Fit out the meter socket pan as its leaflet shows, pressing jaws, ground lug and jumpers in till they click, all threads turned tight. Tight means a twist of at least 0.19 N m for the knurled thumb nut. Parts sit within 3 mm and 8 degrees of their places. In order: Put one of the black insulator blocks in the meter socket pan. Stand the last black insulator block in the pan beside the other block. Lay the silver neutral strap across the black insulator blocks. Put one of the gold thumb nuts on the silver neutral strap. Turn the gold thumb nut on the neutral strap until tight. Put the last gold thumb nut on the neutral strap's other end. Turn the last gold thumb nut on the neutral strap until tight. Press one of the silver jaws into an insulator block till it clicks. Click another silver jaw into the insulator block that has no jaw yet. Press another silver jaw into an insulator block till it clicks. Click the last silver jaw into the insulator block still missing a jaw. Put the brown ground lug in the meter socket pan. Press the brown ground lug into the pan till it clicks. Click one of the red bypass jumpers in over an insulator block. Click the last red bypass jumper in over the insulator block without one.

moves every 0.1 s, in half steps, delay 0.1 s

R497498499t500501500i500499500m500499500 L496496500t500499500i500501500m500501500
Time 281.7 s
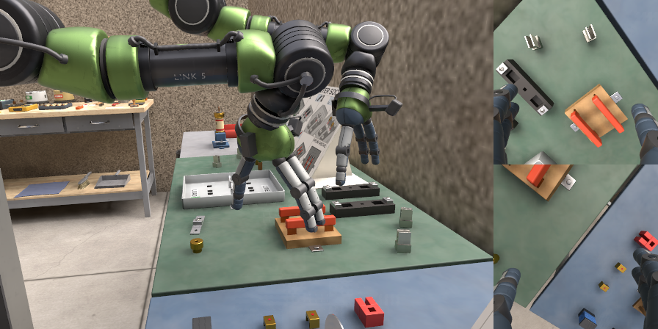C515 R509558387510599506577496437126t500425646i512574647m488574647e430493367 L553554428508600498439503421126t500575645i512426647m488426647e476475457

R505498488496496497500t500509500i500491500m500491500 L503486501498496496500t500491500i500509500m500509500
R520496472490488494500t500512500i500488500m500488500 L516470501496488493500t500488500i500512500m500512500
R534494452484480490500t500511500i500489500m500489500 L530450503494478487500t500489500i500511500m500511500
R545490437479472488500t500510499i500490499m500490499 L542432504491470482500t500489500i500511500m500511500
R549486428475468486500t500511500i500489500m500489500 L547418505489464479500t500489500i500511500m500511500
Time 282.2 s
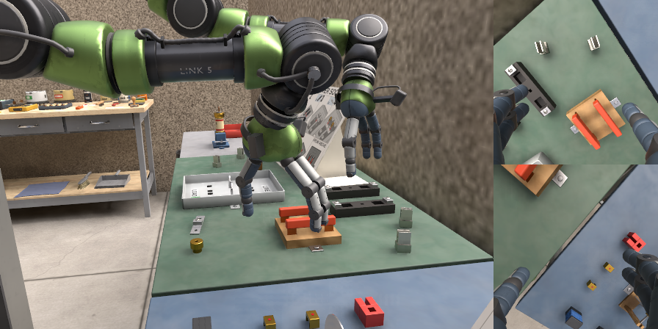C515 R514557380514599500582488445103t500439646i512559647m488559647e434490366 L557547428514599496447504415104t500561646i512440647m488440647e474478458

R547484428472464485500t500511500i500489500m500489500 L548410507488462477500t500489500i500511500m500511500
R541484430472464485500t500512500i500488500m500488500 L547404508487460475500t500489500i500511500m500511500
R539482434470462486500t500511500i500489500m500489500 L543402510487460475500t500489500i500511500m500511500
R534480438471462487500t500511500i500489500m500489500 L540402509486460476500t500489500i500511500m500511500
R531478442471462487500t500507500i500494500m500494500 L540404509486460476500t500489500i500511500m500511500
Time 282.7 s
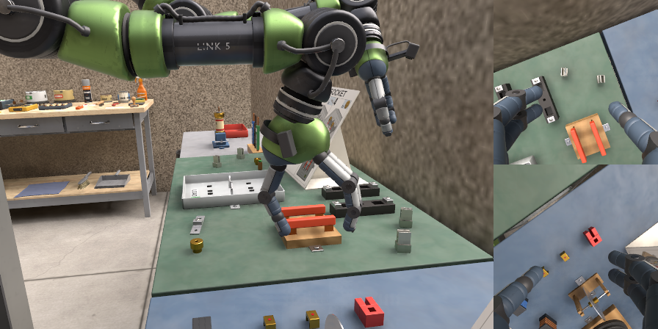C515 R523555367525596487591473469072t500455646i512544647m488544647e438486366 L567530429530595494471503404074t500546646i512455647m488455647e470483461

R530478445471462487500t500512498i500491499m500491499 L536410500486460476500t500494499i500504499m500504499
R528478448472462489500t500503500i500496500m500496500 L527418487487460478500t500480496i500516498m500516498
R526478449470464490500t500510498i500492499m500492499 L491436473487464479500t500495499i500504499m500504499
R522478451470464490500t500523494i500481496m500481496 L446460464489470483500t500482496i500515498m500515498
R520476454470464490500t500499500i500499500m500499500 L406492455494480487500t500507502i500496501m500496501
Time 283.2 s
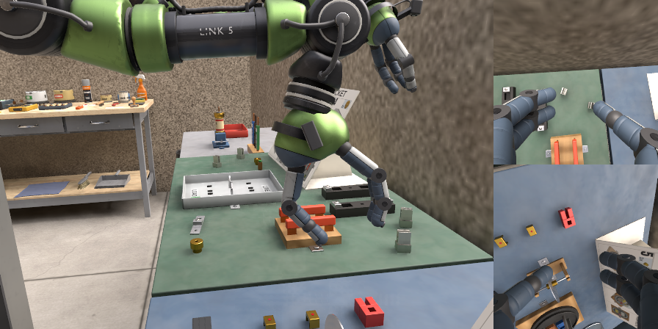C515 R530550355538589476592462504041t500472644i512530646m488530646e439486366 L571513427547588496500495400041t500528644i512470646m488470646e463490460

R517476458470462490500t500492502i500505501m500505501 L387520449498490492500
R516474461469464491500 L382540443502498495500
R514476462469464491500 L384552442504504496500
R513476464469464491500 L386556441504506496500t500502500
R512476465469464491500 L386558443505508497500
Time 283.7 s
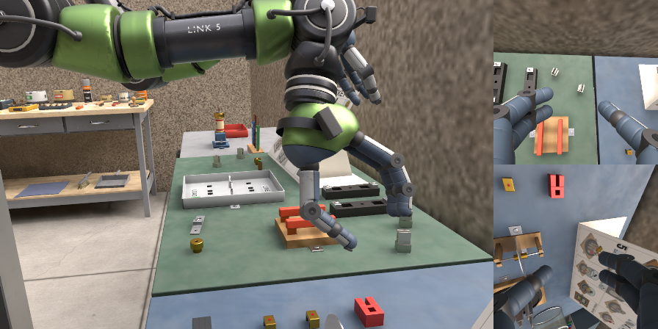C515 R535545346551581470585460536053t500464645i512535646m488535646e434490366 L548520416551586498503496400053t500535646i512466647m488466647e441504458

R509476469467464492500 L387554444505508497500
R507476470467464492500 L390552450504508498500
R504476473467464492500 L399544459503508496500
R504478476467464492500 L410538467503508496500
R503476479467466492500 L422532474503508496500
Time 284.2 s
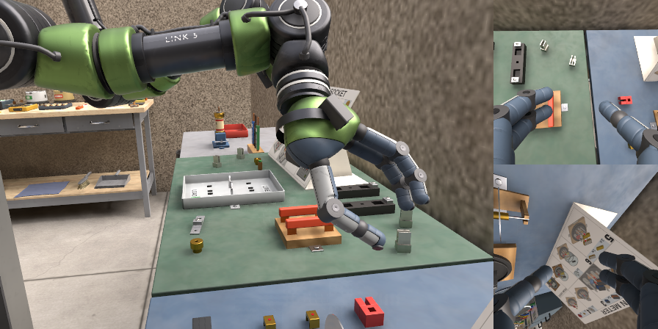C515 R537541340562572467571467562054t500464646i512535646m488535646e429494366 L528530407553585497498498400054t500536646i512466647m488466647e426511459

R501478479467466492500 L431528478504508498500
R500478482467466492500 L449520483
R498478483469464491500 L469512491
R496480487469464491500
R495480489469464491500
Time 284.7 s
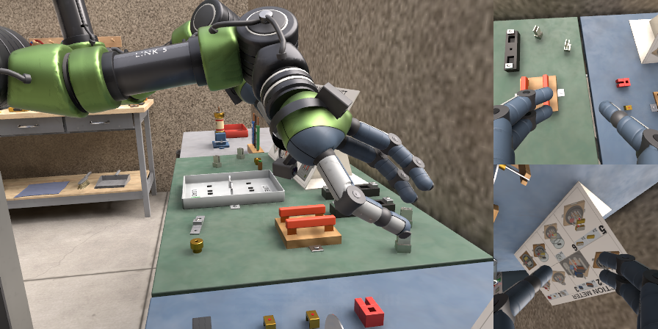C515 R538536336573561469551480584054t500464646i512535646m488535646e420501365 L517535403554584497494500400054t500536646i512466647m488466647e416513461

R494480492469464491500
R493480495469464491500
R494480496468464489500
R493480499470464488500
R492480502471462487500
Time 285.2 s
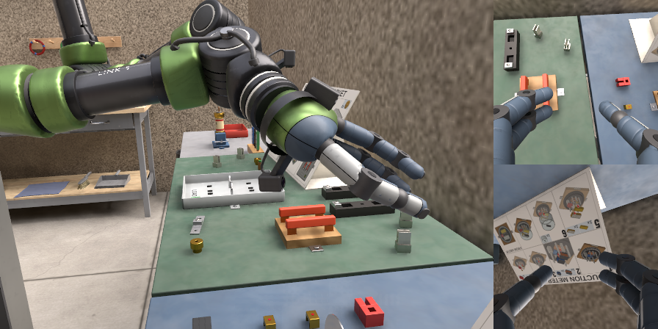C515 R537532335584550478527499596054t500464646i512535646m488535646e410506364 L517535403554584497494500400054t500536646i512466647m488466647e415513461

R490482503472462489500
R491482504474462488500
R489484505476460487500
R488484508477460485500
R488484508479458484500
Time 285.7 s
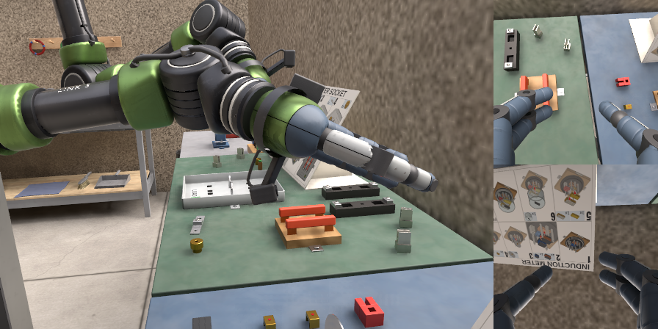C515 R536528336591540494500516599054t500464646i512535646m488535646e400510362 L517535403554584497494500400054t500536646i512466647m488466647e415513461

R487484511480458483500
R487484513481458485500
R487488511487466487500
R491492509 L498498501
hold
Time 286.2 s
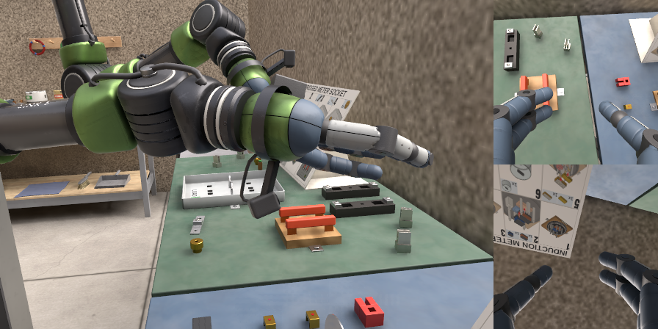C515 R534525339594531515476530592054t500464646i512535646m488535646e392512360 L517535403554584497494500400054t500536646i512466647m488466647e415513461

hold
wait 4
R496496500 L496498500
hold
hold
L496498502
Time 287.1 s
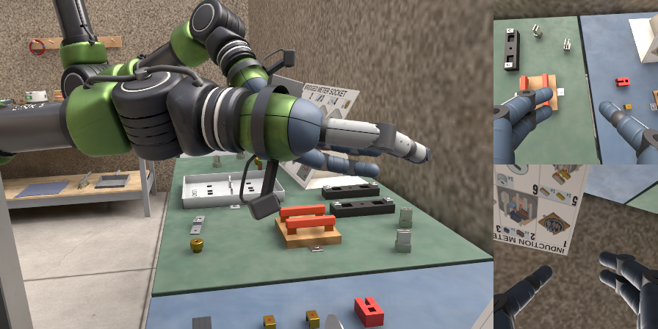C515 R534525339594530517474531591054t500464646i512535646m488535646e391512360 L517535403554584497494500400054t500536646i512466647m488466647e415513461

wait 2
R494494505494486496500 L498498501
R487490511489474492500
R482486513487466487500
R481482516486462485500
R481480516484462486500
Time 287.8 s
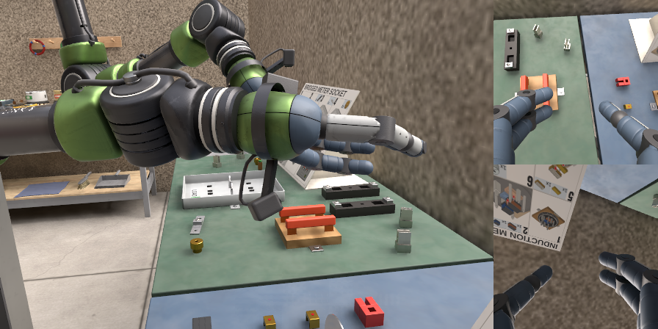C515 R533524341593528526465536587054t500464646i512535646m488535646e390513359 L517535403554584497494500400054t500536646i512466647m488466647e415513461

R479480517480460487500
R479482520478460487500
R479482520476460487500
R480482519474460488500
R480484519472462489500
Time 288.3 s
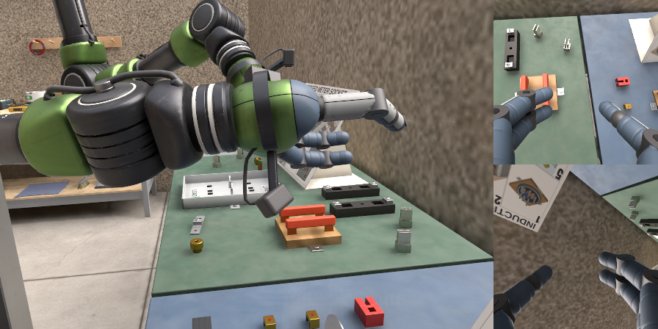C515 R528520345584524549446553566054t500464646i512535646m488535646e390512356 L517534403554584497494500400054t500536646i512466647m488466647e415513461

R482486518470464490500
R483488520468464489500
R485488519466466490500
R485492519464466491500
R485494519462468492500
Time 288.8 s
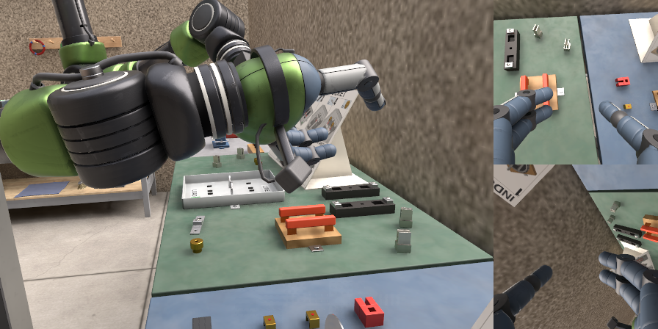C515 R525518349571532563437569537054t500464646i512535646m488535646e394511353 L517534403554584497494500400054t500536646i512466647m488466647e415513461

R485494519462468492500
R485496519463468494500
R487496518463470494500
R487496518462470495500
R487498520462470495500
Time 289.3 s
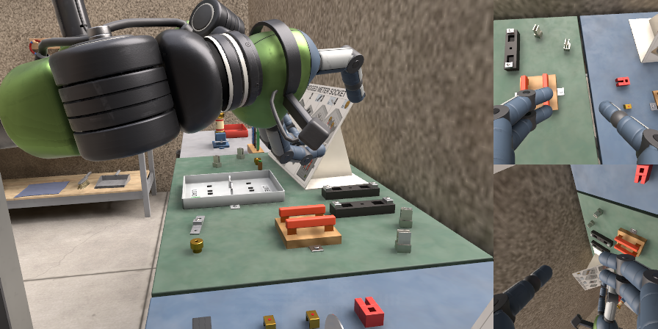C515 R522517353560544567436577506054t500464646i512535646m488535646e398510351 L517534403554584497494500400054t500536646i512466647m488466647e415513461

R487496520461470493500
R487498520461470493500
R487496520461472493500
R487496520462472495500
R486498521460472495500
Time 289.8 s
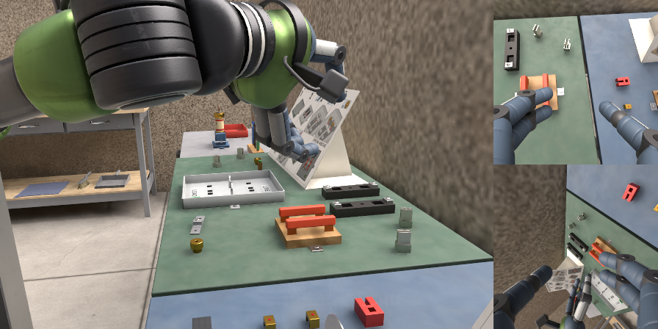C515 R520518356549560563442577471054t500464646i512535646m488535646e403508349 L517534403554584497494500400054t500536646i512466647m488466647e415513461

R487498520460472495500
R487498518460474495500
R487498518460474495500
R487496520460474495500
R487496520459474494500
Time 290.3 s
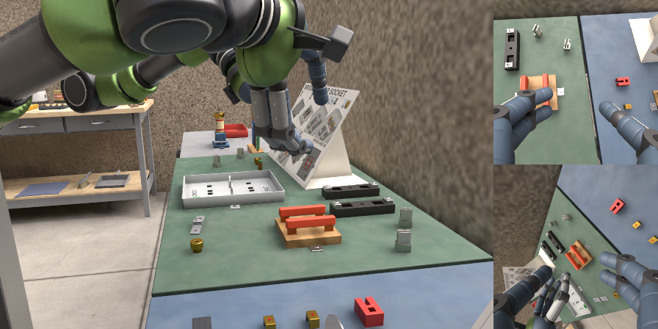C515 R517518360539577551455564438054t500464646i512535646m488535646e408506350 L517534403554584497494500400054t500536646i512466647m488466647e415513461

R487496518459474494500
R487498518458474496500
R488496517458474496500
R488496517458474496500
R488496517458476496500
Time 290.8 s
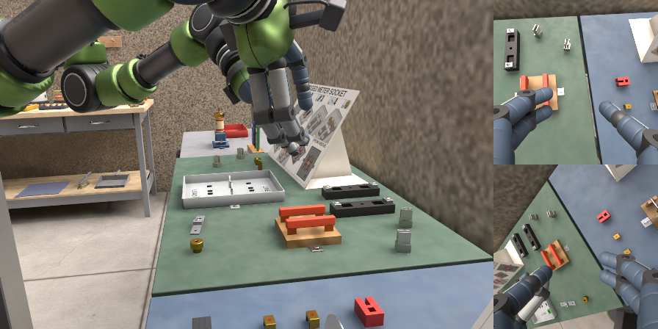C515 R515518363534588532471543415054t500464646i512535646m488535646e412504352 L517534403554584497494500400054t500536646i512466647m488466647e415513461

R488498517458476496500
R487498518460476495500
R486498516460476495500
R487496518458474496500
R487496518461476497500
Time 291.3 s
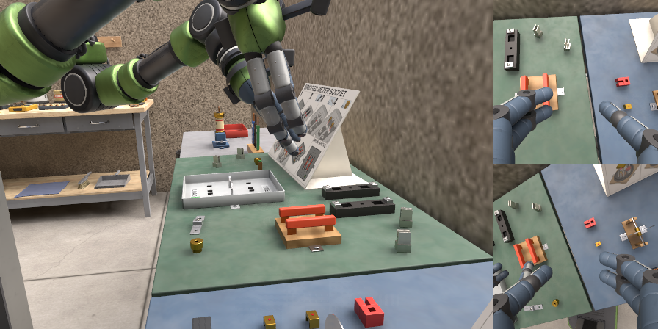C515 R513518366533594511488516402054t500464646i512535646m488535646e414504356 L517534403554584497494500400054t500536646i512466647m488466647e415513461

R490496512472482498500
R492498506484490499500
hold
hold
hold
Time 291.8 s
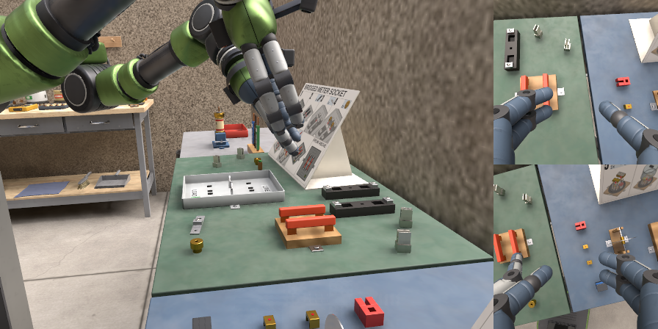C515 R511518368534594499498500400054t500464646i512535646m488535646e415504359 L517534403554584497494500400054t500536646i512466647m488466647e415513461

R498498501
B503506503
B508517507
B514530511
B518540515
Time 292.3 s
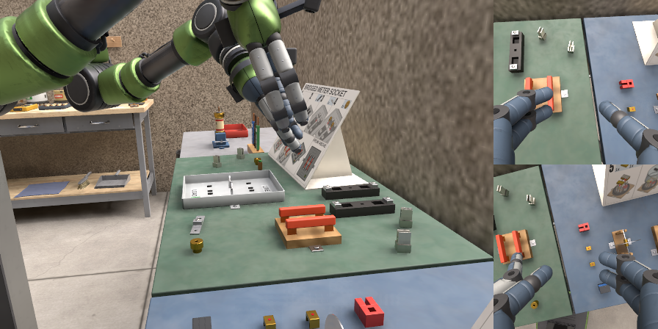C515 R516518374534594500499501400054t500464646i512535646m488535646e421503365 L521534410554584498496501400054t500536646i512466647m488466647e419513468

B522549520
B524555522
B526558523
B525557523
B524554522
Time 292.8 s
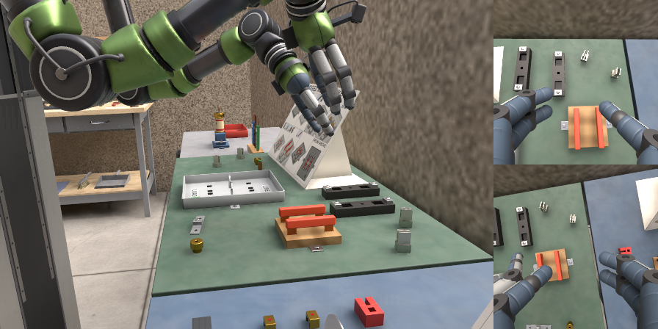C515 R538518409534594502507500400054t500464646i512535646m488535646e440503388 L541535445554584502503500400054t500536646i512466647m488466647e432513491

B521548519
B518540516
B514530513
B509519508
hold
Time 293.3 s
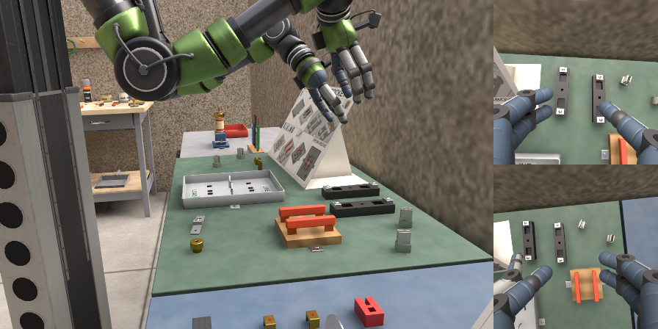C515 R554518439533594504513500401054t500464646i512535646m488535646e458504414 L554535475553584505509500400054t500536646i512466647m488466647e443513515

hold
hold
hold
hold
R504500507500500500500
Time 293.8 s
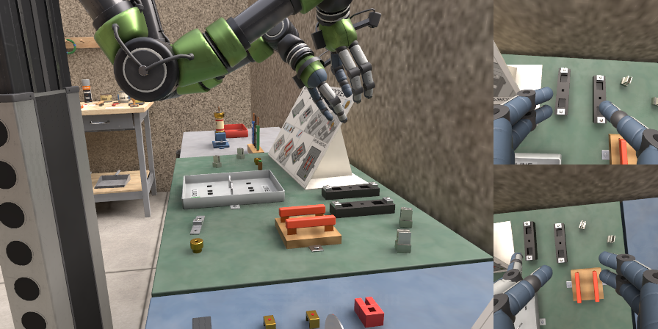C515 R553518438534594505513500401054t500464646i512535646m488535646e460504415 L553534474554584505509500400054t500536646i512466647m488466647e444513517

hold
hold
R495498498
hold
hold
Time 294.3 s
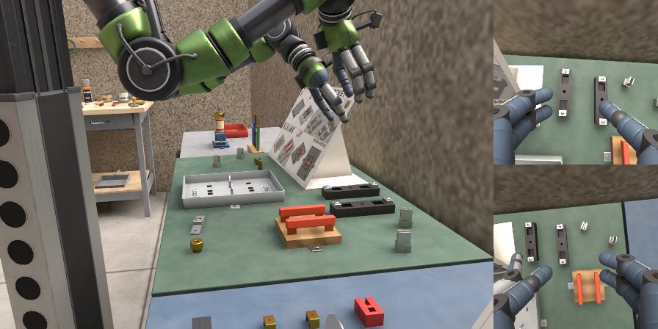C515 R554518439534594505513500401054t500464646i512535646m488535646e460504415 L554534475554584505509500400054t500536646i512466647m488466647e444513517

hold
hold
R498500501 L498500501
R498510501e502510499 L498510501e502512499
R497526499e502528499 L497526499e502528499
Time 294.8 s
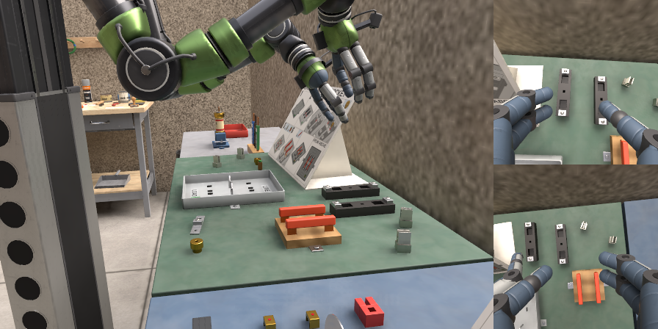C515 R554518439534594505513500401054t500464646i512535646m488535646e460504415 L554535475554584505509500400054t500536646i512466647m488466647e444513517

R497542499e502544499 L497542499e502544499
R497548499e503550501 L497548499e504550498
R498542501e503544501 L498542501e504544498
hold
hold
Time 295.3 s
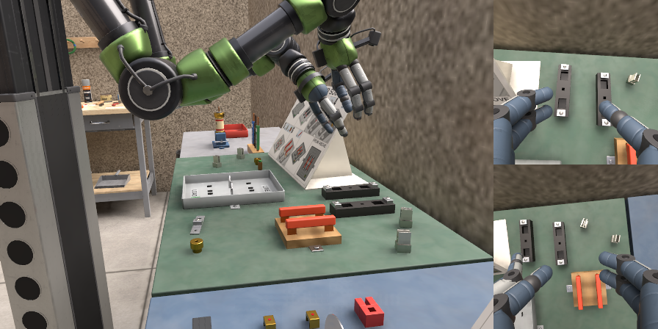C515 R554527439534594505513500401054t500464646i512535646m488535646e460513415 L554543475554584505509500400054t500536646i512466647m488466647e444522517

hold
R496500500
hold
hold
hold
L494516492500498500500
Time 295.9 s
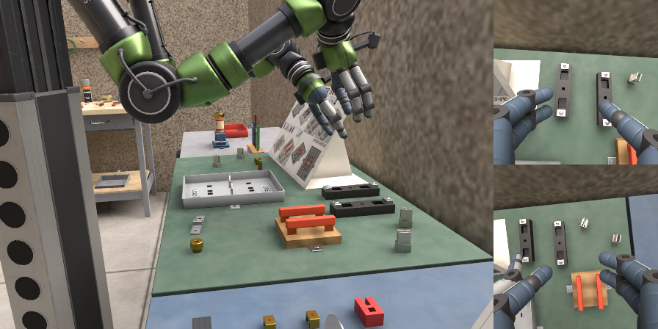C515 R554527439534594505513500401054t500464646i512535646m488535646e460513415 L554544475554584505509500400054t500536646i512466647m488466647e444522517

L488534486498496501500
L488556472498494501500
L492570462498494501500
L499586449496496502500
L505592444
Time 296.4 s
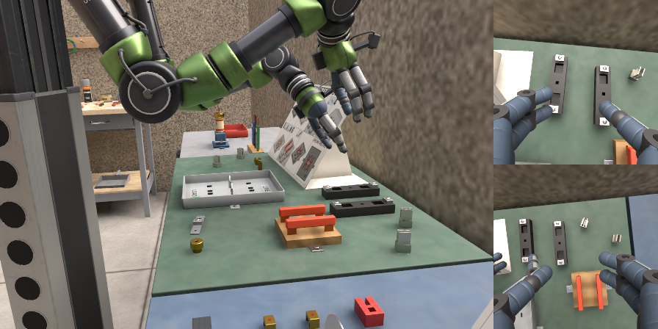C515 R554527439534594505513500401054t500464646i512535646m488535646e459513415 L553553470553585506512500401054t500536646i512466647m488466647e443523517

L510584439497498499500
L511568437498500496500
L513544437503500496500
L513526442
L515520459
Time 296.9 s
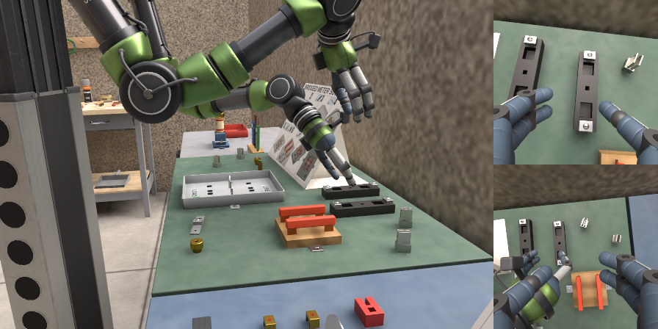C515 R554527439534594505513500401054t500464646i512535646m488535646e460513415 L555568458553584506513499401054t500536646i512466647m488466647e446522513

L514522479502500499500
L508518494
L504510500
hold
hold
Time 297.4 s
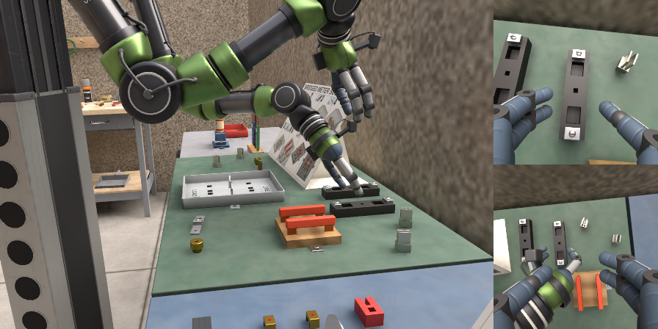C515 R554527439534594505513500401054t500464646i512535646m488535646e459513415 L558572454554584507513500401054t500536646i512466647m488466647e450520510

hold
L504512503
L511528504499502498500
L518542504
L522548504t500496500i500504500m500504500
L521546503t500495500i500505500m500505500
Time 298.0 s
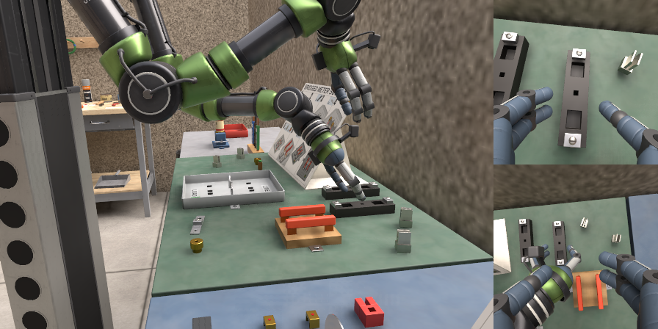C515 R554527439534594505513500401054t500464646i512535646m488535646e459513415 L560576454554584507512500401054t500536646i512466647m488466647e453520509

L520540504t500495500i500505500m500505500
L514532502t500495500i500505500m500505500
L510526502t500495500i500505500m500505500
L505514502t500495500i500505500m500505500
Lt500494500i500505500m500505500
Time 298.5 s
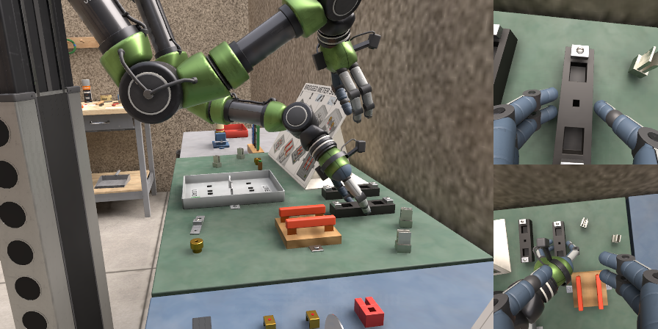C515 R554527439534594505513500401054t500464646i512535646m488535646e459513415 L564584455554584507512500401040t500529646i512472647m488472647e456518508

Lt500494500i500505500m500505500
L498506501t500500499i500500499
Lt500494498i500505498m500504499
Lt500487496i500510497m500508498
Lt500482494i500514496m500512497
hold
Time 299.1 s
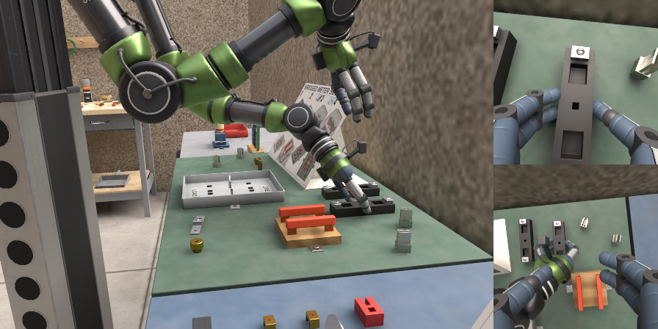C515 R554527439534594505513500401054t500464646i512535646m488535646e460513415 L564584455554584507512500401034t500525645i512475646m488474646e457518508

hold
L496484500t500485495m500513497
R501502502 L495464503
R506512513 L484442517496500497500
R512526528 L467434537494500496500t500488496i500512497m500511497
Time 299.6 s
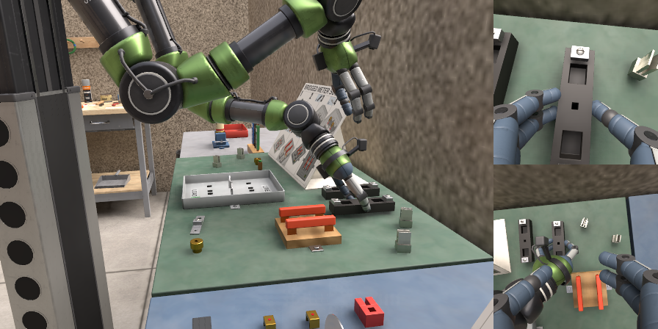C515 R554528440533594505513500401054t500464646i512535646m488535646e460513416 L564580455554584506512500401033t500524645i512475646m488474646e455519509

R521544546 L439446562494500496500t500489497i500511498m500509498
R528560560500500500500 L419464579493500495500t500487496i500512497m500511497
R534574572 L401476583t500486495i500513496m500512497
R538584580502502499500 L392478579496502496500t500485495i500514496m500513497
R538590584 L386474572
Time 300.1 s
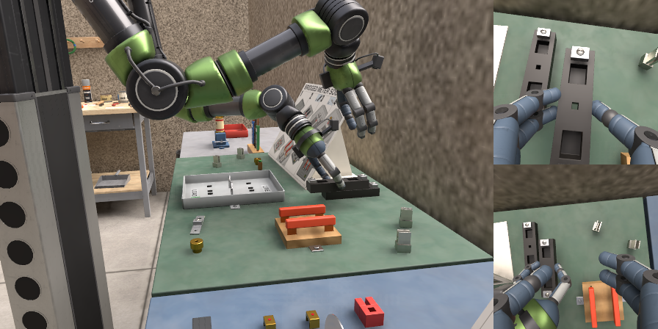C515 R560539450533594505513500401054t500464646i512535646m488535646e461512419 L550573468557582503512495401033t500524645i512475646m488474646e440523518

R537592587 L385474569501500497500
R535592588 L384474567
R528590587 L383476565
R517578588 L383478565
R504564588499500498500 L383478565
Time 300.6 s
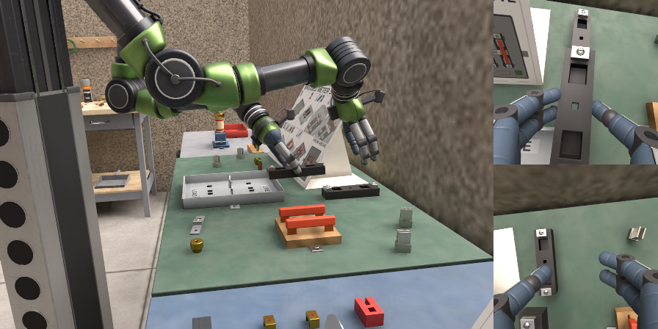C515 R567558468533594505512501401054t500464646i512535646m488535646e466508426 L526568483558582503512495401033t500524645i512475646m488474646e414523529

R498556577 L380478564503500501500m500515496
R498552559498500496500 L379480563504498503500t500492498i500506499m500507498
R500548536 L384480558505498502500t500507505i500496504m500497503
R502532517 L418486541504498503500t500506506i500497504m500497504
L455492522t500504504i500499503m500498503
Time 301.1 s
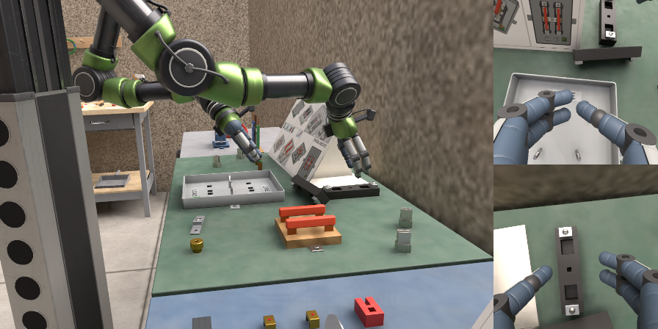C515 R568569481534594504512499401054t500464646i512535646m488535646e470504433 L502563496557582504512497401008t500512643i512487645m488486645e388514535

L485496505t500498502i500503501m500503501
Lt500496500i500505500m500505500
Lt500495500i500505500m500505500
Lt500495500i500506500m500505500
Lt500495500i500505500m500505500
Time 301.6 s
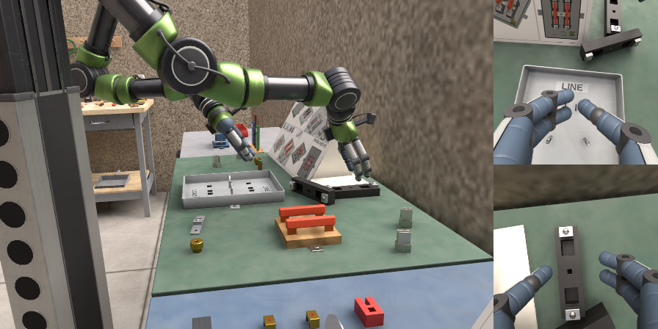C515 R568571481534594504512500401054t500464646i512535646m488535646e471503433 L499563498556582505512497401002t500509645i512491647m488490647e383511536

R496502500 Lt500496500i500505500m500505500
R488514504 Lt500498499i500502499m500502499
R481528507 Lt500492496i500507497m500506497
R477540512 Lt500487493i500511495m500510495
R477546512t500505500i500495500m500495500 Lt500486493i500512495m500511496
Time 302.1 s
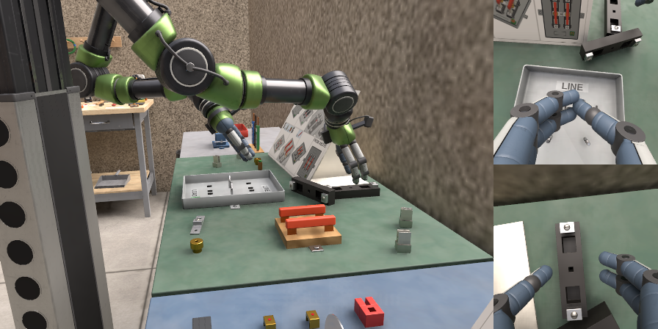C515 R567574482534594504512500401054t500464646i512535646m488535646e470503433 L499563498556582505513497401000t500504644i512496646m488495645e383511536

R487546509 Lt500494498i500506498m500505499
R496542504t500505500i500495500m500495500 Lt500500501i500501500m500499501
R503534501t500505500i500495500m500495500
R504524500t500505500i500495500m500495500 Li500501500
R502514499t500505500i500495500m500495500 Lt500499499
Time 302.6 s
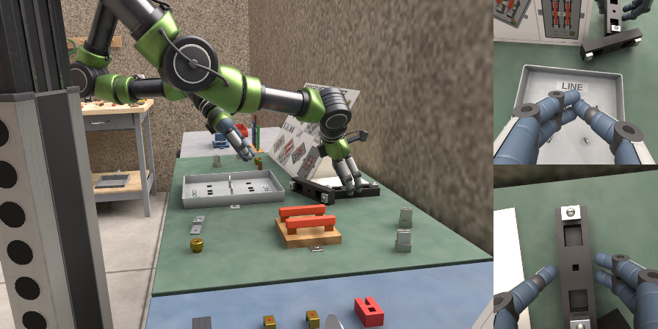C515 R565583484534594504512500401041t500470646i512529647m488529647e471502435 L499563498556582505513497401000t500504645i512496646m488495646e383511536

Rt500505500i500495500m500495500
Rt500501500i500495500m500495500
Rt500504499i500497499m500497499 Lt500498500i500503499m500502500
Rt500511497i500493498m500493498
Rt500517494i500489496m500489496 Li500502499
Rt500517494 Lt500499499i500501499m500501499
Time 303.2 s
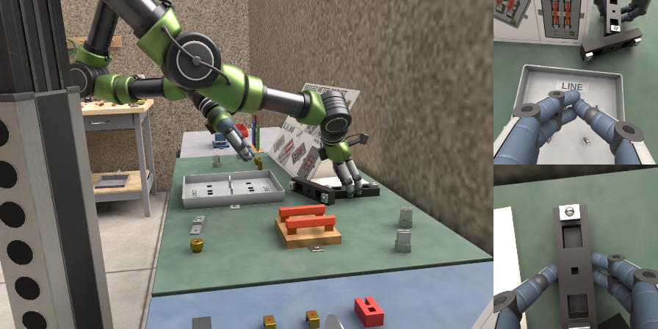C515 R565584484534594504512500401033t500474645i512525646m488525646e473501435 L499563498556582505513497401000t500504645i512496647m488495647e383511536

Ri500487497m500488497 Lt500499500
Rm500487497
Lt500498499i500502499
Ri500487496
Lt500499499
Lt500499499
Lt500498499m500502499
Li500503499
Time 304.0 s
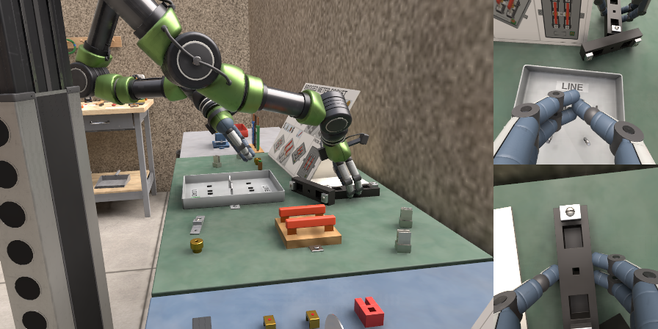C515 R566584484534594504512500401032t500475645i512525646m488525646e473501435 L499563498556582505513497401000t500504645i512496646m488495646e383511536

hold
R499486498 L505498506499494503500t500500499i500500499m500500499
R499466498 L518496522497484508500t500509501i500492500m500492501
R499442489503500501500 L531494536495472516500t500518501i500482500m500483501
R500420473504502503500 L539492547492466520500t500520501i500480501m500481501
R493410450505504506500 L542492553493462521500
R483406426508506507500 L542492557493460521500t500507500
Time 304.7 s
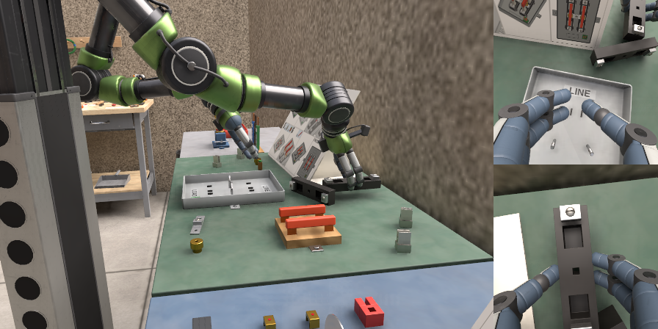C515 R566577483534594505512501401032t500475645i512525646m488525647e470504433 L503562503549586509525496403020t500519646i512483646m488482647e387514531

R458420425508504507500 L540490558493458521500
R424438446 L535490561493458521500
R394460481 L529490564493458521500
R377480514500500500500 L521490568492456520500
R370494536497498499500 L512488572489456519500
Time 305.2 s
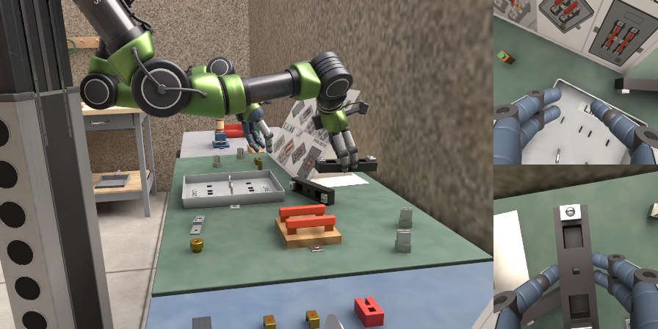C515 R554561471531595508509506401032t500475645i512525646m488525647e453515425 L512561516530594516555497416034t500526646i512475647m488475647e401520523

R368498544 L504490579488456517500
R366498540 L495490580487456515500
R365498534500496500500 L488490584488456513500
R365498529503494501500 L479490584488456513500
R364498528504494500500 L473490585489456510500
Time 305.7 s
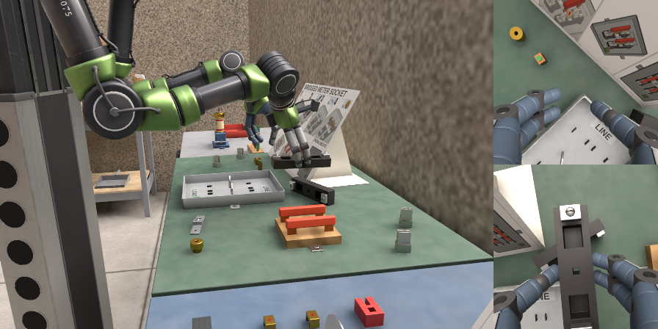C515 R529561479531595507510504401032t500475645i512525646m488525647e435521422 L512559531515598514576498436034t500526646i512475647m488475647e407522519

R365500529503494501500 L466492584489456510500
R365502529499496498500 L461492582489456510500
R370504531494498496500 L458492581489454510500
R377510528488500495500 L455492580489454510500
R398522524487502493500 L454492579490456507500
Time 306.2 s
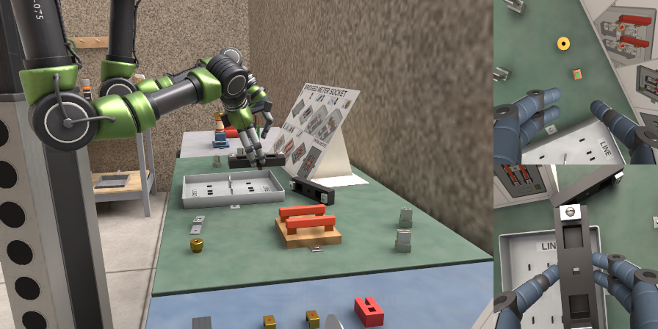C515 R502561485532594508514504401032t500475645i512525646m488525647e417524414 L505558549504600508593499463034t500526646i512475647m488475647e411522515

R428538516490502494500 L456494573490458507500
R455550509494502496500 L461494564492464506500
R479550504 L466496553494470505500
R491540500 L476496537497478504500
R497522499
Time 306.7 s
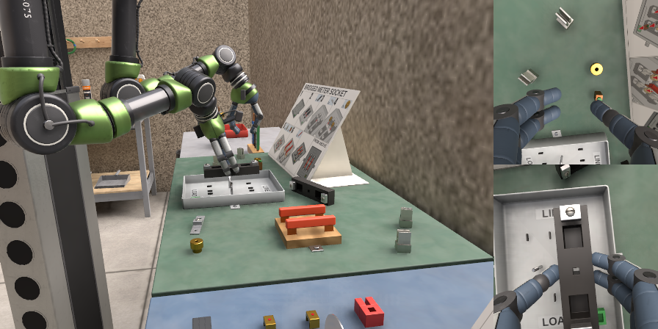C515 R487569489535594501513497401032t500475645i512525646m488525647e410524408 L497557563498600501600502491034t500526646i512475647m488475647e415523513

hold
hold
L497498499500500500500
hold
Rt500515496i500486496m500486496
R500500500
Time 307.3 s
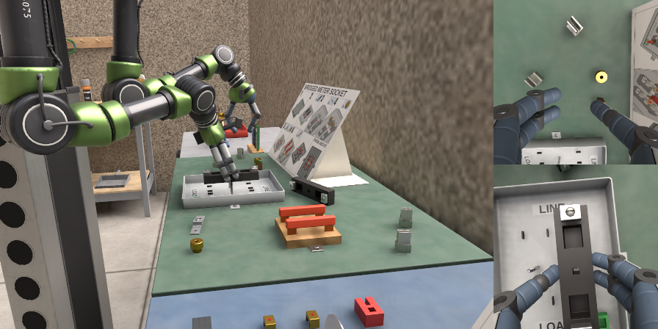C515 R487572489535594501513497401032t500475645i512525646m488525647e410524408 L496557566497600500600503496034t500526646i512475647m488475647e416523513

R500502500503500501500
R500506500
R497510499
R497512499
R497512499
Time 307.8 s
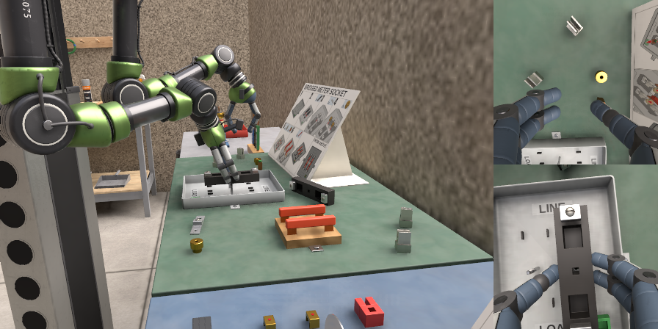C515 R487574489534594502513498401032t500475645i512525646m488525647e410524408 L496557566497600500600503496034t500526646i512475647m488475647e416523513

R497512499
R497512499
R497512499
R497512499
R497512499
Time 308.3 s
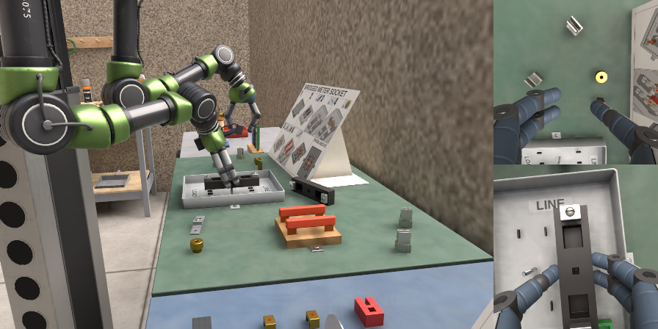C515 R487577489534594502512498401032t500475645i512525646m488525647e410524408 L496557566497600500600503496034t500526646i512475647m488475647e416523513

R499512498
R499512498
R499512498
R497512499
R497512499
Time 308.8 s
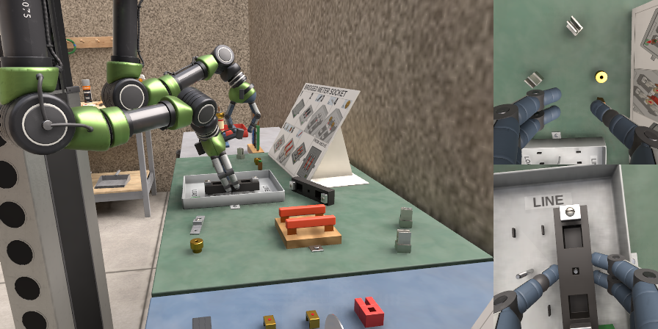C515 R488580489535594502513498401032t500475645i512525646m488525647e410524408 L496557566497600500600503496034t500526646i512475647m488475647e416523513

R497512499
R497512499
R498512501
R498512501
R497512499
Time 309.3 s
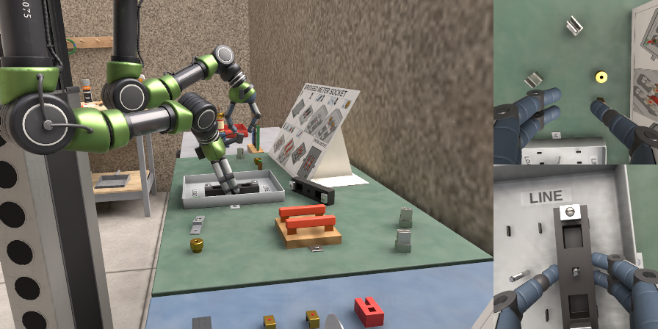C515 R487582489534594502512498401032t500475645i512525646m488525647e410524408 L496557566497600500600503496034t500526646i512475647m488475647e416523513

R497510499
R497508499
hold
R499498498
hold
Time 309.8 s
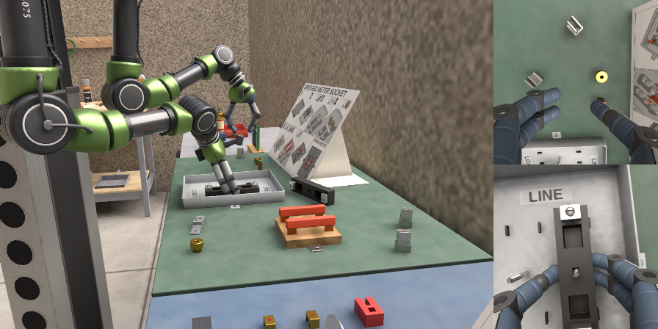C515 R487583489535594503513498401032t500475645i512525646m488525646e410524408 L495556566497600500600503496034t500526646i512475647m488475647e416523513

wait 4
R497500499t500513497i500489497m500488497
Rt500505499i500495499m500495499
Rt500499500i500501500m500501500
Rt500498500i500502500m500502500
Rt500497500i500503500m500503500
Rt500497500i500503500m500503500
hold
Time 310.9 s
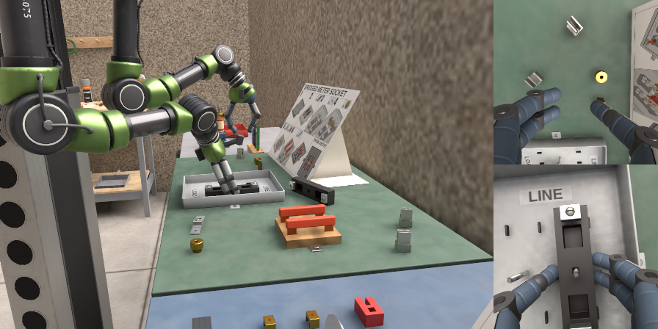C515 R487583489534594503513498401038t500472645i512527647m488527647e410524408 L496557566497600500600503496034t500526646i512475647m488475647e416523513

hold
hold
Rm500501500
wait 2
R493478499
R489456496501502502500t500503500i500496500m500496500
R493434495504506507500t500504499i500497499m500497499
R503428492508510512500t500503500i500497500m500497500
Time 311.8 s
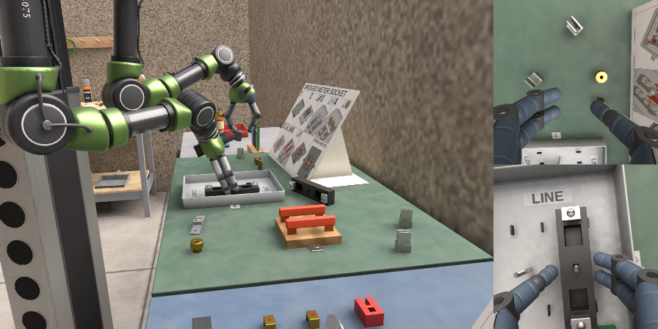C515 R487579489534594503512498401039t500471645i512528647m488528647e410524408 L496557566497600500600503496034t500526646i512475647m488475647e416523513

R523442488514516520500t500505499i500497499m500497499
R543460488518522527500t500510497i500492498m500492498
R561474488519528529500t500503500i500498500m500498500
R572480487517532530500t500496501i500502501m500501501
R576482487514536529500t500494502
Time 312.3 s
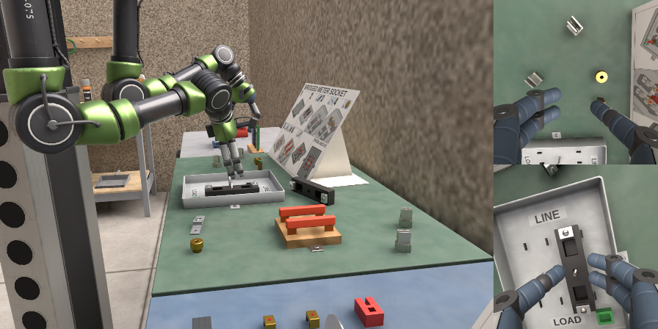C515 R495569487518598510495511401028t500478645i512523646m488523646e415524413 L496557566497600500600503496034t500526646i512475647m488475647e416523513

R576484487512538528500
R574484488509538527500
R576484487508538525500m500501500
R575484485508538525500
R577484484509538527500
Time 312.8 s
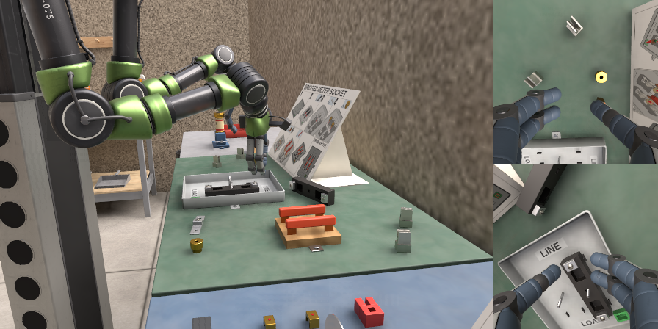C515 R509567485503599514469514406034t500474645i512525646m488525647e425523419 L496557566497600500600503496034t500526646i512475647m488475647e416523513

R578484481512538528500
R579484479512538528500
R580484476512538528500
R577484475512536528500
R575484476512536528500
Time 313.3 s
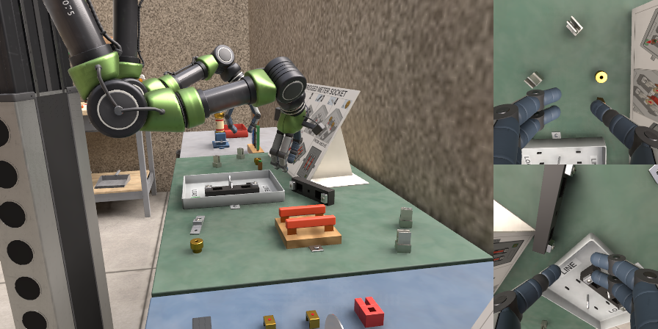C515 R527563480486596524440511421034t500474645i512525646m488525647e443519423 L496557566497600500600503496034t500526646i512475647m488475647e416523513

R573486477512536528500
R571486476512536528500
R565490479512536528500
R557504485511534526500
R545518491510530524500
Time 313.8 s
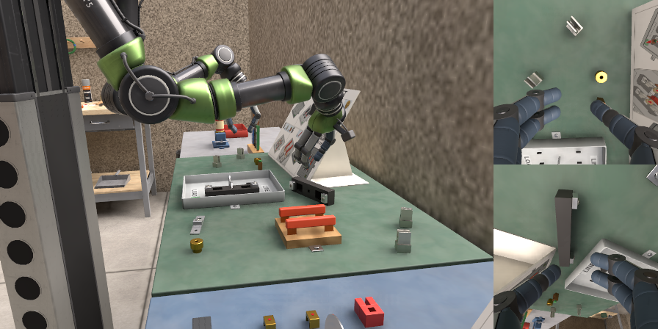C515 R540561477475590536422504438034t500474645i512525646m488525647e455514424 L496557566497600500600503496034t500526646i512475647m488475647e416523513

R525530501505520515500
R507532505504512507500
R497524508501504502500
hold
hold
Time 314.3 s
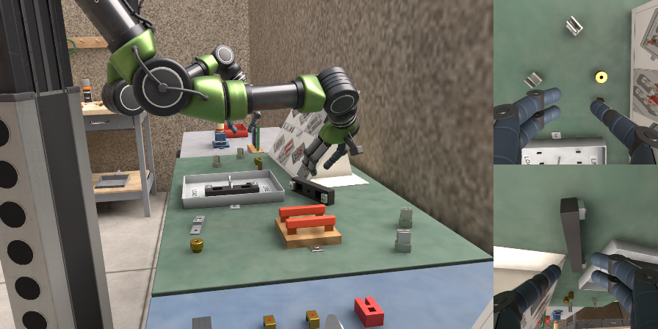C515 R544567477472586542415498447034t500474645i512525646m488525647e461511424 L496557566497600500600503496034t500526646i512475647m488475647e416523513

hold
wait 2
R494512505
R489528510
R486542516
R485548519t500504500i500496500m500496500
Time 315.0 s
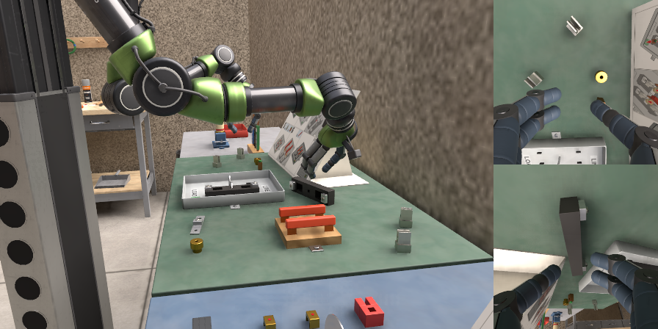C515 R543571479472586542415498447034t500474645i512525646m488525647e461511425 L496557566497600500600503496034t500526646i512475647m488475647e416523513

R487546518t500505500i500495500m500495500
R487542515t500505500
R490534512t500505500i500495500m500495500
R491526509t500505500i500495500m500495500
R494516505t500505500i500495500m500495500
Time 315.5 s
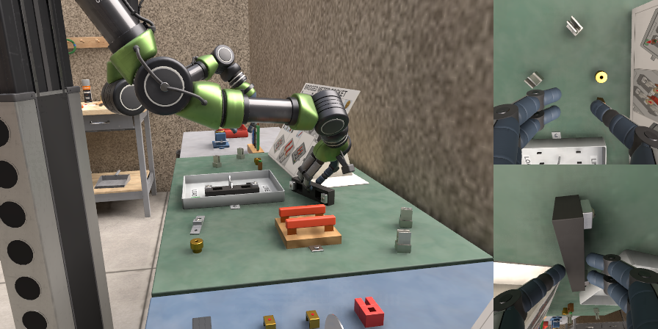C515 R542579482472586542415498447021t500481646i512519647m488519647e461511426 L496557566497600500600503496034t500526646i512475647m488475647e416523513

Rt500499500i500495500m500495500
Rt500503499i500498499m500498499
Rt500510496i500494497m500493497
R497500499t500517493i500491496m500490496
Rt500517493i500489496m500489496
hold
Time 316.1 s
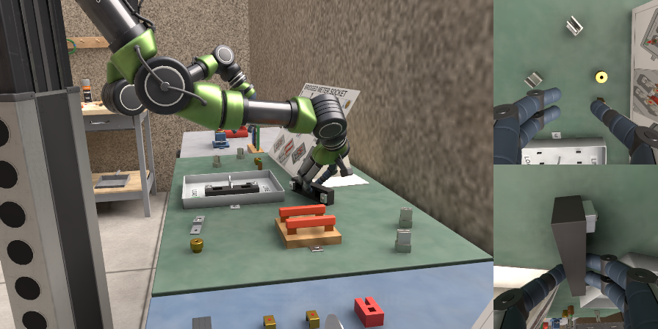C515 R541580483472586542415498447017t500483645i512517646m488517646e461511427 L496557566497600500600503496034t500526646i512475647m488475647e416523513

Rt500515494
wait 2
R497478499
R499456498500502500500
R499438494500508504500
R497436486502514513500
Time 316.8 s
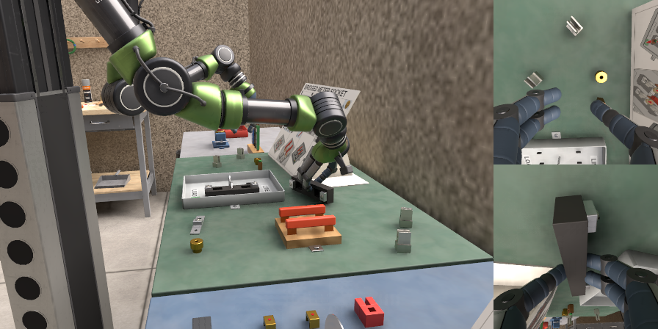C515 R541576483472586542415498448017t500483645i512517646m488517646e460512426 L496557566497600500600503496034t500526646i512475647m488475647e416523513

R497452477504522521500
R498470470504528527500
R498484465504532531500
R500490464503532532500
R502494463503534532500
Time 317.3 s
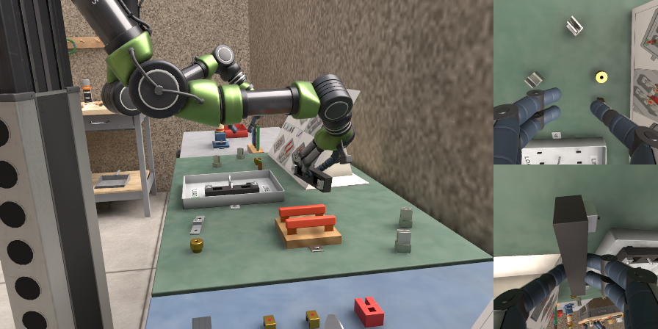C515 R541569479467581549409487461017t500483645i512517646m488517646e459512424 L496557566497600500600503496034t500526646i512475647m488475647e416523513

R503494465503534532500
R504496467503534532500
R505498470503534532500
R507500474502536530500
R511502477502536530500
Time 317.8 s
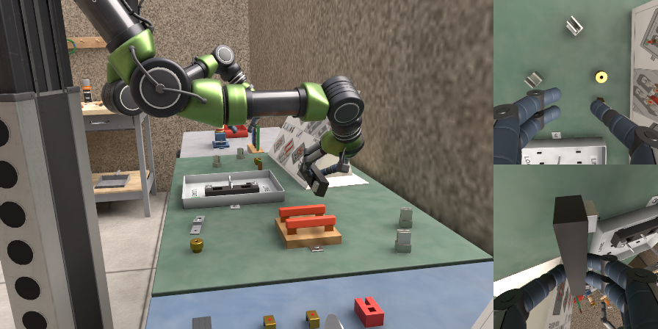C515 R542568472462571559408465483017t500483645i512517646m488517646e462511421 L496557566497600500600503496034t500526646i512475647m488475647e416523513

R513504480502536530500
R516506483502536530500
R517506485504536530500
R516506487504536530500
R516508487503536528500
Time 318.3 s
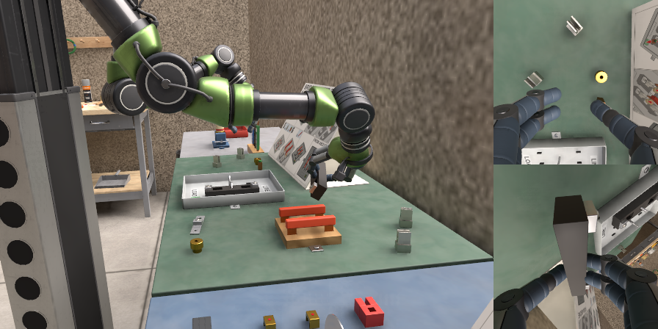C515 R545569468464562570416446505017t500483645i512517646m488517646e465509420 L496557566497600500600503496034t500526646i512475647m488475647e416523513

R515508490501538529500
R516508492496538529500
R515508495495536530500
R513518496493532526500m500488495
R511526495493528521500
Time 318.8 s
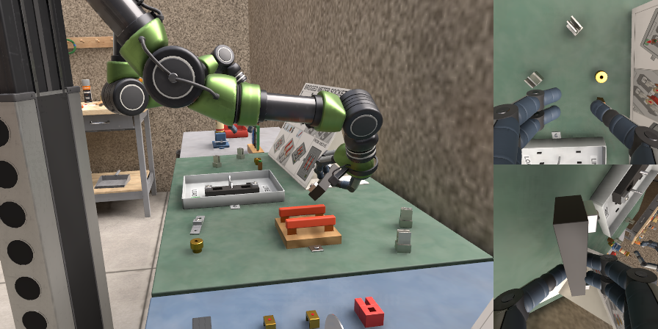C515 R549571467473555579436429528017t500483645i512517646m488517646e470506419 L496557566497600500600503496034t500526646i512475647m488475647e416523513

R507534496494518514500
R501536497
R499526498
hold
hold
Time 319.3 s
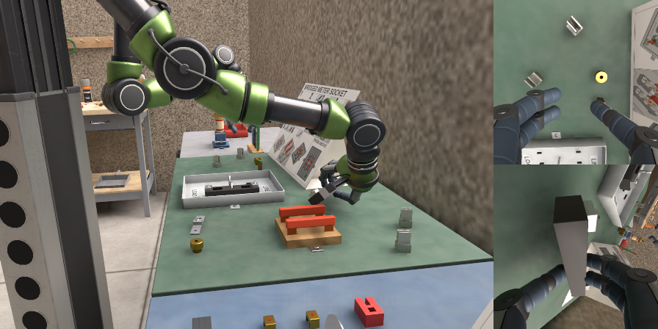C515 R551578466476555580445425536016t500483645i512517646m488517646e473504420 L496557566497600500600503496034t500526646i512475647m488475647e416523513

R497498499
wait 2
R497500499
R497502499503502501500
R498504501
R498506501503500501500
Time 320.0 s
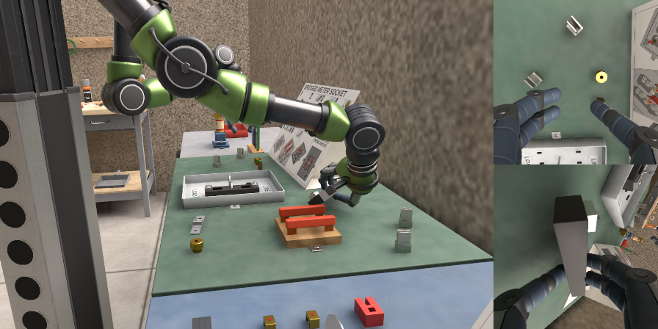C515 R551579466476555580445424536016t500483645i512517646m488517646e474503420 L496557566497600500600503496034t500526646i512475647m488475647e416523513

R500506500
R499510498
R496510497
R496512497
R497508499
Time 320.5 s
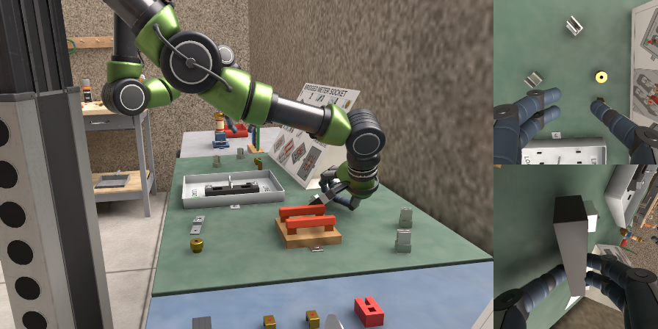C515 R551581467476554580446424535016t500483645i512517646m488517646e476501420 L496557566497600500600503496034t500526646i512475647m488475647e416523513

R497498499t500514495
hold
hold
hold
hold
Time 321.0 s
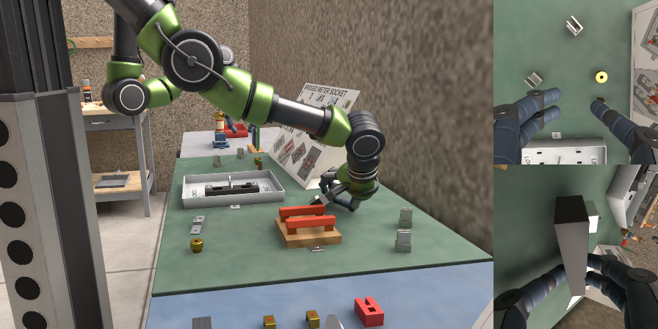C515 R551581466476554580446424535017t500483645i512517646m488517646e477501420 L496557566497600500600503496034t500526646i512475647m488475647e416523513

hold
Rt500513495m500488496
Rt500506498i500494498m500494498
Rt500499500i500501500m500501500
Rt500498500i500502500m500502500
Rt500497500i500503500m500503500
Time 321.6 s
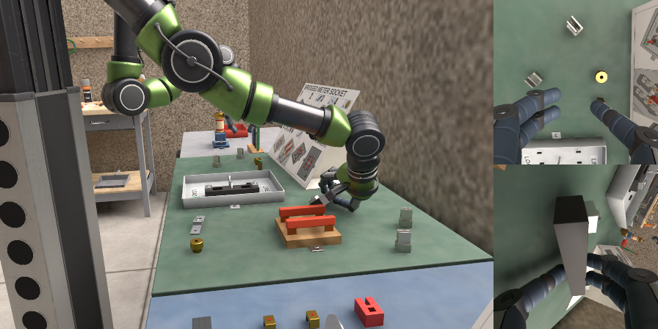C515 R551581467476554580446424535020t500481645i512519646m488518646e476501420 L496557566497600500600503496034t500526646i512475647m488475647e416523513

Rt500497500i500504500m500504500
Rt500494500i500505500m500505500
Rt500493500m500505500
Rt500494500i500503500
Rt500496500
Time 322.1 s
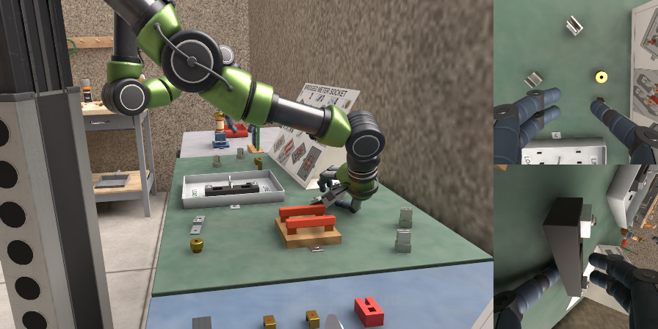C515 R551581467476554580446424535032t500475645i512524646m488524646e476501420 L496557566497600500600503496034t500526646i512475647m488475647e416523513

Rt500496500
Rt500496501
R500490491
R504476476
R509462460501498497500t500501500i500499500m500499500
R513448451504496494500t500508498i500495499m500495499
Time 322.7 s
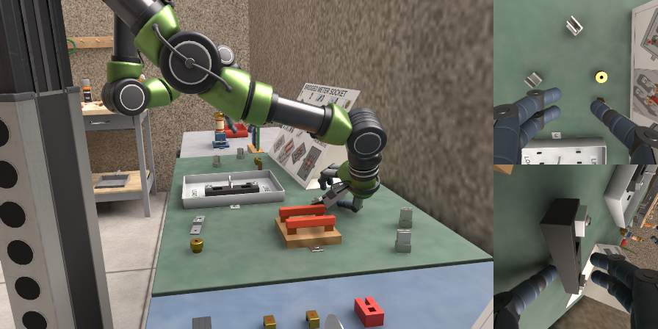C515 R551579465476555580445424535038t500470646i512525646m488525646e476502419 L496557566497600500600503496034t500526646i512475647m488475647e416523513

R513450453508492485500t500514496i500491498m500491498
R510462470514490475500t500515495i500489497m500489497
R505480488517486467500t500496502i500504501m500504501
R503492501519486462500
R505496506517486458500
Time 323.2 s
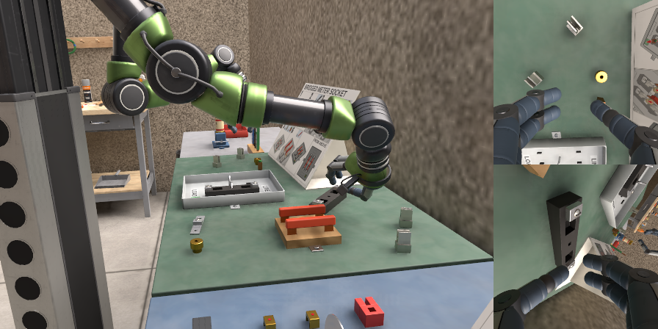C515 R554572458478552583433431526021t500481644i512519645m488519645e472505415 L496557566497600500600503496034t500526646i512475647m488475647e416523513

R504498507513488455500t500496501
R504498509513492453500 L507500492500504496500t500508500i500492500m500492500
R504500507511494454500 L521502476496510488500t500510500i500490500m500490500
R504498509508496453500 L539506458494516479500t500509500
R504498509505496453500 L555508445492522470500
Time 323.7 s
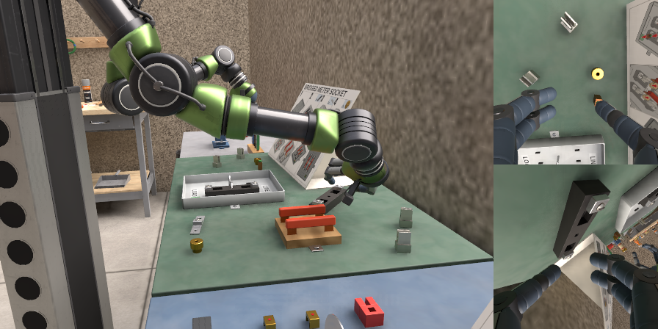C515 R556572460488549586412454514033t500474646i512524646m488525646e465510414 L498557564500600499600500493048t500533646i512468647m488468647e415523513

R501496511504498453500 L568510435489528465500
R499492512503500452500 L574510429488530463500
R494488514501500453500 L577512426488530462500
R488484517498502452500 L578510423487528460500
R482480522495502453500 L578510419487528460500
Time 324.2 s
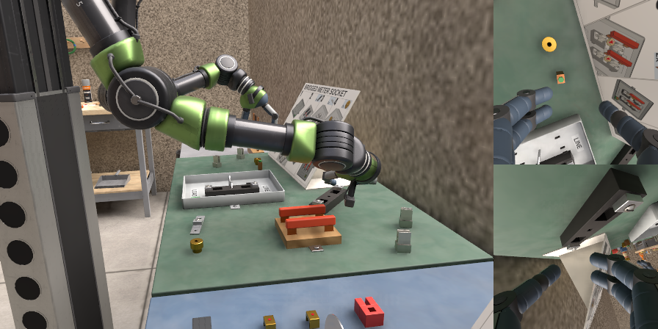C515 R556570463503550587402486512034t500474646i512524646m488525646e455515414 L513559550523597490594475475054t500536646i512465647m488465647e413522512

R473476527495504453500 L576508415488528459500
R461476533492504453500 L573506408489526456500
R446476536488508454500 L569502401491524455500
R428484536486514458500 L562500391491522455500
R409494532484520463500 L555498381493520454500
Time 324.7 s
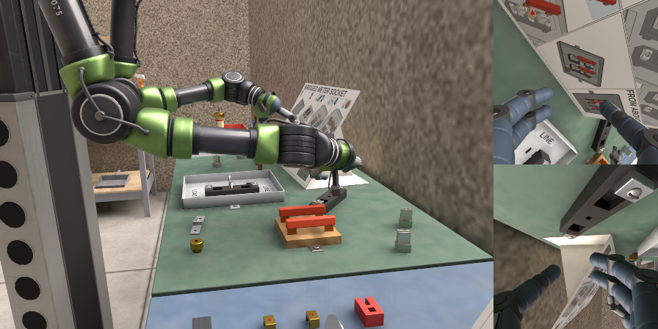C515 R550566469523551583403519515034t500474646i512524646m488525646e439521416 L529561531546585476576448461054t500536646i512465647m488465647e411522515

R392508520482526469500 L544496373497514454500
R378518507479530475500 L533498365500508455500
R380520497481530480500 L522500373504500464500
R394514490482524487500 L511506392508494476500
R413508487485518492500 L507508411511488486500
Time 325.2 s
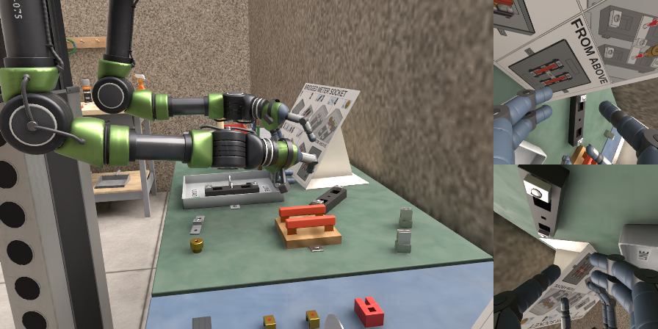C515 R526569471550555567414542529034t500474646i512525646m488525646e405523410 L538560503568568473554428456054t500536646i512465647m488465647e406521522

R424506487487514496500 L505510424513486489500
R414506485484514499500 L507510429514484493500
R394506479480514501500 L508512431516480496500
R378504471474512506500 L512512429518478500500
R372502463469510513500 L514512426522476504500
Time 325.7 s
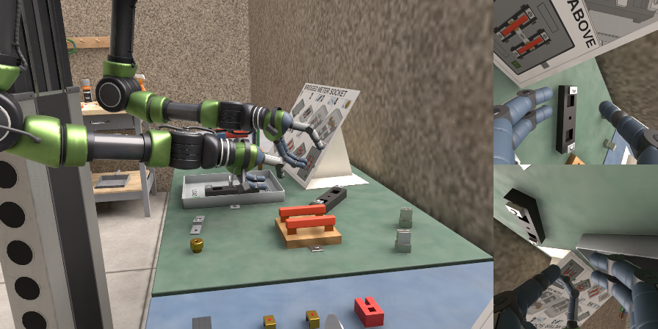C515 R510571468556561555418547532034t500474646i512525646m488525646e394521402 L540562490574566487555430455054t500536646i512465647m488465647e407522528

R385500457465508520500 L520514423524474508500
R402500455463508525500 L526518418529474513500
R421498454463506529500 L526516422531474518500
R437494455463506534500 L522508433532476524500
R447490457464504536500 L513500446532480529500
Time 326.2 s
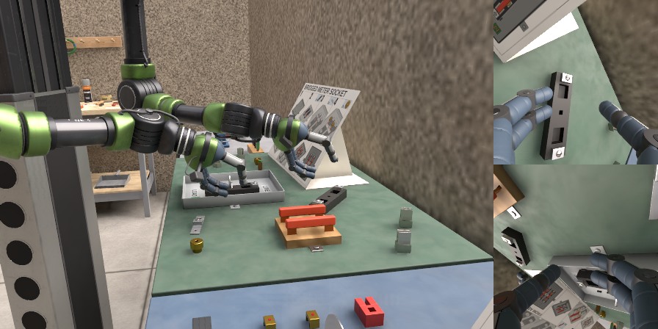C515 R489571458549580534413541527034t500474646i512525646m488525646e386515386 L545565474569571514568443454054t500536646i512465647m488465647e424524526

R454486461465502538500 L505492455532486533500
R455484464468498538500 L496488462529492535500
R457482468470494539500 L489488465528498538500
R458478470473490540500 L486490467526504538500
R458476474475486539500 L483492470526508538500
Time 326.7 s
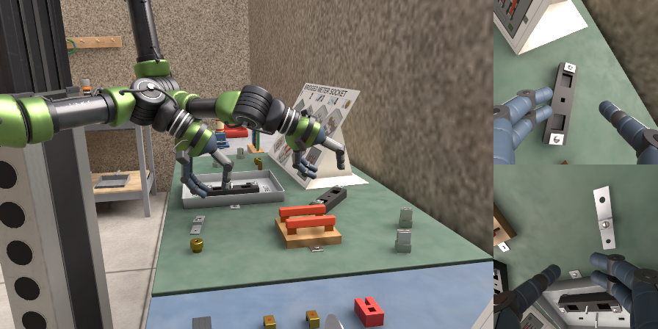C515 R478568449522597512404520518034t500474646i512525646m488525646e386515386 L545564465547580537583475450054t500536646i512465647m488465647e440522512

R460482478478482540500 L486502476523512538500
R462492481481478538500 L490516485519514533500
R470508486486482530500 L498530496513512525500
R482524491491488518500 L504536507
R490526498 L505530511
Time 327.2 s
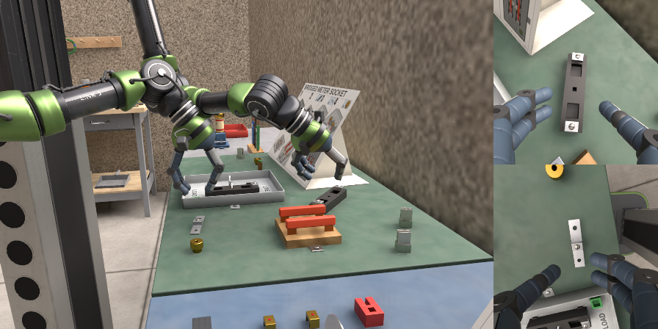C515 R471567445499600502400499506034t500474646i512525646m488525646e387517390 L543567462533583544581498442054t500536646i512465647m488465647e446521506

R496518500
hold
hold
hold
hold
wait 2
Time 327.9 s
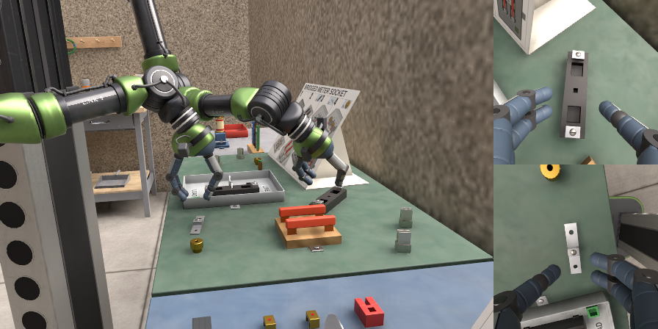C515 R470570444496600500400496504034t500474646i512525646m488525646e387517391 L544571463532584544581500441054t500536646i512465647m488465647e447520506

R499500503 L499500503
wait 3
L502512508501500502500
L507528514501498502500
L510542520
L513548521t500496500i500505500m500504500
L513548521t500495500m500505500
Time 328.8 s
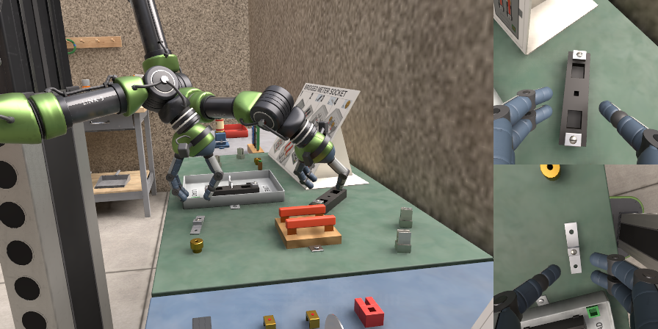C515 R470570444497600500400497504034t500474646i512525646m488525646e388517391 L546575465531584545582501442054t500536646i512465647m488465647e448520506

L512542519t500495500i500506500m500505500
L508534516t500495500i500506500m500505500
L504526513t500495500i500506500m500505500
L502516508t500495500i500506500m500505500
Lt500495500i500506500m500505500
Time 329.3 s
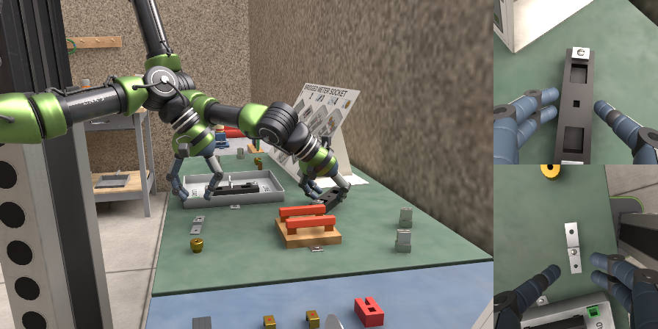C515 R470570445497600500400497504034t500474646i512525646m488525646e388517391 L548583468531584545582501442040t500529646i512473647m488472647e449520506

Lt500500499i500501500m500505500
Lt500499499i500502499m500501499
Lt500492498i500507498m500505499
R501500502 Lt500485496i500511497m500509497
Lt500482495i500514496m500512497
hold
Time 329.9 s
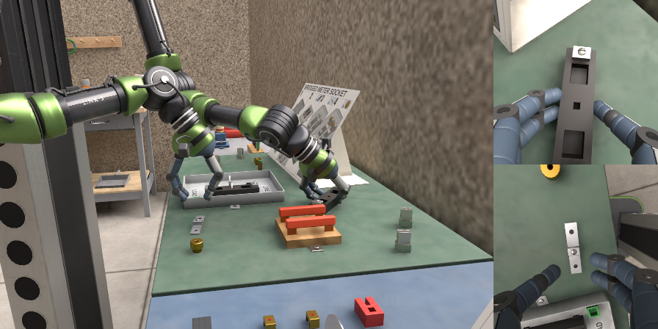C515 R471570445497600500400496504034t500474646i512525646m488525646e388517391 L548584469531584545581501442033t500526645i512476647m488475646e450520506

R498498501 Lm500513497
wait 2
L498478501
L499458503499500498500
L503444510497500486500
L501448520497500472500
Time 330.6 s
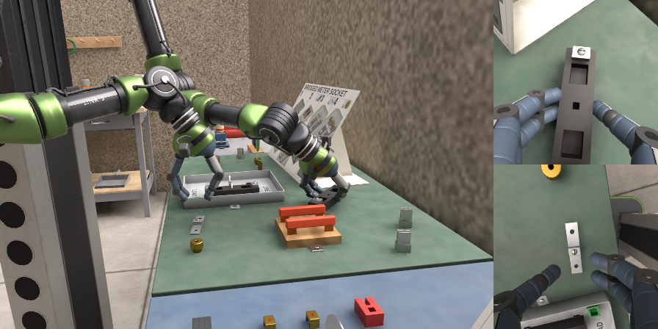C515 R471570444496600500400496504034t500474646i512525646m488525646e388517391 L548582469531584545581500442033t500525645i512476647m488476647e449520507

L496462524494504461500
L492476524493510454500
L484486521491518455500
L476490514492524457500
L462486512492530462500
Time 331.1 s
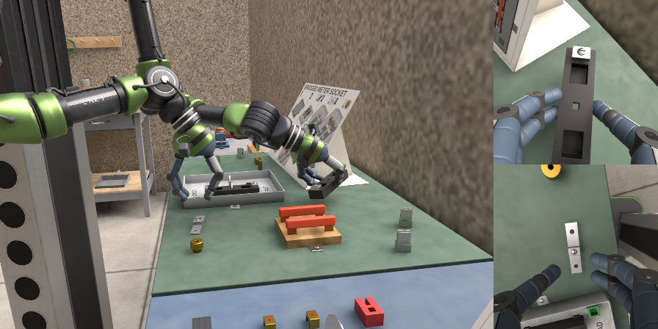C515 R470570445497600500400496504034t500474646i512525646m488525646e388517391 L548574473556574538574475438033t500525645i512476647m488476647e435524517

L450480512492534466500
L433470518494538470500
L418460528494542474500
L400456541496544479500
L386458554500544487500
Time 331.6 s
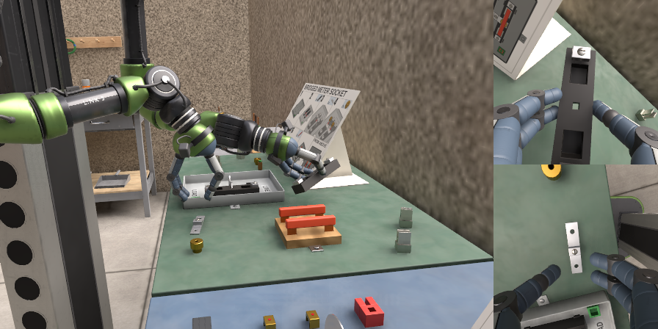C515 R471570445496600500400496504034t500474646i512525646m488525646e388517391 L538569476577561519552458425033t500525645i512476647m488476647e420523530

L379466563504542494500
L379476567507538501500
L380484569512532510500
L383490570517528516500
L389494560522526522500
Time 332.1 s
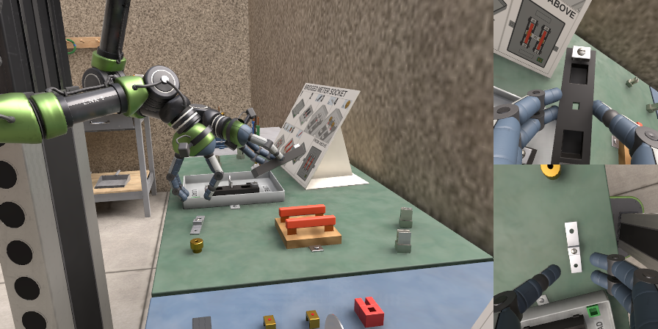C515 R470570445497600500400497504034t500474646i512525646m488525646e388517391 L515563488582558497526458413033t500525645i512476647m488475647e391514542

L398496546526526525500
L412498535529524530500
L425500529529520532500
L437502531533514535500
L446506536532508533500
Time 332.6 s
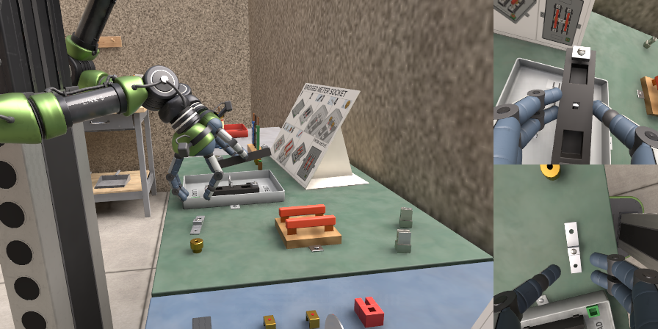C515 R470570445497600500400497504034t500474646i512525646m488525646e388517391 L494562497569572495516478404033t500525645i512476647m488475647e372504536

L459520538529502528500
L470536535524498521500
L484544521
L492544511508498507500
L497530504
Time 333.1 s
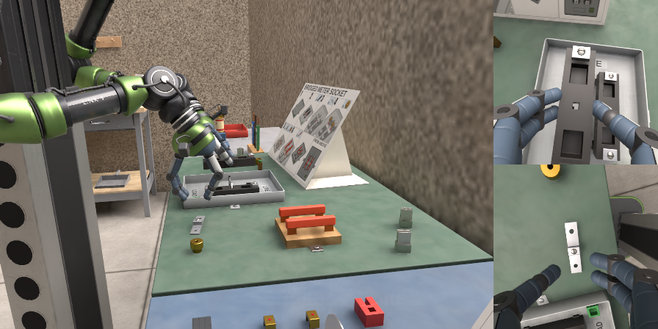C515 R470570445497600500400497504034t500474646i512525646m488525646e388517391 L485568504554584508515500401033t500525645i512476647m488476647e370503537

hold
L500504500
hold
hold
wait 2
L501500497
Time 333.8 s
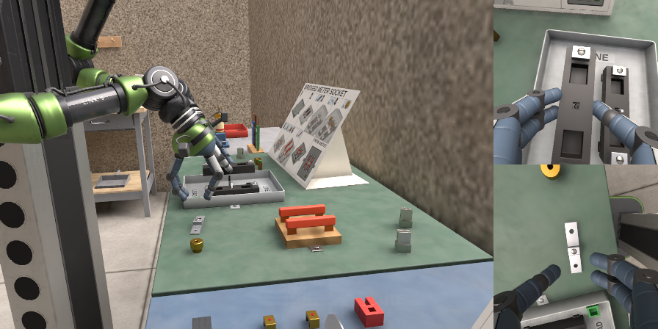C515 R470570445497600500400497504034t500474646i512525646m488525646e388517391 L485572505553584509515501401033t500525645i512476647m488476647e371504537

hold
Lt500485496m500513496
L502498499
hold
hold
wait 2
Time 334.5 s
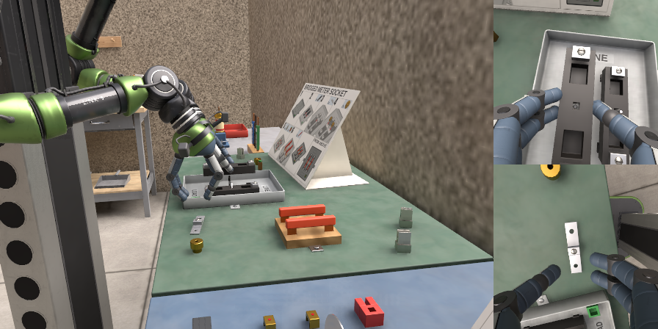C515 R470570445497600500400497504034t500474646i512525646m488525646e388517391 L485572504553584509515501401033t500525645i512476647m488476647e372504538

L500500500500502500500
L500504500
L500508500
L500510500
L500512500
L498514501
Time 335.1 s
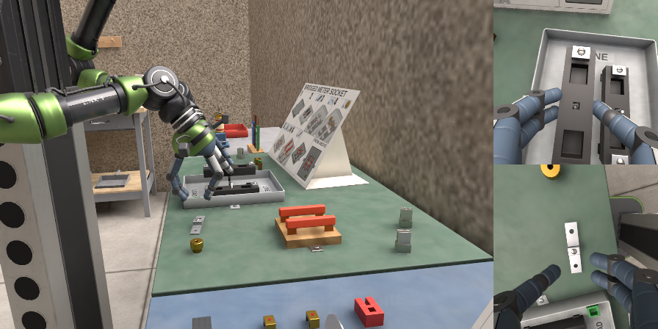C515 R470570445497600500400497504034t500474646i512525646m488525646e388517391 L485573504553584509515501401033t500525645i512476647m488476647e372504537

L498514501
L497512499
L499512498
L499514498
L500514500
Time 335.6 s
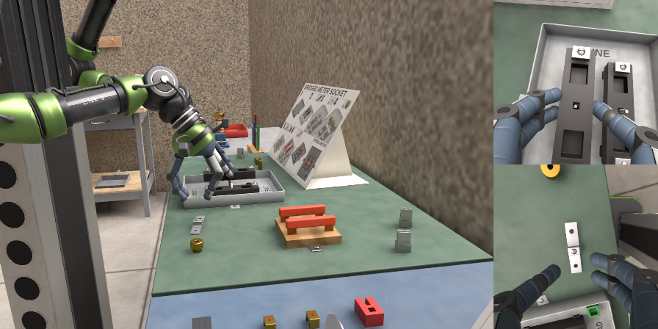C515 R470570445497600500400497504034t500474646i512525646m488525646e388517391 L485576504553584509515501401033t500525645i512476647m488476647e372505537

L500514500
L500512500
L500512500
L500512500
L500514500
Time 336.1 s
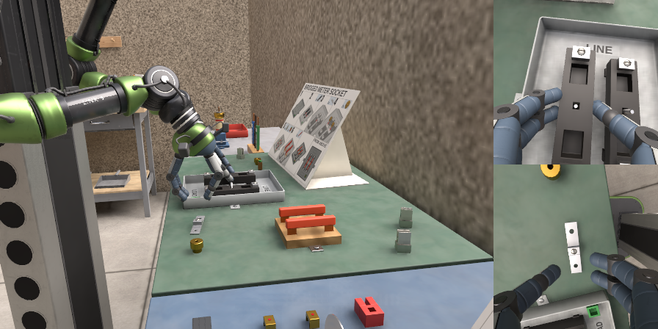C515 R470570445497600500400497504034t500474646i512525646m488525646e388517391 L485579504553584509515501401033t500525645i512476647m488476647e373505536

L500514500
L500514500
L500512500
L500512500
L497512499
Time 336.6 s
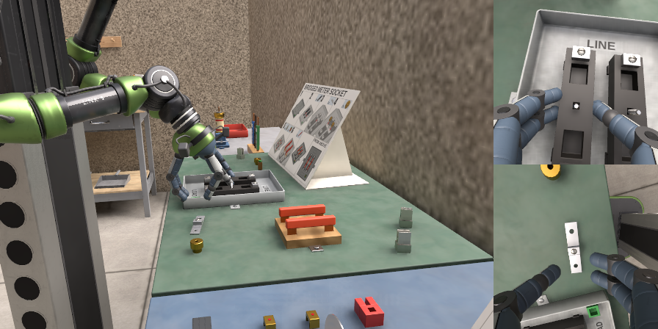C515 R470570445497600500400497504034t500474646i512525646m488525646e388517391 L485582504553584509515501401033t500525645i512476647m488476647e374506536

L497512499
L497510499
hold
L500500500500500500500
hold
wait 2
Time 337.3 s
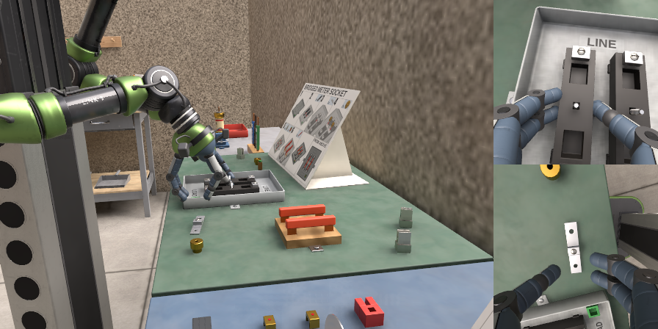C515 R470570445497600500400497504034t500474646i512525646m488525646e388517391 L485583504554584509515502401033t500525645i512476647m488476646e374506537

hold
hold
R499516498 L498498501498500501500t500486496i500513496m500512496
R501532497500498500500 L500500500t500494499i500506499m500506499
R501548497 L500500500t500501500i500499500m500499500
R501556497500498500500 Lt500502500i500498500m500498500
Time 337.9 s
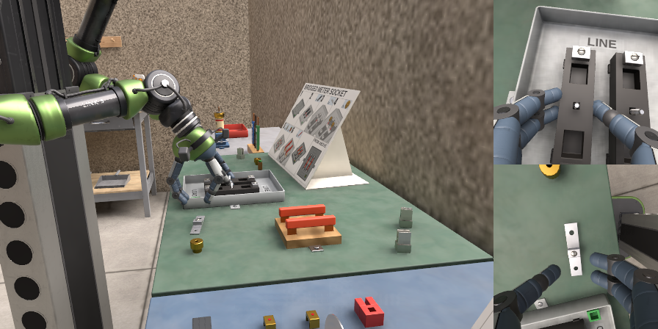C515 R470574444497600500400497504034t500474646i512525646m488525646e387517391 L485583504553584508515501401034t500527646i512475647m488475647e374506536

R499554498 Lt500503500i500497500m500497500
R499550498t500505500i500496500m500496500 Lt500503500i500497500m500497500
R500540500i500495500 Lm500497500
R500532500t500505500m500496500 Lt500501500m500497500
Rt500505500i500495500m500496500
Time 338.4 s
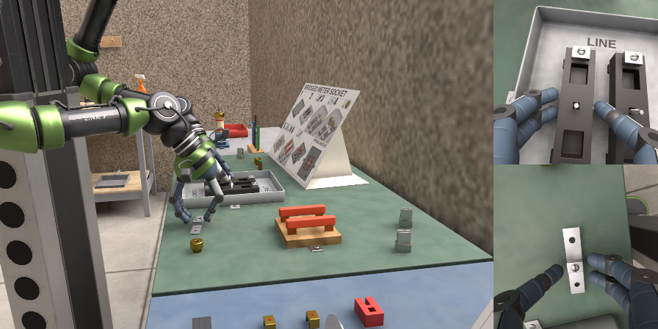C515 R470584444496600500400496503026t500478646i512521646m488522646e387517392 L485583504553584508515501401041t500530645i512472647m488472647e374506536

Rt500505500i500495500m500496500 Lm500498500
Rt500505500i500495500m500496500 Lm500498500
Rt500505500i500495500m500496500
Rt500501500i500498500m500496500
Ri500501500m500495500
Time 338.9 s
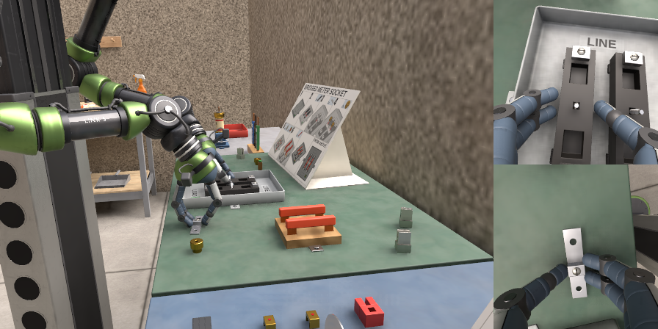C515 R471585444497600500400497503016t500483646i512516647m488517646e388517392 L485583504553584508515501401042t500530645i512472647m488470646e374506536

Rt500503499i500498499m500499500
R500502500t500507498i500495498m500498499
Rt500510497i500492498m500496498 Lm500501500
Rt500510496m500494497
Ri500492498
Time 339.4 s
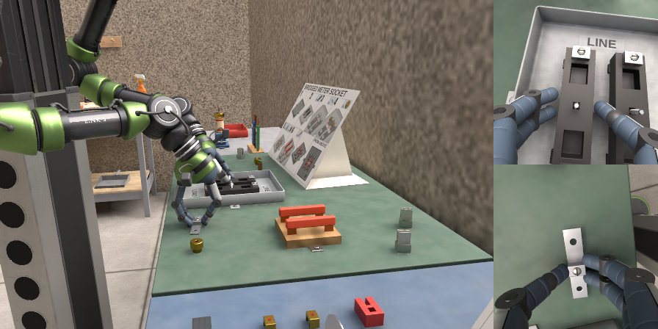C515 R471585444497600500400497503014t500485645i512516647m488516646e388517392 L485583504553584508515501401042t500530645i512472647m488470646e374506536

Ri500492497m500494498
R500490500t500508497 L495490498
R500468500 L486472498
R504446513500498500500 L483448497501500502500t500499500i500502499
R515434539500496500500 L488430499501496506500t500495499i500505499m500503500
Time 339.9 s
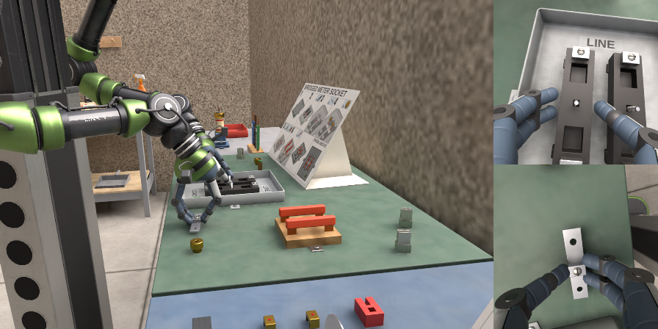C515 R471581444496600500400496503013t500485645i512516647m488515646e388517392 L484579504553584508515501401042t500530645i512472647m488471646e372504538

R527436572500494500500 L517430507501492515500t500499500i500501500m500501500
R538446599502492499500 L560444522501484524500t500496499i500503499m500503499
R546456618502490499500 L597462537503478532500t500500501i500499500m500502500
R548464628502490499500 L614474548503474537500t500497500i500502500
R546468632500490500500 L611476565503472537500t500501501i500499501
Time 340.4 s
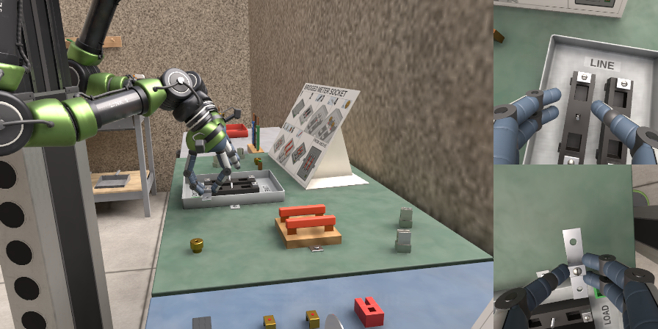C515 R477571461497600500400497498013t500485645i512516647m488515646e399521397 L492569508540591513523504403036t500527645i512475646m488473646e378509532

R543470635500490500500 L596476584499470534500t500501500
R537472632500492500500 L571476606495472530500i500499500
R531476625500492500500 L546478620489474523500
R524492606500494500500 L527480630487474518500
R518516581500494500500 L514482631487476515500
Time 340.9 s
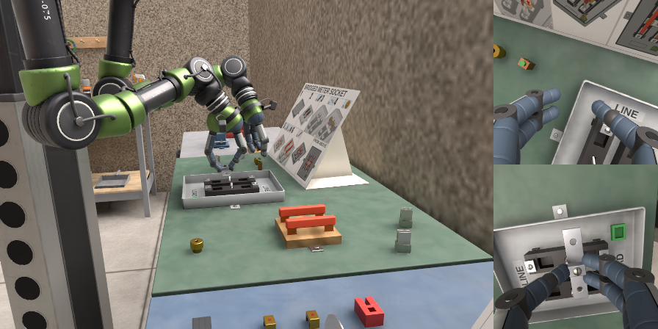C515 R485566488497600500400497492013t500485645i512516647m488515646e417524416 L509565527516598515540508409036t500527646i512474647m488474646e407521520

R510536551 L505482631487476513500
R504546525 L498482631486478512500
R499538507 L494486626486478512500
R498522501 L493490620486480512500
L493502602487484511500
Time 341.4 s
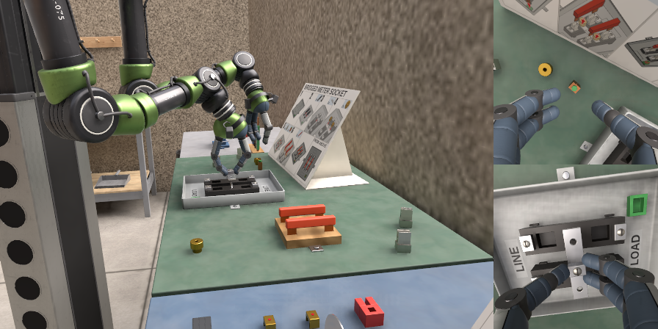C515 R488573497497600499401497490013t500485645i512516647m488515646e423523425 L510562554505600506554502416036t500527645i512474647m488474646e424524521

L494518581488488508500
L494530555494492505500
R498500496 L494538528
L496532509
hold
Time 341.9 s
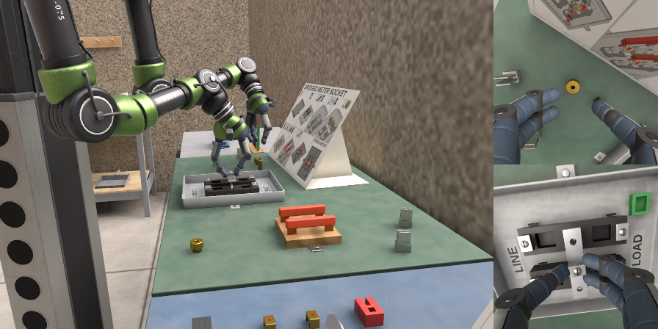C515 R488573497497600500401497490013t500485645i512516647m488515646e423523424 L509567568500600499560499420036t500527645i512474647m488474646e433524527

hold
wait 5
R498498496 L496498497
hold
hold
R496498497
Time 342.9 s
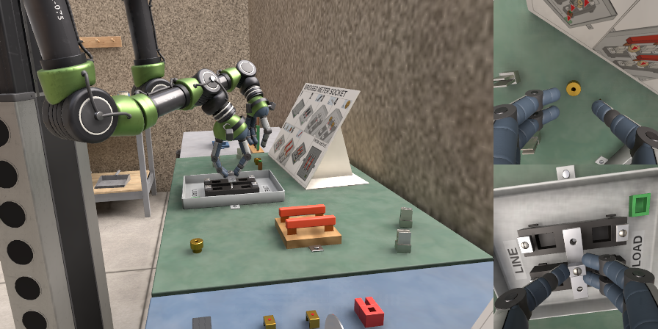C515 R488573497497600500401497490013t500485645i512516647m488515646e423523424 L509569568500600500560500420036t500527645i512474647m488474646e432524527

Rt500507498i500491497
hold
hold
R497502499499500503500
R498504501497502504500
R498506501497502504500
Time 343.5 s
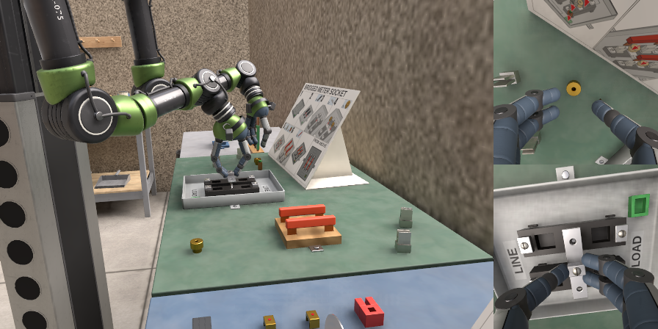C515 R487573497497600499401497490013t500485646i512515647m488515646e423523424 L509569568500600500560500420036t500527645i512474647m488474646e432524527

R498508501
R497510499
R497512499
R496514497
R496514497
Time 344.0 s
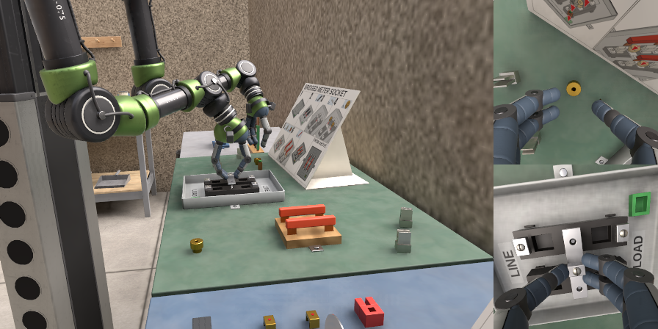C515 R487576497495600498401495491013t500485646i512515647m488515646e423523425 L509569568500600500560500420036t500527645i512474647m488474646e432524527

R497512499
R499512498
R499512498
R499512498
hold
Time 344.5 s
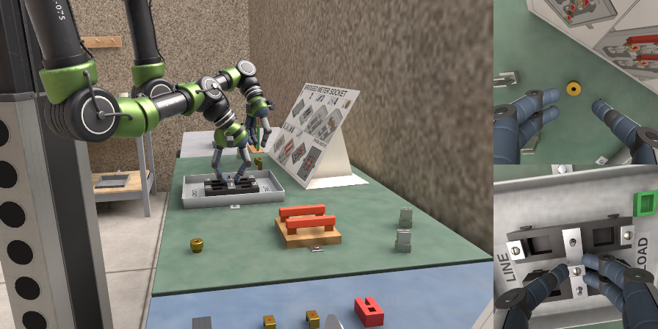C515 R487579497495600498401495491013t500485646i512515647m488515646e423523425 L509569568500600500560500420036t500527645i512474647m488474646e432524527

R497498499
hold
hold
hold
hold
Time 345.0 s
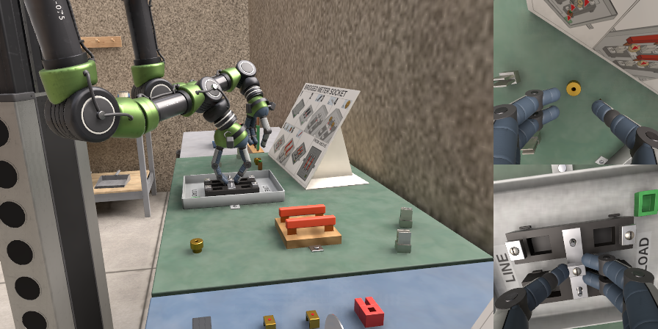C515 R487579497495600498401495491013t500485645i512515647m488515646e423523425 L509569568500600500560500420036t500527645i512474647m488474646e432524527

hold
Rt500505498i500494498m500496499 L495514498
Rt500502500i500498500m500499500 L495530498
Rt500499500i500501500m500501500 L494546501500498500500
Rt500498500i500502500m500502500 L494552501
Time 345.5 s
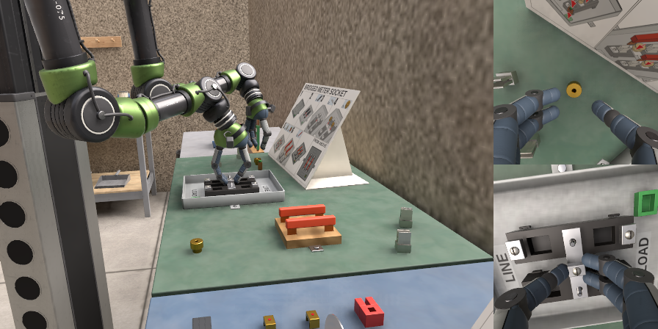C515 R487579497495600498401495491014t500484646i512516647m488515646e423523425 L508572568500600500560500420036t500527645i512474647m488474646e432524526

Rt500497500i500503500m500504500 L496550500
Rt500495500i500504500m500505500 L497544499t500496500i500504500m500504500
Rt500494500i500505500m500506500 L497536499t500495500i500505500
Rt500496500m500503500 L497528499t500495500m500504500
Ri500502500 L496518497t500495500i500505500m500504500
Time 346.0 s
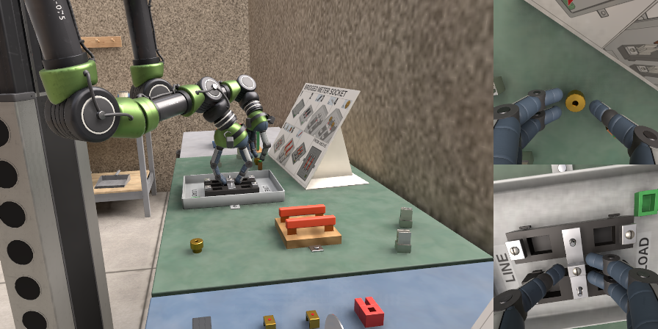C515 R487579497495600498401495491026t500478646i512521647m488521646e423523425 L508582568500600500561500421030t500524645i512477647m488477646e432524526

Lt500495500i500505500m500504500
Lt500495500i500505500m500504500
L499498498t500495500i500505500m500504500
Lt500495500i500505500m500504500
Lt500501500i500500499m500504500
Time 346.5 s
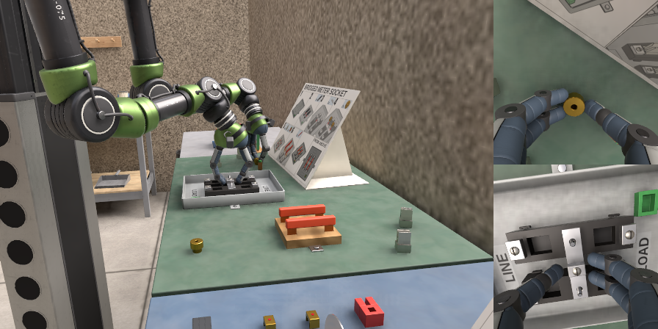C515 R487579497495600498401495491028t500477646i512522647m488522646e423523425 L508583568500600500561500421017t500517646i512483647m488483646e431524526

Li500500499m500505500
Lt500496499i500504499m500501500
Lt500490497i500506499m500502499
Lt500492498i500505499m500500499
Lt500493498m500503499
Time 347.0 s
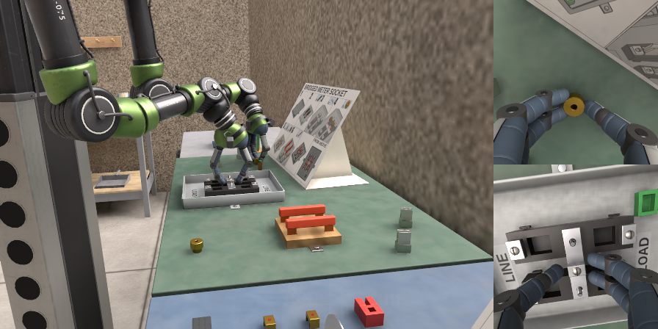C515 R487579497495600498401495491028t500477646i512522647m488522646e423523425 L508583568500600500561500421016t500516646i512484647m488484647e431524526

Li500506498m500504498
R499486498 L497488499m500505498
R499466498 L497468499i500507498
R498442492500502500500t500496499i500504499m500504500 L498446487503498501500
R497420481500504500500 L497432468m500504499
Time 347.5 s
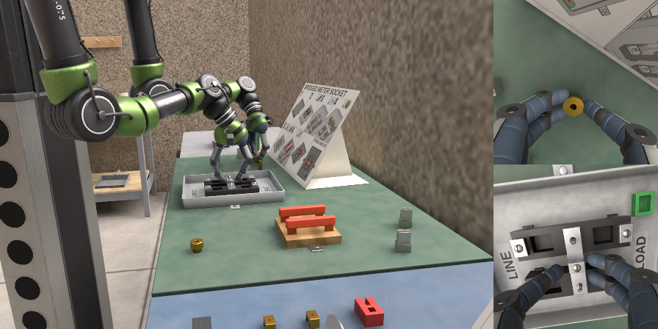C515 R487576497495600498401495491028t500477646i512522647m488522646e423523425 L508581568500600500561500421015t500516646i512484647m488484646e431524526

R495420453502510499500t500497500i500503500 L493432436504494503500
R492434417504520498500 L489442407504492504500t500492497i500508497m500505498
R488458386504528498500 L485456385506492504500t500491497m500506498
R486474369502532499500 L483464372506492504500
R485484362502532499500 L480470369504492504500
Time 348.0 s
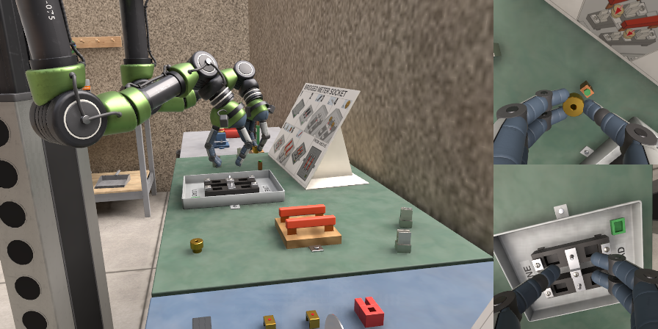C515 R486563483496600501400496502035t500473646i512526647m488526647e419524419 L506569553498600504564504423015t500516646i512484647m488484646e424524521

R483488363500532500500 L478474370503492505500t500492497
R481490364499532498500 L472476373502492504500
R480490365499532498500 L468478373501492502500
R476492362496534497500 L458480376500492500500
R472492364496534497500 L446482379497492499500
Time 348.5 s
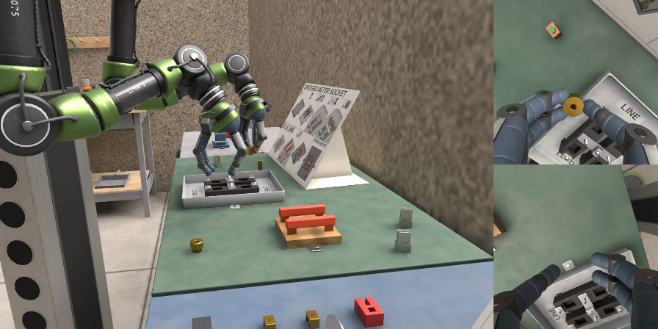C515 R483560455497600503403496525035t500473646i512526647m488526647e405523405 L501564526494600506568509428015t500516645i512484647m488484646e410522519

R471494365496536497500 L435486392496492497500
R467494367496536497500 L428494409495490494500
R467498371496536497500 L434512430494492492500
R467502380496536497500 L449534456495494494500
R471514401496532497500 L468546476496496496500
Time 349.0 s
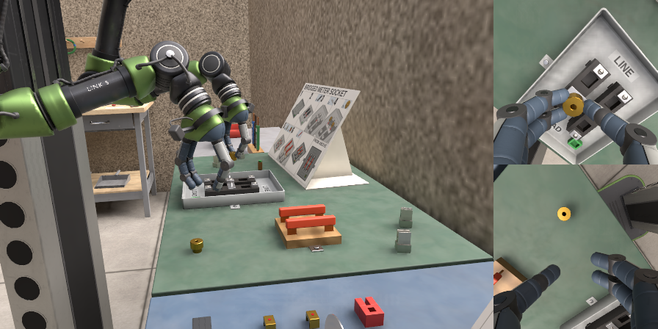C515 R477559427499600502413498549035t500473646i512526647m488526647e387519400 L489563506497600504573505432015t500516645i512484647m488484646e394518527

R478532424496524497500 L485550492
R485544452497516499500 L496538496
R492548475 L500524500
R496540488
R498524496
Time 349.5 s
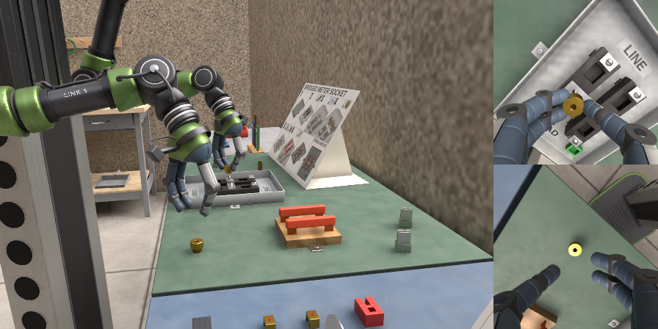C515 R474567414500600501421499561035t500473646i512526647m488526647e376515404 L486571504498600502574503433015t500516645i512484647m488484646e389515530

hold
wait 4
R501500502 Li500509497
L501500502
R501500502
hold
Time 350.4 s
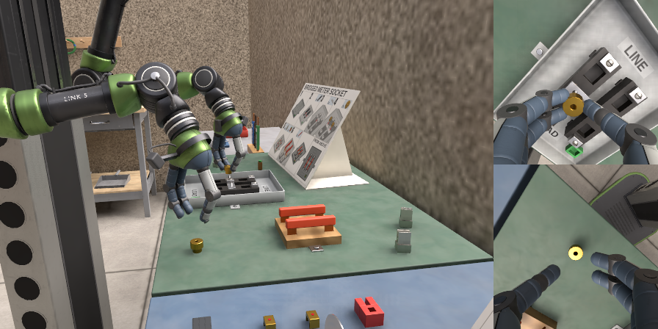C515 R474568414500600500421500561035t500473646i512526647m488526647e376515403 L486572504498600502574503433015t500516645i512484647m488484646e389515530

hold
R500500500
L499502498503502496500
L498504496506502495500
L498506496
L499508498
L500510500
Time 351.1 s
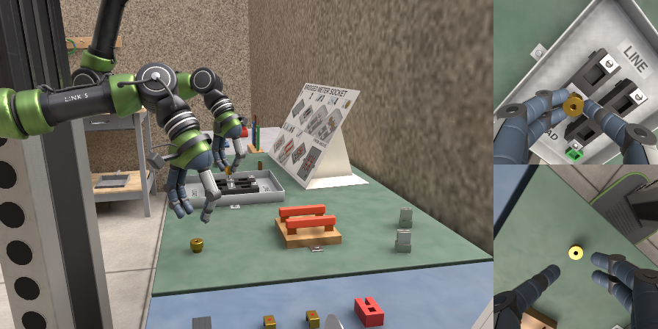C515 R474569414500600500421500561035t500473646i512526647m488526647e376515403 L486572504501600505573503432015t500516645i512484647m488484646e389515532

L500510500
L500510500
L500510500
L500512500
L500510500
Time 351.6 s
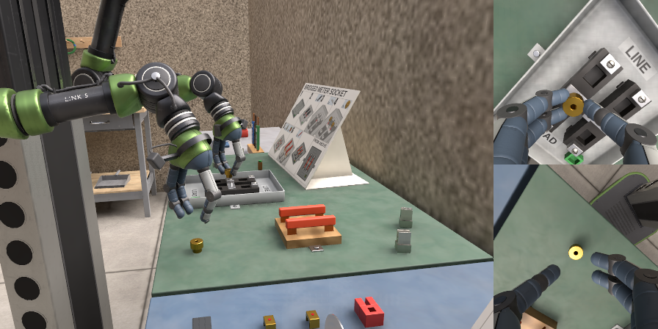C515 R474569414500600500421500561035t500473646i512526647m488526647e376515403 L486574504501600505573503432015t500516645i512484647m488484646e389515532

L500500500
hold
hold
Lt500493498i500510496m500505499
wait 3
L496500502497500499500t500497499i500504499m500502500
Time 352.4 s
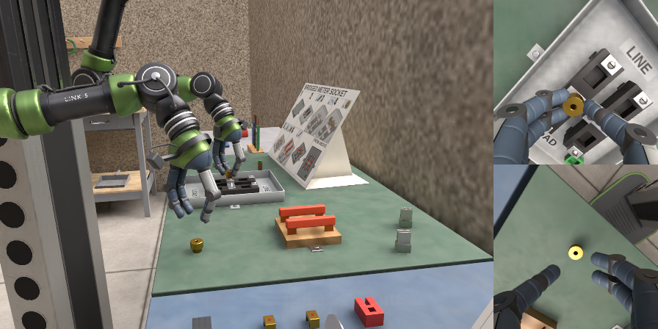C515 R474569414500600500421500561035t500473646i512526647m488526647e376515403 L486575504501600505573503432015t500516646i512484646m488484646e389515532

L494498505496500500500t500500499i500499500m500499500
L489498510494500501500t500501500i500498500m500498500
L484498513492500502500t500502500i500497500m500496500
L474498506492500502500t500502500i500495500m500495500
L463498498t500502499
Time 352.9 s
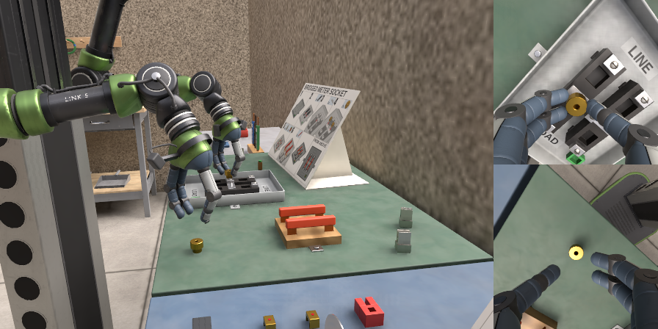C515 R474569414500600500421500561035t500473646i512526647m488526647e376515403 L485575505501600502573501432021t500521646i512483646m488483646e387514530

L454500498
L453500508t500497498
L458500523t500495498
L470500535t500494498
L487500542t500494498
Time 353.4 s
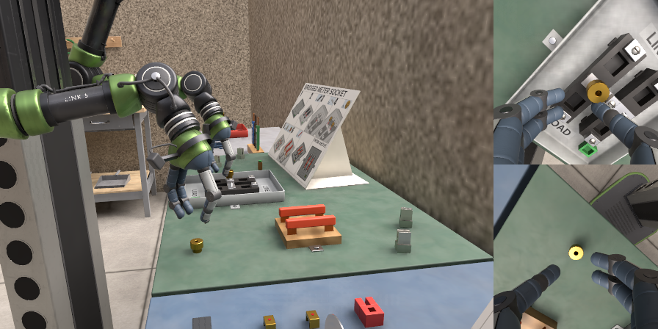C515 R474569414500600500421500561035t500473646i512526647m488526647e376515403 L478574506500600499573500432030t500526646i512479647m488479646e380510529

L504500543t500497499
L518500536t500500501
L523500524t500502501
L518500513
hold
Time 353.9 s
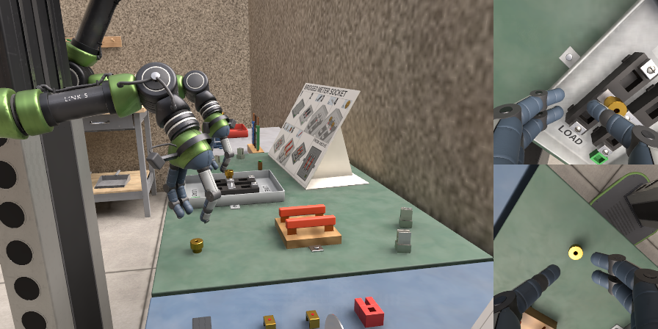C515 R474569414500600500421500561035t500473646i512526647m488526647e376515403 L478574513500600499573499432026t500522645i512479647m488479647e379510520

hold
hold
hold
L500498500
L500496500
L500494500
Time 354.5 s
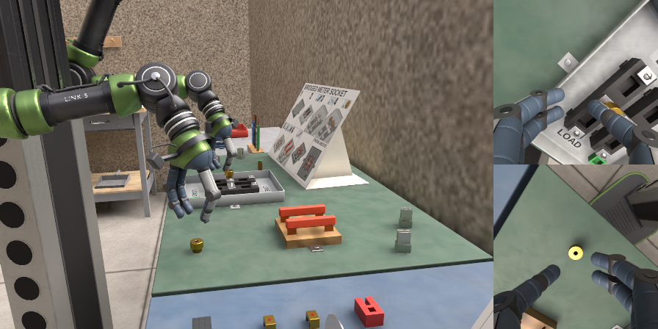C515 R474569414500600500421500561035t500473646i512526647m488526647e376515403 L479574514500600500573500432027t500523645i512479647m488479647e381511519

hold
hold
hold
hold
R500500496 L500500496 B499502500
R502500490 L502500490 B498504500
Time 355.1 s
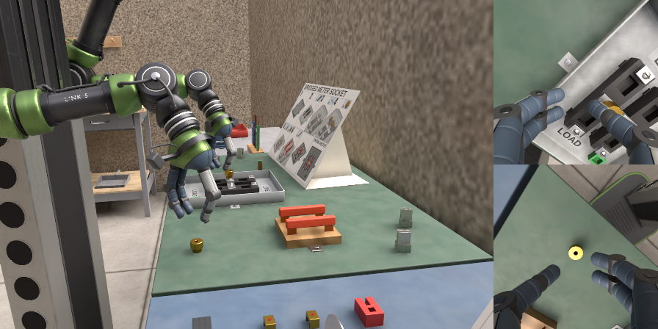C515 R474569414500600500421500561035t500473646i512526647m488526647e376515404 L479574514500600500573500432027t500523645i512479647m488479647e381511519

R504500485 L504500485 B497507500
R505498479 L505500479500500500500 B497509500
R508498476 L507500474 B496512500
R510498470 L509500469 B495513500
R510500466 L510500466 B494513499
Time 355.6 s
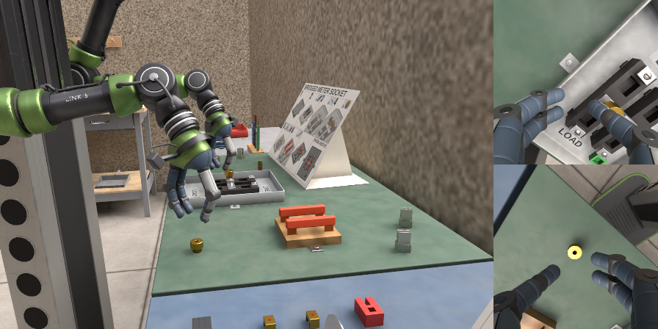C515 R474569415500600501421499561035t500473646i512526647m488526647e375515411 L479574515500600500573500432027t500523645i512479647m488479647e380512528

R509500464 L510500466 B494513499
R507500465 L509500464 B495512500
R507500470 L509500469 B496511500
R507500474 L507500474 B497508500
R507500479 L505500479 B498506500
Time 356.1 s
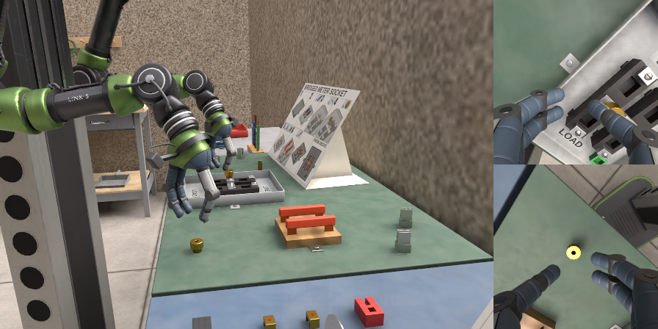C515 R473569415500600500421500561035t500473646i512526647m488526647e373516424 L479574515500600500573500432027t500523645i512479647m488479647e382513542

hold
hold
L500498496
hold
hold
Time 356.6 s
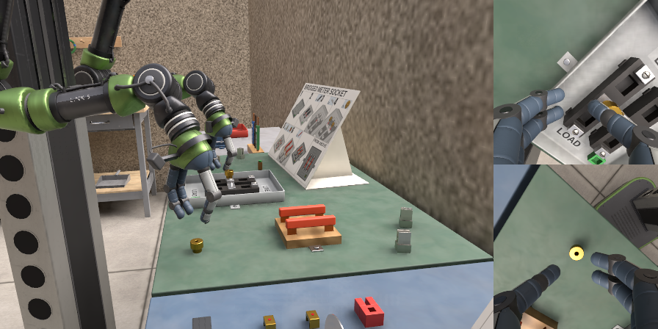C515 R474569414500600500421500561035t500473646i512526647m488526647e374516427 L479574514500600500573500432027t500523645i512479647m488479647e383514546

hold
L501500502
L503502505
L509504509
L520504504
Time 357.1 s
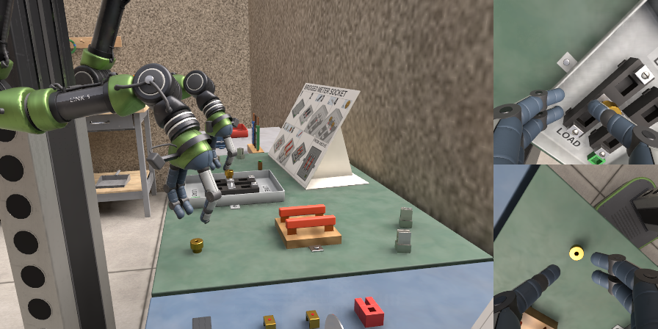C515 R474569414500600500421500561035t500473646i512526647m488526647e374516427 L480574514500600500573500432027t500523645i512479647m488479647e383514545

L530504494
L532502479
L526500467
L511500459
L496500457
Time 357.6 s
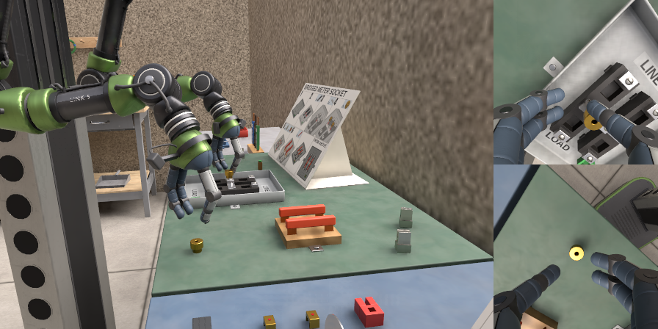C515 R474569414500600500421500561035t500473646i512526647m488526647e374516427 L486575511500600500574500432025t500521645i512479647m488479647e389517546

L475500459t500502501
L459500467
L450500485
L448500504t500495499
L455502522t500493499
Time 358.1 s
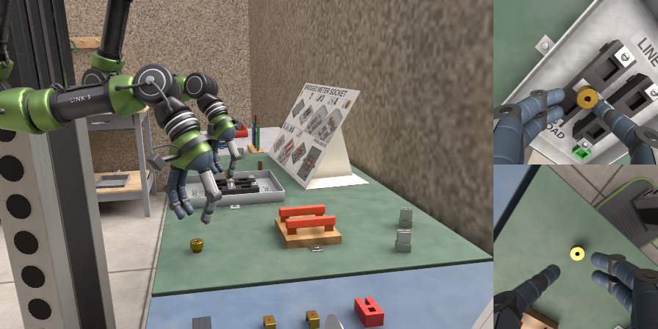C515 R474569413500600500421500561035t500473646i512526647m488526647e374516427 L481574505500600500573500432032t500528647i512479647m488479647e389516551

L467502537t500492498
L487502545
L504500545t500497499
L521498537t500501500
L531498527t500502501
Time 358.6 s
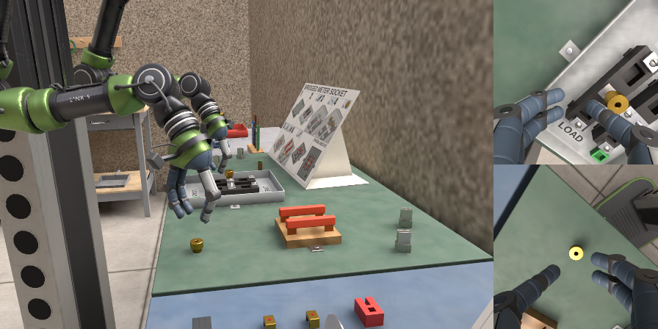C515 R474569414500600500421500561035t500473646i512526647m488526647e374516427 L477575512500600500573500432025t500520645i512479647m488479647e382512549

L539500512
L541500497
L537500479
L527500469
L511500459t500501500
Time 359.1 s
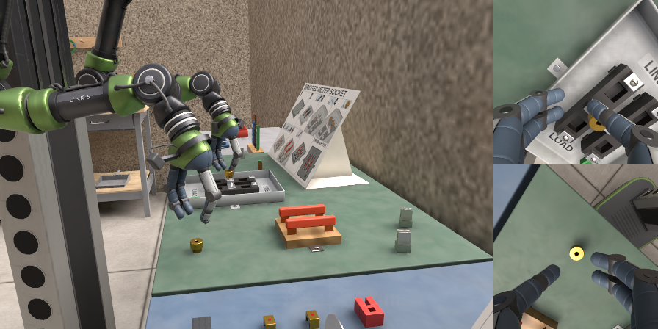C515 R474569414500600500421500561035t500473646i512526647m488526647e374516427 L484575513500600500573500432026t500522646i512479647m488479647e387516544

L494500456t500502500
L475500459t500503500
L459500467
L450500485
L448500504t500495499
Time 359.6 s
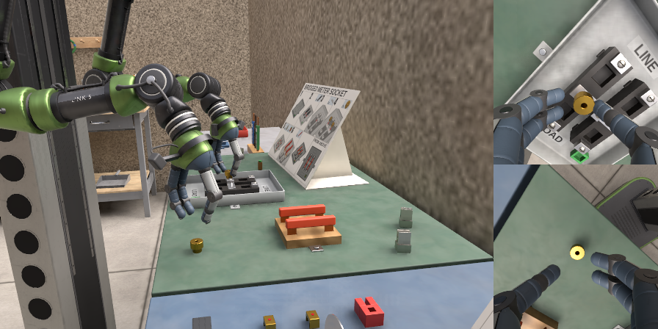C515 R474569414500600500421500561035t500473646i512526647m488526647e374516427 L483575505500600500574500432032t500528646i512479647m488479647e390516549

L455500522t500493499
L467500537t500492498
L487500545t500493498
L503500546t500496499
L521500537t500501500
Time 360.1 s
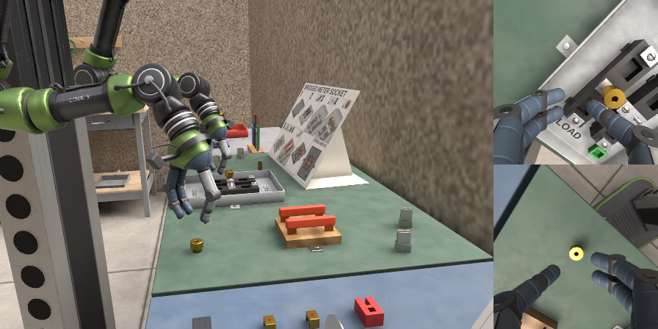C515 R474569414500600500421500561035t500473646i512526647m488526647e374516427 L476575510500600500573500432025t500521645i512479647m488479647e383513551

L531500527t500502501
L538500510
L540500496
L537500479
L527500469
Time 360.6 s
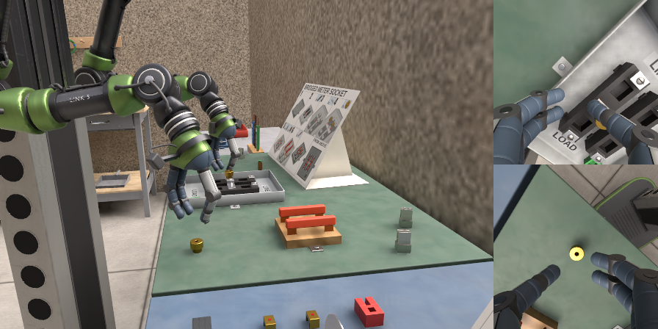C515 R474569414500600500421500561035t500473646i512526647m488526647e374516427 L483575514500600500573500432026t500521645i512479647m488479647e385515544

L512500461t500503501
L496500455t500504501
L477500458t500505501
L458500465
L449500483
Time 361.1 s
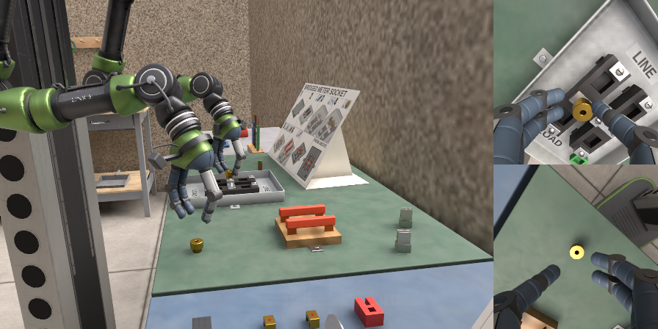C515 R474569414500600500421500561035t500473646i512526647m488526647e374516427 L485575507500600500574500432032t500527646i512479647m488479647e391517548

L447500502t500495499
L455500522t500493499
L469500536t500492498
L486502543t500492498
L501500542
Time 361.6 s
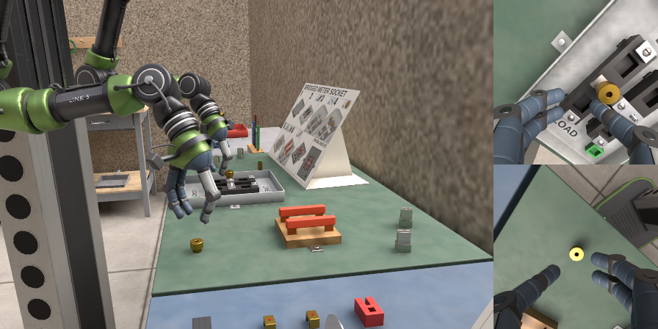C515 R474569414500600500421500561035t500473646i512526647m488526647e374516427 L476575509500600500573500432026t500522645i512479647m488479647e383513551

L504500531t500500501
Lt500502501
hold
hold
hold
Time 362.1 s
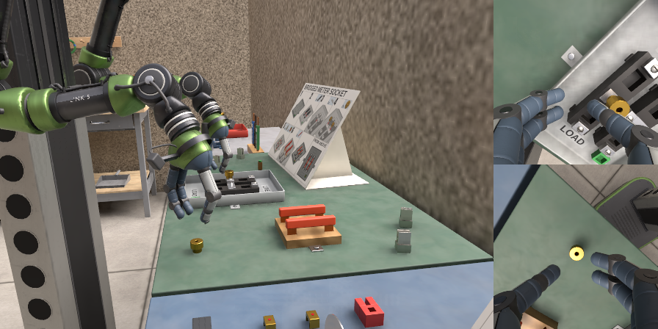C515 R474569414500600500421500561035t500473646i512526647m488526647e374516427 L477575513500600500573500432026t500522646i512479647m488479647e381512547

L514500506502500499500
L530500510
L540500505
L542500495
L537500479
L527500469
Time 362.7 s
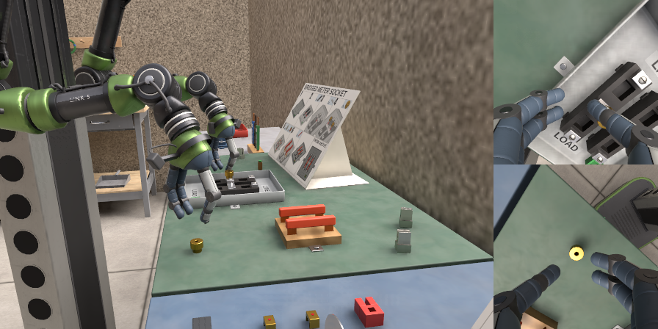C515 R474569414500600500421500561035t500473646i512526647m488526647e374516427 L483575514500600501573500432026t500522646i512479647m488479647e387516545

L511500459t500502500
L496500455t500503500
L477500458t500504501
L458500465
L450500485
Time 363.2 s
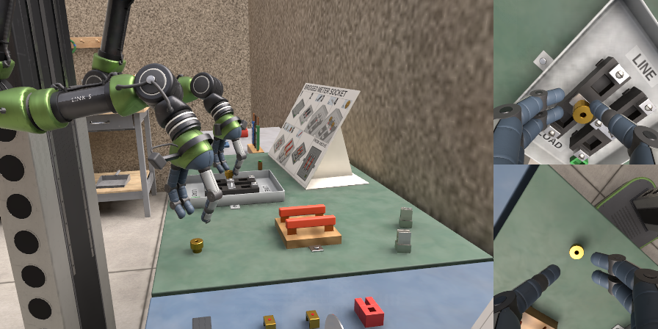C515 R474569414500600500421500561035t500473646i512526647m488526647e374516427 L485575507501600501574500432030t500526646i512479647m488479647e391517548

L448502504t500496499
L457502521t500494498
L469500536t500493498
L487500545t500493498
L503500546t500494499
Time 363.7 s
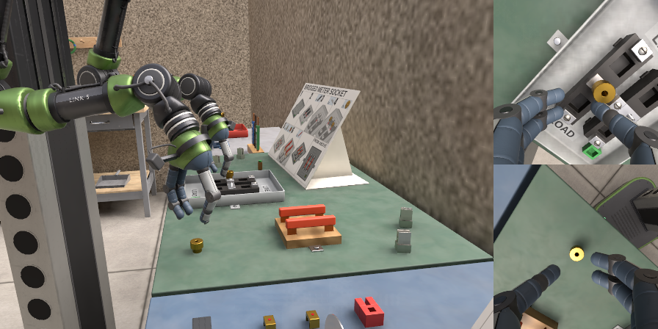C515 R474569414500600500421500561035t500473646i512526647m488526647e374516427 L477575507500600500573500432029t500525646i512479647m488479647e385513553

L519500538t500499500
L531500527t500501501
L539500512t500502501
L541500497t500502501
L535500480
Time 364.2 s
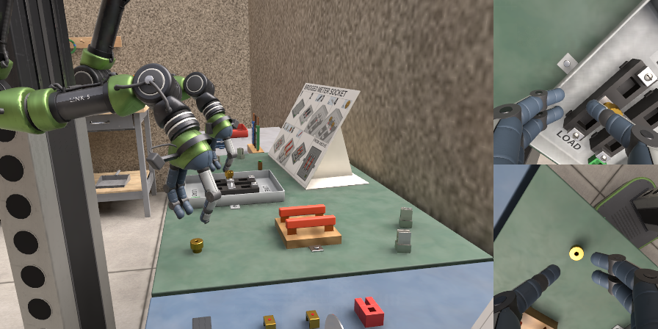C515 R474569414500600500421500561035t500473646i512526647m488526647e374516427 L480575514500600500573500432026t500521645i512479647m488479647e383514545

L526498467t500501500
L511500459
L496500455t500503500
L477500458
L459500467
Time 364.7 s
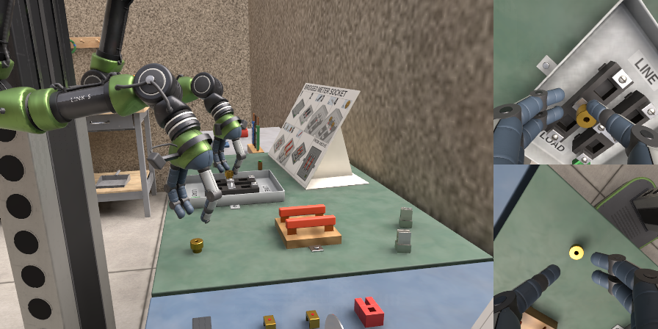C515 R474569414500600500421500561035t500473646i512526647m488526647e374516427 L486575509501600501574500432028t500523646i512479647m488479647e391517547

L450500485
L448500504t500495499
L455500522t500494499
L469500536t500493499
L487500545t500493499
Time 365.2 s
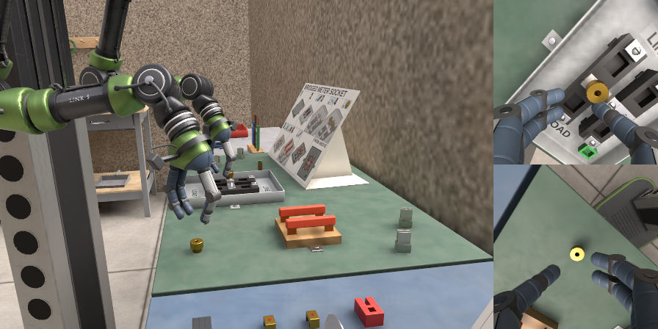C515 R474569414500600500421500561035t500473646i512526647m488526647e374516427 L477575506500600500573500432030t500526646i512479647m488479647e385513553

L502500544t500495499
L504500531t500499500
Lt500502500
hold
hold
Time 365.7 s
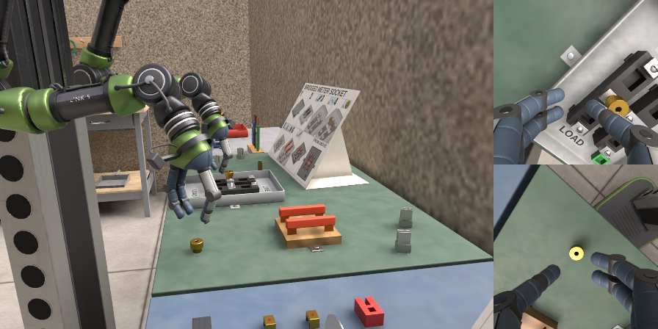C515 R474569414500600500421500561035t500473646i512526647m488526647e374516427 L477575513500600500573500432025t500521645i512479647m488479647e381512548

hold
L514500506
L528500511
L539500507
L542500495
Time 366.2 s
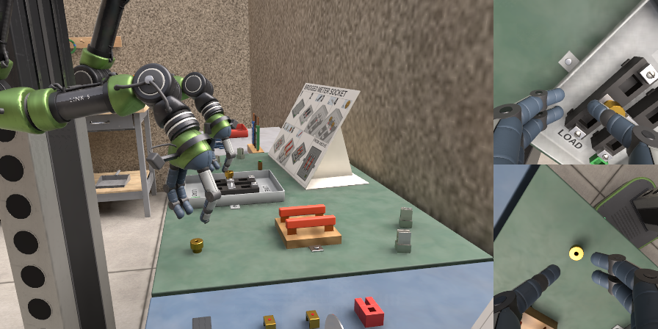C515 R474569414500600500421500561035t500473646i512526647m488526647e374516427 L480575514500600500573500432027t500522645i512479647m488479647e383514545

L537500479
L526500467
L511500459498500501500t500502501
L496500455t500503501
L477500458t500504501
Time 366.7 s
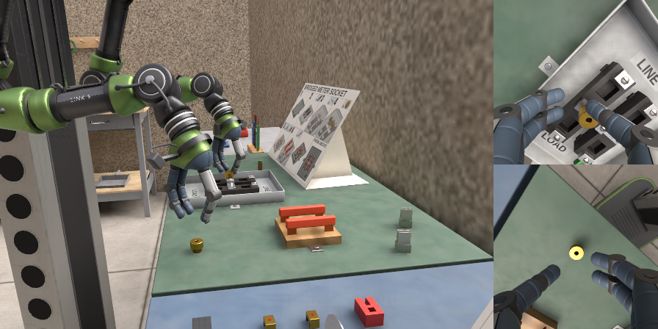C515 R474569414500600500421500561035t500473646i512526647m488526647e374516427 L486575510501600501573500432026t500521645i512479647m488479647e390517546

L459502467
L450500485t500498500
L448500504t500495499
L457500521t500494499
L469502536t500493499
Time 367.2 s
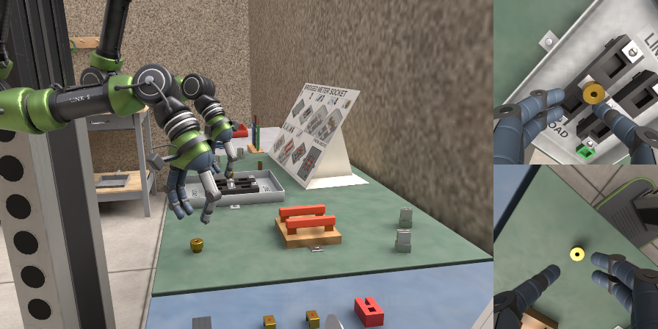C515 R474569413500600500421500561035t500473646i512526647m488526647e374516427 L478575506500600500573500432031t500527646i512479647m488479647e386514552

L487500545t500493499
L503500546t500495499
L519500538t500499500
L531500527t500502500
L539500512
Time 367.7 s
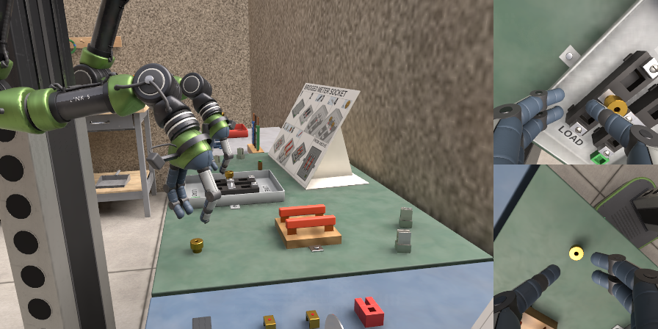C515 R474569414500600500421500561035t500473646i512526647m488526647e374516427 L478575513500600500573500432025t500520645i512479647m488479647e382513547

L539500498
L530500494
hold
hold
hold
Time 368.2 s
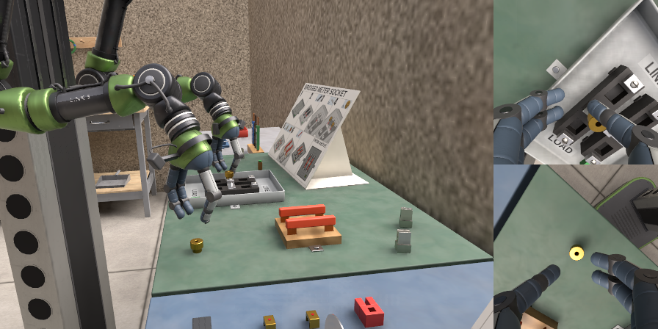C515 R474569414500600500421500561035t500473646i512526647m488526647e374516427 L484575513500600500573500432027t500522645i512479647m488479647e387516544

hold
L501498497
L502500495
L504500489
L504500487
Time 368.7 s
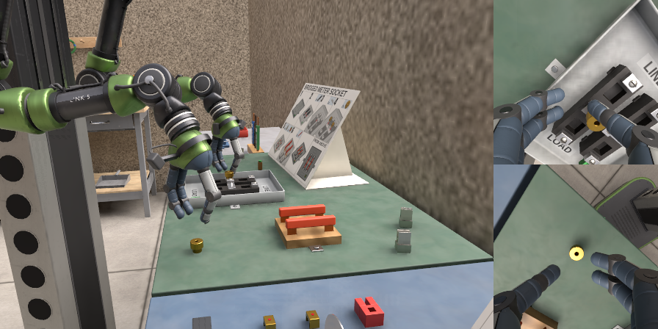C515 R474569414500600500421500561035t500473646i512526647m488526647e374516427 L484575513500600500573500432027t500522645i512479647m488479647e388516544

L506500486
L506498486
L504498485t500502501
L500498482t500503501
L496500482
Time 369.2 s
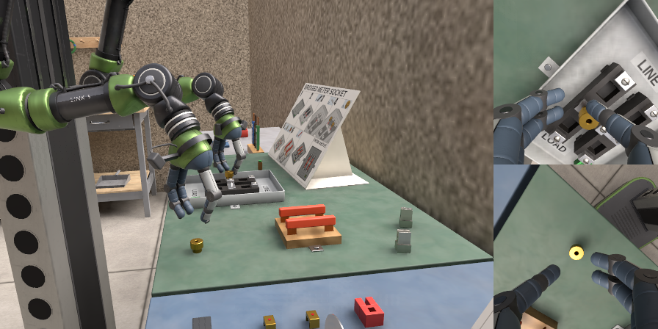C515 R474569414500600500421500561035t500473646i512526647m488526647e374516427 L486575511500600500573500432025t500521645i512479647m488479647e390517545

L493500481t500503500
L489500483t500501500
L489500483
L487500484t500498500
L487500487t500497499
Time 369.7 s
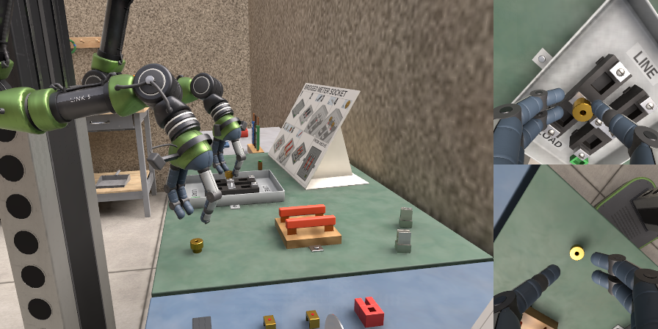C515 R474569414500600500421500561035t500473646i512526647m488526647e374516427 L485575507500600500574500432031t500526646i512479647m488479647e391517547

L485500492t500496499
L483500493t500495499
L481500494t500493499
L479500495t500492498
L480500496t500492498
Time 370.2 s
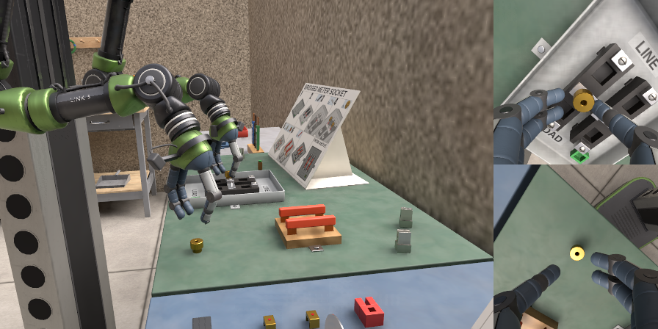C515 R474569414500600500421500561035t500473646i512526647m488526647e374516427 L483575505500600500573500432031t500526646i512479647m488479647e390516549

L482500500t500492498
L481500503t500492498
L481500507t500491498
L480502510
L482500509t500492498
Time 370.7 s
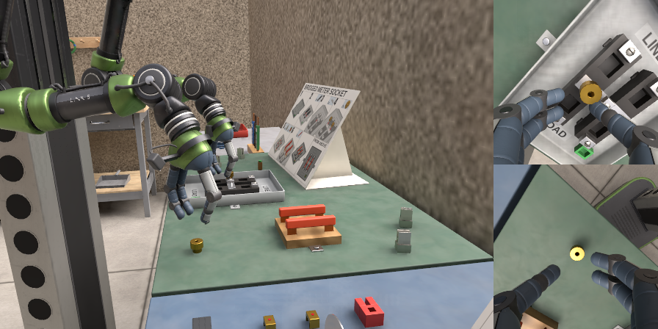C515 R474569414500600500421500561035t500473646i512526647m488526647e374516427 L480575504500600500573500432027t500523646i512479647m488479647e389515552

L485500510
L487500511
L490500512
L490500512t500504501
L490500512t500505501
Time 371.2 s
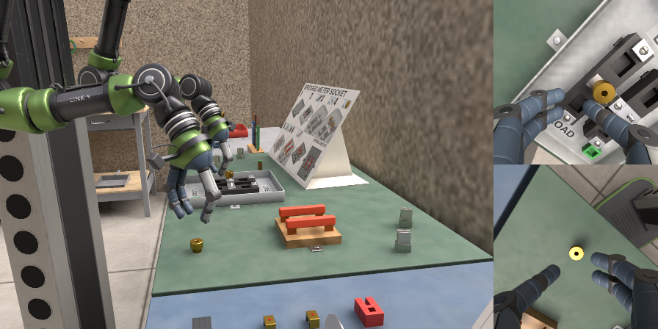C515 R474569414500600500421500561035t500473646i512526647m488526647e374516427 L477575506500600500573500432021t500517644i512479647m488479647e386514553

L491500513t500505501
L494500514t500503501
L494500514
L498500514
L500500513
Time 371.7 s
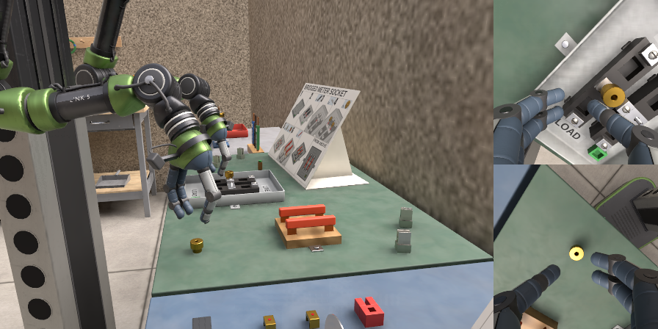C515 R474569414500600500421500561035t500473646i512526647m488526647e374516427 L476575509500600500573500432027t500522646i512479647m488479647e383513552

L503500514
L504498513
L504498513
L505498515
L506500513
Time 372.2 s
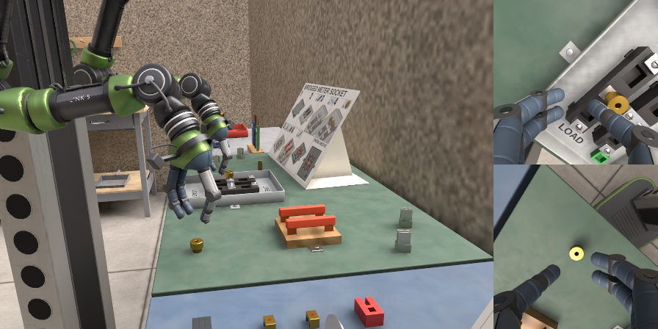C515 R474569414500600500421500561035t500473646i512526647m488526647e374516427 L476575512500600500573500432027t500522646i512479647m488479647e381512548

L510500511
L513500507
L514500506
L514500506
L513500507
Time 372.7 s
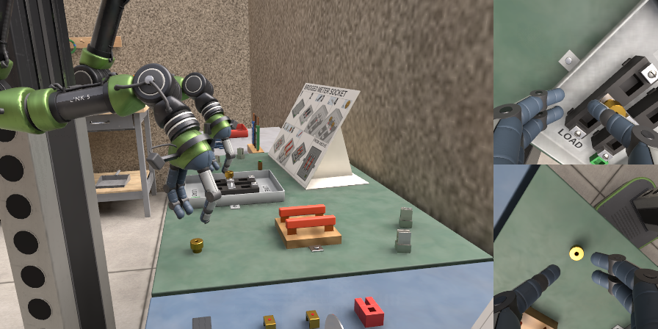C515 R474569414500600500421500561035t500473646i512526647m488526647e374516427 L479575514500600500573500432027t500522646i512479647m488479647e382513545

L513500504
L513500503
L514500497
L513500496
L515500495
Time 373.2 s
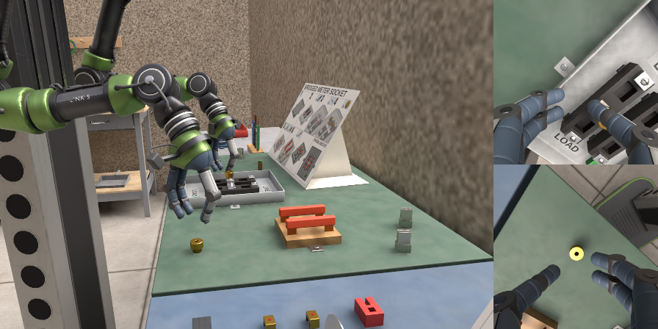C515 R474569414500600500421500561035t500473646i512526647m488526647e374516427 L482576514500600500573500432027t500522646i512479647m488479647e385515544

L513498496
L513498494
L509500491
L508500489
L507500487
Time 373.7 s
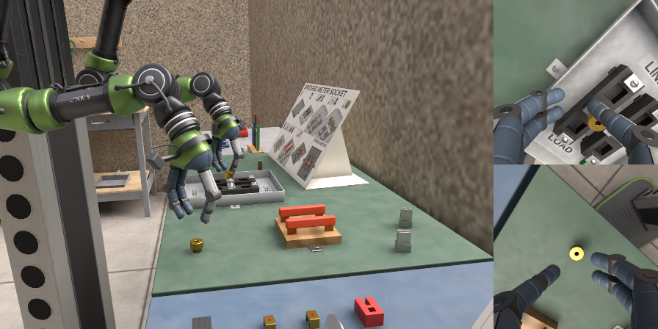C515 R474569414500600500421500561035t500473646i512526647m488526647e374516427 L484575513500600500573500432027t500522646i512479647m488479647e387516544

L506500486
L505500484t500503500
L505498484
L503498483t500505501
L499498480t500505501
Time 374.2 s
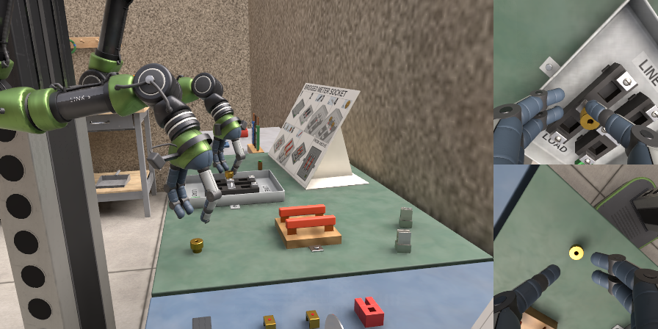C515 R474569414500600500421500561035t500473646i512526647m488526647e374516427 L486576511500600500574500432025t500521645i512479647m488479647e390517545

L495500480
L490500480t500503501
L489500483
L487500484
L486500485t500498500
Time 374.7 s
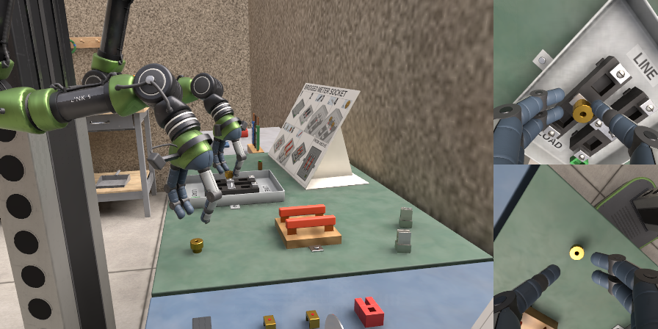C515 R474569414500600500421500561035t500473646i512526647m488526647e374516427 L485575507500600500574500432032t500527646i512479647m488479647e391517547

L486500489t500496499
L485500492t500495499
L484500495
L482500496t500494499
L482500496t500493498
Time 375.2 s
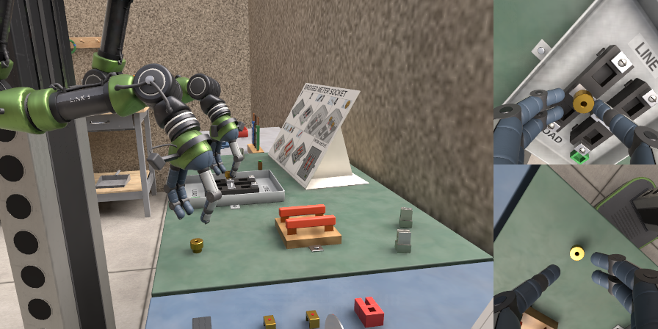C515 R474569414500600500421500561035t500473646i512526647m488526647e374516427 L483575505500600500573500432032t500528647i512479647m488479647e390516550

L482500496t500492498
L486500498t500491498
Lt500491498
hold
Lt500492498
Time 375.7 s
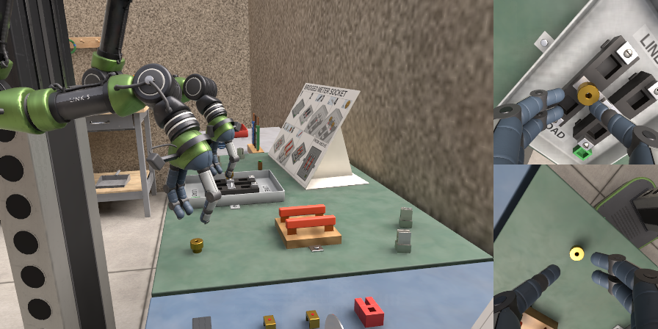C515 R474569414500600500421500561035t500473646i512526647m488526647e374516427 L481575504500600500573500432029t500524646i512479647m488479647e390516551

hold
hold
L499500498t500492498
L502500490
L515500495500488500500
L532502506500474500500
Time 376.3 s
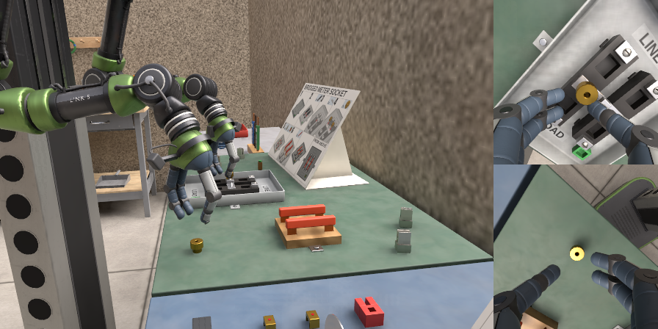C515 R474569414500600500421500561035t500473646i512526647m488526647e374516427 L481575503500600500573500432025t500521645i512479647m488479647e390516551

L533500513502470499500t500497499
L524500513502476499500t500499499
Lt500499500i500505500m500505500
Lt500501501
Lt500502501i500505500m500505500
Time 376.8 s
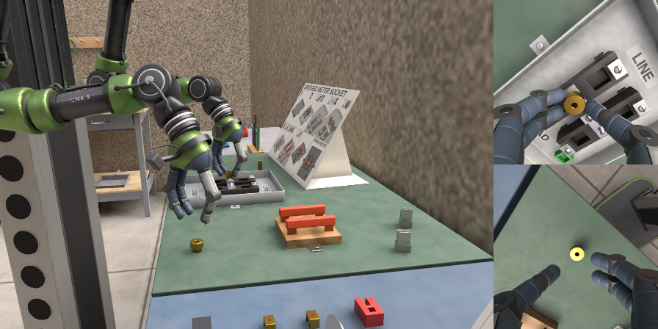C515 R474569414500600500421500561035t500473646i512526647m488526647e374516427 L486576504500600500583500444021t500519645i512481647m488481647e393517550

Li500505500m500505500
Li500505500m500499500
Li500505500m500499500
Lt500498499i500502499m500503499
Lt500483494i500513495m500515495
Lt500477489i500518491m500520492
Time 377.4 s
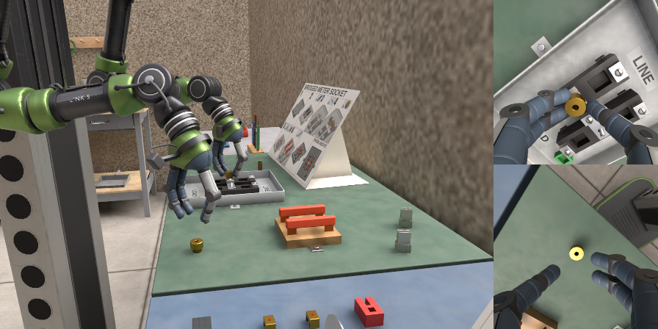C515 R474569414500600500421500561035t500473646i512526647m488526647e374516427 L486576505500600500583500444018t500520645i512486647m488484647e393517550

Lt500479491i500517492m500518493
Lt500477489i500520491m500520491
Lt500474487i500522490m500523490
hold
hold
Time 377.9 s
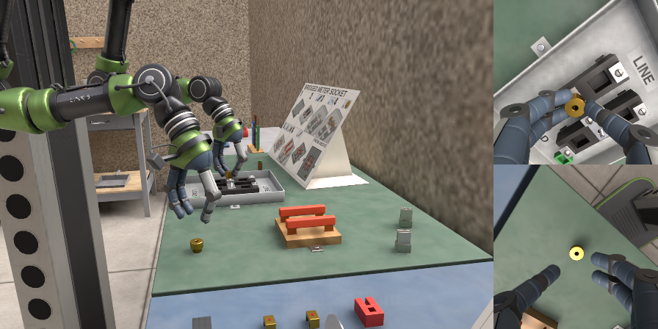C515 R474569414500600500421500561035t500473646i512526647m488526647e374516427 L486576505500600500583500444014t500517644i512487646m488485646e393517550

Li500521490
hold
L499498498
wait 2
L499498498500524500500t500471484i500524488m500525488
L499498498500550500500t500468480i500527485m500528485
L499498498500570500500t500468481
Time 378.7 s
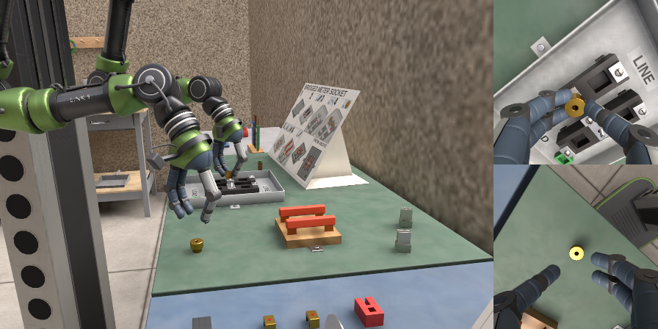C515 R474569414500600500421500561035t500473646i512526647m488526647e374516427 L486576505500600501579501439013t500517644i512488646m488486646e393518549

L499498498500576500500t500474486i500522489m500524489
L499496498497578499500t500476488i500521490m500522490
L500496500497578499500
L500496500497580499500t500474486i500523488m500524488
L500498500500580500500t500470483i500525487m500527486
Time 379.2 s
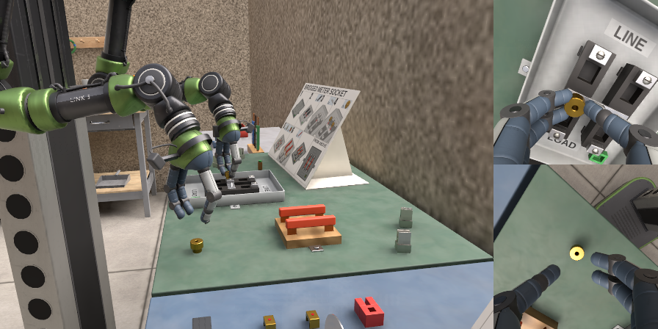C515 R474569414500600500421500561035t500473646i512526647m488526647e374516427 L486576504500600501537501407013t500517644i512488646m488486646e397520543

L499498498500580500500t500467480i500528485m500530484
L500496500498578501500t500465478i500529483m500531483
L500496500498578501500
L500496500498578501500
L500496500500580500500
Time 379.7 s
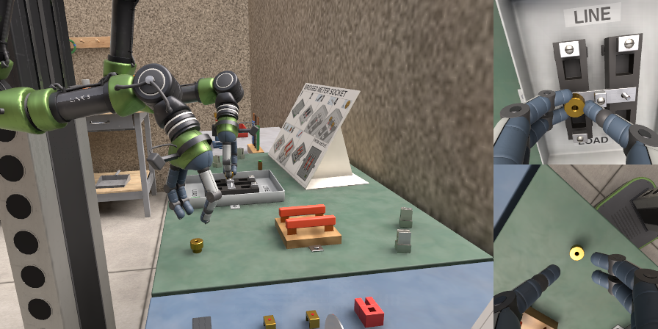C515 R474569414500600500421500561035t500473646i512526647m488526647e374516427 L486576504500600501482501402013t500517644i512488646m488486646e406522540

L500496500498576501500
L500496500498554501500
L498496501498530501500i500526486m500532482
L496496502500512500500i500522488
hold
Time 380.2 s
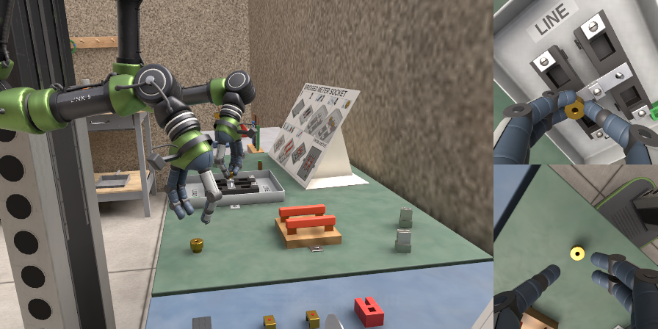C515 R474569414500600500421500561035t500473646i512526647m488526647e374516427 L487576504500600500446500416011t500517644i512492644m488486646e412523539

hold
hold
L498498501500500500500
hold
Li500521489m500533481
hold
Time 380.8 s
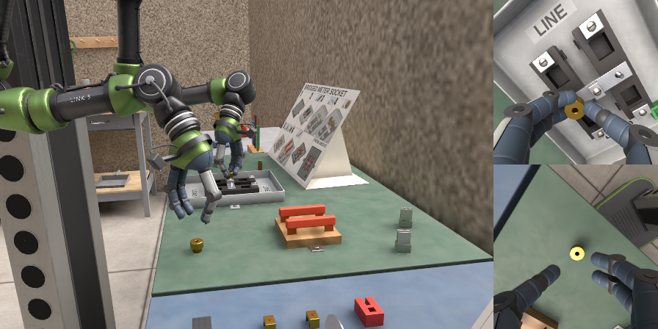C515 R474569414500600500421500561035t500473646i512526647m488526647e374516427 L487576504500600501445500416011t500516644i512493644m488485646e412523539

L498500501500500500500
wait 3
Lt500474486i500514493m500525488
Lt500492497i500504498m500508497
Lt500501500i500499500m500499500
Lt500502500i500498500m500498500
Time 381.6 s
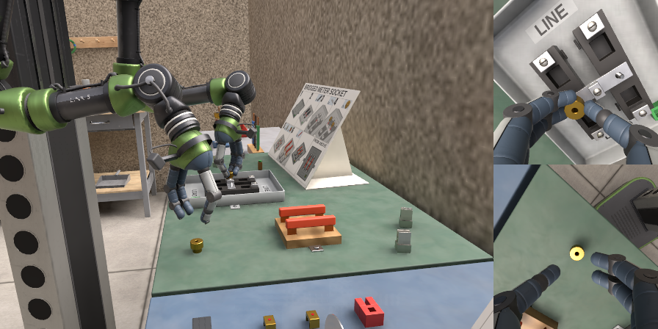C515 R474569414500600500421500561035t500473646i512526647m488526647e374516427 L487576504500600501446501416012t500517644i512492644m488485646e412523539

Lt500503500i500497500m500497500
Lt500504500i500495500m500496500
Lt500507501i500487502m500493500
L498498501i500485502m500495500
Lt500503501i500489502
Li500496501
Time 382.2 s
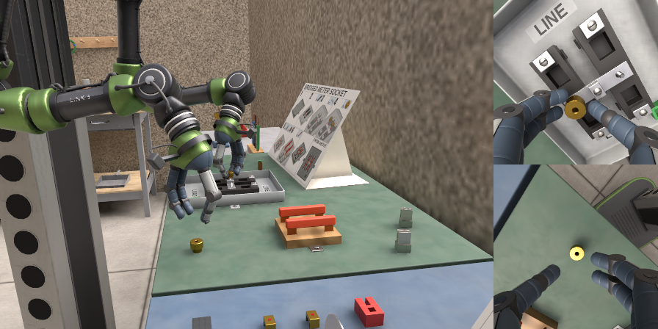C515 R474569414500600500421500561035t500473646i512526647m488526647e374516427 L487576504500600501445501416028t500523644i512480646m488477647e412523539

Lt500502501
Lt500503502i500501500
L499500498500494500500
L498498501500470500500
L496498502500442500500t500504501
L498500501500422500500
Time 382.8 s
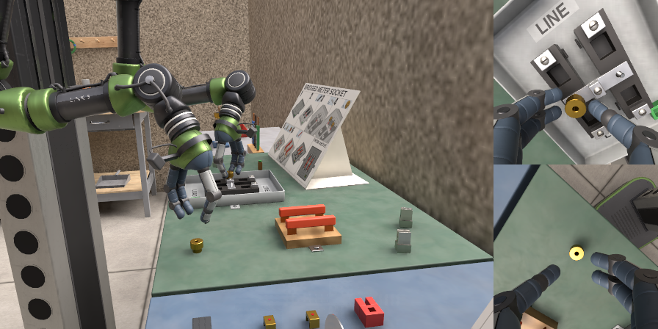C515 R474569414500600500421500561035t500473646i512526647m488526647e374516427 L486576504500600501449500414031t500524646i512476647m488476647e412523539

L497500499500412500500
L498500501499408498500
L498500501499414498500
L498500501499440498500
hold
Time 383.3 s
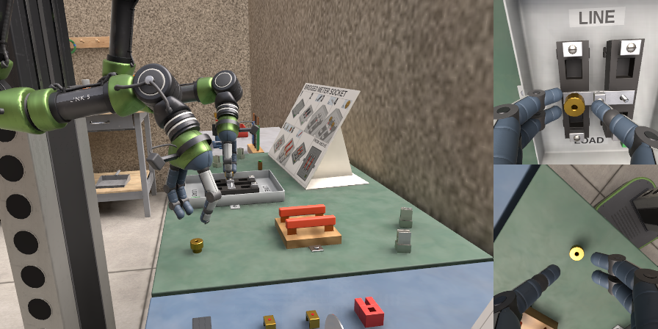C515 R474569414500600500421500561035t500473646i512526647m488526647e374516427 L486575504499600500506500400034t500527646i512476647m488476647e402521541

Lt500499500
Lt500493499i500505500m500505500
hold
Lt500493499i500505500m500505500
Lt500495500i500505500m500505500
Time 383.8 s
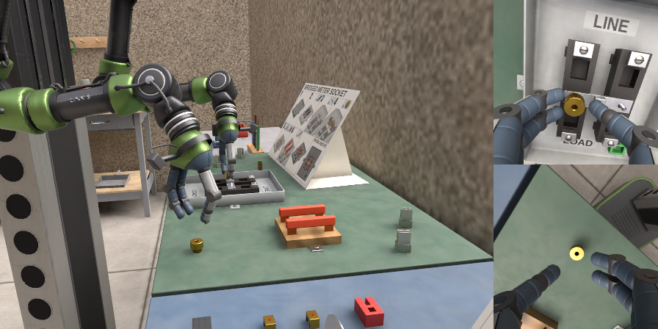C515 R474569414500600500421500561035t500473646i512526647m488526647e374516427 L486576504500600500519500402026t500523646i512479647m488479647e399520542

Lt500495500i500505500m500505500
Lt500498500i500505500m500505500
Li500501500m500501500
Lt500483493i500512495m500513495
Lt500469482i500524488m500524488
Lt500461474i500531483m500531483
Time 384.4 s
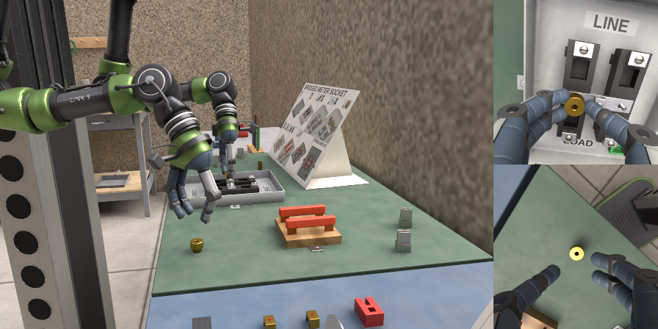C515 R474569414500600500421500561035t500473646i512526647m488526647e374516427 L486576504500600500519500402014t500517645i512486646m488485646e399520542

Lt500463475i500529484
Lt500464476m500531483
Lt500464477
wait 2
L498498501500520500500
L498498501500542500500
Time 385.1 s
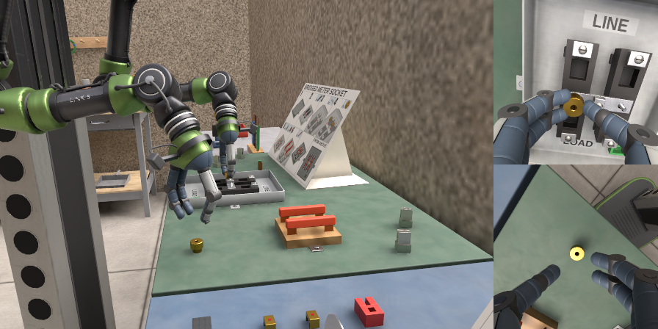C515 R474569414500600500421500561035t500473646i512526647m488526647e374516427 L486576504500600501516501401013t500515644i512486646m488485646e400520542

L499498503498560501500
L499498503498566501500
L501498502498568501500
L501498502500568500500
L503498501499570498500i500529485m500528485
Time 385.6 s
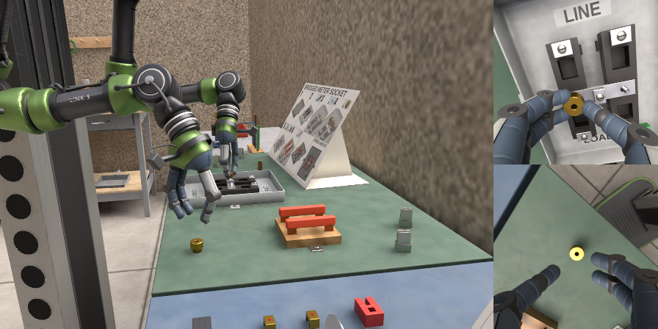C515 R474569414500600500421500561035t500473646i512526647m488526647e374516427 L486576504499600501477500403011t500515644i512486645m488487645e405522540

L503496501497566499500
L503496501498550501500
hold
Li500530484m500527485
hold
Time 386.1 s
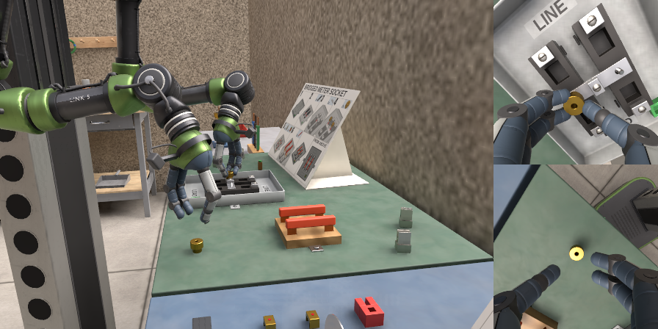C515 R474569414500600500421500561035t500473646i512526647m488526647e374516427 L485576504499600501446500416012t500515644i512485646m488488645e412523539

hold
L500500500500500500500
hold
hold
hold
L500500500500500500500
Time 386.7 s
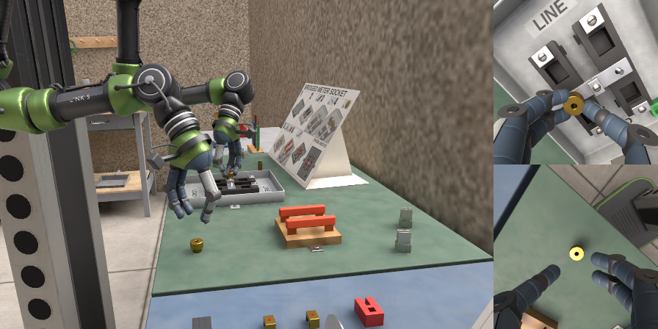C515 R474569414500600500421500561035t500473646i512526647m488526647e374516427 L485576504499600501446500416012t500515644i512485646m488488645e412523539

hold
hold
hold
R500502500 Lt500467479m500526485
R501516502 L503498501497506499500t500483492i500515494m500513494
R499532503 L504496500497508499500t500501500i500500501m500500501
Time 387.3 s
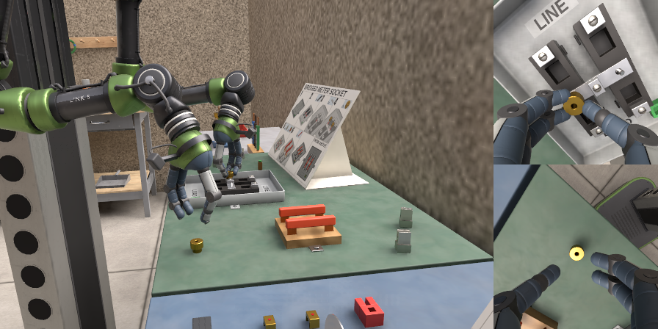C515 R474569414500600500421500561035t500473646i512526647m488526647e374516427 L485576504499600501447501415012t500515644i512485646m488488645e412523539

R499546503 Lt500501500i500499500m500498500
R499554503 Lt500502500i500498500m500497500
R501554502 Lt500502499i500497499m500496499
R501548502t500505500i500495500m500496500 Lt500505500i500494500m500492500
R500538500m500495500 Lt500506501m500491500
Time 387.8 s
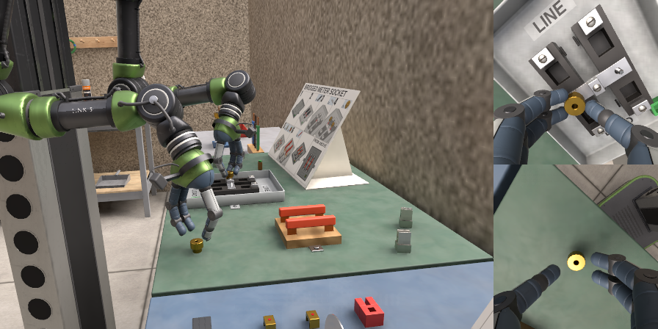C515 R474578414500600500421500561035t500473646i512526647m488526647e374516427 L486576504499600500445500417020t500520644i512482646m488484646e412523539

R498530501t500505500i500494500 Lm500492501
R498518501t500505500i500494500m500495500 Lt500501501m500497500
Rt500505500i500494500m500495500
Rt500505500i500494500m500495500 Lm500501500
Rt500505500i500494500m500495500
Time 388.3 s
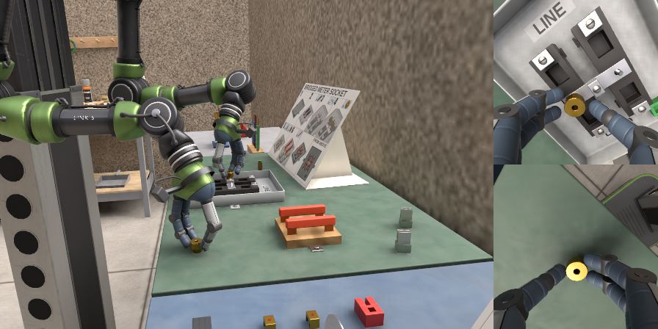C515 R474583414500600500421500561019t500481646i512517647m488518647e375516427 L486575504499600500444500417030t500524645i512478646m488476646e413523538

Rt500500499i500499500m500495500
Rt500500499m500495500
Rt500505498i500496498m500499499
Rt500509498i500493498m500498499
hold
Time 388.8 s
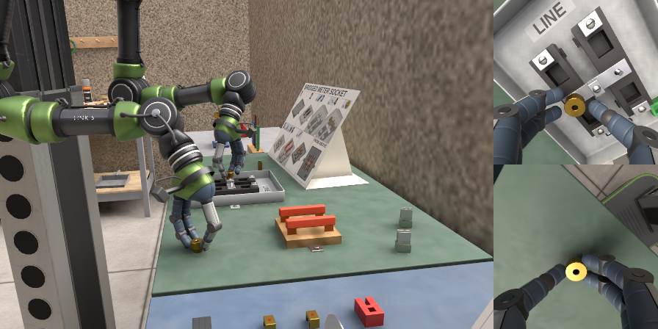C515 R474583414500600500421500561016t500482645i512515647m488515647e375516427 L486576504499600500444500417030t500524645i512478646m488477646e413523538

Rm500496498
hold
hold
hold
hold
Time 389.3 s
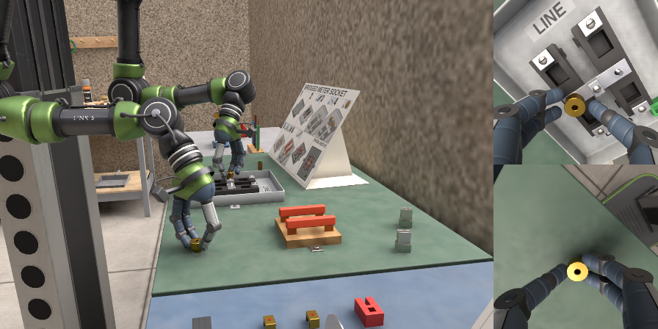C515 R474583414500600500421500561015t500484646i512516647m488515646e375516427 L486576504499600500444500417030t500524645i512478646m488477646e412523539

L498500501
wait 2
R497478499 L498480501
R498458501500502500500 L500460500499498498500
R499446507504512500500 L510454493490490494500
R498448514511524499500 L520462486482480487500
R496462520515536499500t500507497i500492497m500495498 L530478480474472484500
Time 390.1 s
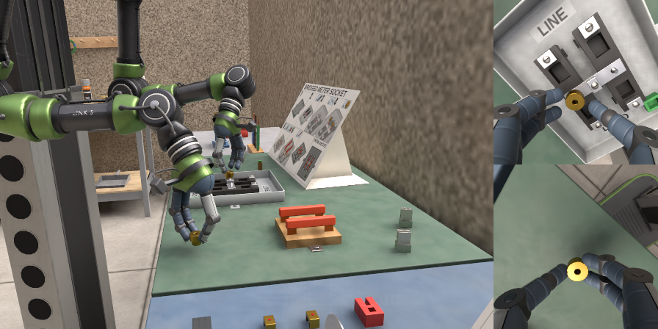C515 R474579415500600501422499562015t500484646i512516647m488516646e374516427 L487571504500600499446499416030t500524645i512478646m488477646e412523538

R498478523517542498500t500508497i500491497 L534490479470468481500m500499500
R499490525517546498500t500509497m500494498 L536496478470468481500t500497500i500502500m500502500
R499496525519546497500 L537498479470466481500t500499500i500501500m500501500
R499498525519546497500 L537496484470466481500t500497500i500502500m500502500
R501500524518546496500 L536496487470464481500t500501500i500499500
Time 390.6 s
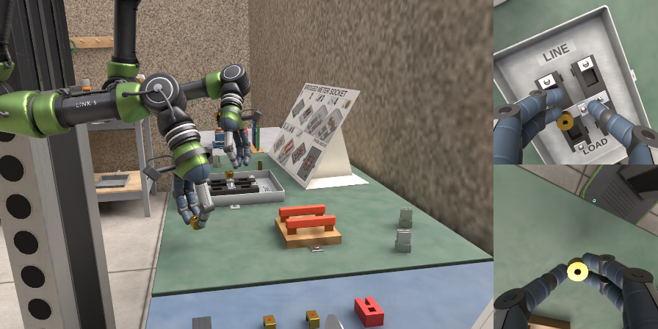C515 R474574420504599513446491583014t500484645i512516647m488515646e376517425 L495568499516597480466486407027t500522645i512479646m488478646e406522538

R502500526516546496500 L535496489470464481500
R502502526516546496500 L532496493471464483500
R503502523516546496500 L531496496472464485500
R503504523516546496500 L529496499472462485500m500499500
R502504526517544498500 L527496500471462487500
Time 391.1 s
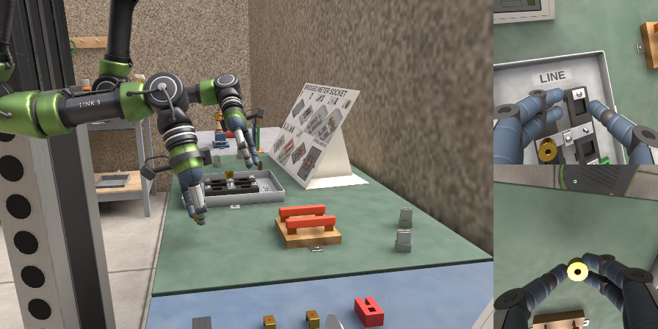C515 R475574425512597522472482594014t500484645i512516647m488515646e377517424 L502567496532589468486471405028t500523645i512478646m488479646e400521537

R500504527515544499500 L524496504471462487500
R500502527515546499500 L523498506472460489500
R500502527515546499500 L519500511473460491500
R500504527517546498500 L517502516476458492500
R500504527517546498500 L515504521478458496500
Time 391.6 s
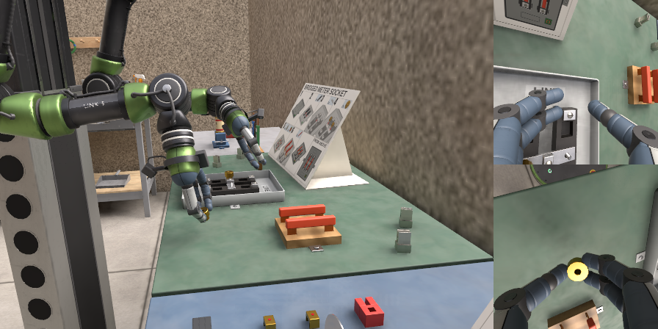C515 R475575430521594527503472596014t500484645i512516647m488515646e378518422 L508566497549579462508453412028t500523645i512478646m488478646e394519537

R500502527515546499500 L515506526479456497500
R499502530515546499500 L513508531479456499500
R501502529515546499500 L513510536482454500500
R501502529515546499500 L513510540485454501500
R503500528515546499500 L512510547486454503500
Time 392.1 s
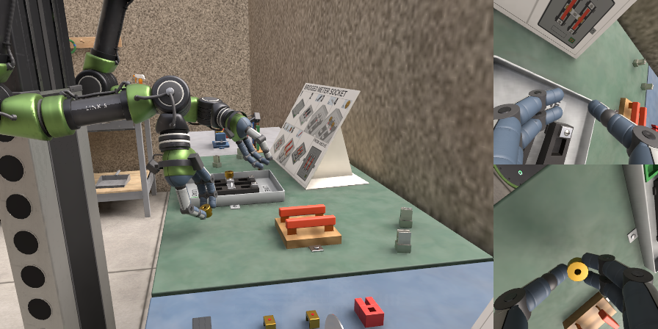C515 R476576437533590528536460584014t500484645i512516647m488515646e379518420 L512568503562572469535439429028t500523645i512478646m488478646e387516538

R504500530514546502500 L514508551488454504500
R504498530514546502500 L513506554488452504500
R505498529514546502500 L514506555491452504500
R505498529514546502500 L512504556492452506500
R505498529514548502500 L512502559492452506500
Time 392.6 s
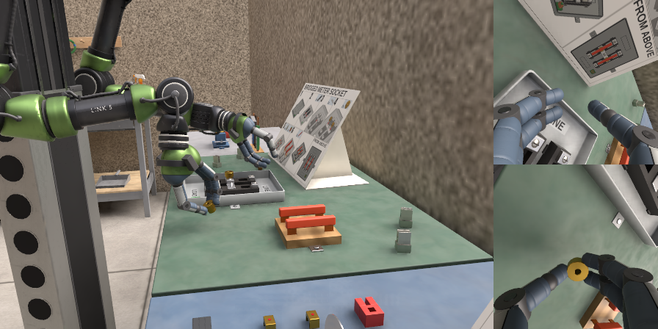C515 R477575443542587525561453563014t500484645i512516647m488515646e381519418 L515570514568572485557435450028t500523645i512478646m488478646e385515540

R505498529514548502500t500508497i500490496 L512498559492452506500
R505496529514548502500 L512496559491452509500
R505496529514546502500 L511496557491454509500
R507496528513544503500 L509494554491456509500
R505496520508532503500 L505496538494468505500
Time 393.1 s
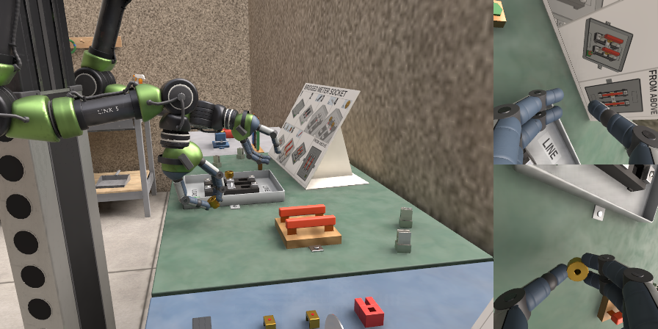C515 R478575448548586519578449537014t500484645i512515647m488515646e384519417 L517570526566575501572436474028t500523645i512478646m488478646e385515541

hold
hold
R498498501502500499500
hold
hold
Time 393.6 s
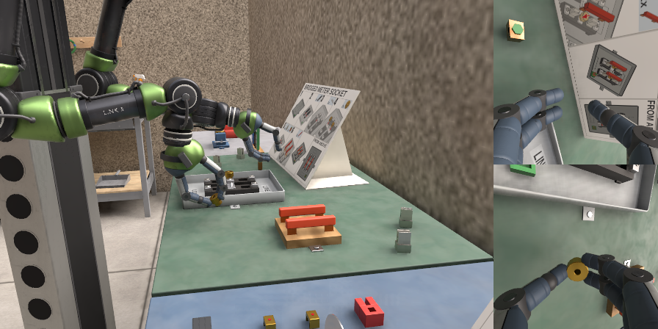C515 R479575450549586515582449524014t500484645i512515647m488515646e385520416 L518569531564577508577437486028t500523645i512478646m488478646e386516542

hold
R502498508503516501500 L501498515497486504500
R504496518508530503500 L503496532493472508500
R504496527511542504500 L504494543490460512500
R505494529512546505500 L502494544487456513500
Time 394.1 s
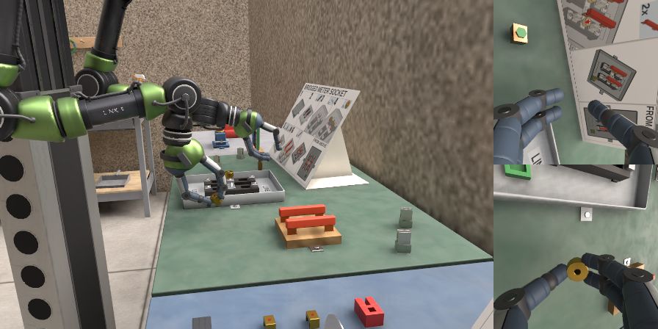C515 R479574452550586512585449514014t500484645i512515647m488515646e387520416 L518569534561578512579439495028t500523645i512478646m488478646e388516542

R504492531513546507500 L500496540487456515500
R506492530513548507500 L497496539487458518500
R504492531513546507500 L496494536485458519500
R506492530513546507500 L493494535485458519500
R504490531511546508500 L491494531484460521500
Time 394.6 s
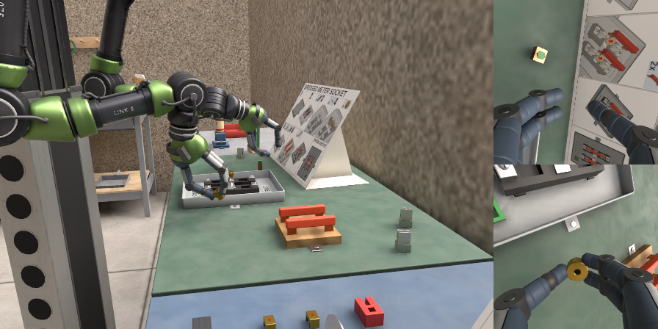C515 R481573457549587504586452484014t500484645i512515647m488515646e391521416 L518568542548585520583448522028t500523645i512478646m488478646e392518541

R506490530512546510500 L490494530484462521500
R507488532513546509500 L489492528482462522500
R507488532513546509500 L488490526480464523500
R507486532513546507500 L487488522479466524500
R507486532513546507500 L485486519478466527500
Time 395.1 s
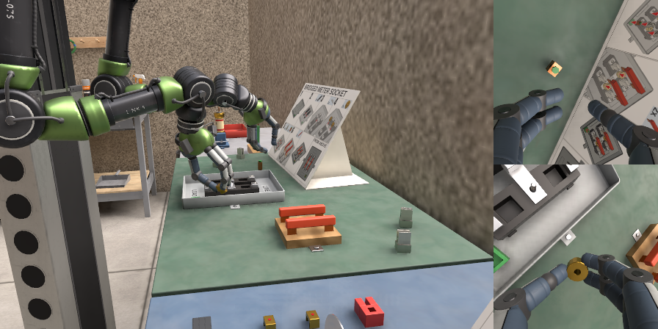C515 R482571464543590495577461450014t500484645i512515647m488515646e397522418 L515567548527595519578467553028t500523645i512478646m488478646e402521538

R507486532512546510500 L483482515476468528500
R507486532512546510500 L481482512474470529500
R509486531512546510500 L482486509471474528500
R506486530512546510500 L483492506473478527500
R506486530512546510500 L487506504480484519500
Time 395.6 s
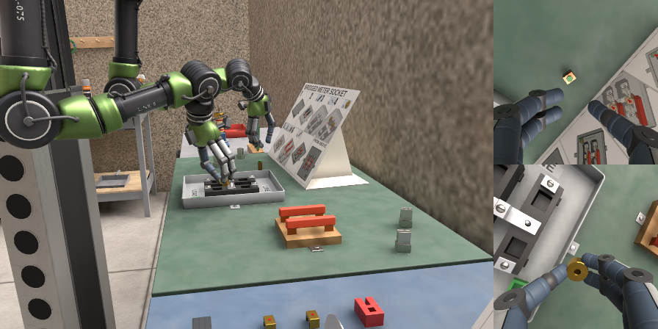C515 R484569470535593490560469426014t500484645i512515647m488515646e401523420 L512565551507600506569491571028t500523645i512478646m488478646e410523536

R506486530513546512500 L492520502
R506486530513546512500 L494522501496496504500
R505486529513546512500
R504486527512546510500
R507486528512546510500
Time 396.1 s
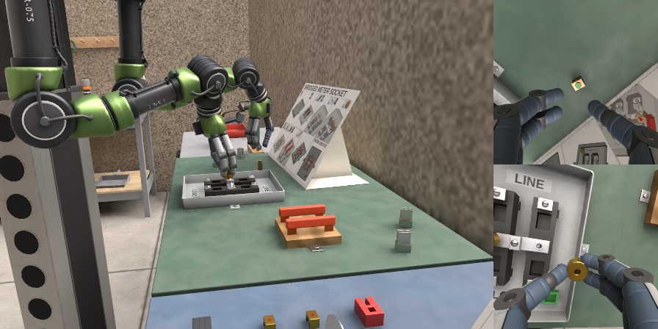C515 R485566477522597488532481407014t500484645i512515647m488515646e407524423 L510567551498600497564503577028t500523645i512478646m488478646e415523535

R506488526511546513500
R504488527511546513500 L499498498
R505490529513546512500
R505490529513546512500
R505494529513546512500
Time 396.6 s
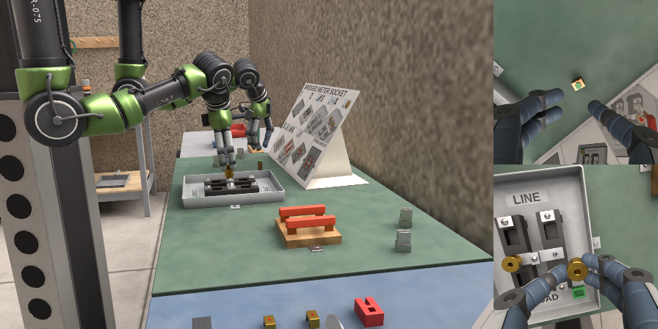C515 R487564482511599490503489401014t500484645i512515647m488515646e410524425 L510568551498600497564503577028t500523645i512478646m488478646e415523535

R507500528513544512500
R508516525512540510500
R506532521511532508500
R503544514507520505500
R501544506
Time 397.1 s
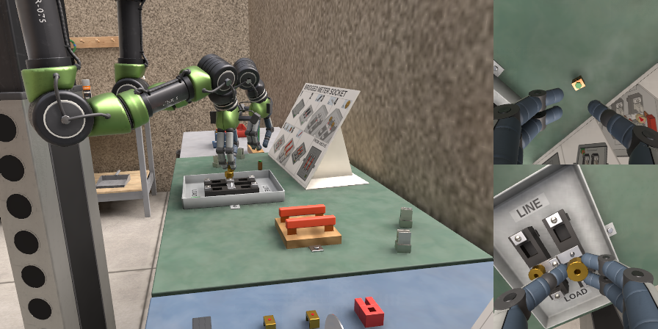C515 R488567489500600497473497404014t500484645i512515647m488515646e412524426 L510567551498600497564503577028t500523645i512478646m488478646e415523535

R498530501
hold
R497504499
hold
hold
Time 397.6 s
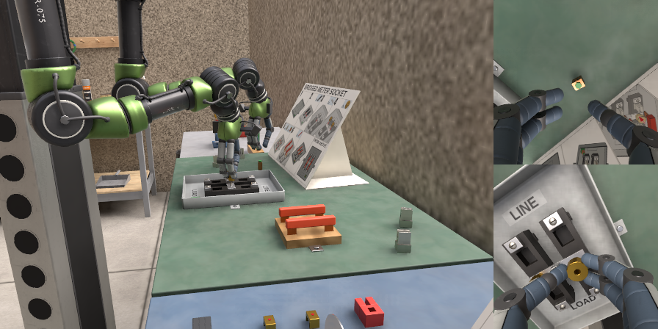C515 R489572489499600498470498405014t500484645i512515647m488515646e412524426 L510567551498600497564503577028t500523645i512478646m488478646e415523535

hold
hold
hold
R496498497
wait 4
R496500502500502496500
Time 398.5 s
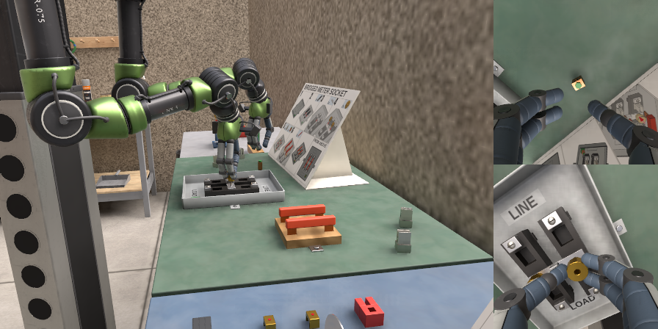C515 R488572489499600498470498405014t500484645i512515647m488515646e411524426 L510567551498600497564503577028t500523645i512478646m488478646e415523535

R496502502499502494500
R496506500499502494500
R496510500
R496512500
R497514499
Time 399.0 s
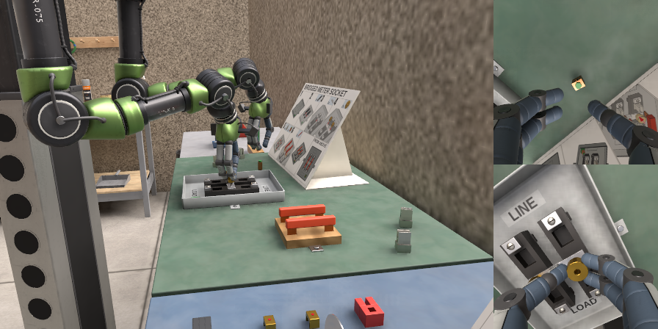C515 R488573489502600498469499405014t500484645i512515647m488515646e410524425 L510567551498600497564503577028t500523645i512478646m488478646e415523535

R498514501
R497512499
R497508499
R497498499
hold
hold
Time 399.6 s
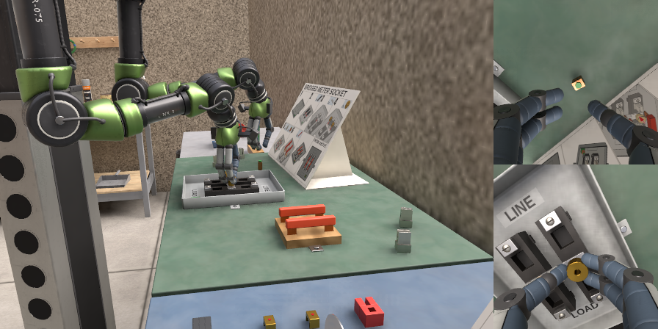C515 R488575489502600498469499405014t500484645i512515647m488515646e410524425 L510567551498600497564503577028t500523645i512478646m488478646e415523535

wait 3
R496498497t500507498i500493498m500496499
R496498493503500501500t500503499i500497499m500498499
R496496487504500503500t500499500i500501500m500501500
R495496480504500504500t500498500i500502500m500502500
R506496472t500498499i500504500m500504500
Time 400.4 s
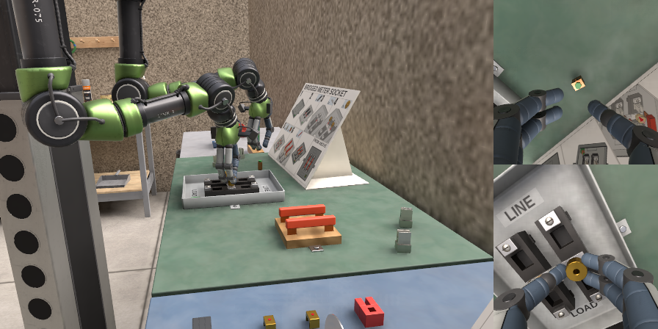C515 R488575489502600499469500405016t500482646i512515647m488515646e410524425 L510567551498600497564503577028t500523645i512478646m488478646e415523535

R516498465t500499499i500505500m500505500
R520498459i500505500
R511500454
R495500453t500506498m500502501
R477500458t500506498
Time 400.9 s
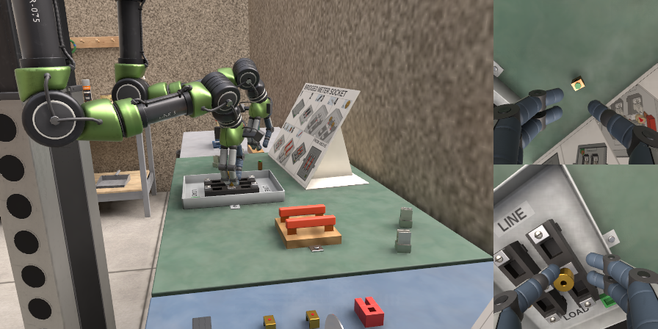C515 R491574483500600500469501405030t500473647i512521647m488520646e409524425 L510568551498600497564503577028t500523645i512478646m488478646e415523535

R464500469t500506498
R455500482t500503500
R458498501t500499501
R462500517
R473498531
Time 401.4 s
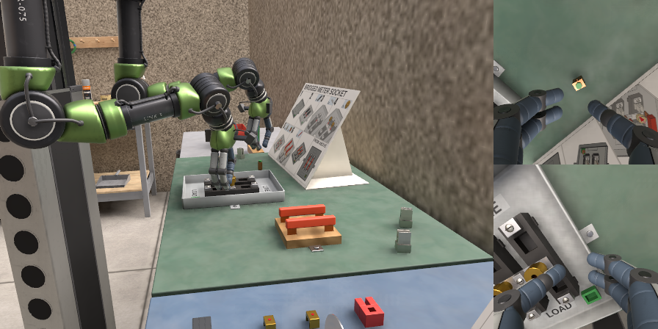C515 R483574478500600500469500405025t500479645i512522647m488522647e401523420 L510567551498600497564503577028t500523645i512478646m488478646e415523535

R484500539
R501500542
R515500539
R531498527
R540498513t500497501
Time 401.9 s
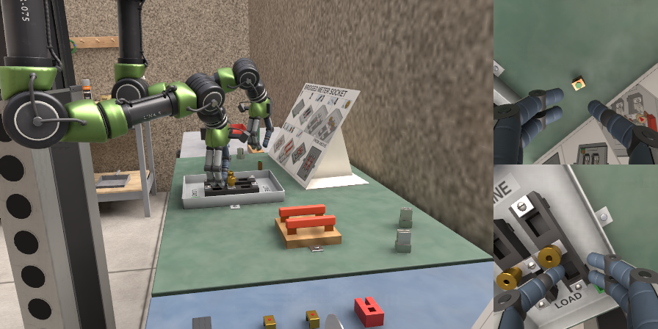C515 R482575484500600500469500405025t500479645i512522647m488522647e404524421 L510567551498600497564503577028t500523645i512478646m488478646e415523535

R547498496t500496501
R550498479
R535500462t500503499
R517500454t500505499
R494500452t500506498
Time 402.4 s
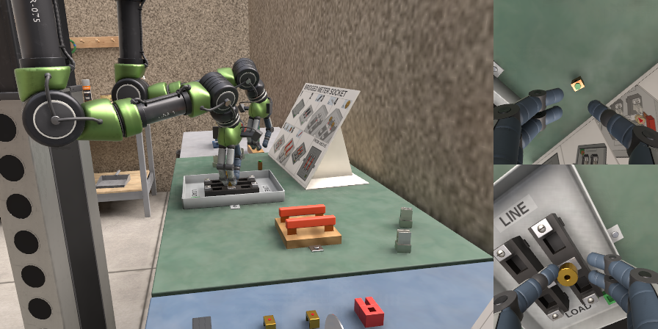C515 R490574484500600500469500405032t500472647i512522647m488522647e409524425 L511568551498600497564503577028t500523645i512478646m488478646e415523535

R476500456t500506498
R463498471t500505499
R457500486t500502500
R459500503t500499501
R462500517
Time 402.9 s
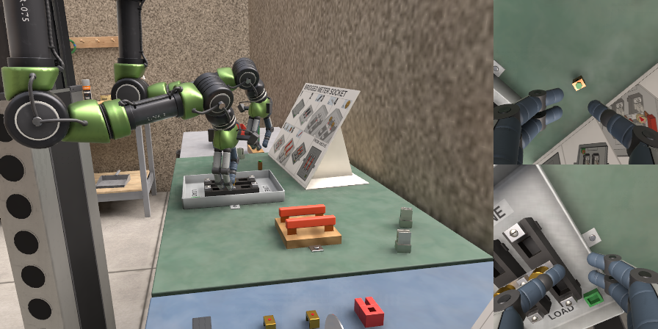C515 R486574477500600500469500405025t500479645i512522647m488522647e403524422 L510567551498600497564503577028t500523645i512478646m488478646e415523535

R472498529
R484498539t500499500
R500500540
R515500539
R531500527
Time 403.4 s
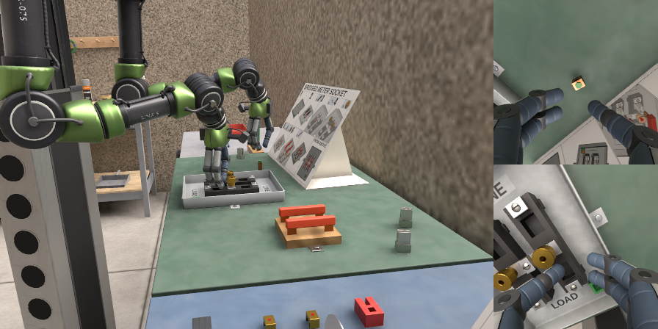C515 R481575484500600500469500405026t500478646i512522647m488522647e404524421 L510567551498600497564503577028t500523645i512478646m488478646e415523535

R541498515
R547498496t500497501
R549498478
R534500461t500503499
R516502452t500506499
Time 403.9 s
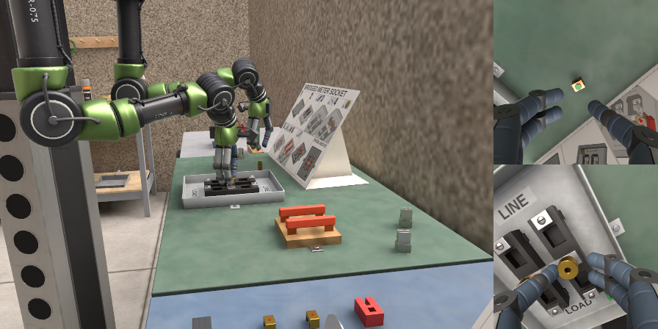C515 R489574486500600500470500405032t500472647i512522647m488522647e409524425 L510568551498600497564503577028t500523645i512478646m488478646e415523535

R494500452t500506498
R477500458t500507498
R463498471
R457500486t500502500
R459500503t500499501
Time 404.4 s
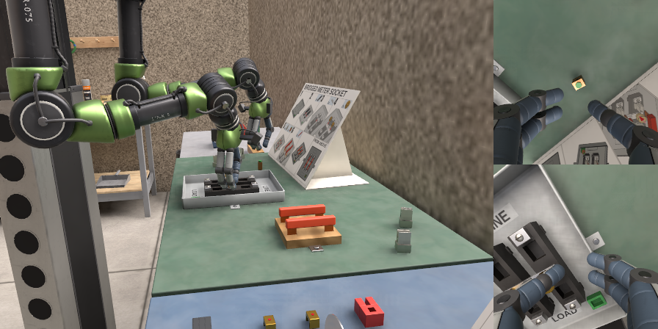C515 R487575477500600500469500405025t500479645i512522647m488522647e403524422 L510567551498600497564503577028t500523645i512478646m488478646e415523535

R462500517t500498501
R470498530
R483498538
R500500540
R517500538
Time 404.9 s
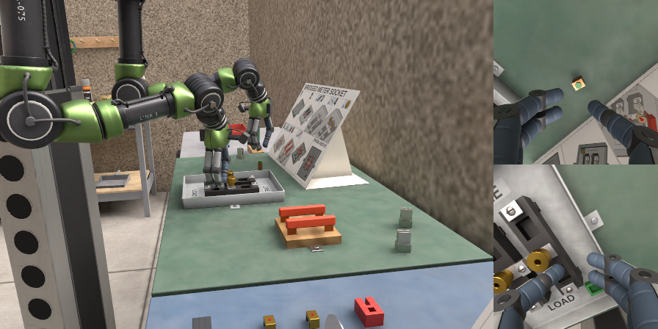C515 R481575481500600500469500405026t500478646i512522647m488522647e402523420 L510567551498600497564503577028t500523645i512478646m488478646e415523535

R532500529
R541498515t500498500
R547498496
R552498479t500498500
R537500462
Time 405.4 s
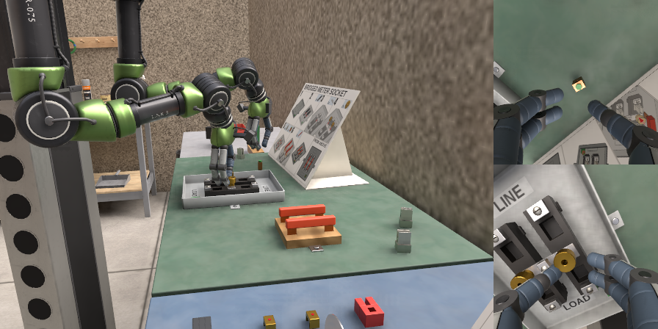C515 R486575487500600500470500405031t500474646i512522647m488522647e408524424 L510567551498600497564503577028t500523645i512478646m488478646e415523535

R517500454t500505499
R494500452t500506499
R476500456t500506499
R463498471
R459498485t500501500
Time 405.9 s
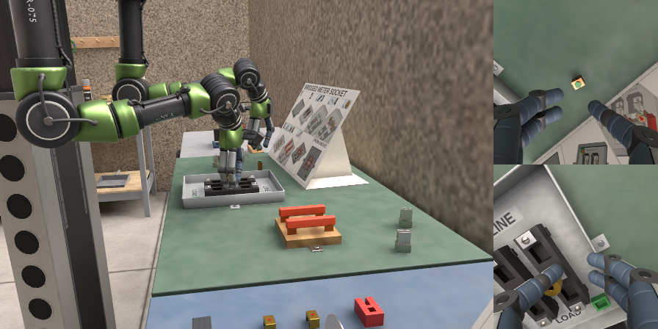C515 R489575478500600500469500405026t500478645i512522647m488522647e405524423 L510567551498600497564503576028t500523645i512478646m488478646e415523535

R470500493t500499500
hold
hold
hold
hold
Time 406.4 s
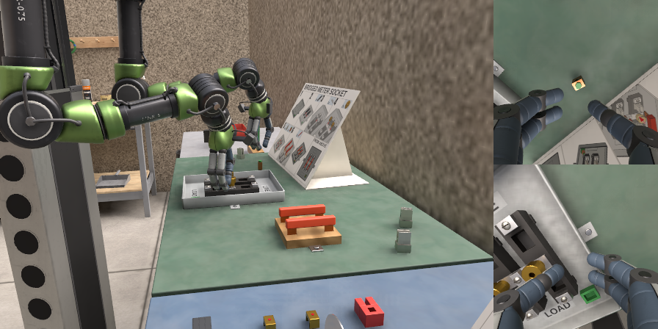C515 R484575477500600500469500405027t500478645i512522647m488522647e402523421 L510567551498600497564503577028t500523645i512478646m488478646e415523535

hold
R485498510
R475498521500498500500
R474498533
R486498538
R503498541
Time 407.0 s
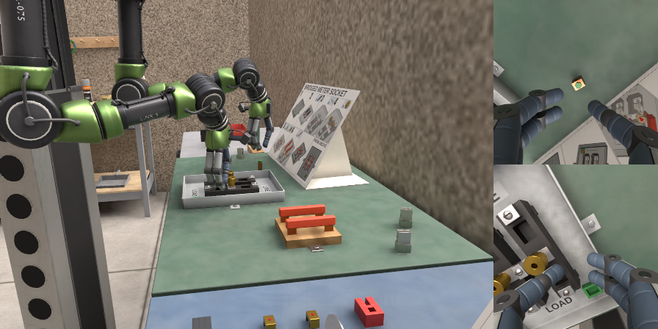C515 R481575480500600500470500405027t500478645i512522647m488522647e402523420 L510567551498600497564503577028t500523645i512478646m488478646e415523535

R517498538
R529498528
R539498516500500500500
R547498496t500497501
R549500478
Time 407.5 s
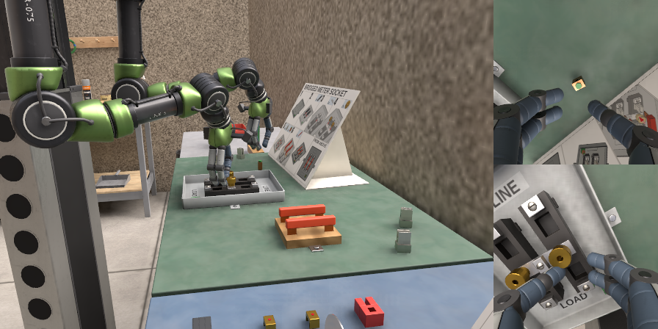C515 R485575487500600500471500404029t500475646i512522647m488522647e408524424 L510567551498600497564503577028t500523645i512478646m488478646e415523535

R535502462
R517502454t500505499
R494500452t500507499
R476498456t500507499
R462498468t500505499
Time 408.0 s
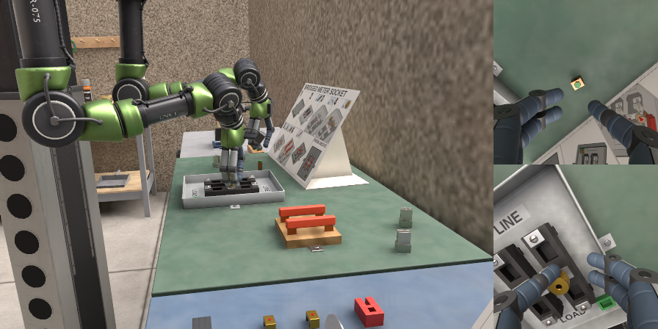C515 R491575481500600500470500405029t500475646i512522647m488522647e409524424 L511568551498600497564503577028t500523645i512478646m488478646e415523535

R456498484t500503499
R459500503t500499500
R462500517
R473500531
R483500538
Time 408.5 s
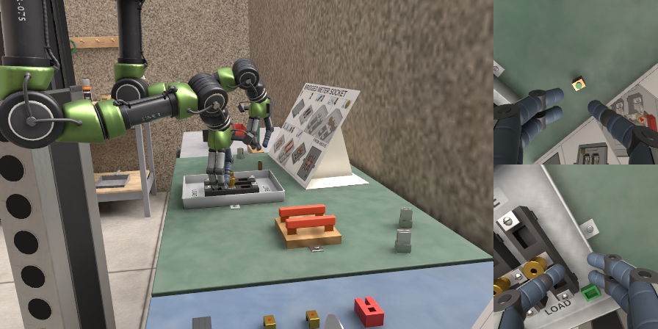C515 R482575479500600500470500405026t500478645i512522647m488522647e401523420 L510567551498600497564503577028t500523645i512478646m488478646e415523535

R500500540t500499500
R514500538
R531498527
R541498515
R547498496
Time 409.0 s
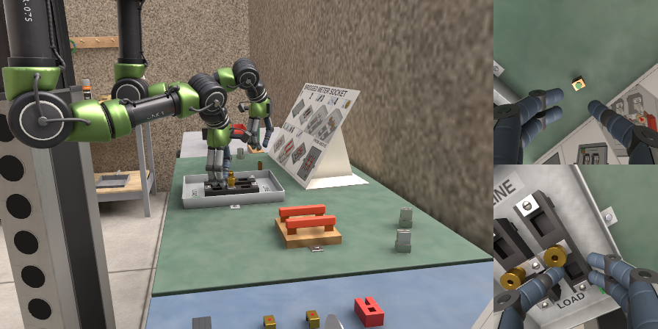C515 R483575486499600500470499404026t500479645i512522647m488522647e407524423 L510567551498600497564503577028t500523645i512478646m488478646e415523535

R547498479
R533500463
R517502454t500506499
R496500451t500507499
R476500456t500507499
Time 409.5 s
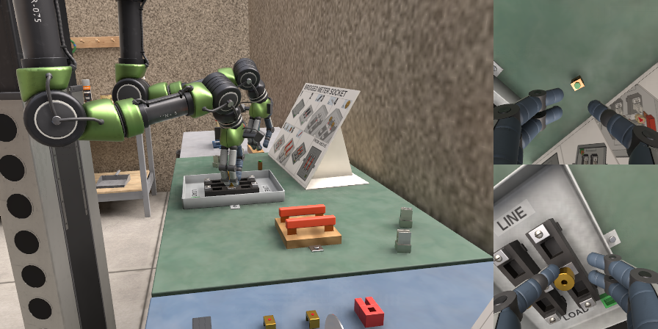C515 R491575483500600500470500405032t500473646i512522647m488522647e409524425 L511568551498600497564504577028t500523645i512478646m488478646e415523535

R462498468t500505499
R456498484
R458500501t500499500
R462500517t500498500
R471500532
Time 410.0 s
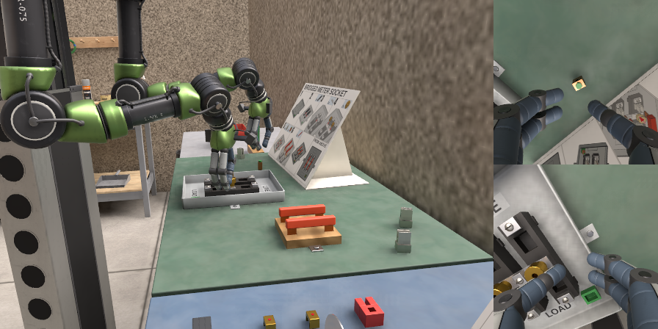C515 R484575477500600500470500405025t500480645i512522647m488522647e402523421 L510567551498600497564503577028t500523645i512478646m488478646e415523535

R484500539
R501500542
R514498538
R529498528
R541498515t500497501
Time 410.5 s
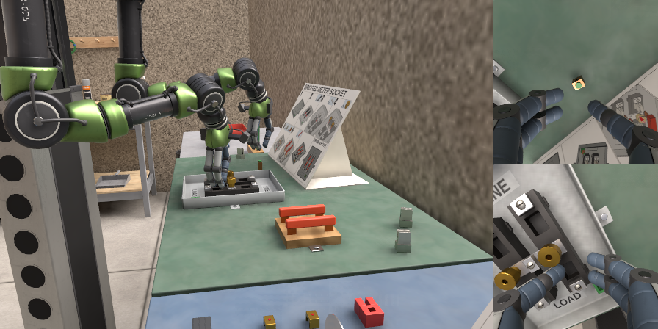C515 R482575485500600500470500405025t500480645i512522647m488522647e404524421 L510567551498600497564503577028t500523645i512478646m488478646e415523535

R546500497
R547500479
R533500463
R516500452t500505499
R496500451t500506499
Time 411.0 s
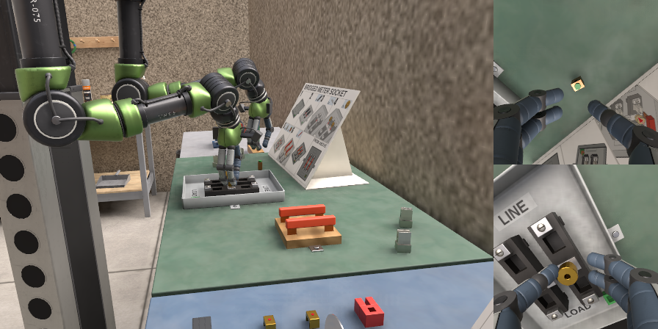C515 R490575484500600500470500405032t500472647i512522647m488522647e409524425 L511568551498600497564503577028t500523645i512478646m488478646e415523535

R478500455t500507499
R462500470t500507499
R457500481t500505499
R469500491t500500499
R482500496t500498500
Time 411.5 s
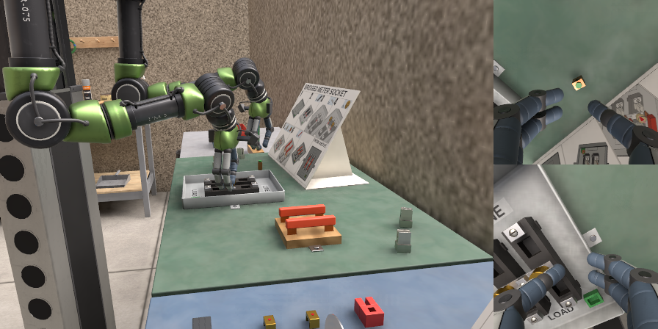C515 R485575477500600500470500405024t500480645i512522647m488522647e403523421 L510567551498600497564503577028t500523645i512478646m488478646e415523535

hold
hold
hold
hold
R485498510
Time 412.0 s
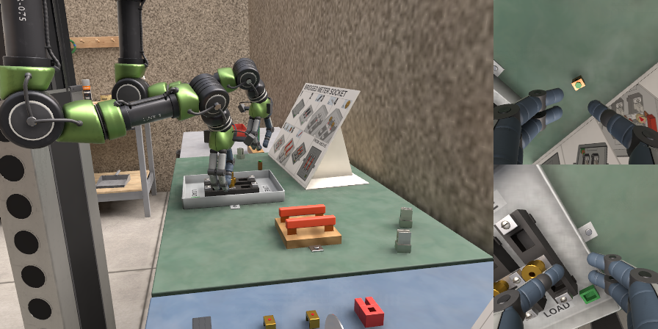C515 R484575477500600500470500405027t500478645i512522647m488522647e402523421 L510567551498600497564503577028t500523645i512478646m488478646e415523535

R477498521
R476498532
R484498539
R501498542
R515500539
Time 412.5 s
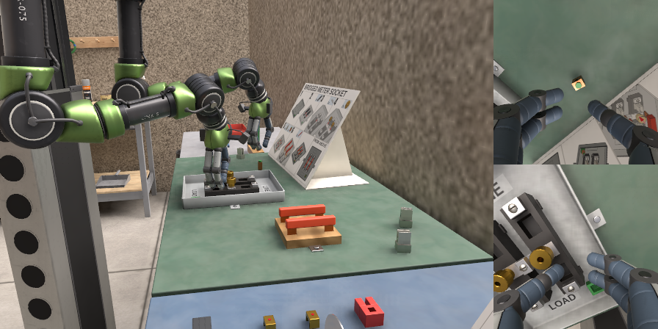C515 R481575483500600500470500405027t500478645i512522647m488522647e403523420 L510567551498600497564503577028t500523645i512478646m488478646e415523535

R531500527
R540500513
R547498495501502497500
R547498479t500499500
R532500462t500504499
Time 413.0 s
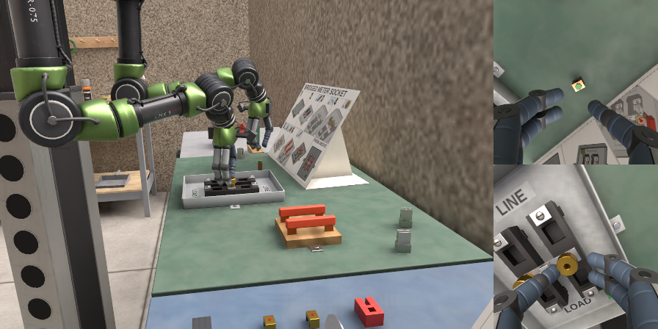C515 R487575487500600500470500405032t500473646i512522647m488522647e408524424 L510567551498600497564503577028t500523645i512478646m488478646e415523535

R516500452t500506499
R494500452t500507499
R476500456t500507499
R462500470t500506499
R456500484t500502500
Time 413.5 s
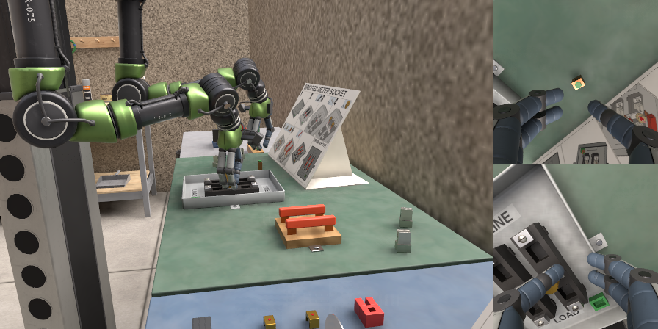C515 R489575478500600500469500405026t500478646i512522647m488522647e407524423 L510567551498600497564503576028t500523645i512478646m488478646e415523535

R459500503t500499500
R462500517t500498500
R473500531t500498500
R483498538
R500498540
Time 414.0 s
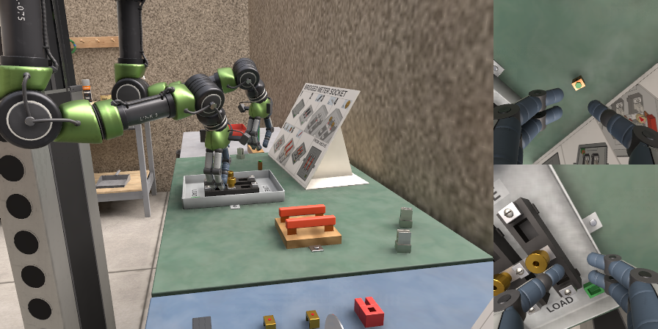C515 R481575480500600500469500405026t500478646i512522647m488522647e401523420 L510567551498600497564503577028t500523645i512478646m488478646e415523535

R514498538
R529500528
R541500515
R546498497t500497501
R550498479
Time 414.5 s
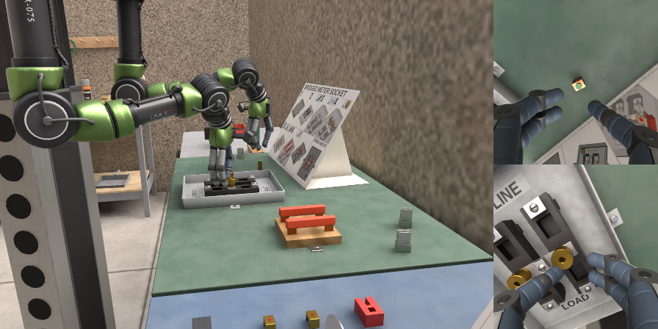C515 R484575487500600500470500405029t500475646i512522647m488522647e407524423 L510567551498600497564503577028t500523645i512478646m488478646e415523535

R535500462t500503499
R519502453t500505499
R496502451t500506499
R476500456t500507498
R462498470t500506498
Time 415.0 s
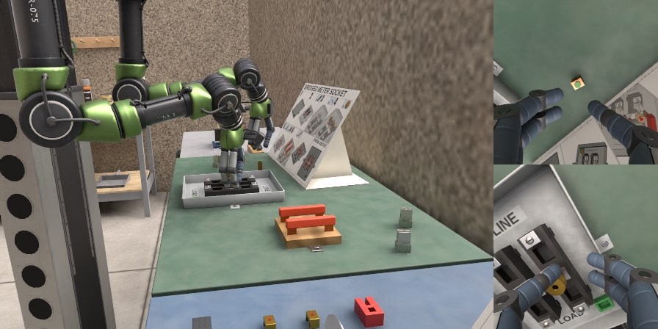C515 R490575479500600500469500405027t500477646i512522647m488522647e407524423 L511567551498600497564503576028t500523645i512478646m488478646e415523535

R458498483t500503499
R470500493t500499501
Rt500498501
R495500498
Rt500499500
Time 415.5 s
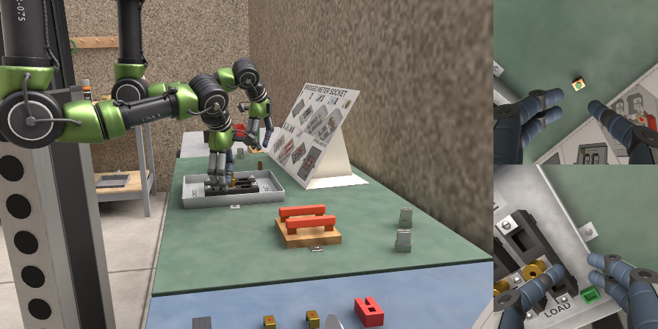C515 R484575477500600500469500405026t500478646i512522647m488522647e402523421 L510567551498600497564503577028t500523645i512478646m488478646e415523535

hold
hold
R485498510
R474500520
R474500533501500502500
R482500536
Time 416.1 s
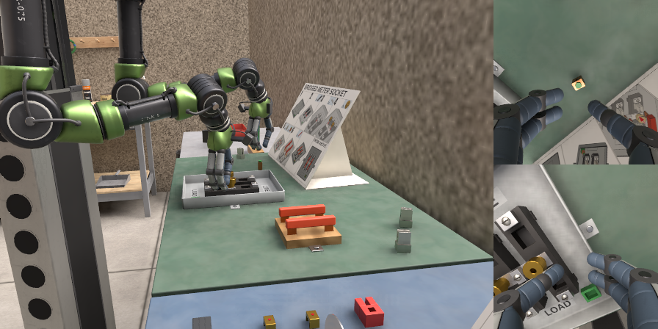C515 R483575478500600500470500405027t500478646i512522647m488522647e401523420 L510567551498600497564503577028t500523645i512478646m488478646e415523535

R492498529
R497498517500500500500
hold
R498500501
hold
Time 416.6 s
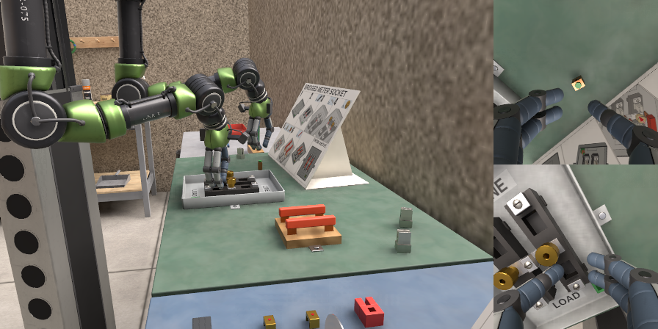C515 R481575483500600500469500405027t500478646i512522647m488522647e403523420 L510567551498600497564503577028t500523645i512478646m488478646e415523535

hold
R498498501
R503498505
R504498509
R507500510
R508500512
R510498511t500499500
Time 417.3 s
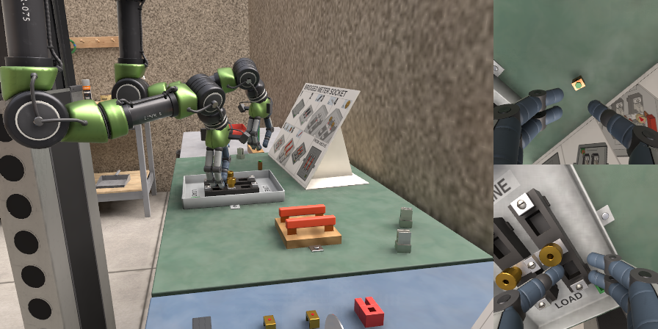C515 R481575484499600500470500405026t500478645i512522647m488522647e404524421 L510567551498600497564503577028t500523645i512478646m488478646e415523535

R512498510
R513498507
R515498504
R519498502t500498501
R520498499
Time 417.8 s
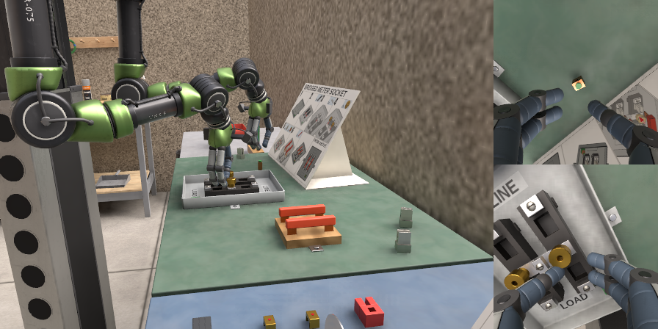C515 R483575487499600500470500405026t500478645i512522647m488522647e406524422 L510567551498600497564503577028t500523645i512478646m488478646e415523535

R521500498
R518500496
R517500494t500503499
R513500489t500504499
R512500487t500505499
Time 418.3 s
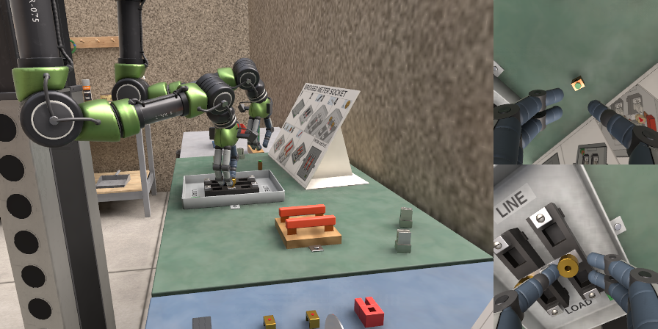C515 R487575487499600500470500405031t500473647i512522647m488522647e409524424 L510568551498600497564503577028t500523645i512478646m488478646e415523535

R509500487t500506498
R509500487t500507498
R508500485t500508498
R505500484t500509498
R502500481t500509498
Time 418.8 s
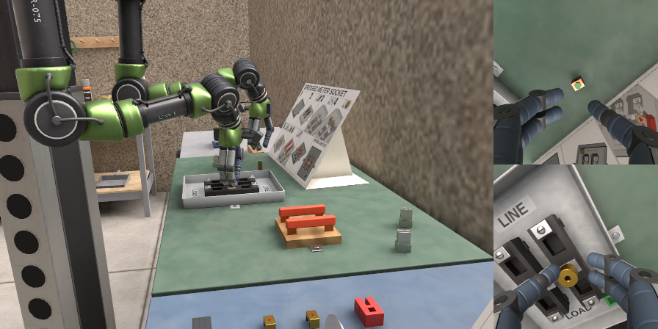C515 R490575485500600500469500405031t500474646i512522647m488522647e410524425 L510568551498600497564503577028t500523645i512478646m488478646e415523535

R499500480
R496500479t500509498
R495500480t500508497
R495500480
R493500481t500505498
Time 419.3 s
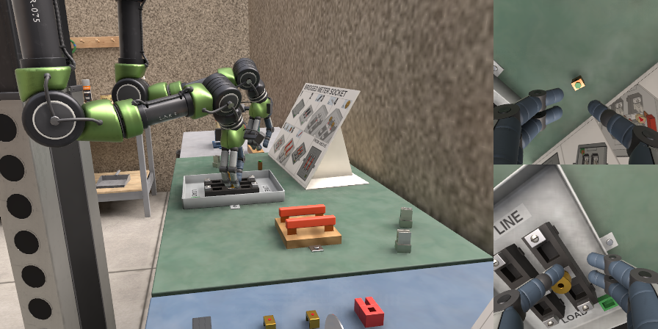C515 R491575482500600500469500405025t500479645i512522647m488522647e409524425 L511568551498600497564503577028t500523645i512478646m488478646e415523535

R492500484
R491498487t500498501
R489498487t500495502
R489500487t500494502
R489500487
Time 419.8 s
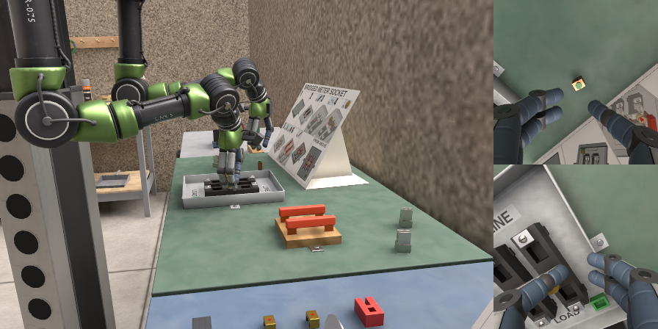C515 R489575479500600500469500405023t500482644i512522647m488522647e407524424 L510567551498600497564503577028t500523645i512478646m488478646e415523535

R487500488
R487498491
R484498495
R485498496
R483500497
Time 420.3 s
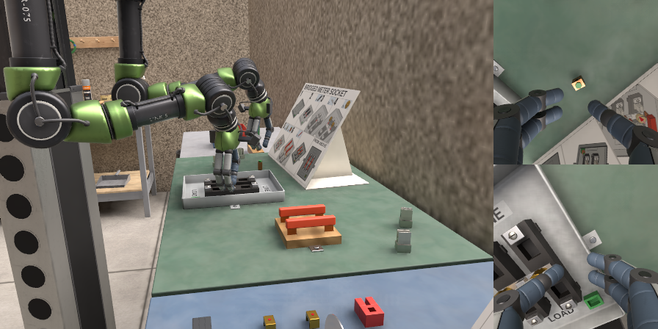C515 R487575477500600500469500405027t500478645i512522647m488522647e404524423 L510567551498600497564503577028t500523645i512478646m488478646e415523535

R483500497
R483500497
R483498502
R485498505
R486498507
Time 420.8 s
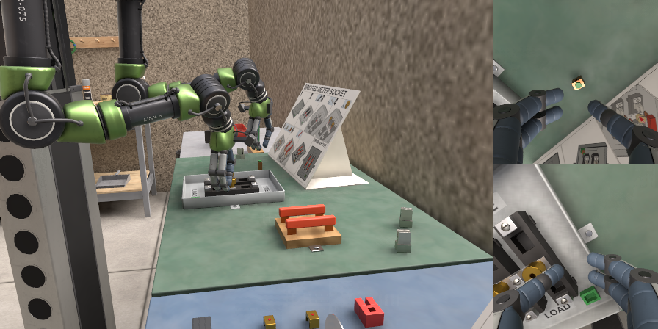C515 R484575477500600500469500405027t500478645i512522647m488522647e402523421 L510567551498600497564503577028t500523645i512478646m488478646e415523535

R487500509
R487500509
R487500509
R487498511
R490498512
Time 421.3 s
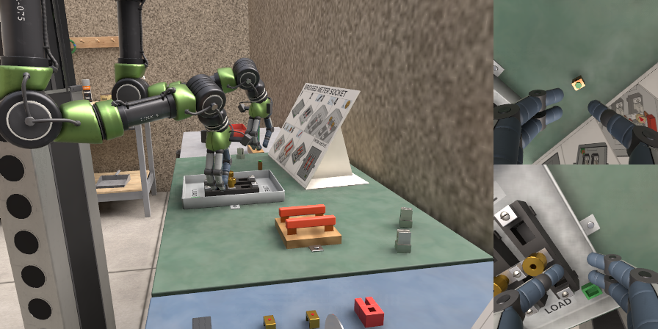C515 R482575479500600500469500405027t500478645i512522647m488522647e401523420 L510567551498600497564503577028t500523645i512478646m488478646e415523535

R494498514
R496498515
R496500515
R496500515
R498500514
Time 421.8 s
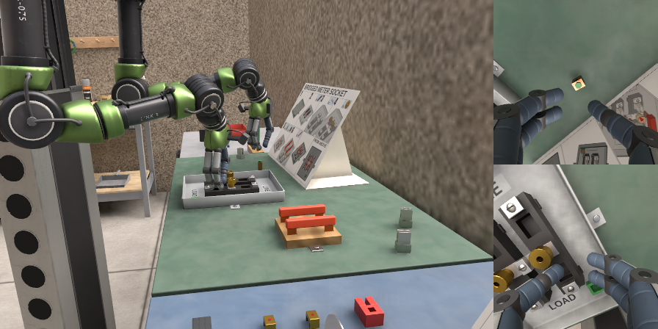C515 R481575482500600500469500405027t500478645i512522647m488522647e402523420 L510567551498600497564503577028t500523645i512478646m488478646e415523535

R502498513
R504498512
R505498511
R508500512
R508500512
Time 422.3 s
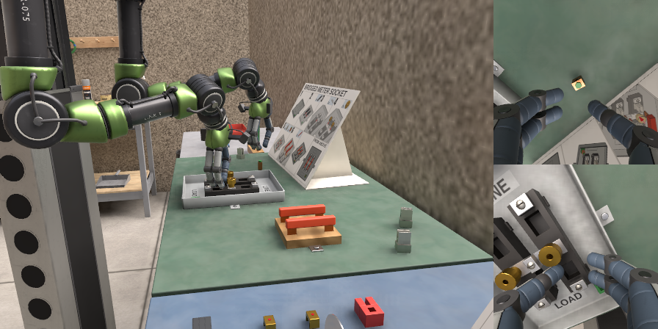C515 R481575484500600500469500405027t500478645i512522647m488522647e404524421 L510567551498600497564503577028t500523645i512478646m488478646e415523535

R510500511
R512498510
R516498505t500496501
R518498504
R521498503t500494502
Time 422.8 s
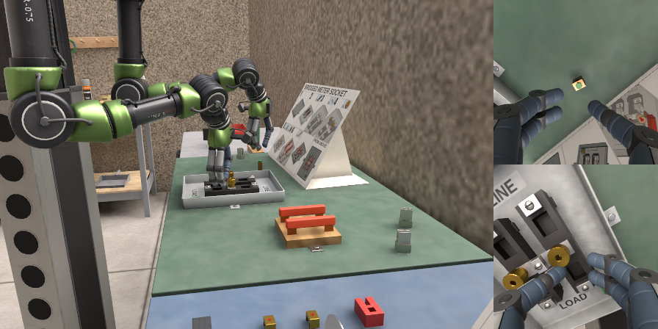C515 R483575486499600500470500405024t500481645i512522647m488522647e406524422 L510567551498600497564503577028t500523645i512478646m488478646e415523535

R499500498500500500500
Rt500494502
R496500496t500496501
Rt500498500
hold
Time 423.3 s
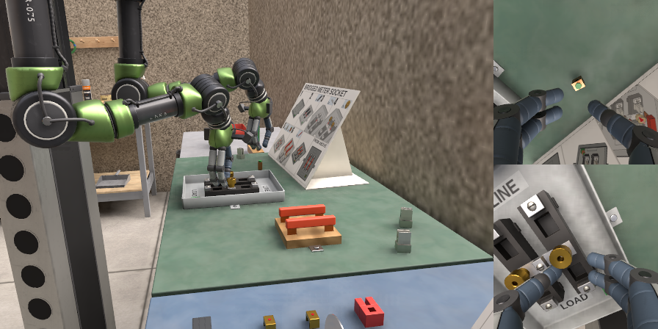C515 R483576486499600500470500405030t500475647i512522647m488522647e406524422 L511568551498600497564503577028t500523645i512478646m488478646e415523535

Rt500500499
R498498501499502498500t500501500
R497498508t500502500
R499498516499498498500t500502500
R517500516500484500500t500502499
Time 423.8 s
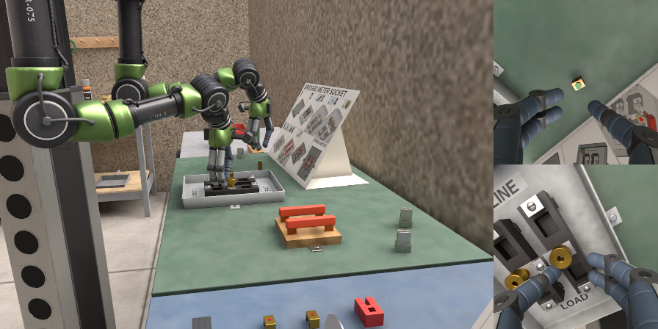C515 R483575487499600500470499405029t500475646i512522647m488522647e406524422 L510567551498600497564503577028t500523645i512478646m488478646e415523535

R532502511502462499500
R531500504502428499500
R519500502502400499500
R505500502500380500500
R501500502501374502500
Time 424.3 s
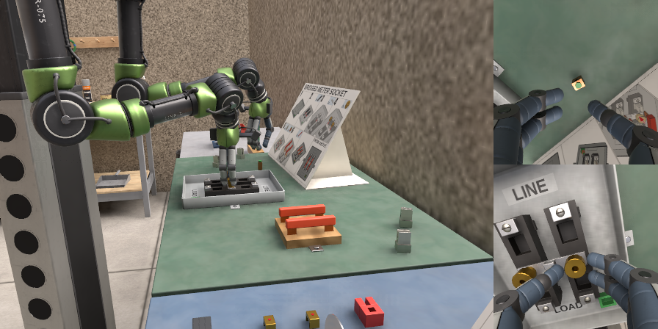C515 R488576489500600499511499401027t500477645i512522647m488522647e416524429 L510567551498600497564503577028t500523645i512478646m488478646e415523535

R498498501501370502500
R498498501503380501500t500499501
R498496501503414501500
hold
hold
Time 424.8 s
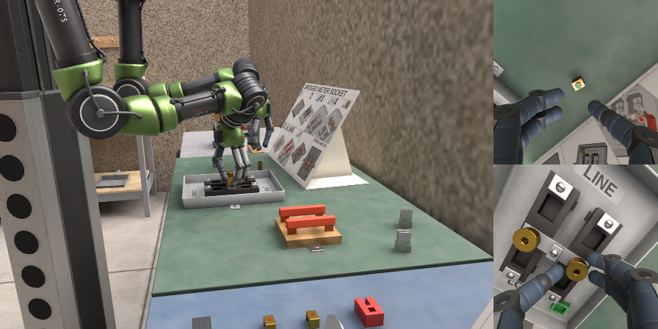C515 R488576489500600500577500436027t500477646i512522647m488522647e426522434 L510567551498600497564503577028t500523645i512478646m488478646e415523535

Rt500506500i500494500m500494500
hold
R497500499t500506500i500494500m500494500
Rt500506500i500494500m500494500
Rt500501500i500497500m500499500
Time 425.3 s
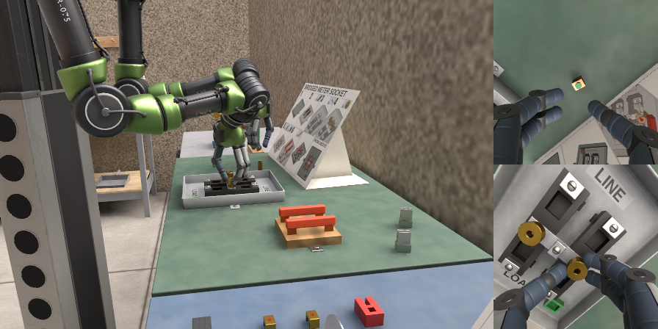C515 R488576489500600500581501442016t500483646i512516647m488516647e428522435 L510567551498600497564503577028t500523645i512478646m488478646e415523535

Rt500517492i500487494m500486494
Rt500531482i500476488m500475488
Rt500539473i500468482m500468482
Rt500537475
Rm500468483
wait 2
R499496498500522500500
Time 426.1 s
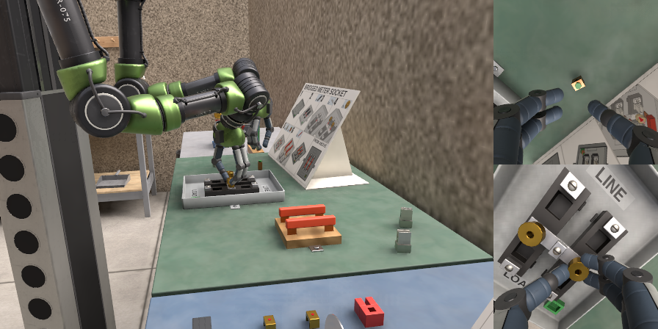C515 R488576489500600500581500441011t500486644i512514646m488514646e427522435 L510567551498600497564503577028t500523645i512478646m488478646e415523535

R499496498500546500500
R499496498500564500500
R498496496500572500500
R498496496500574500500
R498496496500576500500
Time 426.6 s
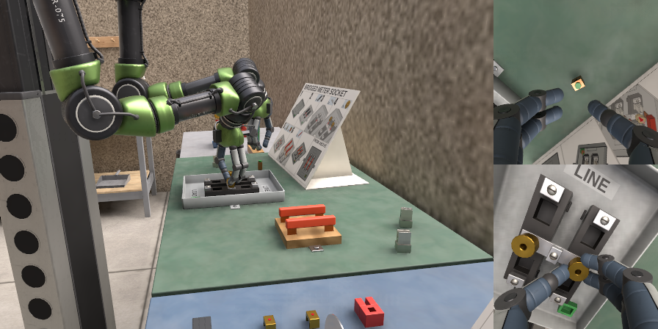C515 R488576489500600500561500421011t500486644i512514646m488514646e423523433 L510567551498600497564503577028t500523645i512478646m488478646e415523535

R496496497500576500500
R496496497502576499500
R496496496502574499500
R496496496502572499500
R496496496500560500500
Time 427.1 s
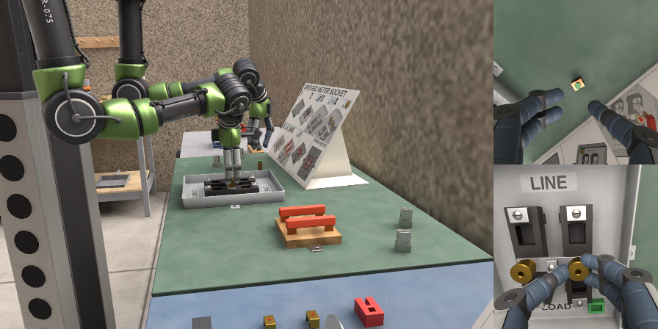C515 R488576489500600500513500401011t500486644i512514646m488514646e416524428 L511568551498600497564503577028t500523645i512478646m488478646e415523535

R494496496500546500500
R494496496500534500500
R494496496503530501500
R496498497500496500500
hold
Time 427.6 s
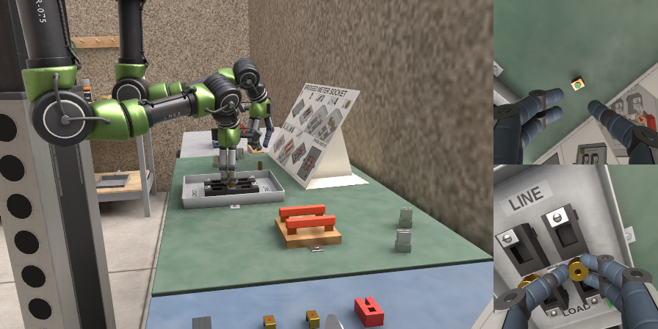C515 R488576489500600500482500402011t500486644i512514646m488514646e412524426 L511568551498600497564503577028t500523645i512478646m488478646e415523535

hold
hold
hold
R497498499500500500500
hold
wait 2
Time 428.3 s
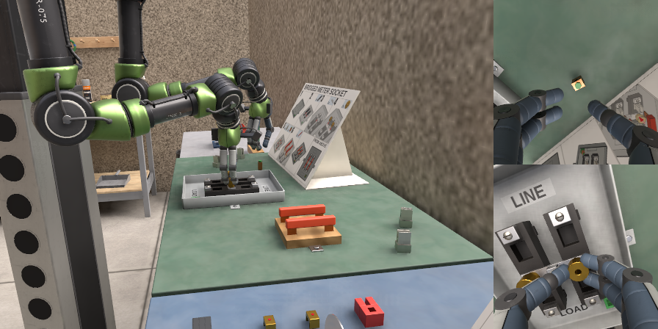C515 R488576490500600499488499401011t500486644i512514646m488514646e413524427 L510567551498600497564503577028t500523645i512478646m488478646e415523535

R497498499500500500500
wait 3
Rt500534478i500470484m500470484
Rt500518492i500485494m500484494
R496498497502504499500t500499500i500500501m500500501
Rt500498500i500501500m500501500
Rt500498500i500502500m500502500
Rt500498499i500504499m500503499
Rt500494500i500507500m500507500
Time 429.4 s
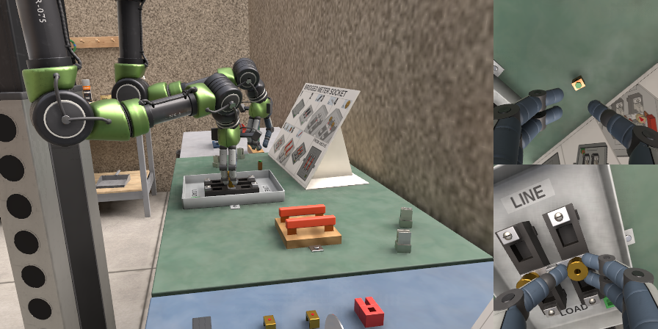C515 R488576489500600499487499401016t500482645i512516647m488516647e412524426 L510567551498600497564503577028t500523645i512478646m488478646e415523535

Rt500493500i500508499
Rt500495501i500506500
Ri500502500
Rt500497501
Rt500497501i500499500
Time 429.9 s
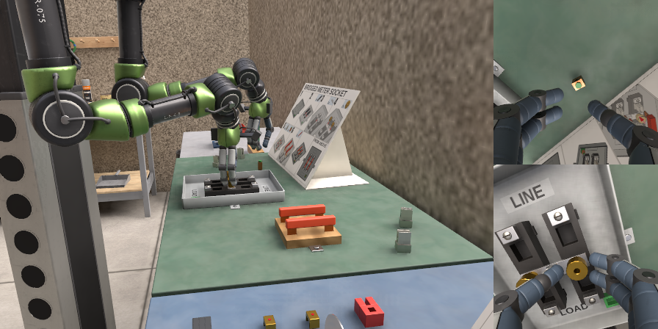C515 R488576489500600499487500401029t500477645i512524646m488523647e412524426 L510567551498600497564503577028t500523645i512478646m488478646e415523535

hold
Rt500497501
hold
Rt500497501
hold
R497496499 L496498500501500502500
R497478499 L483498502510502511500t500496499i500503499m500503499
R501456497t500500501m500499500 L470498506518502522500t500499500i500500501m500499500
R518434491499502494500t500506498i500497499m500496499 L459498507524504530500t500497500i500502500m500502500
R537428479498502487500t500512496i500492498m500491497 L453496508528504533500t500502501i500500501m500500501
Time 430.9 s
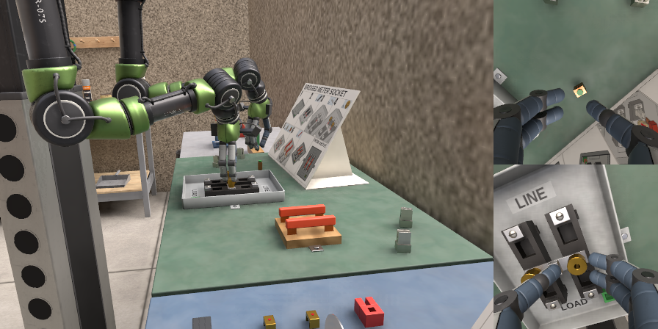C515 R488572489500600499487499401031t500474646i512523646m488523647e412524426 L507567552491600503565504576026t500521645i512478646m488478646e415524535

R566442462496504479500t500504499i500498500m500497500 L452496506529504535500
R590462448494506474500t500498501i500501501m500502501 L451496504529504535500
R606478438494506470500 L453496504529502535500
R610488434493506468500 L454494503529502535500
R612492433491506469500 L454494503529502535500
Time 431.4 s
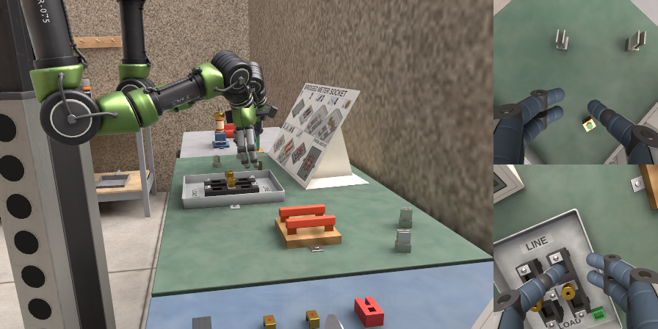C515 R507562479518598496483499401026t500478645i512521647m488521647e417524428 L496567554465590525566504575027t500523646i512479647m488479647e419524536

R611494431491508469500 L453494501529502535500
R611496431491508469500 L453496501529502535500
R610496429490508467500 L453498501529502535500
R609496428490508467500 L455504504528502533500
R609496428488508468500 L457510508523502529500
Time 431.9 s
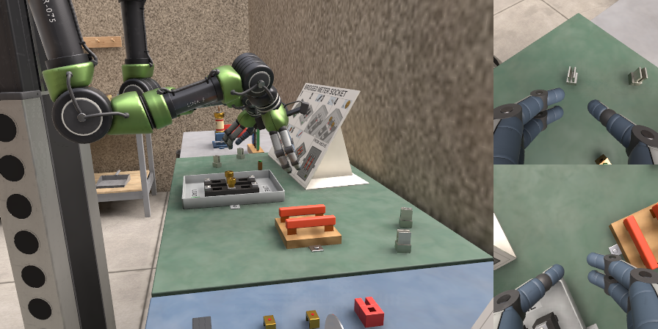C515 R531561464539591488477497403026t500478645i512521647m488521647e423523429 L487566555446572543566505575027t500523646i512479647m488479647e421524536

R608496426489508470500 L463518512516502519500
R608496426489508470500 L470522513
R606496425488508468500 L482516509
R604498426488510468500
R597504429487510470500
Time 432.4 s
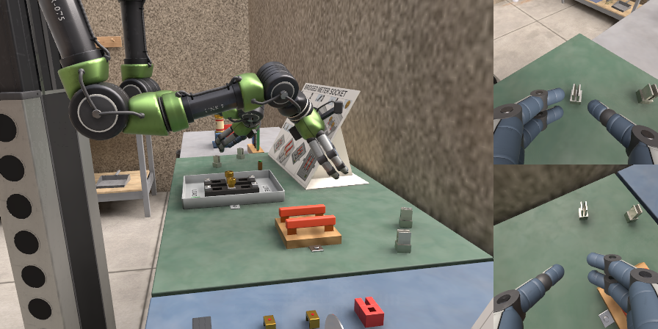C515 R554561449557580479471495404026t500478645i512521647m488521647e432522429 L481569557440564548566505575027t500523646i512479647m488479647e419524537

R589512436490508476500
R575524449491506482500 L498500501
R559534462
R541536475496502493500
R529532486
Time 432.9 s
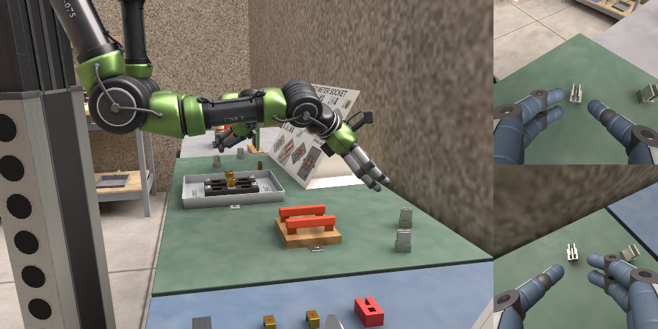C515 R570565438565571472466494406026t500478645i512521647m488521647e442519429 L481569557440564548566505575027t500523646i512479647m488479647e419524537

R514522493
hold
hold
hold
L496502500
L489510505500498500500
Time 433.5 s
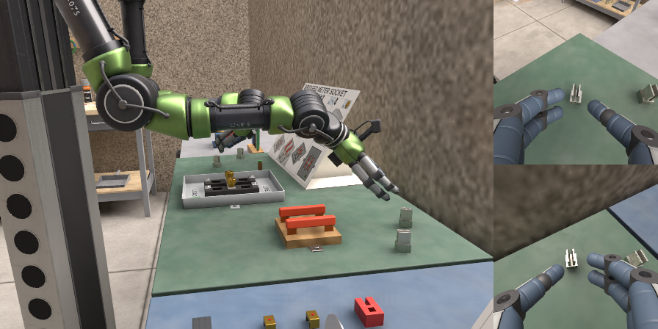C515 R572568437565570472466494406026t500478645i512521647m488521647e444518429 L481569557440564548566505575027t500523646i512479647m488479647e419524537

L480522514
L472534521
L470540524499498503500
L469540522
L472536521t500495500i500505500m500505500
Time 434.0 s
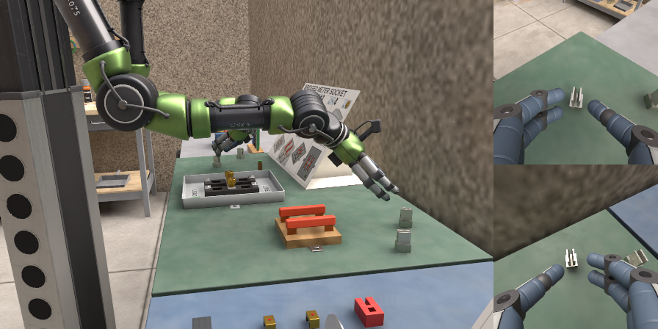C515 R572568437565570472466494406026t500478645i512521647m488521647e444518429 L477575560439564547565506576027t500523646i512479647m488479647e416524537

L478528518t500494500i500506500
L482522513t500494500i500506500m500505500
Lt500494500i500506500m500506500
L493506504t500494500i500506500m500505500
Lt500494500i500506500m500506500
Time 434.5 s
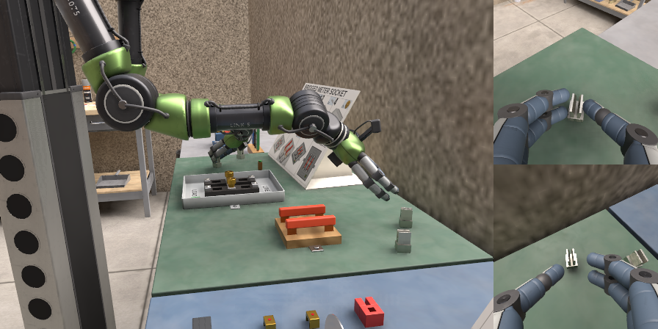C515 R572568437565570472466494406026t500478645i512521647m488521647e444518429 L474580563439564547565507576015t500516646i512485647m488484647e413523538

Lt500499500i500502500m500506500
Lt500496498i500504498m500503499
Lt500491496i500508497m500506497
Lt500486493i500511495m500509495
Lt500486493
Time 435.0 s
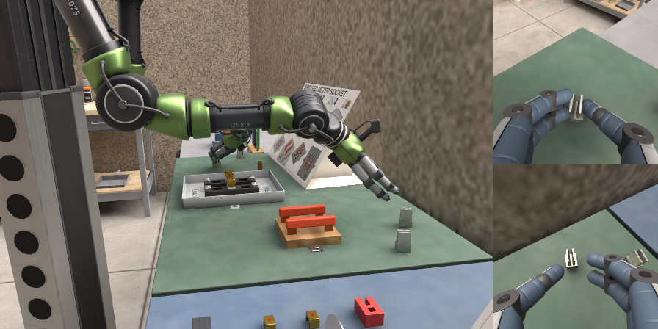C515 R572568437565570472466494406026t500478645i512521647m488521647e444518429 L473580564439564547565506576009t500514646i512488647m488488647e413523538

Lt500486494i500511495m500510496
Lt500487495
hold
hold
L497476499
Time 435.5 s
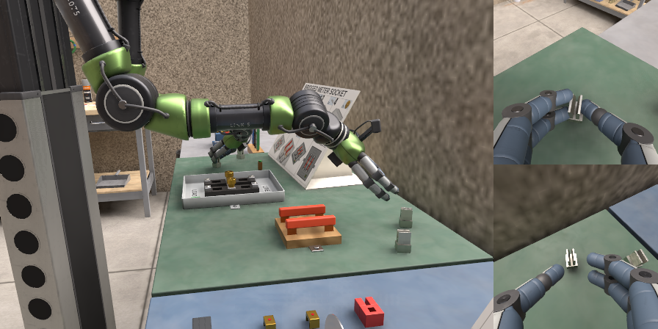C515 R572568437565570472466494406026t500478645i512521647m488521647e444518429 L473580564439564547565506576008t500512645i512488647m488488647e413523538

L499456498499502498500
L501442488499514498500
L503442479500528500500
L504454469500540500500
L506470463500546500500
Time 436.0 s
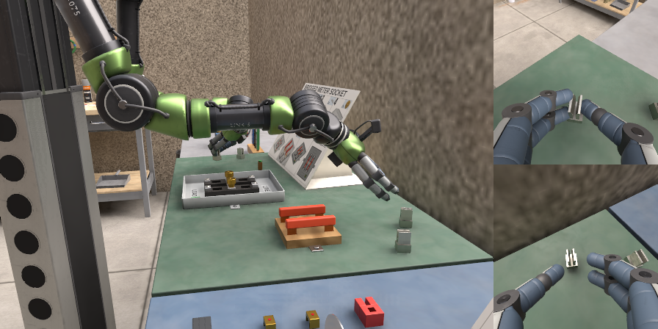C515 R572568438565570472466494406026t500478645i512521647m488521647e444518429 L474572562444564552572506569008t500512645i512488647m488488646e408522540

L507482461498548501500
L506486459498548501500
L506490459498548501500
L506490459498548501500
L505490457498548501500
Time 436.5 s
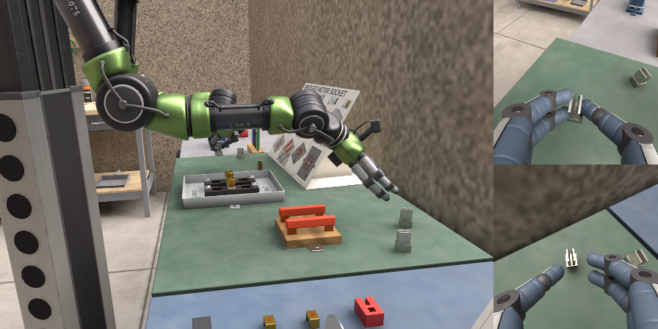C515 R572568437565570472466494406026t500478645i512521647m488521647e444518429 L476568555462564567589507544008t500512645i512488647m488488646e403521545

L505490457496548502500
L505490455496550502500
L505492455496550502500
L505492455498550501500
L505492455498548501500
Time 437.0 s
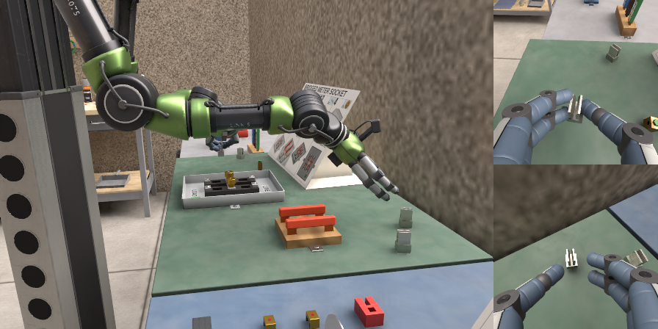C515 R572568437565570472466494406026t500478645i512521647m488521647e444518429 L479566545490565575599509506008t500512645i512488647m488488646e400518557

L504490453497548499500
L503492452497548499500
L501492453498548501500
L498492452498548501500
L498492452498550501500
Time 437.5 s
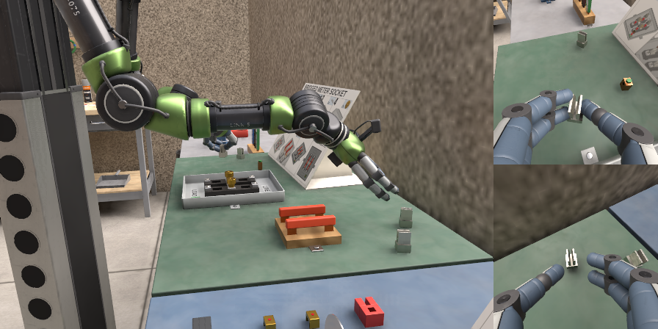C515 R572568438565570472466494406026t500478645i512521647m488521647e444518429 L480565536513566574596508475008t500512645i512488647m488488646e400516565

L497492450498550501500
L495492449500550500500
L494490447499548498500
L491492446499550498500
L489492447499550498500
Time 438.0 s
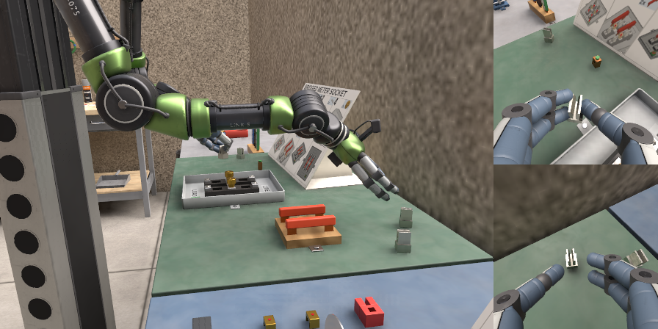C515 R572568438565570472466494406026t500478645i512521647m488521647e444518429 L480563526538566564582509443008t500512645i512488647m488488646e404513574

L488494448500550500500
L488494448500548500500
L486496449500548500500
L485496447501548497500
L483500448501550497500
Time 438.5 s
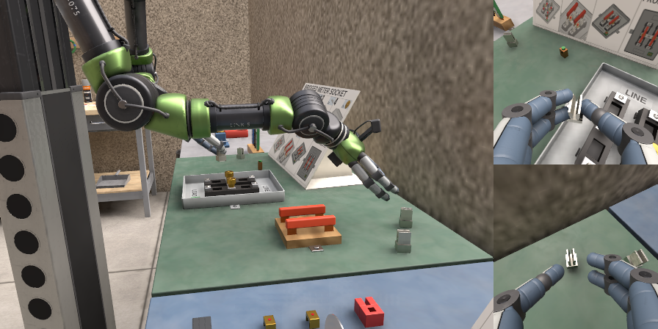C515 R572568438565570472466494406026t500478645i512521647m488521647e444518429 L479562514558566547557508418008t500512645i512488647m488488646e409510583

L481506449501548497500
L482522455501542497500
L483540466499534498500
L488548477499522498500
L492546488
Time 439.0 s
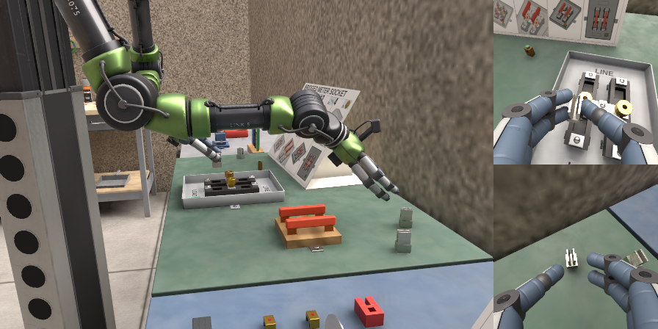C515 R572568438565570472466494406026t500478645i512521647m488521647e444518429 L476566504572564526527508404008t500512645i512488647m488488646e414507588

L496532496
hold
hold
hold
hold
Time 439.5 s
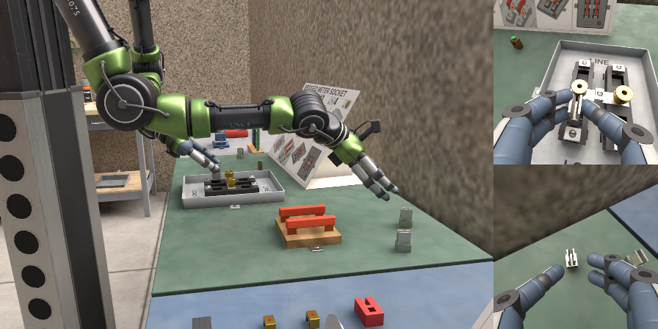C515 R572568438565570472466494406026t500478645i512521647m488521647e444518429 L476571503573564523524508403008t500512645i512488647m488488646e415508587

L497500499
L495502498501502497500
L495504498
L495508498
L497510499
L497512499
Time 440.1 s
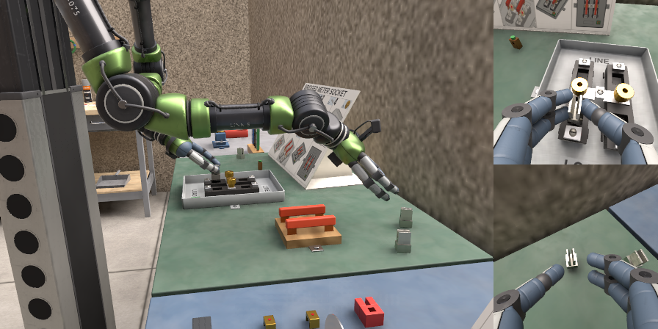C515 R572568438565570472466494406026t500478645i512521647m488521647e444518429 L475572503574564523523508403008t500512645i512488647m488488646e416508588

L497512499
L497512499
L497512499
L497510499
L497508499
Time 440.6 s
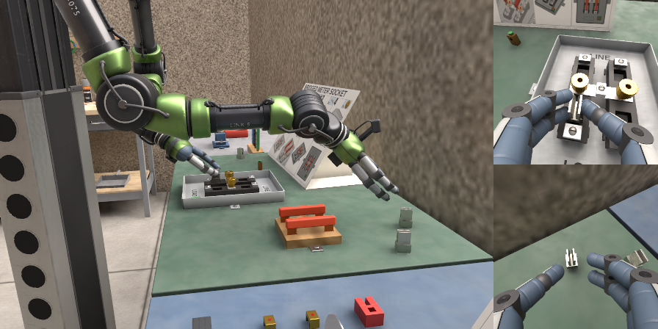C515 R572568438565570472466494406026t500478645i512521647m488521647e444518429 L475575503574564523523508403008t500512645i512488647m488488646e416508587

hold
hold
hold
hold
hold
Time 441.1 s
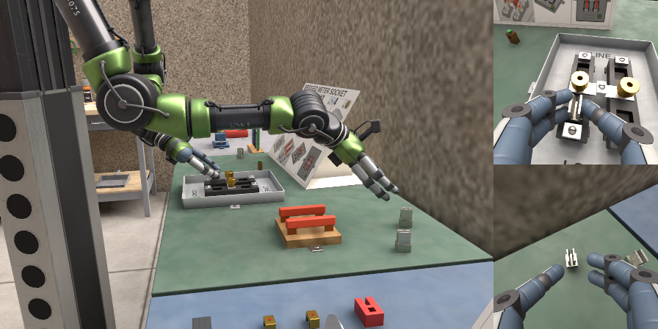C515 R572568438565570472466494406026t500478645i512521647m488521647e444518429 L475576503574563523523508403008t500512645i512488647m488488646e416509587

hold
hold
L496500497
hold
hold
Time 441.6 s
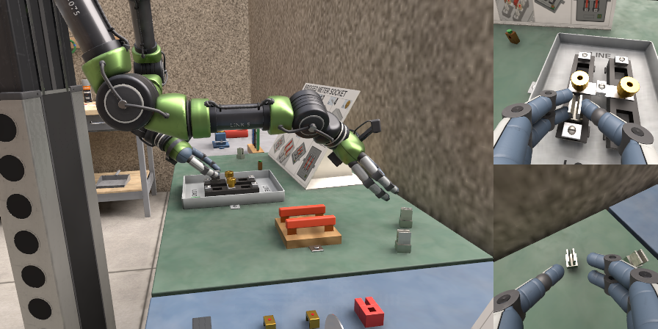C515 R572568438565570472466494406026t500478645i512521647m488521647e444518429 L475576503574564523523508403008t500512645i512488647m488488647e416509587

hold
Lt500484493i500515494m500514494
L497502499t500473485i500524488m500524488
L497506499t500463475i500533481m500532482
L497508499t500463474m500532481
L497510499
L497514499t500465475
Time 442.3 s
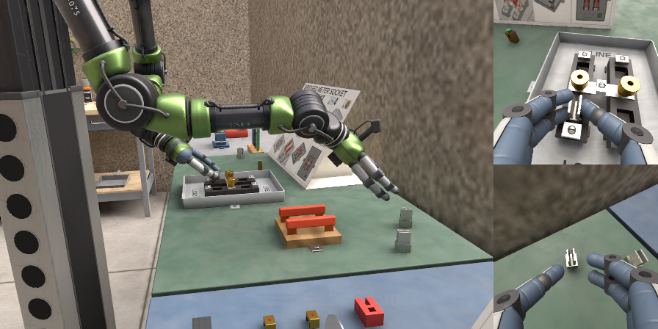C515 R572568438565570472466494406026t500478645i512521647m488521647e444518429 L475577503574563523523508403006t500511644i512488647m488488646e417509586

L497516499t500465476i500533480
L497520499
L497522499t500464474i500532481m500531482
L497524499
L497528499
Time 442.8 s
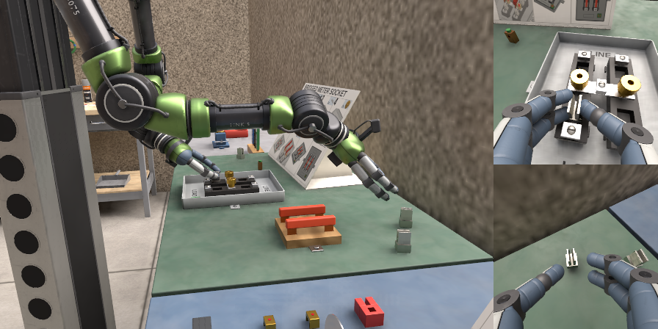C515 R572568438565570472466494406026t500478645i512521647m488521647e444518429 L475577503575562523523508403006t500510644i512488647m488488646e417509586

L497498499501500502500
hold
hold
hold
hold
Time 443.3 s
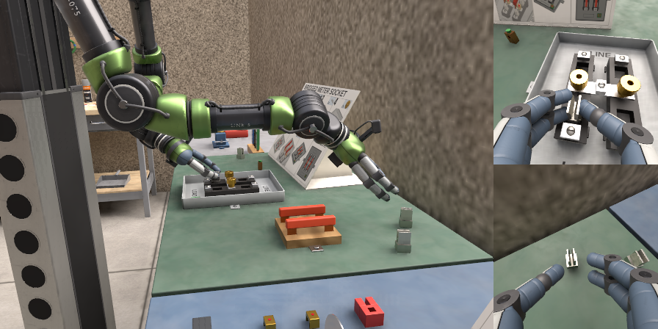C515 R573569438565570472466494406026t500478645i512521647m488521647e444518429 L475577503574563523523509403006t500510643i512487646m488487646e417509586

hold
L496498500498500501500
L496494500
hold
hold
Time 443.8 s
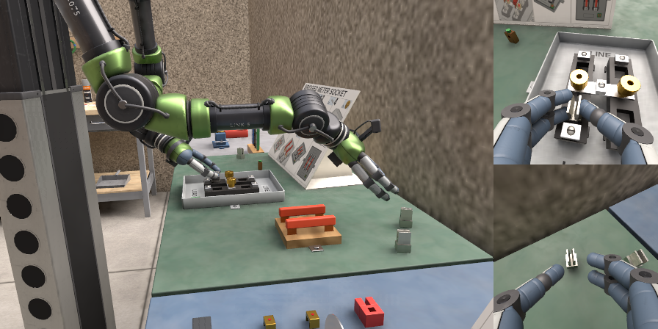C515 R572568438565570472466494406026t500478645i512521647m488521647e444518429 L475577503574563523523508403006t500510644i512488646m488488646e417509586

hold
R506510499 L496496500t500472483i500525488m500524488
R517524498 L496498500t500490496i500509497m500509497
R527536496 Lt500501500i500499500m500499500
R533542495500498500500 Lt500502500i500498500m500498500
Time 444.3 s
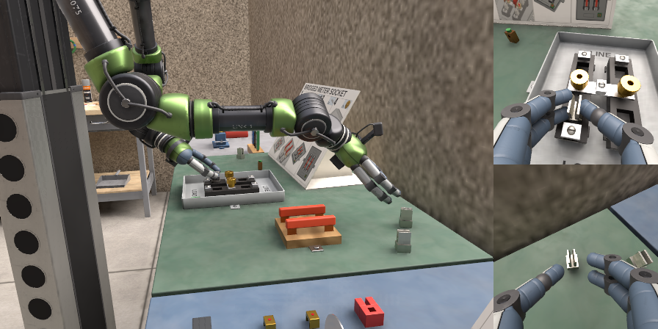C515 R574571437565570472466494406026t500478645i512521647m488521647e446518429 L475577503574563523523508403007t500512644i512487647m488487646e417509586

R530542494 Lt500502500i500497500m500497500
R527536491t500504500i500496500m500495500 Lt500503499i500496499m500496499
R521530492t500505500i500495500 Li500497500m500497500
R514522493i500495500m500494500
R509514496t500505500i500495500m500494500 Lt500502500i500498500
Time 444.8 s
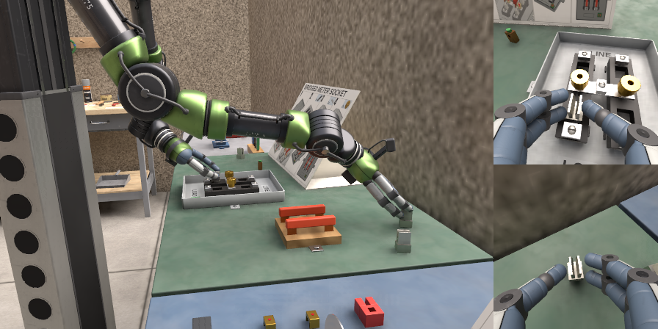C515 R580579436565570472467494406019t500481645i512518647m488517647e455514429 L475577503574563523523508403016t500516644i512483646m488483646e417509586

Rt500505500i500495500m500494500 Lt500503501m500499500
Rt500505500i500495500m500494500 Lm500499500
Rt500505500i500495500m500494500 Lt500503501
Rt500501499i500499499m500498499 Lt500502501m500499500
Rt500506497i500496498m500495497
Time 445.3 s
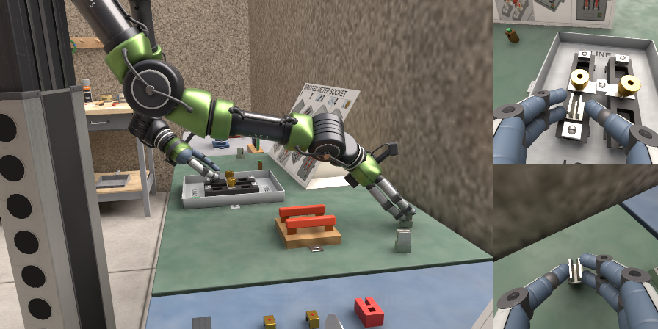C515 R581580436565570472467494406009t500486646i512513647m488512648e457512429 L475577503574563523523508403021t500519645i512481646m488482646e417509586

Rt500511495i500492497m500492496
R497498499t500513494i500490496m500490495
Rm500490496
Rt500512495
hold
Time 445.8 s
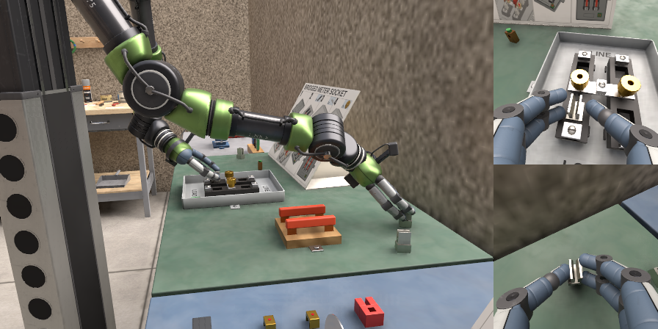C515 R581580436565570472467494406007t500487645i512512646m488511646e457512429 L475577503574563523523508403022t500520645i512481646m488481646e417509586

hold
L484484495
L470466493t500502500i500497500m500497500
L460446495500492500500
L462440504500484500500t500502500m500498500
L482448518500472500500
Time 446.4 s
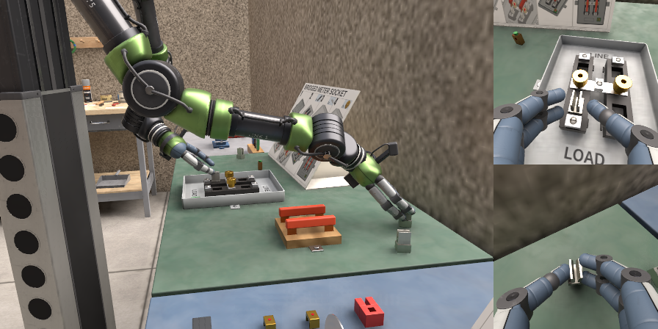C515 R581580436565570472467494406007t500487645i512512646m488511646e457512429 L471571502574563524525508403026t500522645i512479646m488479646e423508588

L506464530498462501500
L526478543497454499500
L536486549497450499500
L538492553498450496500
R497494499 L538494555498452496500
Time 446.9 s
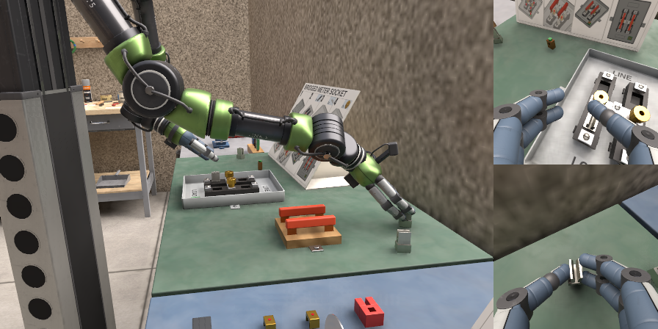C515 R581580436565570472467494406007t500487645i512512646m488511646e457512429 L474565510564564543551506414027t500522645i512479646m488479646e421510585

R500476500 L538494555500452496500
R496454502 L538494553498452496500
R483430515499498498500 L534494555500452496500
R462420530499494498500 L532494555499452494500
R432432552499490498500 L533494557499452494500
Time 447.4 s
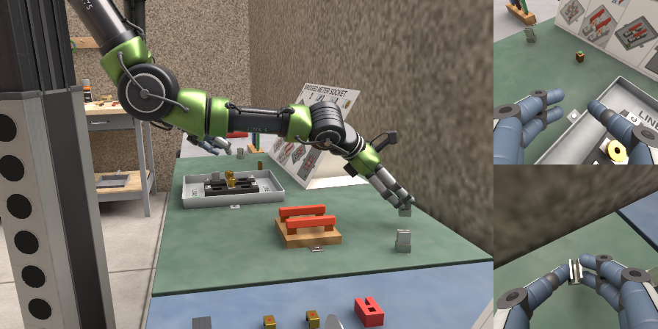C515 R579571438566570473468494405007t500487645i512512646m488511646e452515429 L482564523545563563580504440027t500522645i512478646m488479646e406513575

R407452569498488496500 L531494558497452495500
R391470581499486498500 L531494558497452495500
R385480582499484498500 L531494558498452496500
R384482580499484498500 L530494561500452496500
R381486580500484500500 L530494561500452496500
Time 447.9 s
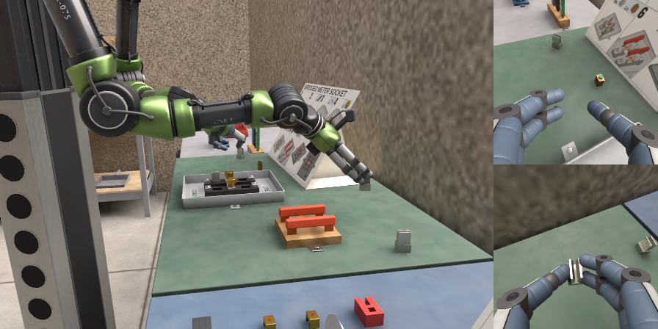C515 R558564454569569479478493403007t500487645i512512646m488511646e431522430 L488563536522564574596500471027t500522645i512478646m488479646e400517562

R380486578500484500500 L529494564499452494500
R377486577498484501500 L529494564497452495500
R377488575498484501500 L529494566497452495500
R376488573499484503500 L528494569497452495500
R375488571501482502500 L527494572497452495500
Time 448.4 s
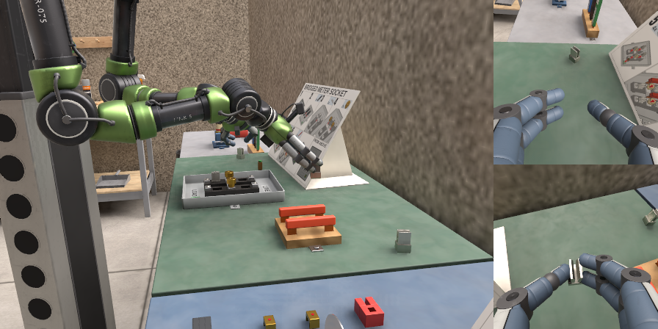C515 R536561469571569486488492401007t500487645i512512646m488511646e416524427 L494562548500564576600497502027t500522645i512478646m488479646e402520551

R373488568501482502500 L527494572497452495500
R372490566499482503500 L525494572497454495500
R373492563500480504500 L525494572497454495500
R380500560500480504500 L524496571497452495500
R390514553500482504500 L524496571496452496500
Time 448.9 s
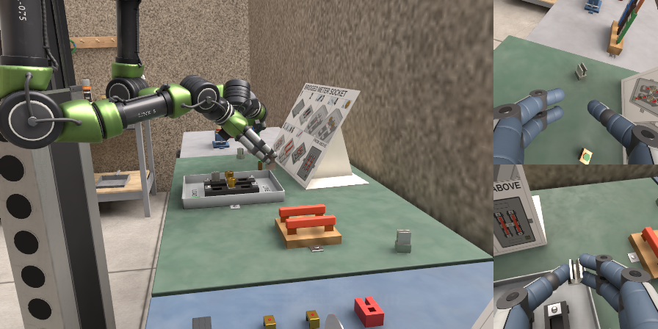C515 R507560484570571496502492400007t500487645i512512646m488511646e400523417 L499561564475567570592494539027t500522645i512478646m488479646e413523538

R417536539499488503500 L522500572496452496500
R445554523499492503500 L517504574496454496500
R472560512 L506516571496460497500
R487552504 L496526564496468497500
R494534501 L487534549499480498500
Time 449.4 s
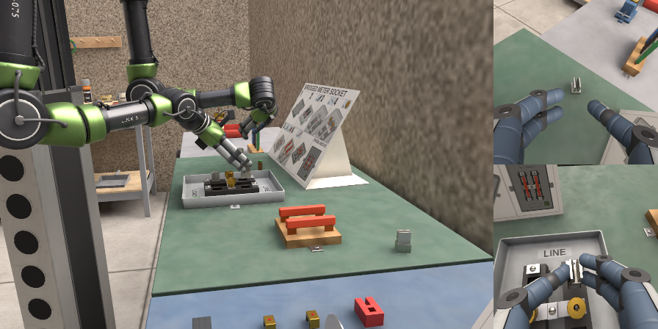C515 R496568490570572499508491401007t500487645i512512646m488511646e397522412 L502563578457570558577494564027t500522645i512478646m488479646e425524536

L483532533
L485522519
Rt500511496i500490496 L490512507
L496504502500500500500
R499500498 L497500499
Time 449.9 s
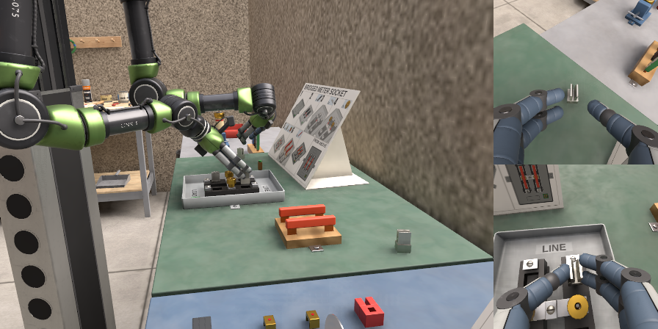C515 R496571490570572500508491401007t500487645i512512646m488511646e397522412 L500568583454570554572494569027t500522645i512478646m488479646e427524536

hold
hold
R498500501501500497500
R496502502502498495500
R496506502
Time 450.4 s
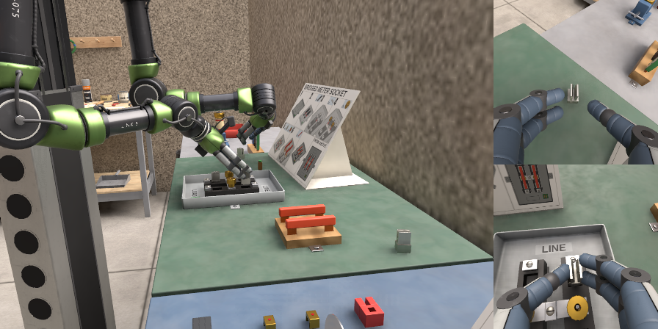C515 R496571490570572500508492401007t500487645i512512646m488511646e397522412 L500568583454570554572494569027t500522645i512478646m488479646e427524536

R497508499
R499510498
R499510498
R498510501
R498510501
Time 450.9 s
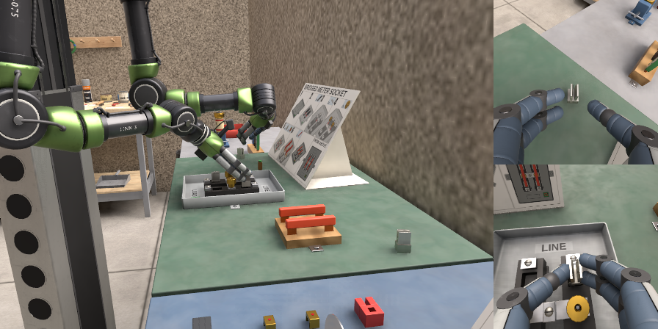C515 R496574490571570501509492401007t500487645i512512646m488511646e397522412 L500568583454570554572494569027t500522645i512478646m488479646e427524536

R497512499
R497512499
R497510499
hold
hold
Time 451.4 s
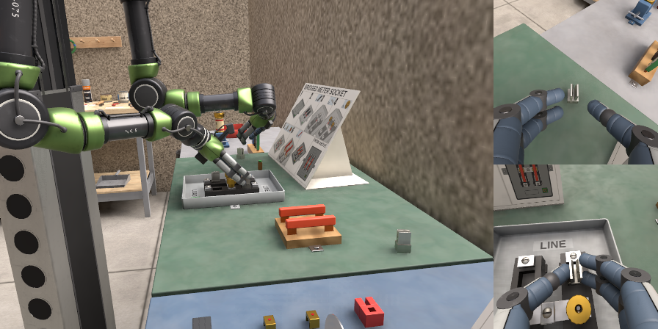C515 R496576490571570501509492401007t500487645i512512646m488511646e397522412 L500568583454570554572494569027t500522645i512478646m488479646e427524536

hold
hold
R497500499t500520490i500482491m500482492
R497504499t500532480i500472485m500473485
R497508499t500536475i500469482m500469482
R497510499t500535476
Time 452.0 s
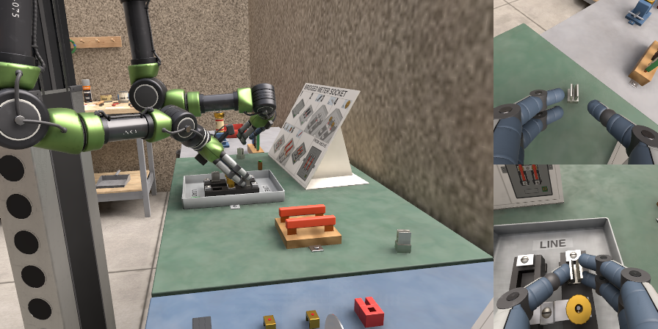C515 R496577490571570501509492401006t500488644i512512646m488511646e397522412 L500568583454570554572494569027t500522645i512478646m488479646e427524536

R497512499i500469482
R497514499
R497518499t500534478
R497522499 L500500500
R497524499
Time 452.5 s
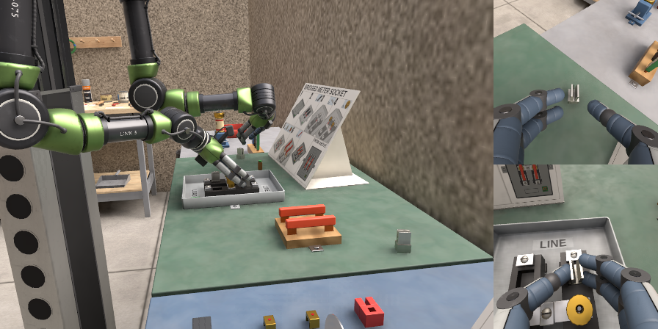C515 R496577490572570501509492401005t500489643i512512646m488511646e398522412 L500568583454570554572494569027t500522645i512478646m488479646e427524536

R496528497t500534476i500470483
R496530497
R496534497
R501500502500500500500
R499500498499500503500
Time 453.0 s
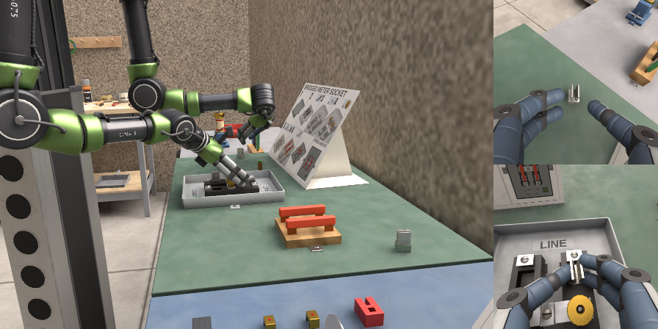C515 R496577490573569501509492401005t500489643i512512646m488512646e398522412 L499568583454570554572494569027t500522645i512478646m488479646e427524536

hold
hold
hold
hold
hold
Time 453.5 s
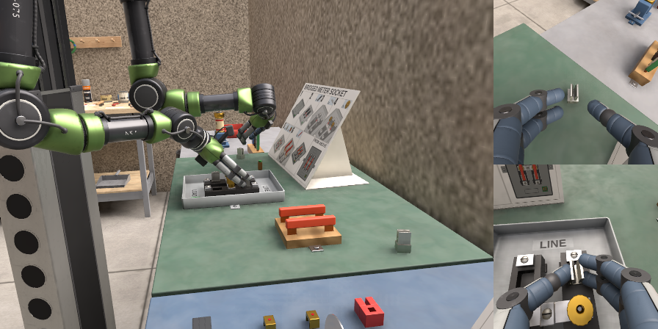C515 R496577490572570500509492401005t500489643i512512646m488511646e398522412 L500568583454570554572494569027t500522645i512478646m488479646e427524536

R497498499501500502500
R497496499
hold
hold
hold
Rt500519490i500484493m500483493 L490512507
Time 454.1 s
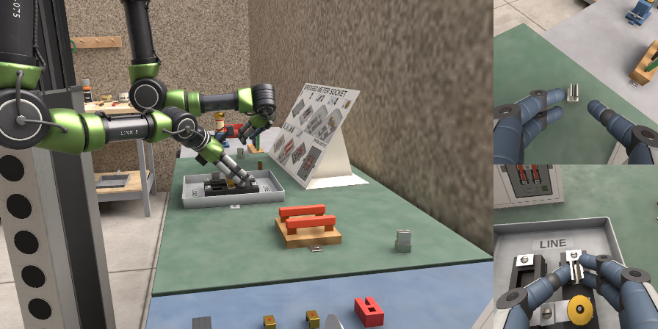C515 R496577490571570500509492401005t500489643i512512646m488511646e398522412 L500568583454570554572494569027t500522645i512478646m488479646e427524536

R497498499t500501500i500499500m500499500 L482524513
Rt500499500i500501500m500501500 L475538521
R497500499t500498500i500503500m500503500 L472542525499500498500
Rt500497499i500503499m500503499 L474544524
Ri500503500 L477540521t500496500i500504500m500504500
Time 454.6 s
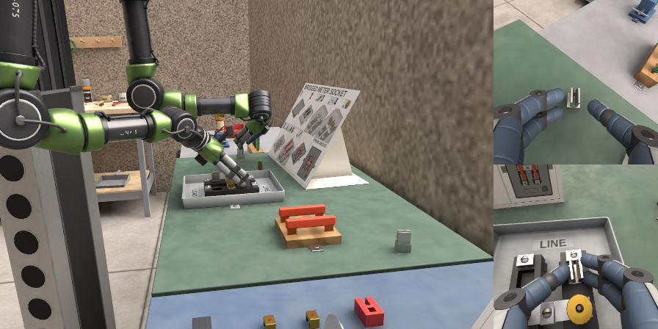C515 R496577490571570501509492401011t500486644i512514646m488514646e398522412 L496574587454570554572494569027t500522645i512478646m488479646e425524536

Ri500502500m500502500 L481532516t500495500m500505500
Rt500499501i500502501m500503501 L484524513t500495500i500504500
Rt500498502i500502501m500503501 Lt500495500i500505500m500505500
Rt500497502 L495506503t500495500m500505500
Rt500497501i500502500 Lt500495500i500505500m500505500
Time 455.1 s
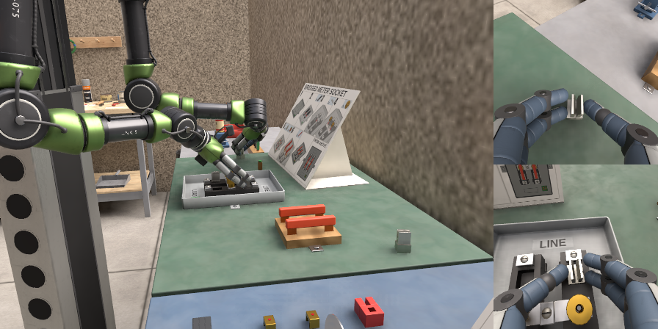C515 R496577490571570501509492401018t500482645i512518647m488518647e398522412 L493580590454571554572494569014t500515645i512485646m488485647e423524535

Rm500501500 L498500501t500495500i500505500m500505500
Lt500500499i500505500m500505500
Lt500496498i500502499m500503499
Lt500491496i500505497m500506497
Lt500486494i500507496m500508496
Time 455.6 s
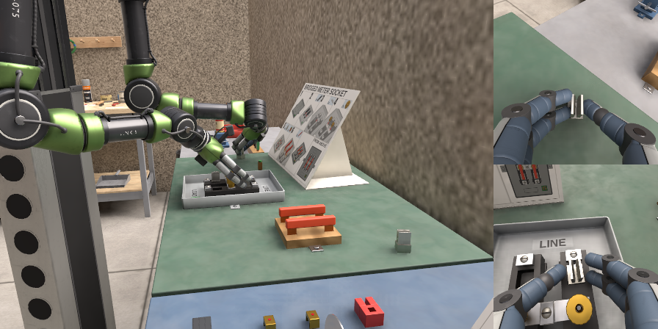C515 R496577490571570501509492401021t500480645i512519647m488519647e398522412 L493580590454571554572494569010t500514645i512487647m488488647e423524535

Li500508497m500509496
Li500509497
Lm500510496
Lt500489496i500510496
R492490497 L497488499
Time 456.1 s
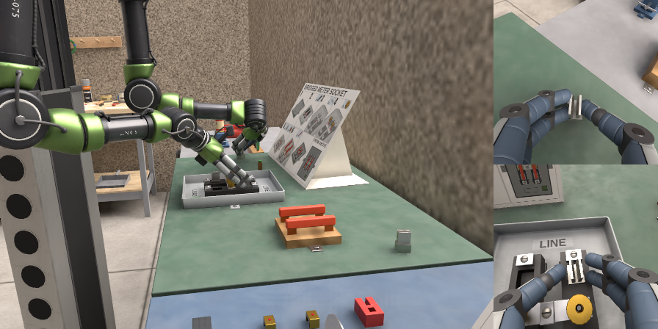C515 R496577490571570501509492401021t500480645i512519647m488519647e398522412 L493580590454571554572494569008t500512644i512487646m488488646e423524535

R480474496 L497466499
R467454492t500497500i500502500m500503500 L496452496505506497500
R459434485 L495450489512516492500
R478430464500504500500i500502500 L492464484518526487500
R514442439500508500500 L490482480523534484500
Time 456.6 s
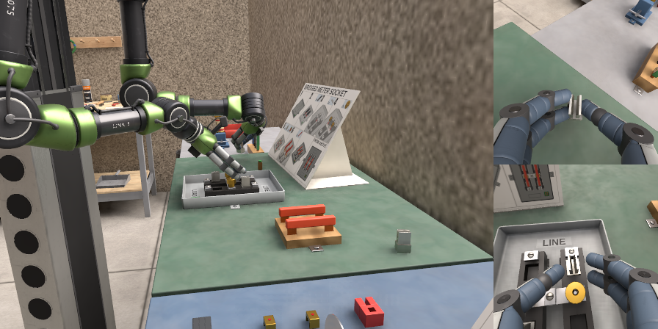C515 R491568488571570501509492401026t500478645i512521647m488521647e394520407 L493573589461569560576488563008t500512645i512487646m488488647e417524535

R553460418499512498500 L490496480522538482500
R580474409498514496500 L492504479522540482500
R590484406498514496500 L492508479521540483500
R591490405498516496500 L493508477519542484500
R590492403498516496500 L493508477519544484500
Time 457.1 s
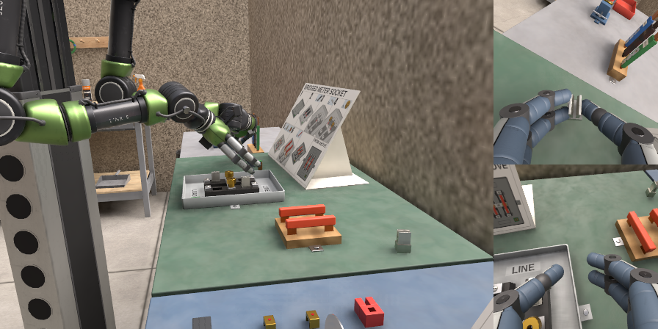C515 R504562471572570495501492400027t500477645i512521647m488522647e390520412 L492573586485562577587471540008t500512645i512487646m488488647e403522535

R590494402497516495500 L492506475518544487500
R590494402497514495500 L491504473516544487500
R589496400498512496500 L492502470515546490500
R586498399500512496500 L491500469515546490500
R586496399500512496500 L492500466514548493500
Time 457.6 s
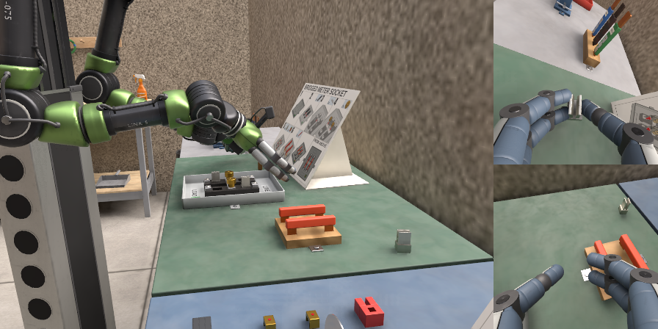C515 R523561451573567487491491401027t500477645i512521647m488522647e395522422 L492574581517553583591460507008t500512645i512487646m488488647e389517538

R585498397500510496500 L494500461513548496500
R584498395500510496500 L493502454512548501500
R581500395502508495500 L494500447509548504500
R580500395502508495500 L496498442508548507500
R577504399503506496500 L499496436507548510500
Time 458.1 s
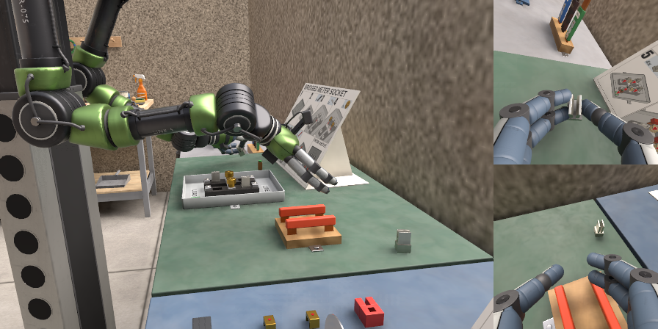C515 R542561427574565483483493402027t500477645i512521647m488522647e412524426 L491574570547545576587461469008t500512645i512487646m488488647e376510540

R575510409503506496500 L501492430505548511500
R569518423 L503488425504548513500
R561528443 L504482422503548514500
R549534464 L504478418504548516500
R539534480 L504476418504546516500
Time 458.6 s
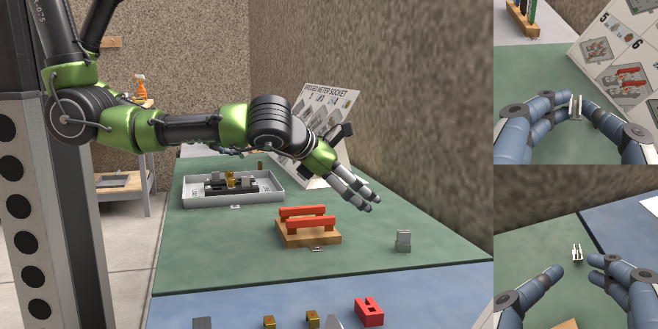C515 R556566412574564482481494402027t500477645i512521647m488522647e427523423 L493571555566548558574470440008t500512645i512487646m488488647e369506544

R526526489 L505474415504546518500
R513514496502502499500 L503472416504546518500
L502472414505546520500
L502474414505544520500
L501478412505544520500
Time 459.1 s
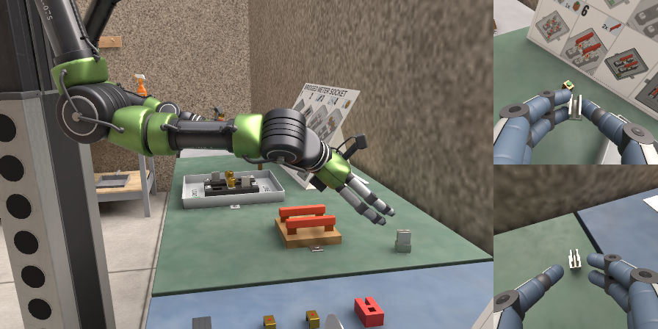C515 R560569411574564481480495402027t500477645i512521647m488522647e431522422 L494566537574556537555482418008t500512645i512487646m488488647e367503551

L501480412505544520500
L500480411508544521500
L502480410510542520500
L500484406513540521500
L499490404514540520500t500490496m500511495
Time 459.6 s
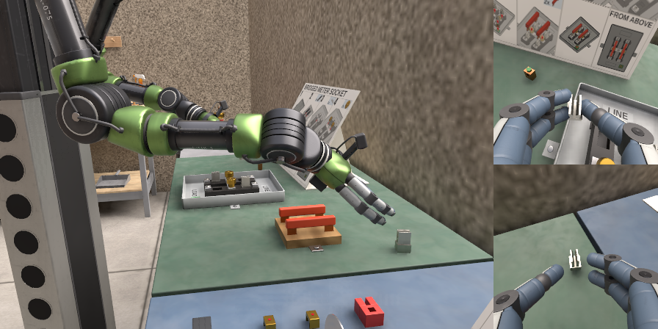C515 R560569411574564481480495402027t500477645i512521647m488522647e431522422 L495563518574565518529493405008t500512645i512487646m488488647e372505559

L496506415513534518500
L496528435511526513500
L496544460507516510500
L496548479
L496540493501502502500
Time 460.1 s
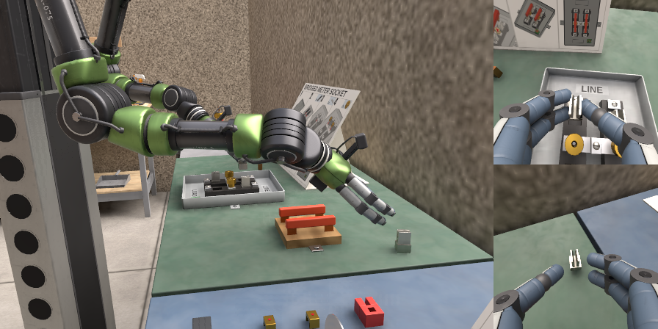C515 R560569411574564481480495402027t500477645i512521647m488522647e431522422 L494568506570571511512503401008t500512645i512487646m488488646e383509563

hold
hold
hold
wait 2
L497500499
L498502501503500501500
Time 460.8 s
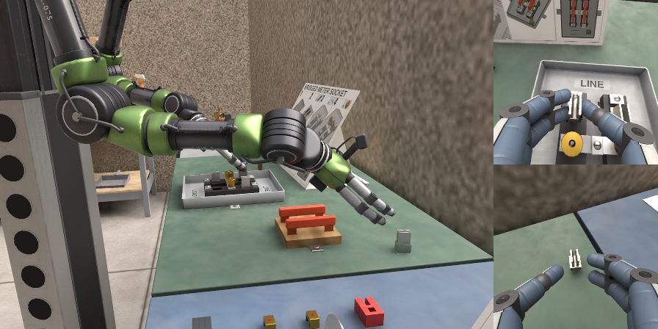C515 R560569411574564481480495402027t500477645i512521647m488522647e431522422 L494572505570571511512503401008t500512645i512487646m488488646e383510563

L498504501
L498508501
L496510500
L497510499
L498510501
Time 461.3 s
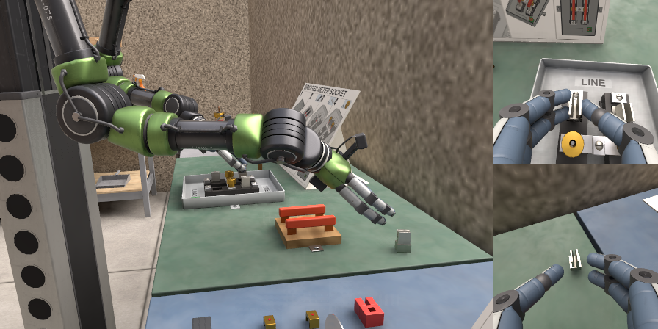C515 R560569411574564481480495402027t500477645i512521647m488522647e431522422 L494573505569571511512504401008t500512645i512487646m488488646e384510563

L498510501
L498512501
L497512499
hold
hold
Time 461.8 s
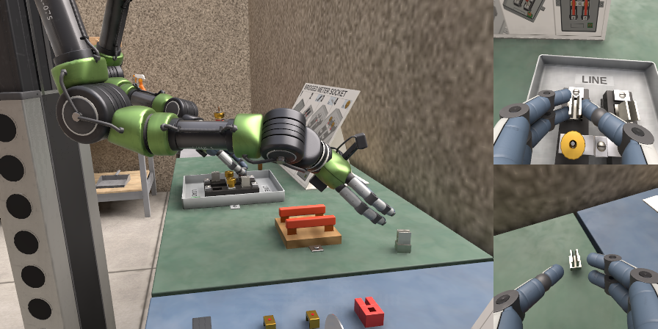C515 R560569411574564481480495402027t500477645i512521647m488522647e431522422 L494576505569571511512504401008t500512645i512487646m488488646e384511562

L498502501
L498500501
hold
hold
L497500499t500481491i500518491m500518491
L498504501t500469481i500528484m500528484
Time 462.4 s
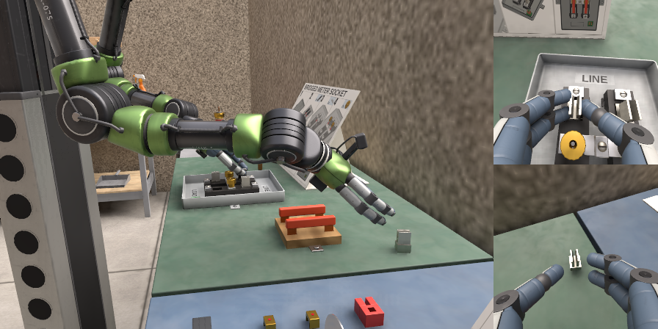C515 R560569411574564481480495402027t500477645i512521647m488522647e431522422 L494576505569571511512504401007t500512645i512487646m488488646e385511562

L498508501t500465477i500531482m500531482
L498510501
L497510499m500531481
L496514500t500467478
L496518502
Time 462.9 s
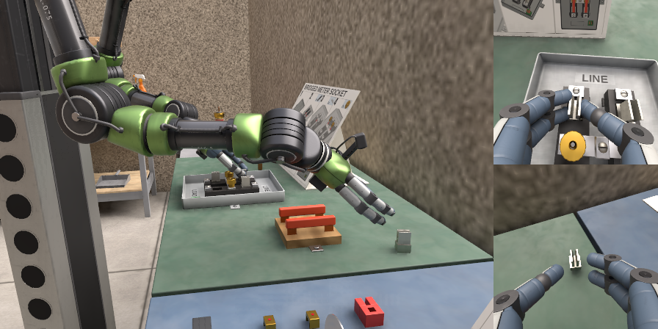C515 R560569411574564481480495402027t500477645i512521647m488522647e431522422 L494577505570571511512504401006t500511644i512488646m488488646e385511562

L496520502
L498524501
L497528499501500502500t500465476i500530484m500530484
L496530500
L496534502
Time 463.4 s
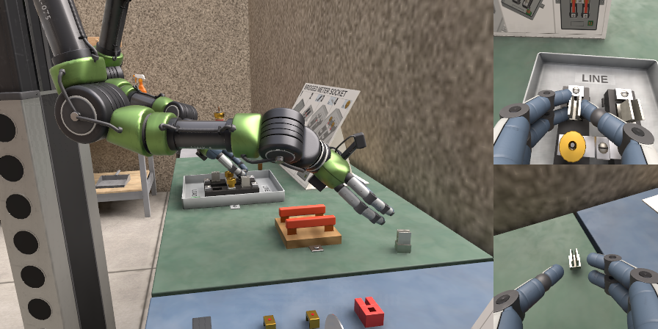C515 R559569411575564481480495402027t500477645i512521647m488522647e431522422 L494577505571570512513504401006t500510643i512487646m488488645e385511562

L501500502498500501500
L498500501499500503500
hold
hold
hold
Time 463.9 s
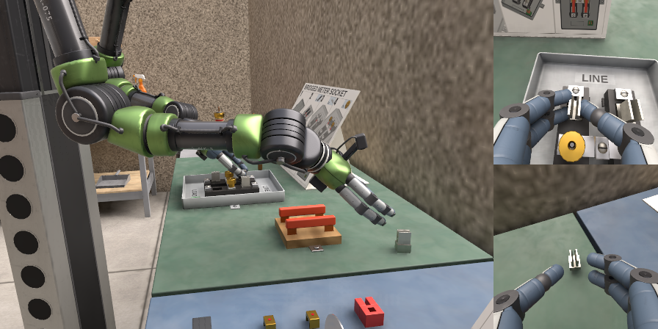C515 R560569411574564481480495402027t500477645i512521647m488522647e431522422 L494577505570570512513504401006t500510643i512487646m488488646e385511563

hold
L496500502498500501500
L496496502
hold
hold
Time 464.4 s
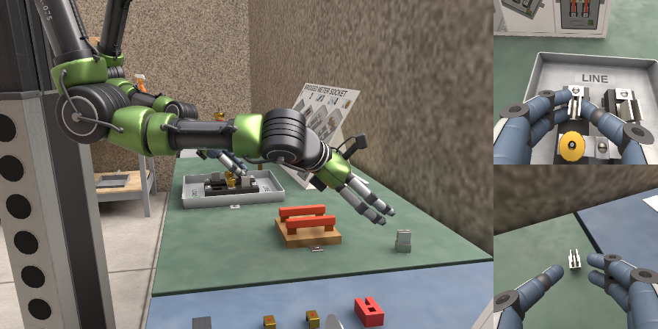C515 R560569411574564481480495402027t500477645i512521647m488522647e431522422 L494577505569571512513504401006t500510643i512488646m488488646e385511563

hold
R506510499 L496498502t500473483i500523489m500524488
R517524498 L496500502t500490496i500508497m500509497
R530534496 Lt500501500i500499500m500499500
R533540495 Lt500502500i500498500m500498500
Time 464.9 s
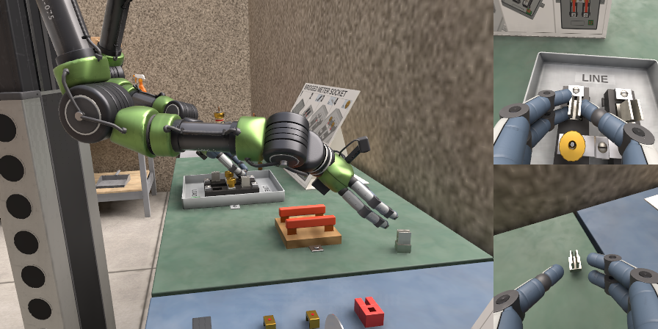C515 R562572411574564481480495402027t500477645i512521647m488522647e434521421 L494577505570571512513504401008t500512644i512487646m488487646e385511563

R533538495 Lt500502500i500497500m500496500
R529534495t500504500i500496500m500495500 Lt500502500i500497500m500496500
R522526496i500495500 Lt500502499m500497500
R516520496t500504500i500495500m500495500
R510512497t500504500i500495500m500494500
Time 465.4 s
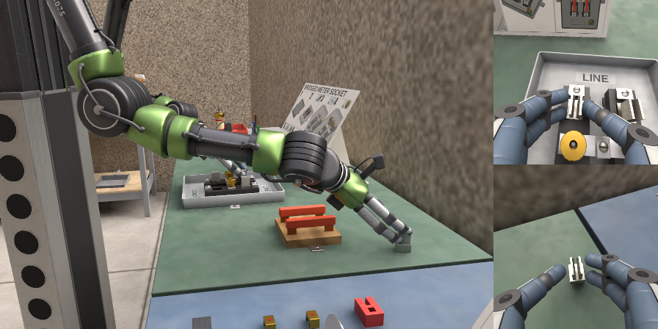C515 R568579410575564481480495402020t500480645i512518647m488518647e441519420 L494577506570571512513504401015t500516644i512483646m488483646e385511563

Rt500504500i500495500m500495500 Lt500502501i500499500m500499500
Rt500504500i500495500m500494500 Lt500503501m500498500
R497500499t500504500i500495500m500494500 Lt500503501i500498500
Rt500504500i500495500m500494500 Lt500502501
Rt500502499i500498499m500498499 Lt500502501
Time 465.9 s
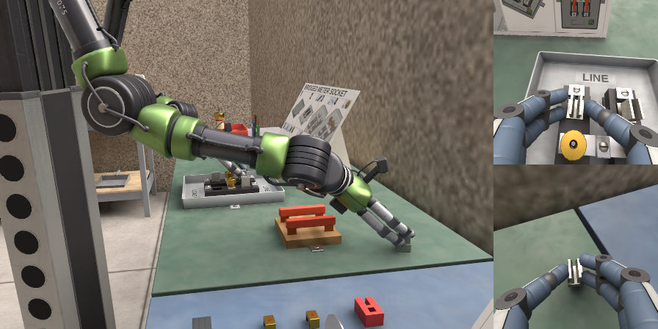C515 R569580409575564481480495402009t500485646i512512647m488511648e443518419 L494577506570571512513504401020t500519644i512482646m488481646e385511563

Rt500507497i500495497m500495497
Rt500512494i500492496m500491495
Rt500513494i500491496
Rt500512495m500490496
Ri500490496
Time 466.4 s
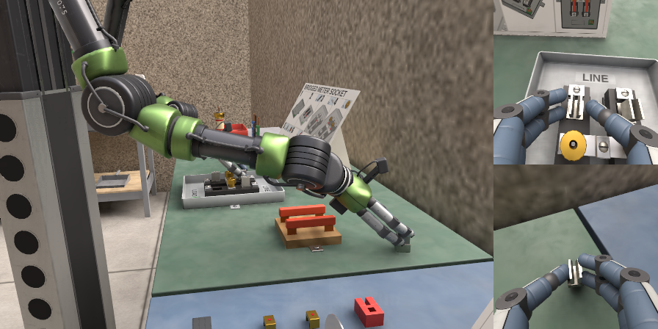C515 R569580409574564481480495402007t500487644i512511646m488511647e443518419 L494577506570571512513504401022t500520645i512481646m488481646e385511563

hold
L490490498
L479472497
L469456496504504500500
L465448497512510496500
L470452499521518494500t500503500i500497500m500497500
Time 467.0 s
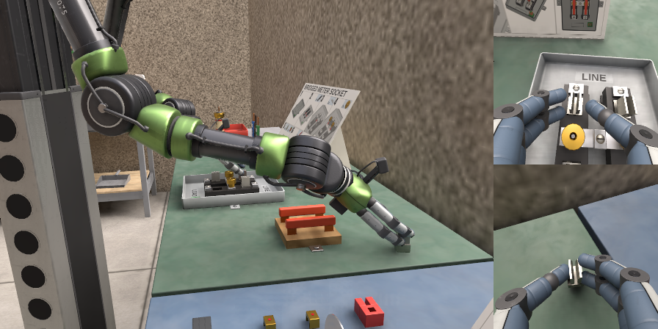C515 R569580409574564481480495402007t500486644i512511646m488511647e443518419 L491573505570571512512505401022t500520645i512481646m488481646e384508568

L484462504529524490500
L494474505533528490500
L502482504535532489500
L504486503535534489500
L505488502535534489500
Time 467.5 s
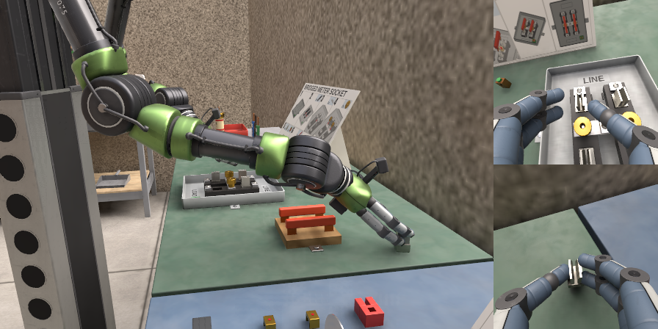C515 R569580409574564481480495402007t500487644i512511646m488511647e443518419 L489566506576564513497523403028t500523645i512478646m488478646e384507572

L507488501533534490500
L508490498533534490500
R498486501 L508490498533536490500
R498466501 L506490499533536490500
R493440508497500499500 L506490499533536490500
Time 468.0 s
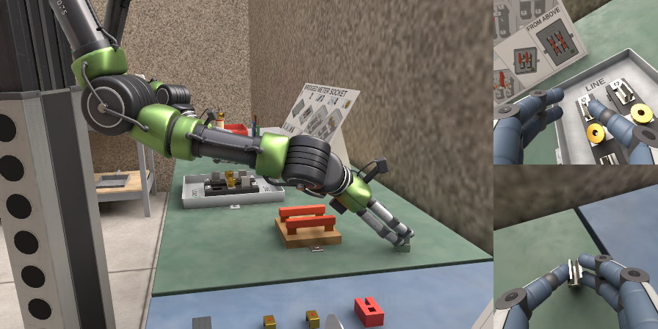C515 R569580409574564481480495402007t500487644i512511646m488511647e443518419 L491564506583556508476547415028t500523645i512478646m488478646e383507569

R483420524 L507492501531536491500
R463418547497500499500 L506492504531536491500
R438432573496500500500 L506494504531536491500
R419452592496500500500 L506494504533536490500
R408466602495500498500 L507494505533536490500
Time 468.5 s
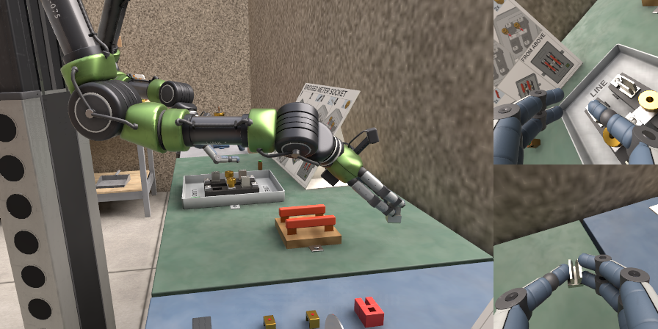C515 R564566416574564480480493402007t500487644i512511646m488511647e434521423 L493562506587550498460566436028t500523645i512478646m488478646e380507565

R403476602 L506494508534536492500
R401480601496498500500 L506496508532536493500
R400484599496496502500 L506498508532536493500
R397486598 L506498508532536493500
R396488597498494501500 L506500508533538495500
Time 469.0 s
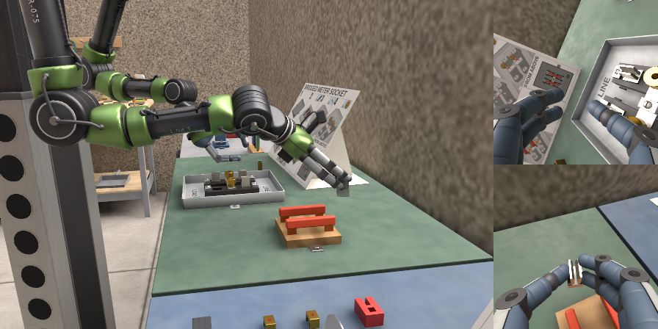C515 R543561439574563479481489402007t500487644i512511646m488511647e410524426 L494562507587546485452582468028t500523645i512478646m488478646e378508558

R393488594500492500500 L506500508533538495500
R392488592500492500500 L507500510533538495500
R390488588500490500500 L507500510532536493500
R387488588500490500500 L507502510532536493500
R385490584503488501500 L507502510531538496500
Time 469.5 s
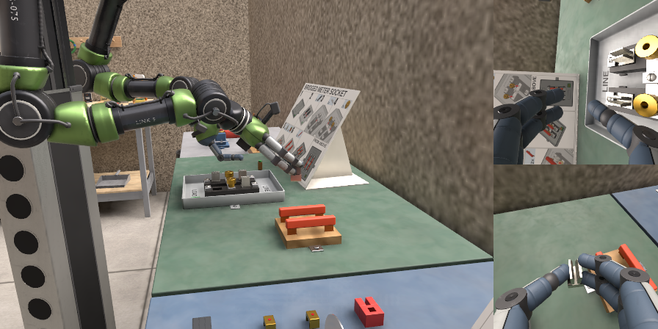C515 R521559458575563482486488402007t500487644i512511646m488511647e395522419 L496562509584547472451587502028t500523645i512478646m488478646e377510552

R384492580503486501500 L507504510532538497500
R383494579503484501500 L510502511530538496500
R382496577504482503500 L510502511530538496500
R379500576505482502500 L508504512530540496500
R401500561505484502500 L505504511526532498500
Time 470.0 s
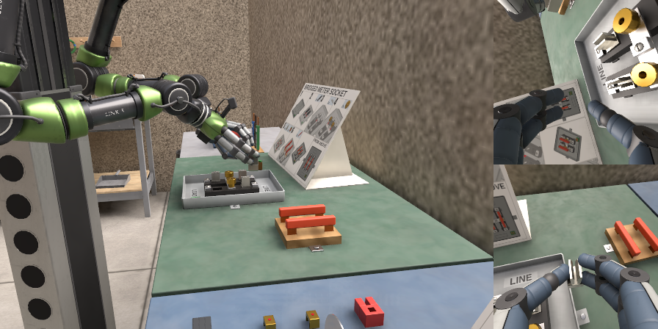C515 R499557474576564489495490401007t500487644i512511646m488511647e389519407 L497562510577551462458586530028t500523645i512478646m488478646e379511547

R436500538 L504502507
L502500504509508500500
hold
hold
L500500500
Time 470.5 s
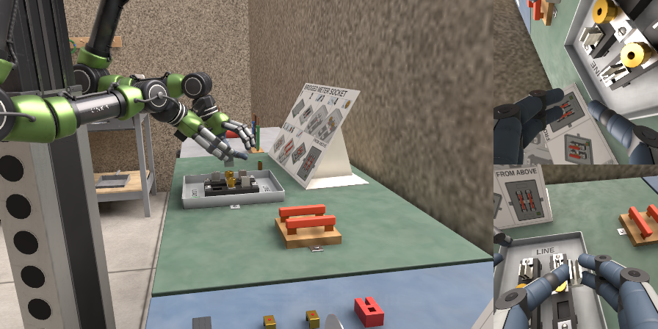C515 R486557482576565496502492400007t500487644i512511646m488511647e390518399 L498563512571556457464581546028t500523645i512478646m488478646e381512545

hold
hold
L500500500
R500500500
hold
L500500500
R500500500
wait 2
R470514517500496500500 L503500505509514500500
R445530532502490499500 L505502511518526500500
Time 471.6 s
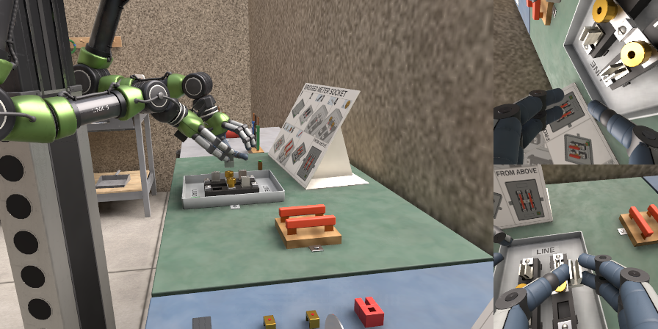C515 R486558483576565496502492400007t500487644i512511646m488511647e391518399 L498563512571556457465581547028t500523645i512478646m488478646e381513544

R440552532 L508504516526536498500
R457564521503492501500 L509504518529540499500
R479564511 L509504518529540499500
R491554504 L508504521530540501500
R497534504 L509502522530540501500
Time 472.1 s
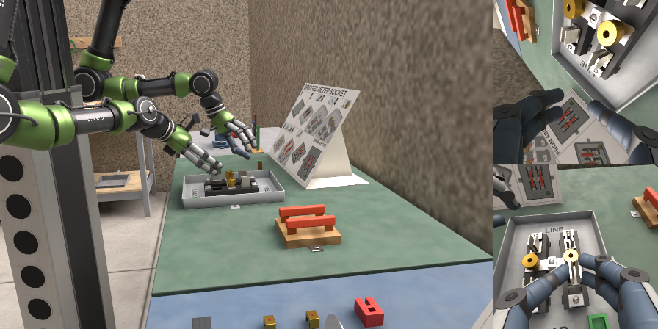C515 R478569487576565501507493400007t500487644i512511646m488511647e394517395 L500564515558565451481570569028t500523645i512478646m488478646e385515540

L509502522530540501500
L509500522528540502500
L510500524528540502500
L510498524529540504500
L511498526529540504500
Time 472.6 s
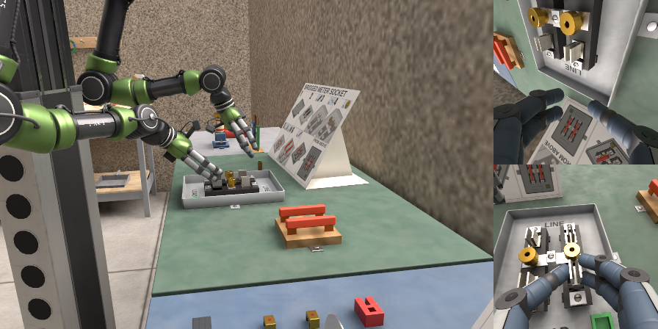C515 R477572487576565501507493400007t500487644i512511646m488511647e394517396 L501565519544574450501556583028t500523645i512478646m488478646e390517538

L511498526529540504500
L512496528529540504500
L510496529529540504500
Rt500510496 L510494529529540504500
R497500499 L510496529527542504500
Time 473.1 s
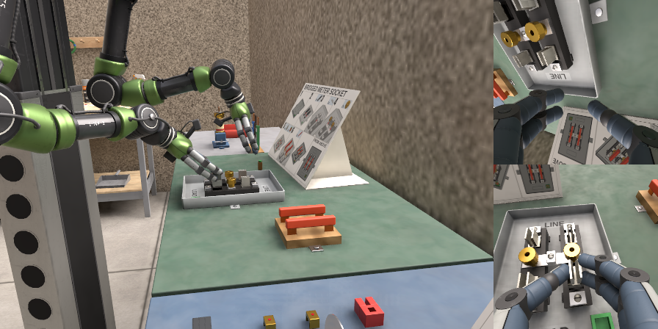C515 R478572487576565501507493400007t500487644i512511646m488511647e394517396 L503564525528585456525538589028t500523645i512478646m488478646e397520536

L512494528527542504500
L510494529527542504500
L510492529527540504500
L508494530527540504500
L509494531528540506500
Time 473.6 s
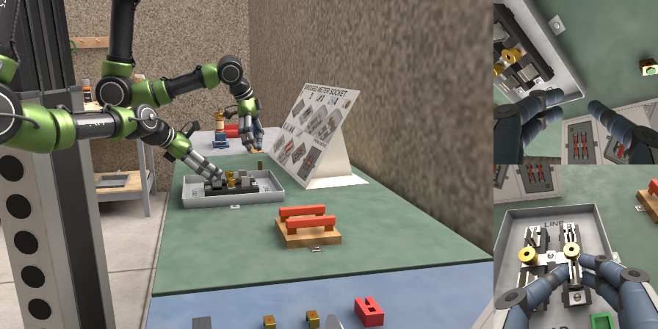C515 R477572487576565501507493400007t500486644i512511646m488511647e394517396 L505564531513593467550523583028t500523645i512478646m488478646e404522536

L509494531526542507500
L509494531526542507500
L509494531526542507500
L509496531526542507500
L509496531526540507500
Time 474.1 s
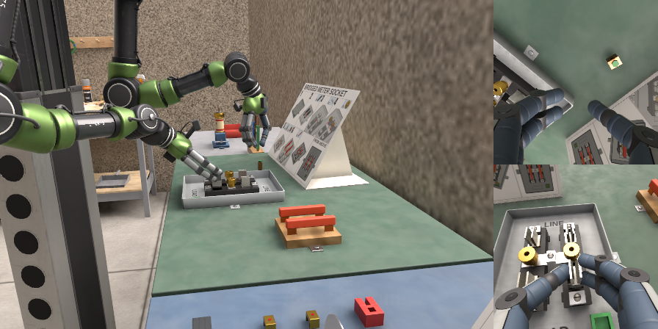C515 R477572487576565501507493400007t500486644i512511646m488511647e394517396 L507563539500599485574510566028t500523645i512478646m488478646e410523536

L509496531526540507500
L510496533528540506500
L510498533528542506500
L512504534526542507500
L512512532524538508500
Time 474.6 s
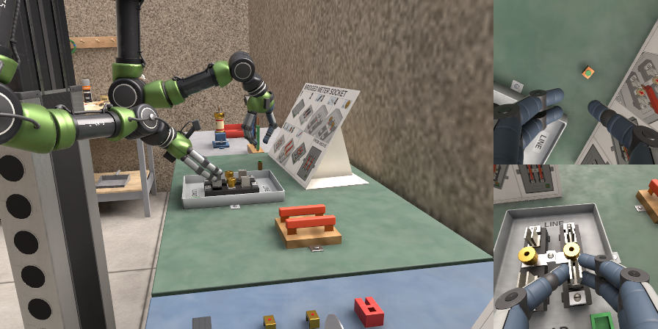C515 R477572487576565501507493400007t500486644i512511646m488511647e394517396 L509562545493600503589505545028t500523645i512478646m488478646e413523536

L508522525518528504500
L502532517511516504500
L497526508
hold
hold
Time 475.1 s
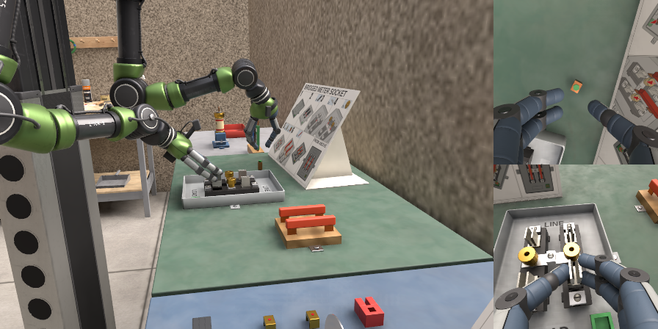C515 R477572487576565501507493400007t500486644i512511646m488511647e394517396 L511567550491599514595504531028t500523645i512478646m488478646e414523536

hold
hold
R498500501499500498500
R498502501498502496500
R498504501496502497500
R498508501
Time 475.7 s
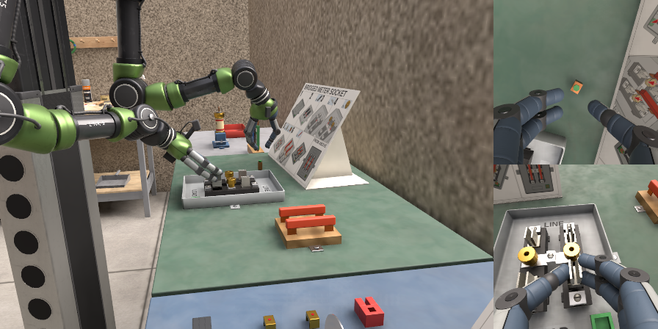C515 R477572487577564500507492401007t500486644i512511646m488511647e395517396 L511567550491599514595504531028t500523645i512478646m488478646e413523535

R498510501
R497512499
R497510499
R499510498
R500510500
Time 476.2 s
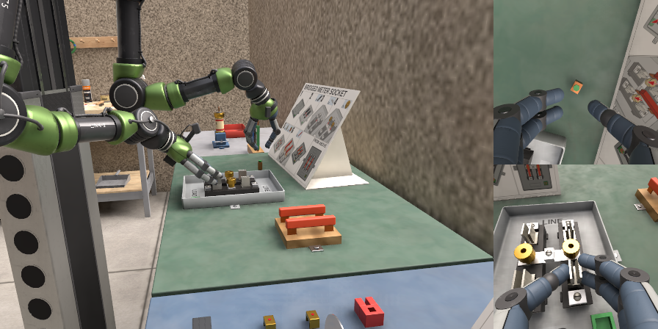C515 R477574487577564499506491401007t500486644i512511646m488511647e396518396 L511567550491599514595504531028t500523645i512478646m488478646e413523535

R500512500
R498510501
hold
hold
hold
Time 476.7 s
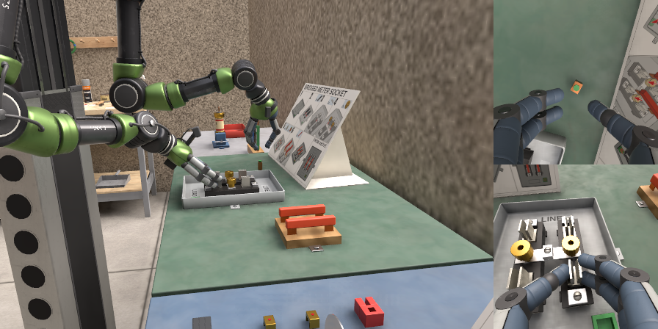C515 R477576487577564499506491401007t500486644i512511646m488511647e396518397 L511567550491599514595504531028t500523645i512478646m488478646e413523535

hold
hold
hold
R497498499
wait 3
R498500501t500519491i500482492m500482491
R498504501t500531481i500472485m500472484
R498508501t500535477i500469482m500469481
R497510499t500535477
R497512499m500469481
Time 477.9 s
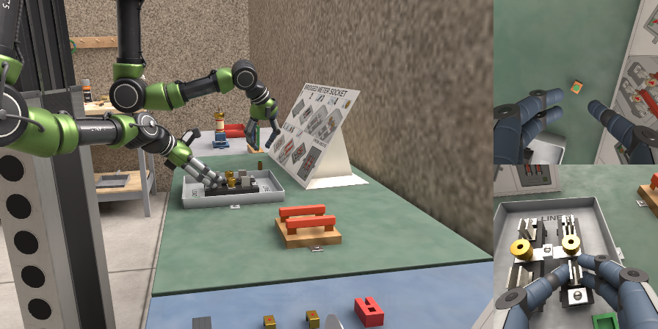C515 R477577487577564499506491401005t500488644i512511646m488510646e396518397 L511567550491599514595504531028t500523645i512478646m488478646e413523535

R497514499t500534478i500469482
R497518499 L500500500
R497522499
R497524499t500535476i500470482m500469482
R497526499
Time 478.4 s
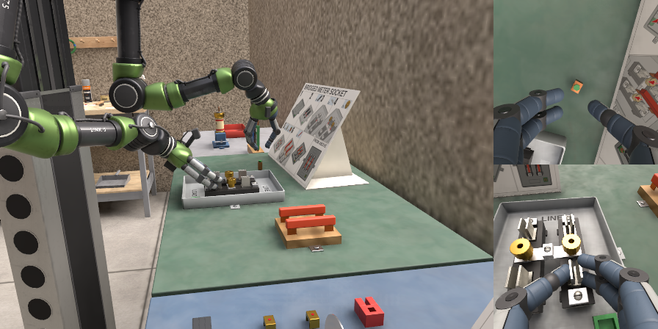C515 R477577487578563500506492401005t500488643i512511646m488510646e396518397 L511567549491599514595504531028t500523645i512478646m488478646e413523535

R496530497
R501500502500500500500
R497500499499500503500
hold
hold
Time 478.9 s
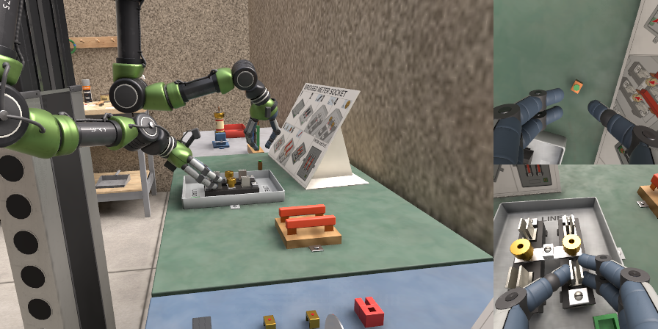C515 R478577487578563499506491401005t500489643i512511646m488511646e396518397 L511568550491599514595504531028t500523645i512478646m488478646e413523535

hold
R498502501
hold
R497498499
R497496499501500502500
R497494499
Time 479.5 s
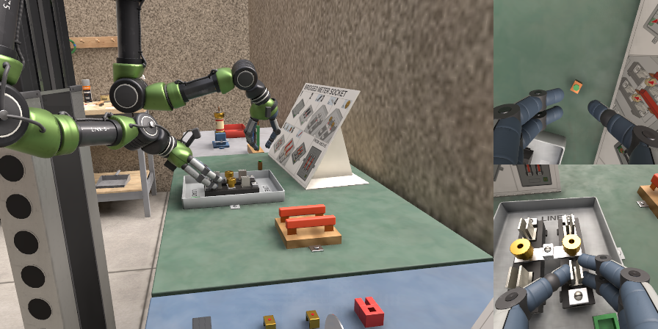C515 R478577487577564499506491401005t500488643i512511646m488511646e396518397 L511567550491599514595504531028t500523645i512478646m488478646e413523536

hold
hold
Rt500533478i500471484m500470483 L497502499
R497496499t500517492i500485494m500485494 L496514502
R497498499t500499500i500500501m500500501 L495532503
Rt500499500i500502500m500502500 L494546505
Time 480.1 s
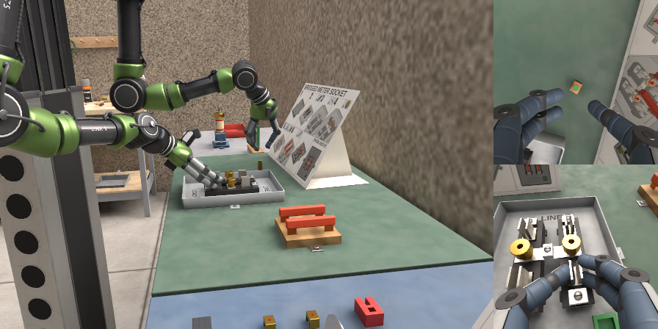C515 R478577487577564499506491401006t500488643i512511646m488511646e396518397 L511568550491599514595504531028t500523645i512478646m488478646e413523536

Rt500498500i500503500m500503500 L494554505499500498500
Rt500498499i500503499m500503499 L495552507
L496548506t500496500i500503500m500504500
Ri500502500 L498538505i500504500
Rt500499501i500503500m500504500 L497530504t500496500m500504500
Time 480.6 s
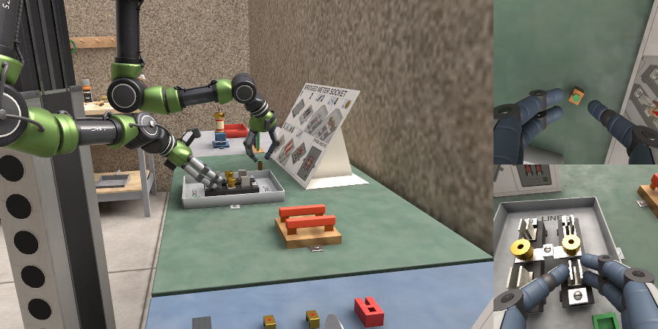C515 R477577487577564499506491401013t500484643i512515646m488514646e396518397 L510578551492599514595504531027t500522645i512479646m488479646e412523535

R497500499t500498501i500503500 L496518502t500496500i500504500m500504500
Rt500497502i500503501 Lt500496500i500504500m500504500
Rm500502500 Lt500496500i500504500m500504500
Rt500498501 Lt500496500i500504500m500504500
Lt500496500i500504500m500504500
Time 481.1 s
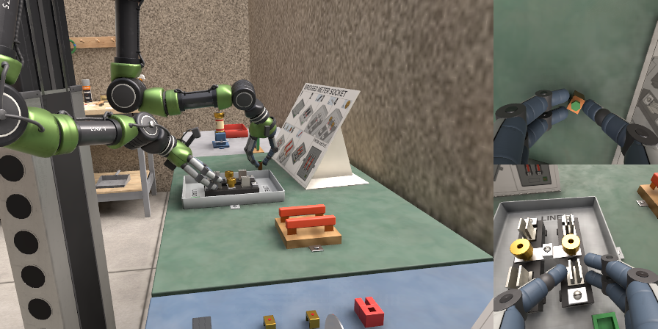C515 R477577487577564499506491401020t500481645i512518647m488518646e396518397 L510582552492599514595503531014t500516645i512485646m488485646e411523535

Lt500496500i500504500m500504500
Lt500501500i500499500m500505500
Lt500501500i500499500m500505500
Lm500505500
Lm500505500
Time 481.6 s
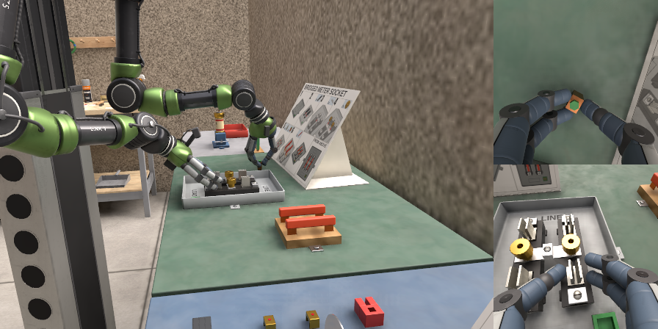C515 R477577487577564499506491401021t500480645i512519647m488519646e396518397 L510582551492599514595503531009t500514646i512486647m488491647e411523535

Lt500497499i500502499m500501499
Lt500494498i500504499m500502498
Lt500495498m500501499
Lt500497499
Lt500497499i500505499m500501500
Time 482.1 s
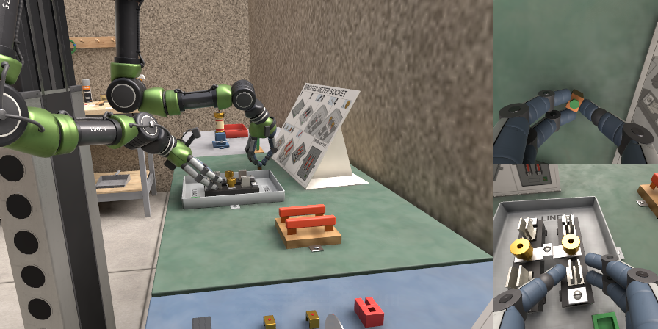C515 R477577487577564499506491401021t500480645i512519647m488519646e396518397 L510582552492599514595503531005t500512645i512486647m488494646e411523535

Lt500496499i500506498m500502499
hold
Lt500495498m500503499
Li500506498
Lt500495498
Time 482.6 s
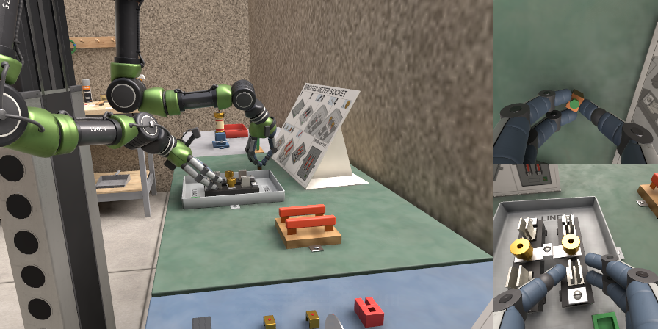C515 R477577487577564499506491401021t500480645i512519647m488519646e396518397 L510582551492599514595503531004t500512645i512487647m488495645e411523535

Lt500495498
Li500507497
R496496500 L500496500t500494498
R484484499 L500478500
R471468496t500497500i500503500m500503500 L498454496
R462448487498500501500 L490432480500498500500
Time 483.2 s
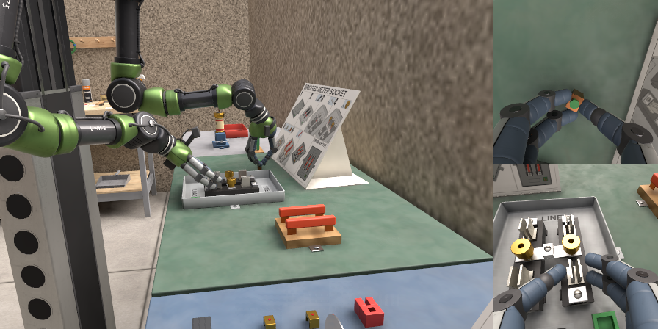C515 R477576487577564499506491401021t500480645i512519647m488519646e396518396 L510582552492599514595503531003t500511645i512487646m488496645e411523535

R465434475497502504500t500497500 L479424457i500508497
R498432452494504510500 L462434428498496501500t500493497m500503499
R537442430491508513500 L447450403496494500500
R567454415492508515500 L437464388494494501500
R580464409493508513500 L434472381492496502500m500502499
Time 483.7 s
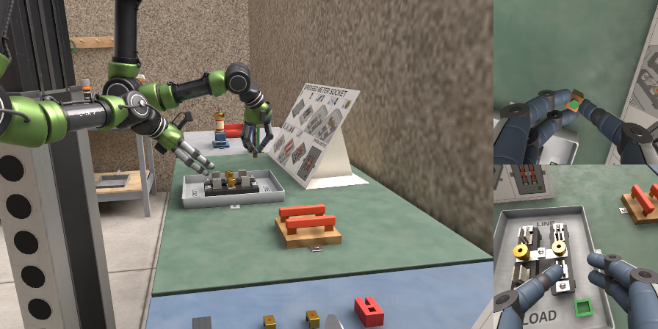C515 R476564478573568495504488401027t500477645i512522647m488522646e388515392 L504568539492599512594504534003t500511645i512487646m488496645e406522539

R584472404495508512500 L431476380493496504500
R585478402496506509500 L431480380491496504500
R582482396497504508500 L429484381490496503500
R581484393500502504500 L426488383489496501500
R576488388504500503500 L420492385488498499500
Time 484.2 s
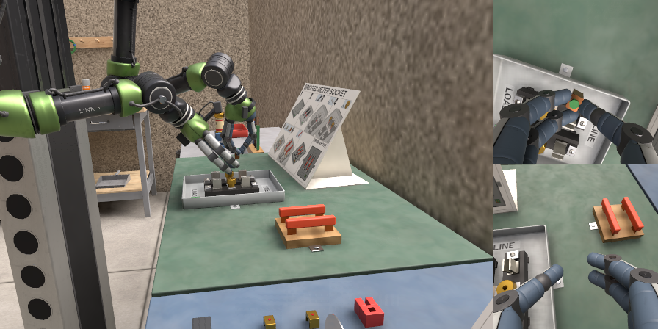C515 R491559460567573489501485401028t500477645i512522647m488522646e378516408 L491563517491599508593506536002t500511645i512487646m488496645e405521546

R573492386504498500500 L419496386487500497500
R567496384506496499500 L420506384491496500500
R564500383508494498500 L426514383499490503500
R560506387509492500500 L434522385510482506500
R556512396511490499500 L442528393518478509500
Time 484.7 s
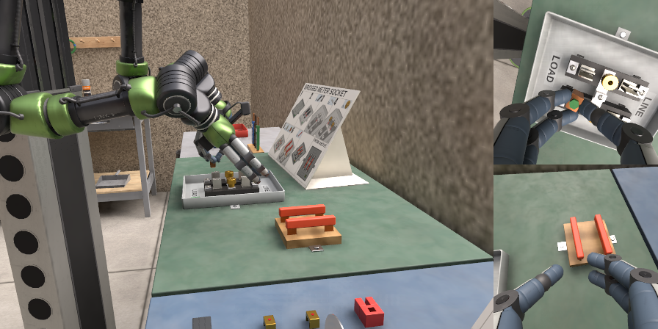C515 R506558437566575494503489401028t500477645i512522647m488522646e383520428 L475563493492600502592507538002t500511645i512487646m488496645e412522552

R548522418508492498500 L456542417518480509500
R544532440506494499500 L469552442514486506500
R536536469 L481554471509492504500
R526532489 L490548489
R513522500 L495532498
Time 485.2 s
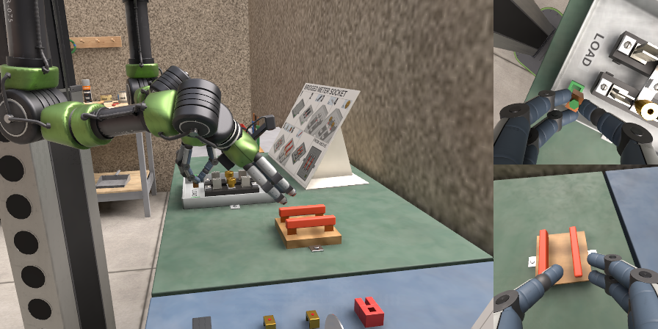C515 R517564421567574502509495401028t500477645i512522647m488522646e400523430 L467573477487598512587506549002t500511645i512487646m488496645e423524540

Lt500494498i500509497
R503504501
hold
hold
hold
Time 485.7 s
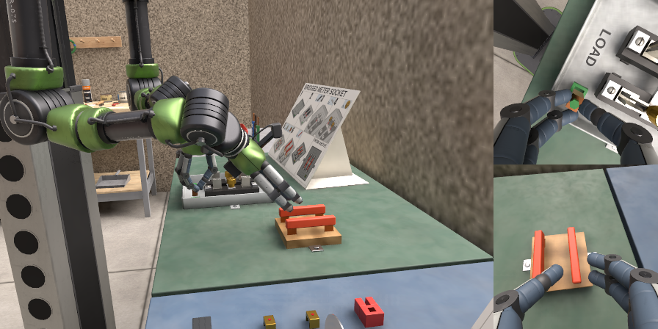C515 R519566421567574502509495401028t500477645i512522647m488522646e401523430 L466576477486598512587506550003t500511645i512487646m488496645e423524540

R496498502
hold
L497498504
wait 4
L498502501498498496500
L499504503
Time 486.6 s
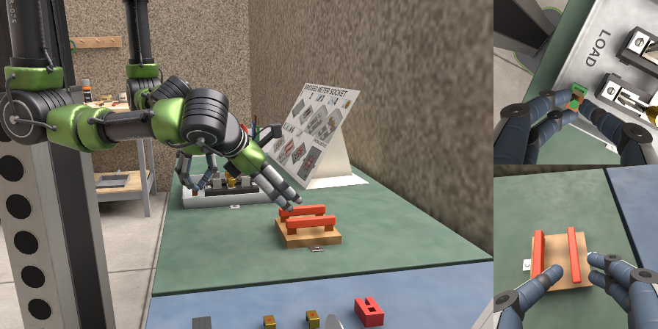C515 R519566421567574502509495401028t500477645i512522647m488522646e401523430 L466576477486598512587506550003t500511645i512487646m488496645e423524540

L499506503498498496500
L499508503
L498510501i500509496m500501500
L498510501
L497510499
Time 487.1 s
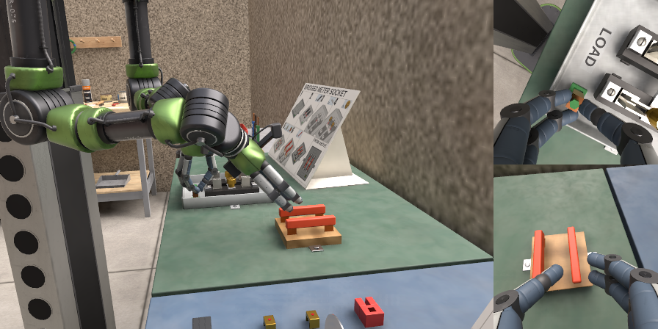C515 R519566421567574502509495401028t500477645i512522647m488522646e401523430 L466578477488599511586505550003t500511645i512487646m488496645e422524541

L498510501
L498510501
L498510501
hold
hold
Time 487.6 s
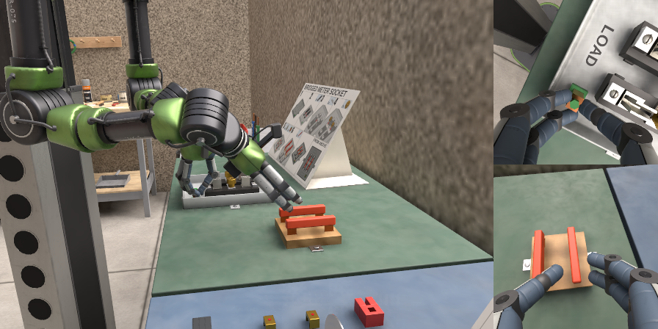C515 R519566421567574502509495401028t500477645i512522647m488522646e401523430 L466580477488599511586505550003t500511645i512487646m488496646e422524541

hold
hold
L498500501t500497499i500505499m500501500
Lt500499500i500501500m500500501
Lt500502500i500499500m500498500
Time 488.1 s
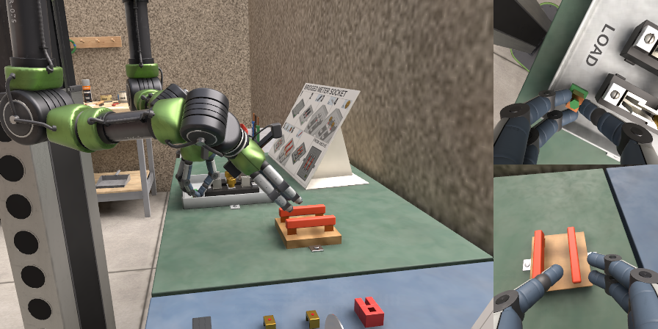C515 R519566421567574502509495401028t500477645i512522647m488522646e401523430 L466580477488599511586505550003t500512645i512487647m488496646e422524541

Lt500503500i500497500m500497500
Lt500504500i500496500m500495500
Lt500505500i500495499m500490500
Lt500503500i500497500m500490501
Li500501500
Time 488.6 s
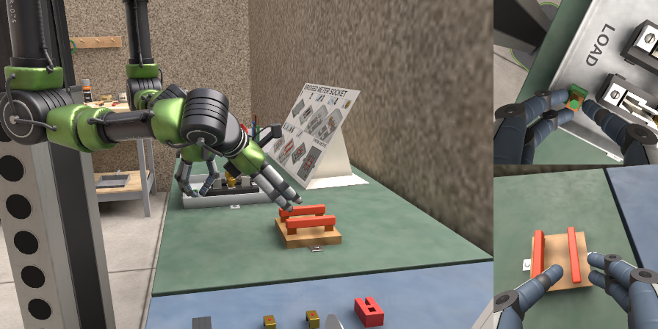C515 R519566421567574502509495401028t500477645i512522647m488522646e401523430 L466581477488599511586505550014t500517645i512482646m488489646e422524541

L498494501i500502500
L498486501
L498478501m500499500
L498474501
L496474502t500496500i500504500m500505500
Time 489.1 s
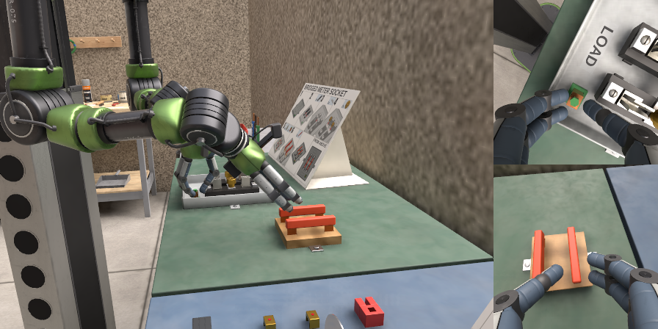C515 R519566421567574502509495401028t500477645i512522647m488522646e401523430 L466578477488599511586505550017t500517645i512483646m488484647e422524541

L494476501
L487482502t500496500i500504500m500505500
L480490501t500497499m500503499
L479496502t500488495i500509497m500509496
L480500501t500497499i500502499m500503499
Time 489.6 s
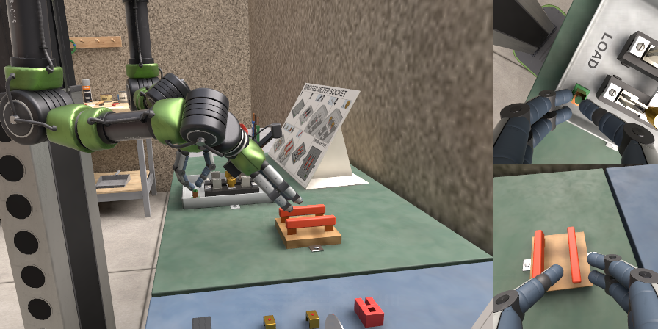C515 R519566421567574502509495401028t500477645i512522647m488522646e401523430 L464575477488599511586505550004t500510644i512489646m488491646e422524542

L487504502t500492496i500507497m500507497
L492510502t500503502i500499501m500498501
L497514504t500496499i500504499m500503499
L499518507t500507503i500495502m500495502
L500518509t500505502i500497502
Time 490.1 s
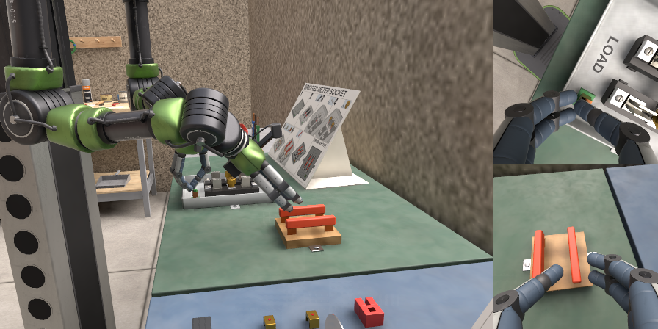C515 R519566421567574502509495401028t500477645i512522647m488522646e401523430 L463576478488599511586505550000t500506643i512493645m488494644e422524542

L500518509t500507503
L501520511t500509504m500498501
L503520510t500511505
L503518510t500512506
Lt500515507
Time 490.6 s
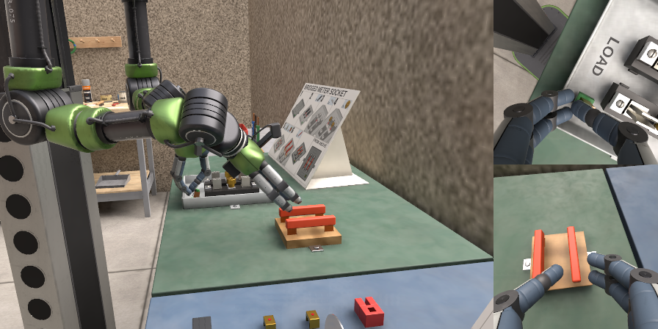C515 R518566421567574502509495401028t500477645i512522647m488522646e401523430 L463578479488599510586505550000t500503641i512490647m488490646e421524544

L502508504t500517507
L499496498t500520508
L497486495t500522508
L499476494t500522507
L502476495t500521506
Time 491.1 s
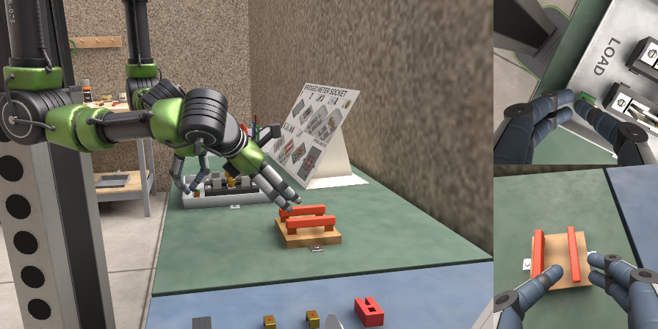C515 R518566421567574502509495401028t500477645i512522647m488522646e401523430 L462577478488599511586505550002t500509645i512490647m488490646e422524543

Lt500517504
hold
Lt500509501
Lt500507501
L500498500t500491497
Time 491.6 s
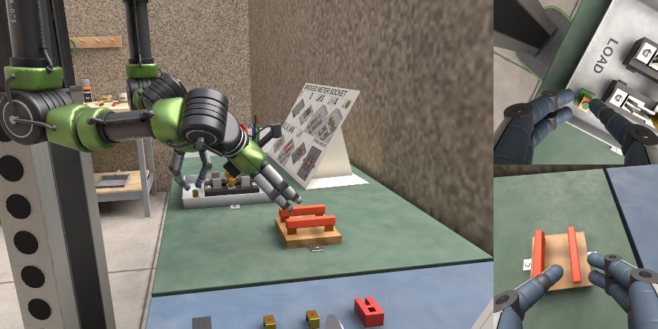C515 R519566421567574502509495401028t500477645i512522647m488522646e401523430 L462575477488599511586505551019t500526649i512490647m488490646e422524542

L498498501t500487497
Lt500488497
hold
hold
hold
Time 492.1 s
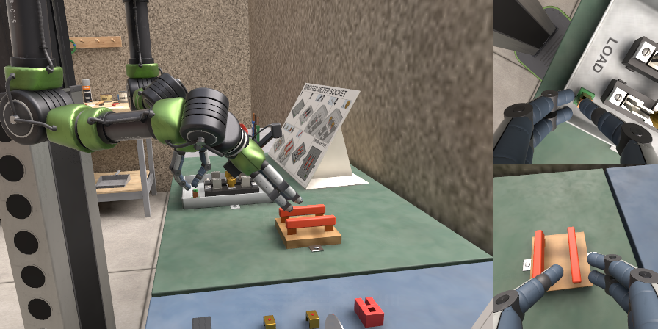C515 R518566421567574502509495401028t500477645i512522647m488522646e401523430 L462574477488599511586505550006t500512646i512490647m488490646e422524542

L498502501
L498506501
L499510503
L499512503
L501516506
L500520509
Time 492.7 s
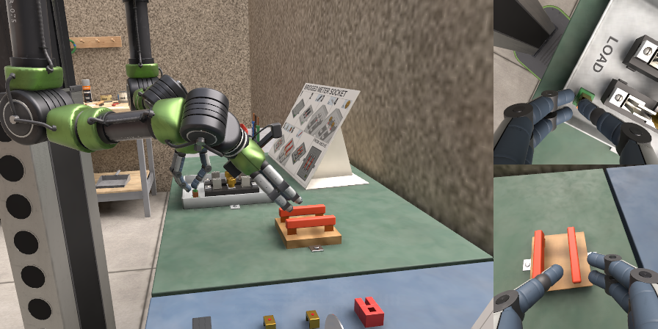C515 R518566421567574502509495401028t500477645i512522647m488522646e401523430 L463576477488599511586505550003t500510645i512490647m488490646e422524542

L501526511
L499528512t500505502
L497532513t500506503
L496532511t500508504
L494532510t500510506
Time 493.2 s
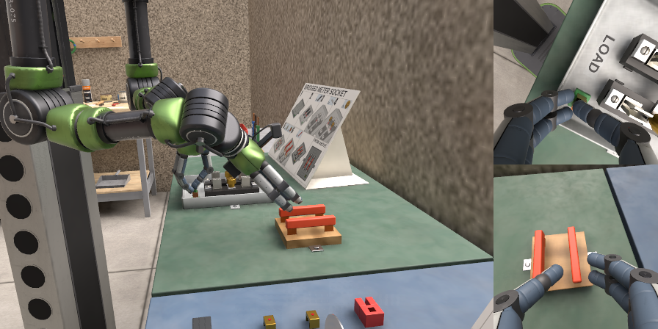C515 R518566421567574502509495401028t500477645i512522647m488522646e401523430 L464577479489599510586504550000t500505641i512490647m488490646e422523543

Lt500513507
Lt500515508
Lt500517509
Lt500519510
Lt500521510
Lt500523510
Lt500524510
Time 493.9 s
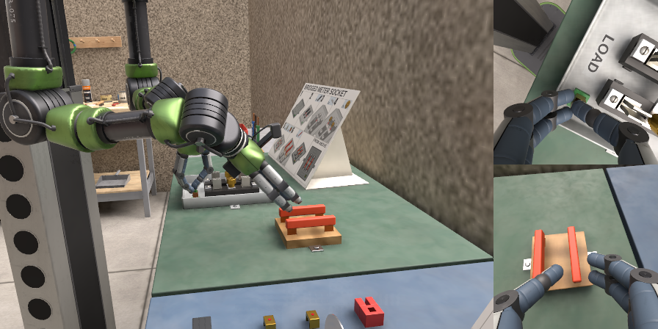C515 R518566421567574502509495401028t500477645i512522647m488522646e401523430 L464577479489599509586504550000t500504641i512490647m488490646e421524544

L492526506t500525510
L489512501
L489502496t500525509
L491492496t500524508
L495490498t500522506
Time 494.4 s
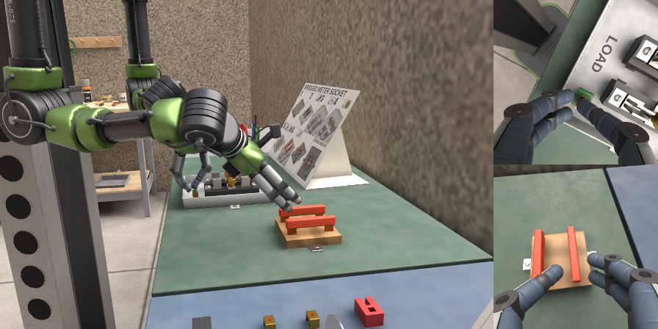C515 R518566421567574502509495401028t500477645i512522647m488522646e401523430 L463576477489599510586505550005t500511647i512490647m488490646e422524543

Lt500519504
Lt500499499
L498496501t500485495
Lt500483495
Lt500489496
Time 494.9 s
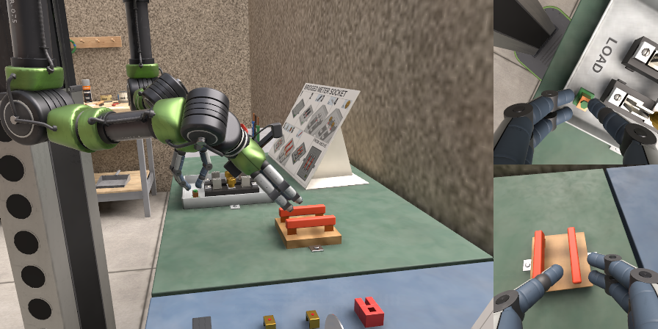C515 R519566421567574502509495401028t500477645i512522647m488522646e401523430 L463575478488599511586505550013t500520649i512490647m488490646e422524542

Lt500495498
hold
R504506503499500498500
R511518504
R520530504496500497500
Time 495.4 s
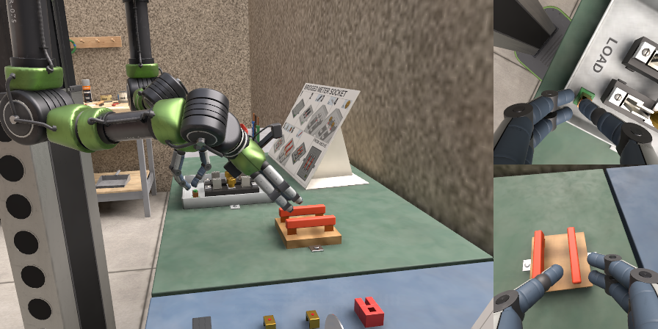C515 R519566421567574502509495401028t500477645i512522647m488522646e401523430 L462574477488599511586505550006t500512646i512490647m488490646e422524542

R527540504495500498500
R530544505
R529542504
R524536504t500504500i500494500m500495500
R520528504
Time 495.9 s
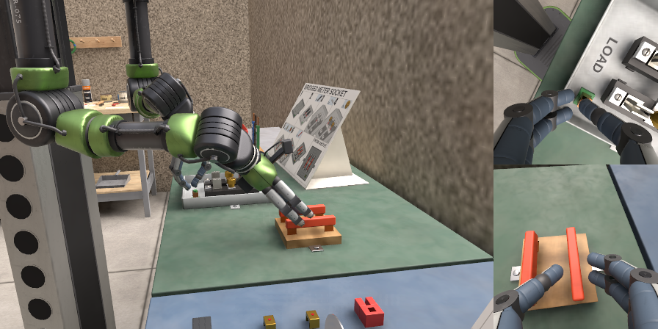C515 R525575422568574500509492401027t500477645i512522647m488522646e405524428 L462574477488599511586505550006t500512646i512490647m488490646e422524542

R513520503t500504500i500494500
R505512502t500504500i500494499m500495500
Rt500504500i500494499m500495500
Rt500504500i500495500
Rt500504500i500496500m500495500
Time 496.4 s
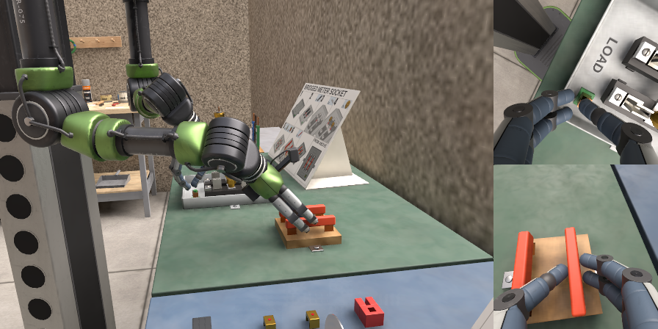C515 R527578422568574500509492401012t500483645i512512646m488514647e408524427 L462574477488599511586505550006t500512646i512490647m488490646e422524542

Rt500499500i500501500m500495500
Rt500503499i500498499m500498499
Rt500509496i500493497m500494497
Rt500516493i500488495m500490495
Rt500516493i500488495m500489495
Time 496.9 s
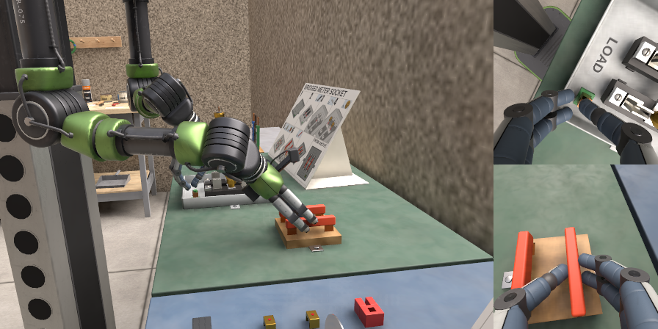C515 R527578422568574500509492401010t500485645i512511646m488512646e408524427 L462574477488599511586505550006t500512646i512490647m488490646e422524542

Rt500514494m500489495
Ri500488495
R498496501 L498498501
R498480501 L498482501
R497458504 L499464503
R493434513497502499500 L514454520494504496500
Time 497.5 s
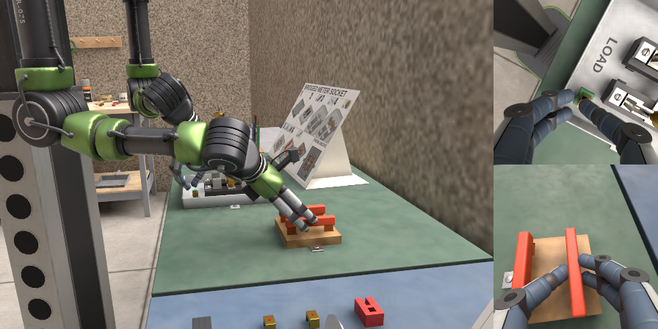C515 R527577422568574500509492401009t500486644i512511646m488512646e408524427 L462574477488599511586505550006t500512646i512490647m488490646e422524542

R489420528 L532456542487510496500t500503500i500497500m500497500
R478422558498504501500 L553470570481514494500t500511500i500488500m500488500
R466432589498506501500 L563484589480514492500t500512500i500488500m500488500
R456448609498506501500 L567488603488510495500
R449462617 L567482607497504499500
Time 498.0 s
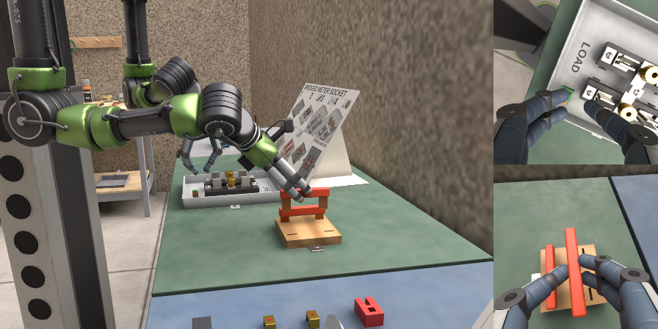C515 R523562432567574497506491401009t500486644i512511646m488512646e400523427 L471567488491600501590508544025t500522646i512480647m488480646e413522552

R444472617500502500500 L564476611505498502500
R441478614503500501500 L562474610509494504500
R436482613505500502500 L557478615511494504500
R431484613505498502500 L554480616510494502500
R426482611507496501500 L549480621509494500500
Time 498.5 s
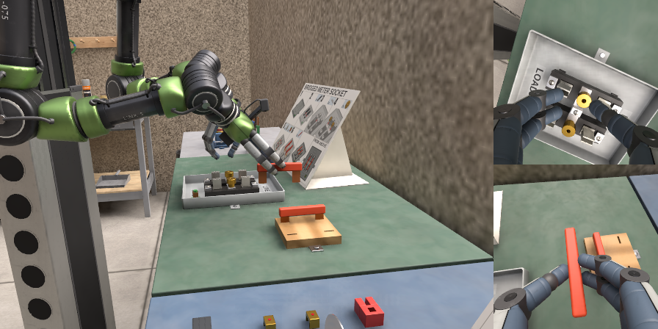C515 R512557456566575496504491400009t500486644i512511646m488512646e391522421 L485562511488599504589509545030t500524646i512477647m488477646e405521548

R420482609509494500500 L546480620509494500500
R418484604509494500500 L543480613
R415486598509494500500 L538482604509496500500
R418494590509496500500 L532486591
R421504580509496500500 L528488578506496499500
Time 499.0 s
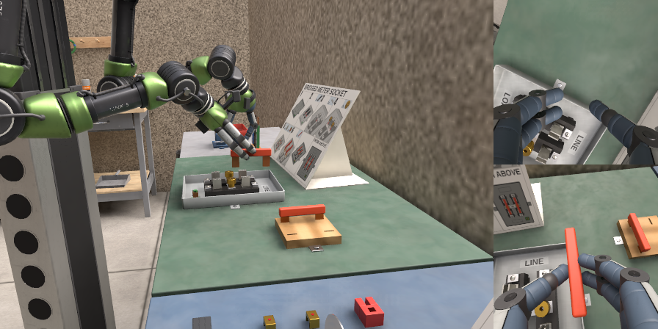C515 R497554476566575501507496400009t500486644i512511646m488512646e389520412 L493558532488599508587507548030t500524646i512477647m488477646e404521541

R440524559 L522490563
R459542538 L518492549504498498500
R479550520 L509494531
R490548507
R496534502
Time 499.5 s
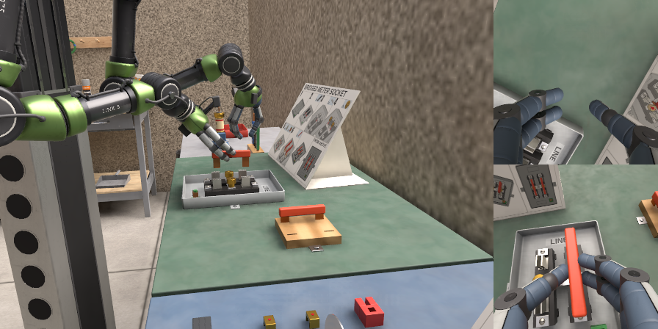C515 R486559488566575505508499400009t500486644i512511646m488512646e392519405 L498557545488599510586506550030t500524646i512477647m488477646e406522537

hold
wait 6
L499500498
hold
hold
hold
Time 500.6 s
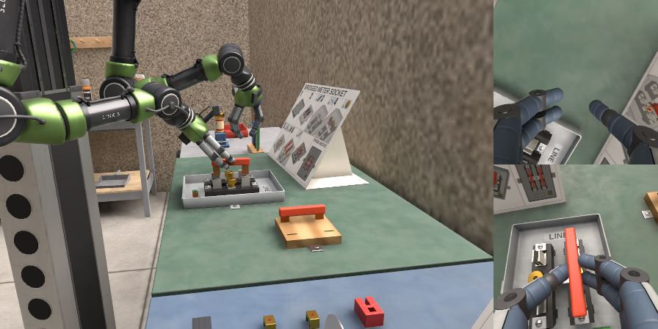C515 R486564488566575505509499400009t500486644i512511646m488512646e392519405 L498557546488599510586505550030t500524646i512477647m488477646e406522537

hold
R496502500502502499500
R496504500
R496508500
R498510501
R500512500
R500512500
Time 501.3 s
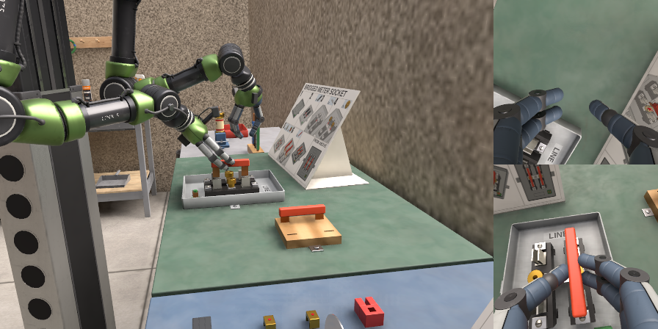C515 R485565488566575505508500400009t500486644i512511646m488512646e392519404 L498557546488599510586505550030t500524646i512477647m488477646e406522537

R500512500
R497510499t500513495i500487494
R497510499
R497512499
R498512501
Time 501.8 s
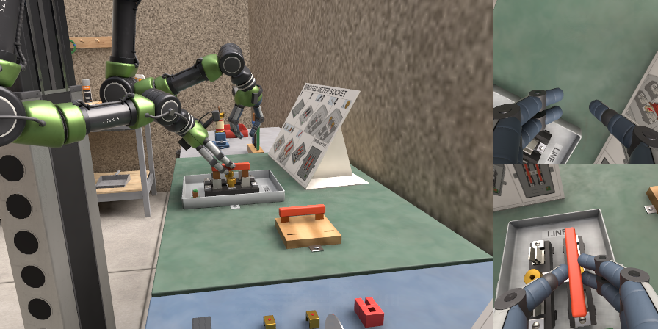C515 R486568488566575505508500400009t500486645i512511646m488512646e392519404 L498557546488599510586505550030t500524646i512477647m488477646e406522537

R498512501
R498510501
R499510498
hold
hold
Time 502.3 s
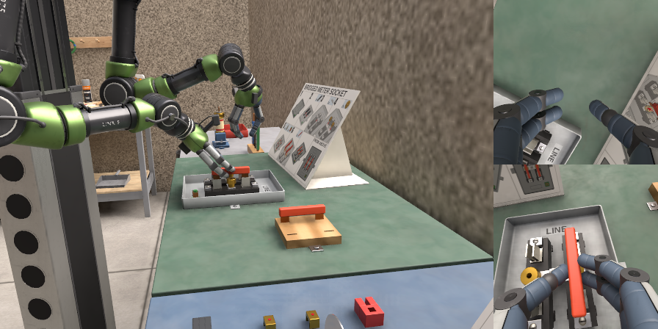C515 R486570488566575505508500400009t500486645i512511646m488512646e392519404 L498557546488599510586505550030t500524646i512477647m488477646e406522537

R498500501
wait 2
Rt500516493i500485493m500486494
R497502499t500527485i500476488m500477489
R497506499t500535477i500470482m500471483
R497510499t500535477i500469482m500470483
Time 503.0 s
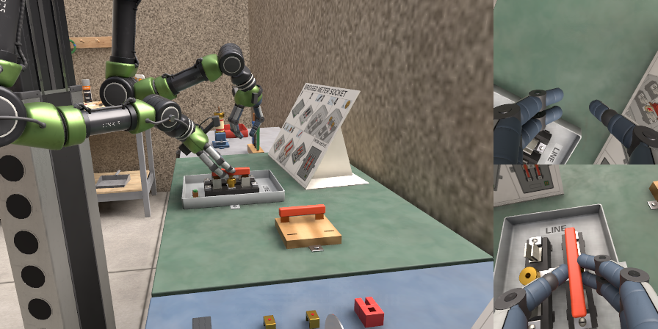C515 R486571488566575505508500400007t500486644i512510646m488511646e392519404 L498557546488599510586505550030t500524646i512477647m488477646e406522537

R498512501
R498512501
R498514501500500500500t500534478
R497518499
R499522498
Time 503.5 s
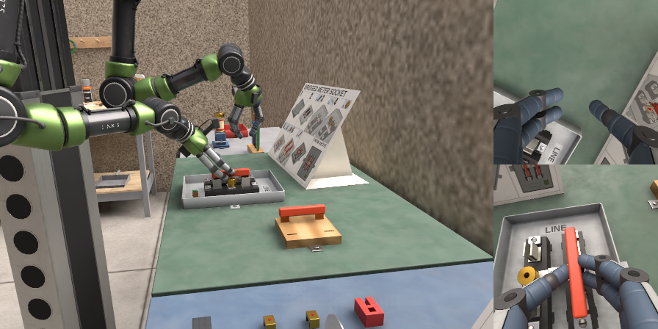C515 R486572488567574506508500400007t500487643i512511646m488512646e392519404 L498556546488599511586505550030t500524646i512477647m488477646e406522537

R499524498
R499528498t500535476i500470483
R499532498
R499536498
R503500501500500500500
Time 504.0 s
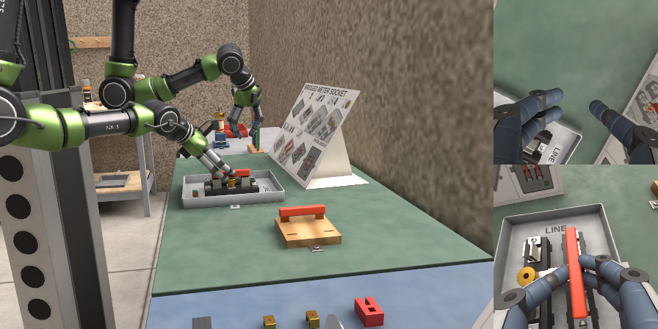C515 R486572488568573506508501400007t500488643i512511645m488512645e392519405 L498556546488599511586505550030t500524646i512477647m488477646e406522537

R500500500499500503500
hold
hold
hold
hold
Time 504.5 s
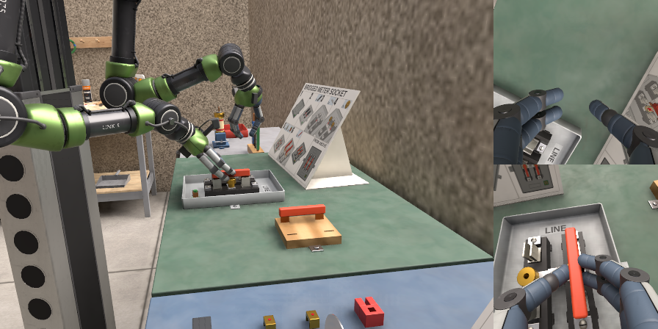C515 R486572488567574505507500400007t500487643i512511646m488512646e392519404 L498557546488599510586505550030t500524646i512477647m488477646e406522537

R497502499
R497498499499500503500
R497496499
hold
hold
hold
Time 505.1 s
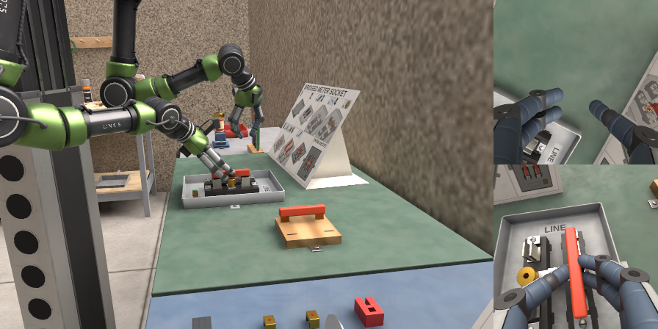C515 R486572488566575505507500400007t500487643i512511646m488512646e392519405 L498557546488599510586505550030t500524646i512477647m488477646e406522537

R497498499t500527484i500477488m500477488
Rt500510496i500492497m500492497
R497500499t500499500i500501500m500501500
Rt500498500i500502500m500502500
Rt500498500i500503500m500503500
Rt500498500i500503500m500503500
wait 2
R486482498t500499500i500504500m500503500
R476462496t500496501i500506500m500505500
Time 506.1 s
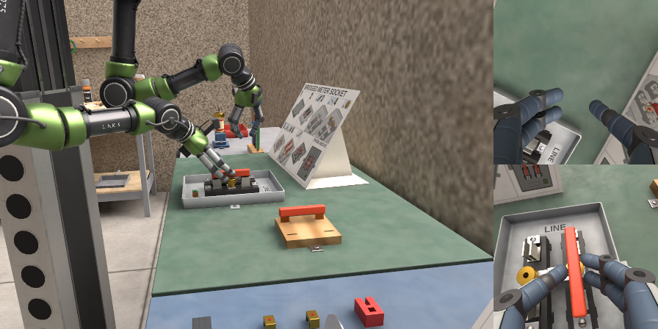C515 R486572488566575505507500400016t500483644i512515646m488516646e392519405 L498557546488599510586505550030t500524646i512477647m488477646e406522537

R470442484t500495501
R479432468498500501500t500496501
R508442440496500502500i500502501
R544458418495500503500t500499501
R566476400493502504500m500501500
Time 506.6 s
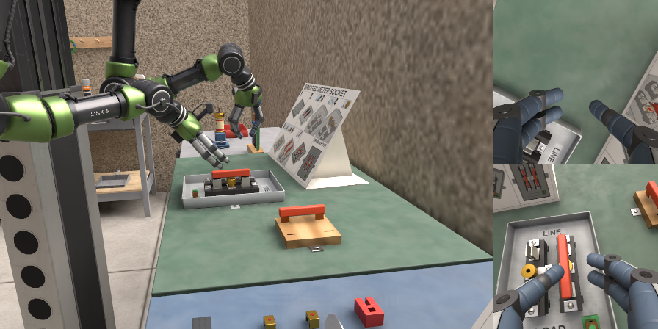C515 R483561482566575504508499400026t500478645i512521646m488521646e388517400 L498556546488599510586505550030t500524646i512477647m488477646e406522537

R577484395492504502500
R578490392493504499500
R576494388
R573498386496500497500
R570500385
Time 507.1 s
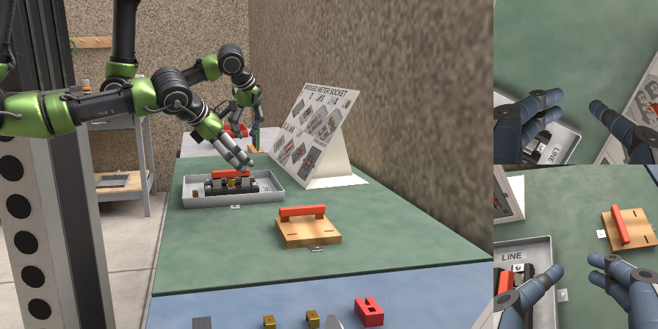C515 R499558460565576500506495400027t500477646i512522647m488522646e381518415 L498557546488599510586505550030t500524646i512477647m488477646e406522537

R564504390498498496500
R559510399500498496500
R553520418500498496500
R547528438501498497500
R538534465
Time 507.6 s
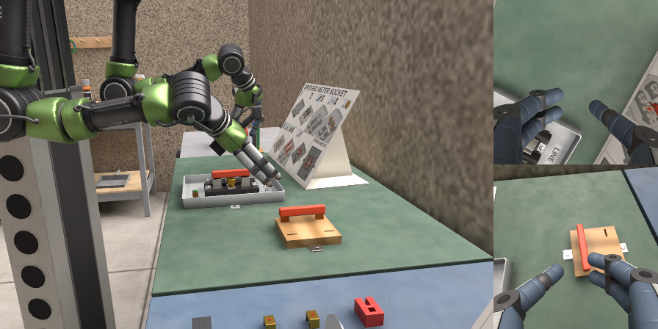C515 R512560439567574501508495400027t500477646i512522647m488522646e389521428 L498557546488599510586505550030t500524646i512477647m488477646e406522537

R530532485
R516524496
hold
hold
hold
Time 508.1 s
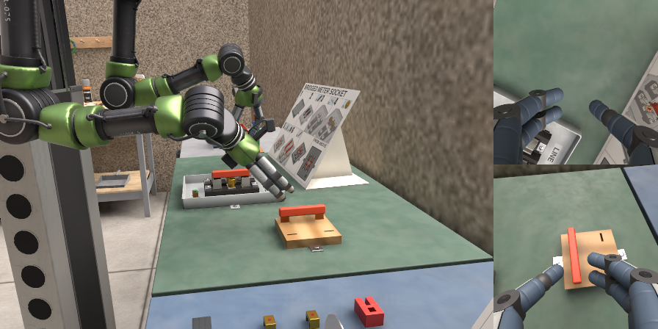C515 R517566436567574502508495400027t500477646i512522647m488522646e395522428 L498557546488599510586505550030t500524646i512477647m488477646e406522537

hold
R507512501499500498500
R517526503497500499500
R526538503496500500500
R529542504495500498500
R529542504
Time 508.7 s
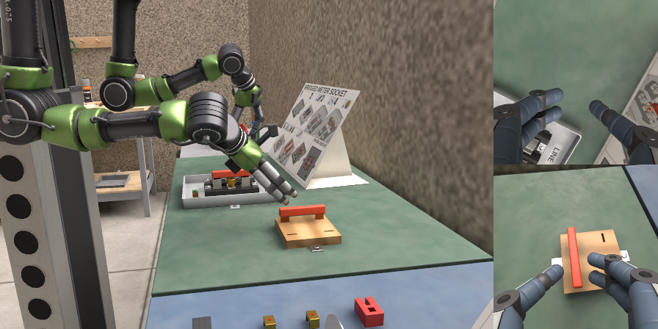C515 R520570436567574501508493401027t500477646i512522647m488522646e398523427 L498557546488599510586505550030t500524646i512477647m488477646e406522537

R524538504t500505500i500495500m500497501
R520530504t500506500i500494500m500496501
R514524502t500506500i500494500m500496501
R509514500t500506500i500494500m500494500
Rt500506500i500494500m500494500
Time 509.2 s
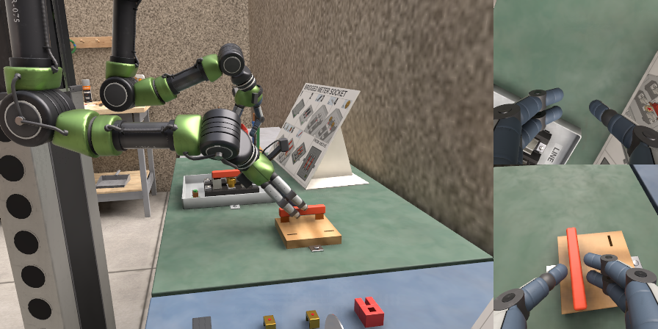C515 R524577437568574500508492401018t500483646i512517647m488519647e402524427 L498557546488599510586505550030t500524646i512477647m488477646e406522537

Rt500506500i500494500m500493500
Rt500501499i500499499m500494499
Rt500505498i500496498m500496498
Rt500511495i500491496m500492496
R498500501t500517492i500487495m500489495
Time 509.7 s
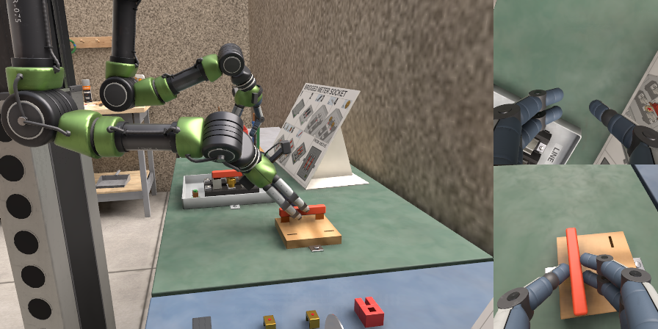C515 R525578437568573500508492401010t500486646i512513647m488514647e403524427 L498557546488599510586505550030t500524646i512477647m488477646e406522537

Rt500517492i500486495m500488495
hold
hold
R497478499
R496456502
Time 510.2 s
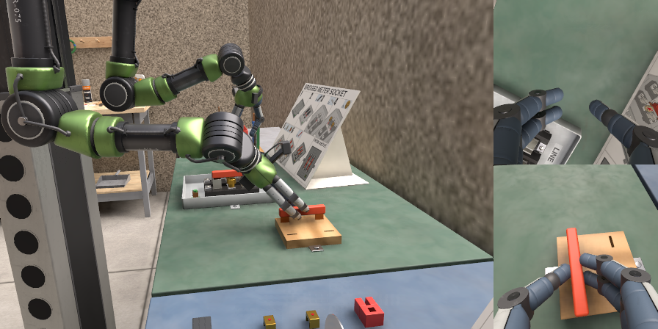C515 R525578437568573500508492401008t500488645i512513647m488513647e403524427 L498557546488599510586505550030t500524646i512477647m488477646e406522537

R492432515498500501500
R485422532
R470426562498502501500
R457438589498502501500
R446454607499502503500
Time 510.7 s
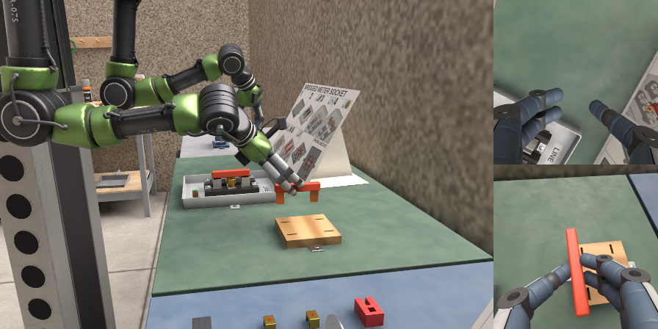C515 R522565443567574498508491401008t500488645i512513647m488513647e401523426 L498557546488599510586505550030t500524646i512477647m488477646e406522537

R443462614499502503500
R437468616
R435470615
R431474613503498501500
R428476612504498500500
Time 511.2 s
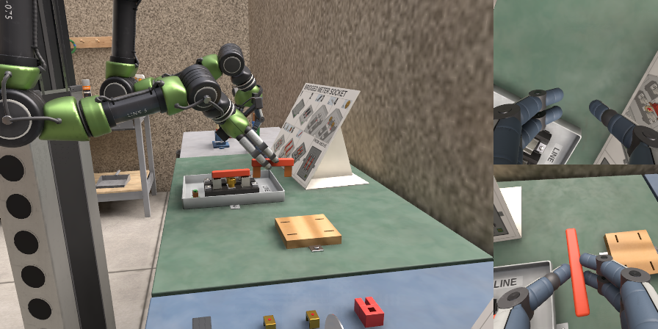C515 R510557467566575497506490401008t500488645i512513647m488513647e395522420 L498557546488599510586505550030t500524646i512477647m488477646e406522537

R426478611506496499500
R423480610506496499500
R422482608506496499500
R420486605506498499500
R423496597
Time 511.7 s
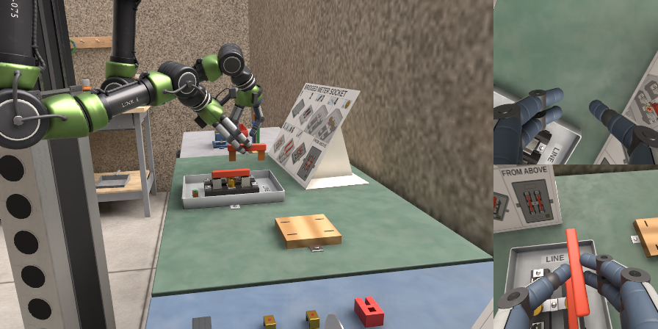C515 R494553492567575500508493401008t500488645i512513647m488513647e399522412 L498557546488599510586505550030t500524646i512477647m488477646e406522537

R429508587506500499500
R447528564
R466546539
R482554518
R492548506
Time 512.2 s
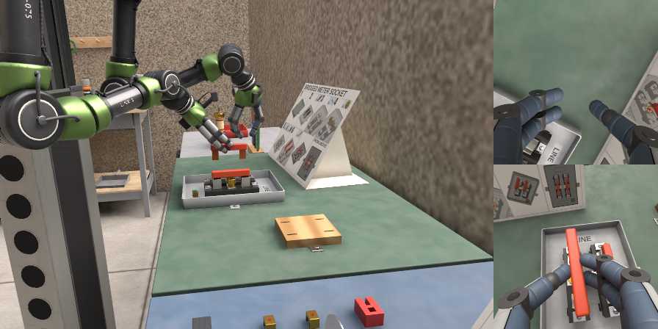C515 R484559504567574502508496400008t500488645i512513647m488513647e403523412 L498557546488599510586505550030t500524646i512477647m488477646e406522537

R496532500
hold
hold
hold
hold
R500500500499500498500t500515494i500485494m500487495
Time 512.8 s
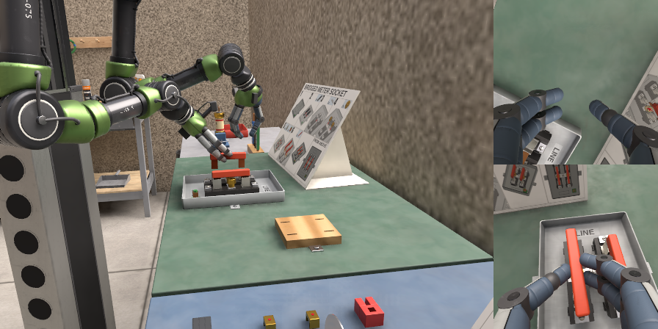C515 R483563505567574502508496400008t500488645i512513647m488513647e403522412 L498557546488599510586505550030t500524646i512477647m488477646e406522537

R498502501497502495500
R498504501498504492500
R498508501
R498510501
R499512498
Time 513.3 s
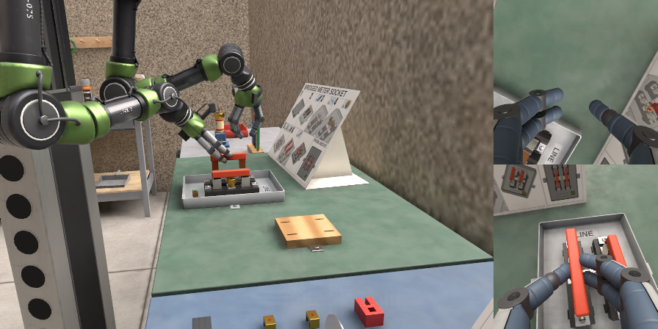C515 R483565505569572501506495400008t500487645i512513647m488513647e404523412 L498557546488599510586505550030t500524646i512477647m488477646e406522537

R499512498
R499512498
R497512499
R497512499
R498512501
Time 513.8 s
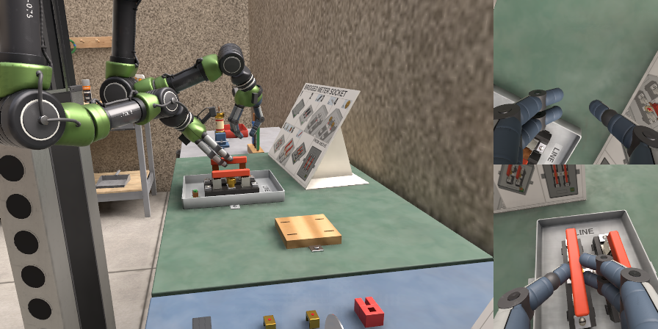C515 R483567505569572500506495400008t500487645i512513647m488513647e404523412 L498557546488599510586505550030t500524646i512477647m488477646e406522537

R498512501
R498512501
R499512498
R499510498
hold
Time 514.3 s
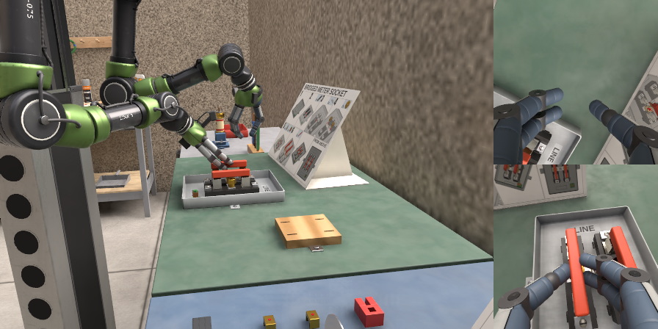C515 R483570505569572500506495400008t500487645i512513647m488513647e404523412 L498557546488599510586505550030t500524646i512477647m488477646e406522537

hold
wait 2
R497502499t500525486i500478489m500480490
R497504499t500536476i500469482m500470484
R498508501t500537474i500467480m500469482
R498510501t500536475
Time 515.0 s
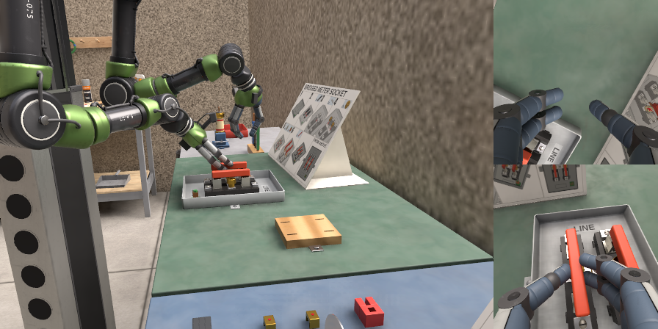C515 R483571504569572500506495400007t500488645i512513647m488513646e404523412 L498557546488599510586505550030t500524646i512477647m488477646e406522537

R498512501
R497514499
R499518498
R499520498
R499522498
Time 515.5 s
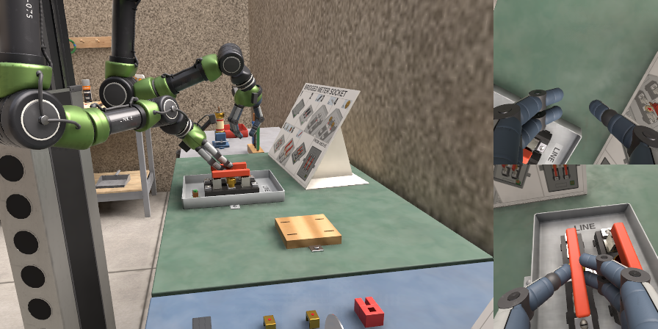C515 R483572505570571501506495400007t500489644i512513646m488513646e404523412 L498556546488599511586505550030t500524646i512477647m488477646e406522537

R499526498t500536474i500468482
R499530498
R498534496
R501500502500500500500
R499500498499500503500
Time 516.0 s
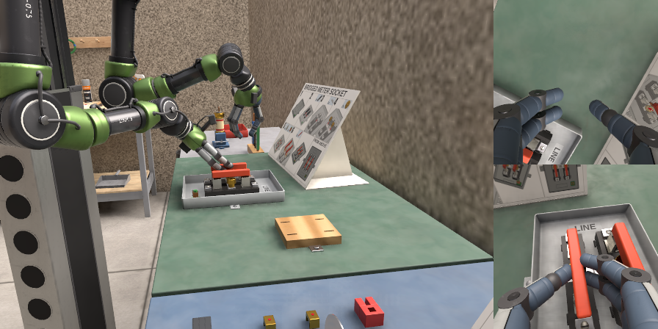C515 R483572505571571501506495400006t500490643i512513646m488514646e404523412 L498556546488599511586505550030t500524646i512477647m488477646e406522537

hold
hold
hold
hold
R499502498
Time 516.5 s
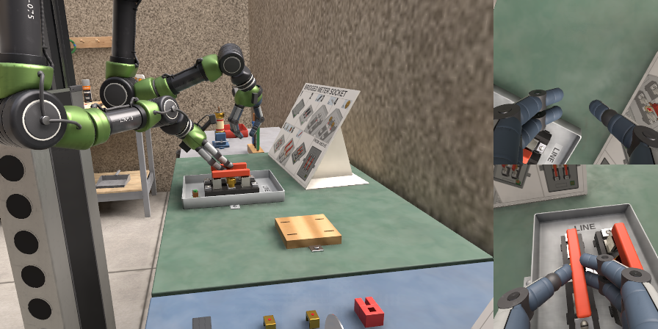C515 R483572505570571500506495400007t500490643i512513646m488514646e404523412 L498557546488599510586505550030t500524646i512477647m488477646e406522537

R498498496499500503500
R498496496
hold
hold
hold
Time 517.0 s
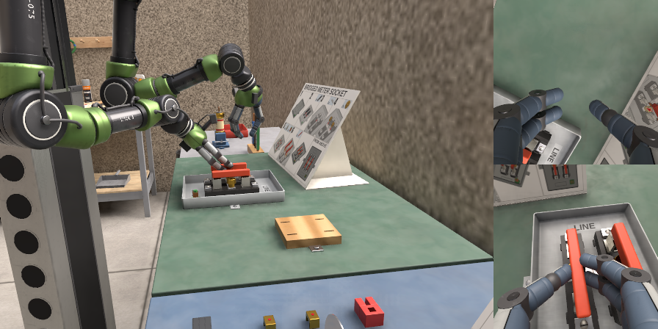C515 R483571505569572500506494400007t500489644i512513646m488514646e404523412 L498557546488599510586505550030t500524646i512477647m488477646e406522537

Rt500528483i500475488m500476489
R499498498t500510495i500491497m500491497
Rt500499500i500501500m500501500
R499500498t500498500i500502500m500502500
Rt500498500i500503500m500503500
Rt500497500i500504500m500504500
Rt500495500i500505500m500504500
Rt500494501
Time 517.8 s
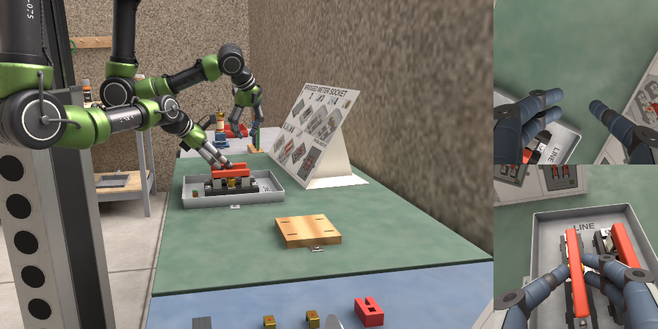C515 R484571505569572500506494400016t500484644i512517647m488517646e404523412 L498557546488599510586505550030t500524646i512477647m488477646e406522537

R491490500t500496501
R479472497
R462450496t500496501i500503500m500504501
R448430495503500496500i500503500
R438418493504500494500t500497500m500503500
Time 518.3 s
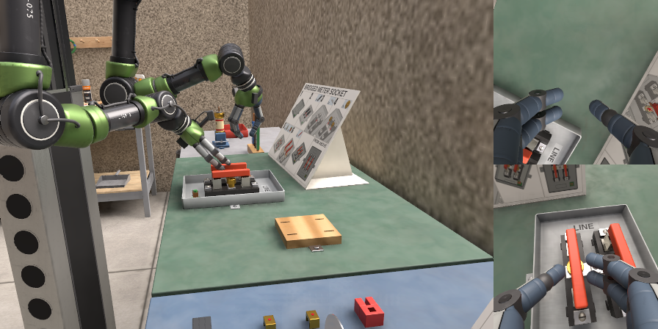C515 R481568504569572500506494400024t500479645i512520647m488520646e403522410 L498557546488599510586505550030t500524646i512477647m488477646e406522537

R435410490506500490500
R437414489505500488500
R444422490507500487500
R452436493506500490500
R462450492504500491500
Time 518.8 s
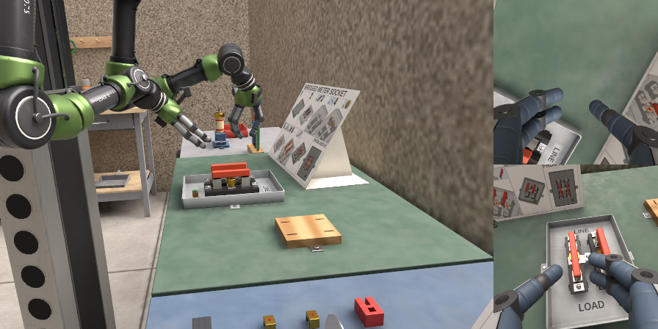C515 R468549503574567503506498400029t500476645i512523647m488523646e405520400 L498556546488599510586505550030t500524646i512477647m488477646e406522537

R473466496504500494500
R485480496
hold
hold
hold
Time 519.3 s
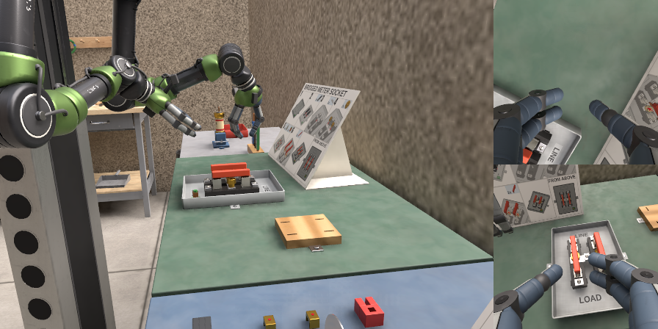C515 R463544502576564505506500400030t500476645i512523647m488523646e407519398 L498557546488599510586505550030t500524646i512477647m488477646e406522537

hold
hold
hold
hold
hold
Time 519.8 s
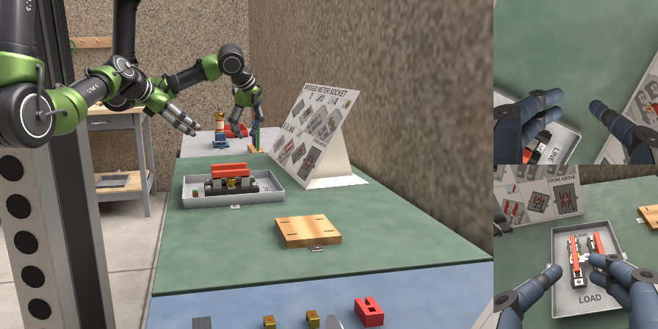C515 R463544502576564505506500400030t500476645i512523647m488523646e407519398 L498557546488599510586505550030t500524646i512477647m488477646e406522537

hold
hold
hold
hold
hold
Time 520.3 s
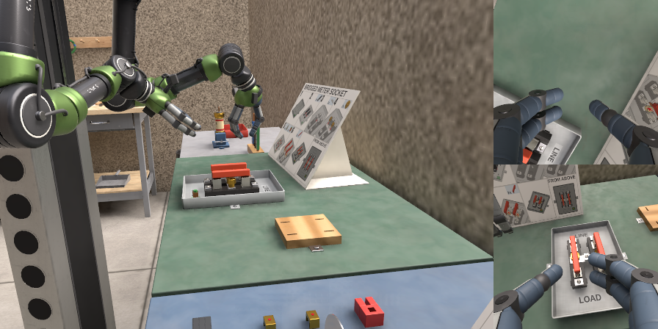C515 R463544502576564505506500400030t500476645i512523647m488523646e407519398 L498557546488599510586505550030t500524646i512477647m488477646e406522537

done
